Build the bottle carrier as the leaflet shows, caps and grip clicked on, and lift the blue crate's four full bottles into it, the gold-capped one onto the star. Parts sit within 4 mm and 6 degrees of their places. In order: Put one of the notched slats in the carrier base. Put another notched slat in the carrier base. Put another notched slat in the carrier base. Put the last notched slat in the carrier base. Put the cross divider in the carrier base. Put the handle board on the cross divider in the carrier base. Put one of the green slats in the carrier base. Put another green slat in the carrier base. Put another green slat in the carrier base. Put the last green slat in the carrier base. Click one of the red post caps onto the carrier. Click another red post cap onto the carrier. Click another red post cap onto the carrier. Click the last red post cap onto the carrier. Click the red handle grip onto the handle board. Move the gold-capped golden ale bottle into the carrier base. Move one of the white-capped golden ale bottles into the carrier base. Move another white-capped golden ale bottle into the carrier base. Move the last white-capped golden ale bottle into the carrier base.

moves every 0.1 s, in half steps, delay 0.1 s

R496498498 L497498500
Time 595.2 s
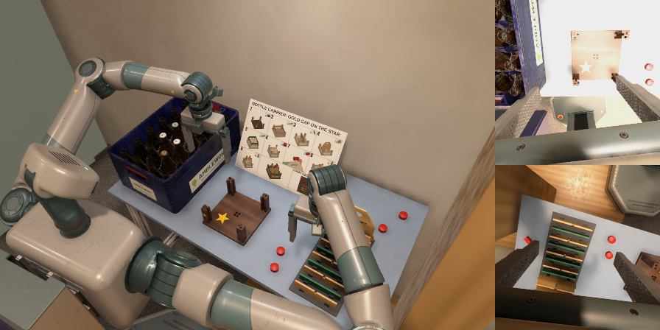C546 R535722383500600500410500544128e546685305 L457715469500600500590500456128e375652494

B501504494
B504513480
B507526462
R494496502 B510535448
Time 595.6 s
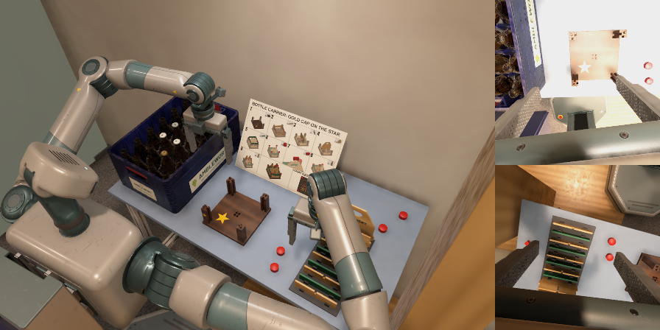C546 R534722379499600500412499548128e543685303 L459715468500600500588500452128e377652496

B512540441
L494498500 B512539443
B509532452
B506521467
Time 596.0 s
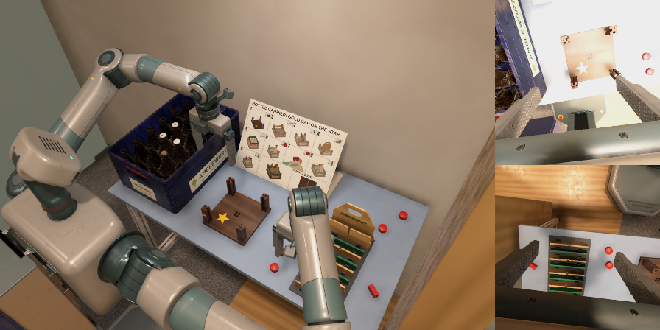C546 R522722368500600500421500561128e521685290 L463715468500600500579500439128e387652508

hold
hold
hold
hold
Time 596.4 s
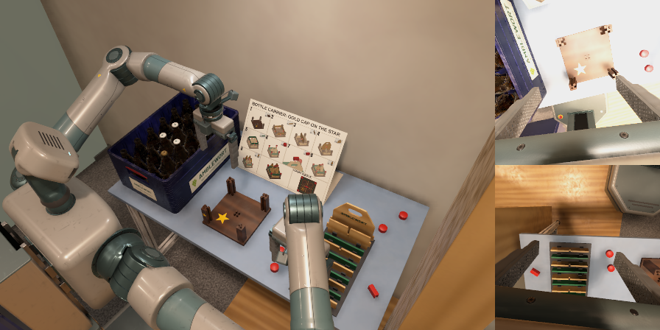C546 R520722364499600500424500565128e512684286 L465715466500600500576500436128e392652511

hold
hold
hold
hold
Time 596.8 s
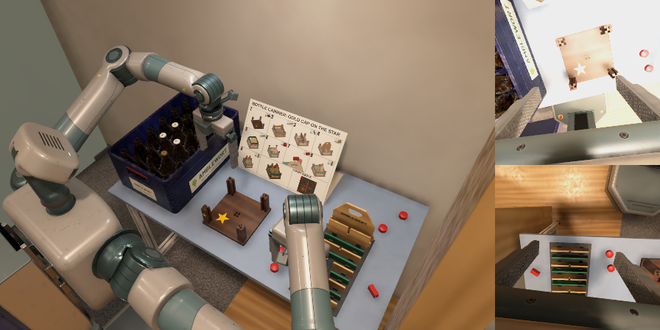C546 R520722365499600500424500565128e512685286 L465715467500600500577500436128e392652511

hold
hold
hold
R497500500500502500460 L489498505
R504516508500516500460 L461496524
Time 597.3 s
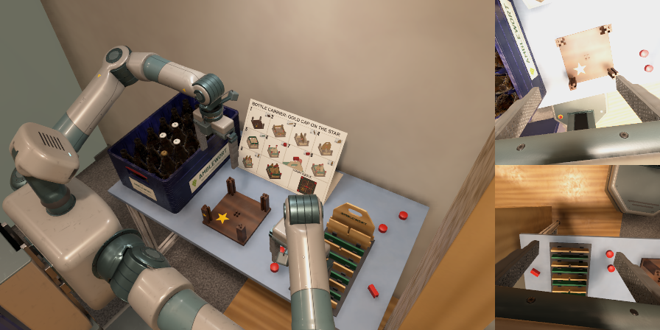C546 R520722364499600500424500565128e512685286 L465715467500600500577500436128e392652511

R510534517500530500460 L426496548
R514548525500542500460 L396494568
R516552529500548500460 L382494578e381506562
R519554528501552498469 L378494580e377508557
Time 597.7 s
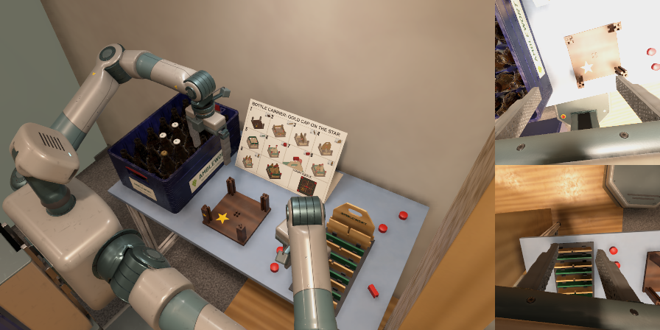C546 R522726366499600500432499574049e514688288 L457715472500600500577500436128e383653516

R520556527501552498500 L378492580e372510551
R520556527500552497500 L377492579e371514545
R519556528500550500500 L378492580e369518539
R519556528500550500500e516546529 L378494580e368520533
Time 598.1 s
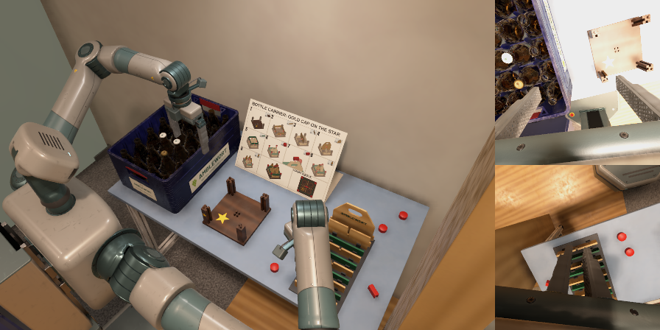C546 R525735371499600500456500590018e516694291 L438714485501600500576500436128e363654525

R519558528500550500500e512534524 L378494580e365524526
R519556528500552497500 L378494580e366526519
R519556526500552497500 L381496577e370528513
R517558524501552498500 L396508566
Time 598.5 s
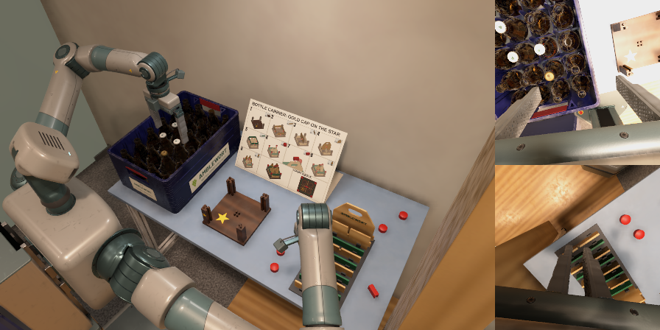C546 R529745376499600500482500598018e518701295 L419713498501600500576499436128e341657530

R516560522501550498500 L418522552
R513562519501550498500 L447524533
R512564518500550500500
R511564515501552498500
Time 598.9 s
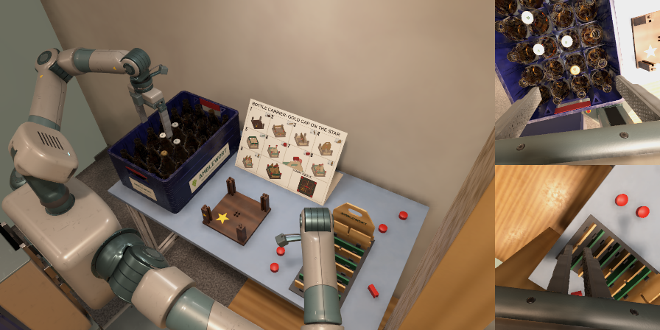C546 R531754379499600500510500599018e519706297 L405716507501600500576499436128e325662531

R508564513501552498500
R506564509501552498500
R504566508500550500500
R504574505500540500500
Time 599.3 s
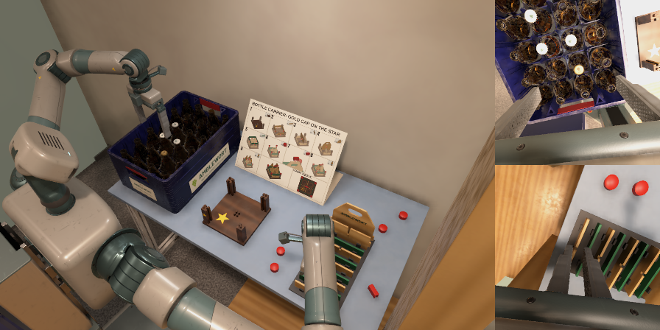C546 R533765382500600500538500593018e519711299 L404716508500600500576500436128e323663531

R500580503500530500500
R499562502
R498536499
hold
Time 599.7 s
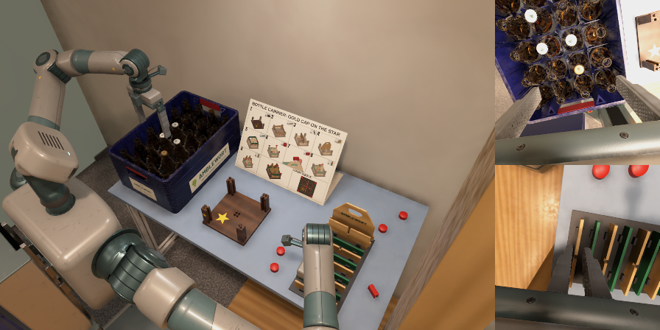C546 R534777383499600500555501584018e518715299 L404716508500600500577500436128e323663531

R498502499
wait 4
R496496499 L496498499
R496494499
hold
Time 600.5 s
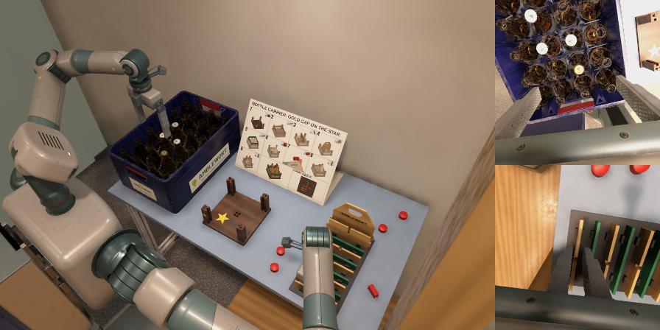C546 R534779383500600500556500583018e518715299 L404716508500600500577500436128e323663531

hold
hold
hold
R500524500
R501548498498502499500
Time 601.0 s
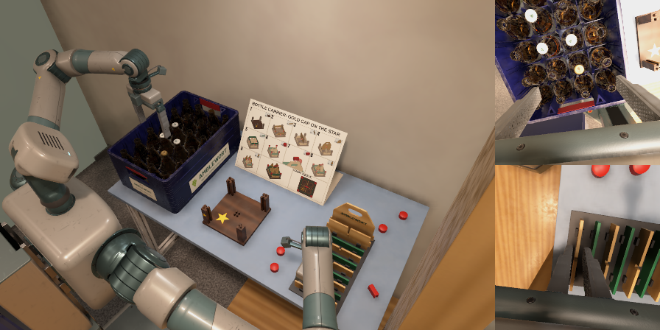C546 R533778383500600500556500583018e518715299 L404716508500600500577500436128e323663531

R498556499
R497546498
R498528499501500498500
hold
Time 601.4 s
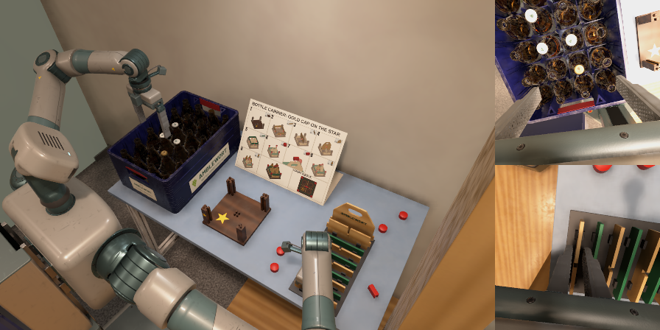C546 R534786382500600499556501583018e518718299 L404716508500600500577500436128e323663531

R498504499
R498498499500500500482
R497498500
hold
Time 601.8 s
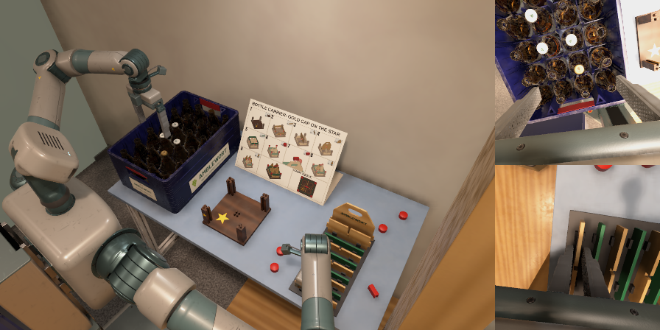C546 R534788382500600500556500583006e517718299 L404716508500600500577500436128e323663531

hold
hold
L497498498
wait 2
R498454499
R496412502 L497498500
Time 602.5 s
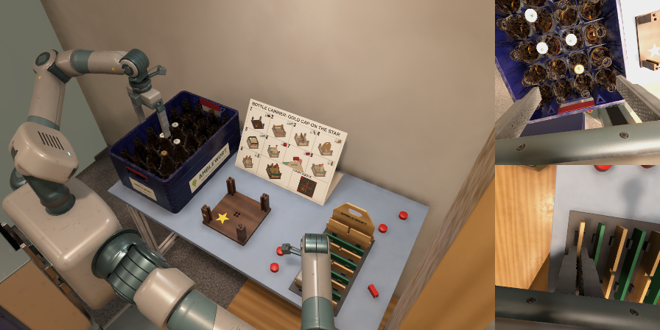C546 R534788383500600500556500583005e517719299 L404716508500600500577500436128e323663531

R488382516
R476382537
R459412567e534528583
R445444596e542532606
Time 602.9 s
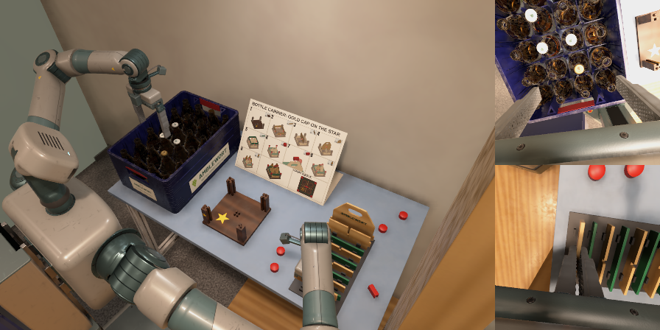C546 R533773385500600500556500583005e519716301 L404716508500600500577500436128e323663531

R437468615e546522624
R431478623e546504632
R430482625e542492634
R428484623e538476636
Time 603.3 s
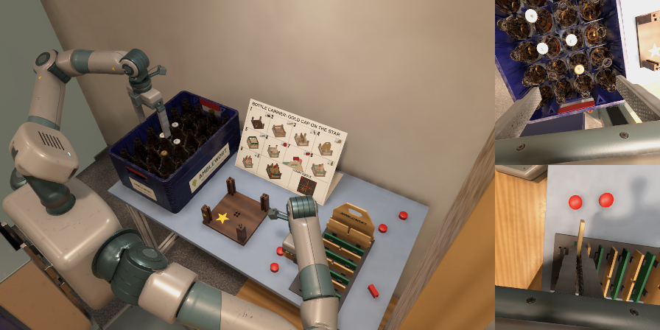C546 R524766401500600499556501583005e526720319 L404716508500600500577500436128e323663531

R430484625e533468635
R430484625e528458636
R430484625e521458636
R430484625e511464639
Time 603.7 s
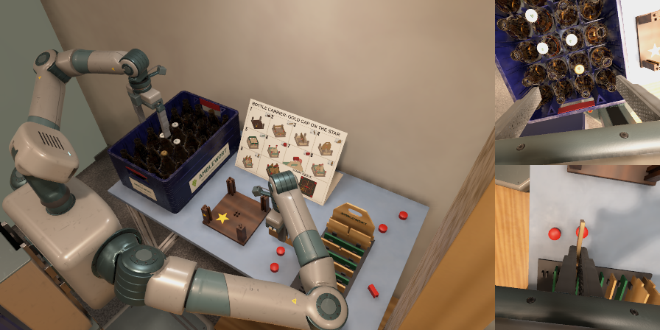C546 R513764421500600499556501583005e532716341 L404716508500600500577500436128e323663531

R430484625e503464640
R430484625e494464641
R431484623e485472640
R431486623
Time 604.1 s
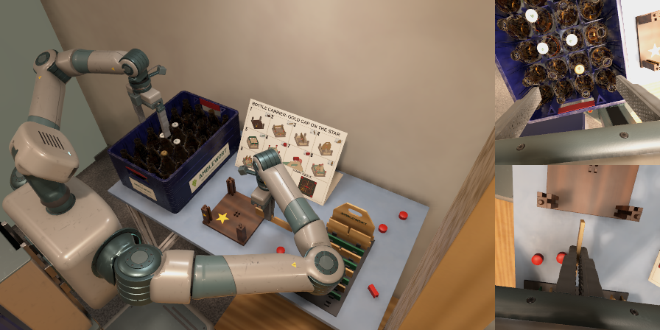C546 R502762440500600499556501583005e533709363 L404716508500600500577500436128e323663531

R430486625
R428486623e463470634
R428484623e458466627
R432486619503500500500e452468621
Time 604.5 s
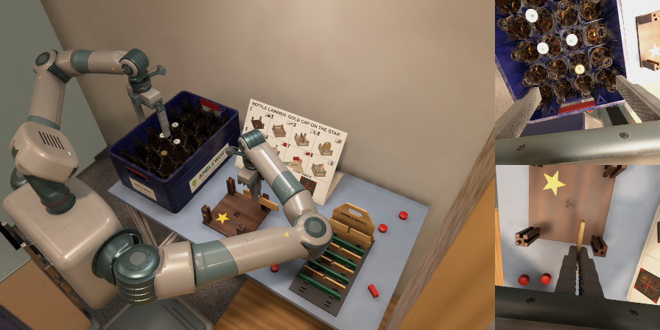C546 R492760460500600499556501583005e528706386 L404716508500600500577500436128e323663531

R442502604
R456516582
R471520551
hold
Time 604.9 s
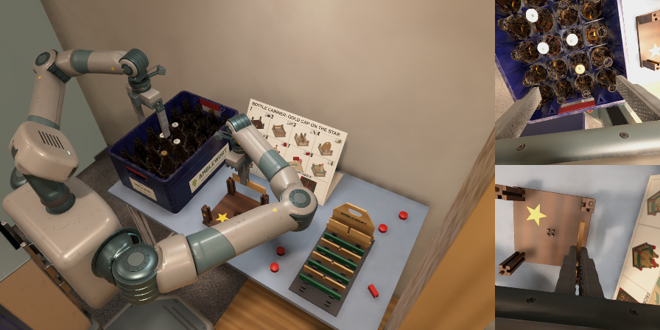C546 R482760478500600499556501583005e521703403 L403716508500600500577500436128e323663531

hold
hold
hold
hold
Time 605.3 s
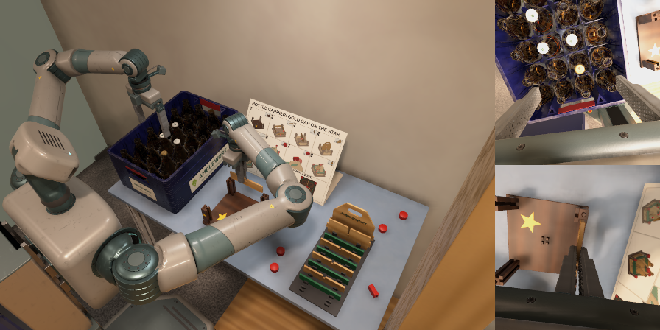C546 R480762481500600500556500583005e519704406 L403716508500600500577500436128e323663531

hold
hold
R502498497
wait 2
R501498496
hold
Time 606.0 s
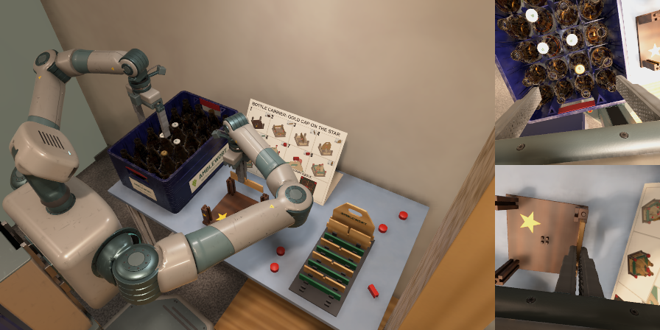C546 R481762481500600500556500583005e519704406 L403716508500600500577500436128e323663531

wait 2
R500504497
R499512494500498500500
R499520494
R501528496
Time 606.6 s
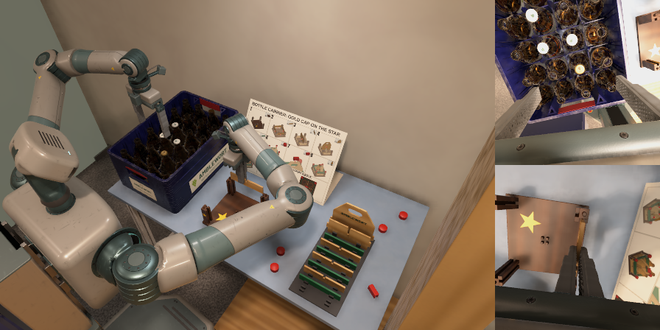C546 R480763481500600500556500583005e519704406 L403716508500600500577500436128e323663531

R500544497
R501562498
R500582497502500501500
R500592497
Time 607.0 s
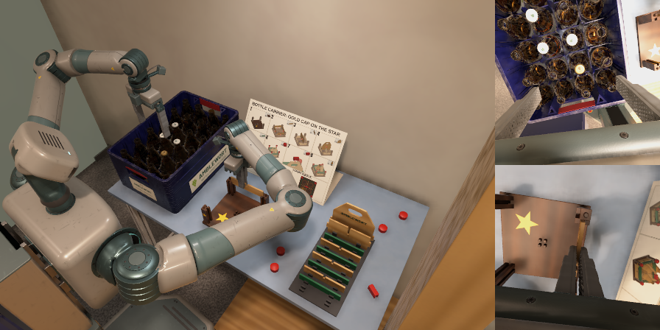C546 R481770480500600499555500583005e519708405 L403716508500600500577500436128e323663531

R500586497
R500572497
R500546497
hold
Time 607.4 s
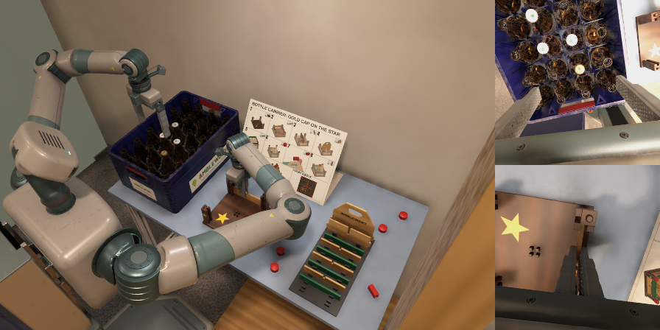C546 R481784480500600500555500583005e518715404 L404716508500600500577500436128e323663531

hold
hold
hold
R500500497500500500514
R500500497500500500511
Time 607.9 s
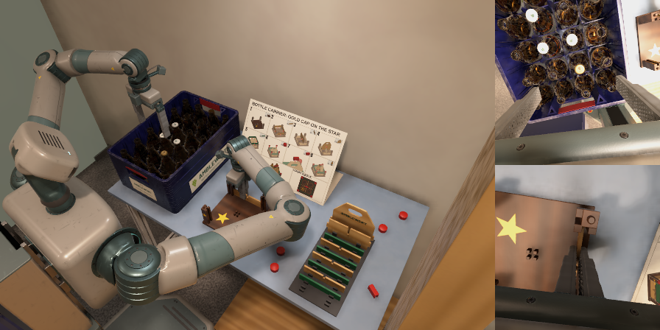C546 R480786480500600500555500583005e518717403 L403716508500600500577500436128e323663531

hold
hold
R501490498
R504450495
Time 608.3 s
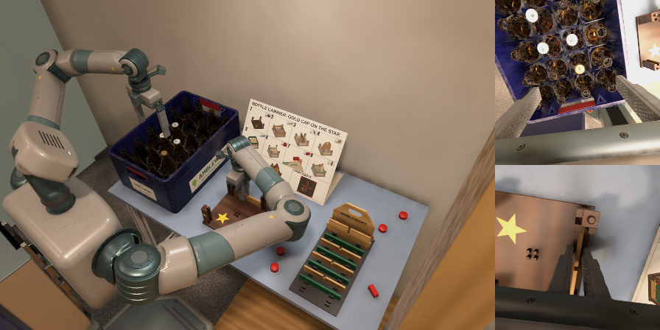C546 R480786480500600500555500583016e518717403 L403716508500600500577500436128e323663531

R508408489
R522380469500500500505
R537380445
R557404418
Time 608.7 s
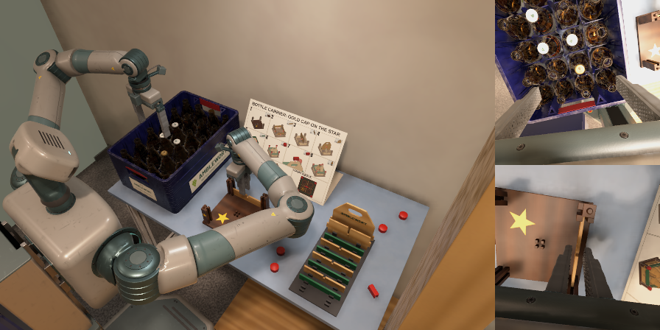C546 R482773478500600500555500583021e520711402 L403716508500600500577500436128e323663531

R572434397499500502497
R583466385
R589488377
R588502374
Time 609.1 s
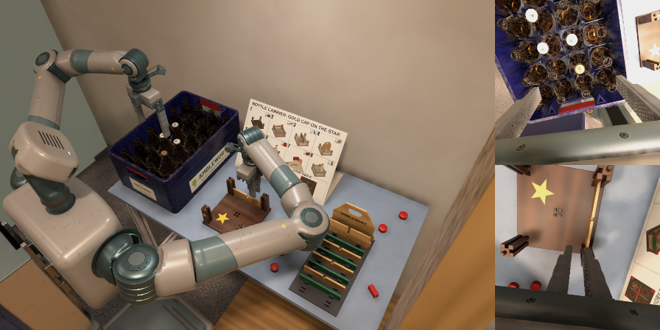C546 R494763463499600501555500583018e527705388 L404716508500600500577500436128e323663531

R588506374498500499500
R588506374
R588508374
R588508374
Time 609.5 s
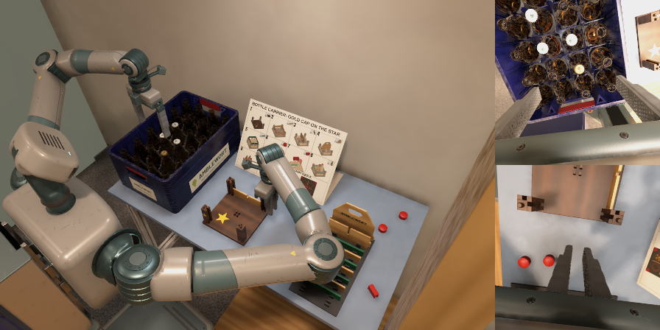C546 R508764443500600500555500583018e533705365 L404716508500600500577500436128e323663531

R587508376e501488362
R587508376e494482365
R587508376
R587508376
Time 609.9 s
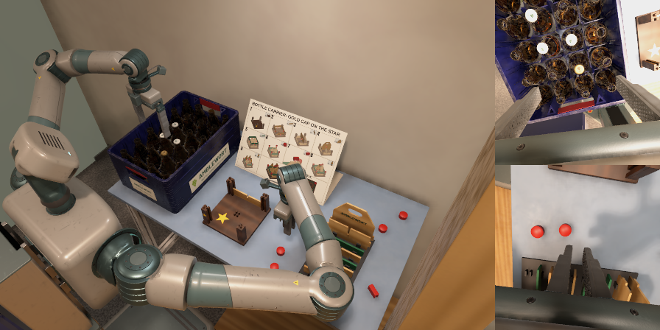C546 R522765424500600500555500583018e534703342 L404716508500600500577500436128e323663531

R587508376
R586516377
R580530385
R562556411
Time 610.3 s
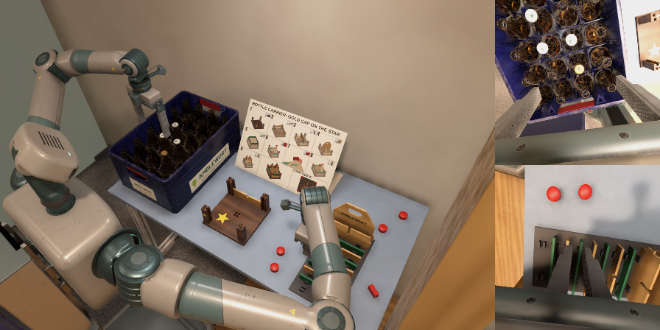C546 R536767405499600500555500583018e530701322 L404716508500600500577500436128e323663531

R539574442
R518564471498500499500
hold
R501514496
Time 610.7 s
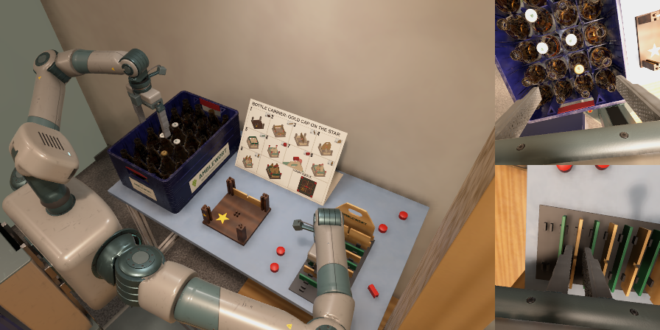C546 R543778395499600500555501583018e527702312 L404716508500600500577500436128e323663531

hold
hold
hold
hold
hold
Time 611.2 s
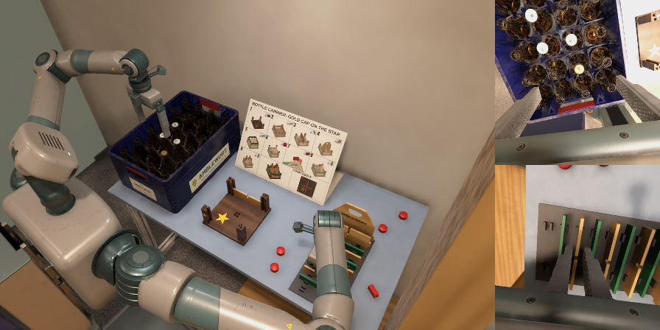C546 R543779395500600499556501583018e527702312 L404716508500600500577500436128e323663531

R496496502
R495496504
hold
hold
hold
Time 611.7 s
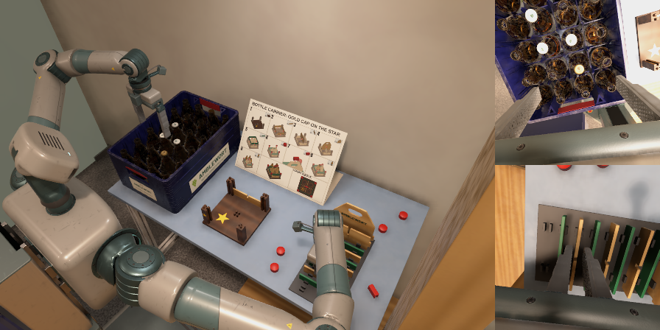C546 R543779396500600499556501583018e527702312 L404716508500600500577500436128e323663531

hold
R497522498
R497546498501502498500
R497554498
R497546498
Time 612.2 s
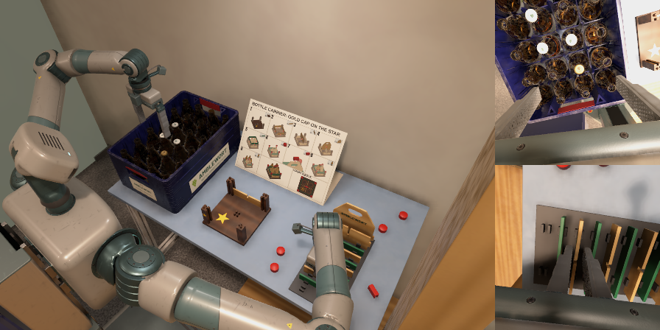C546 R542783395500600500556500583018e527703313 L404716508500600500577500436128e323663531

R498526499
hold
hold
R498498499500500500482
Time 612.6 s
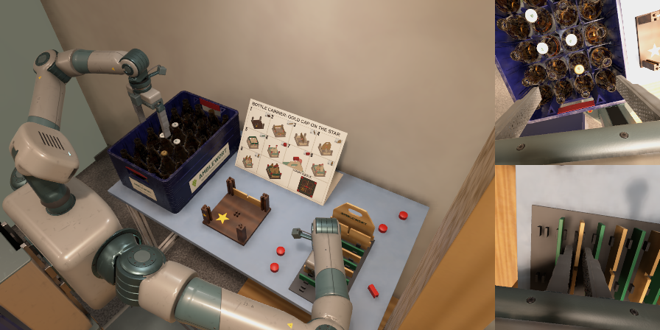C546 R542788395500600500556500583018e527705313 L404716508500600500577500436128e323663531

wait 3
R497498500
hold
hold
R497454500
R492412504
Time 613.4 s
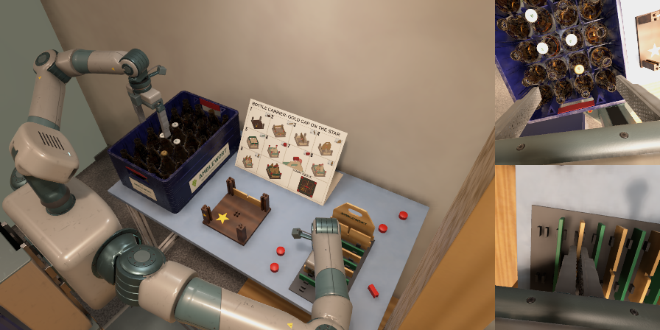C546 R542788395500600500556500583005e527705313 L404716508500600500577500436128e323663531

R474382516e505468506
R449384527e510470520
R423408545e517480542
R402436560
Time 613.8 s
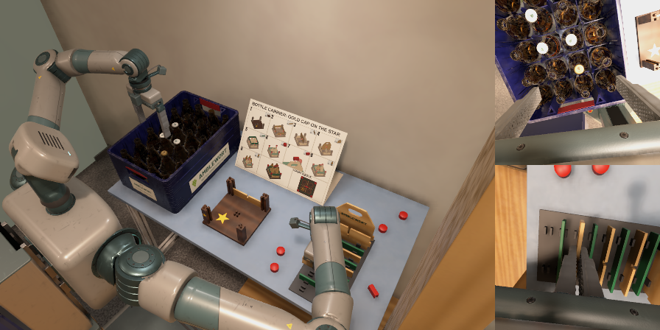C546 R539773397500600500556500583005e527701313 L404716508500600500577500436128e323663531

R388458570
R381470572
R379474573
R377476574
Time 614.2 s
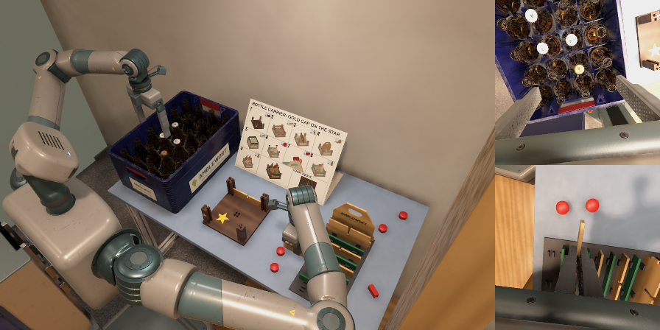C546 R524765407501600500556500583005e530700323 L404716508500600500577500436128e323663531

R377478574e520506613
R377478574e515502627
R377478574e511504629
R377478574e504502638
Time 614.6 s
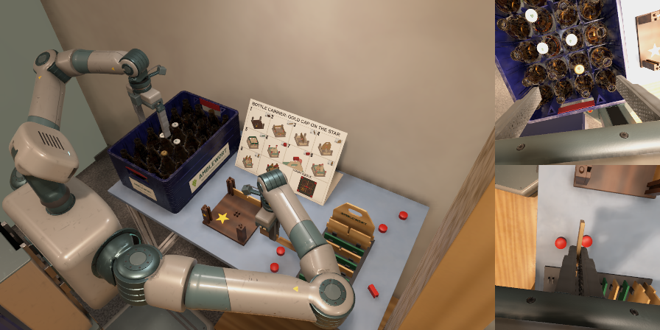C546 R505761419501600500556500583005e534702340 L404716508500600500577500436128e323663531

R377478574500498503500
R377478574
R377478574
R379480573502500501500
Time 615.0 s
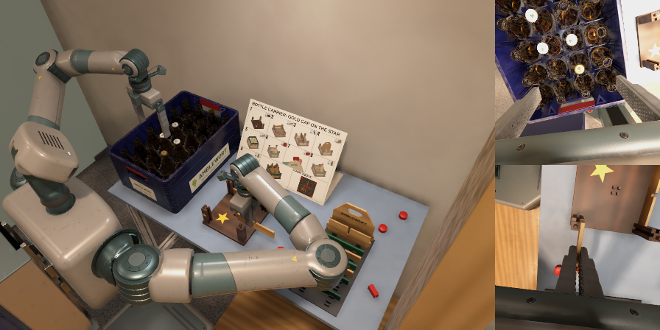C546 R486758431500600500556500583005e534702363 L404716508500600500577500436128e323663531

R379480573
R384486569e453494644
R406512555e461506610
R433540538e469526571
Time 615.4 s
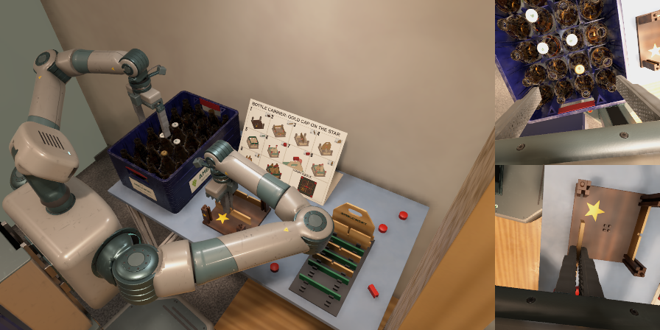C546 R467755443500600500556500583005e528701387 L404716508500600500577500436128e323663531

R463542520
hold
R494510501
hold
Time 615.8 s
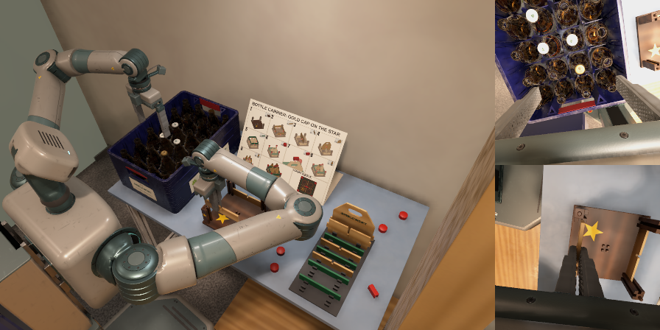C546 R459761448500600500556500583005e524705396 L404716508500600500576500436128e323663531

hold
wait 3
R501500496
R502500494
hold
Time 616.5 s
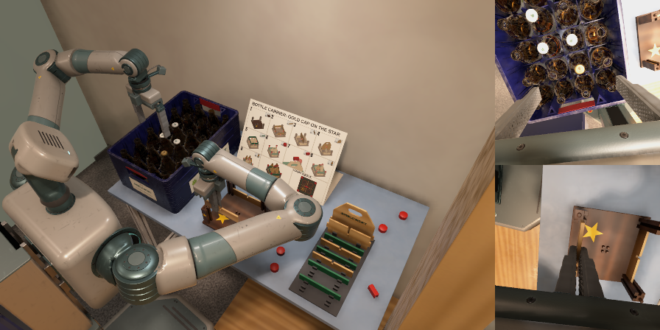C546 R458761449499600500556500583005e524705396 L403716508500600500577500436128e323663531

hold
hold
hold
R500506497
R501514496
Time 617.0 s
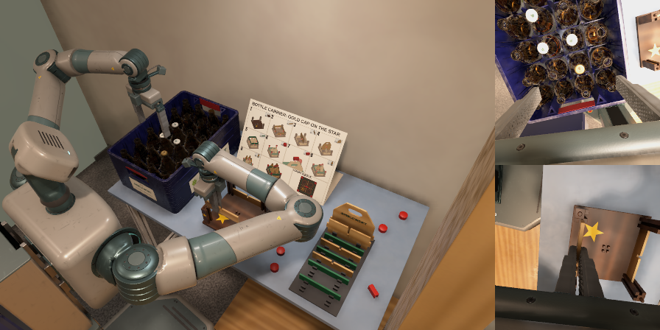C546 R459761448499600500556500583005e524705395 L403716508500600500577500436128e323663531

R501524496
R501530496500498500500
R500546497
R500562497
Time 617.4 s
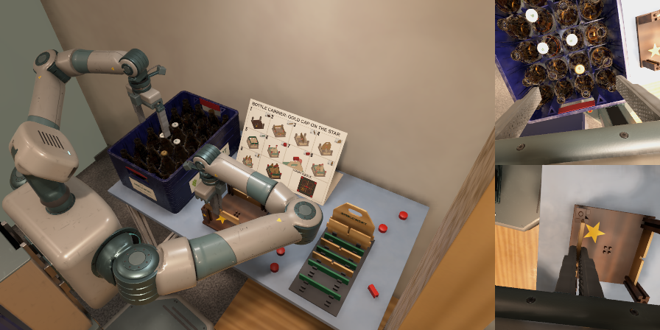C546 R459765448499600500556500583005e524707395 L404716508500600500577500436128e323663531

R500580497500500500500
R500590497
R500586497
R500572497
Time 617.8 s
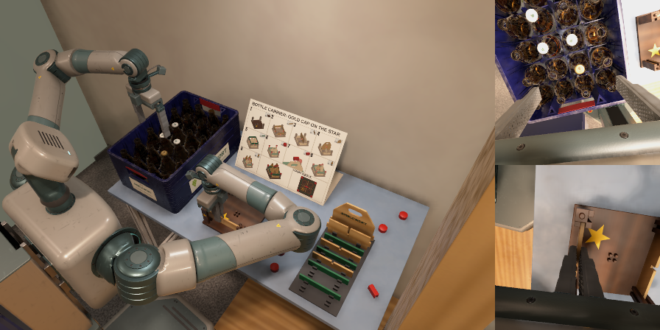C546 R459778448499600500555501583005e523715393 L404716508500600500577500436128e323663531

R500546497
R500524497
hold
hold
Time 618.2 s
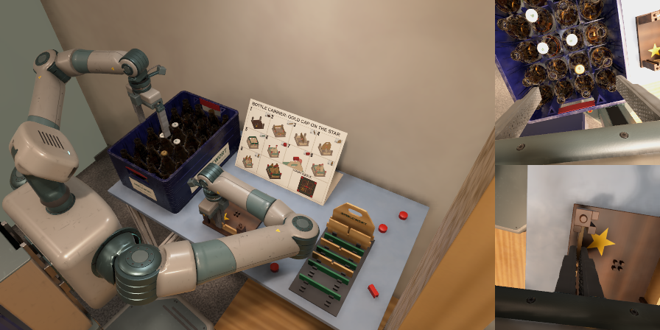C546 R459785448499600500555500583005e523721392 L404716508500600500577500436128e323663531

hold
R500500497500500500515
R500500497500500500511
hold
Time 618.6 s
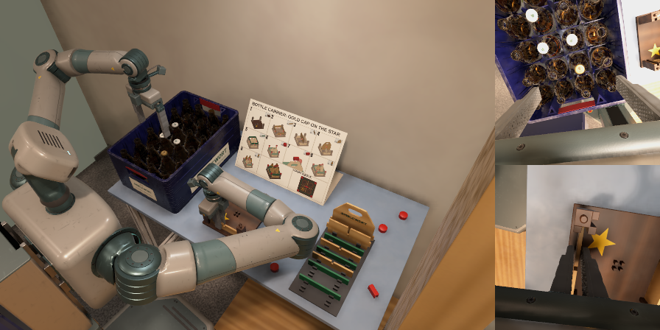C546 R459786448500600500555500583021e522721392 L403716508500600500577500436128e323663531

hold
R498498499
hold
R498498499500500500506
hold
R502474497
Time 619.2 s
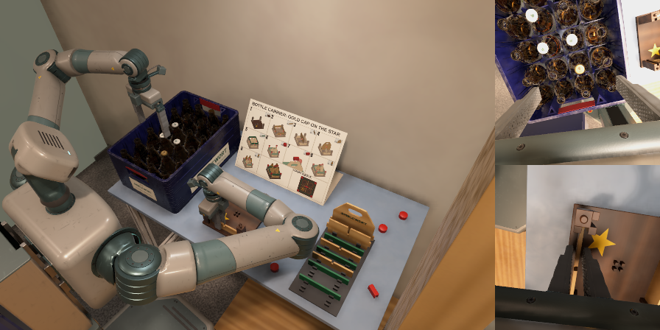C546 R459786448500600500555500583016e522721392 L404716508500600500577500436128e323663531

R506432495
R520396490
R541378480500500500505
R569392469
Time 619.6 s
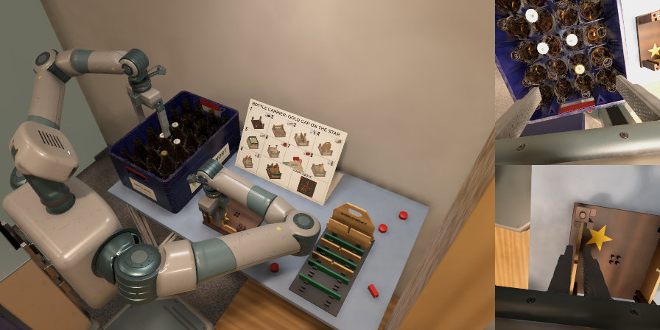C546 R460778447500600500555500583016e524716392 L404716508500600500577500436128e323663531

R596418456500500500497e542436407
R615448447e543452383
R628476442
R632492440
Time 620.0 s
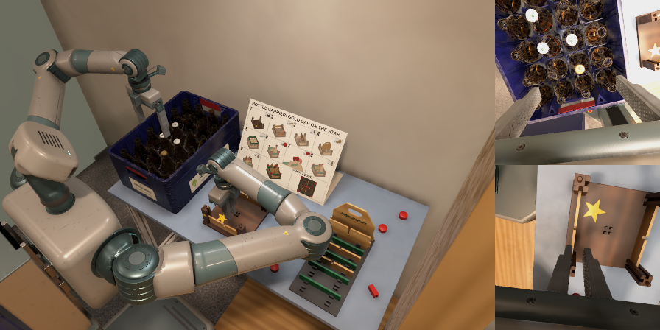C546 R473764442500600500555500583018e530706380 L403716508500600500577500436128e323663531

R635502439
R635508439
R634510441
R634510441
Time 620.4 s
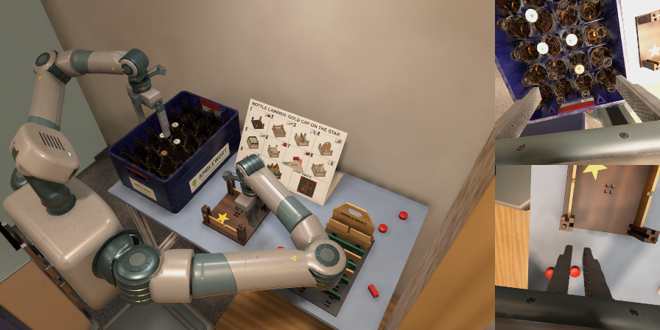C546 R494763433499600500555500583018e534704358 L404716508500600500577500436128e323663531

R634508441e496488399
R635508439
R635508439
R633508438
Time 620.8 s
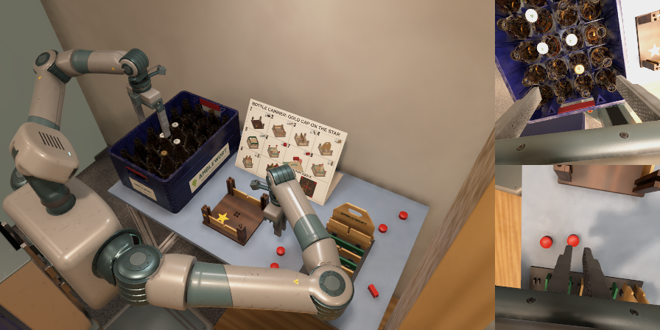C546 R515765424499600500555501583018e534702341 L404716508500600500577500436128e323663531

R635508439
R632514440
R628526442
R607546451
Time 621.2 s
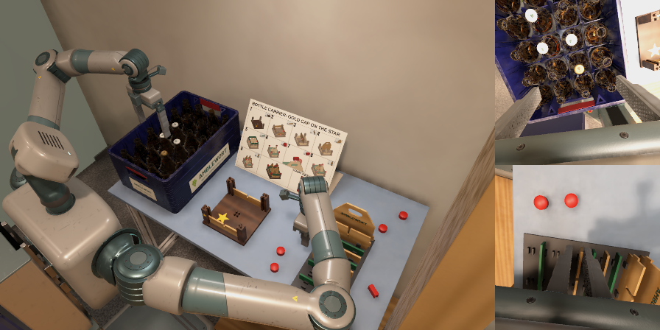C546 R537767415499600500555501583018e532701329 L404716508500600500577500436128e323663531

R573568467
R541570480
R517550490
R505524496
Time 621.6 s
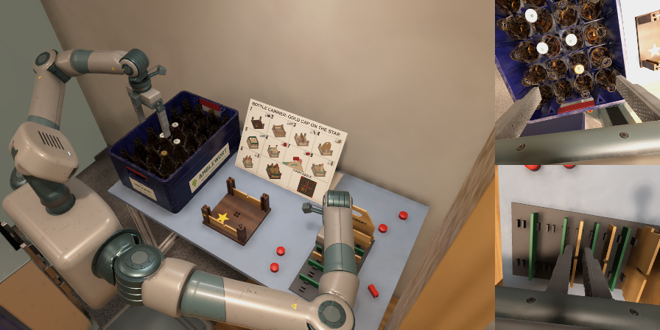C546 R551776408499600500555501583018e531704326 L404716508500600500577500436128e323663531

hold
hold
hold
hold
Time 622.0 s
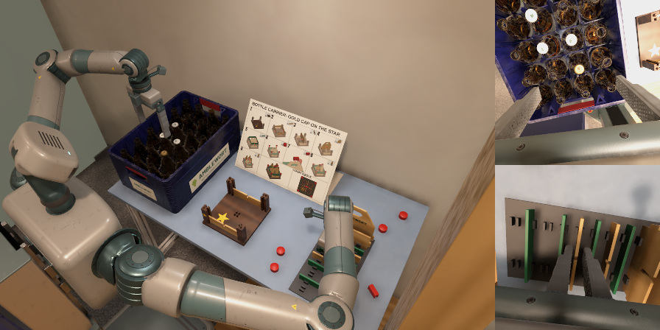C546 R552779408500600500555500583018e531705325 L404716508500600500577500436128e323663531

hold
R494496501
hold
hold
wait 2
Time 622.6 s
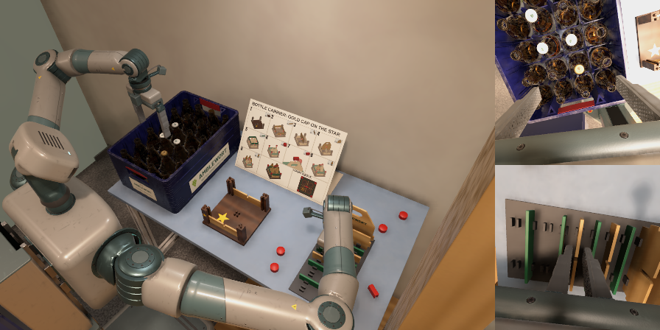C546 R551779408500600500555500583018e531705325 L404716508500600500577500436128e323663531

R497522500498502499500
R497544500e502510514
R497552500
R499542502
R497524500
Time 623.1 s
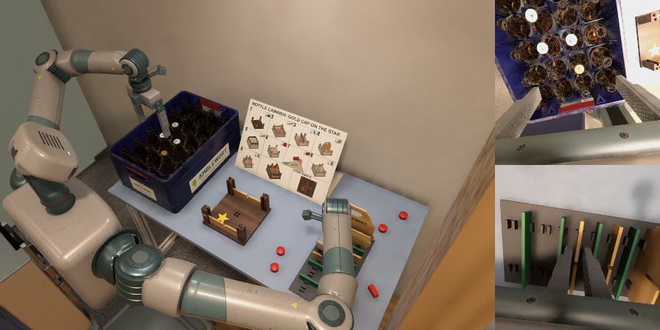C546 R551784408500600499556501583018e531706326 L404716508500600500577500436128e323663531

hold
R498502499
R498498499500500500482
hold
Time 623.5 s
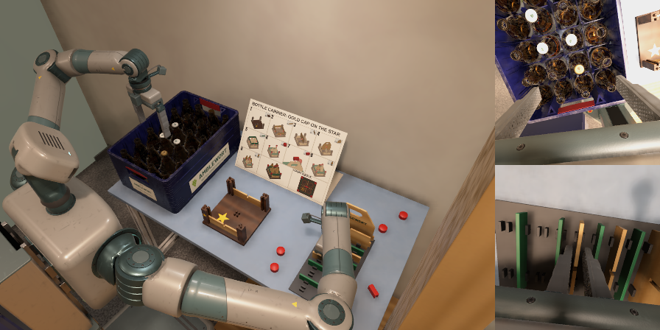C546 R551787408500600499556501583018e531707327 L404716508500600500577500436128e323663531

hold
hold
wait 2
R498450499500504500500
R496406502500508500500
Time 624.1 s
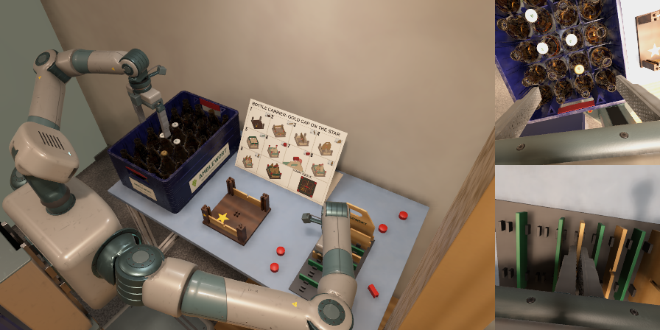C546 R551787408500600499556501583005e531707327 L404716508500600500577500436128e323663531

R479378515501522498500
R456382530500536500500
R428412552500546500500
R405442570500550500500
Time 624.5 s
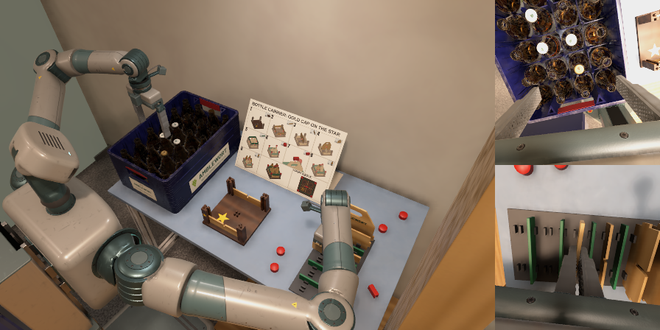C546 R549772410500600500564500577005e531702327 L404716508500600500577500436128e323663531

R390466581500552500500
R384476586500552500500e513500588
R381480587502554501500
R381480587502554501500
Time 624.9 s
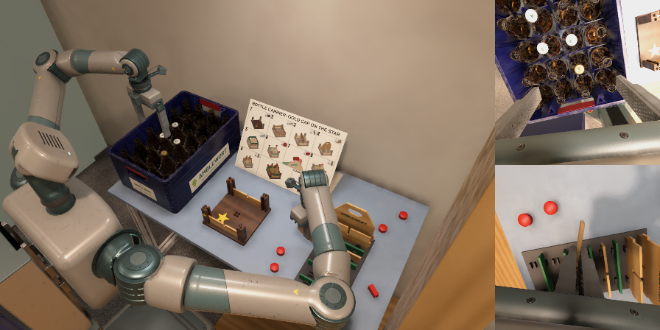C546 R534765422501600499583500556005e533702337 L404716508500600500577500436128e323663531

R381480587502554501500
R381480587500554500500
R381480587500554500500
R381480587500554500500
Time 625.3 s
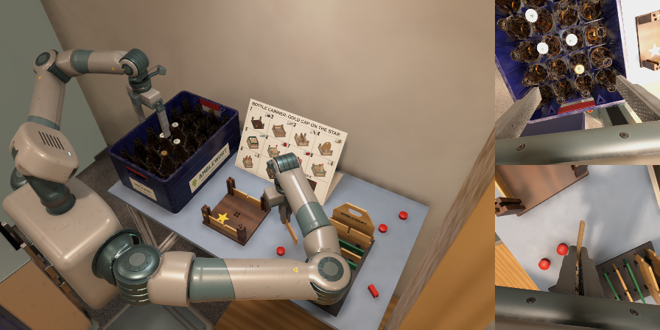C546 R515762436500600500595500530005e534702354 L404716508500600500577500436128e323663531

R381480587502554501500
R381480587502552501500e474496632
R381482587502552501500
R382482585502554501500
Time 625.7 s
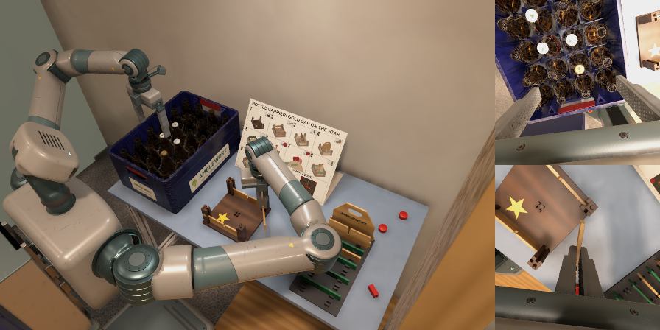C546 R497759450500600500600500501005e532703374 L404716508500600500577500436128e323663531

R382480588502554501500
R384480586502554501500
R382480588500554500500
R386486583500552500500e439466619
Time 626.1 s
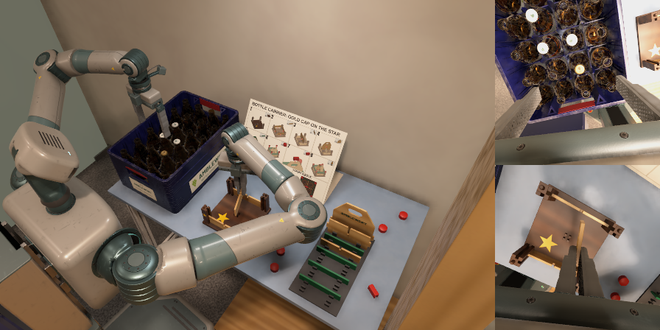C546 R478757464500600499596500472005e525702395 L404716508500600500577500436128e323663531

R405514567501544498500e448474593
R432540547503536500500
R461544524
R483528510502512501500
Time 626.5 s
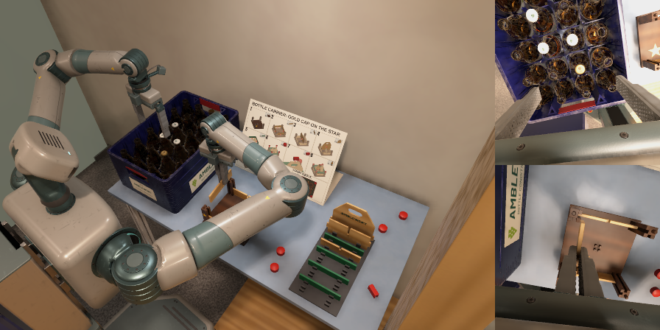C546 R462758476501600499586499449005e516698411 L403716509500600500577500436128e323663531

hold
R498502499
hold
hold
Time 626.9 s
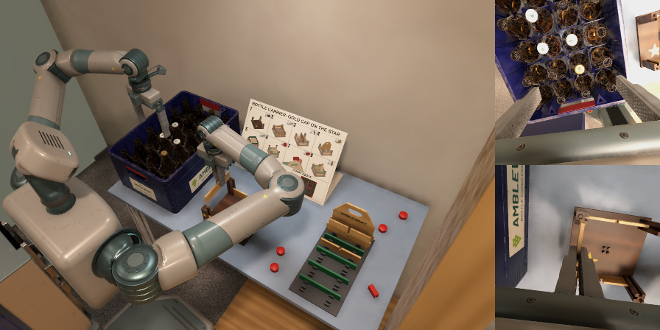C546 R460761477500600500583500444005e515700413 L404716508500600500577500436128e323663531

hold
hold
R501498496
R504498495
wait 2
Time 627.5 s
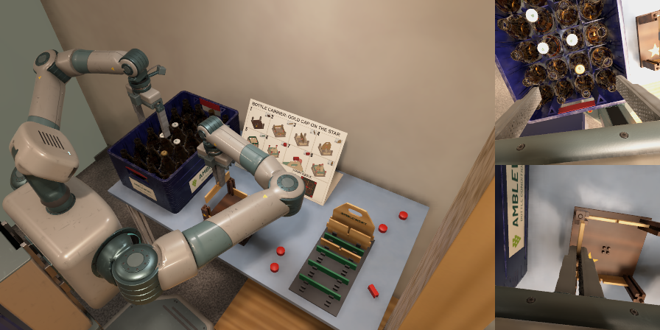C546 R460761477500600500583500444005e515700413 L403716508500600500577500436128e323663531

R501498496
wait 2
R496498495
R495500494
R495508494
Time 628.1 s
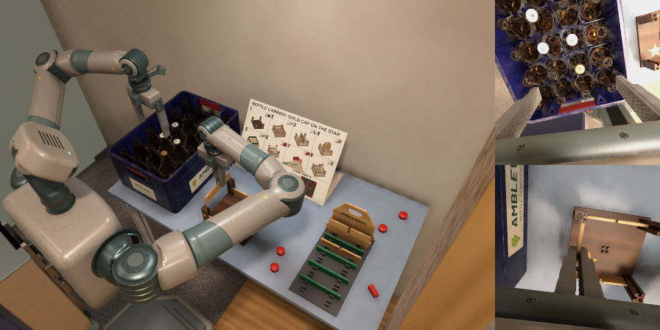C546 R461761477500600500583500444005e515700412 L403716508500600500577500436128e323663531

R496516495
R498522496
R500528497
R500544497
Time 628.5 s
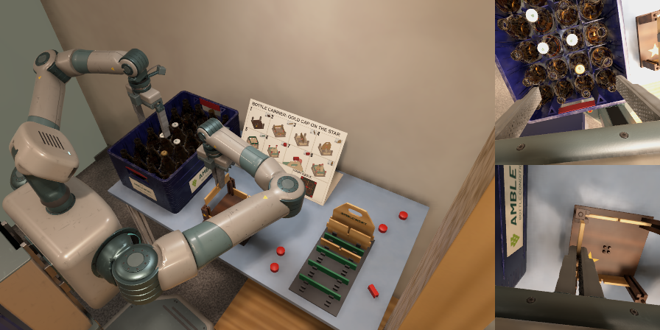C546 R460764477500600499583500444005e515702412 L403716508500600500577500436128e323663531

R500562497
R500582497
R501592498502500501500
R501586498
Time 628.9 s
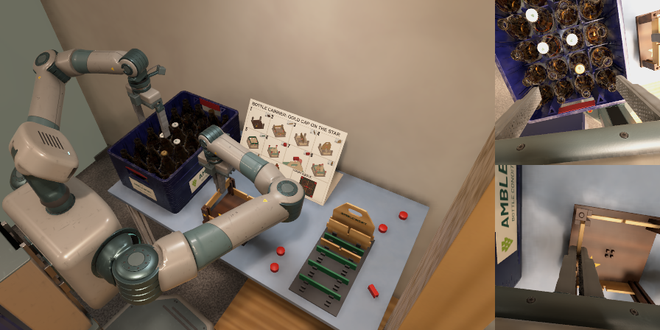C546 R460772476500600499583499444005e515707412 L403716508500600500577500436128e323663531

R500572497
R500546497
R500524497
hold
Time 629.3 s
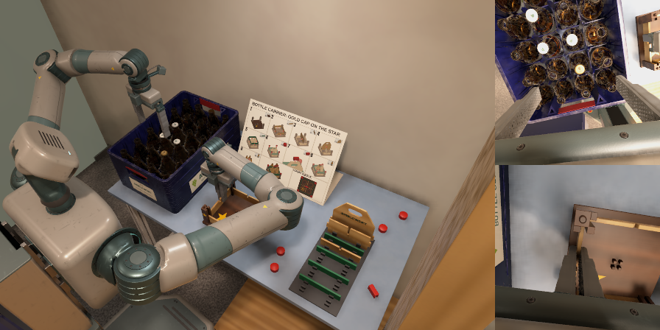C546 R460785477500600500583500444005e514715411 L403716508500600500577500436128e323663531

hold
hold
hold
R500500497501500498515
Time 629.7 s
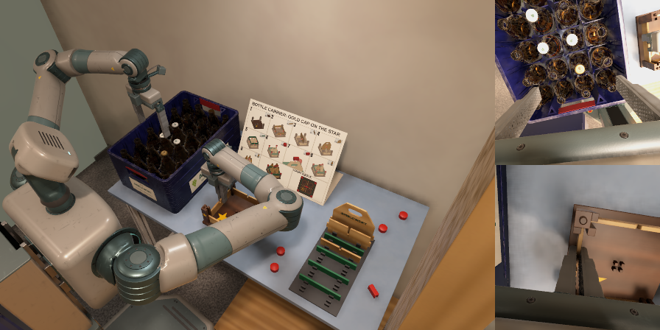C546 R460786477500600500583500444005e514715411 L403716508500600500577500436128e323663531

R500500497501500498511
R500500497
hold
R502474497
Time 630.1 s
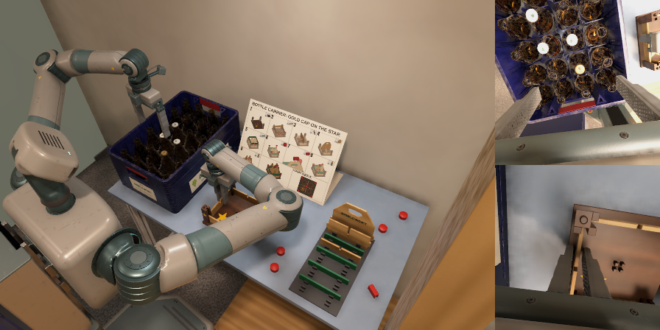C546 R460786477500600500583500444016e514715411 L403716508500600500577500436128e323663531

R506432495
R519396487500508500500
R538382475500522500500
R562394461500536500505
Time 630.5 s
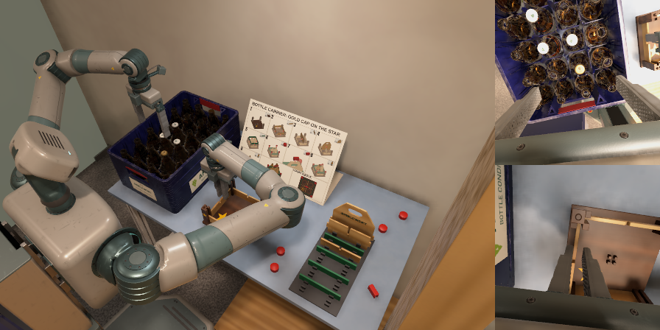C546 R461776476500600500582500443016e515711410 L403716508500600500577500436128e323663531

R587422447500544500500
R606454436499548502497
R616480431499550502500
R621500427499550502500e549492387
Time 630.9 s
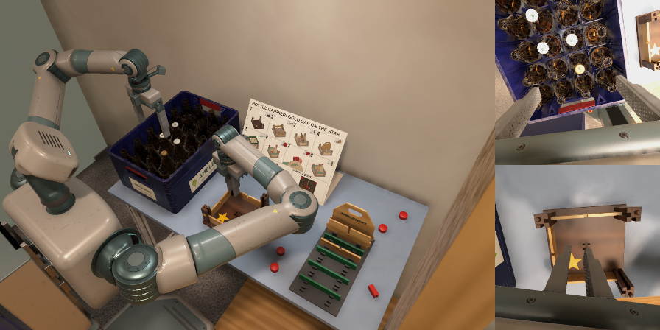C546 R475764468500600501566500425021e522703400 L403716508500600500577500436128e323663531

R621510427500550500507e543500386
R624514427500550500500e536498388
R623514428500550500500e530506391
R623514428498550499500e524504394
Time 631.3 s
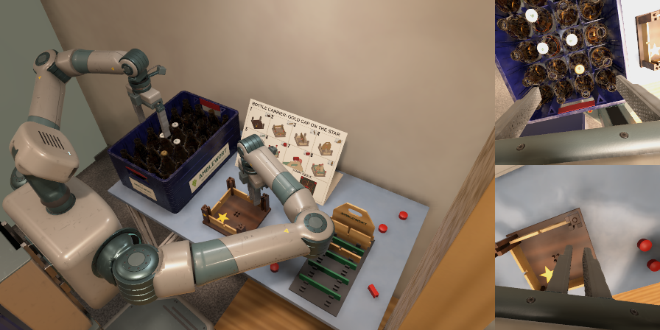C546 R494766457499600500544501410018e530703382 L404716508500600500577500436128e323663531

R621514427498550499500e519502398
R621514427500550497500
R621516427501550498500
R621516427500550500500
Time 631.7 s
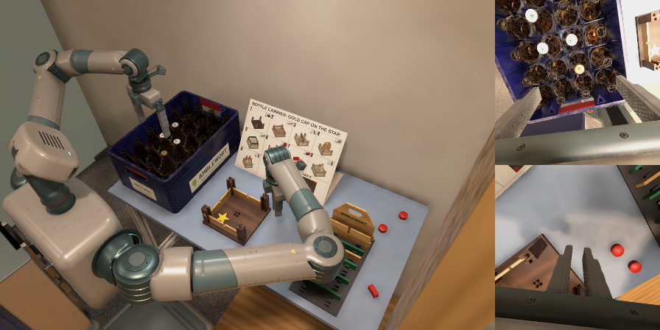C546 R514768446500600500517500402018e533703365 L404716508500600500577500436128e323663531

R623516428500550500500
R623514428498548499500
R621514427498548499500
R621514427500550497500
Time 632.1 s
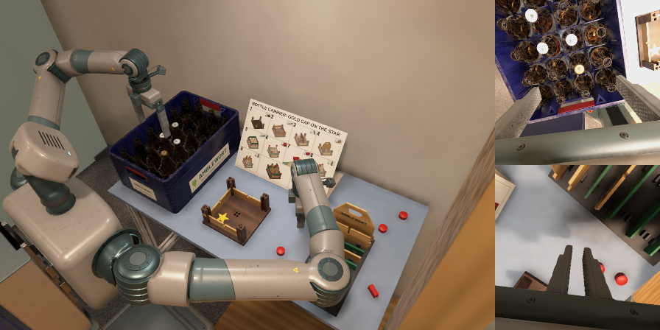C546 R533771435499600500490500400018e534704351 L404716508500600500577500436128e323663531

R621514427501550498500
R623514428501550498500
R623514428501550498500e497496463
R611522435498546499500e498498479
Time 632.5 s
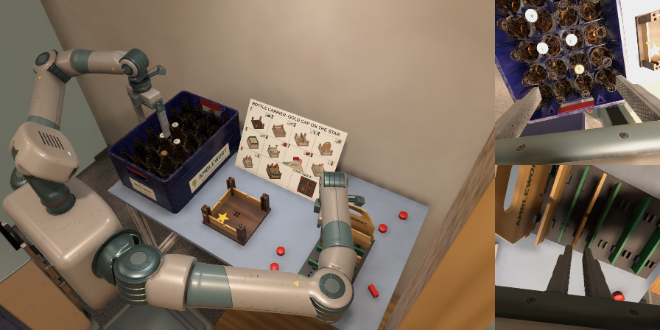C546 R553773424499600500464500407018e534704341 L404716508500600500577500436128e323663531

R591532445498538499500
R564534460500528497500
R535524476
hold
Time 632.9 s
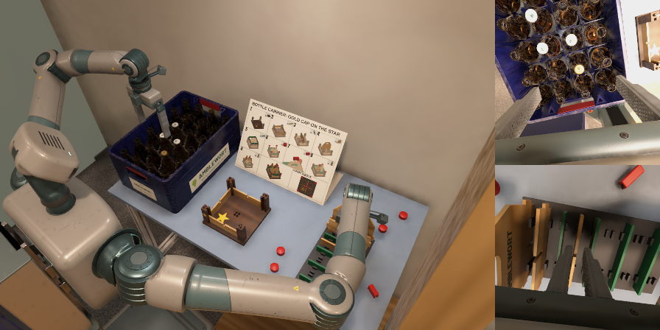C546 R567778416499600500446499416018e533704338 L404716508500600500577500436128e323663531

hold
hold
R497498500500500500500
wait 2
R499520502
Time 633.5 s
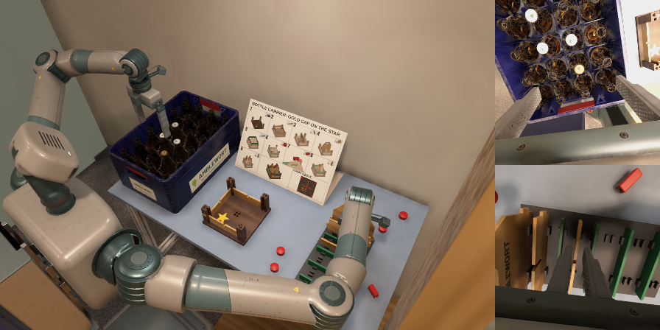C546 R568779415500600500444500417018e533705337 L404716508500600500577500436128e323663531

R498542503
R496550502
R496542502
hold
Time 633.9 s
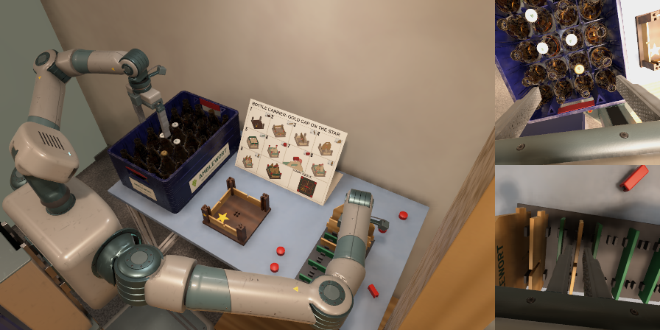C546 R568784415500600500444500417018e533707338 L404716508500600500577500436128e323663531

R498510499
R498502499
R498500499500500500482
hold
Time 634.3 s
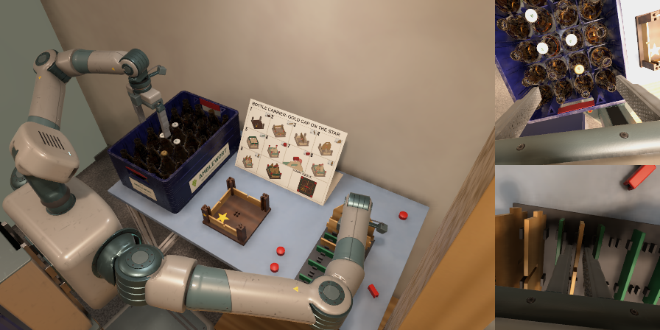C546 R568788415500600500444500417018e533708338 L404716508500600500577500436128e323663531

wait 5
R497496500
R496496502
hold
hold
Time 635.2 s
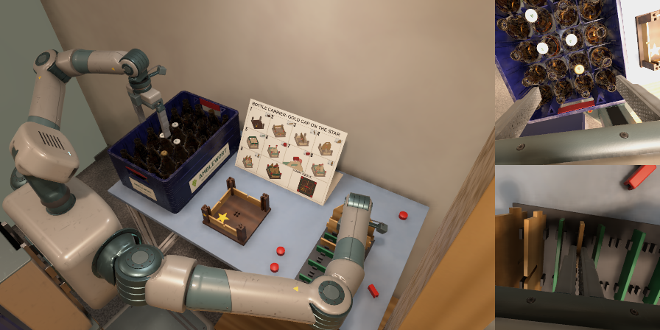C546 R568788416500600500444500417005e533708339 L404716508500600500577500436128e323663531

hold
R494456501
R492416501500494500500
R483390507500482500500
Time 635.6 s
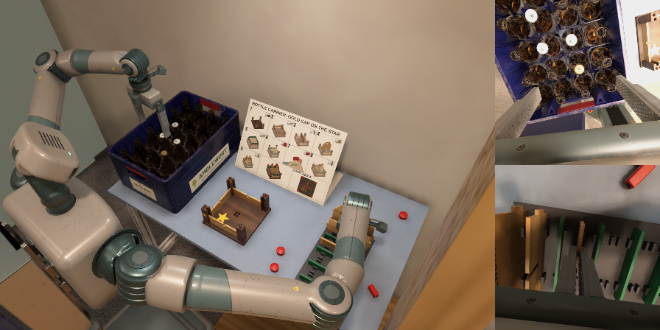C546 R568785416500600500444500417005e533708339 L404716508500600500577500436128e323663531

R468392514500468500500
R450412525500458500500
R434430534500452500500
R422448540499450502500
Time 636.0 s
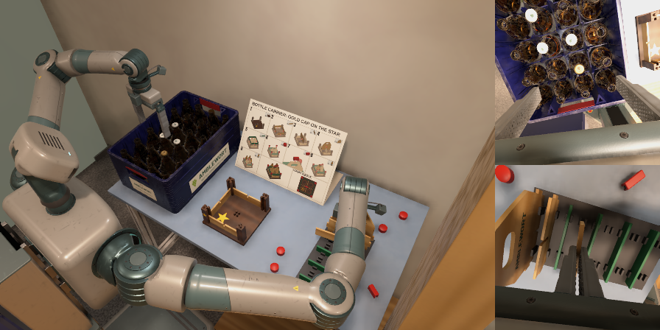C546 R563769418500600500459500409005e533702338 L404716508500600500577500436128e323663531

R412462543499450502500
R408470545499450502500e504488535
R407474547500452500500
R407474547500452500500
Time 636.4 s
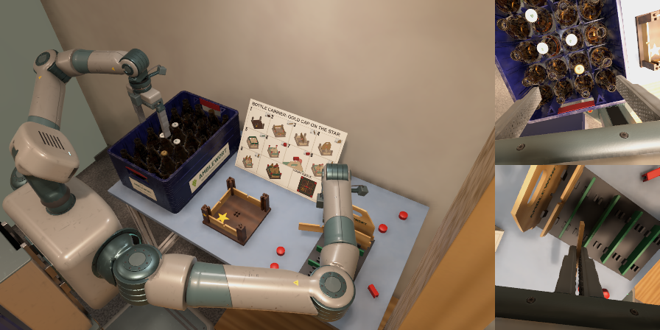C546 R550763425500600500485500401005e534700341 L404716508500600500577500436128e323663531

R406476545500450500500
R407476547500450500500
R406476548502450501500
R406478548499450502500
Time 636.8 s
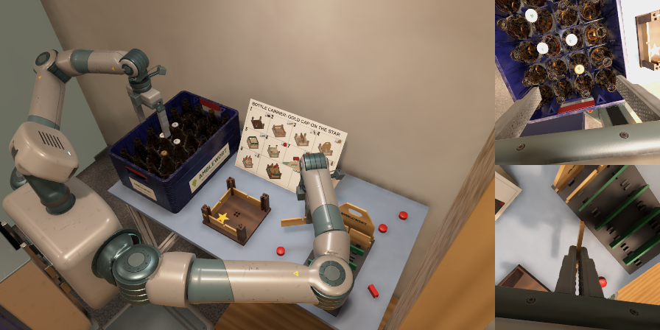C546 R535760433501600500512500401005e534699347 L404716508500600500577500436128e323663531

R404478547499450502500
R406478545500450500500
R407476547502452501500
R407476547502452501500e494490570
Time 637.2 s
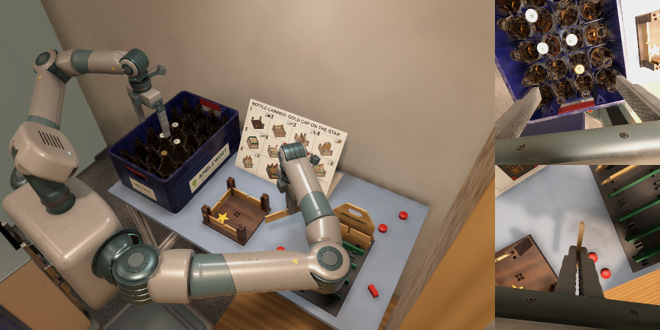C546 R521757441500600500539500408005e534698356 L404716508500600500577500436128e323663531

R407476547500452500500e492486576
R406476545500450500500
R406480545500450500500
R408490545502450501500
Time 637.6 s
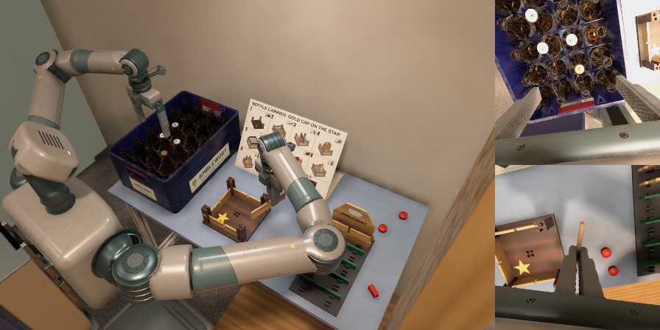C546 R506753448500600500562500421005e533696367 L404716508500600500577500436128e323663531

R415506542502452501500
R435536532500458500500
R457560518500468500500
R479554509
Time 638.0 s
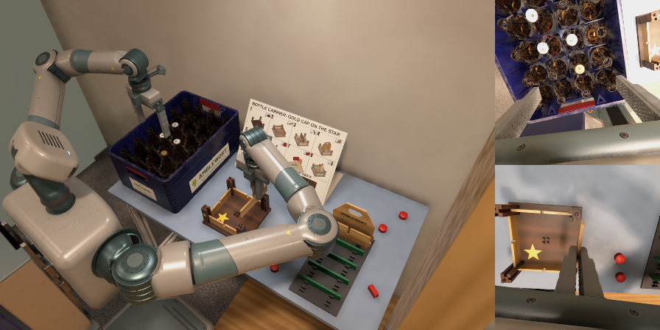C546 R494755455500600500579500439005e531697378 L403716508500600500577500436128e323663531

R492534501502490501500
hold
hold
hold
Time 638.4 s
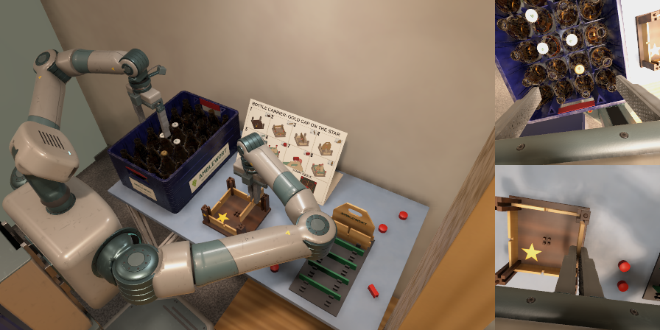C546 R492761455500600500583500444005e530701380 L404716508500600500577500436128e323663531

R498498499
R498500499
R500508497
R501518496
R502526497500502500500
R502532497
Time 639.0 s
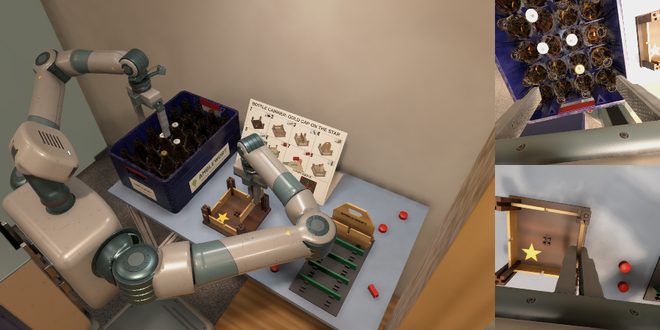C546 R492762455500600500583500445005e530702379 L404716508500600500577500436128e323663531

R501544498
R500560497500500500500
R498580499
R498590499
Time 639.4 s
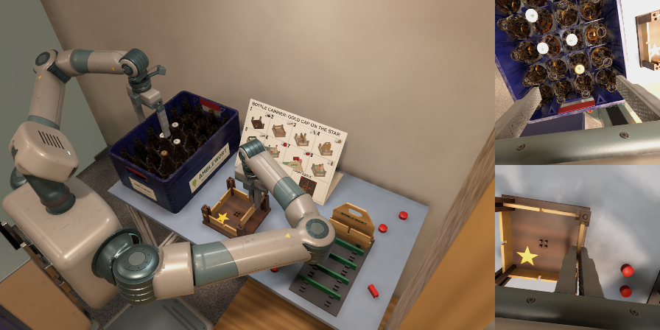C546 R493769455500600500583500444005e530706379 L404716508500600500577500436128e323663531

R500588497e493542500
R500572497
R500546497
hold
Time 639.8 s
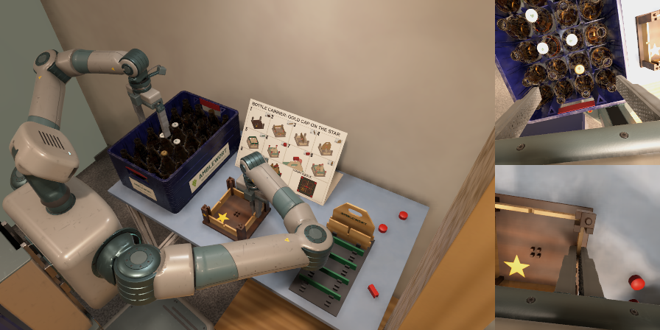C546 R493783455500600500583500444005e529712378 L404716508500600500577500436128e323663531

R498508499
hold
hold
hold
R498500499500500500515
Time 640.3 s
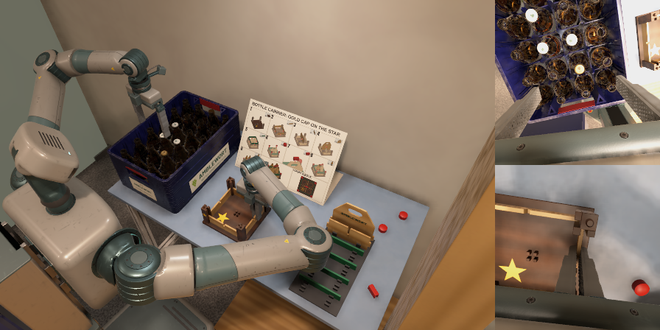C546 R493786455500600500583500444005e529714378 L404716508500600500577500436128e323663531

R498500499500500500511
hold
hold
hold
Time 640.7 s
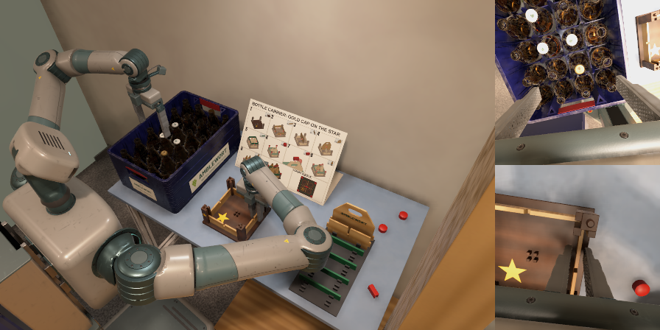C546 R493786455500600500583500444020e529714378 L404716508500600500577500436128e323663531

R500498497500500500506
hold
hold
R501474498
R505432496
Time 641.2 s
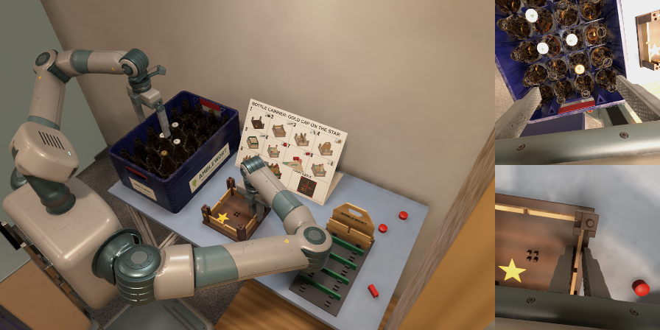C546 R493786455500600500583500444016e529714378 L404716508500600500577500436128e323663531

R514396495500508500500
R527382490500524500500
R541390485500536500495
R557402479500546500500
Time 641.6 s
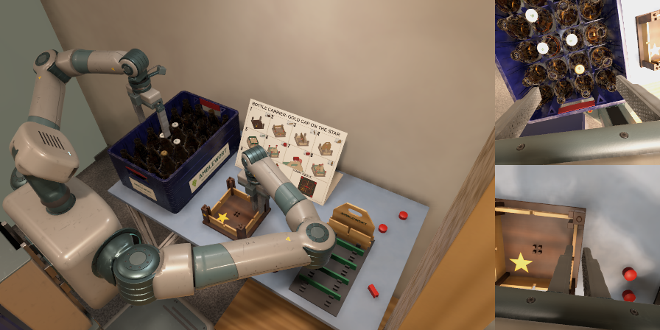C546 R495771454500600500579500439013e530708377 L404716508500600500577500436128e323663531

R573418474499548502500
R585432470499550502500
R596444466498550499500
R600456464498550499500
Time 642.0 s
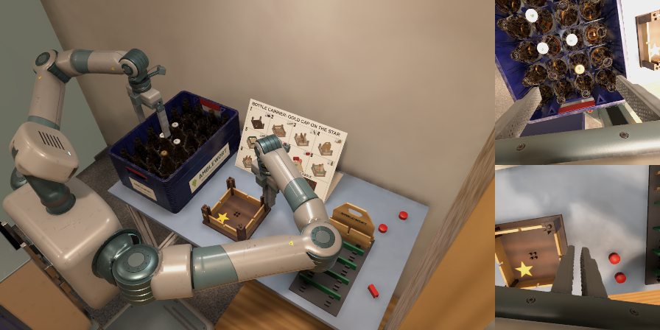C546 R507759451499600500560501420011e533701371 L404716508500600500577500436128e323663531

R603464463498552499500
R605468464500552500500e507476453
R606470463500552500500
R606470463501550498500
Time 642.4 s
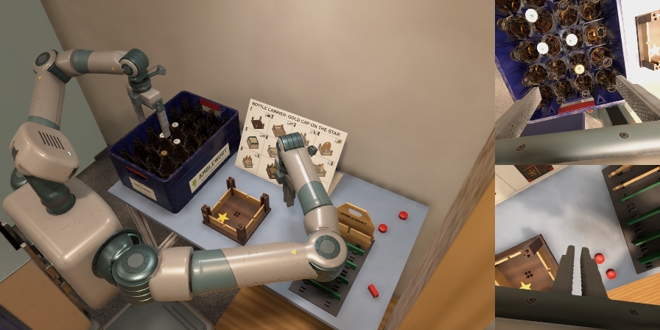C546 R523753445499600500536500407011e534697363 L404716508500600500577500436128e323663531

R606470463501550498500
R606470463500550497500
R606470463498550499500
R606470463498550499500
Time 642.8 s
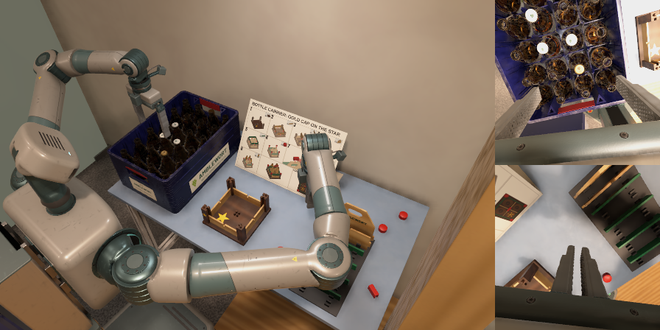C546 R540749440499600500509500400011e535694356 L404716508500600500577500436128e323663531

R606470463500550500500
R606470463501550498500
R606476463500552497500
R606488463500552497500
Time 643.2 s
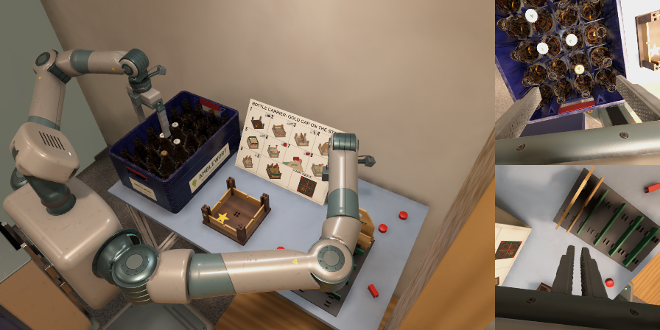C546 R557744434499600500481500402011e535692354 L404716508500600500577500436128e323663531

R599512465498552499500
R585542470498550499500
R564570477500544497500
R538590485500534497500
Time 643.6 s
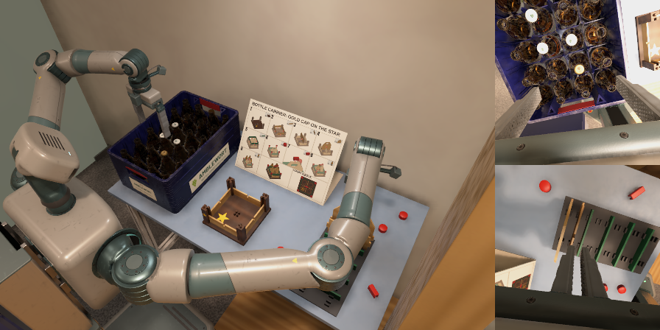C546 R573747429499600500455499411011e535692354 L404716508500600500577500436128e323663531

R519582491500522497500
R506554495
R501524498
hold
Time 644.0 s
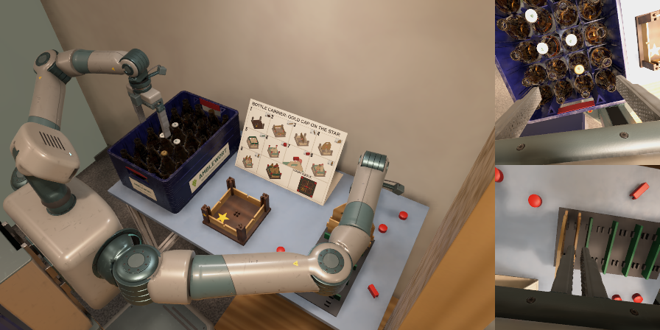C546 R576759428499600499444499417011e535697354 L404716508500600500577500436128e323663531

hold
hold
R496518502
R493538503503498500500
R493568503
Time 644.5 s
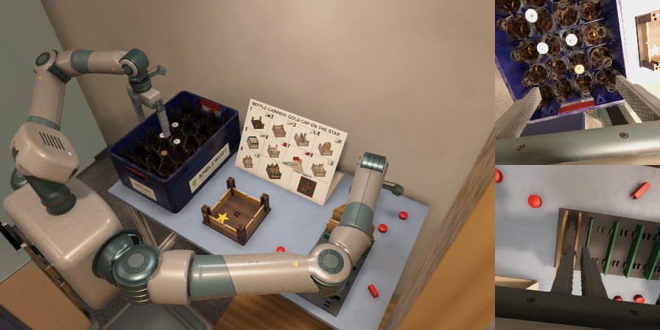C546 R576760428500600499444499417011e535698354 L404716508500600500577500436128e323663531

R497584500
R498586499
R498570499
R497546500
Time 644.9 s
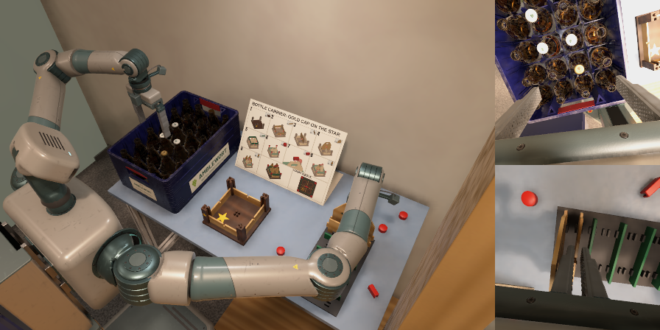C546 R576772428499600500444500417011e534703354 L404716508500600500577500436128e323663531

R497524500500500500489
hold
hold
hold
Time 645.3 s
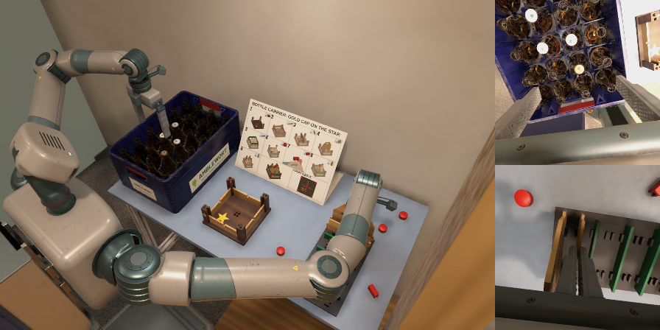C546 R576777429500600500444500417004e534706354 L404716508500600500577500436128e323663531

R497502500
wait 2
R498456499e502476504
R497408500
R492366501501492498500
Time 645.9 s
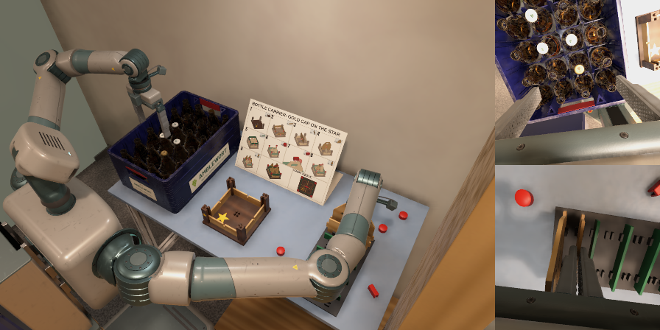C546 R576775429499600500444500417004e534705354 L404716508500600500577500436128e323663531

R479354505500482500500
R457364511498468499500
R436382520498458499500
R409412531498452499500
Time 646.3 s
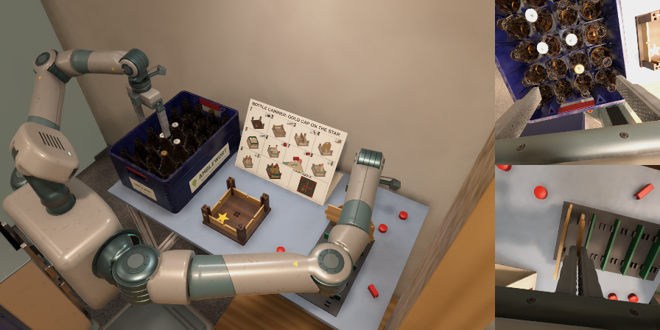C546 R573754430500600501453501411004e535696353 L404716508500600500577500436128e323663531

R391440538499448502500
R375466543499448502500
R368486546500448503500
R366498546499448502500
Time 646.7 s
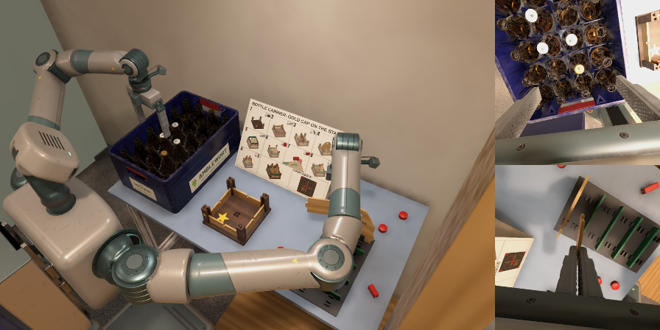C546 R556744436501600500480500402004e535692354 L404716508500600500577500436128e323663531

R364504548499448502500e498504540
R364506548499448502500e497502545
R364508548502448501500
R364508548502448501500
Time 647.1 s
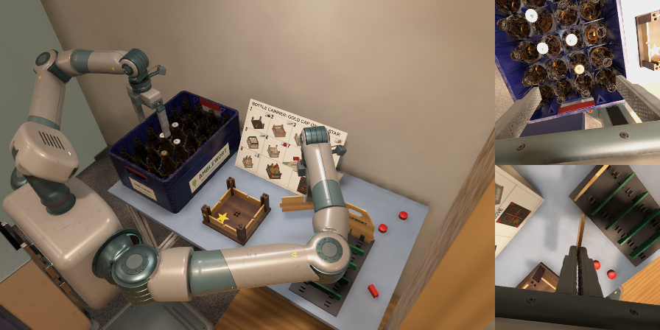C546 R536745444501600500508500400004e534692359 L404716508500600500577500436128e323663531

R364506548502446501500
R364506548499446502500
R364506548499448502500
R366506546499448502500
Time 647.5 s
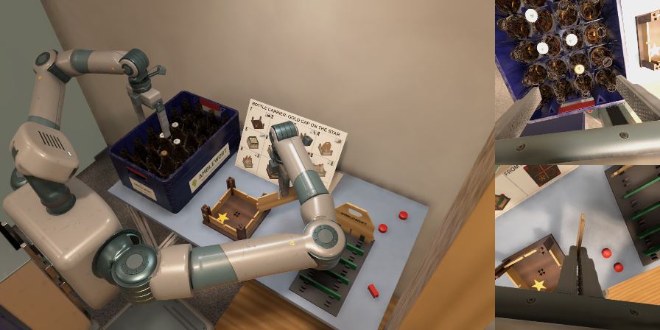C546 R515746452501600500536500407004e533693368 L404716508500600500577500436128e323663531

R366506546500448500500
R366506546502448501500
R367510545502448501500
R375528543502448501500e467514590
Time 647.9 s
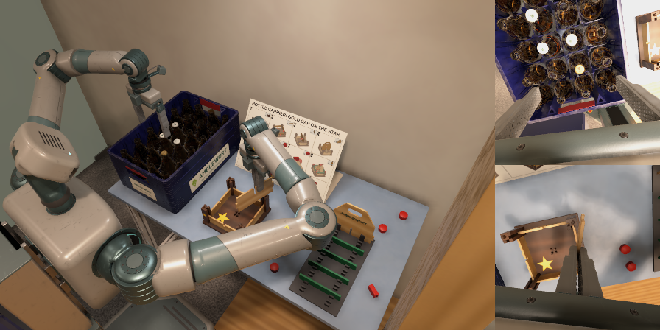C546 R494748459501600500561500421004e530694382 L404716508500600500577500436128e323663531

R392552538500450500500
R421578527500458500500
R451590514500468500500
R476572505
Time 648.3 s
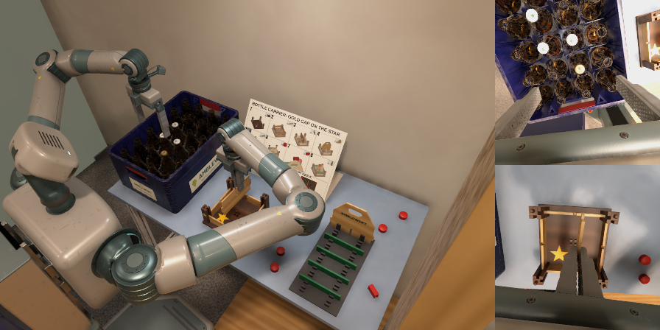C546 R477756465501600500580499439004e525697395 L403716508500600500577500436128e323663531

R490542500502490501500
hold
hold
hold
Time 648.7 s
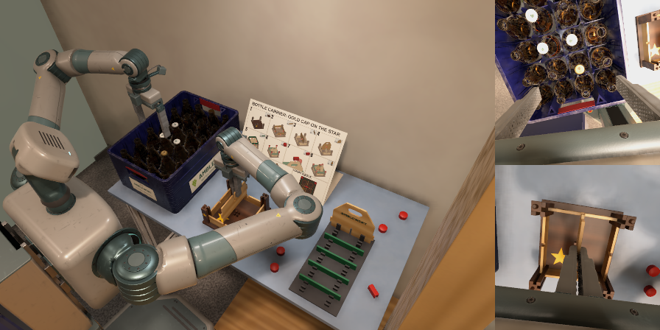C546 R475764466500600501583500445004e524703396 L404716508500600500577500436128e323663531

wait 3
R501498496
R502498497
hold
hold
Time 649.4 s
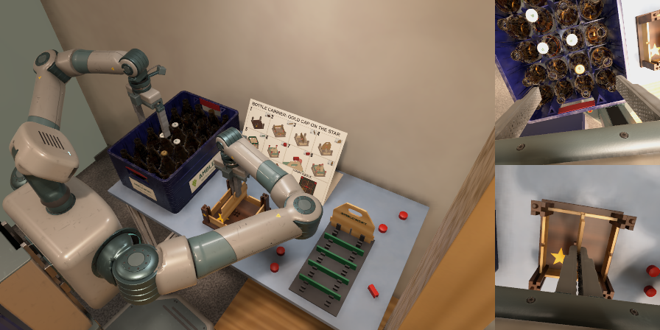C546 R476764466500600501583500445004e524703396 L403716508500600500577500436128e323663531

hold
R501504496
R502510497497502500500
R502514497
R502518497
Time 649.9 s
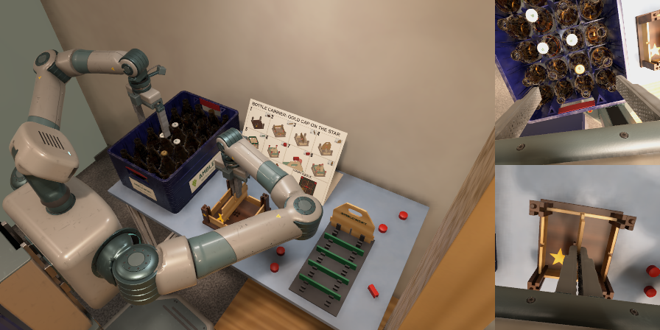C546 R476765466500600500583500444004e524704396 L403716508500600500577500436128e323663531

R500524497500500500500
R500534497
R500544497
R500550497
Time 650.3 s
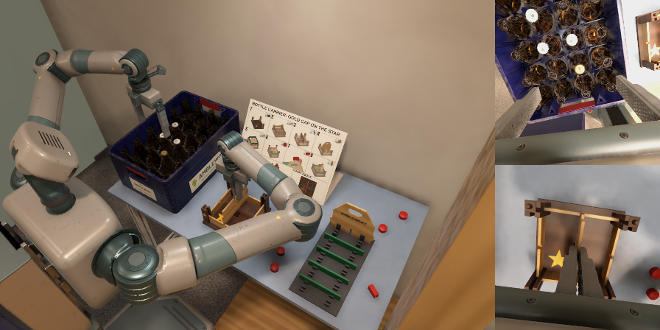C546 R476769466500600499583500444004e524706396 L403716508500600500577500436128e323663531

R500540497
hold
hold
hold
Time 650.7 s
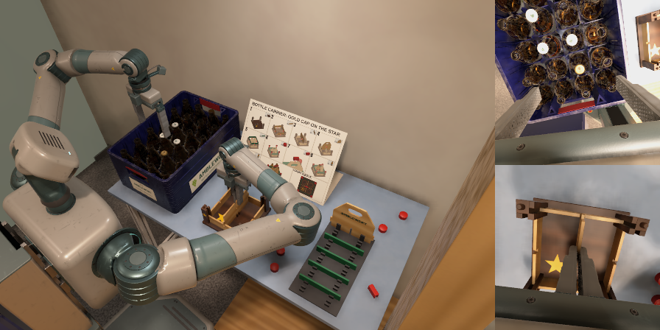C546 R476775466500600500583500444004e524710395 L404716508500600500577500436128e323663531

hold
R498500499500500500514
R498500499500500500512
hold
R500498497
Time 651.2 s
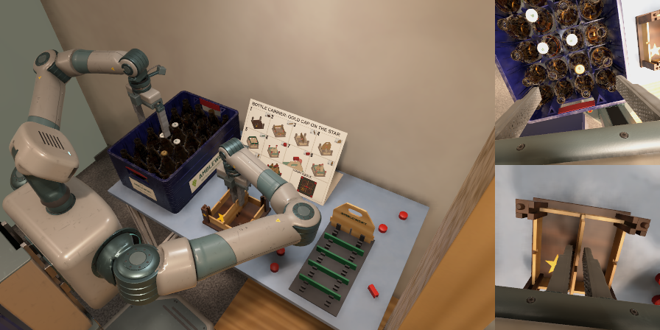C546 R476775466500600499583500444017e524710395 L403716508500600500577500436128e323663531

R502490497
R511454495500494500500
R523414492500484500508
R547394487500470500500
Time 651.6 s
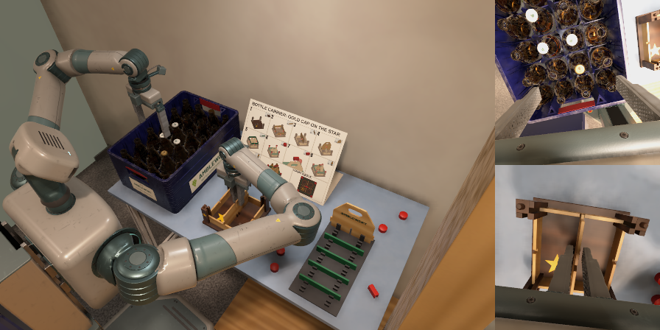C546 R476774465500600499583500445016e524709395 L404716508500600500577500436128e323663531

R570396479502460501500
R593416471500452500500
R608432467500450500500
R617446464500448500500
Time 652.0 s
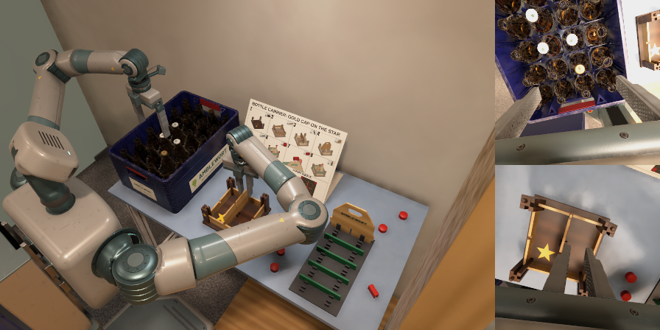C546 R486758463500600500592500461024e527700389 L403716508500600500577500436128e323663531

R622452464500448500500
R623454463500446500500
R623454463500446500500e516468440
R623454463500446500500e513472445
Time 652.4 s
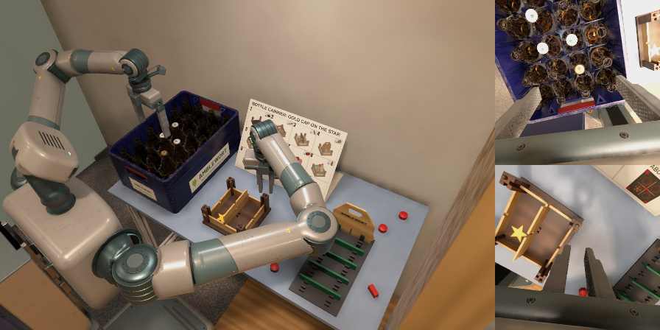C546 R505750458499600500599501489024e531695378 L404716508500600500577500436128e323663531

R623454463501446498500
R623456463501446498500
R623456463501446498500
R623454463500448497500
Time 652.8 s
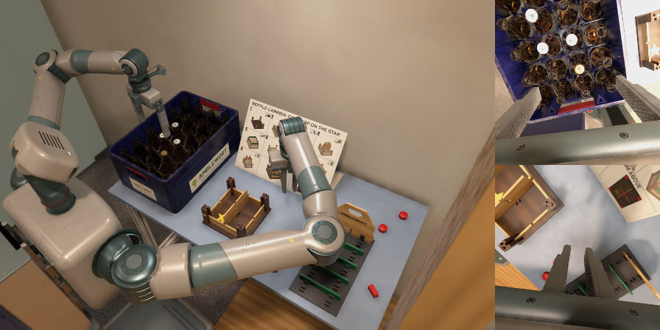C546 R524744452499600500598501518024e533691369 L404716508500600500577500436128e323663531

R623454463500448497500
R622454464500446497500
R622456464501446498500
R623460463501446498500
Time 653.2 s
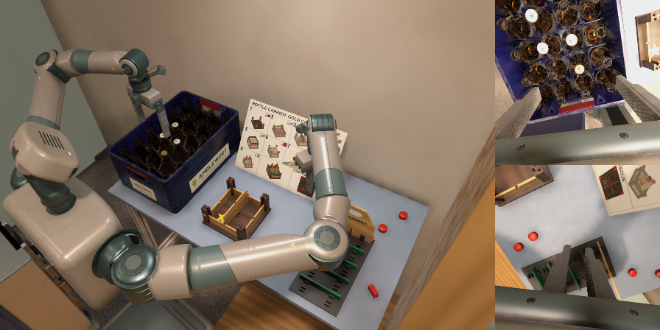C546 R544737447499600500589501545024e534688364 L404716508500600500577500436128e323663531

R623472463501446498500
R615502464500446497500
R598540470500448497500
R570576479500458497500
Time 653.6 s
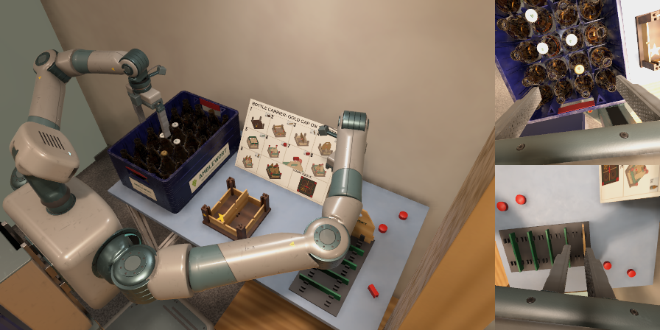C546 R563732442499600501572501569024e534685364 L404716508500600500577500436128e323663531

R539592486500470497500
R517574493500482497500
hold
hold
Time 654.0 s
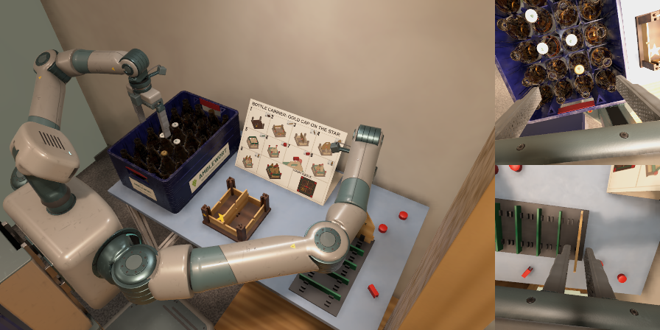C546 R572745439499600500557501582024e534690364 L404716508500600500577500436128e323663531

hold
hold
hold
hold
hold
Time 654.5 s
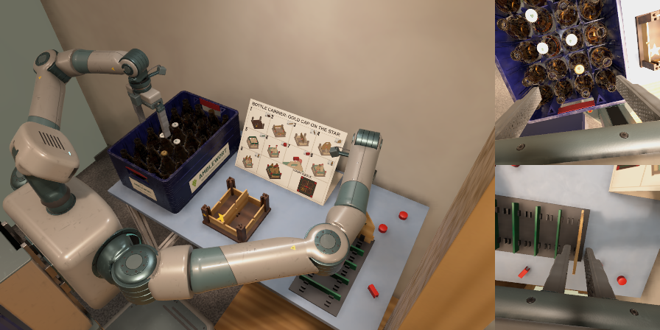C546 R573747439500600500556500583024e534691363 L404716508500600500577500436128e323663531

R497498500
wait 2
R496522502
R496546502
R496564502
R497566500
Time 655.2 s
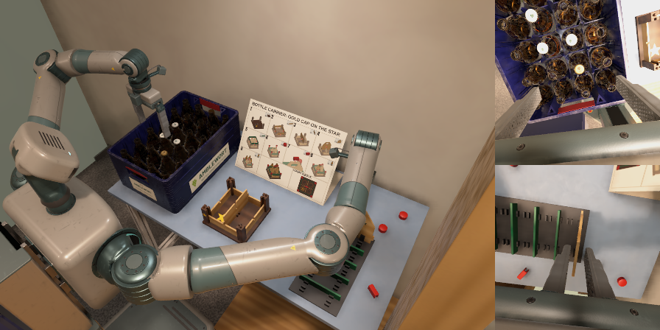C546 R572749439500600500556500583024e534693363 L404716508500600500577500436128e323663531

R498550499500502500500
R497530498
hold
R497502498500500500500
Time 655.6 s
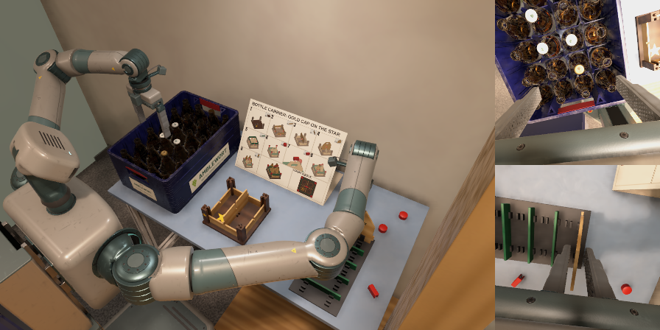C546 R572759439500600500556500583024e534697363 L404716508500600500577500436128e323663531

hold
R498498499500500500476
hold
hold
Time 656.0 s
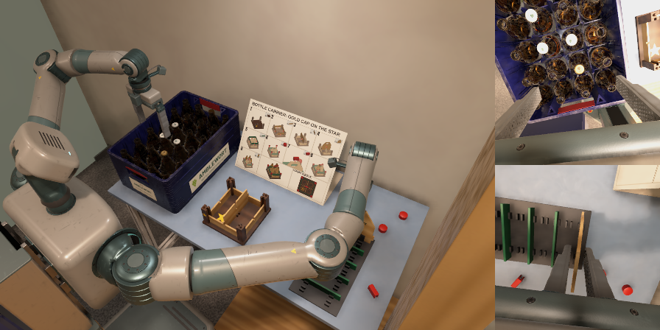C546 R572759439499600500556501583007e534697363 L404716508500600500577500436128e323663531

hold
hold
hold
R497452498
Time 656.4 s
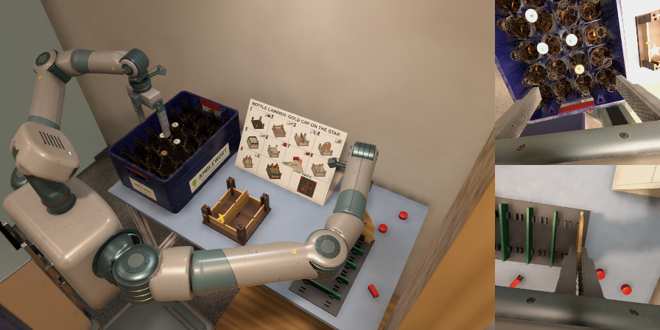C546 R573759440500600501556500583005e534697363 L404716508500600500577500436128e323663531

R494406498
R479368502
R458364507
R424390517e499448509
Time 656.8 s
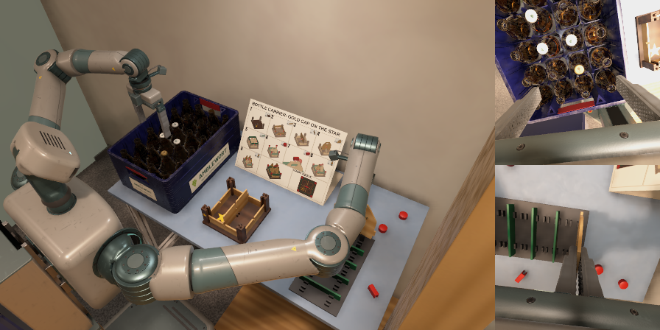C546 R572749440499600500557501582005e534692364 L404716508500600500577500436128e323663531

R394422524
R370456530
R358476533
R352486534e497482515
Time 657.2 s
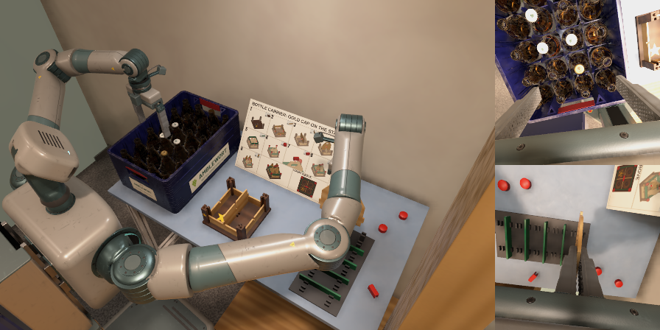C546 R558734443500600500557500582005e534686363 L404716508500600500577500436128e323663531

R351490536e495478524
R349492534e494480533
R349494535e492486541
R348496533
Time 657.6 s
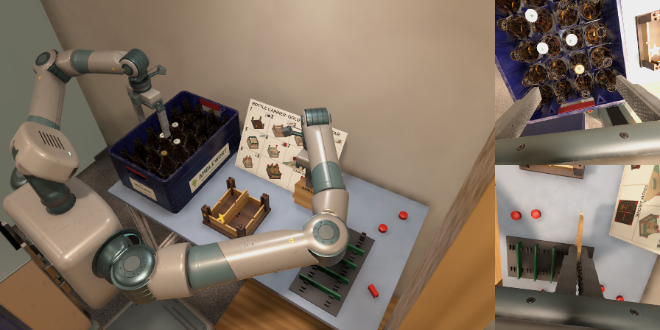C546 R536732449501600500557500582005e533683365 L404716508500600500577500436128e323663531

R349494534
R348492536
R348492536
R349494534
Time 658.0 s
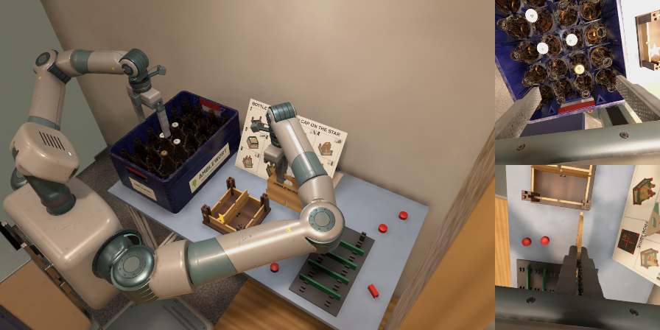C546 R512732454500600500557500582005e532681373 L404716508500600500577500436128e323663531

R349494534500498503500
R351494533
R353496532
R372508526e466490581
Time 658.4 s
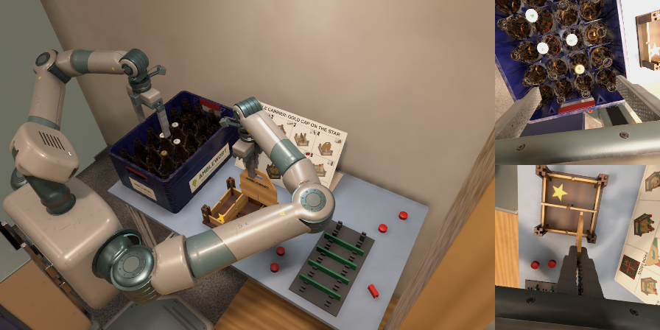C546 R489731460500600500556500583005e528680387 L404716508500600500577500436128e323663531

R398520522e471502568
R435520512e481506543
hold
hold
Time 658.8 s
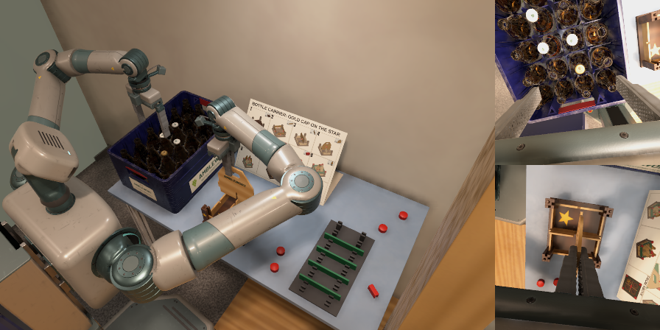C546 R471733464500600499556501583005e523679398 L403716508500600500577500436128e323663531

R497500498
hold
hold
R500512497
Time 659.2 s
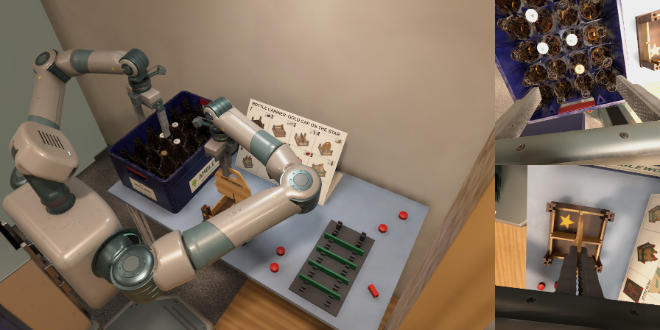C546 R470734465499600500556501583005e523679399 L404716508500600500577500436128e323663531

R501524496501500498500
R501542496
R501554496
R499566494
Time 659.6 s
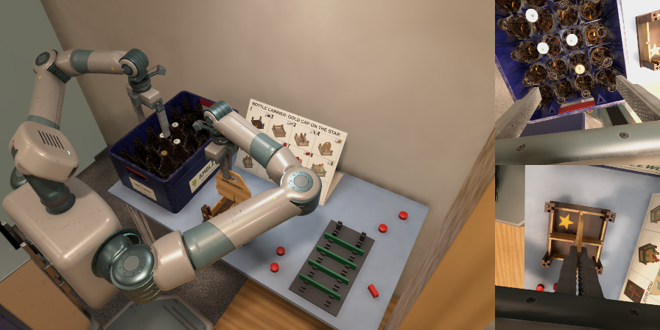C546 R470738465500600500556500583005e523681399 L403716508500600500577500436128e323663531

R501570496
R500564497
R500556497
R500554497
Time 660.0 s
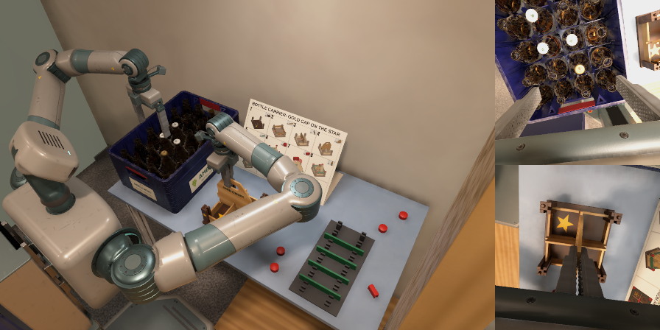C546 R470749464500600500556500583005e524688399 L404716508500600500577500436128e323663531

R500554497
R500540497
hold
hold
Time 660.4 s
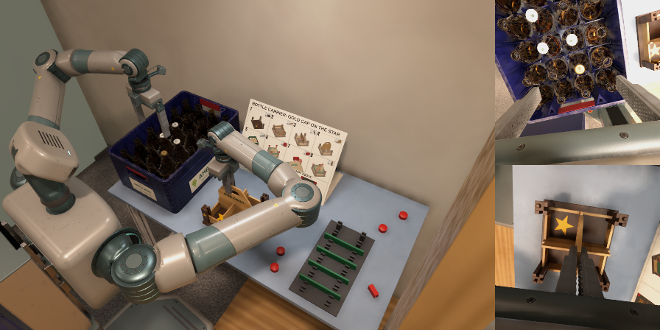C546 R470757464500600500556500583005e524693399 L404716508500600500577500436128e323663531

hold
R500502497500500500515
R500502497500500500512
hold
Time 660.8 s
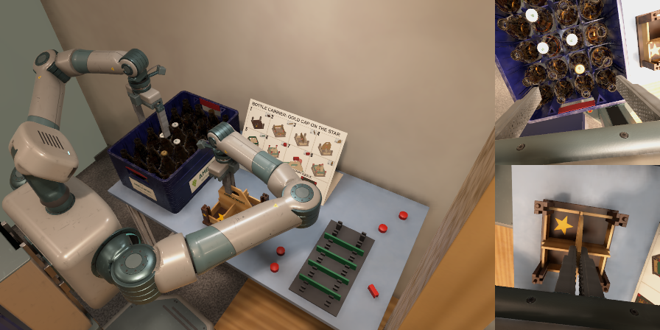C546 R470757464500600500556500583019e524694398 L403716508500600500577500436128e323663531

hold
R500490497
R500452497
R502410494
R519396477500500500505e508438479
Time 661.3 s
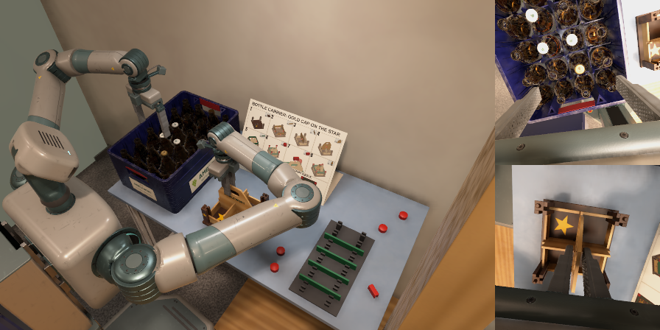C546 R470756464500600500556500583017e524693399 L404716508500600500577500436128e323663531

R538410454e523444445
R564456425500500500497
R581498408
R592530396
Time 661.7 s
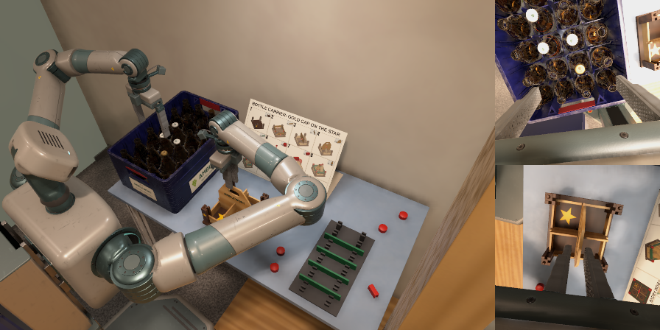C546 R474742459500600500556500583018e526684392 L403716508500600500577500436128e323663531

R594544393
R594548390
R594548390
R594548390
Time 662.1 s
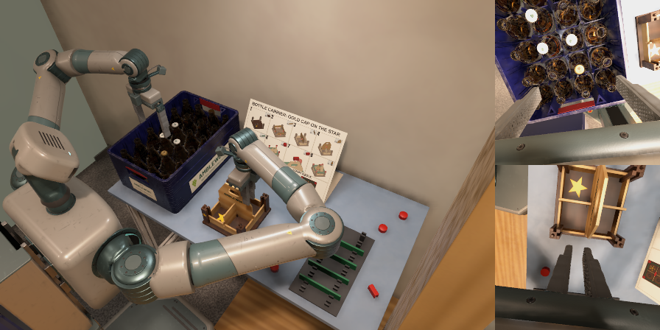C546 R489748443499600501556500583018e533689370 L404716508500600500577500436128e323663531

R594548390e504520357
R594550390
R594548390
R594548390
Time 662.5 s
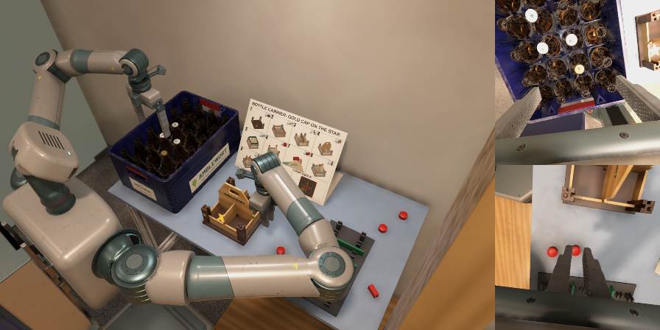C546 R504756426499600501556500583018e535693346 L404716508500600500577500436128e323663531

R596548391
R596548391
R596548391
R594550390498500499500
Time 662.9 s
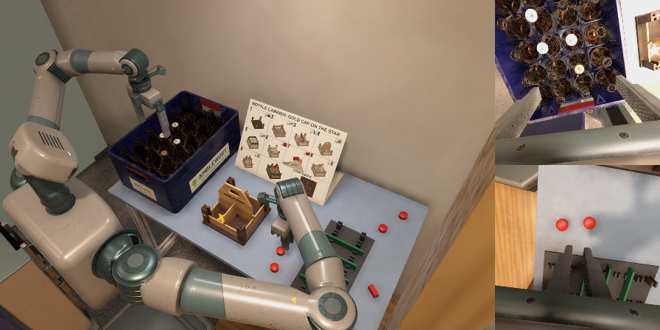C546 R520764409499600501556500583018e531696324 L404716508500600500577500436128e323663531

R590552395
R571566415
R548576443
R525560469
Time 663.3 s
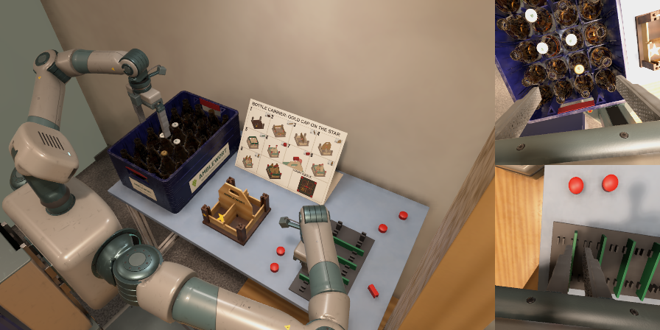C546 R534773393499600500556500583018e526697308 L404716508500600500577500436128e323663531

R511536485
hold
R498502499
hold
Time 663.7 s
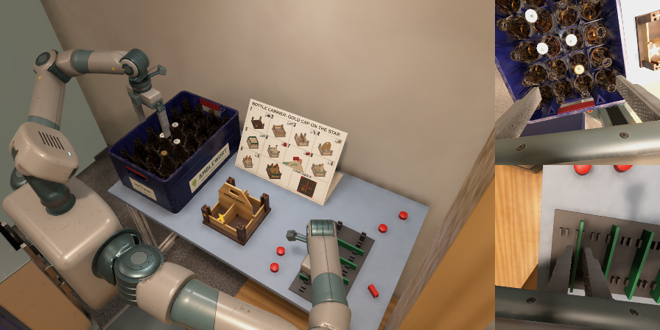C546 R537781389499600500556500583018e524699306 L404716508500600500577500436128e323663531

hold
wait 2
R499520502
R499540502
R500548500e507506515
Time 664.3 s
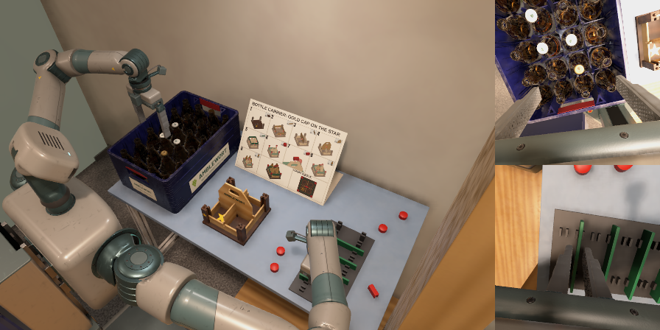C546 R537781389500600500556500583018e524699306 L404716508500600500577500436128e323663531

R500538500e505504511
R500522500
hold
hold
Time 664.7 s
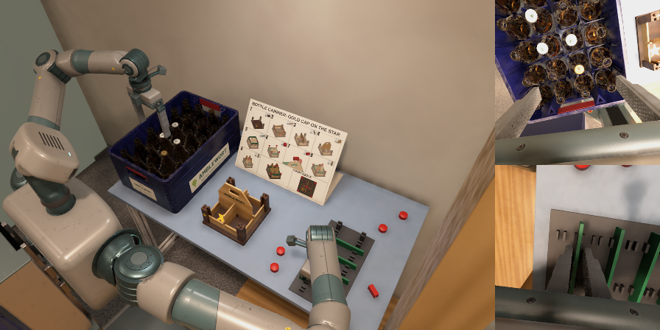C546 R538788389499600500556500583018e525700307 L404716508500600500577500436128e323663531

R498500499500500500482
hold
hold
hold
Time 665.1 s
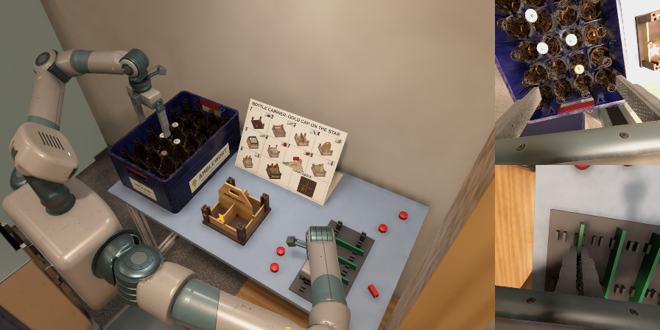C546 R538789389499600500556500583005e525700308 L404716508500600500577500436128e323663531

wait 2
R497452500
R495406504
R488368513
R479358529
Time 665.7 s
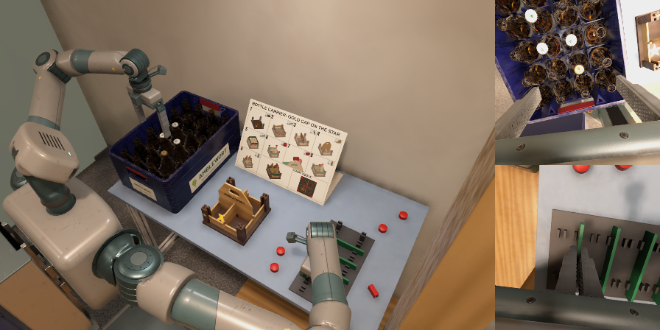C546 R538781390500600500556500583005e525699307 L404716508500600500577500436128e323663531

R463370555
R449390577
R436418599e538482601
R427444612
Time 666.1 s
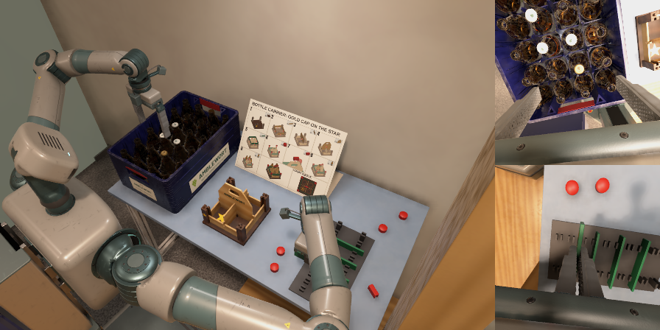C546 R532761398500600500556500583005e527695311 L404716508500600500577500436128e323663531

R422462621
R417474625
R416478627
R416480627e516492652
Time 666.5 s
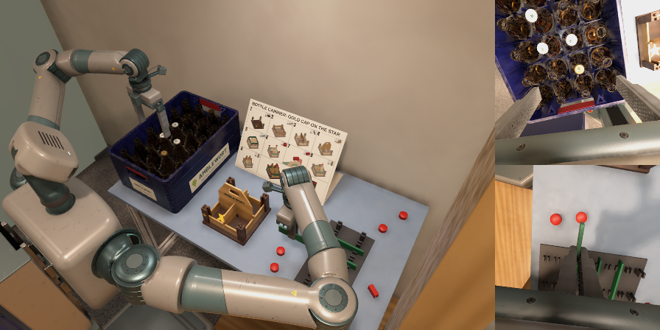C546 R520755417500600499556501583005e533693331 L404716508500600500577500436128e323663531

R418482628e509490652
R418482628
R416482627
R416482627
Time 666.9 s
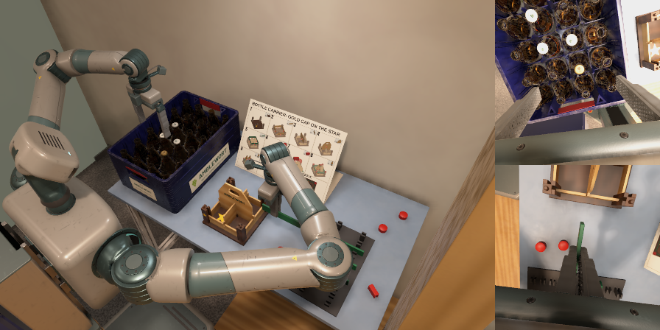C546 R508753438500600499556501583005e535692355 L404716508500600500577500436128e323663531

R416482627
R416484627
R419484626e456490646
R419488626e451486637
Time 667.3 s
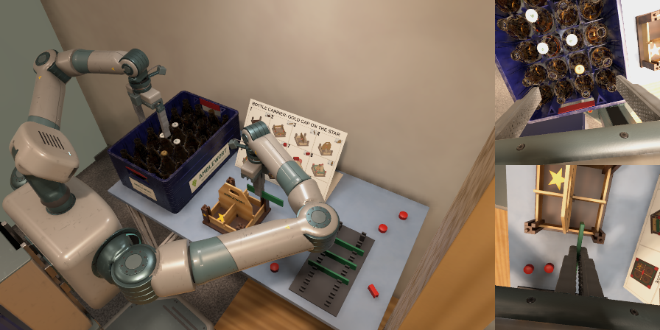C546 R495750458499600499556501583005e531691379 L404716508500600500577500436128e323663531

R422506622503500500500e445496631
R429532609
R448562579
R469582547
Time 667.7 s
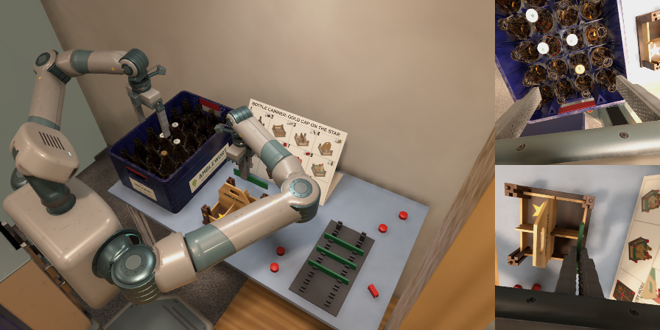C546 R483752477500600499556501583005e523690400 L403716508500600500577500436128e323663531

R485568521
R495542504
hold
hold
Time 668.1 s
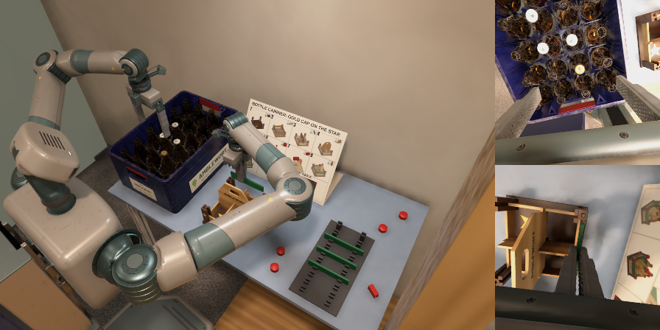C546 R480762481500600500556500583005e520696406 L404716508500600500577500436128e323663531

hold
hold
R501498498
hold
R500502497
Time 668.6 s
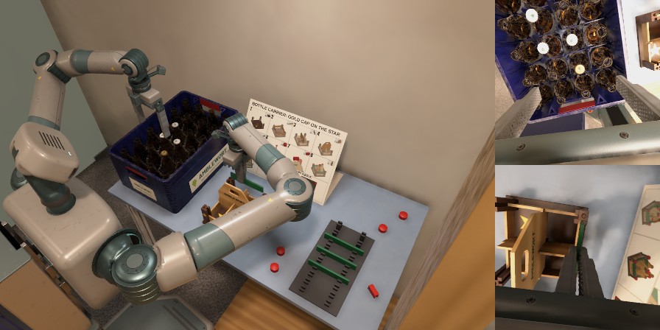C546 R480762481500600500556500583005e520696406 L403716508500600500577500436128e323663531

R497508498
R495518496
R495524496
R497538498
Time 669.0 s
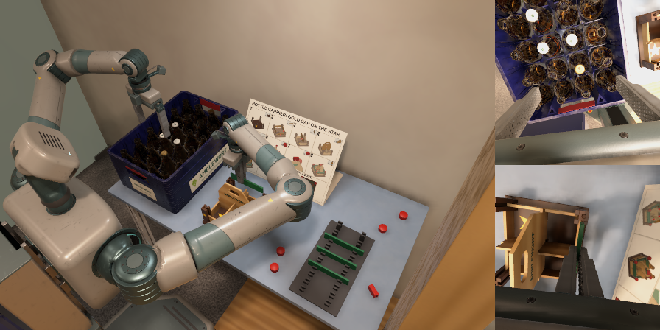C546 R480764481500600500556500583005e520697406 L403716508500600500577500436128e323663531

R498556499
R500560497
hold
R498526499
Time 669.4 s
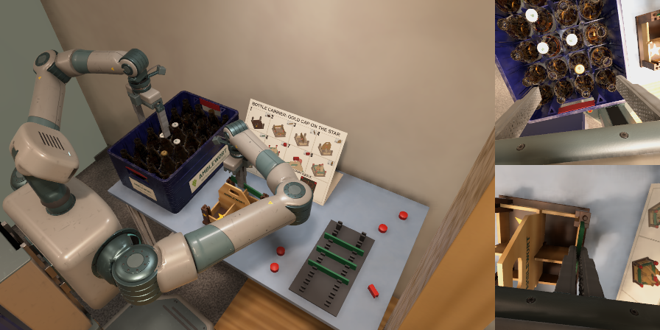C546 R480770481499600500556500583006e520701406 L403716508500600500576500436128e323663531

hold
hold
hold
hold
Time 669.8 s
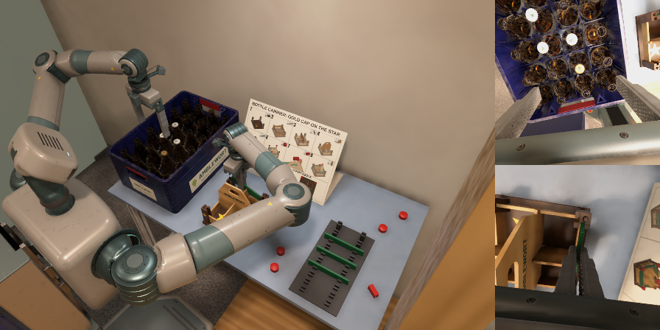C546 R480772481500600500556500583006e519702406 L403716508500600500577500436128e323663531

R497502498
R497488498498500499500
R497476498491500491500
R498466499487500481500
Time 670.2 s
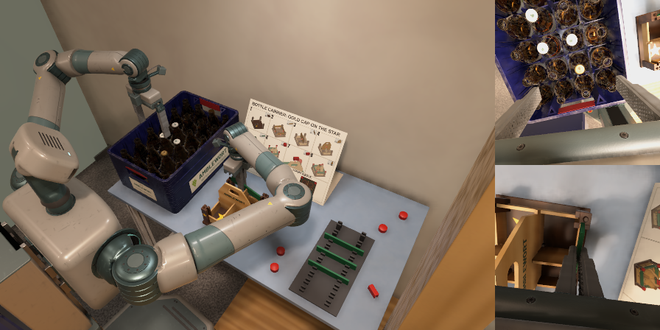C546 R479772481500600500556500583005e519702406 L404716508500600500577500436128e323663531

R500460497481500472500
R501460496477500466500
R504466495477500466500e447444573 Le503502502
R504472495479500468500e448438566
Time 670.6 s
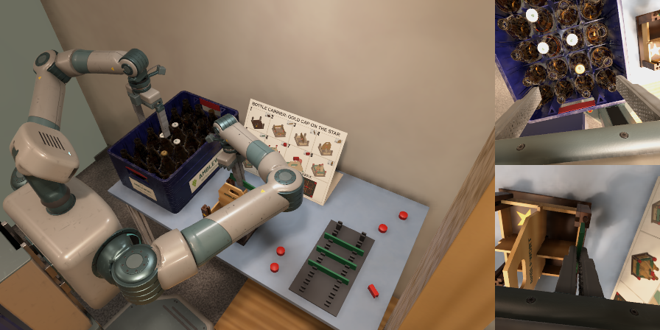C546 R479766481514598490556501583005e515696414 L403716508500600500577500436128e323663531

R505482496485500477500e461452548
Re476470527
Le501496498
hold
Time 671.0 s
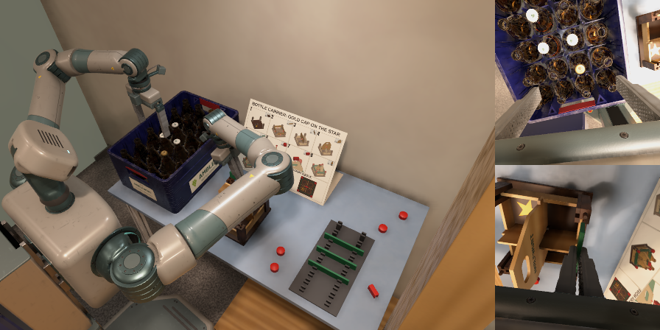C546 R480764481526595482556501583005e508688422 L403716508500600500577500436128e323663531

hold
hold
R500498497
hold
R501498496
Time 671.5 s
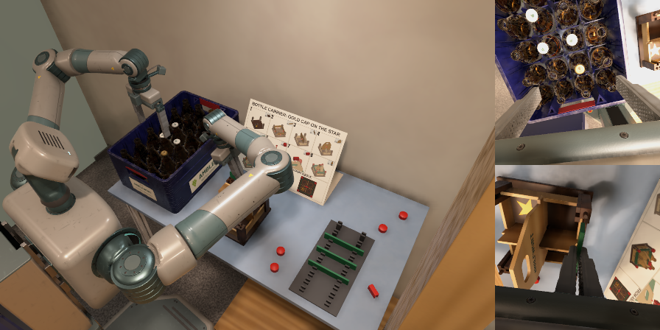C546 R480764481526595481556501583005e508687422 L403716508500600500577500436128e323662531

R502500494
hold
hold
hold
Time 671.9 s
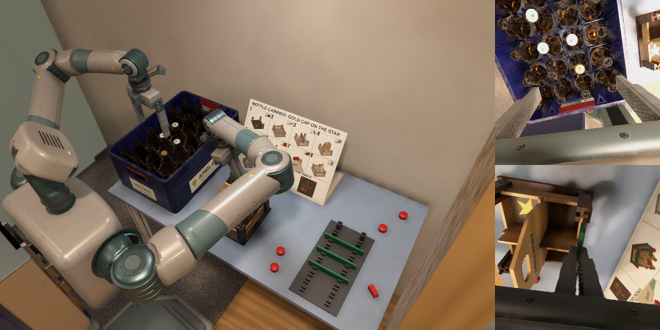C546 R480764481526595482556501583005e508687422 L403716508500600500577500436128e323662531

hold
R502504497
R502508497
R502514497502500501500
R501516496
R501520496
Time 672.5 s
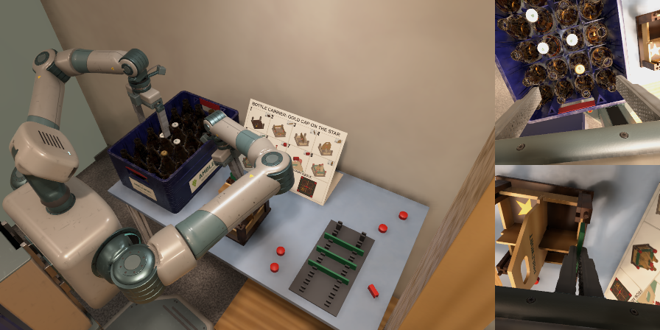C546 R480765481526595482556501583005e508688422 L403716508500600500577500436128e323662531

R501524496
R500542497
R500558497
R500552497
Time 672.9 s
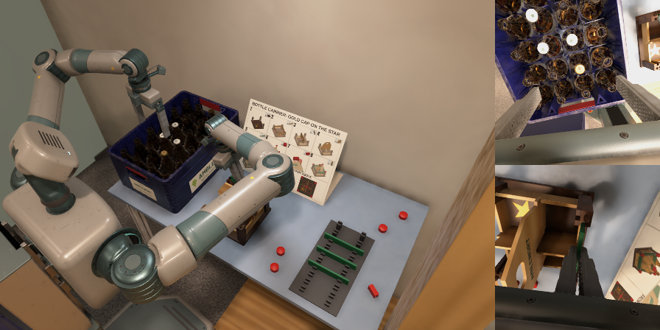C546 R481769481526595482556501583005e508690422 L403716508500600500577500436128e323662531

hold
hold
hold
hold
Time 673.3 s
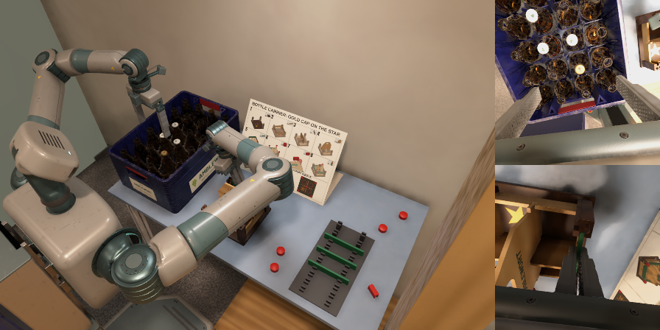C546 R481776481526595482556501583005e508694422 L403716508500600500577500436128e323662531

hold
R500500497500500500514
R500500497500500500511
hold
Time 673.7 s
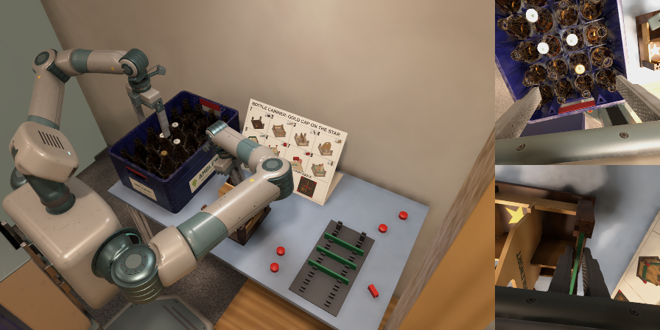C546 R480776480526595482556501583019e508694422 L403716508500600500577500436128e323662531

hold
R500490497
R502454497
R507414490502500501505
R524396470504500505500
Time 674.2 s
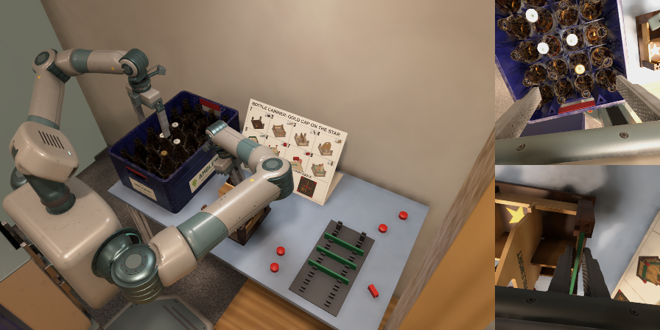C546 R480774480526595482556501583016e508693422 L403716508500600500577500436128e323662531

R543404444505500506497
R564442418506500509500
R579478401506500509500
R587508393505502511500
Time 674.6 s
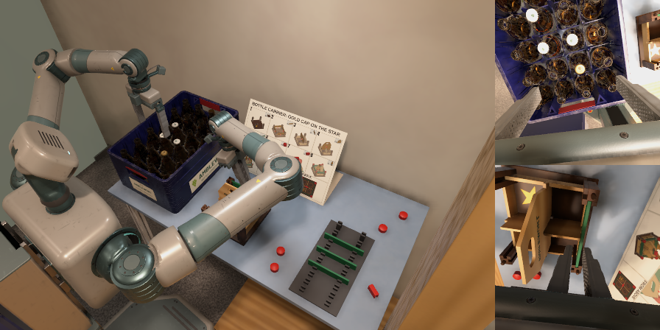C546 R486760474523596485556500583018e515685413 L403716508500600500577500436128e323662531

R588520391505502511500
R588524391506500509500
R587526390506500509500
R587526390507500510500
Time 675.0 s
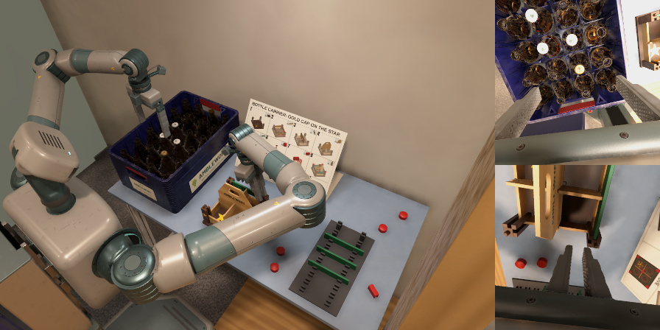C546 R500762458518598488556500583018e527687391 L404716508500600500577500436128e323662531

R588526388507500510500
R590526389507500510500e527516347
R590526389506502509500
R588526391506502509500
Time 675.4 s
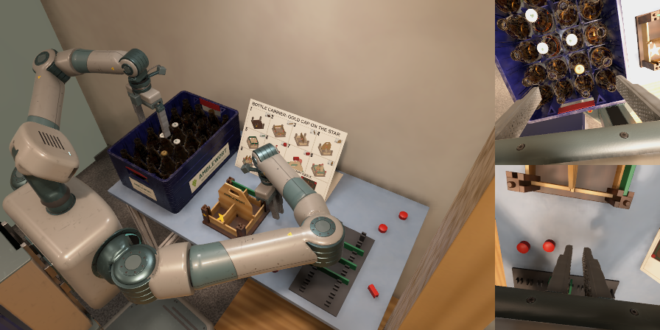C546 R514766441512599492556500583018e534691366 L404716508500600500577500436128e323662531

R588526391506500509500
R588526391506500509500
R587526390506500509500
R587526390506500509500
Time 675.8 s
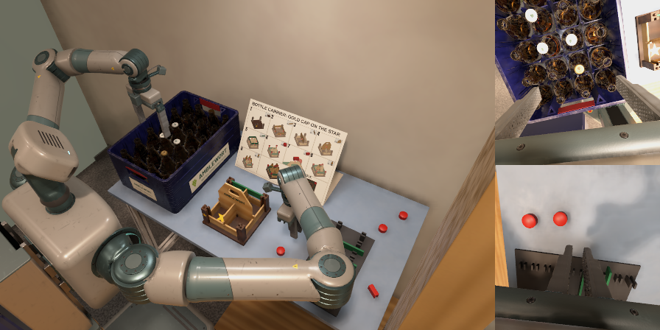C546 R528771424507600495556500583018e534693343 L404716508500600500577500436128e323662531

R584528393506500509500
R574536408507500507500
R558542426505500506500
R534536453
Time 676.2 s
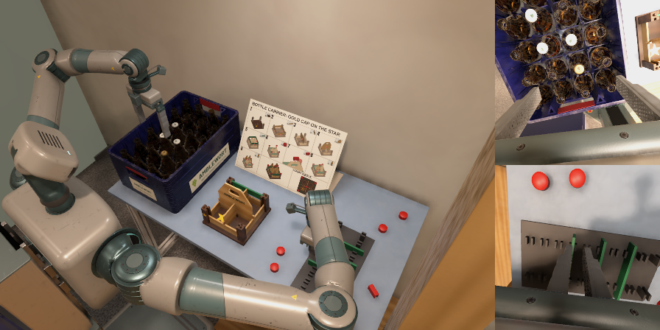C546 R542776407501600499556500583018e531695324 L404716508500600500577500436128e323662531

R518520476
hold
hold
hold
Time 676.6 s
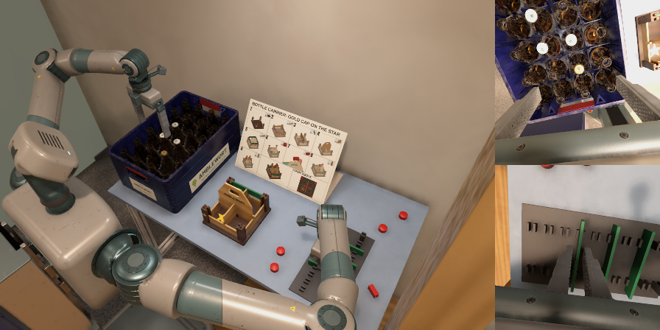C546 R546780401500600500556500583018e530696319 L404716508500600500577500436128e323662531

hold
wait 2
R496496502
hold
R496496502
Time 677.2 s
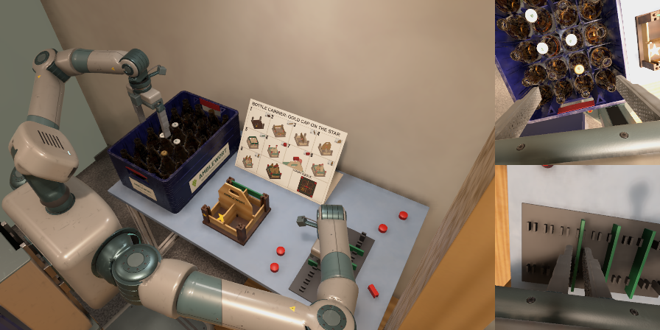C546 R546780401500600500556500583018e530696319 L404716508500600500577500436128e323662531

hold
hold
R499520502
R500542503e506508519
R500550503
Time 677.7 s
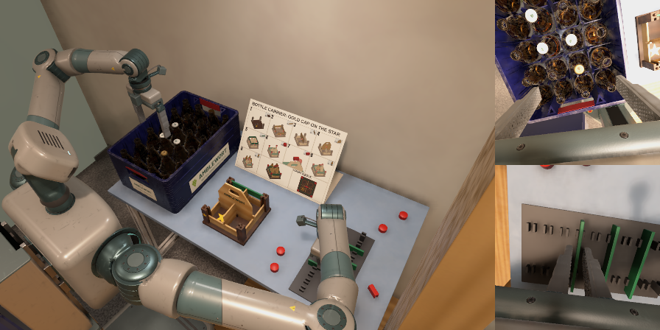C546 R546781402500600500556500583018e530697319 L404716508500600500577500436128e323662531

R502540501
R498522499
R497510500
hold
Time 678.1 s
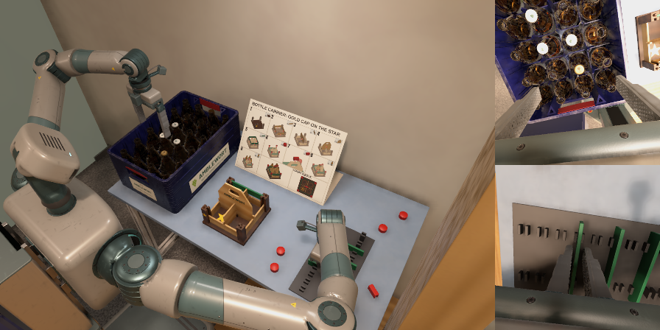C546 R547788402500600500556500583018e530698321 L404716508500600500577500436128e323663531

R497500500500500500482
hold
hold
hold
hold
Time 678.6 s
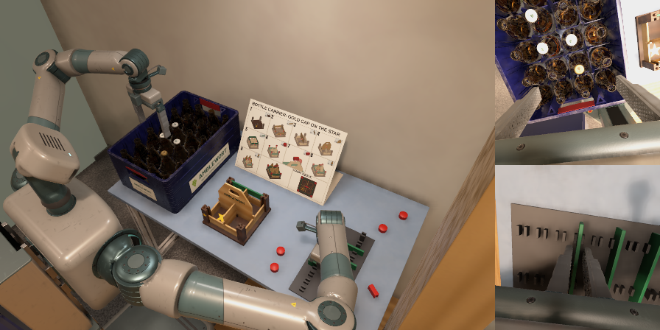C546 R546788402500600500556500583018e530698321 L404716508500600500577500436128e323663531

hold
hold
hold
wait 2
R497454500
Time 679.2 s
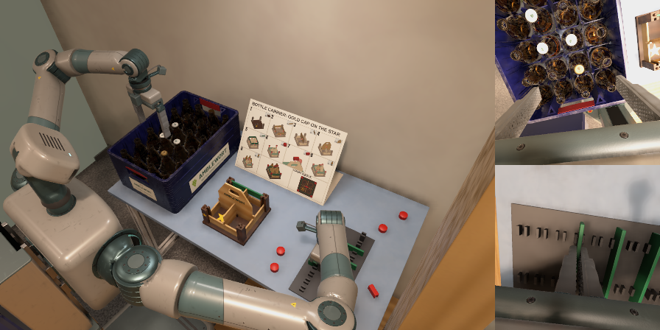C546 R546788402500600500556500583005e530698321 L404716508500600500577500436128e323663531

R490412503
R471382513
R447382526
R419408540
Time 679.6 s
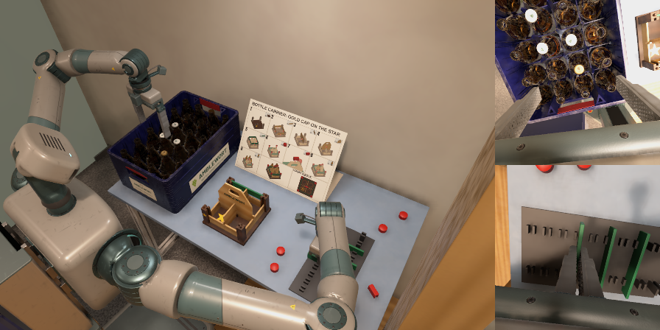C546 R544776403500600500556500583005e530696320 L404716508500600500577500436128e323663531

R398434552
R382458561e516482561
R374470565
R372476565
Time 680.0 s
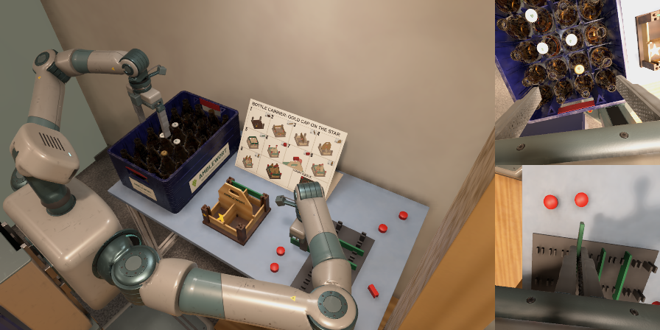C546 R529766412500600500556500583005e531692325 L404716508500600500577500436128e323663531

R370478564
R372478565
R372478565e509486610
R372480565
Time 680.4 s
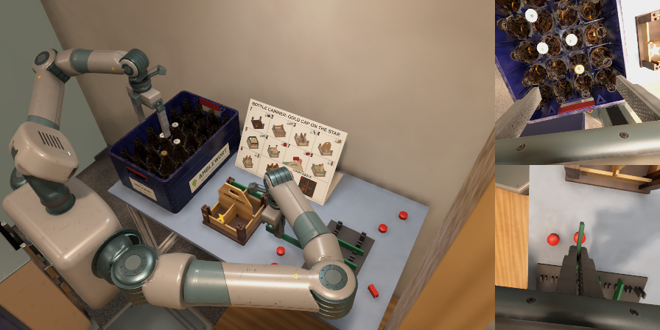C546 R509762422500600500556500583005e534691339 L404716508500600500577500436128e323662531

R373480564
R372478565502500501500
R372478565
R373480564e478484640
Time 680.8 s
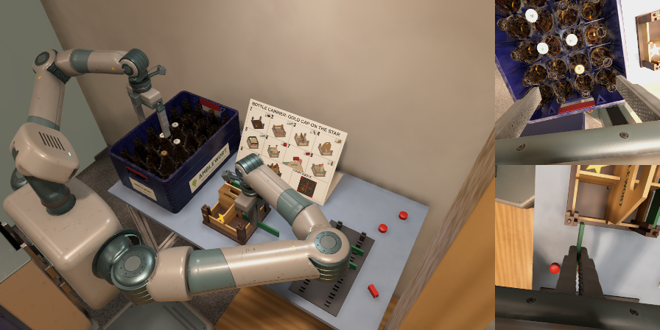C546 R489759433500600500556500583005e534688358 L404716508500600500577500436128e323663531

R373480564
R373480564
R377486562
R401512549
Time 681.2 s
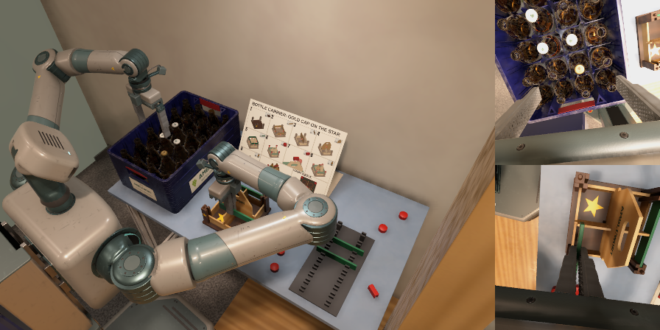C546 R469757443500600500556500583005e530686381 L404716508500600500577500436128e323662531

R431540534
R461542516
R483528507
hold
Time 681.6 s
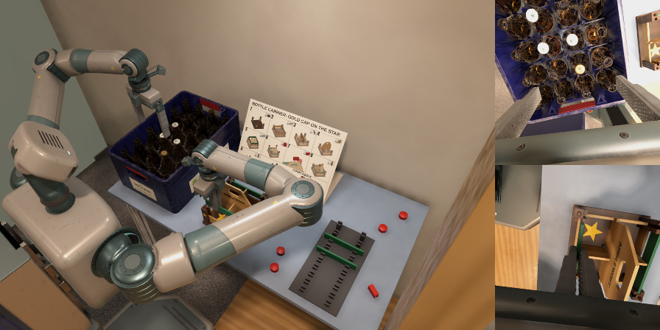C546 R458761449500600500556500583005e525688396 L403716508500600500577500436128e323662531

hold
hold
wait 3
R501500496
R502500494
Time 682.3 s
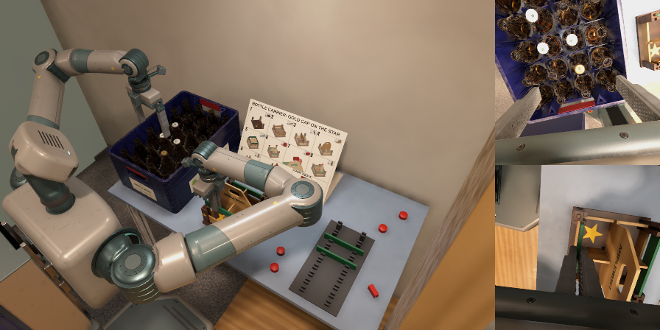C546 R458762449500600500556500583005e525689397 L403716508500600500577500436128e323662531

hold
hold
hold
hold
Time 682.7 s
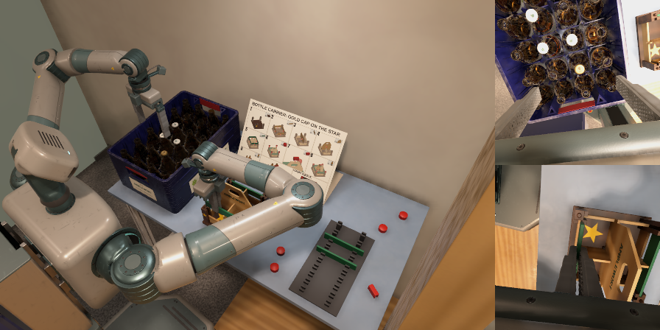C546 R458762449500600500556500583005e525690396 L404716508500600500577500436128e323662531

R500502497
R499508494
R499512494499500502500
R498516496e500506500
R500518497
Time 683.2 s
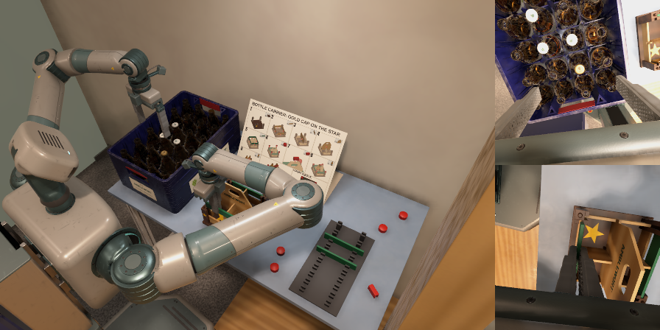C546 R458764449500600500556500583005e525690396 L403716508500600500577500436128e323662531

R500526497
R500542497
R500558497
R500552497
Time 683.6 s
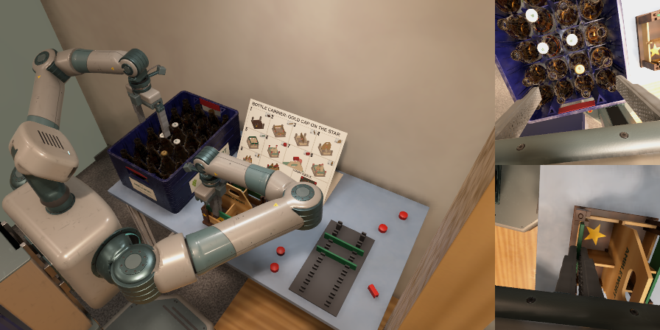C546 R458769448499600500556501583005e525692396 L403716508500600500577500436128e323662531

R498532499501500498500
hold
hold
R500500497
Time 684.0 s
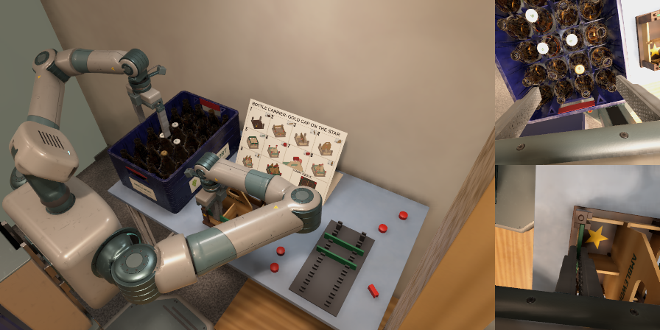C546 R458774448500600500556500583005e525697397 L404716508500600500577500436128e323662531

hold
R500500497500500500514
R500500497500500500511
hold
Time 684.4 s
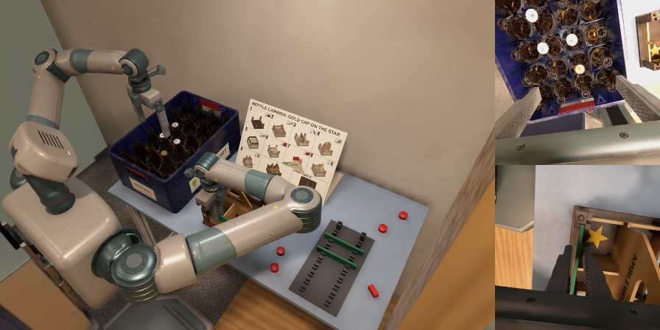C546 R458774448500600500556500583019e524697397 L404716508500600500577500436128e323662531

hold
R501490498
R502454497500500500507
R511418495500500500509
R541414485
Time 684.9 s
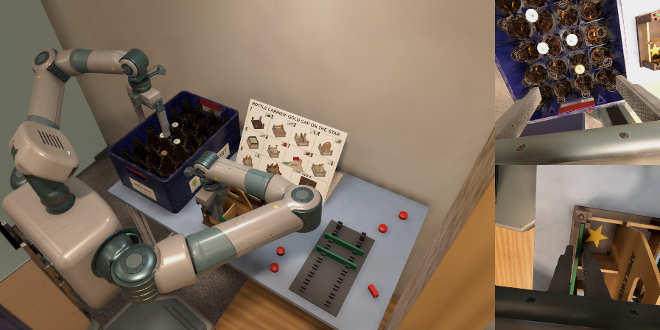C546 R458771448500600500556500583016e525696397 L404716508500600500577500436128e323662531

R575434471
R608468460e539480390
R626494452e541492372
R631510451
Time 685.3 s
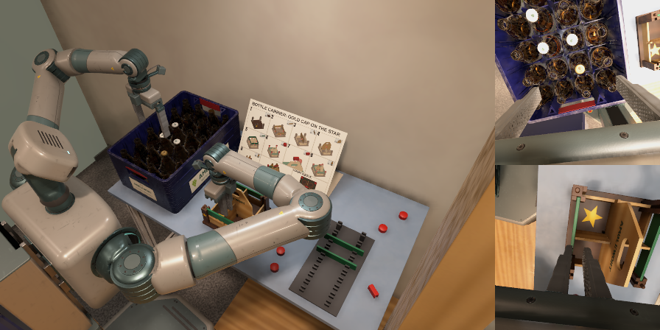C546 R470761445500600500556500583018e529689387 L403716508500600500577500436128e323662531

R632516450
R631514451
R632516450
R634518451e510512394
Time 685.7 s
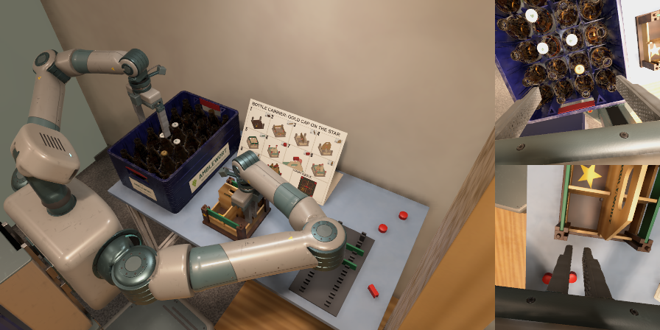C546 R491764437499600500556501583018e534690366 L404716508500600500577500436128e323663531

R634518451e504508402
R634518451e500506414
R632520450e497508422
R634518451e497506429
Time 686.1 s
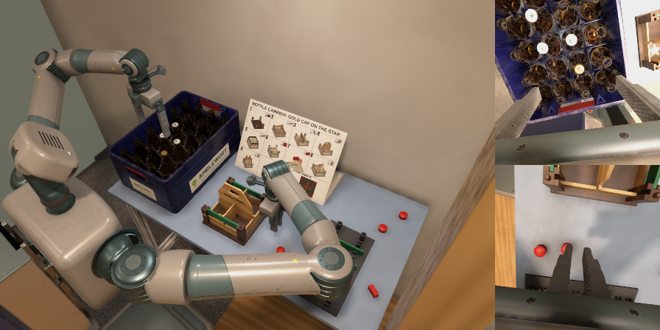C546 R512767430499600500556501583018e535691350 L404716508500600500577500436128e323662531

R634518451
R634516451
R631516451
R631518451
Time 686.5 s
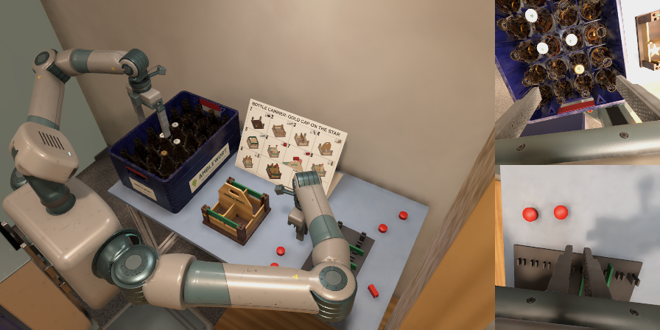C546 R533770422499600500556501583018e534693339 L404716508500600500577500436128e323662531

R626524452
R600544464
R568560475
R535552486
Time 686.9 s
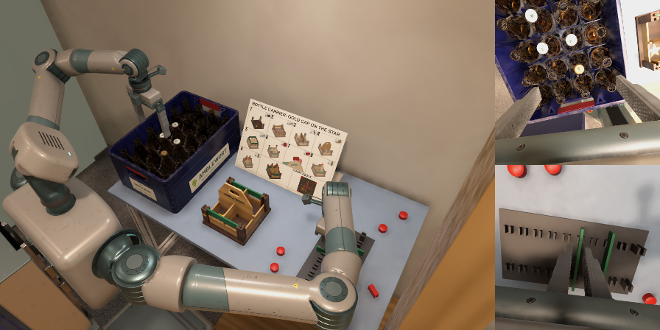C546 R552775416499600500556501583018e533695334 L404716508500600500577500436128e323662531

hold
R502510497
hold
hold
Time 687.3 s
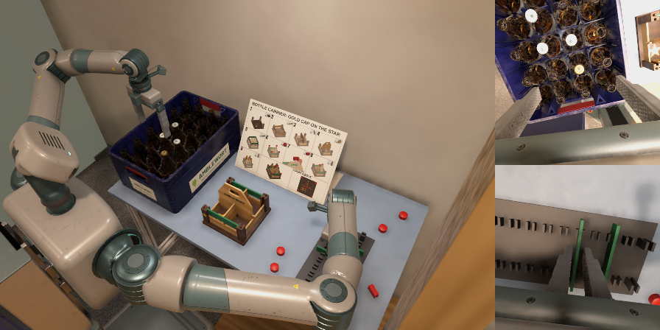C546 R555781414499600500556501583018e533697334 L404716508500600500577500436128e323662531

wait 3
R497498500
R496496502
hold
hold
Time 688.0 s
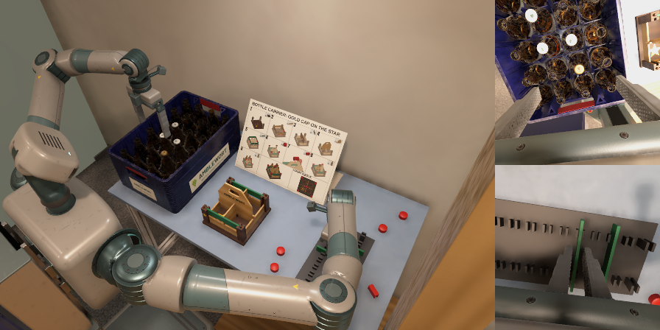C546 R555781415500600500556500583018e533697334 L404716508500600500577500436128e323662531

hold
hold
R497520500e502502511
R499538502
R499546502
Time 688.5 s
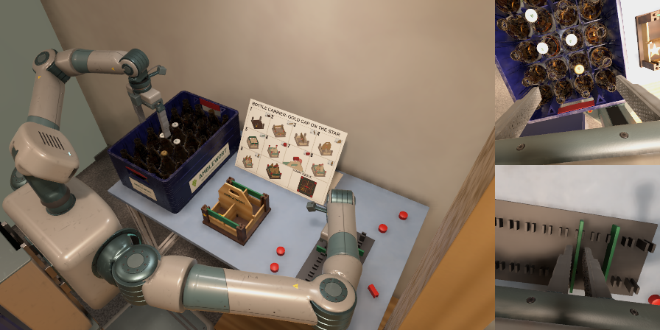C546 R555782415500600500556500583018e533697334 L404716508500600500577500436128e323662531

R499538502
hold
R498510499
hold
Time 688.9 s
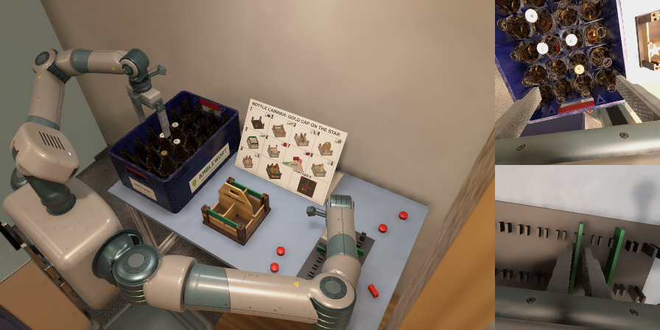C546 R555788415500600500556501583018e533699335 L404716508500600500577500436128e323662531

R498500499501500498482
hold
hold
hold
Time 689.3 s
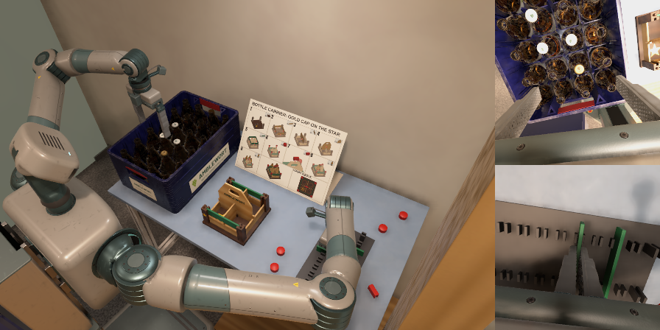C546 R555788415500600500556500583005e533699335 L404716508500600500577500436128e323662531

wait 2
R497452500
R496408502
R487370508
R472360515500504500500
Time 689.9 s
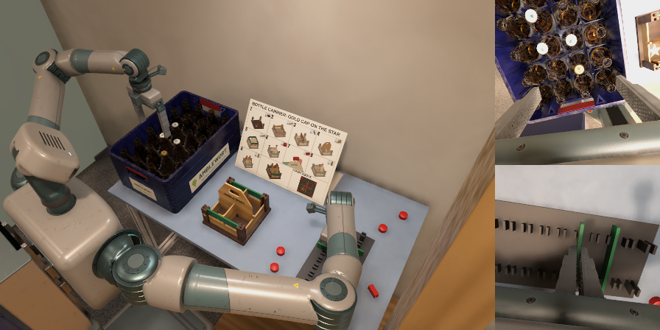C546 R555781415500600500556499583005e533698334 L404716508500600500577500436128e323662531

R454370526499516502500e503454517
R439386537499530502500e503454530
R421408549499542502500
R409426558499548502500
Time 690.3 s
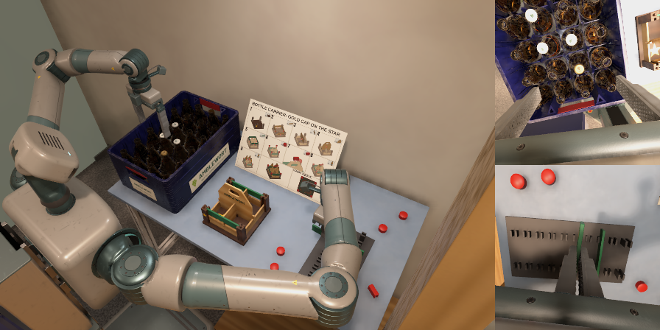C546 R548761420500600500564499577005e533690335 L404716508500600500577500436128e323662531

R397442564499550502500
R392456568502550501500
R389464568502550501500
R390466571502550501500
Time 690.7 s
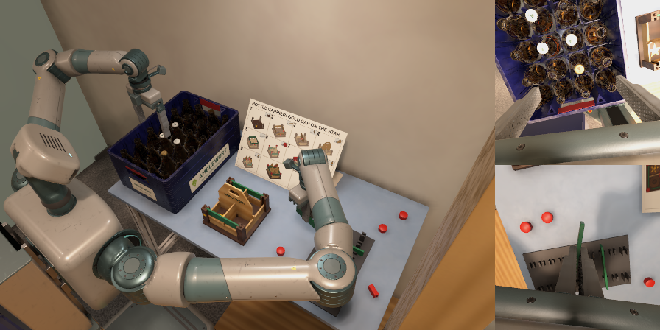C546 R533752430500600500582500557005e534686343 L404716508500600500577500436128e323663531

R390466571502550501500
R390468571500550500500e495472595
R388468570499552502500e491468597
R388468570500552503500
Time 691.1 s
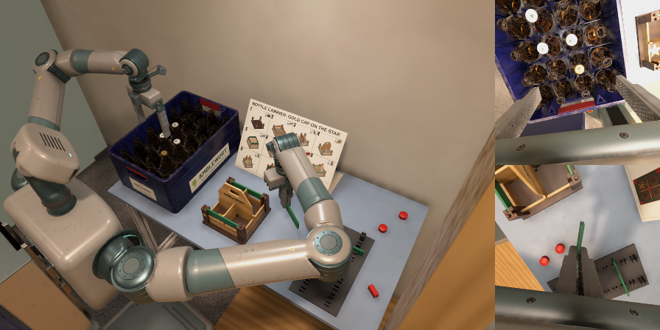C546 R516747441500600500594499533005e534683356 L404716508500600500577500436128e323663531

R389468568502552501500
R391468569502550501500
R390466571502550501500
R390468571502550501500
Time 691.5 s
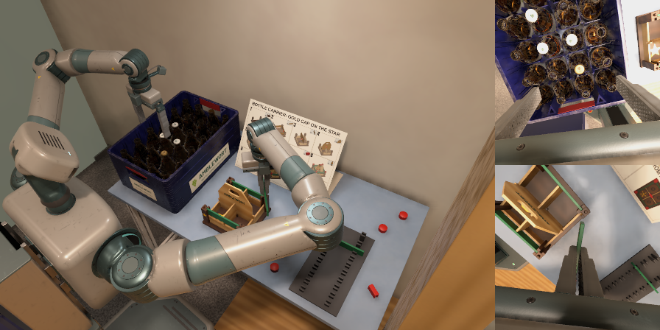C546 R499742453500600500600500505005e532678372 L404716508500600500577500436128e323662531

R388468570500550500500
R389470568500550500500e454464608
R389476568500550500500
R391486569502552501500
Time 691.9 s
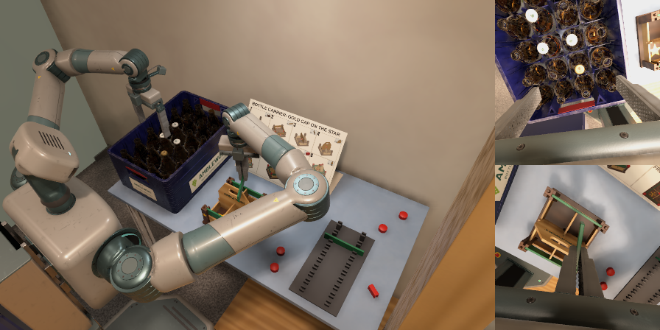C546 R481738464500600500598500478005e526673389 L404716508500600500577500436128e323662531

R396512566502552501500
R405542560502550501500
R427580546502540501500
R448608531502526501500
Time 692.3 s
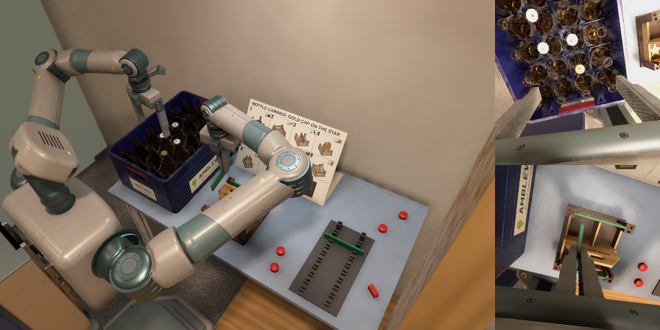C546 R465740475500600500588500452005e518670405 L403716508500600500577500436128e323662531

R471618516502514501500
R486610505
R496578499
hold
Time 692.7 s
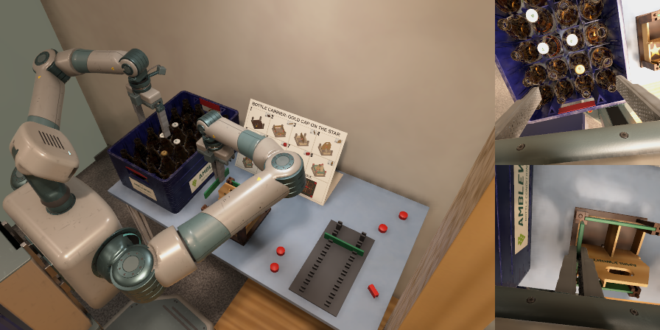C546 R460758478500600500583500444005e515680413 L404716508500600500577500436128e323662531

hold
hold
hold
hold
hold
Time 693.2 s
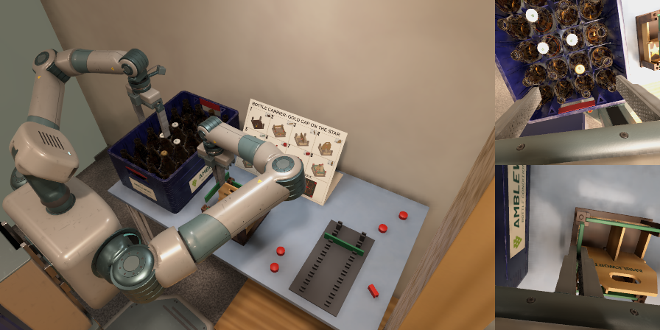C546 R460762478500600501583500444005e515683413 L403716508500600500577500436128e323662531

hold
R502500494e501498498
Re501498498
hold
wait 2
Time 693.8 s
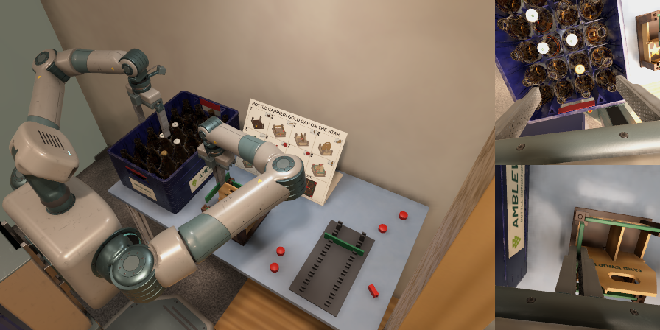C546 R461762477500600501583500444005e515682413 L403716508500600500577500436128e323662531

R500502497
R498508496
R496514495498500499500
R496516495
R498520496
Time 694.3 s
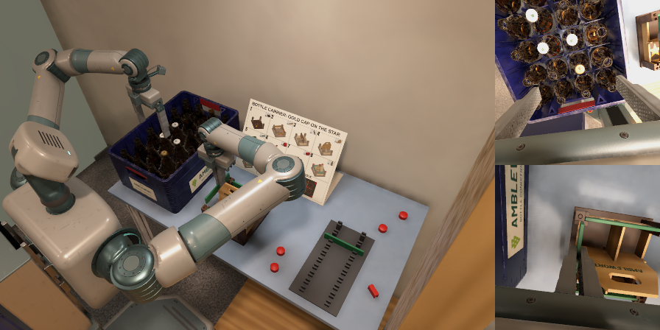C546 R460763477500600500583500444005e515683413 L403716508500600500577500436128e323662531

R500526497
R500544497
R501558498
R501552498
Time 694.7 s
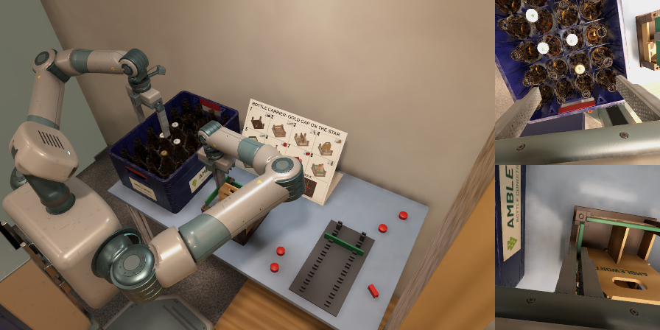C546 R460767477500600500583499444005e514686414 L403716508500600500577500436128e323662531

hold
hold
hold
hold
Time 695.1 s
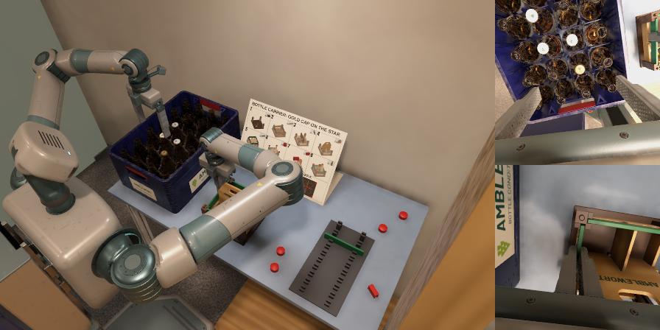C546 R460774477500600499583499444005e514690414 L404716509500600500577500436128e323662531

hold
R501500498495502504500
R501500498491502506500
R501500498490500507500
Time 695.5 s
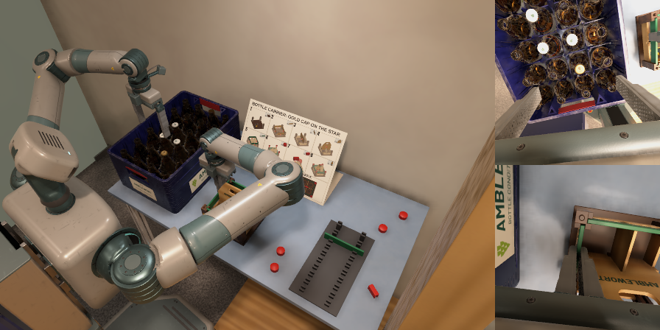C546 R460774477500600499583499444005e514690414 L403716508500600500577500436128e323662531

R501500498495500504500
hold
hold
R501498498500500500514
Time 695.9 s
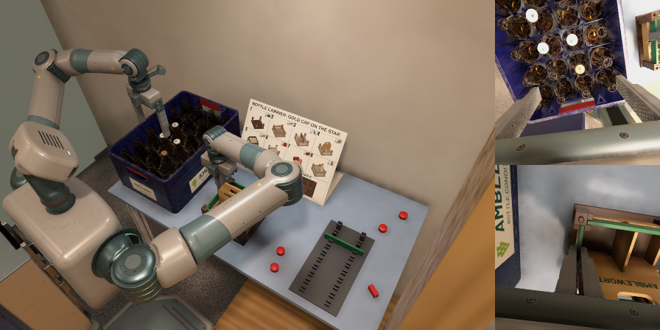C546 R460774477497600495583499444005e514691415 L403716508500600500577500436128e323662531

R501498498500500500511
hold
hold
R500490497
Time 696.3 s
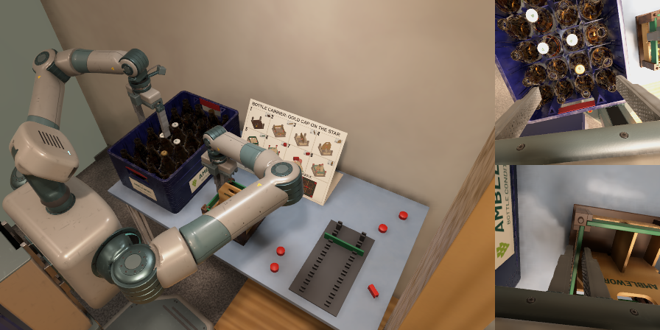C546 R460774477497600495583499444016e514691415 L403716508500600500577500436128e323662531

R500452497
R500408497e503444492
R500370497502508501500e499418492
R504356495500516500505e501412486
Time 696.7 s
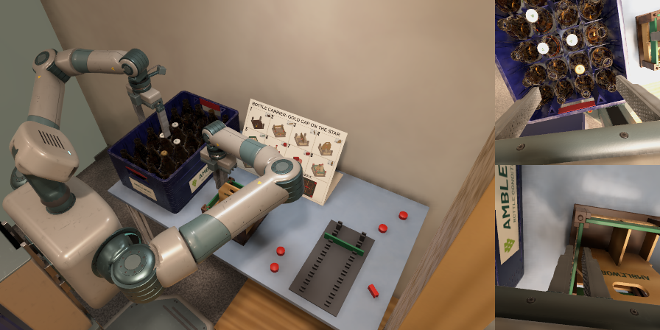C546 R460766477497600495583500444016e514688414 L404716508500600500577500436128e323662531

R524364483500528500500
R551382470501538498497
R584428455501544498500
R608472442500546497500
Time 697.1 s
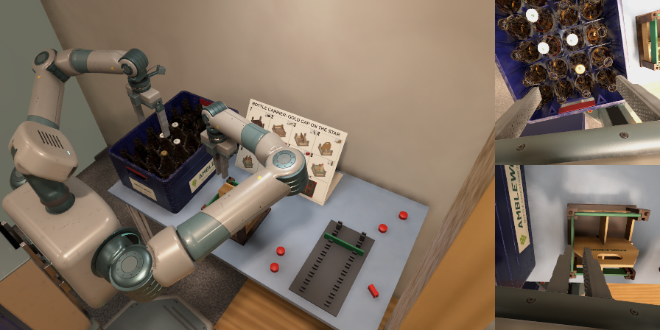C546 R465746475497600496573500432018e516674410 L403716508500600500577500436128e323662531

R624510434498548499500
R628528432498548499500
R631536431500548497500
R631536431501548498500e543522393
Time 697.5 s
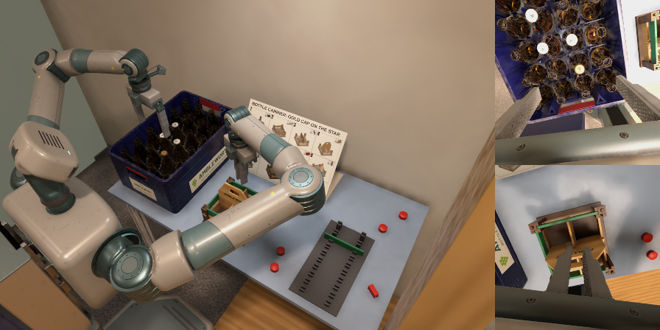C546 R484746466497600497553499415018e524674394 L404716508500600500577500436128e323662531

R629538430500548497500
R629538430500548497500
R630538433500546497500
R630538433500546497500
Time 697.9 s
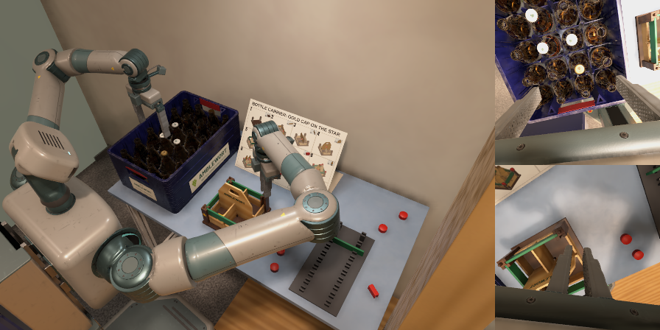C546 R504753455497600498529499404018e530677377 L404716508500600500577500436128e323662531

R630536433501546496500
R631536431501548496500
R629538430501548496500e509524425
R629538430500548497500e506522433
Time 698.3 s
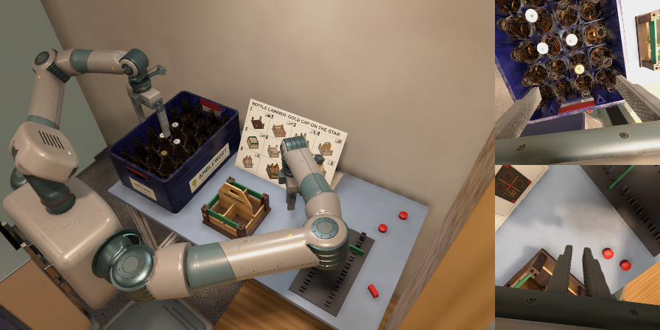C546 R525759445498600499504499400018e534682363 L404716508500600500577500436128e323662531

R631538431501548498500e504518444
R630536433501548498500
R630536433501548496500
R628536432501548496500
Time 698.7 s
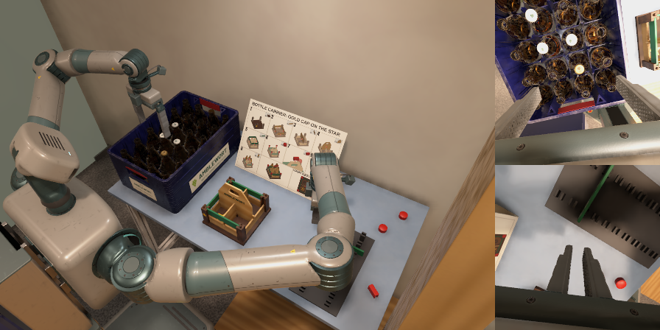C546 R546765435498600499477499403018e534685352 L404716508500600500577500436128e323663531

R628538432501548496500
R624542434501546496500
R599556448500538497500
R569570463500530497500
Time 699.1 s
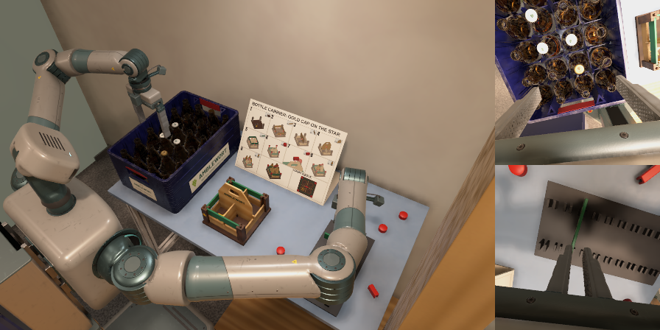C546 R566772424499600500453500412018e535689346 L404716508500600500577500436128e323663531

R536558481500518497500
R514534491
hold
hold
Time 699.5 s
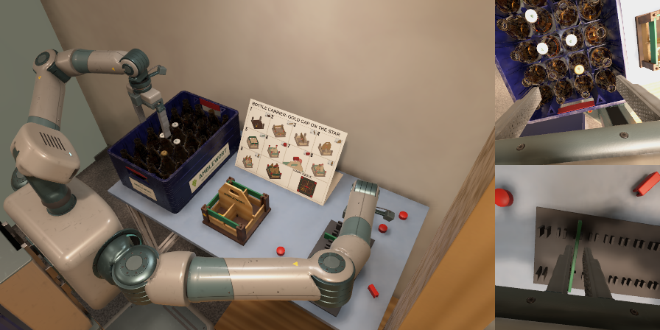C546 R573780421499600500444500417018e535693347 L404716508500600500577500436128e323663531

hold
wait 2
R497498500
R496498502
R495498504
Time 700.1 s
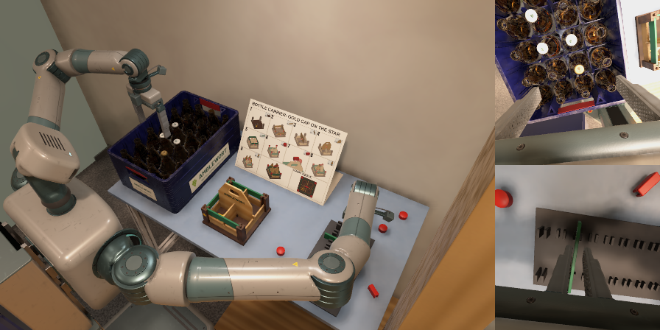C546 R573780421500600500444500417018e535694346 L404716508500600500577500436128e323663531

hold
hold
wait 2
R498496503
R498500506501502498500
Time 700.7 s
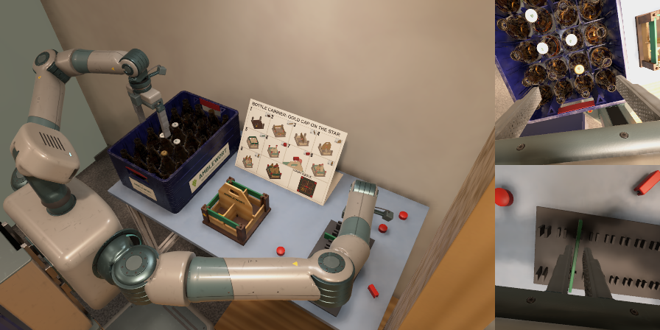C546 R572781421500600500444500417018e535694347 L404716508500600500577500436128e323663531

R498518506
R498538503e499514514
R497544500500500500500e500518517
R498538499e500514517
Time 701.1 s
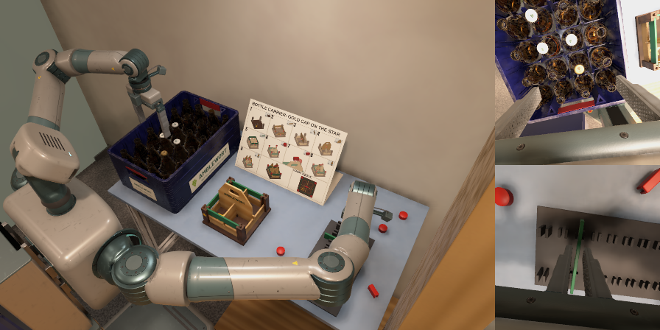C546 R572783422500600500444500417018e535695348 L404716508500600500577500436128e323663531

R498522499
hold
hold
R498498499500500500482
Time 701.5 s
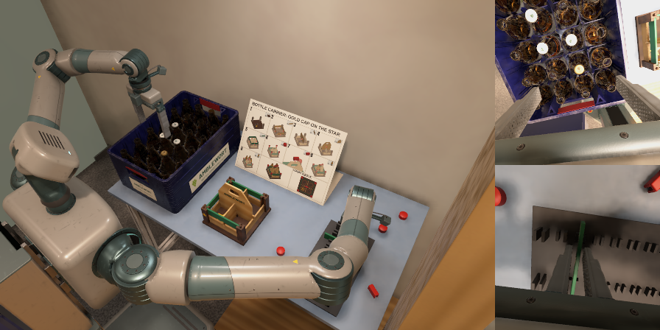C546 R572788422500600500444500417018e535696349 L404716508500600500577500436128e323662531

R498498499
hold
hold
hold
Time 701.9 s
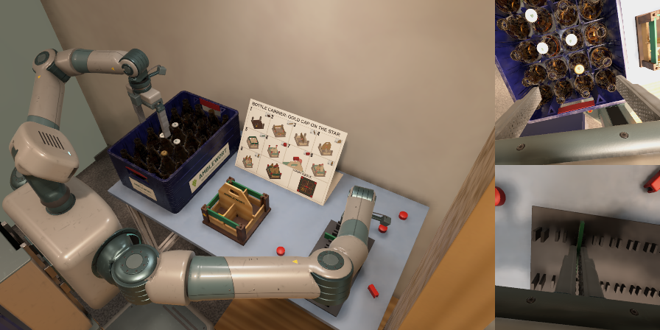C546 R572788422500600500444500417005e535696349 L404716508500600500577500436128e323662531

hold
R497456500500498500500
R492416501501494498500
R481388506501482498500
R465390511501468498500
R446408520500458500500
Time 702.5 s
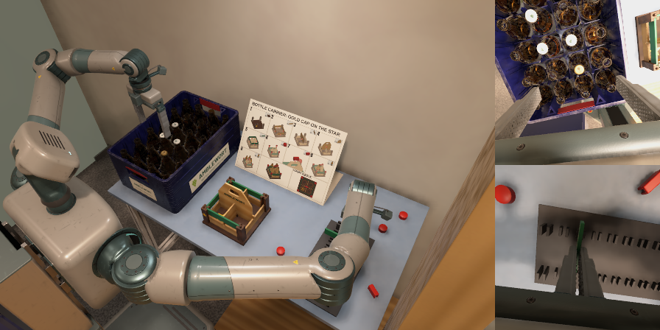C546 R572779423501600500446501416005e535692347 L404716508500600500577500436128e323662531

R430426529499452502500
R415444535499450502500
R406458538499450502500e499474519
R400466539500450500500e499478522
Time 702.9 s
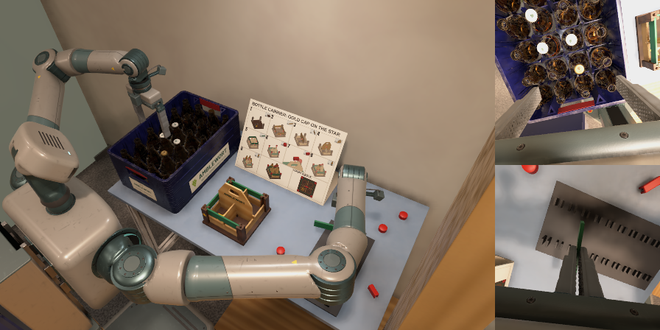C546 R562766427501600501468501405005e534687346 L404716508500600500577500436128e323662531

R399470538500450500500
R399470541500450500500
R399472541499450502500
R399472541499450502500
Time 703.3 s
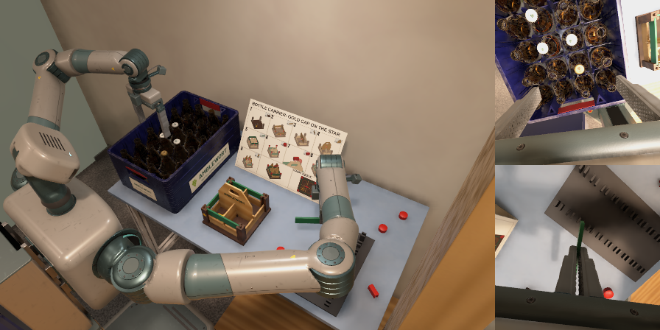C546 R547761433501600501495501400005e534684348 L404716508500600500577500436128e323663531

R399472541499452502500
R399472541500452500500
R400472539500450500500
R400472539500450500500
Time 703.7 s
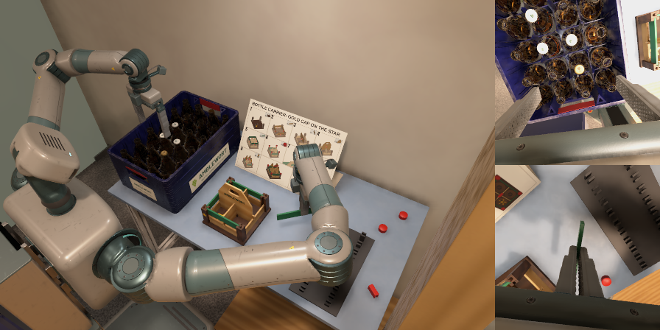C546 R531757440501600500522500402005e534682354 L404716508500600500577500436128e323663531

R400472539500450500500e493478557
R399472541500450500500
R399472541500450500500
R399474541499450502500
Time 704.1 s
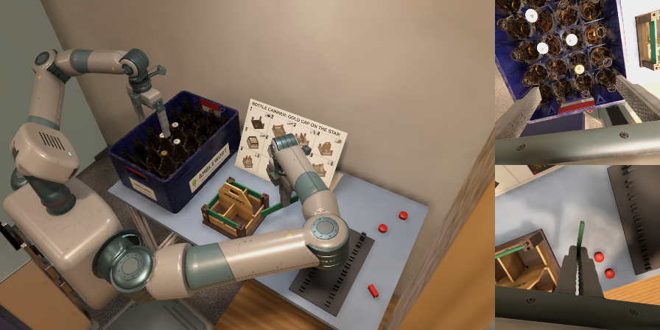C546 R516753446501600500548500412005e533679363 L404716508500600500577500436128e323662531

R400480539500450503500
R406502538502452501500
R417528534502452501500
R439558523500460500500
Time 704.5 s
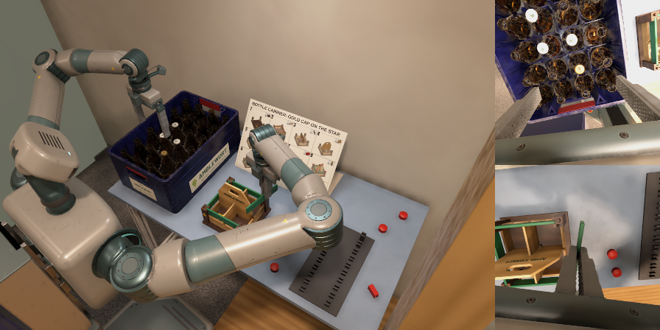C546 R500750453501600500570500428005e531677373 L404716508500600500577500436128e323662531

R463574513500470500500
R482560504e499530519
R493536500
hold
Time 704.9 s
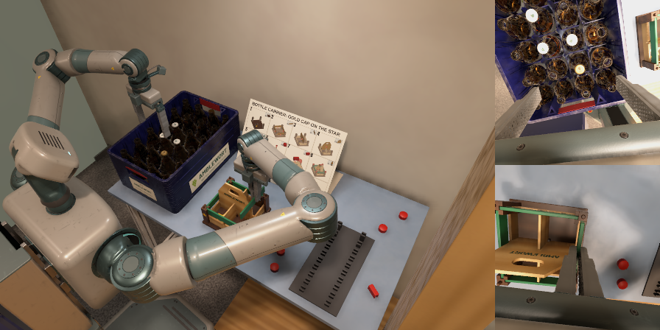C546 R493760456501600500582500443005e530682380 L404716508500600500577500436128e323662531

hold
hold
hold
R497504498
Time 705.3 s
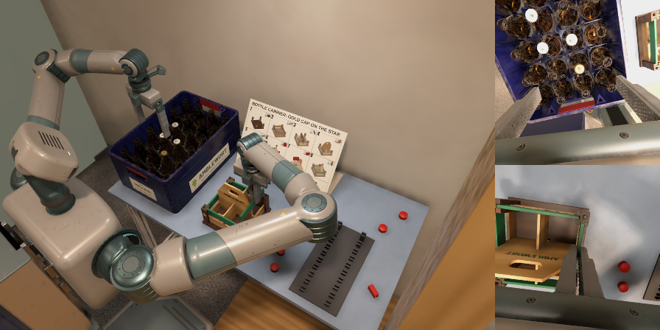C546 R493761456501600500583500444005e530682380 L404716508500600500577500436128e323662531

R496506495499498502500
R495510494
R496512495
R498514496
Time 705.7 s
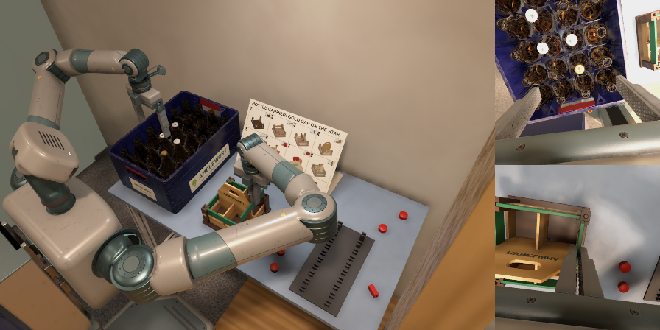C546 R492763456500600500583500444005e530683380 L404716508500600500577500436128e323662531

R498514499
R498516499
R498520499
R498540499
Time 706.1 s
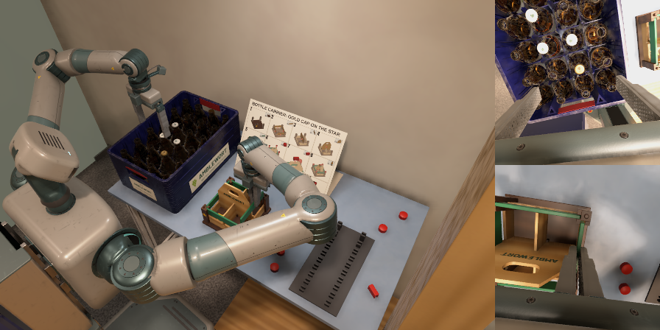C546 R492765455500600500583500444005e530684381 L404716508500600500577500436128e323662531

R498556499
R498560499
hold
hold
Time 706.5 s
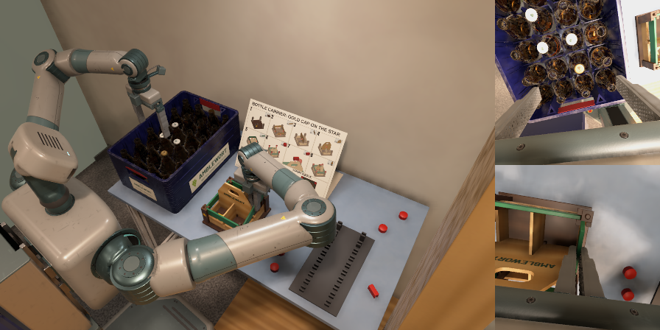C546 R492771455500600500583500445006e530688381 L404716508500600500577500436128e323662531

R500516500502502501500
hold
hold
R501502498500502500500
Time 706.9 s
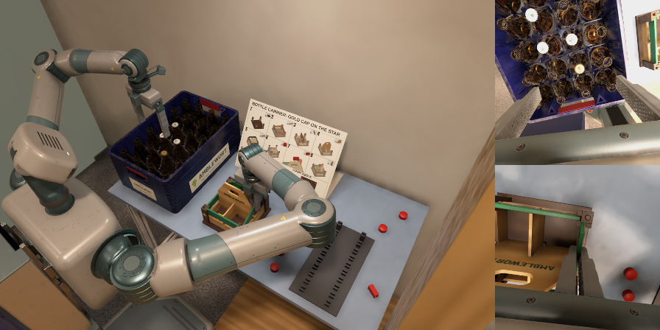C546 R492772455500600500583500444005e530689381 L403716508500600500577500436128e323662531

R501492498499504502500
R502482497490504507500
R502472497479504515500
R500464497470502521500
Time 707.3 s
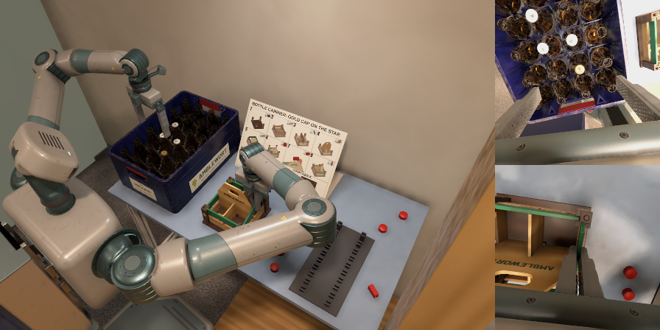C546 R493771455498600498582500443005e530688381 L404716508500600500577500436128e323663531

R496464495466500523500
R495468494466500523500
R494472495469500522500
R496482495477500515500
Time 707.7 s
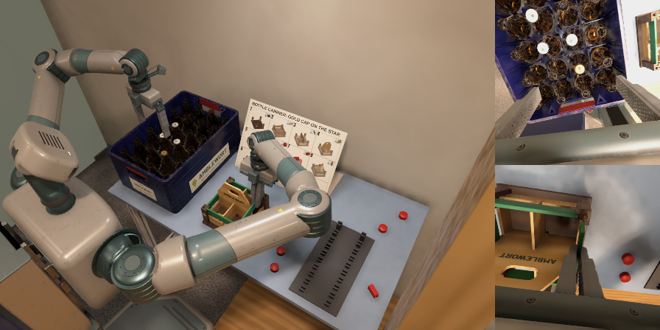C546 R492766455486597480582500443005e528687387 L404716508500600500577500436128e323662531

hold
R498494496
hold
hold
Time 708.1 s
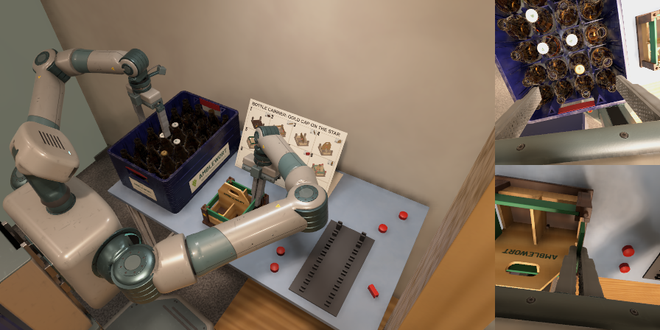C546 R492764455481594473582500443005e527688391 L404716508500600500577500436128e323662531

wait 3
R500500497
R501500496
hold
hold
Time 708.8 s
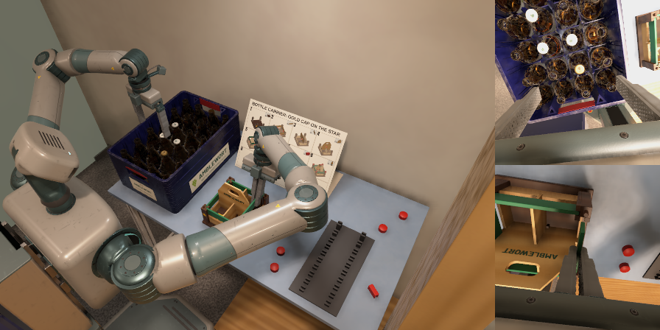C546 R492764454481594473582500443005e527688391 L404716508500600500577500436128e323662531

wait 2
R498504499500498500500e497500508
R498510499e497502508
R498514499
R498514499
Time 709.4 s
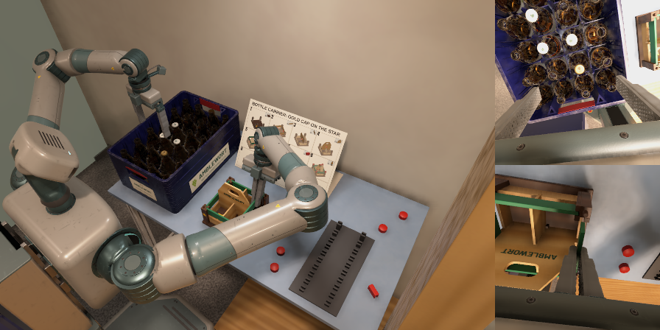C546 R492765454481594472582500443005e527687391 L404716508500600500577500436128e323662531

R498510499
hold
hold
hold
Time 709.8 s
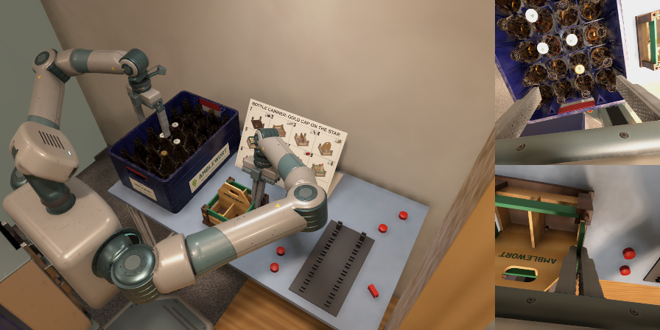C546 R492767455481594472583500444005e527688392 L404716508500600500577500436128e323662531

R500502497
R500504497
R500510497
R500516497
R500536497
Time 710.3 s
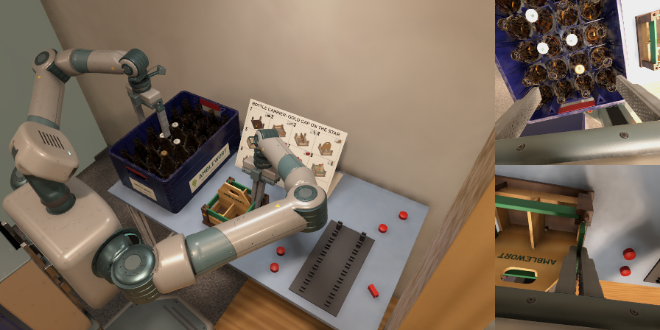C546 R492768454481594472583500444005e527689392 L404716508500600500577500436128e323662531

R500552497
R500546497
R500528497
hold
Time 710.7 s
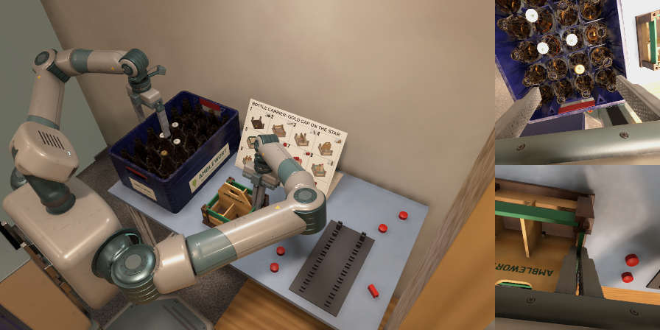C546 R492775454481594472583500444005e526693392 L404716508500600500577500436128e323662531

hold
hold
hold
R498502499502500501514
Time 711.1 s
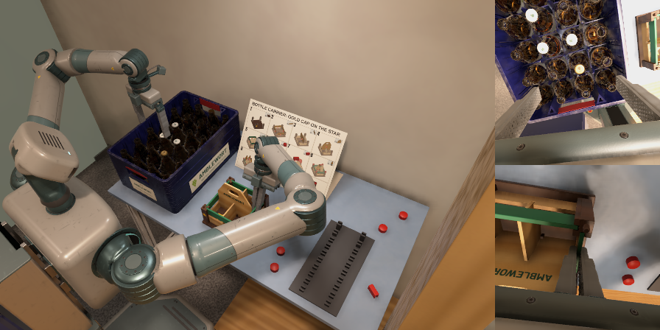C546 R492776454481594472583500444005e526693392 L403716508500600500577500436128e323662531

R498502499502500501511
hold
hold
hold
hold
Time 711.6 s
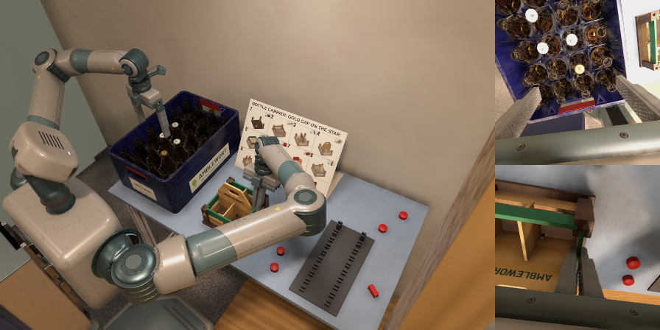C546 R492776454481594472583500444005e527693392 L404716508500600500577500436128e323662531

R500492497
R501452498
R501408498
R500374500502500497500
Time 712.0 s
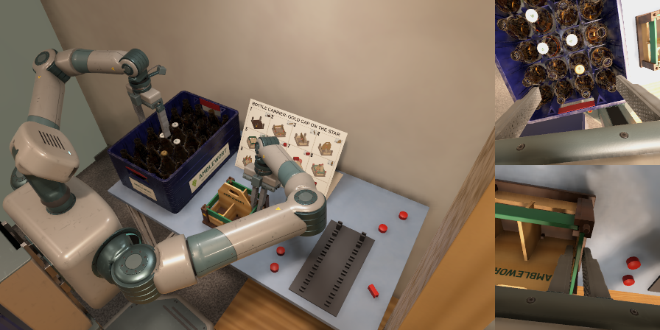C546 R492775454481594473583501444016e527693392 L404716508500600500577500436128e323662531

R502362494505500496530
R512376477509500494500e508426461
R527402455513500492500
R541458429515500489500
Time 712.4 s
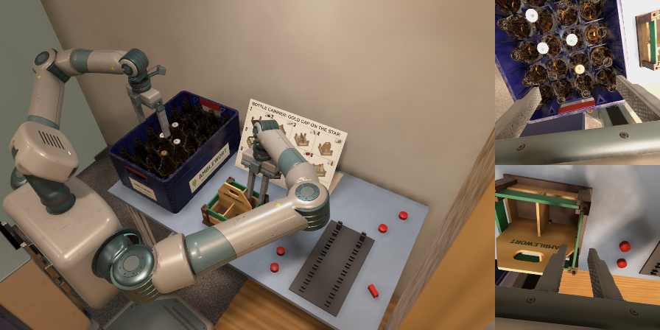C546 R493755454483595475583501444047e528682389 L403716508500600500577500436128e323662531

R551514411515500489500
R559558402517500487500
R560578400515500489500
R559584402518500488500
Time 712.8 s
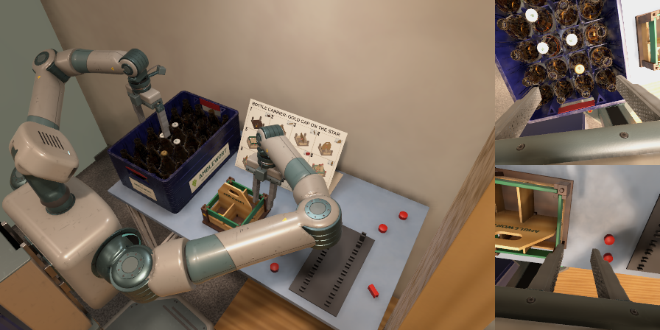C546 R500753442489598484583500444046e532680371 L403716508500600500577500436128e323662531

R553588405518500488500
R548600416518500488500
R539610432517500487500e501552407
R527614453513500489500e497552439
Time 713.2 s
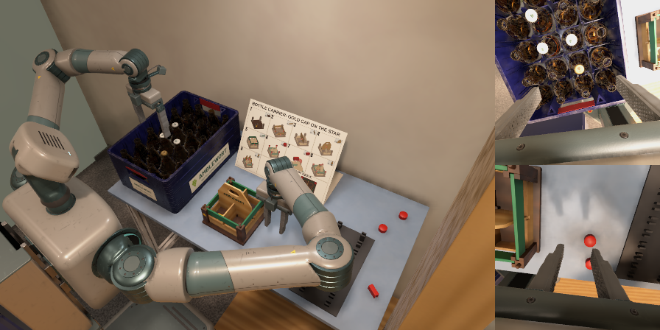C546 R509767427495600494583501444046e535687350 L404716508500600500577500436128e323662531

R514606473510500493500e498542469
R507576487e498534489
R501542496
hold
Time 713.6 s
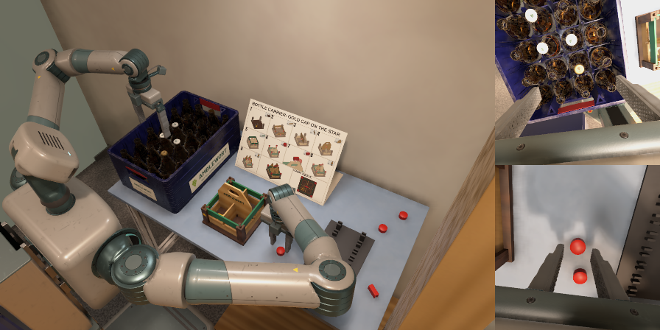C546 R513784421499600499583500444046e534695342 L404716508500600500577500436128e323662531

hold
hold
hold
hold
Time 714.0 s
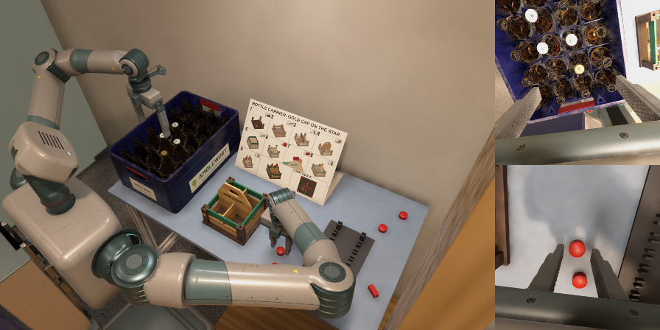C546 R513786421499600500582501443046e534696342 L404716508500600500577500436128e323662531

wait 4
R497514500
R497528500
R497534500500500497500
R497528500
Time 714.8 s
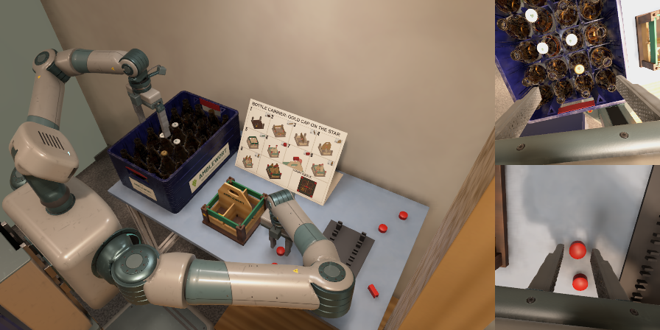C546 R513789421499600500583501444046e534697342 L404716508500600500577500436128e323662531

R498516499
R498508499
hold
R498500499500500500460
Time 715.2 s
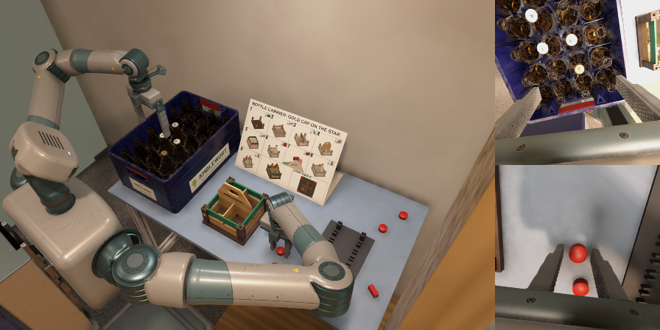C546 R513792422501600500582500443046e534698343 L404716508500600500577500436128e323662531

R498498499500500500460
R498498499500500500471
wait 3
R498454499
R494408501
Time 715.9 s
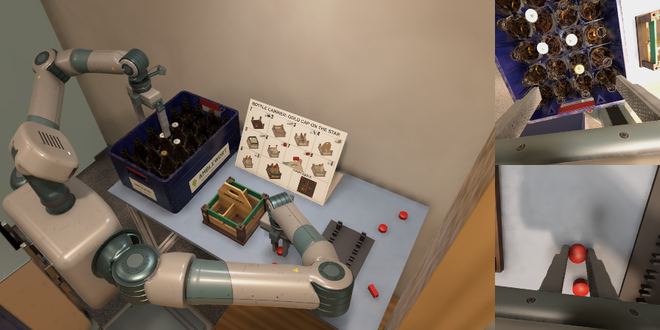C546 R513792422500600500582500443029e534699343 L404716508500600500577500436128e323662531

R485372507e501442498 Le504502501
R468364514e502438511
R442378525e501442543
R418398539e502448566
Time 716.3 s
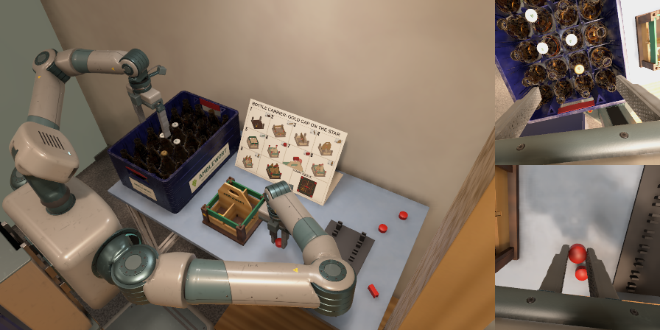C546 R511776423501600501582500443029e534691342 L404716508500600500577500436128e323662531

R397428551
R382454558
R374474562
R370486564
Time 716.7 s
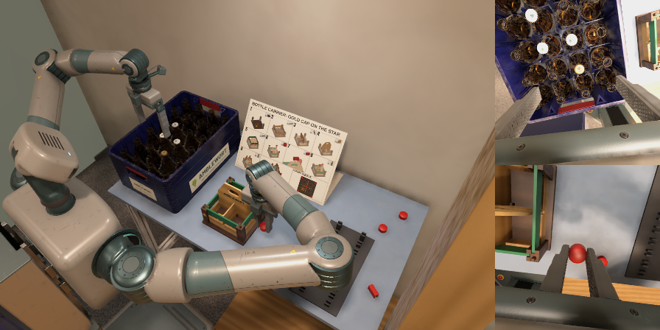C546 R497763430501600500582499443029e534684355 L404716508500600500577500436128e323663531

R367492565e477488641
R367496565e465488647
R367496565
R367496565
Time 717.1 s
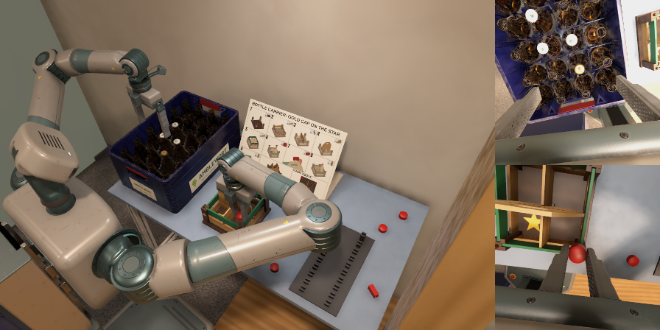C546 R477761440501600500582499443029e531682377 L404716508500600500577500436128e323663531

R367496565
R371498562
R388512553
R412522540
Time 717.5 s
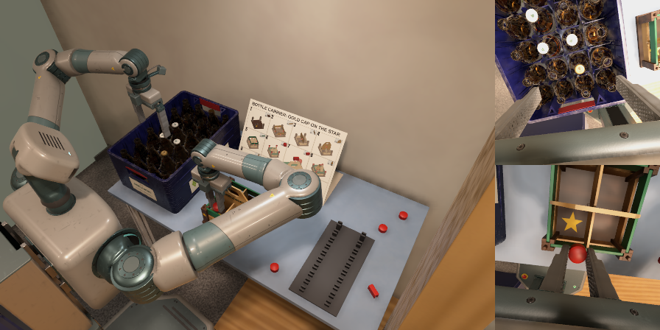C546 R456761451501600499582499443029e522682400 L404716508500600500577500436128e323663531

R445524525e469516554
hold
hold
hold
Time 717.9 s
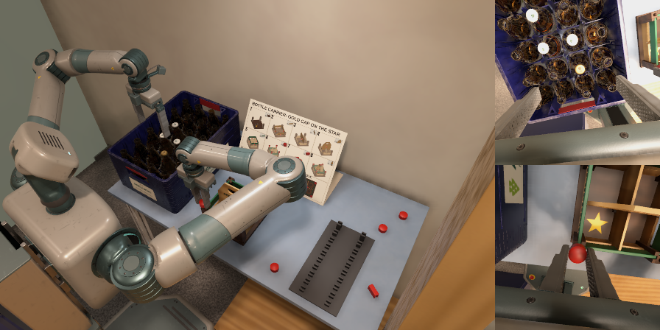C546 R445764457501600500582499443029e515684412 L403716508500600500577500436128e323662531

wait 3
R500498497
R501498496
hold
hold
R502502494502500501500
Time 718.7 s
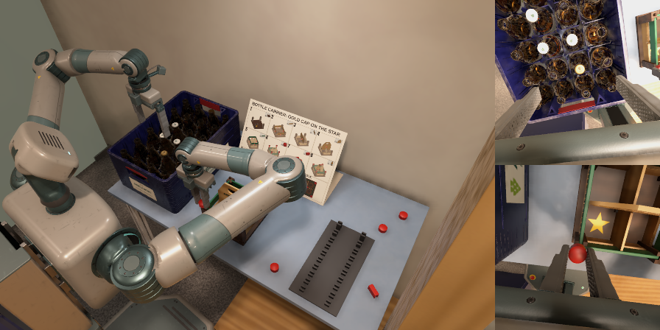C546 R445765456501600500582499443029e515684412 L403716508500600500577500436128e323662531

R502506494
R500512493500500503500
R501518496
R501522496
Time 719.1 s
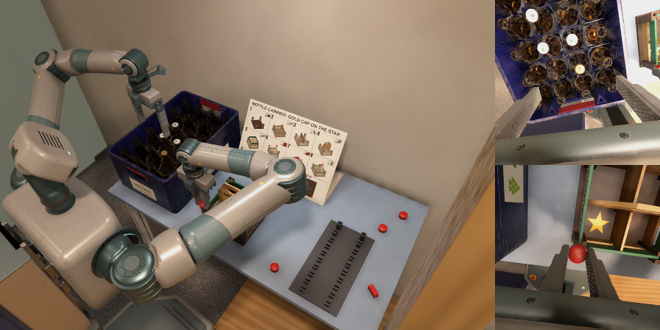C546 R445765456500600500582500443029e516685412 L403716508500600500577500436128e323662531

R501526496
R501526496
R501520496
R501506496
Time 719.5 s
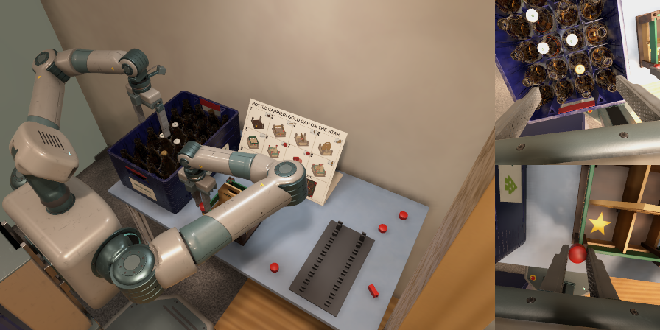C546 R445768456499600501583501444029e516687411 L403716508500600500577500436128e323662531

R501492496
R501488496
hold
hold
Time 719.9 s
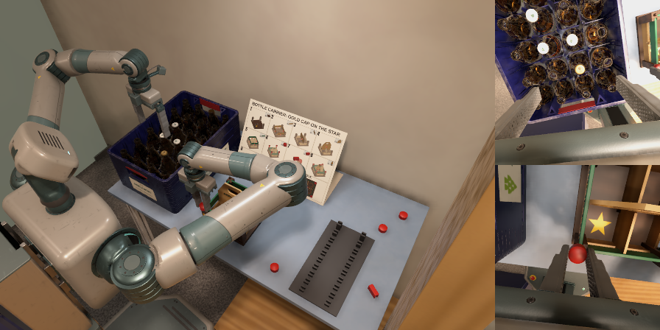C546 R445768456499600500583501444029e516687411 L403717509500600500577500436128e323663531

hold
hold
hold
R500500497
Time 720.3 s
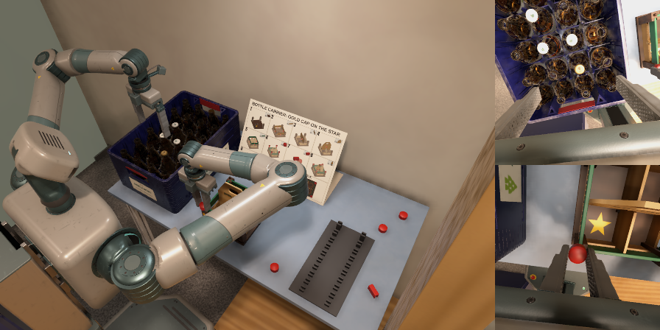C546 R445768456499600500583501444029e516687411 L404716508500600500577500436128e323662531

R500506497501500498517
hold
hold
hold
hold
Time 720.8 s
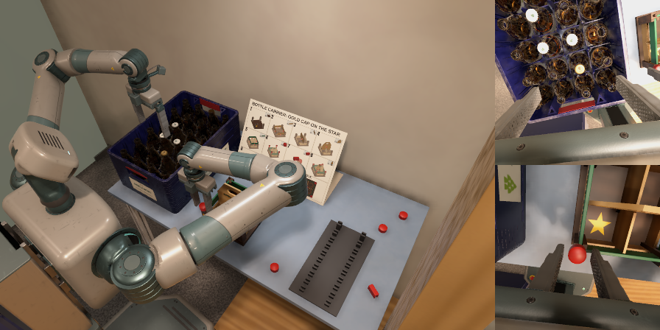C546 R445768456500600500583500444046e516687411 L403716508500600500577500436128e323662531

hold
R501492496
R509454491
R521412481e517442466
R548400461e534432433
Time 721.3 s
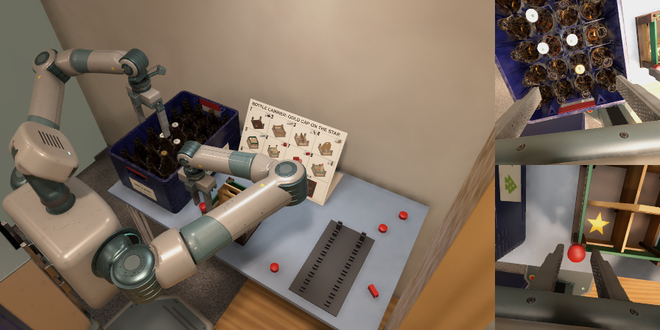C546 R445766455500600500583500444046e516686411 L403716508500600500577500436128e323662531

R574414438e548442399
R597454417
R611488407
R616514404
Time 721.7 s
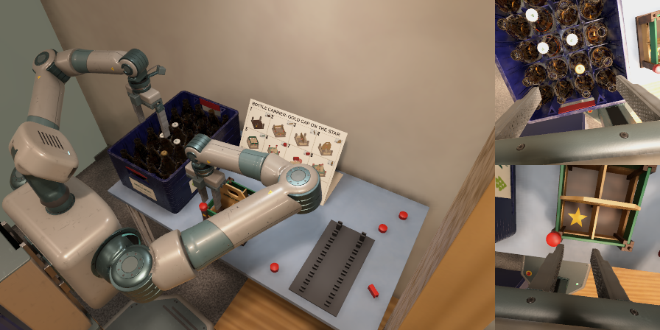C546 R457753446500600501583501444046e523677398 L403716508500600500577500436128e323662531

R617528402
R616532404e542528333
R615532403
R616532404
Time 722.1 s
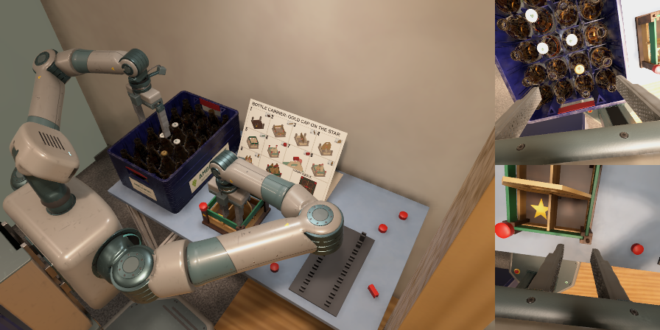C546 R476758432499600501583501444046e532681372 L404716508500600500577500436128e323663531

R616534404
R616540404498500499500
R611552407e489534354
R596574419e485536383
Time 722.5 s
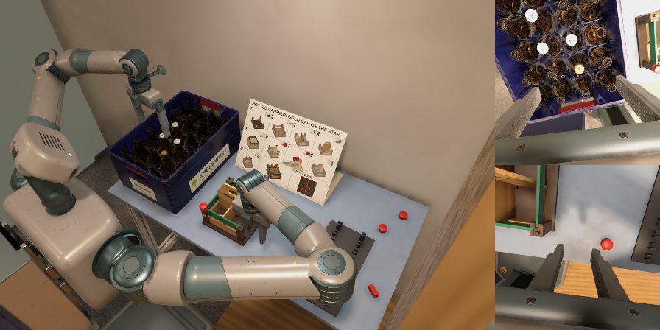C546 R494763417499600501583501444046e534686344 L404716508500600500577500436128e323663531

R578596433e488536415
R553614454
R530612472
R514582488
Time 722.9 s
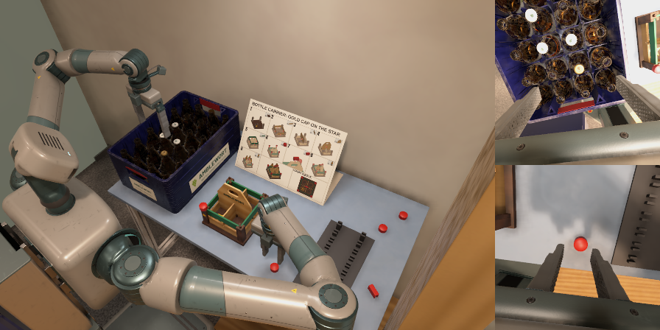C546 R506779407499600500583501444046e532692328 L404716508500600500577500436128e323663531

hold
hold
L497498498
hold
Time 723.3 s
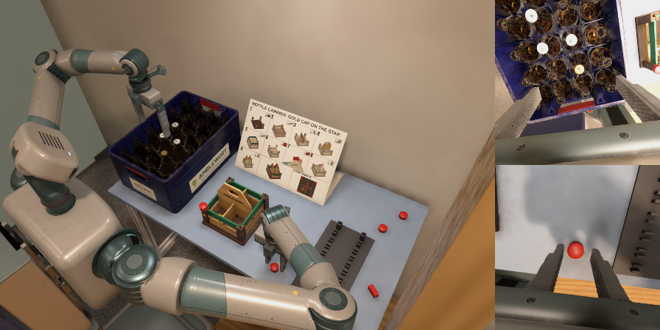C546 R508787406499600500583501444046e532696327 L404716508500600500577500436128e323662531

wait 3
R497498500
R494498501
hold
R497498500
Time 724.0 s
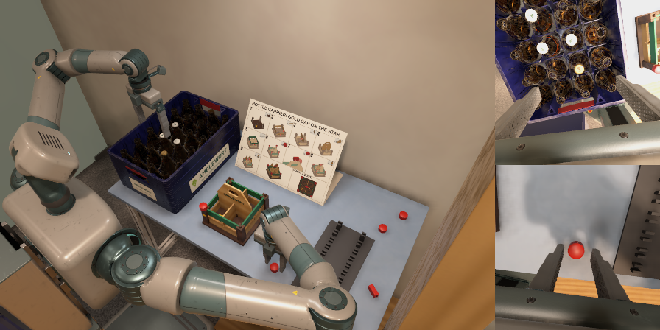C546 R507787406500600500583500444046e532696327 L404716508500600500577500436128e323662531

hold
hold
R497514498
R495528496
R495532496
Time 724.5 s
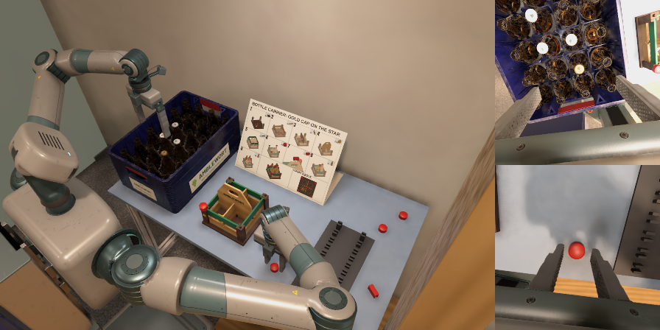C546 R507788406500600500583500444046e532697328 L404716508500600500577500436128e323662531

R497526498
R496516499
hold
hold
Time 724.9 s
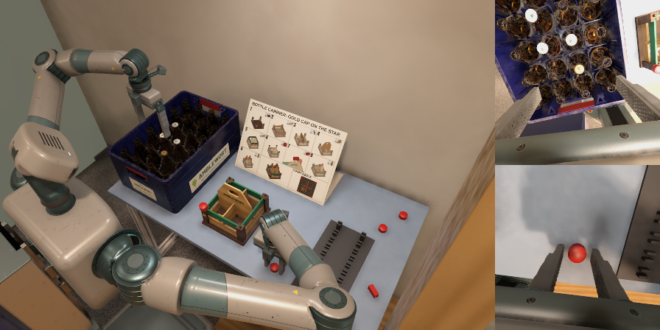C546 R507792406500600500583500444046e532699328 L404716508500600500577500436128e323662531

R498498499498500499460
R498498499498500499460
R498498499500500500471
hold
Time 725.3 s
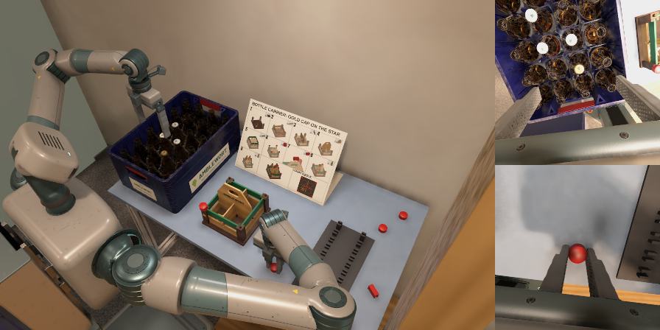C546 R507792406500600500583500444029e532699329 L404716508500600500577500436128e323662531

hold
hold
R491458506
R484422516
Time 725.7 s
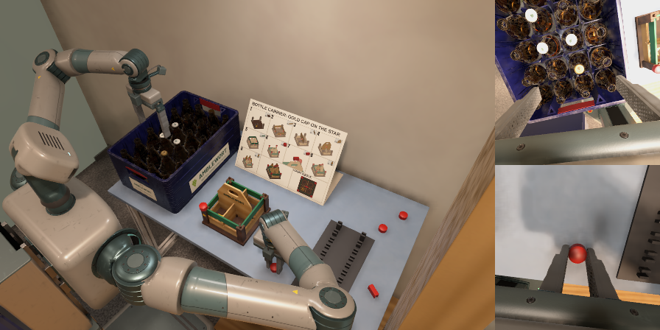C546 R506792406500600500583500444029e532699329 L404716508500600500577500436128e323662531

R467398533e509458536
R449398547
R434410561
R424420571
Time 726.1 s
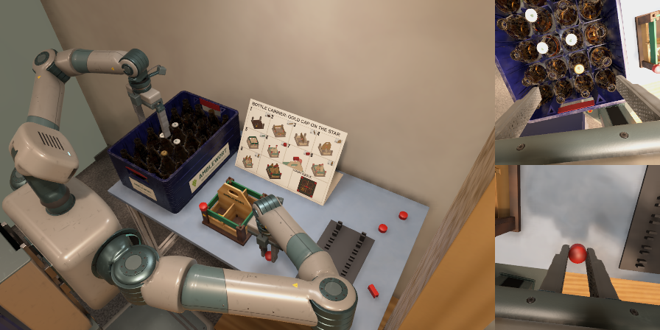C546 R501778411500600501583500444029e533694332 L404716508500600500577500436128e323662531

R421426576
R418428576e502460627
R418430576e496456625
R419438575500500500500
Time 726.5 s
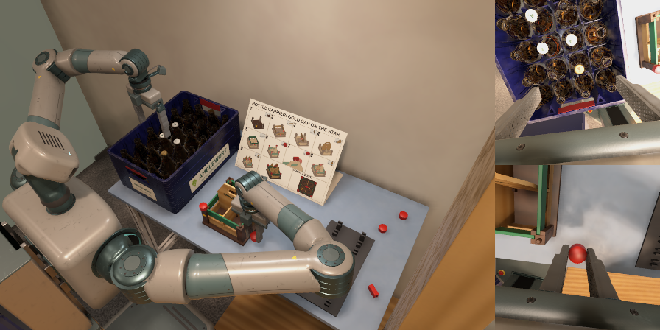C546 R489766423500600500583500444029e535688349 L404716508500600500577500436128e323662531

R434474561
R454512543
R475528521
hold
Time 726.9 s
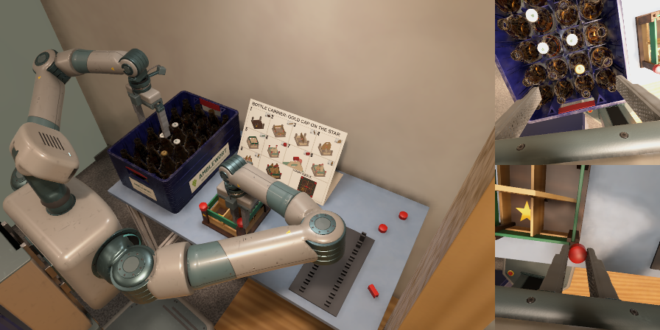C546 R480762433500600499583499444029e533684367 L403716508500600500577500436128e323663531

R494508501
hold
hold
hold
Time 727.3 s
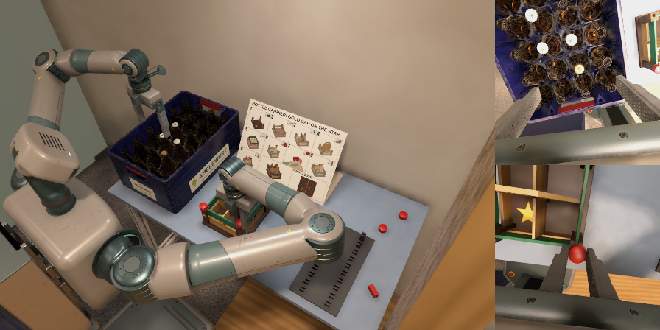C546 R479764433500600500583500444029e533686369 L404716508500600500577500436128e323663531

hold
hold
hold
R501498498
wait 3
R498502496
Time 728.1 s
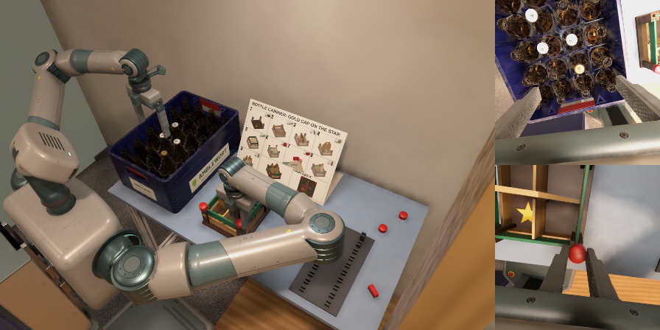C546 R479765433500600500583500444029e533686369 L404716508500600500577500436128e323663531

R497506493
R497512493
R498518496
R498522496
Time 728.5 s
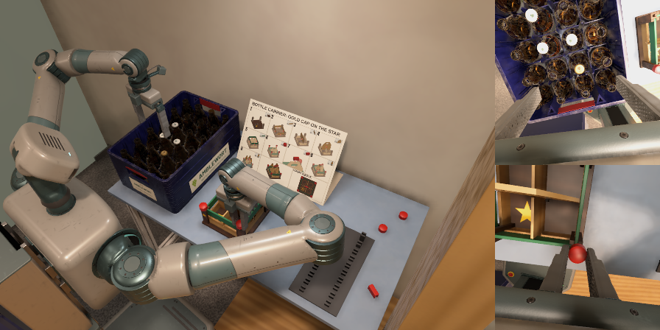C546 R479766433500600500583500444029e533687369 L404716508500600500577500436128e323663531

R498526499
R500526497
R500520497
R500506497
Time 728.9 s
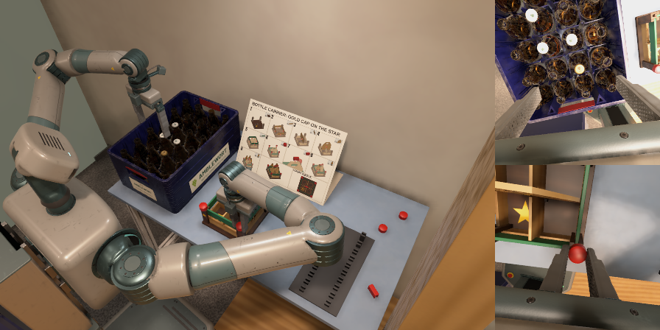C546 R479768433500600500583500444029e533689369 L403716508500600500577500436128e323663531

R500492497
R500490497
hold
hold
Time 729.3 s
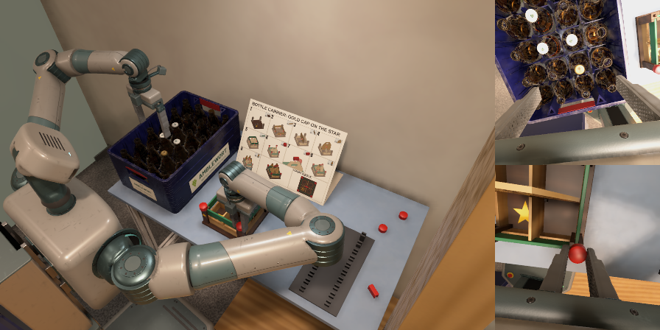C546 R479768433500600500583500444029e533689369 L404716508500600500577500436128e323663531

hold
hold
hold
R498500499
R498506499502500501517
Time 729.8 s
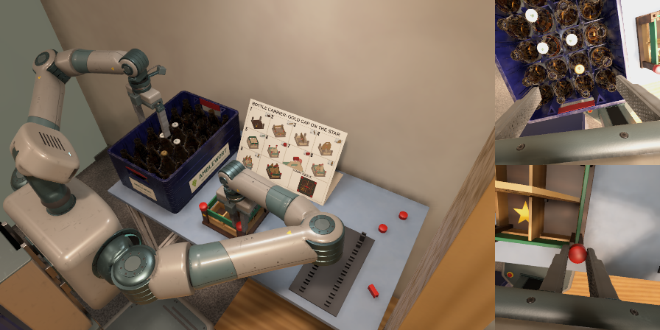C546 R479768433500600499583500444029e533689369 L404716508500600500577500436128e323663531

hold
hold
hold
hold
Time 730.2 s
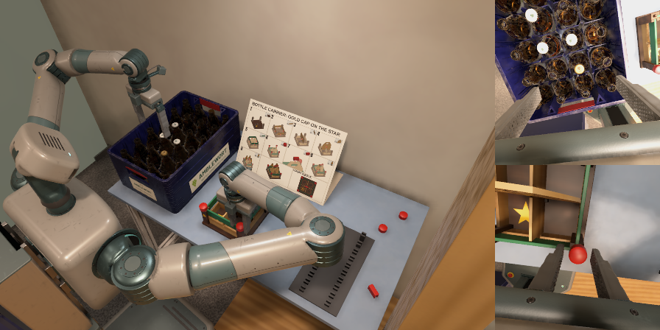C546 R479769433500600500583500444046e533689369 L404716508500600500577500436128e323663531

hold
R500492497e500492500
R507460493e500470490
R521428488
R549426473
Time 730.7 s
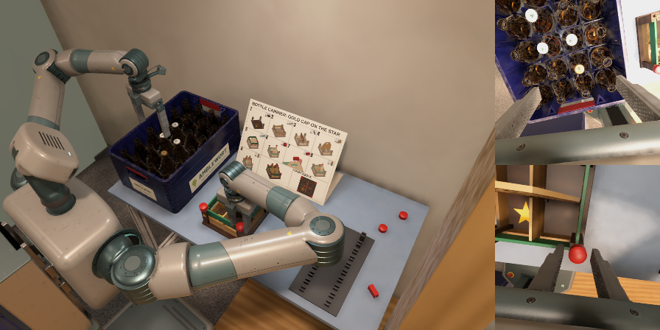C546 R479767433500600500583500444046e533688368 L404716508500600500577500436128e323662531

R576448459
R591486452
R588514453
R562520466
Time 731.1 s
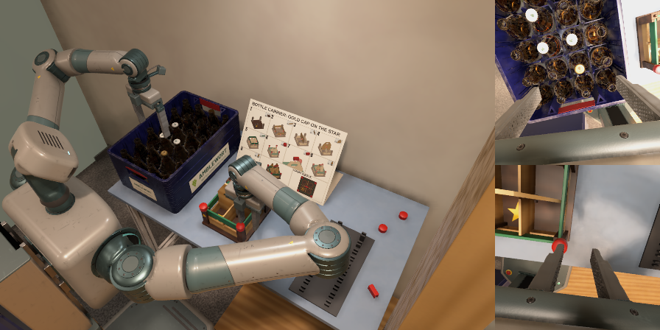C546 R489758428500600500583501444046e534683356 L403716508500600500577500436128e323662531

hold
R512504494500500497500
hold
hold
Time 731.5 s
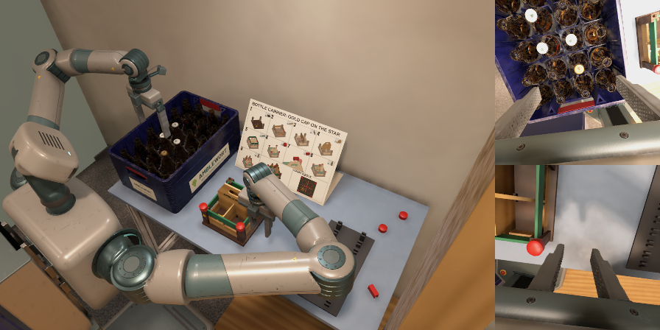C546 R497761424499600500583501444046e534686348 L404716508500600500577500436128e323662531

hold
B501500501
B508500506
B521500514
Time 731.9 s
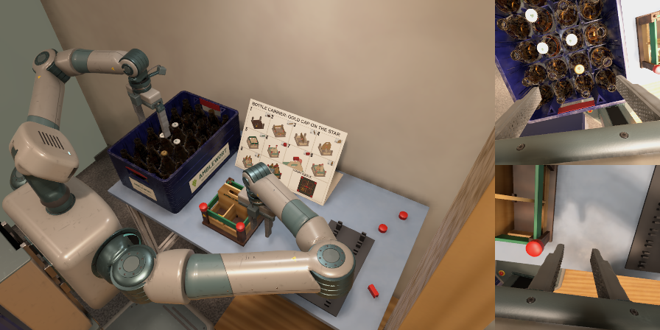C546 R497761424500600500583500444046e535686348 L404716508500600500577500436128e323662531

B533500523
B540500528
B540500527
B532500522
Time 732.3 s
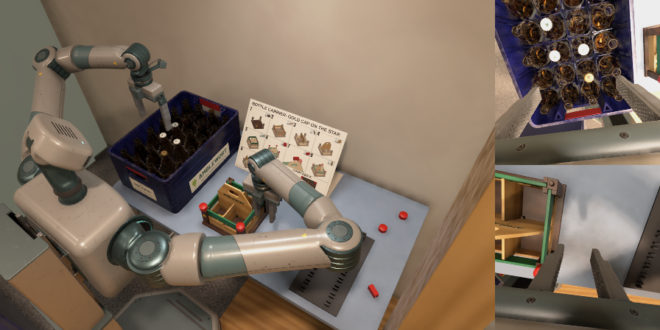C546 R502761441500600500586500449046e544686368 L404716519500600500580500440128e322663537

B518500514
hold
hold
hold
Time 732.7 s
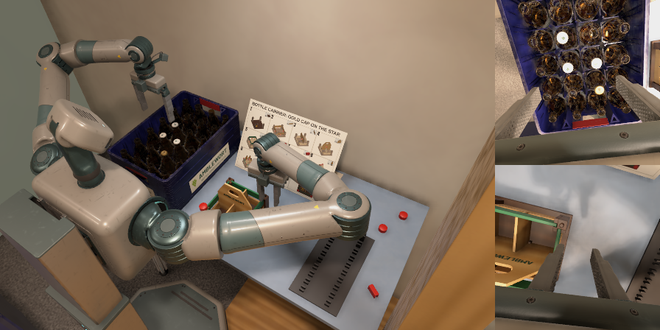C546 R504761454500600500588500453046e550686382 L403716528500600500583500444128e320662542

hold
hold
hold
hold
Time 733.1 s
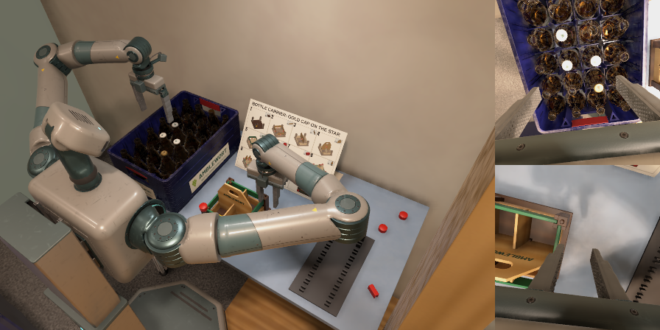C546 R504761453500600500588500453046e549686382 L403716527500600500583500444128e320662542

hold
hold
hold
hold
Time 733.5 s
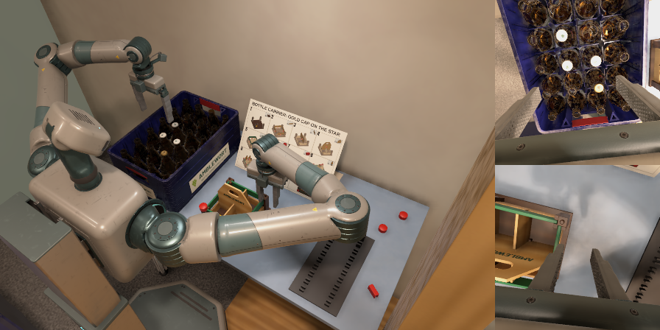C546 R504761453500600500588500453046e550686382 L403716527500600500583500444128e320662542

R541508493
R583516488
R619522483
R632526481
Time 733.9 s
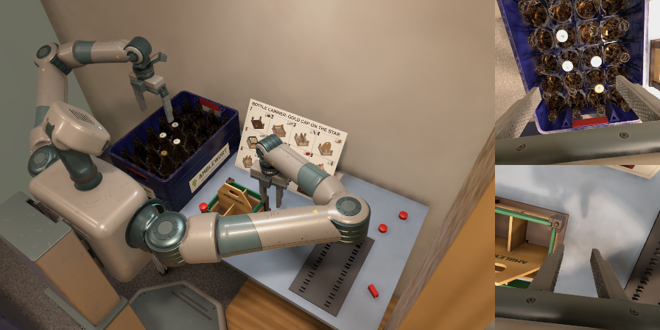C546 R509762453500600500588500453046e550687379 L403716527500600500583500444128e320662542

R636528482
R638526484e498510448
R638526484e498506463
R636526482
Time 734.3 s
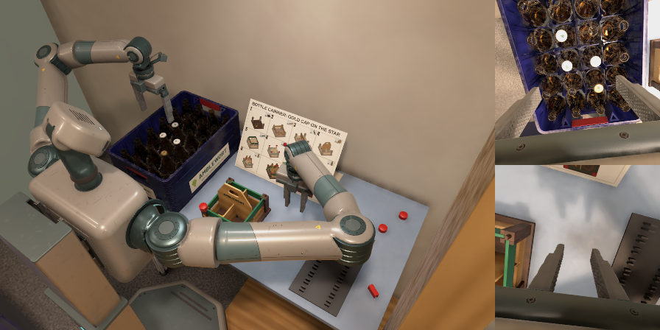C546 R530767450499600500588501453046e550690368 L403716527500600500583500444128e320662542

R636526482
R636526482
R638526484
R638526484
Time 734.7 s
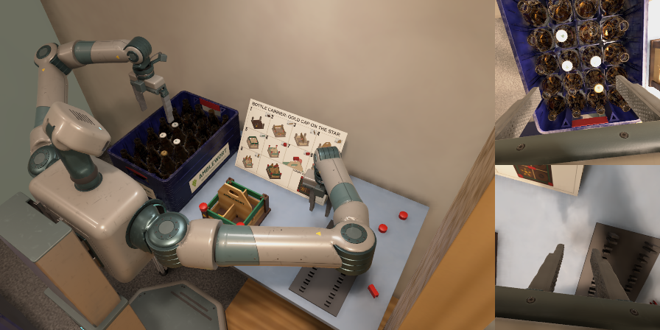C546 R552771448499600500588501453046e549691364 L403716527500600500583500444128e320662542

R638526484
R636526482
R636526482e504510541
R635526484
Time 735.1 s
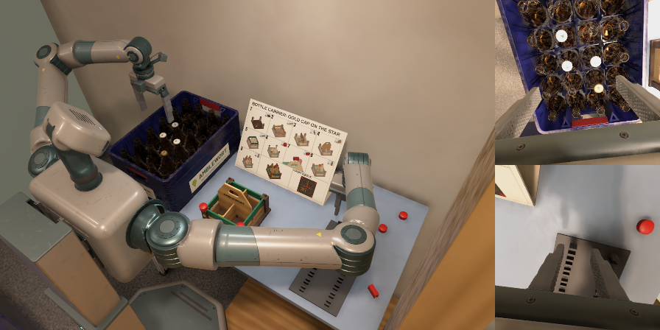C546 R574776445499600500588501453046e550693365 L403716527500600500583500444128e320662542

R637526485
R632528487
R613536488
R589542491
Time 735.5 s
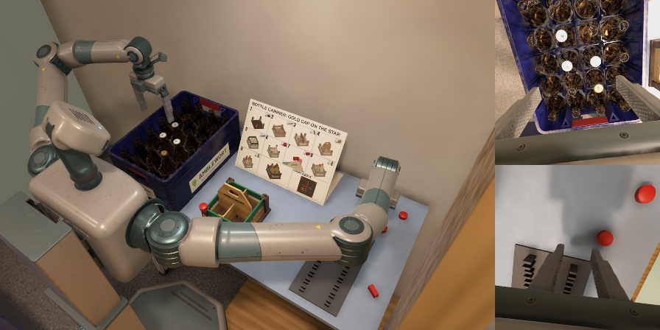C546 R596780443499600500588501453046e550696373 L403716527500600500583500444128e320662542

R553534494
hold
hold
hold
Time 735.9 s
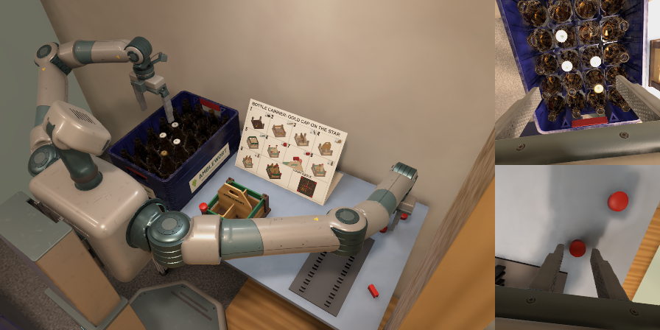C546 R607786441499600500588501452046e549700381 L403716527500600500583500444128e320662542

hold
hold
hold
hold
hold
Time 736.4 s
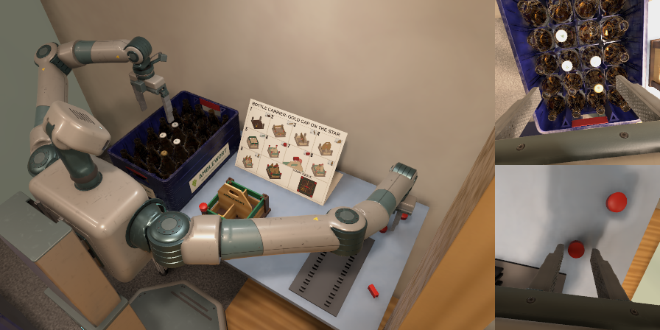C546 R607787442500600500588500453046e549700381 L403716527500600500583500444128e320662542

R496496502
hold
R496496502
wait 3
R496512499
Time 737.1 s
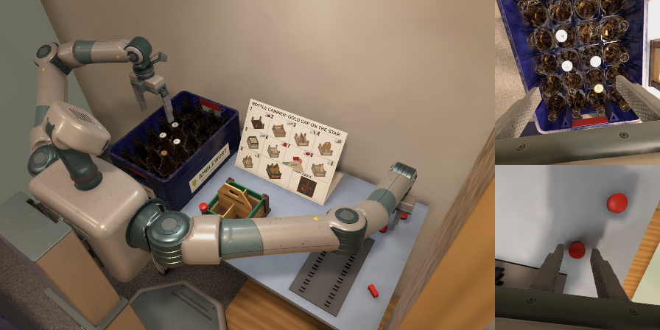C546 R607786442500600500588500453046e549700381 L403716527500600500583500444128e320662542

R494526497
R494532497
R496528496
R497516497
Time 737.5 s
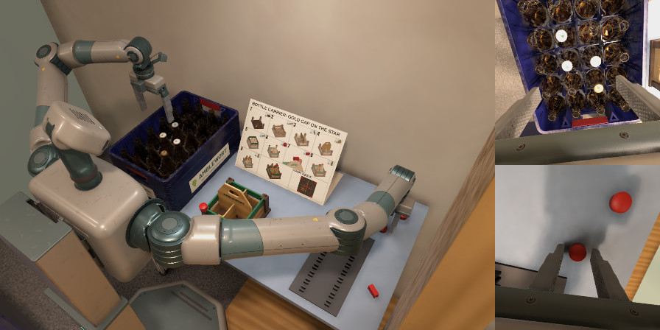C546 R607790442500600500588500453046e549701382 L403716527500600500583500444128e320662542

hold
hold
R497498500500500500460
R497498500500500500460
R496498499500500500460
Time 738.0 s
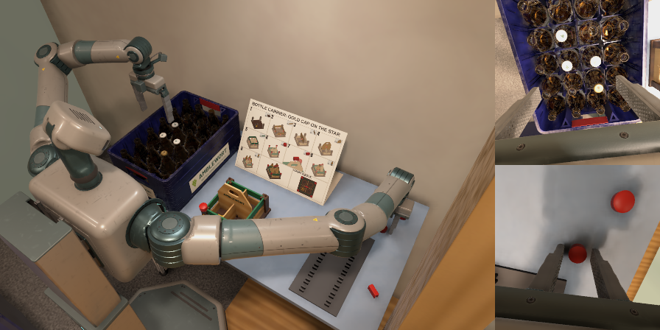C546 R607792442500600500588500453046e549702382 L403716527500600500583500444128e320662542

R497496497
hold
R499496499500500500490
R497496500500500500490
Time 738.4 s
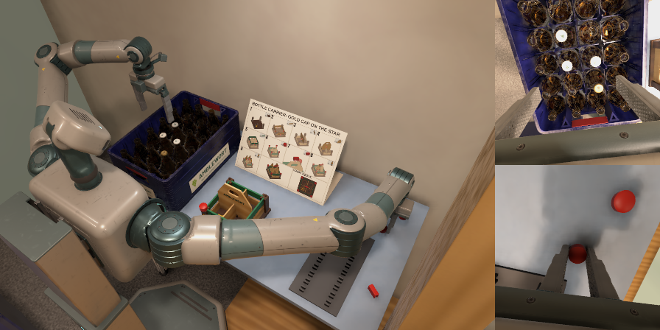C546 R607792442500600500588500453029e549702382 L403716527500600500583500444128e320662542

R497496500500500500490
hold
hold
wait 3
R486456504
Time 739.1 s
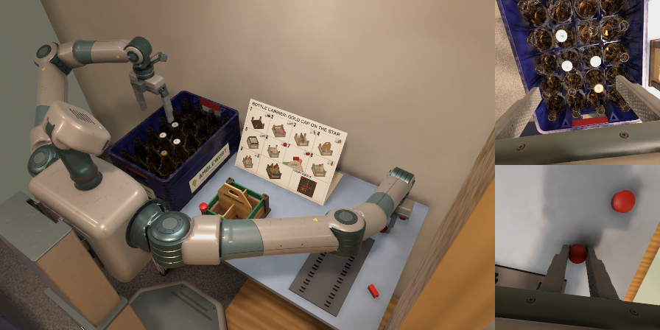C546 R607792442500600500588500453029e549702382 L403716527500600500583500444128e320662542

R471420509
R436410521
R401428530
R376454540e503470470
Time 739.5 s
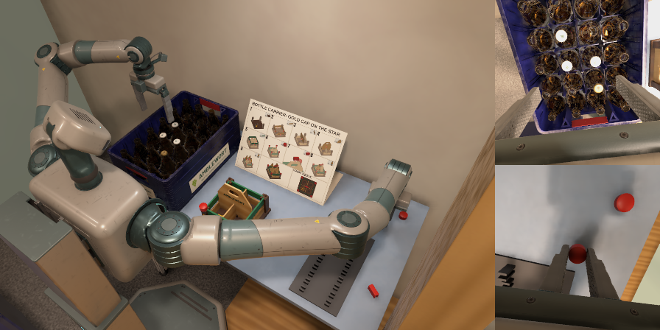C546 R601782444500600500588500452029e550698378 L403716527500600500583500444128e320662542

R365468546
R360474546
R358476545
R358476545
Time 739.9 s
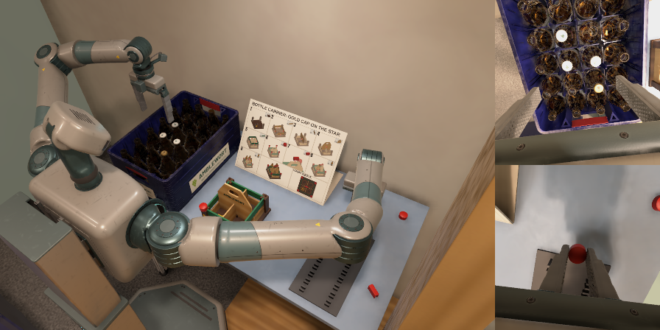C546 R581777451501600500588499453029e550694373 L403716527500600500583500444128e320662542

R357478546
R355478548e500488533 Le503500500
R357478549e499486540
R358478548
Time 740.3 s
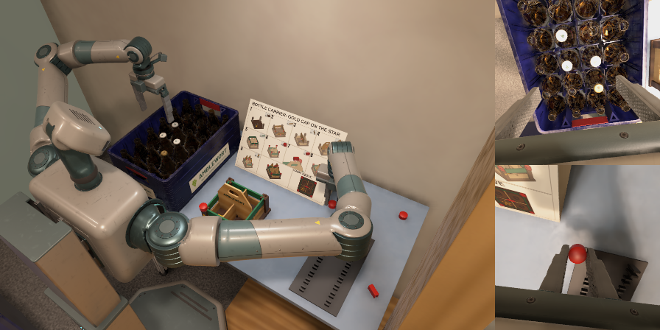C546 R559774458501600500588500453029e550692374 L403716527500600500583500444128e320662542

R358478545
R358478545
R360478546
R360478546e490488580
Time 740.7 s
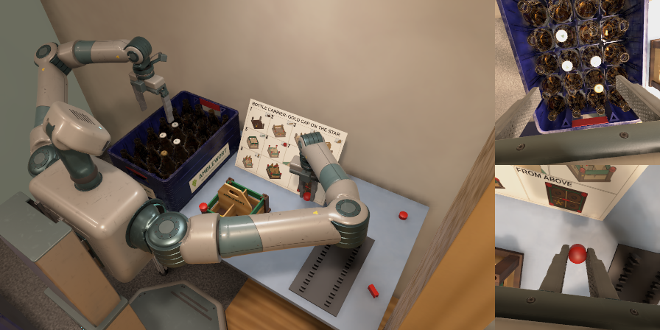C546 R537770466500600500588500452029e550690381 L403716527500600500583500444128e320662541

R360478546e487484587
R360478546
R361478545
R361478545
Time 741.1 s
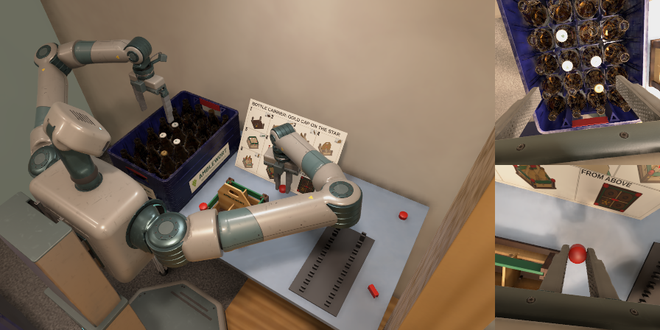C546 R515767473500600500588500452029e548688394 L403716527500600500583500444128e320662541

R361478545
R360478546
R360478546e454484615
R360478546
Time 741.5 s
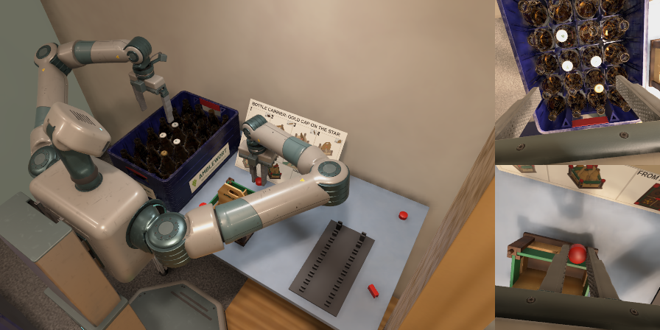C546 R494764481500600500588500452029e543686410 L403716527500600500583500444128e320662541

R364480545
R380496535
R405510528
R440516516
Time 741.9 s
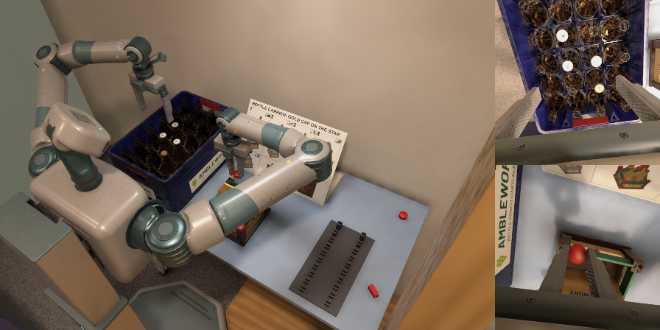C546 R473762488501600500588499453029e535684428 L402716527500600500583500444128e320662541

hold
R489504501
hold
hold
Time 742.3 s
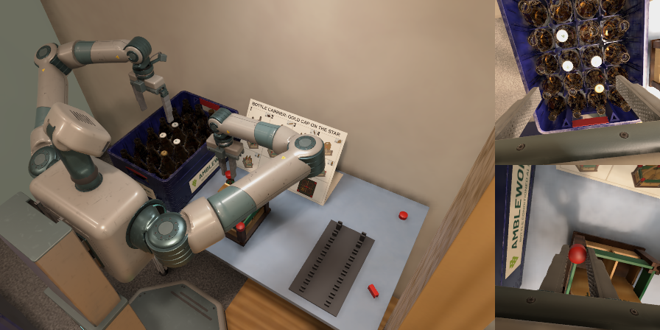C546 R467764490500600500588500452029e531685434 L403716527500600500583500444128e320662541

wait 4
R503500494
hold
hold
hold
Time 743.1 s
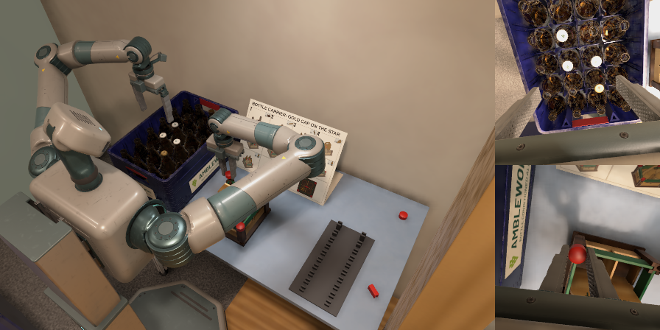C546 R468764489500600500588500453029e531686434 L403716527500600500583500444128e320662541

R501498499
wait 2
R500510497
R499522499
R497530497
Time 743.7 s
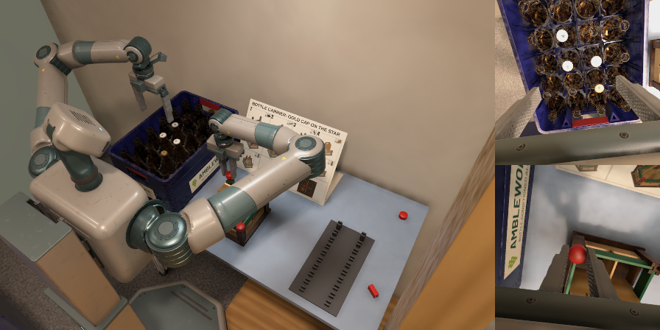C546 R468765489500600500588500452029e531686434 L403716527500600500583500444128e320662541

R499530499
R500526497
R500520497
R501504499
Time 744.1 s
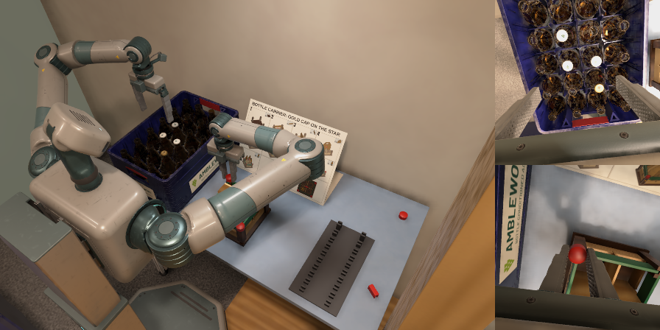C546 R468768489500600500588500453029e531689434 L403716527500600500583500444128e320662541

R501490499
R501488499
hold
hold
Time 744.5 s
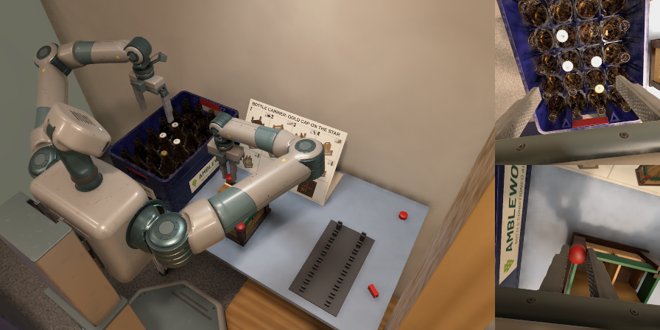C546 R468768490500600500588500452029e531689434 L403716528500600500583500444128e320663541

hold
R499492499
R499494499
hold
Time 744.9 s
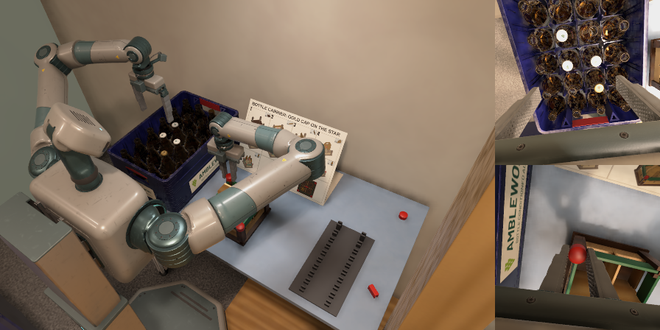C546 R468767489500600500588500452029e531688434 L403716527500600500583500444128e320662541

R499500499
R500506497500500500517
hold
hold
hold
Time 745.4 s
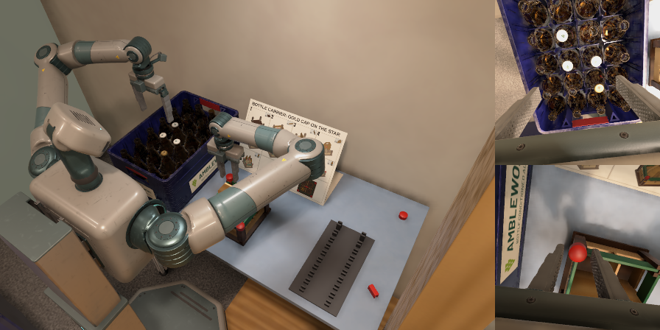C546 R468768490500600500588500452046e531689434 L403716527500600500583500444128e320662541

hold
hold
R500492497
R503452497e500466497
R511410497501502499500
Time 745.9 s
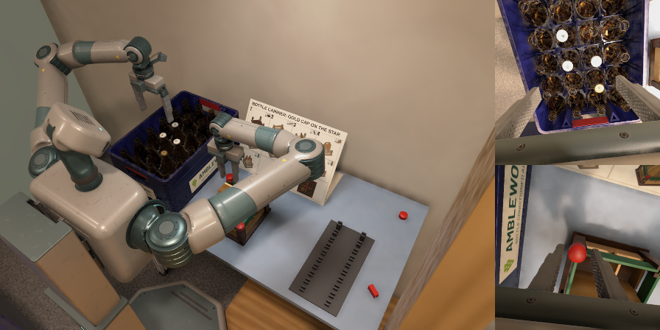C546 R468768489500600500588500452046e531689434 L403716527500600500583500444128e320662541

R541392491505506497500
R573404482507508495500
R609442474508510494500
R631478470508512491500
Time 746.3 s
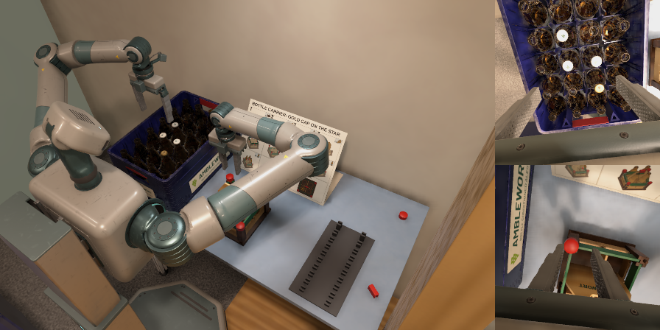C546 R472754489501600502587500450046e534680429 L402716527500600500583500444128e320662541

R644504468508514491500
R647518468508514491500e546514394
R648522466508512491500e541514394
R647522468509512490500
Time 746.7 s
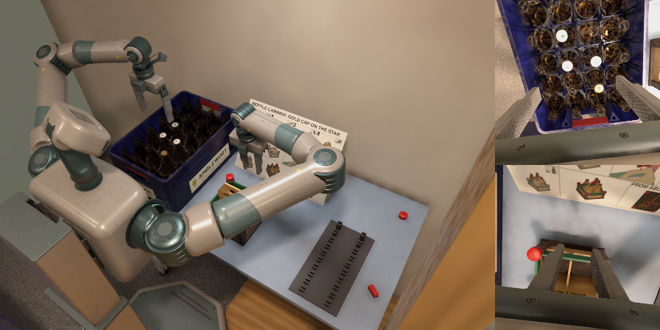C546 R494753484505600506583499445046e542680413 L403716527500600500583500444128e320662541

R648522466509512490500
R648522466509514490500
R648522466509514490500
R647522468509514490500
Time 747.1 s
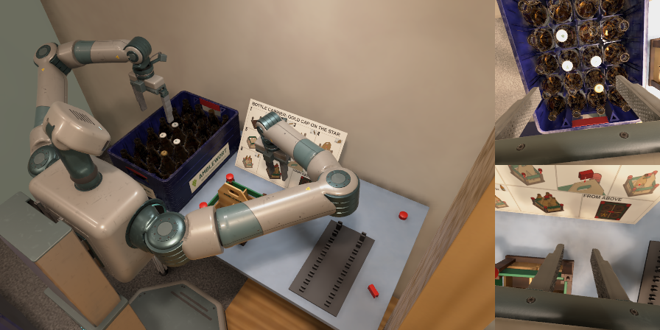C546 R517757480511599510579498439046e547682396 L403716527500600500583500444128e320662541

R648522466509512490500e511516421
R648522466509512490500
R648520466509512490500
R647520468509514490500
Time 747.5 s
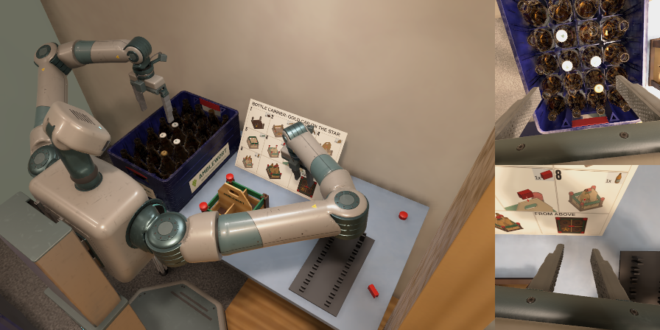C546 R541760475516598514575497433046e549686382 L403716527500600500583500444128e320662541

R645520466509514490500
R645522466509514490500
R645522466509512490500e499514462
R648520466509512490500
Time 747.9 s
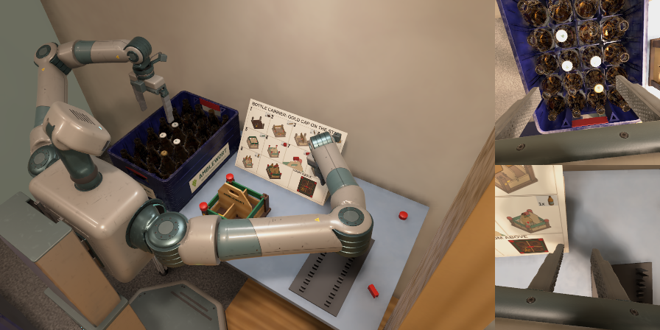C546 R564764470522596517569497428046e550689373 L403716527500600500583500444128e320662541

R647520468509512490500
R648518466511514488500
R647520468511514488500
R647520468511514488500
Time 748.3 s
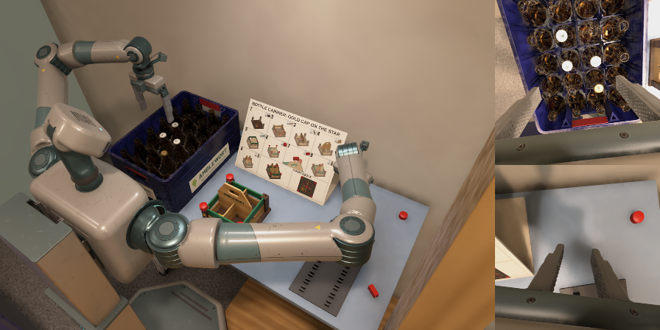C546 R588768465528594520564498423046e550691369 L403716527500600500583500444128e320662541

R647520468509512490500e499516513
R644522468509512490500e500516524
R640528469509512490500
R630542471509512490500
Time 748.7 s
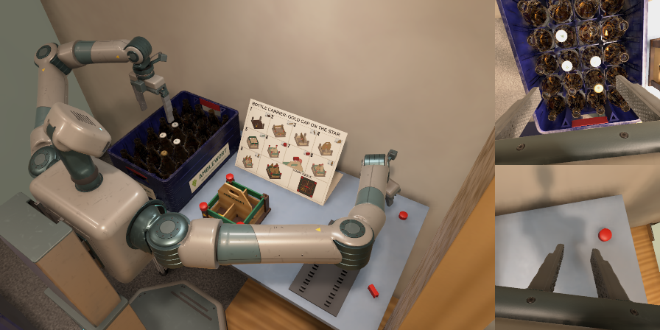C546 R611772460534591523559499419046e550694369 L403716527500600500583500444128e320662541

R599564479508512491500
R563578486507510493500
R529564494
R510538498
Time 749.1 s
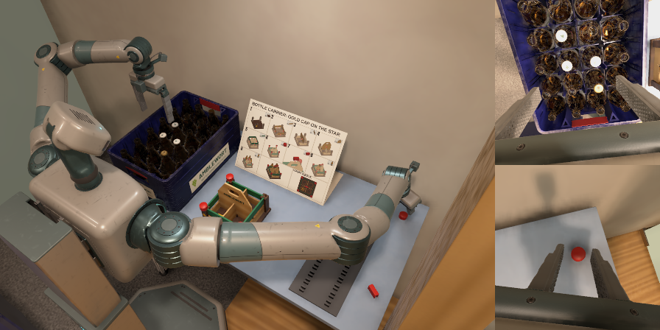C546 R629781456539589524554500416046e550700375 L403716527500600500583500444128e320662541

hold
R497502500501500499500
hold
hold
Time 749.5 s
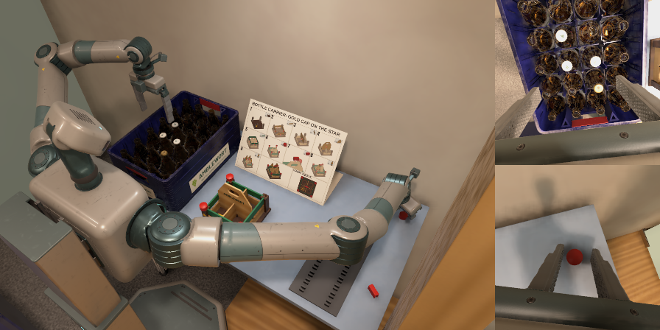C546 R631786455540588525552500415046e549702376 L403716527500600500583500444128e320662541

R493496502
R490498502501500499500
R490510502
R494524500
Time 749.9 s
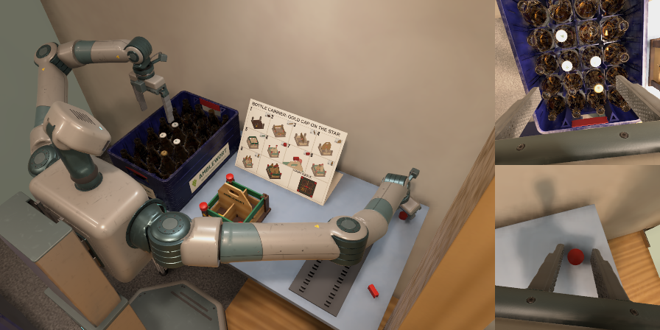C546 R630786456540588525553500415046e549702376 L403716527500600500583500444128e320662541

R496528499
R497524500
hold
hold
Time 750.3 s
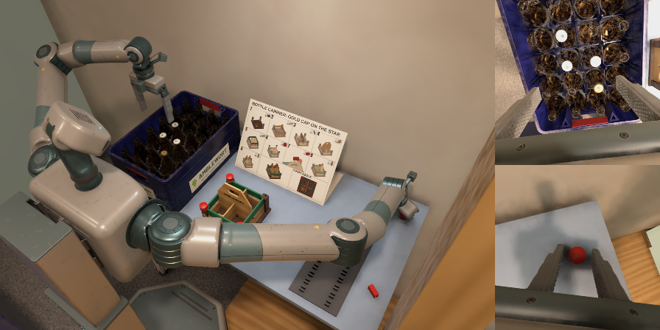C546 R630790456541588526553500415046e549704376 L403716527500600500583500444128e320662541

hold
R497498500500500500460
R497498500500500500460
R497498500500500500460
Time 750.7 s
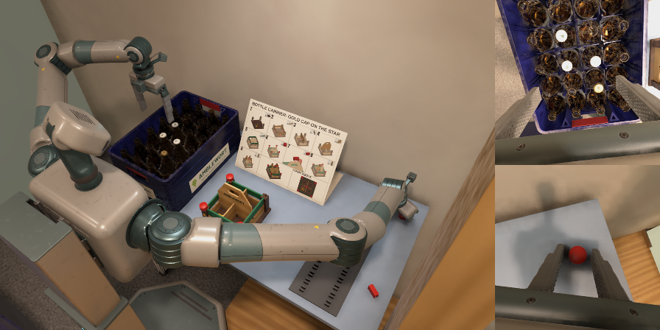C546 R630791456541588526553500415042e549705377 L403716527500600500583500444128e320662541

R497496500499500499490
R499496499499500499490
R499496499500500500490
hold
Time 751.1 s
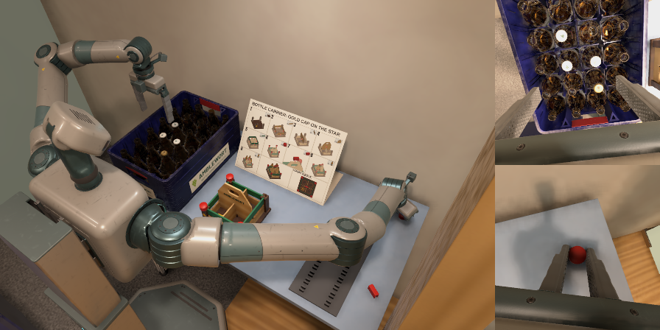C546 R630791456541588525553500415029e549705377 L403716527500600500583500444128e320662541

R496496499
hold
hold
hold
hold
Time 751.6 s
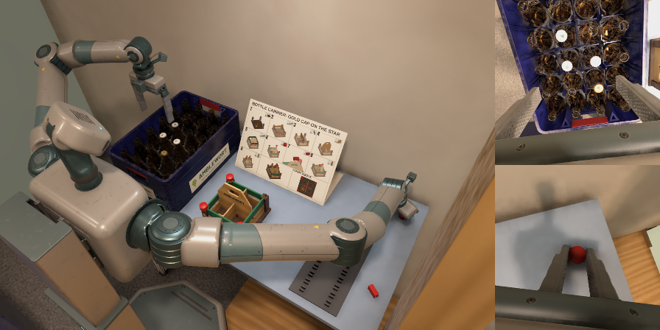C546 R630791456541588525552500415029e549705377 L403716527500600500583500444128e320662541

hold
hold
hold
R494496500
R494494500
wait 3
R486456501
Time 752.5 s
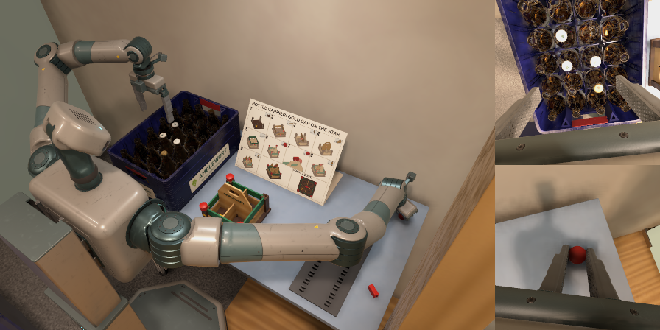C546 R629791456541588525552500415029e549705377 L403716527500600500583500444128e320662541

R469420502500496500500
R432408504500484500500
R396424506500470500500
R367448508500460500500e497468419
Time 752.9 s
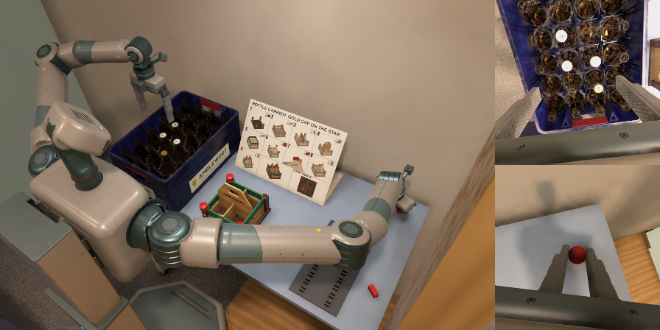C546 R624781457540588527556500417029e550700372 L403716527500600500583500444128e320662541

R355464510500456500500
R349472510500454500500
R346474510499454501500
R345474509500454503500
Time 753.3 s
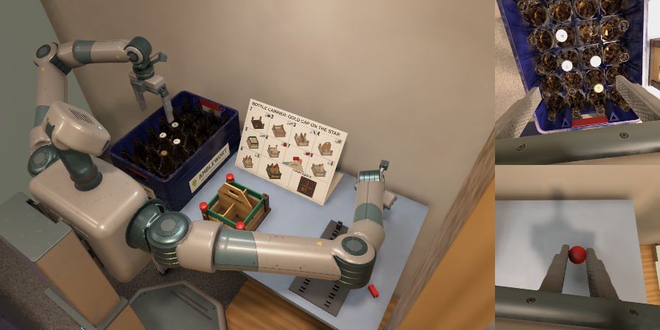C546 R602775458534587535573499432029e549696358 L403716527500600500583500444128e320662541

R345474509500454503500
R345476509500454503500
R345476509499454501500e494492471
R345476509499454501500e496490478
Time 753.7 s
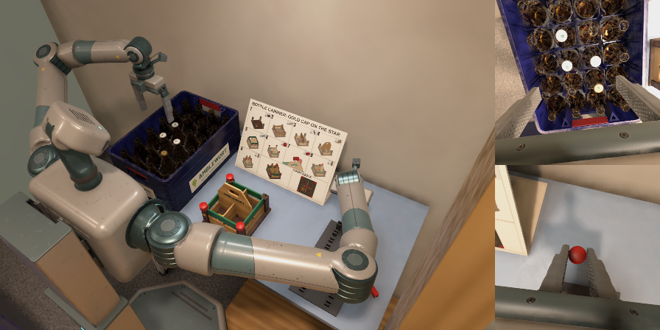C546 R578771460524587542588500452029e547695349 L403716527500600500583500444128e320662542

R345474509500454500500e496490483
R345476506499452501500e498492490
R345474506500452503500
R345476506500452503500
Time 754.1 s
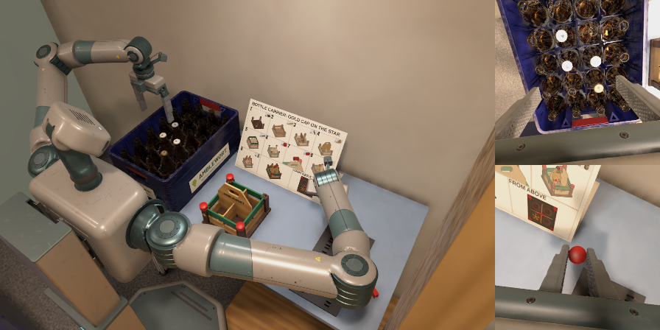C546 R554767461513588547597499475029e546693345 L403716527500600500583500444128e320662541

R345476506499454501500
R343476508500454500500
R345474506500454500500
R345476506499454501500e509490541 Le501504501
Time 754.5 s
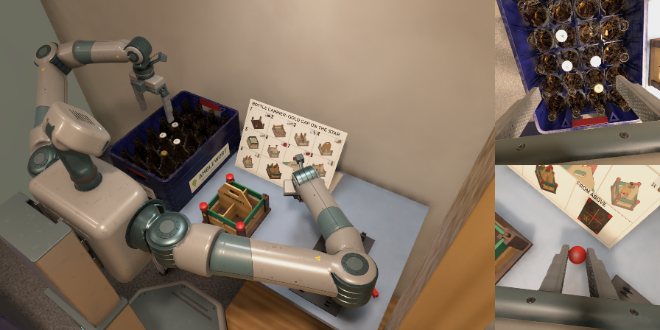C546 R530763462501588548600499499029e546693346 L403716527500600500583500444128e320662541

R349478504499454501500e513488546
R368492503499460501500
R395508500499468501500
R432514501
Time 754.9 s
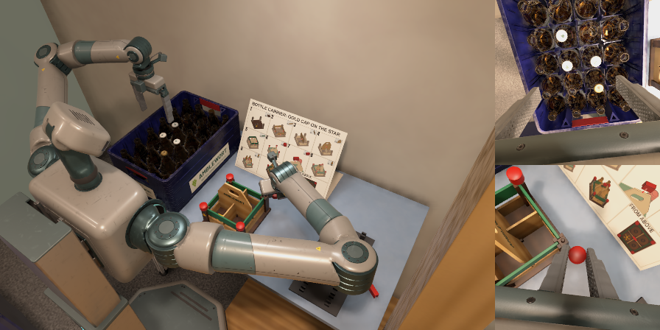C546 R508761463490588547597499523029e548692353 L403716527500600500583500444128e320662542

hold
R484504499501496501500
hold
hold
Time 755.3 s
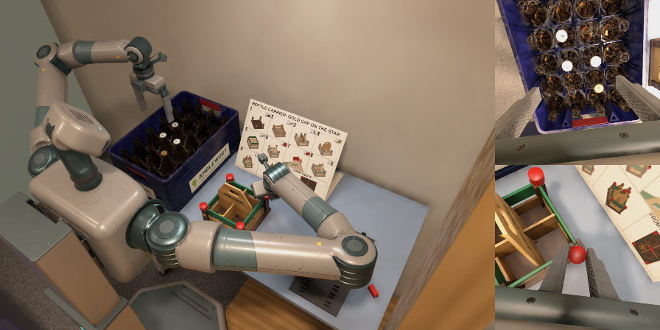C546 R502763463486588546596500529029e549692357 L403716527500600500583500444128e320662542

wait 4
R501498499
hold
hold
hold
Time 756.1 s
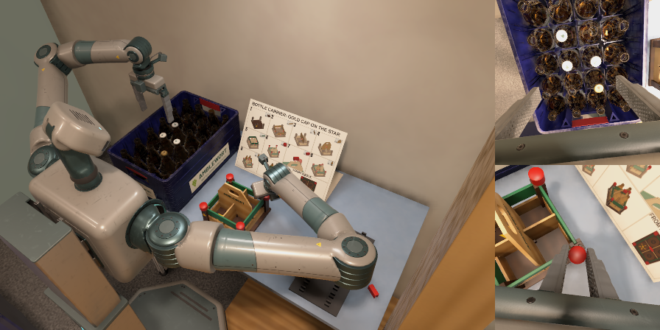C546 R502763463486588546596500529029e549693356 L403716527500600500583500444128e320662542

R497498519
R493500534
R492500536
hold
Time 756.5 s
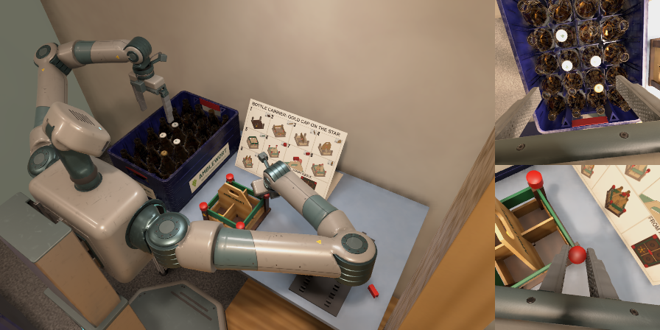C546 R502763466486588546596500529029e549693359 L403716527500600500583500444128e320662542

R498510509
R497520500500500500500
R499528499
R499530499
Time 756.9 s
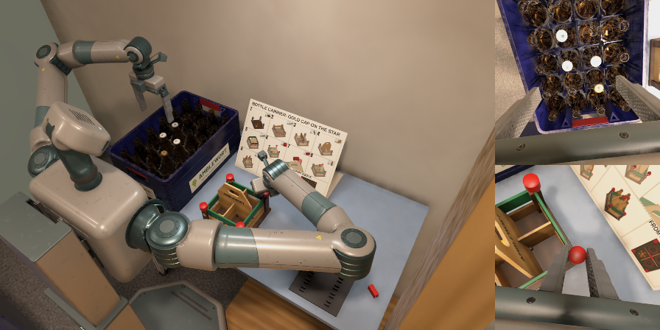C546 R501765468486588546596500529029e549693362 L403716527500600500583500444128e320662542

R500526500
R499520499
R499506499
R499492499e502488507
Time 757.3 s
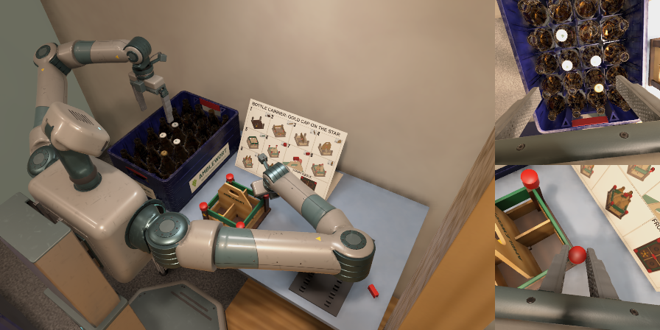C546 R501767468486587547596500529029e549695362 L403716527500600500583500444128e320662542

R499490499e502486507
Re500490508
hold
R497490497
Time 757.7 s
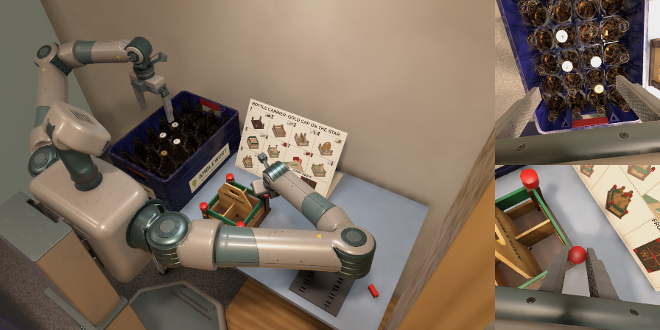C546 R502767468486588546596500529029e549694363 L403716527500600500583500444128e320662542

hold
hold
R499500499
R499506499499500501517
hold
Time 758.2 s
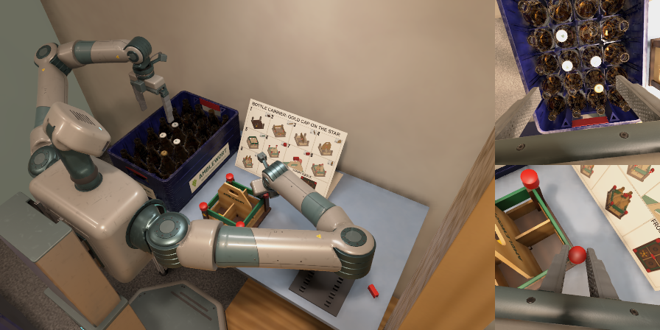C546 R501766468487588546596500529029e549694363 L403716527500600500583500444128e320662541

hold
R499502499500500500500
R499500499
hold
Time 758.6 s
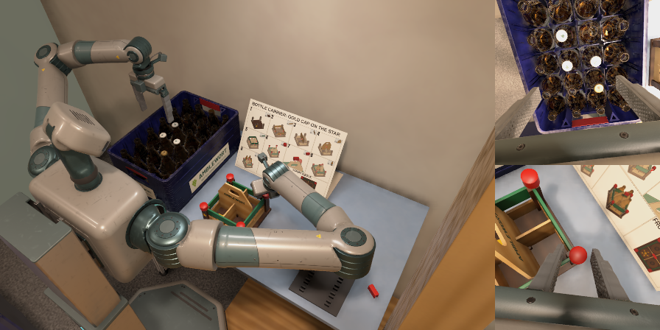C546 R501767468486588545596500529046e549694363 L403716527500600500583500444128e320662541

R501492496500500500486
R510460485497500497500
R525432472493500496500
R551440443488498495500
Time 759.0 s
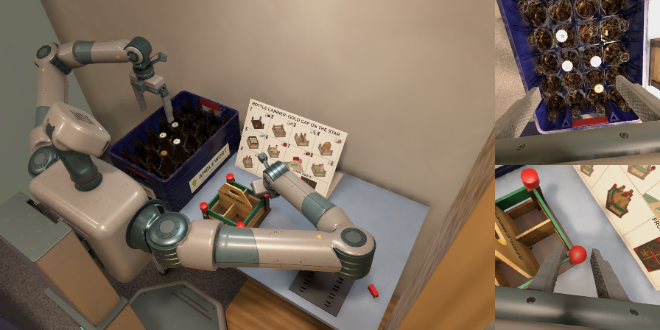C546 R502766468486588545596500529046e549693362 L403716527500600500583500444128e320662541

R575472419483498495500
R593506398478498494500e482492412
R603524391477498493500
R604530389477498493500
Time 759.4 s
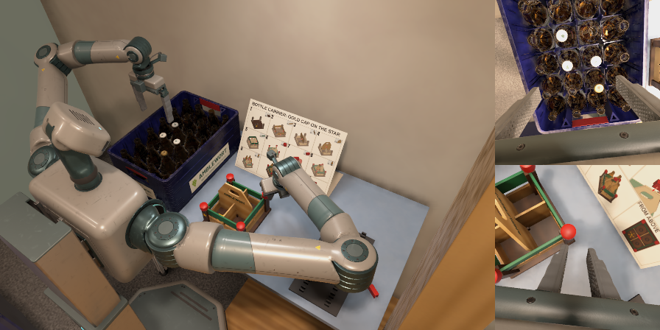C546 R512760457489592538596500530032e548690351 L403716527500600500583500444128e320662541

R606530388477498493500
R604530386477498493500
R606530388477498493500
R606530388475498491500
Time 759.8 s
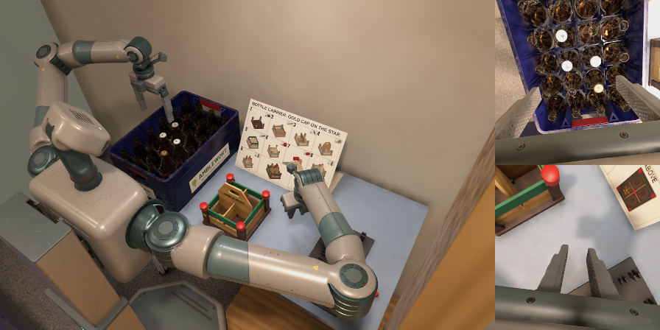C546 R529765440491596527595500531032e544691337 L403716527500600500583500444128e320662542

R606532388475498491500
R606530388477498490500
R606530388477498490500
R606530388477498490500
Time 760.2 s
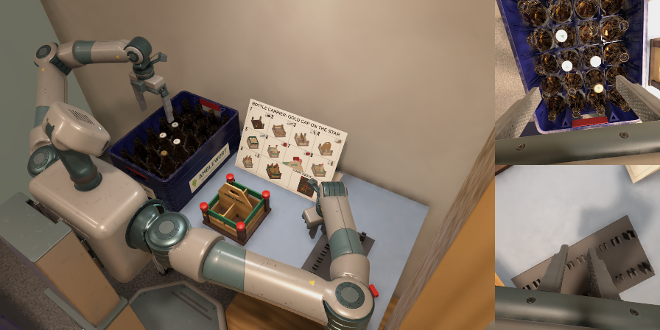C546 R546770422495599515595500532032e540692328 L403716527500600500583500444128e320662542

R604530386475500491500
R605528388475500491500
R605528388477498493500
R605528388477498490500
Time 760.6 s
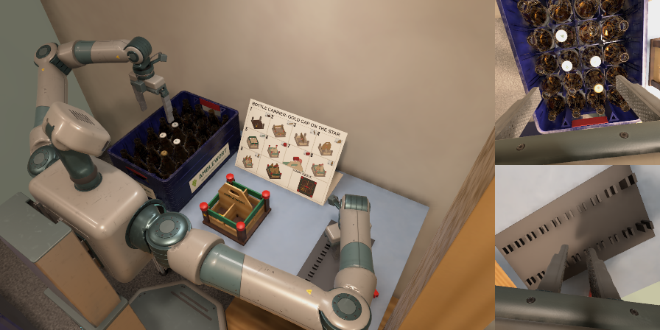C546 R563775405499600502594500533032e537693323 L403716527500600500583500444128e320662542

R603530391478498491500
R588538404481498491500
R571544424483498492500
R543536452
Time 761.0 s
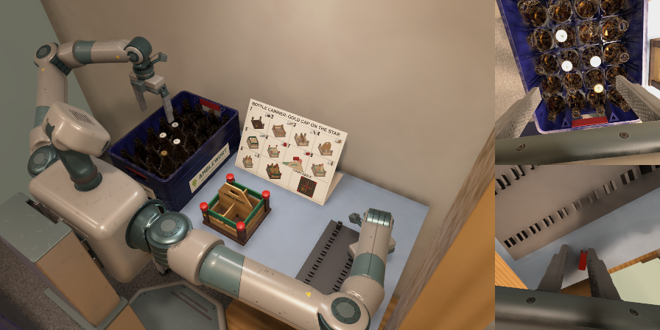C546 R579780388502600491594501534032e536694322 L403716527500600500583500444128e320662542

R523520475
hold
hold
hold
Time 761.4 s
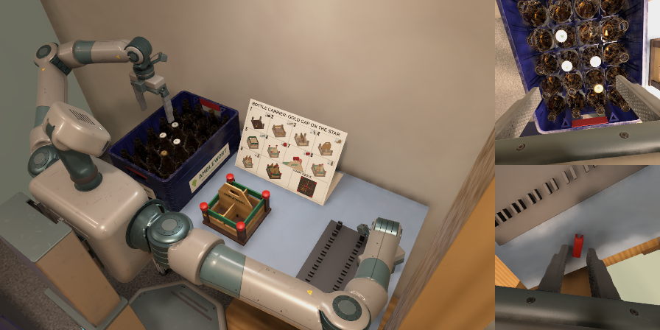C546 R585785382504599486594501534032e537694323 L403716527500600500583500444128e320662542

hold
R496516502
R495534503500500497500
R496540502
R496532502
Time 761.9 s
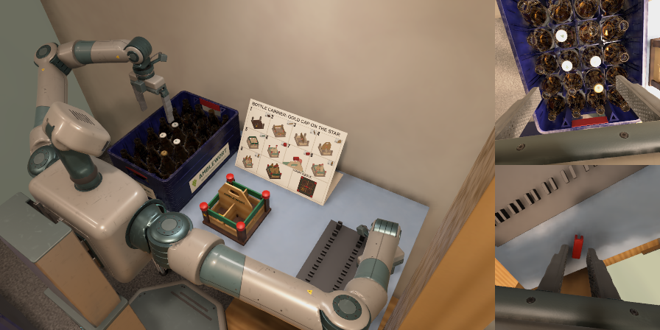C546 R585787382505599486594500534032e537695323 L403716527500600500583500444128e320662542

R499516501
R497506500
hold
R497498500500500500468
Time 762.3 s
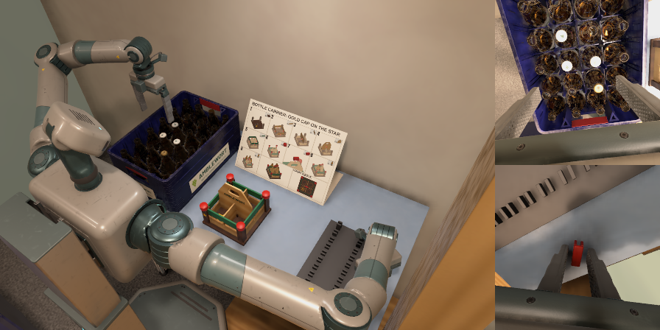C546 R585792382506599486594500534032e538695324 L403716527500600500583500444128e320662542

hold
hold
R499498499
hold
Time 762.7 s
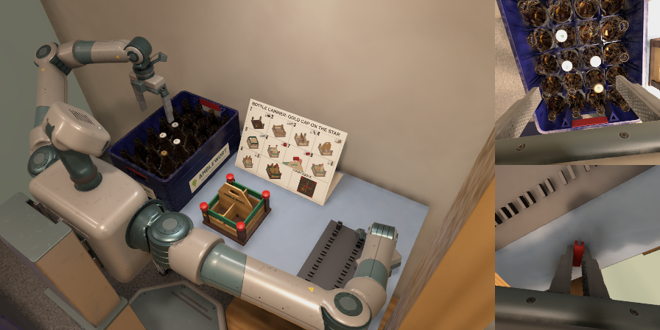C546 R585792382506599486594500534014e538695324 L403716527500600500583500444128e320662542

hold
R490456505500498500500
R477418514500494500500
R448402534500490500500
R421414553500486500500
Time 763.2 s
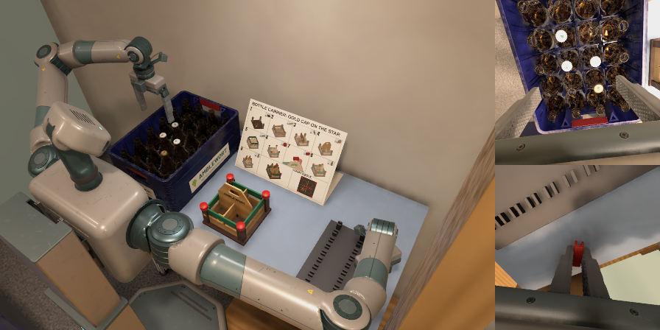C546 R583785383506599486593499536014e537695323 L403716527500600500583500444128e320662542

R400432567500484500500
R392446576499484501500
R387452579499482501500
R386454580499482501500
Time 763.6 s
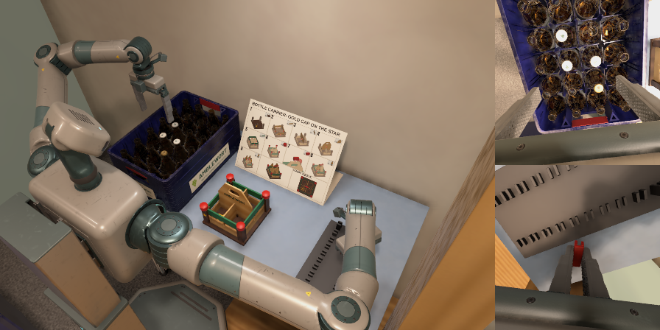C546 R569774394508599486590499544014e537693322 L403716527500600500583500444128e320662542

R383454580500482503500
R383454580500484503500e529494561
R383456580500484503500e532492572
R383456580500482500500e534490582
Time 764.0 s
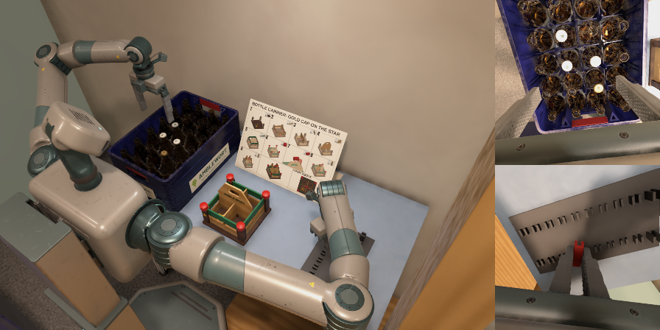C546 R551767407508599487585500552014e540693329 L403716527500600500583500444128e320662542

R384456579500482500500e534492594
R384456579500482500500e534490603
R384454579499482501500e529484614
R384454579500482503500
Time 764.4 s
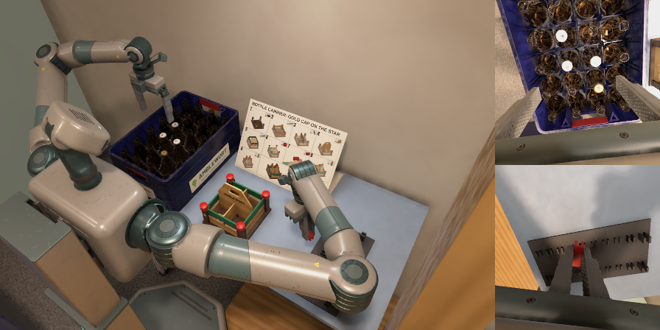C546 R533761419510599488580499560014e545692343 L403716527500600500583500444128e320662542

R384456579500482503500
R384456579500482500500
R384456579500484500500
R384456579500482500500e502466654
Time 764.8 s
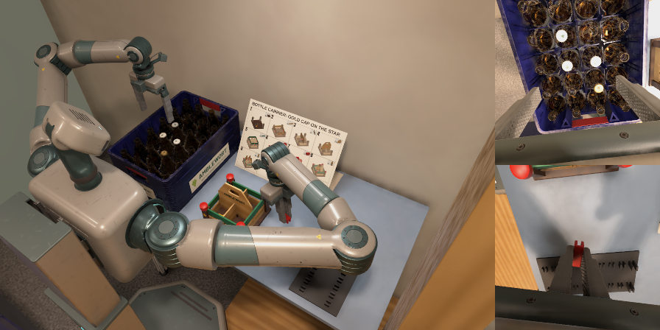C546 R515754432511599489573499568014e549689363 L403716527500600500583500444128e320662542

R384456579499484501500
R385456577499482501500
R384454579500482503500
R384454579501482501500
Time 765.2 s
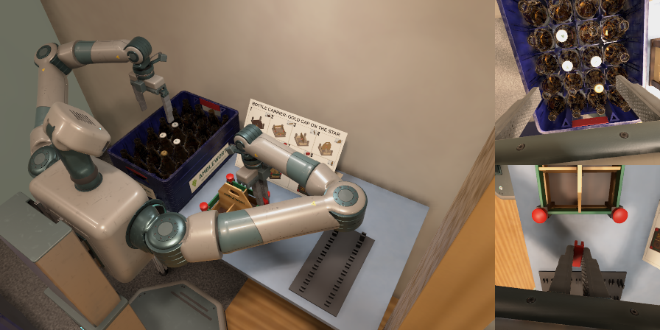C546 R497747445512599489567500574014e549684388 L403716527500600500583500444128e320662541

R384456579501482501500
R390464576500484500500e445466646
R409494560500486500500e451486618
R436528542501490501500e466512580
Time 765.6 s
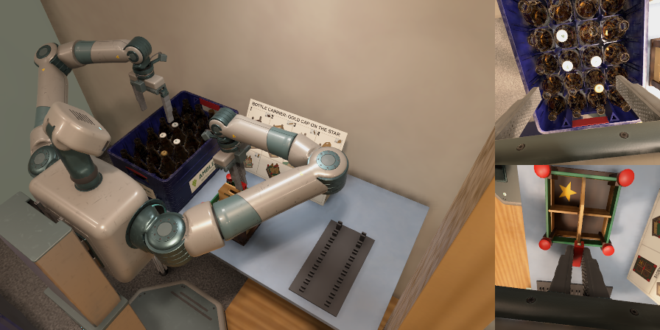C546 R480741458513599491559500580014e542678413 L403716527500600500583500444128e320662541

R463536521501492501500
R484526509
R493510502501498501500
R499502499
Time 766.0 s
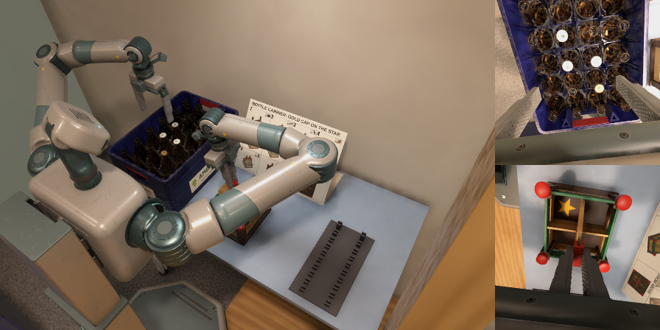C546 R473745462513599491556500583014e537679423 L403716527500600500583500444128e320662542

hold
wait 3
R501500496
hold
hold
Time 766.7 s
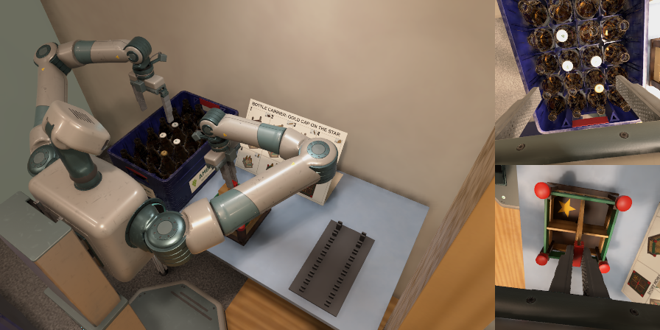C546 R473745462513599491556500583014e537679423 L403716527500600500583500444128e320662542

R500498497
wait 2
R503500497
R504502496
R504506496
R503510494
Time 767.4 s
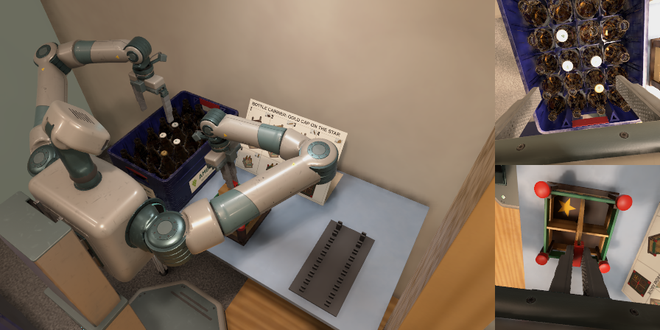C546 R474746462513599491556500583014e537680423 L403716527500600500583500444128e320662542

R501518496
R500526497
R500532497
R499528499
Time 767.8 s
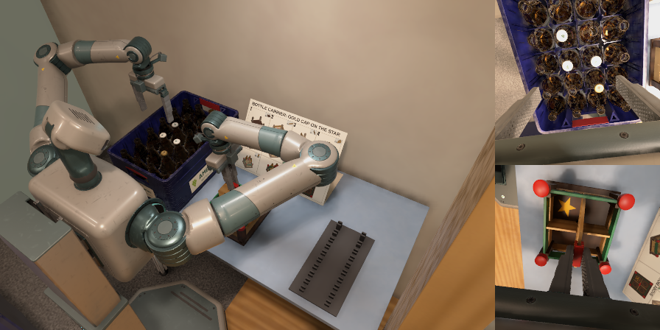C546 R474748461513599491556500583014e538682423 L403716527500600500583500444128e320662542

R499506499
R500488497
R501484499
hold
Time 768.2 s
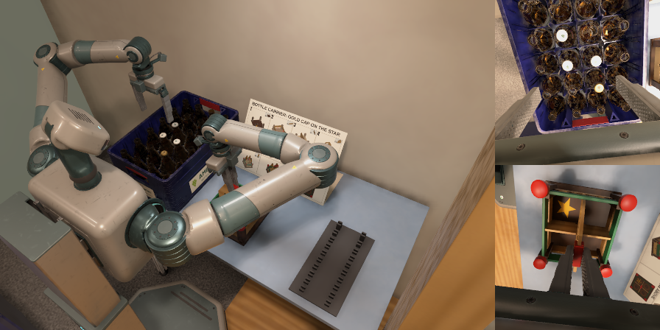C546 R474750461513599492556500583014e538683423 L403716527500600500583500444128e320662542

hold
hold
hold
hold
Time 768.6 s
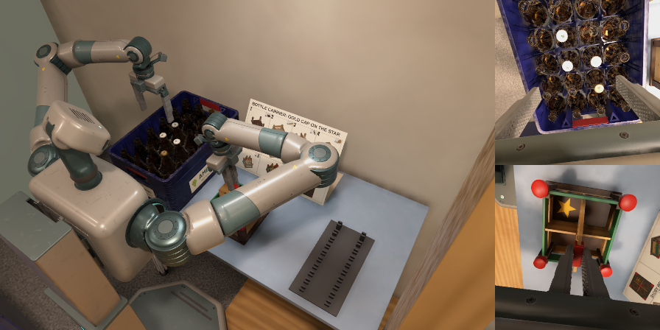C546 R474749461513599491556500583014e538682423 L403716527500600500583500444128e320662542

hold
hold
R497502497 L502530462500500500460
R497508497500500500518 L506562427500500500460
L510590399500500500460
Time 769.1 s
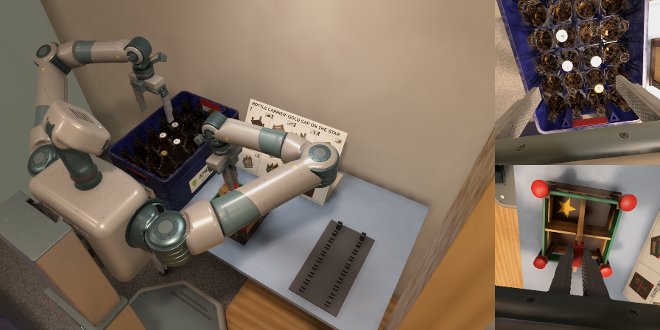C546 R474749461513599491556500583014e538683423 L403717527500600500583500444127e320662542

R500504497 L512600393500500500460
L509604412500500500460e546538517
R504494498 L506602439499500499460e536542514
R517458499 L501574466499500499460
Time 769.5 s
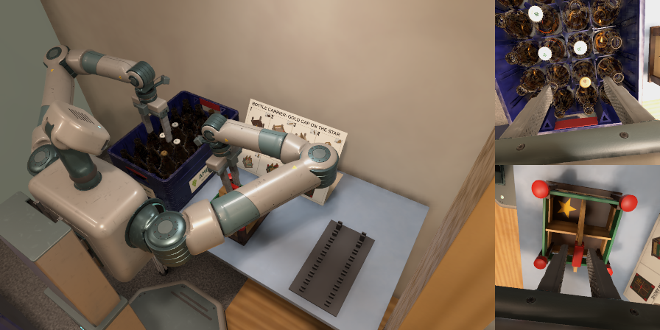C546 R474750461513599491556500583032e538683423 L404732512500600501583501444088e327667544

R540420501501500501500e515452457 L499542483499500499478
R575412500502500504500e530454422
R608426500503500505500
R632448500505500507500
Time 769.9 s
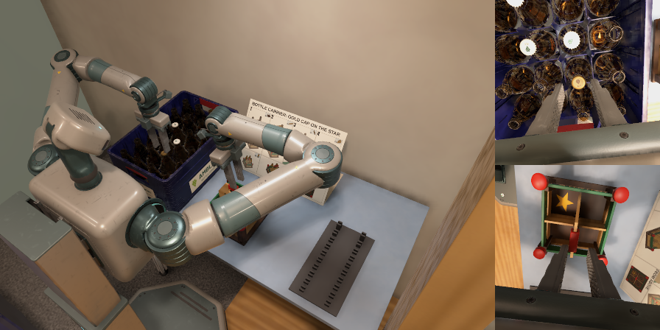C546 R479742462512599492556500583032e540678417 L404742508500600500583500444046e329671545

R646464502505500507500
R650470503
R650472503504500504500
R649472501504500504500
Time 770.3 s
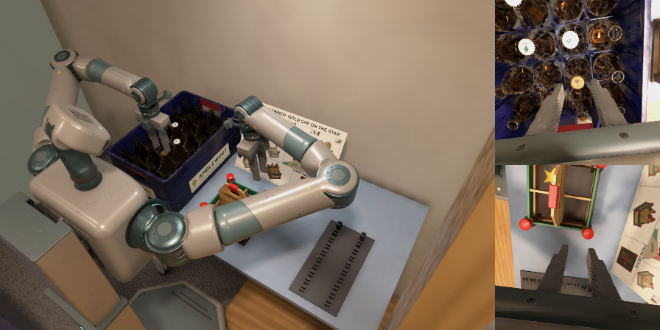C546 R501735462507600494556501583032e546678399 L405742507500600500583500444046e329671545

R652472501506500505500e511502427
R652474501506500505500
R650474503506500505500
R650472503504500504500
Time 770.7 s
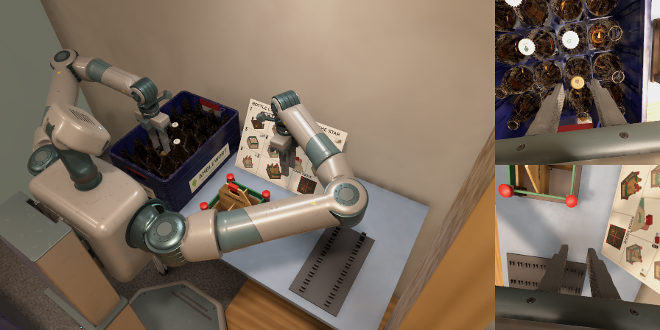C546 R525731463504600496556501583032e549679386 L405742507500600500583500444046e329671545

R646474504504500504500
R628490504
R601506501504500501500
R564514501
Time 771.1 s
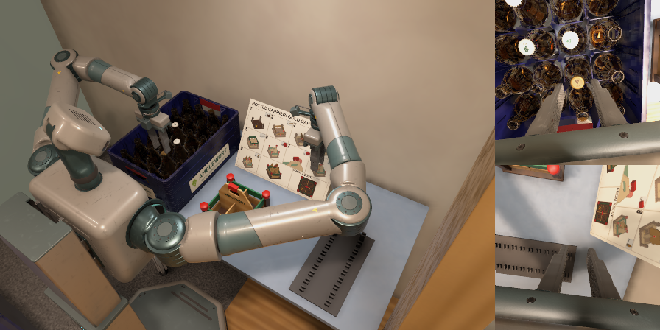C546 R548727464500600499556501583032e549680382 L405742507500600500583500444046e329671545

hold
hold
hold
hold
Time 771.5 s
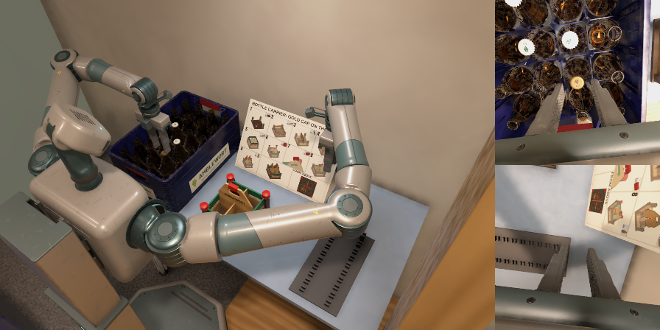C546 R556729464499600500556500583032e549681381 L405742507500600500583500444046e329671545

hold
hold
R497496500
R496496502
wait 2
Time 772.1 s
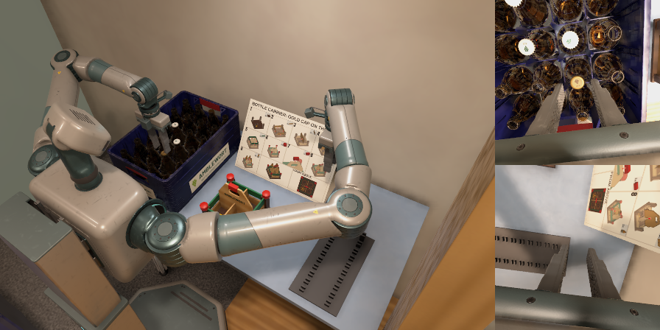C546 R556729464500600500556500583032e549681381 L405742507500600500583500444046e329671545

hold
R496498499
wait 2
L499532501
L500564503
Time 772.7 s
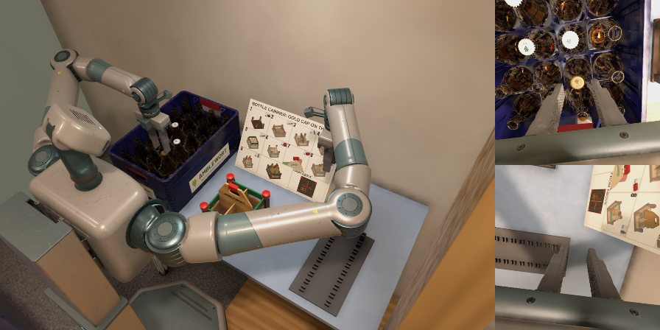C546 R556729464500600500556500583032e549681381 L405742507500600500583500444046e329671545

L500576503
L499562501
L499536499
hold
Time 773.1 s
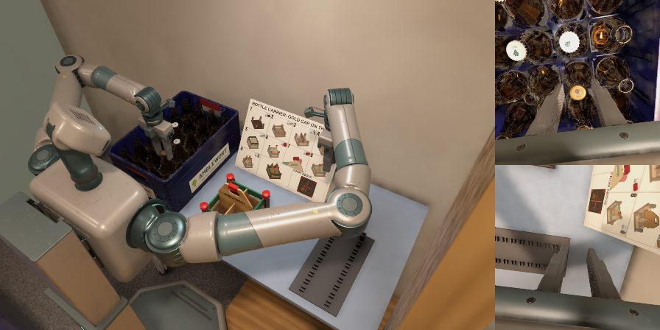C546 R556729464500600500556500583032e549681381 L405752508500600500583500444046e330677547

hold
L499502499500500500460
L499500499500500500460
L499500499500500500471
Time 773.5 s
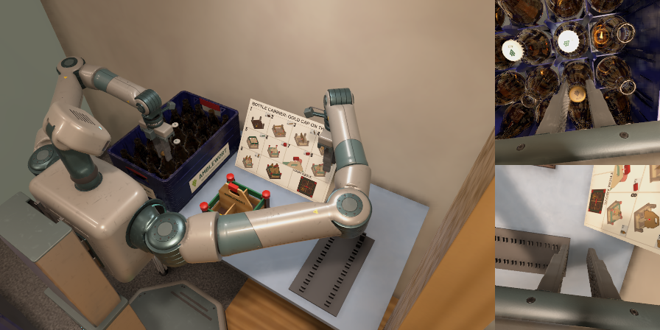C546 R556729464500600500556500583032e549681381 L405754508500600500583500444029e330679547

hold
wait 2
L499454499e496468496
L499408499e492442491
L500364500e489418485
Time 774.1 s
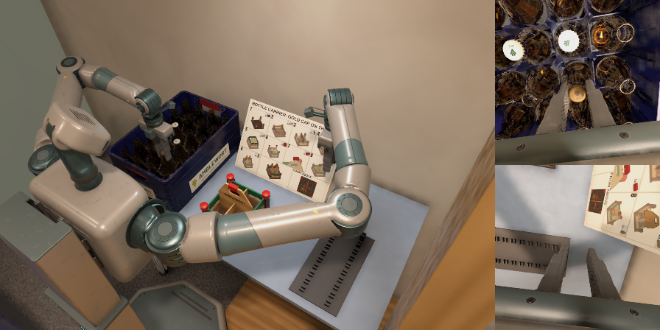C546 R556729464500600500556500583032e549681381 L405752508500600500583500444029e330678547

L499348499e488414481
L499342499e489416479
L499342499e490420478
L499342499e492422476
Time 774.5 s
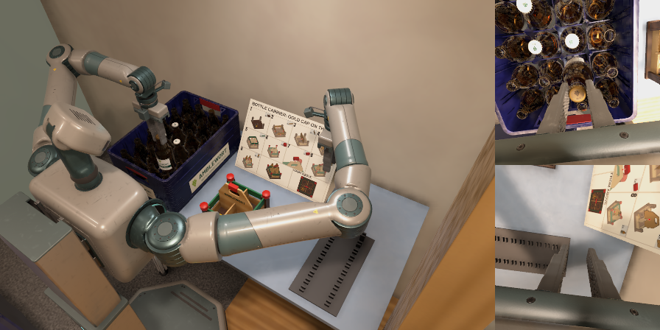C546 R556729464500600500556500583032e549681381 L405729508500600500583500444029e328665544

L499344499e497424473
L498344496e500426473
L502350491e508428473
L525376472e537430474
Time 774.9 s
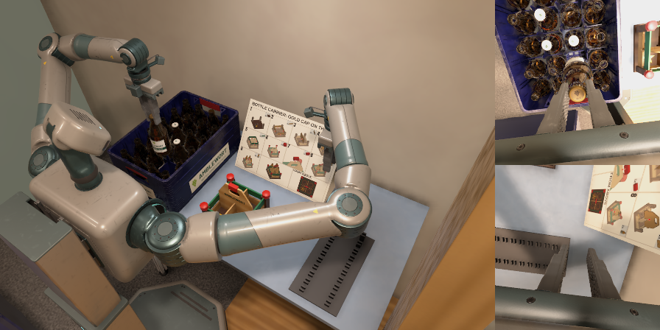C546 R556729464500600500556500583032e549681381 L405705508499600500583500444029e328653540

L554410449e568434478
L579454426e601444480
L598486411e622452480
L605508403e632462478
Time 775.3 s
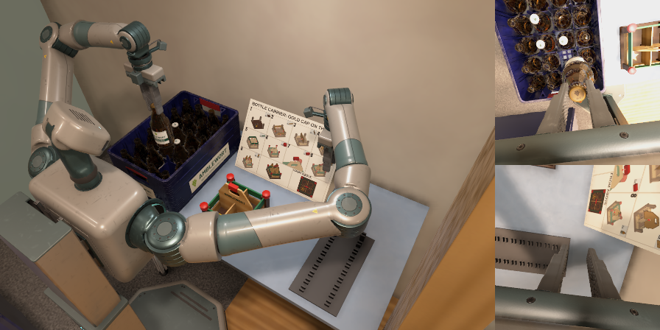C546 R556729464500600500556500583032e549681381 L414691500500600500583500444028e336642536

L608516400e637468472
L606520399e640474467
L606520399e641478459
L606520399e639482452
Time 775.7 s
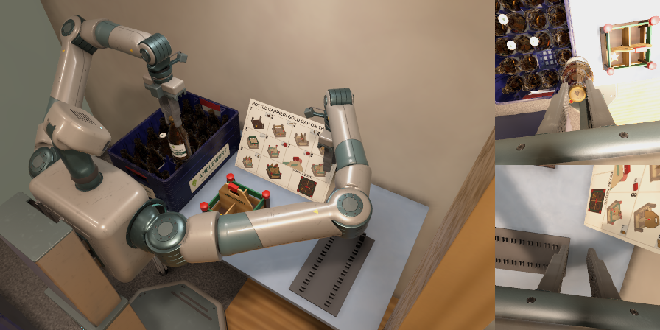C546 R556729464500600500556500583032e549681381 L431694485499600500583500444028e357636532

L608522400e637486445
L608522400e634490440
L605522403e630496436
L592532415e612506444
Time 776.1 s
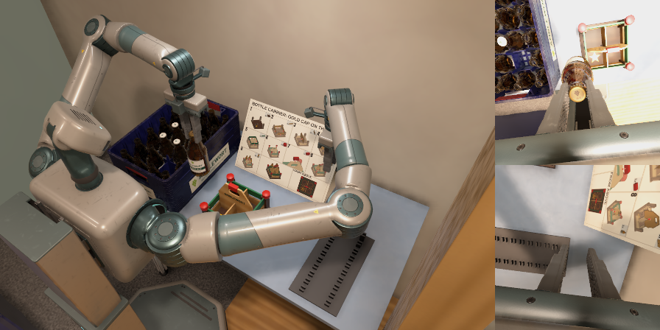C546 R556729464500600500556500583032e549681381 L448698470499600500583501444028e379633523

L570538434e590514457
L543532458e558516474
Le529512488
hold
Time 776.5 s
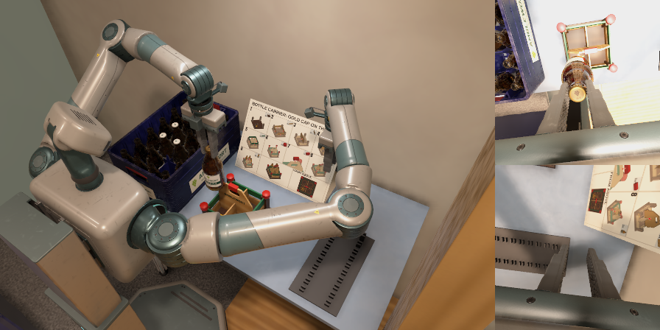C546 R556729464500600500556500583032e549681381 L460704459499600500583501444028e395633515

hold
hold
hold
L499532499
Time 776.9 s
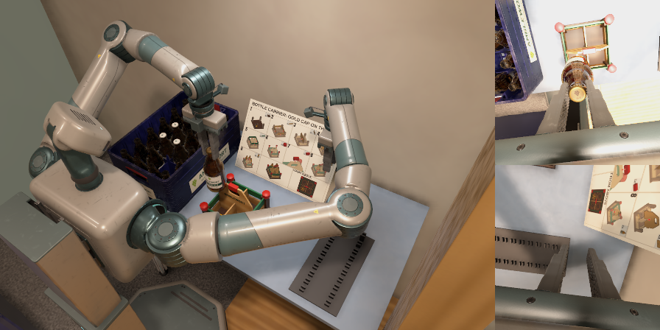C546 R556729464500600500556500583032e549681381 L460705459500600500583500444028e396634515

L499568499497500500500
L497606500e525556523
L497620500e530562521
L497614500e531558517
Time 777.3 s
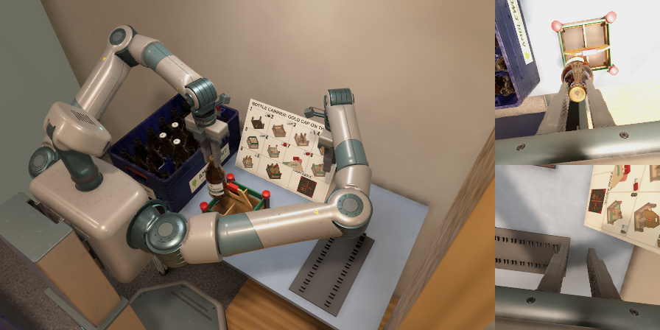C546 R556729464500600500556500583032e549681381 L461716459500600499583499444028e398639517

L496602499e529554513
L496594499e526550510
L496594499
L496596499
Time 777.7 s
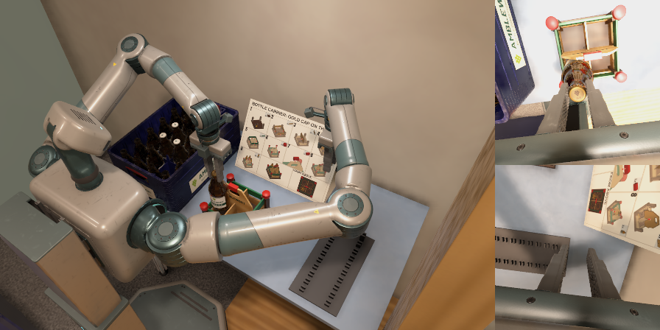C546 R556729464500600500556500583032e549681381 L461734459500600499583499444028e402647519

L497594500
L497578500
L496558499
L496532499
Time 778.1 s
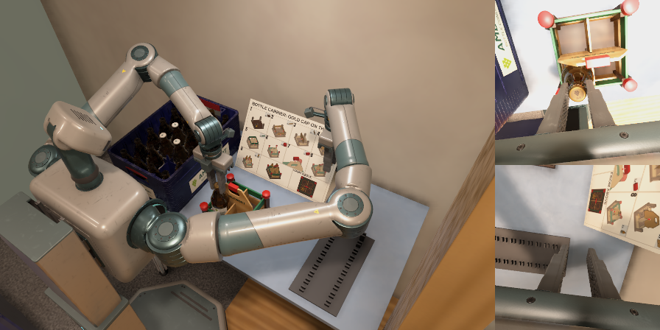C546 R556729464500600500556500583032e549681381 L461749459500600499583499444028e406656520

L496514499
hold
hold
hold
L497500497501500499518
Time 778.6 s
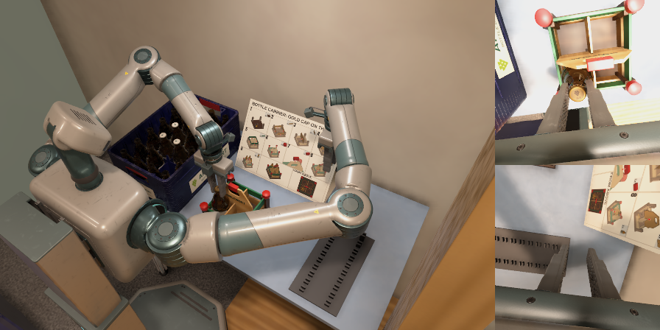C546 R556729464500600500556500583032e549681381 L461752459499600499583500444028e407659521

hold
L496500499
hold
L497492500
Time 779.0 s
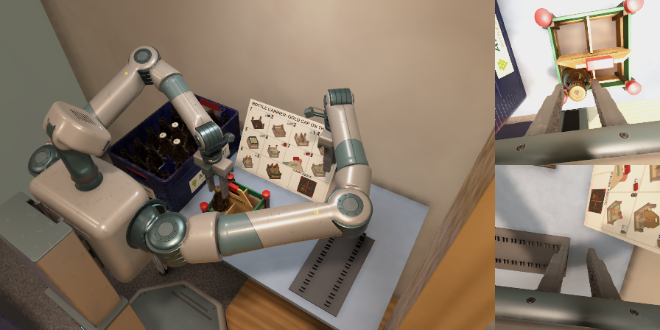C546 R556729464500600500556500583032e549681381 L461752459500600499583500444046e408659521

L495452503
L489412512e469452502
L470404540e438448522
L445424571e409462545
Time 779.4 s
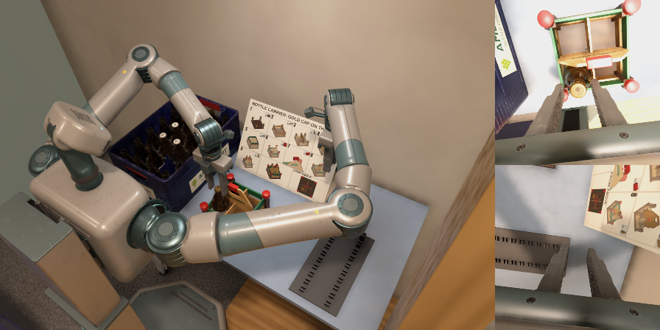C546 R556729464500600500556500583032e549681381 L460747459500600499583499444046e406656521

L424458601e386486565
L415480617e375504571
L411494624e368516570
L411498624e366522563
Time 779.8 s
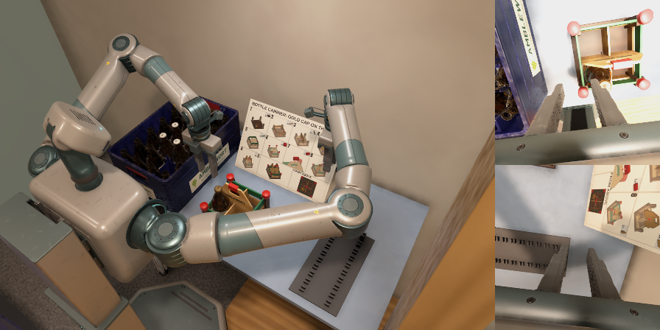C546 R556729464500600500556500583032e549681381 L451737473501600499583499444046e389651529

L409500623e362522556
L409500623e362524546
L409500623
L408500624503500500500
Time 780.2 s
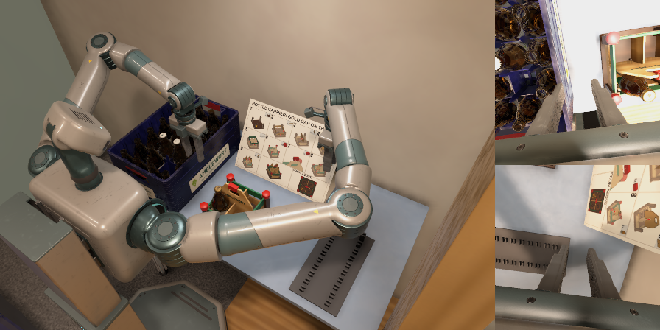C546 R556729464500600500556500583032e549681381 L437737492501600499583499444046e367654539

L408500624
L411504621e369530515
L422516605
L438526584
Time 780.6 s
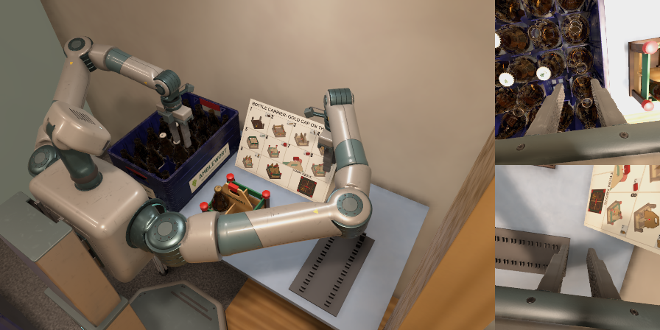C546 R556729464500600500556500583032e549681381 L424738512501600499583499444046e344659543

L461524553
hold
L491506510
hold
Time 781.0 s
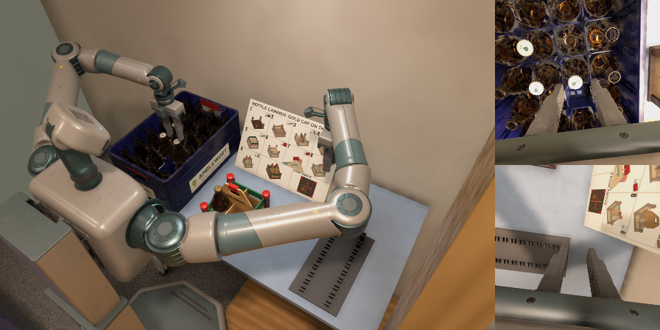C546 R556729464500600500556500583032e549681381 L416741523501600499583499444046e333663544

hold
hold
L499532499
L499562499501500501500
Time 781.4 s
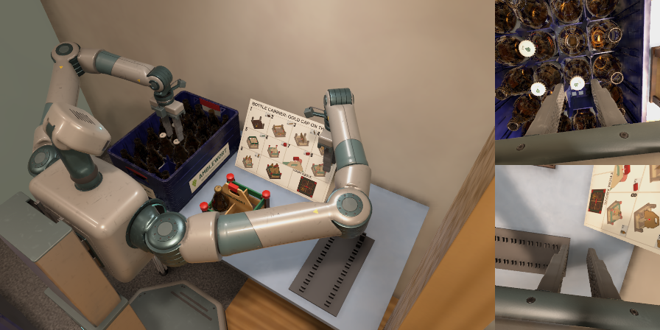C546 R556729464500600500556500583032e549681381 L416742524501600500583500444046e333663544

L499574499
L497562500e515528508
L499538499e506518505
hold
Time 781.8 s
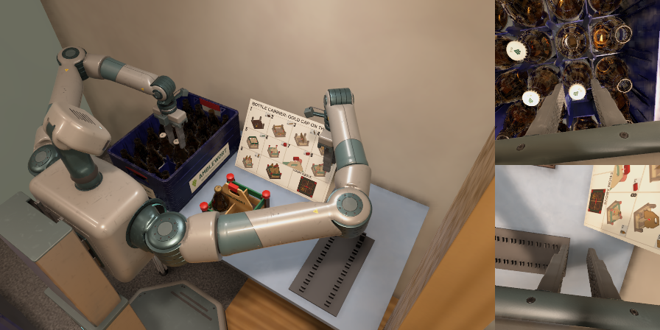C546 R556729464500600500556500583032e549681381 L416752524500600500583500444046e335668546

hold
L499500499500500500460
L497500500500500500460
L497500500500500500460
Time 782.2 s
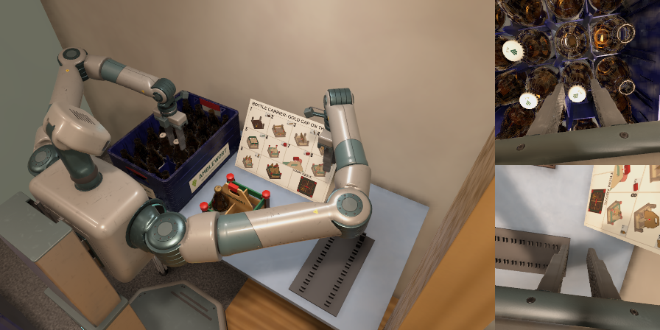C546 R556729464500600500556500583032e549681381 L416754524500600501583500444031e335669546

L499500499500500500490
L499500499500500500490
L499500499500500500490
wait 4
L499454499
L499408499
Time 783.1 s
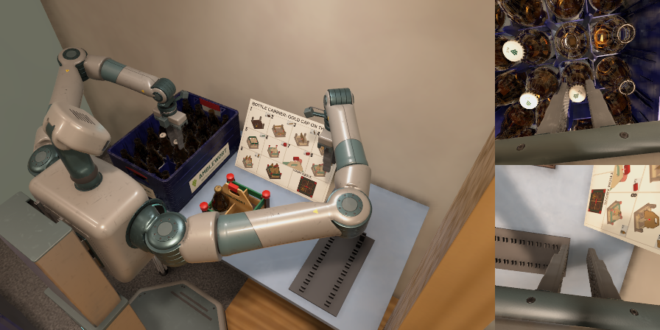C546 R556729464500600500556500583032e549681381 L416754524500600500583500444029e335669546

L499364499e488430481
L497342497e487418475
L497340497e490422475
L497342497e494426473
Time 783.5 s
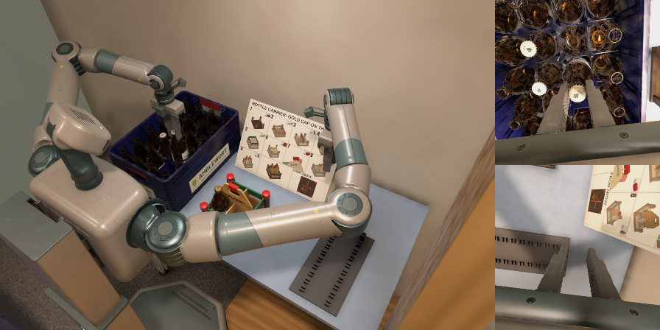C546 R556729464500600500556500583032e549681381 L416738524500600500583500444029e333661543

L499344499e497430473
L499346499e500432470
L500344497e504432469
L504350493e512434468
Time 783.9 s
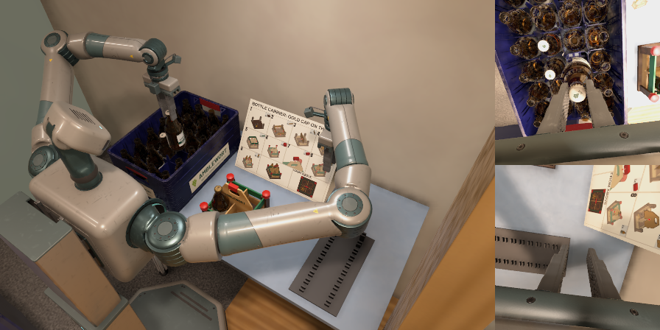C546 R556729464500600500556500583032e549681381 L416714524500600500583500444028e332649539

L525376472e539436471
L554410449e566442474
L581454425e595452478
L600486412e612464479
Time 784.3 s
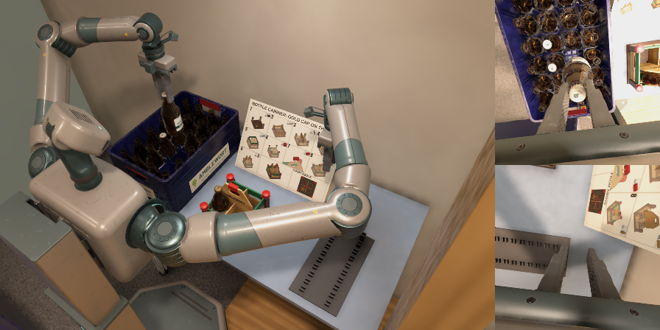C546 R556729464500600500556500583032e549681381 L419693521500600500583500444028e336639534

L606508405e622472477
L608518403e627478474
L608520400e630482469
L608520400e631486461
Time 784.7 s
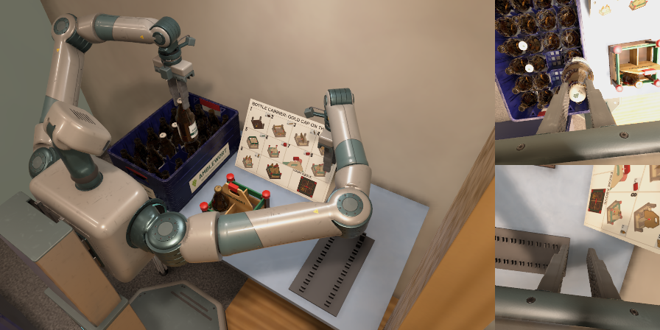C546 R556729464500600500556500583032e549681381 L435693507500600500583501444028e354633530

L608522400e631490456
L608522400e630496450
L608522400e629500446
L605522403e627504442
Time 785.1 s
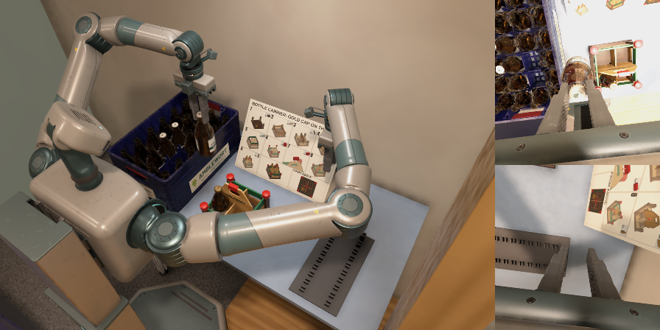C546 R556729464500600500556500583032e549681381 L453697491499600500583501444028e375631524

L590530417e610510448
L570538434e588518461
L542532459e555518477
Le531514490
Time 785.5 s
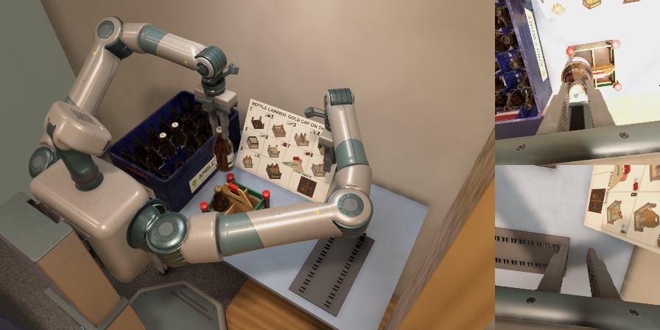C546 R556729464500600500556500583032e549681381 L469702477499600500583501444028e392631515

hold
hold
hold
hold
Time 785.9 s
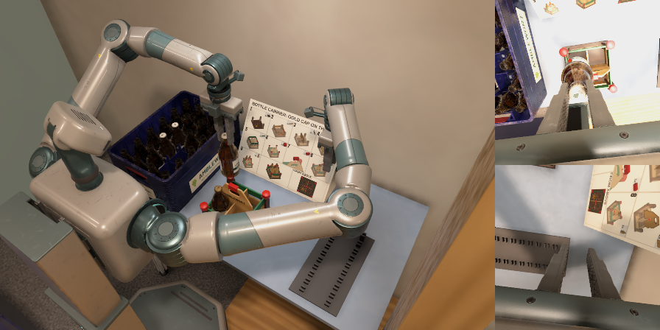C546 R556729464500600500556500583032e549681381 L471705475500600500583500444028e396633514

L499530501499500501500
L497566503e515536516
L497604503e523554523
L497618500497500500500e524558524
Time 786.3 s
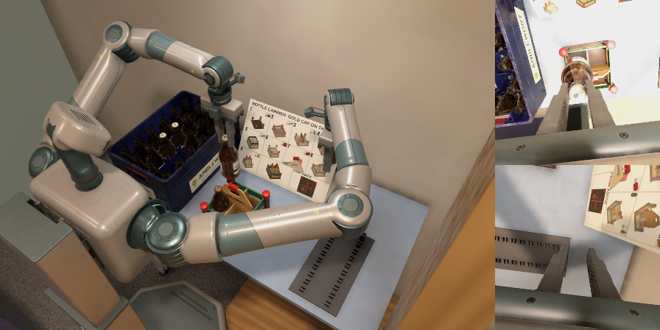C546 R556729464500600500556500583032e549681381 L472709475499600500583501444028e397635515

L496612499e524558521
L496600496e522552517
L494594497e522550514
L494592497e523552513
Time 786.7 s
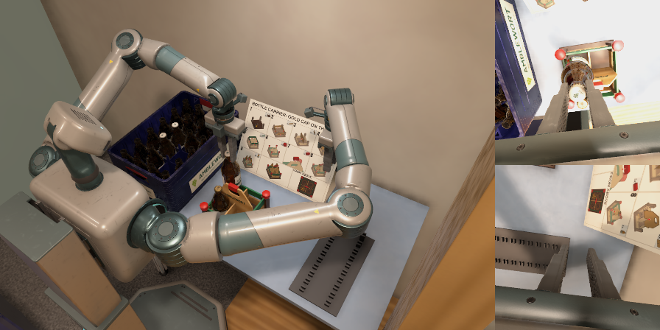C546 R556729464500600500556500583032e549681381 L472728475499600499583500444028e400643519

L496596499e525554511
L496594499e526556510
L499580499e524550506
L496560499e517538505
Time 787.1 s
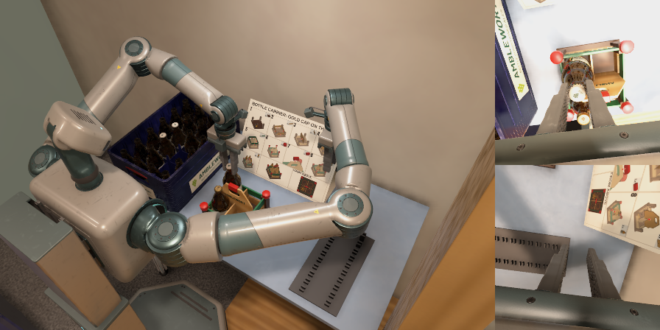C546 R556729464500600500556500583032e549681381 L471743475499600499583500444028e404651520

L496534499
hold
hold
hold
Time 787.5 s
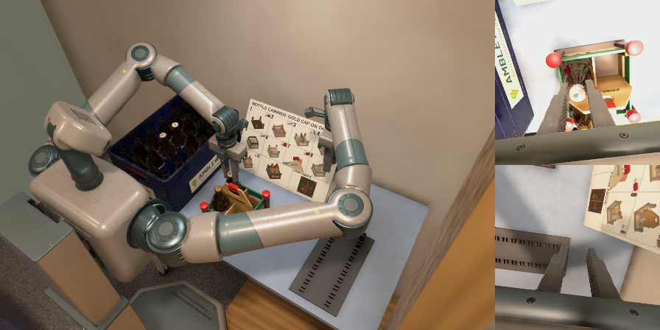C546 R556729464500600500556500583032e549681381 L471752475499600499583500444028e405656521

hold
L499500499500500500518
hold
hold
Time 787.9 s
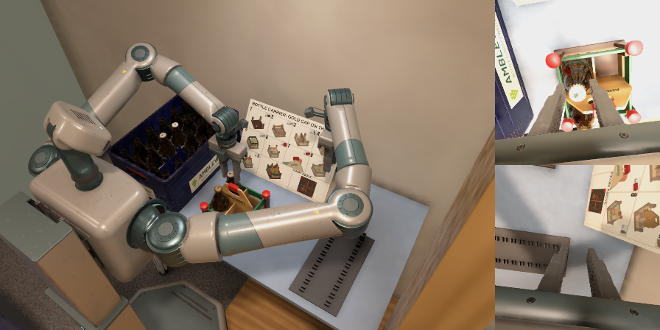C546 R556729464500600500556500583032e549681381 L471752475499600499583500444046e405656521

hold
L494476500
L493434502
L478408515
L452410535501496499500
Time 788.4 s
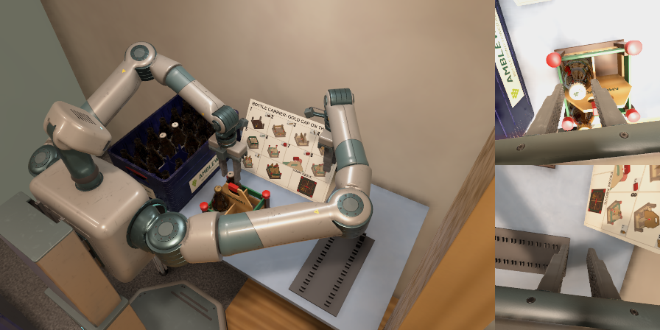C546 R556729464500600500556500583032e549681381 L471749475499600499583500444046e405654521

L424436558500494500500e413462538
L404464575500490500500e395474548
L396484584500488500500
L392496586500488500500
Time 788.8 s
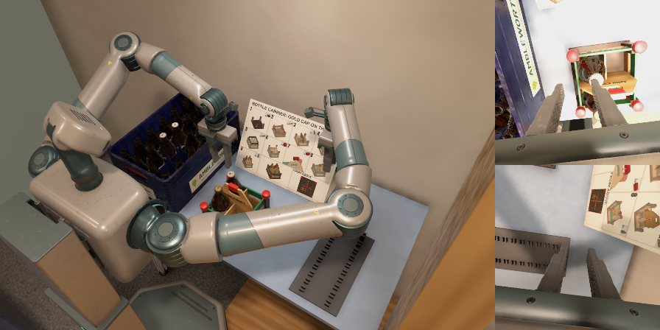C546 R556729464500600500556500583032e549681381 L462738483500600499584500446046e392647526

L389498586501488501500
L387500587501488501500e377508545
L387498587501488501500e372508538
L389498586501488501500e372510533
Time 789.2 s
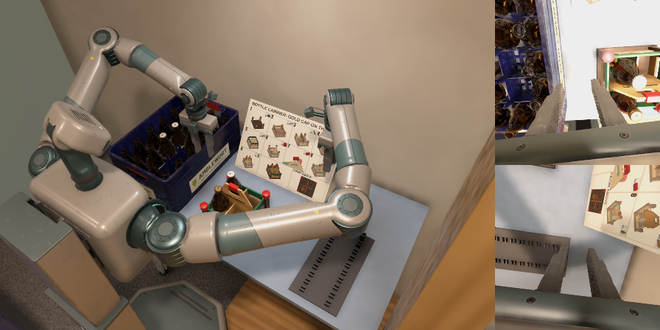C546 R556729464500600500556500583032e549681381 L445737497500600499588500452046e372647535

L389500586501490501500e367516529
L390500587501490501500e367520523
L389500588500490500500e366522515
L389500588500488500500e367524508
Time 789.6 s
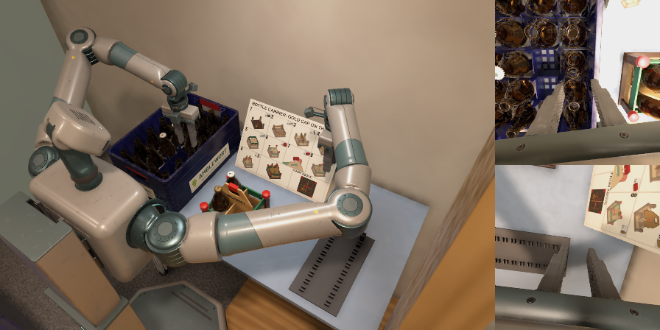C546 R556729464500600500556500583032e549681381 L428737510500600500590500457046e351649539

L387500587500488500500
L387500587501488501500
L398506578501490501500
L416520564501490501500e416534495
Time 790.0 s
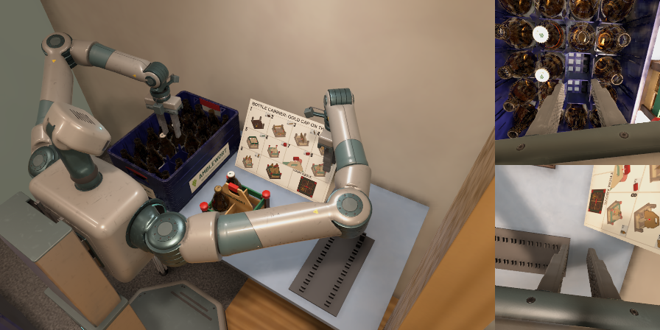C546 R556729464500600500556500583032e549681381 L411737525501600499593499463046e328653540

L440526546e445526496
L466520526
hold
hold
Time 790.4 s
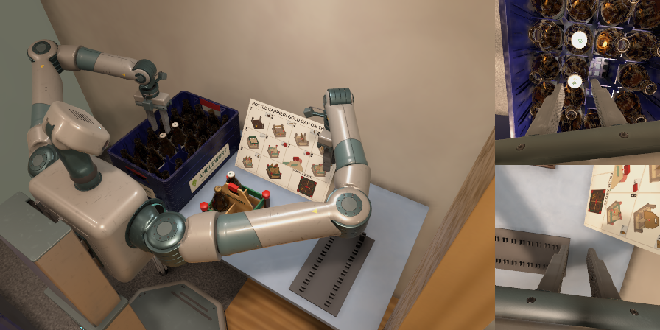C546 R556729464500600500556500583032e549681381 L400741533500600500594499467046e316658539

hold
hold
L499534499
L499568499
L499580499
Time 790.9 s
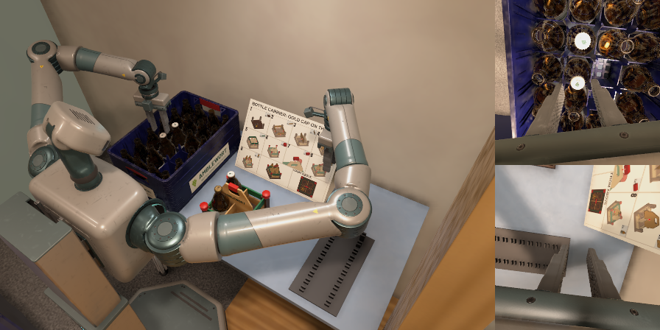C546 R556729464500600500556500583032e549681381 L400742534500600500594500467046e316659539

L499566499
L499538499
hold
hold
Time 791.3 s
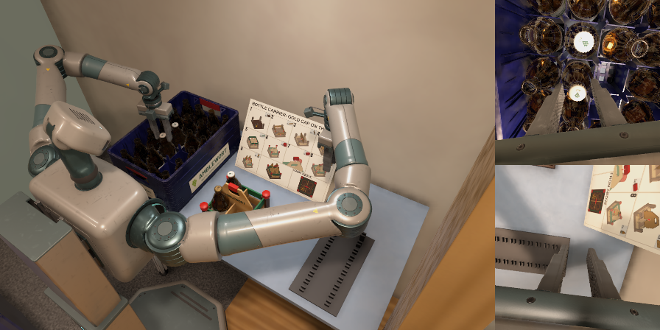C546 R556729464500600500556500583032e549681381 L400753534500600500594500467046e318664542

L499500499501500501460
L499500499501500501460
L499500499500500500468
hold
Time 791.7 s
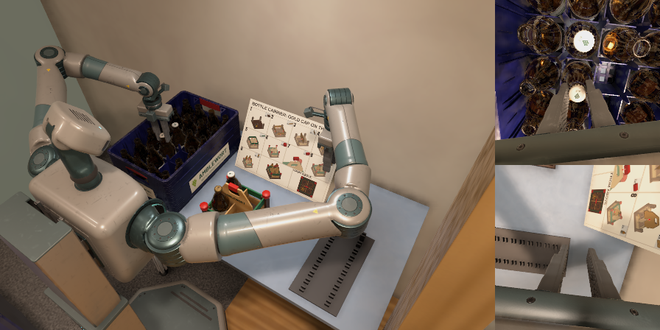C546 R556729464500600500556500583032e549681381 L400754534500600500594500467029e318665542

hold
hold
L499452499e502470491
L499404499
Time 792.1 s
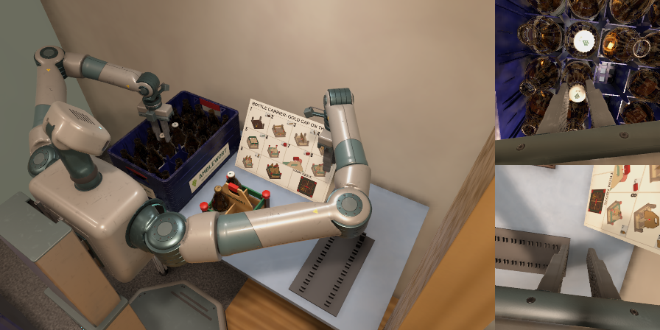C546 R556729464500600500556500583032e549681381 L400754534500600500594500467029e318665542

L501360499
L500340497
L498336496e493432472
L500338497e497430470
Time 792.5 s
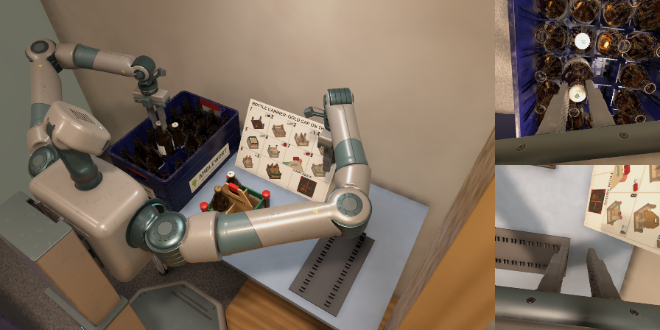C546 R556729464500600500556500583032e549681381 L400734534500600500595500467028e316657539

L500338497e501430469
L500340497e505434470
L501340496e508436470
L506348490e518436471
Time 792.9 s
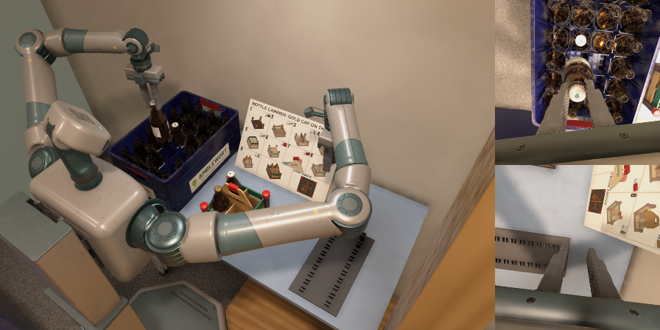C546 R556729464500600500556500583032e549681381 L400709534499600500595500467028e315646534

L530378463e541436475
L557416433e564438479
L581460406e587444484
L594488391e601450486
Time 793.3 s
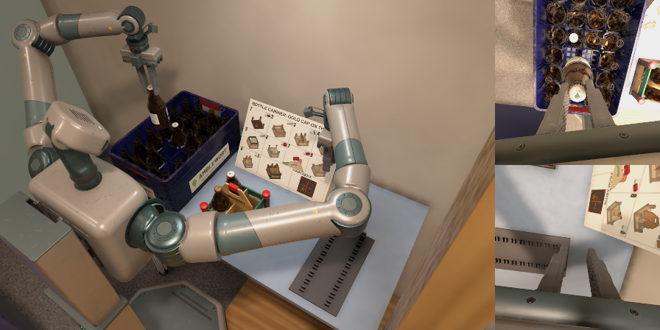C546 R555729464500600500556500583032e549681381 L405692528500600500594500467028e319636530

L600504385e610454485
L600510382e616456481
L598512384e622460477
L600514382e626464473
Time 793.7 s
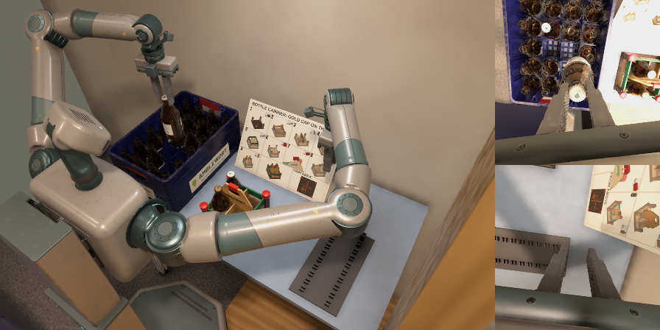C546 R556729464500600500556500583032e549681381 L421692511499600500594501467028e335628527

L600514382e630468466
L600514382e631470459
L600514382e633474453
L598514384e633480447
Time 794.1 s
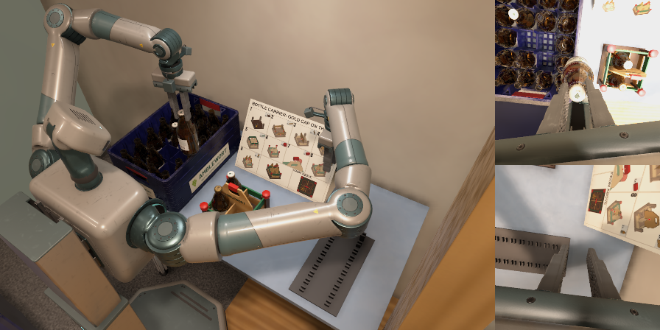C546 R556729464500600500556500583032e549681381 L437695492499600500594501467028e355622521

L598514384e633484441
L600514385e631490434
L601512384e631494429
L600512385e627500423
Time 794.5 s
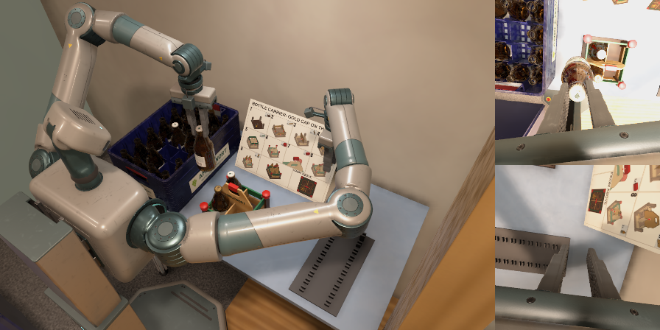C546 R556729464500600500556500583032e549681381 L453698474499600500594501467028e375618512

L600512385e624506418
L596516387e618512415
L584526400e605518425
L566534420
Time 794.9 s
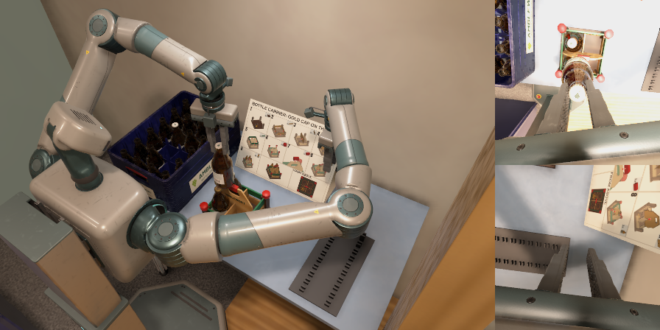C546 R556729464500600500556500583032e549681381 L470701456499600500594501467028e395618500

L541528451
L518516476
hold
hold
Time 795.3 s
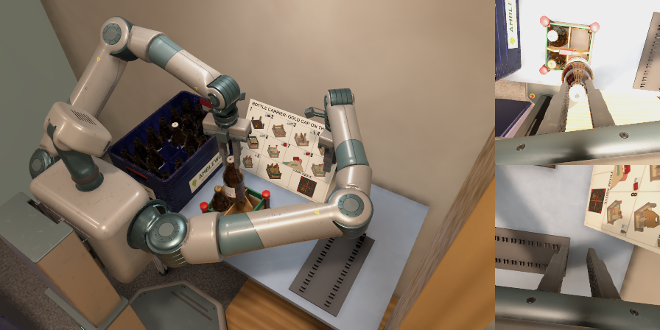C546 R556729464500600500556500583032e549681382 L477705448500600500594501467028e405620492

hold
hold
L497526497
L496560496
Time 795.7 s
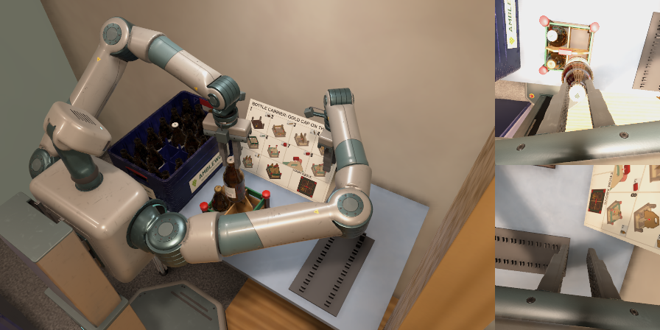C546 R556729464500600500556500583032e549681382 L477706448500600500594500467028e406620492

L494598497e535540509
L496616499e540546509
L497614500e542548508
L496600499e539544505
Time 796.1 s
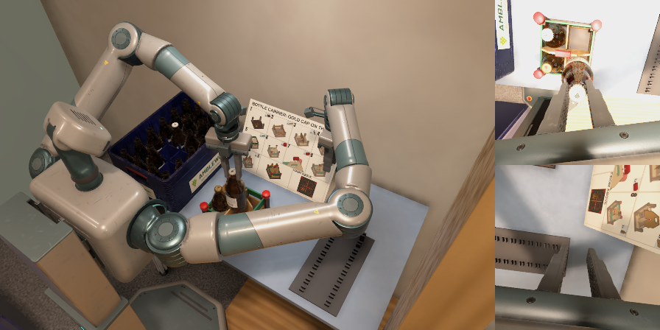C546 R556729464500600500556500583032e549681381 L477721448500600500595500467028e409625493

L494592500e536544505
L494592500e536544502
L494596500e540550501
L497594500e538550499
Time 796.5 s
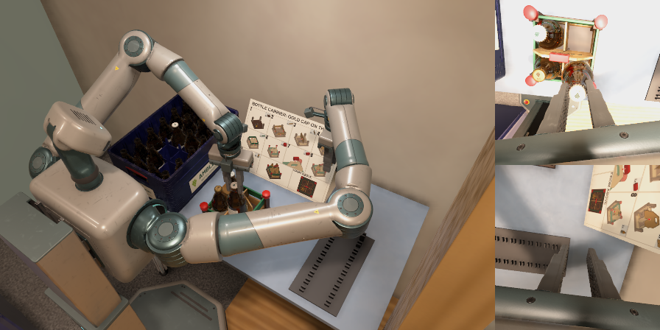C546 R556729464500600500556500583032e549681381 L477737448500600500594500467028e415631494

L497580500e534544498
L496560499e527536497
L496532499e517524499
L494512497e510514501
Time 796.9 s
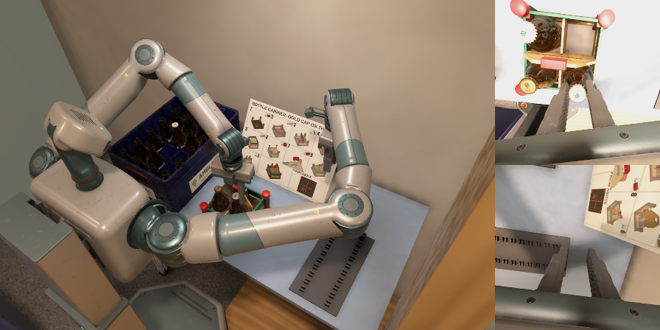C546 R556729464500600500556500583032e549681381 L477751448500600500594500467028e420638494

Le506508500
hold
L497496500
hold
L497498500500500500518
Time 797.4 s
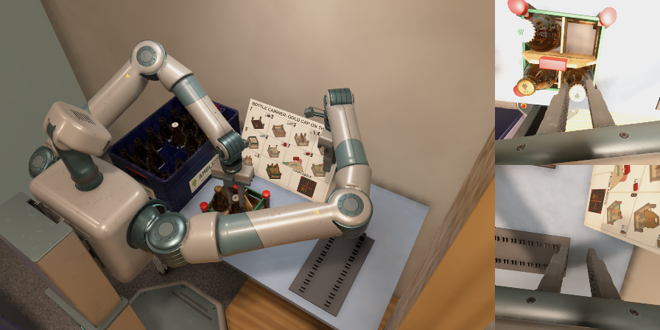C546 R556729464500600500556500583032e549681381 L477752448500600500594500467028e421639494

hold
hold
hold
L497492500
L496454502
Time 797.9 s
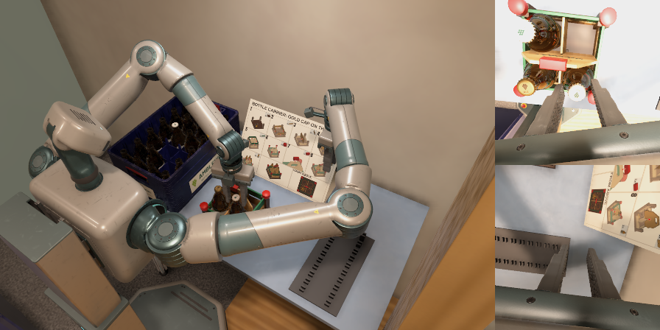C546 R556729464500600500556500583032e549681381 L477752448500600500594500467046e421639494

L492416509e465462509
L472406537
L450422568
L432452595
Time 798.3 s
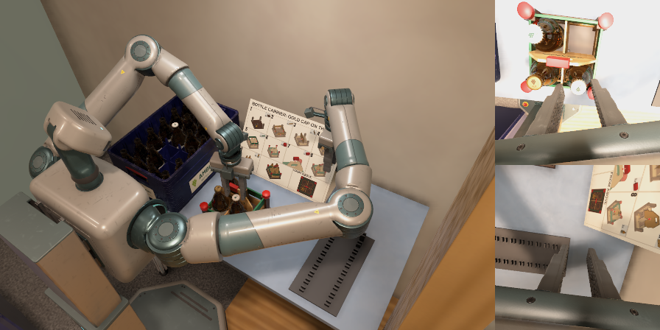C546 R556729464500600500556500583032e549681382 L476743450500600500594500467046e416634495

L423476613e407488583
L418492619e404496583
L416496621e401500581
L416498621e398506578
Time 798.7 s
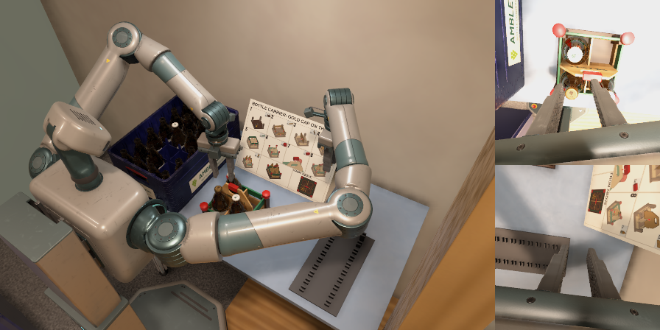C546 R556729464500600500556500583032e549681382 L465737466500600500594500467046e401631508

L416498621e395510575
L416500621e394514571
L416498621e390518566
L416498621e389520559
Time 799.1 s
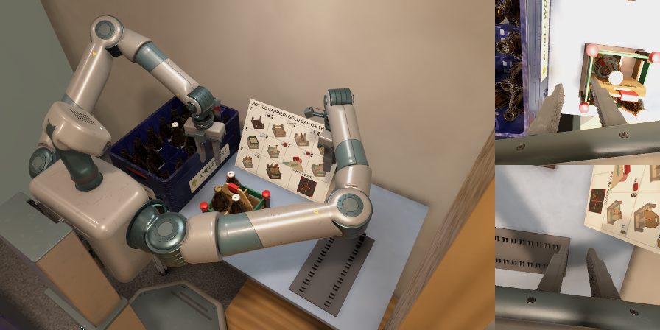C546 R556729464500600500556500583032e549681381 L452737485500600500594500467046e384631520

L415498622e388524553
L415498622e388526547
L415498622e389528543
L416500621e392530537
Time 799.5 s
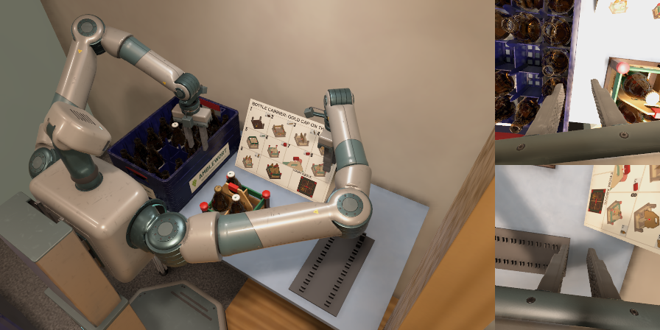C546 R556729464500600500556500583032e549681381 L440737505500600500594500467046e365634529

L416500621e394532532
L415500620e399534526
L415498622e403534521
L415498622e408540519
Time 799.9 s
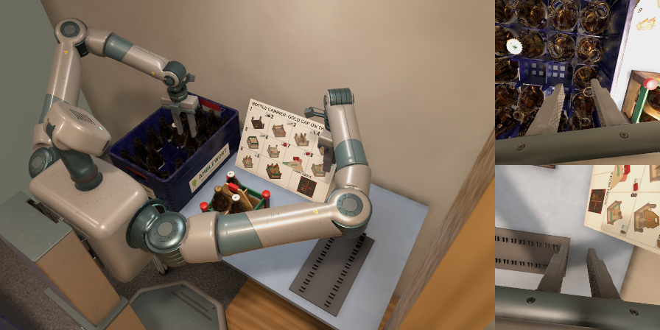C546 R556729464500600500556500583032e549681381 L427737524500600499594500467046e348639534

L418500619e409558524
L428514602e426562523
L442526583e447556520
L462524552
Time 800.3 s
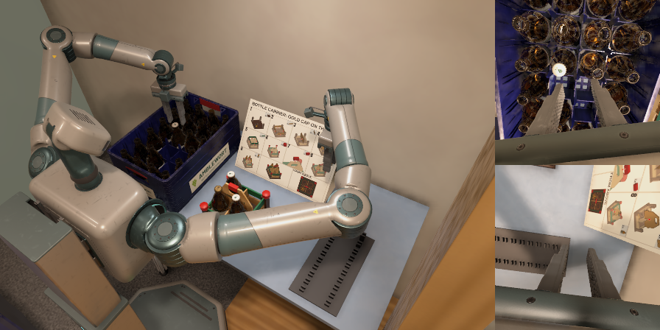C546 R556729464500600500556500583032e549681381 L414737543500600499594500467046e332647538

hold
L492504509
L497500500503500500500
hold
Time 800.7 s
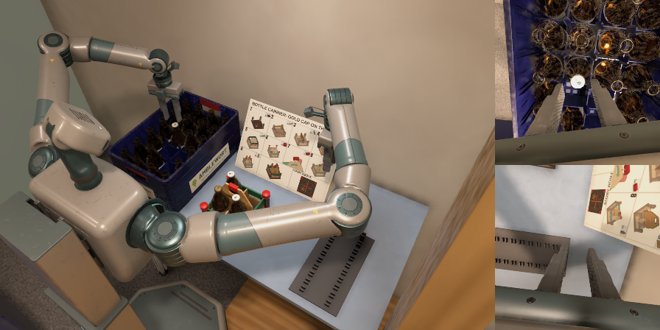C546 R556729464500600500556500583032e549681381 L410740549500600500594500467046e328651539

hold
L500536500
L500570500
L500584500
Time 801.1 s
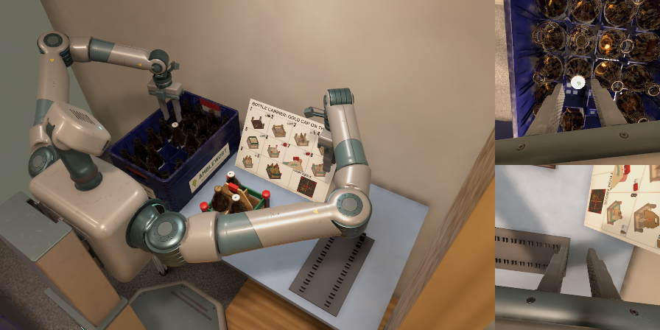C546 R556729464500600500556500583032e549681381 L410741550500600501594500467046e328651539

L500570500
L499542499
Le503524508
hold
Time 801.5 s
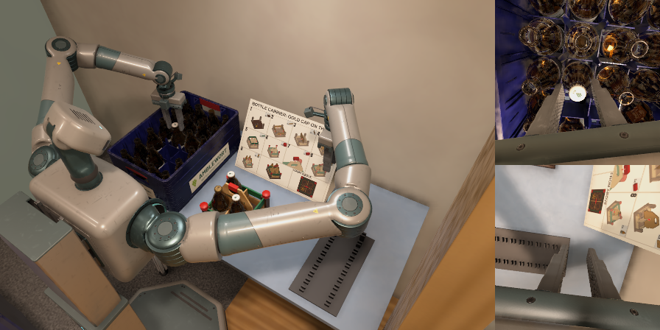C546 R556729464500600500556500583032e549681381 L410753550500600501594501467046e330657542

L499500499500500500460
L499498499500500500460
L499498499500500500471
hold
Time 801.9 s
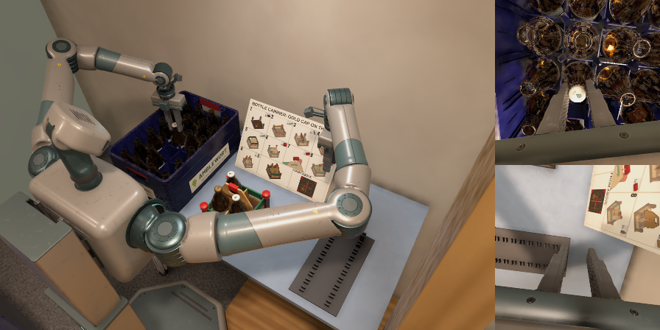C546 R556729464500600500556500583032e549681381 L410754550500600500594500467029e330659542

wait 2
L499452499
L499404499e492458485
L500360500e487438475
L498342496e488432471
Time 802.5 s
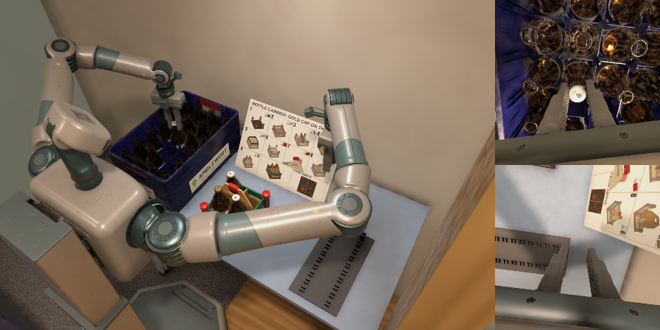C546 R556729465500600500556500583032e549681381 L410749550500600500594500467029e329657542

L498336496e491434471
L500336497e497436470
L500338497e501436469
L500340497e504438469
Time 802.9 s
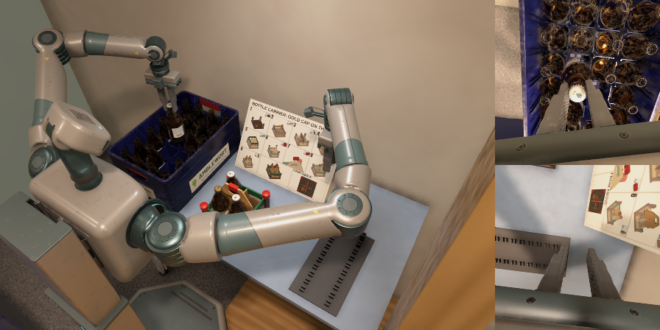C546 R556729464500600500556500583032e549681381 L410725550500600500594501467029e327646537

R499498499 L498340496e510440468
L505346488e518440468
L529378462e537444471
L557416433e558450474
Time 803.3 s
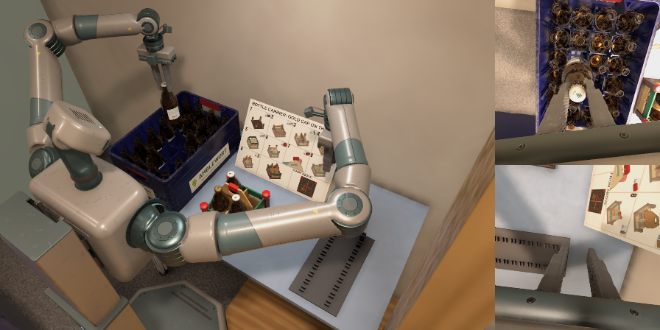C546 R556729464500600500556500583032e549681381 L410700549500600500594501467029e327636532

L581458406e578456479
L595488394e590462481
L600504385e595468480
L600510385e601472480
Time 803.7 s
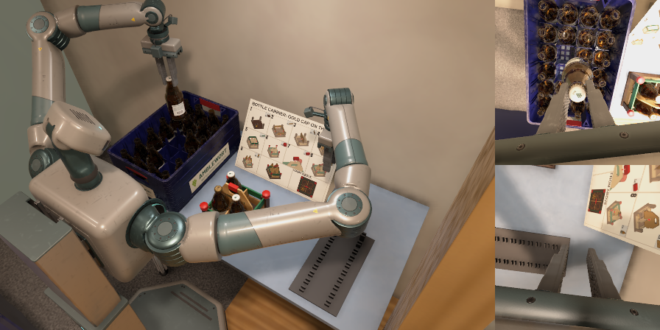C546 R556729464500600500556500583032e549681381 L421691537500600501594501467029e337629528

L598512384e605474476
L600512385e612476471
L601512384e614478465
L601512384e618482461
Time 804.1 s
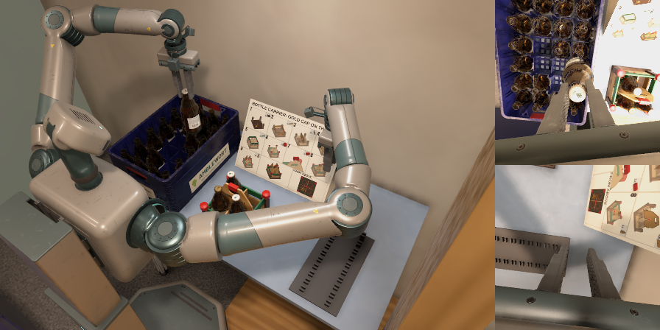C546 R556729464500600500556500583032e549681381 L438693520500600501594501467029e352624524

L601512384e619486456
L600512385e619490451
L598514387e619494445
L600514385e620498441
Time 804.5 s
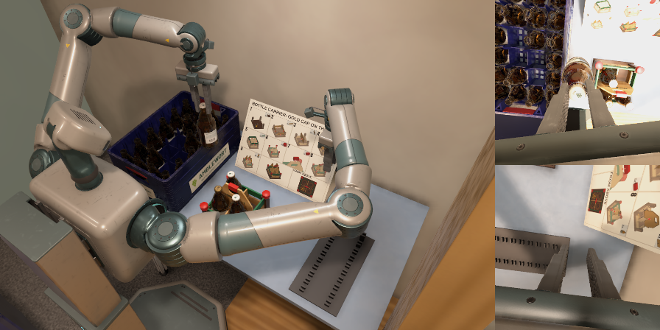C546 R556729464500600500556500583032e549681381 L454696502499600501594501467029e371621517

L600514385e620502435
L600512385e619508429
L600512385e618512425
L596514387e613518421
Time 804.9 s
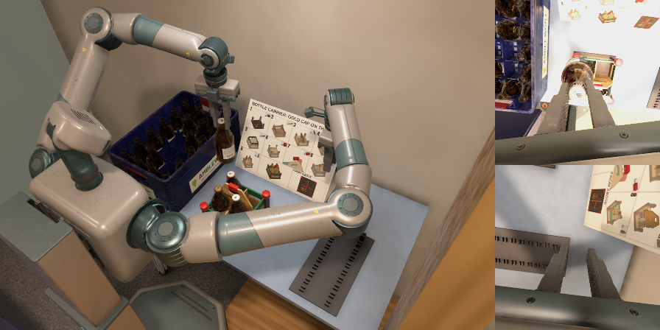C546 R556729464500600500556500583032e549681381 L471699484499600501594501467029e389620507

L585524402e599524431
L566534423e583528446
L541528451e553524467
Le530516484
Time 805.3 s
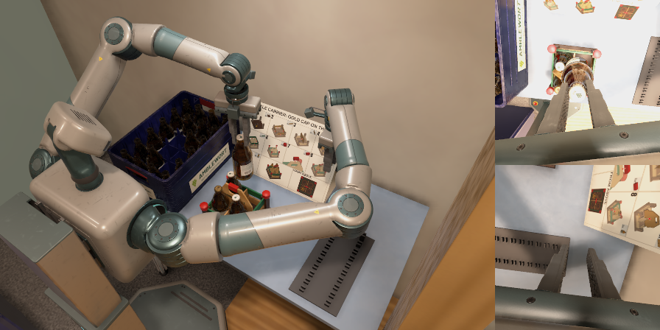C546 R556729464500600500556500583032e549681381 L485703467499600501594501467029e405623495

L502502491
hold
hold
hold
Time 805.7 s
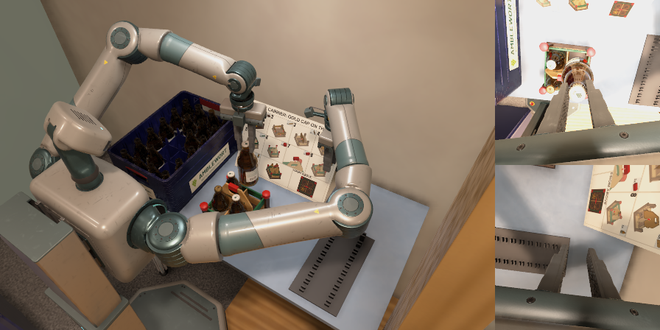C546 R556729464500600500556500583032e549681382 L488705465500600500594500467029e408624493

L499528499
L497564500
L494602500e527542518
L494618500e529548518
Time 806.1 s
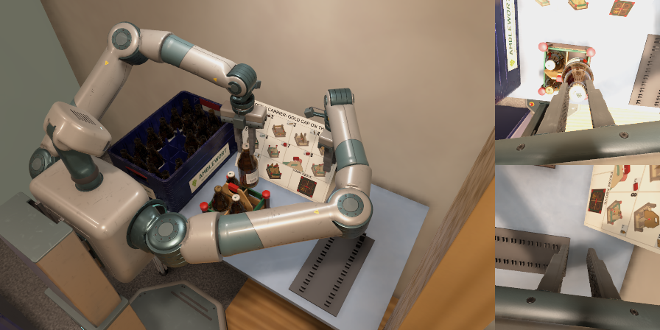C546 R556729464500600500556500583032e549681381 L488709464500600501594500467029e409626494

L494612497e531548514
L494600497e530546511
L494592497e529544510
L494592497e530546508
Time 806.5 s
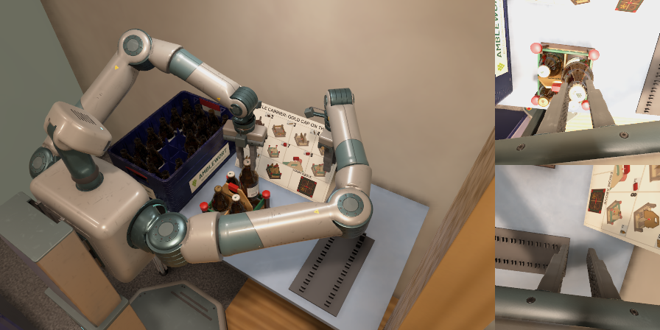C546 R556729464500600500556500583032e549681382 L488728465500600500594500467029e414632496

L496596499e532550507
L496594499e533550505
L497580500e529544504
L496558499e523536502
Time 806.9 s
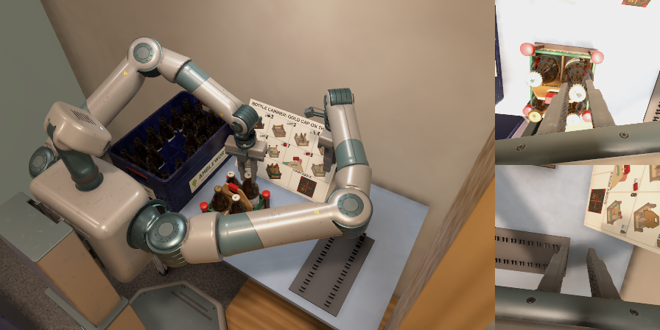C546 R556729464500600500556500583032e549681381 L488744464500600500594500467029e418639498

L496532499e514524502
L496514499e507514501
Le504508501
hold
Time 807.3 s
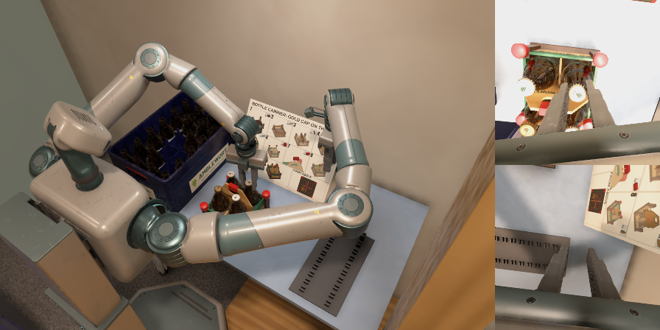C546 R556729464500600500556500583032e549681381 L488752464500600501594501467029e421643498

hold
L497498500499500499518
hold
hold
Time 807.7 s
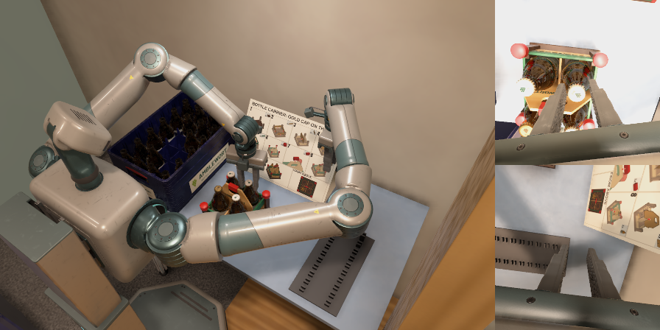C546 R556729464500600500556500583032e549681381 L488752464500600500594500467047e421643498

L496500499500500500500
L496476499
L494436500
L482406514e462454506
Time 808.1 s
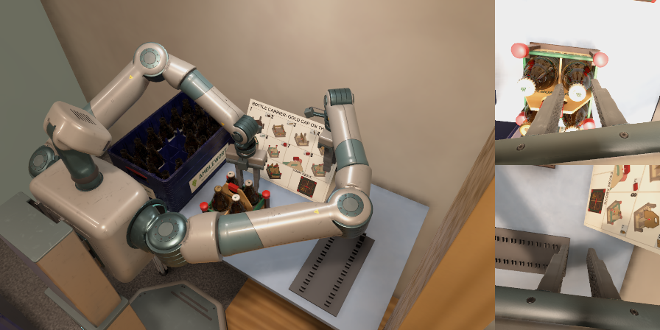C546 R556729464500600500556500583032e549681382 L488751464500600500594500467047e420643498

L457402536
L430420558
L411442576
L400460585e403468566
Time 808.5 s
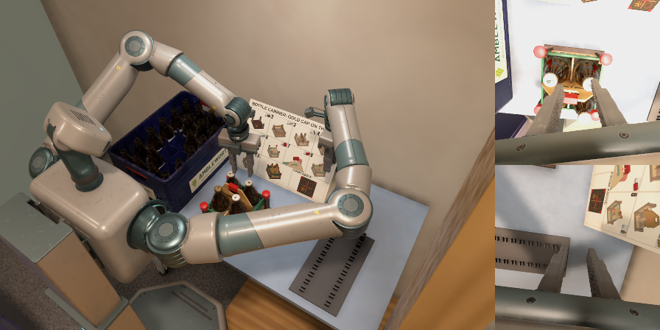C546 R556729464500600500556500583032e549681382 L481737470500600500594500467047e412635501

L396470590e399474565
L396474590e394478561
L395476588e392486561
L393474590e389490559
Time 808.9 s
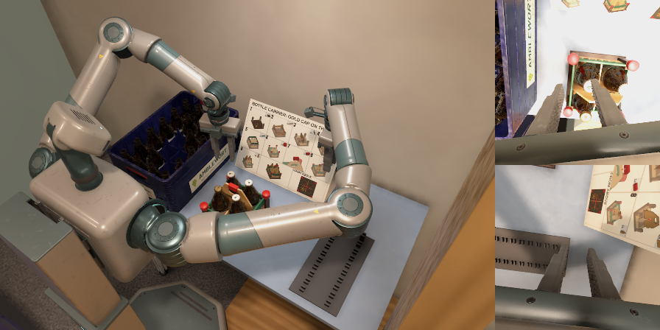C546 R556729464500600500556500583032e549681381 L466732484501600500594499467047e395629512

L393474590e384494555
L392474591e382498551
L395474591e382502545
L399484587e389508540
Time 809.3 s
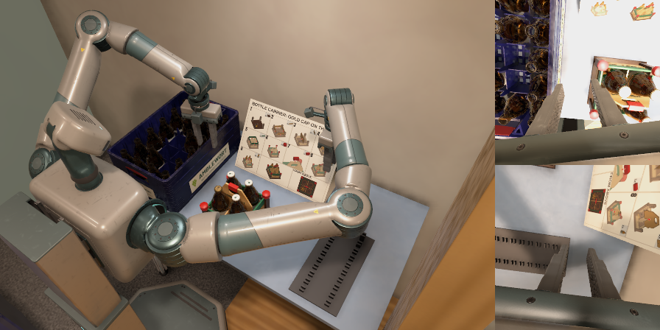C546 R556729464500600500556500583032e549681381 L449728499501600500594499467047e376627521

L407500578
L428510559
L454510537
hold
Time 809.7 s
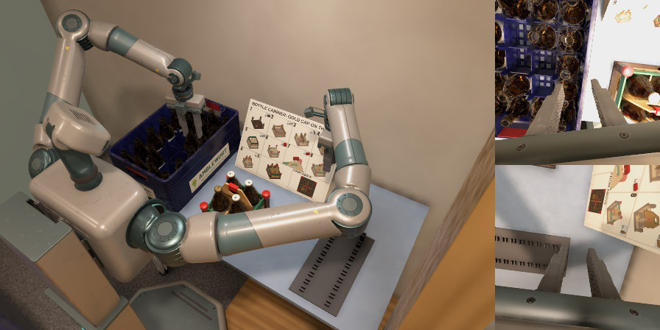C546 R556729464500600500556500583032e549681381 L436728511501600500594499467047e359629527

hold
hold
hold
hold
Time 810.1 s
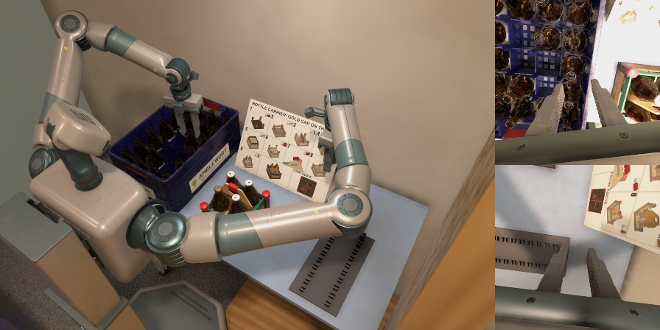C546 R556729464500600500556500583032e549681381 L434728512500600500594500467047e356630528

hold
hold
hold
hold
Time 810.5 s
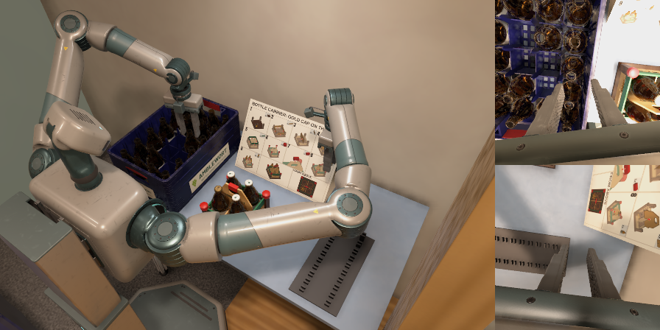C546 R556729464500600500556500583032e549681381 L434728512500600500594500467047e356630528

hold
hold
hold
hold
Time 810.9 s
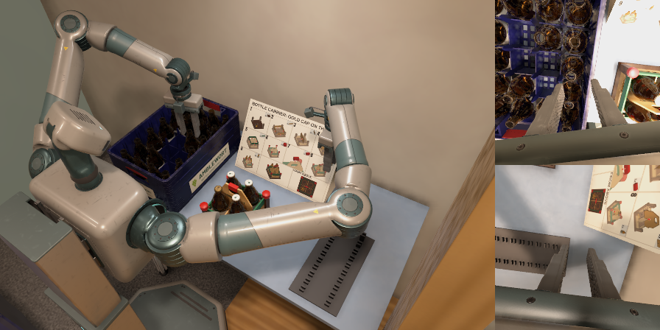C546 R556729464500600500556500583032e549681381 L434728512500600500594500467047e356630528

done
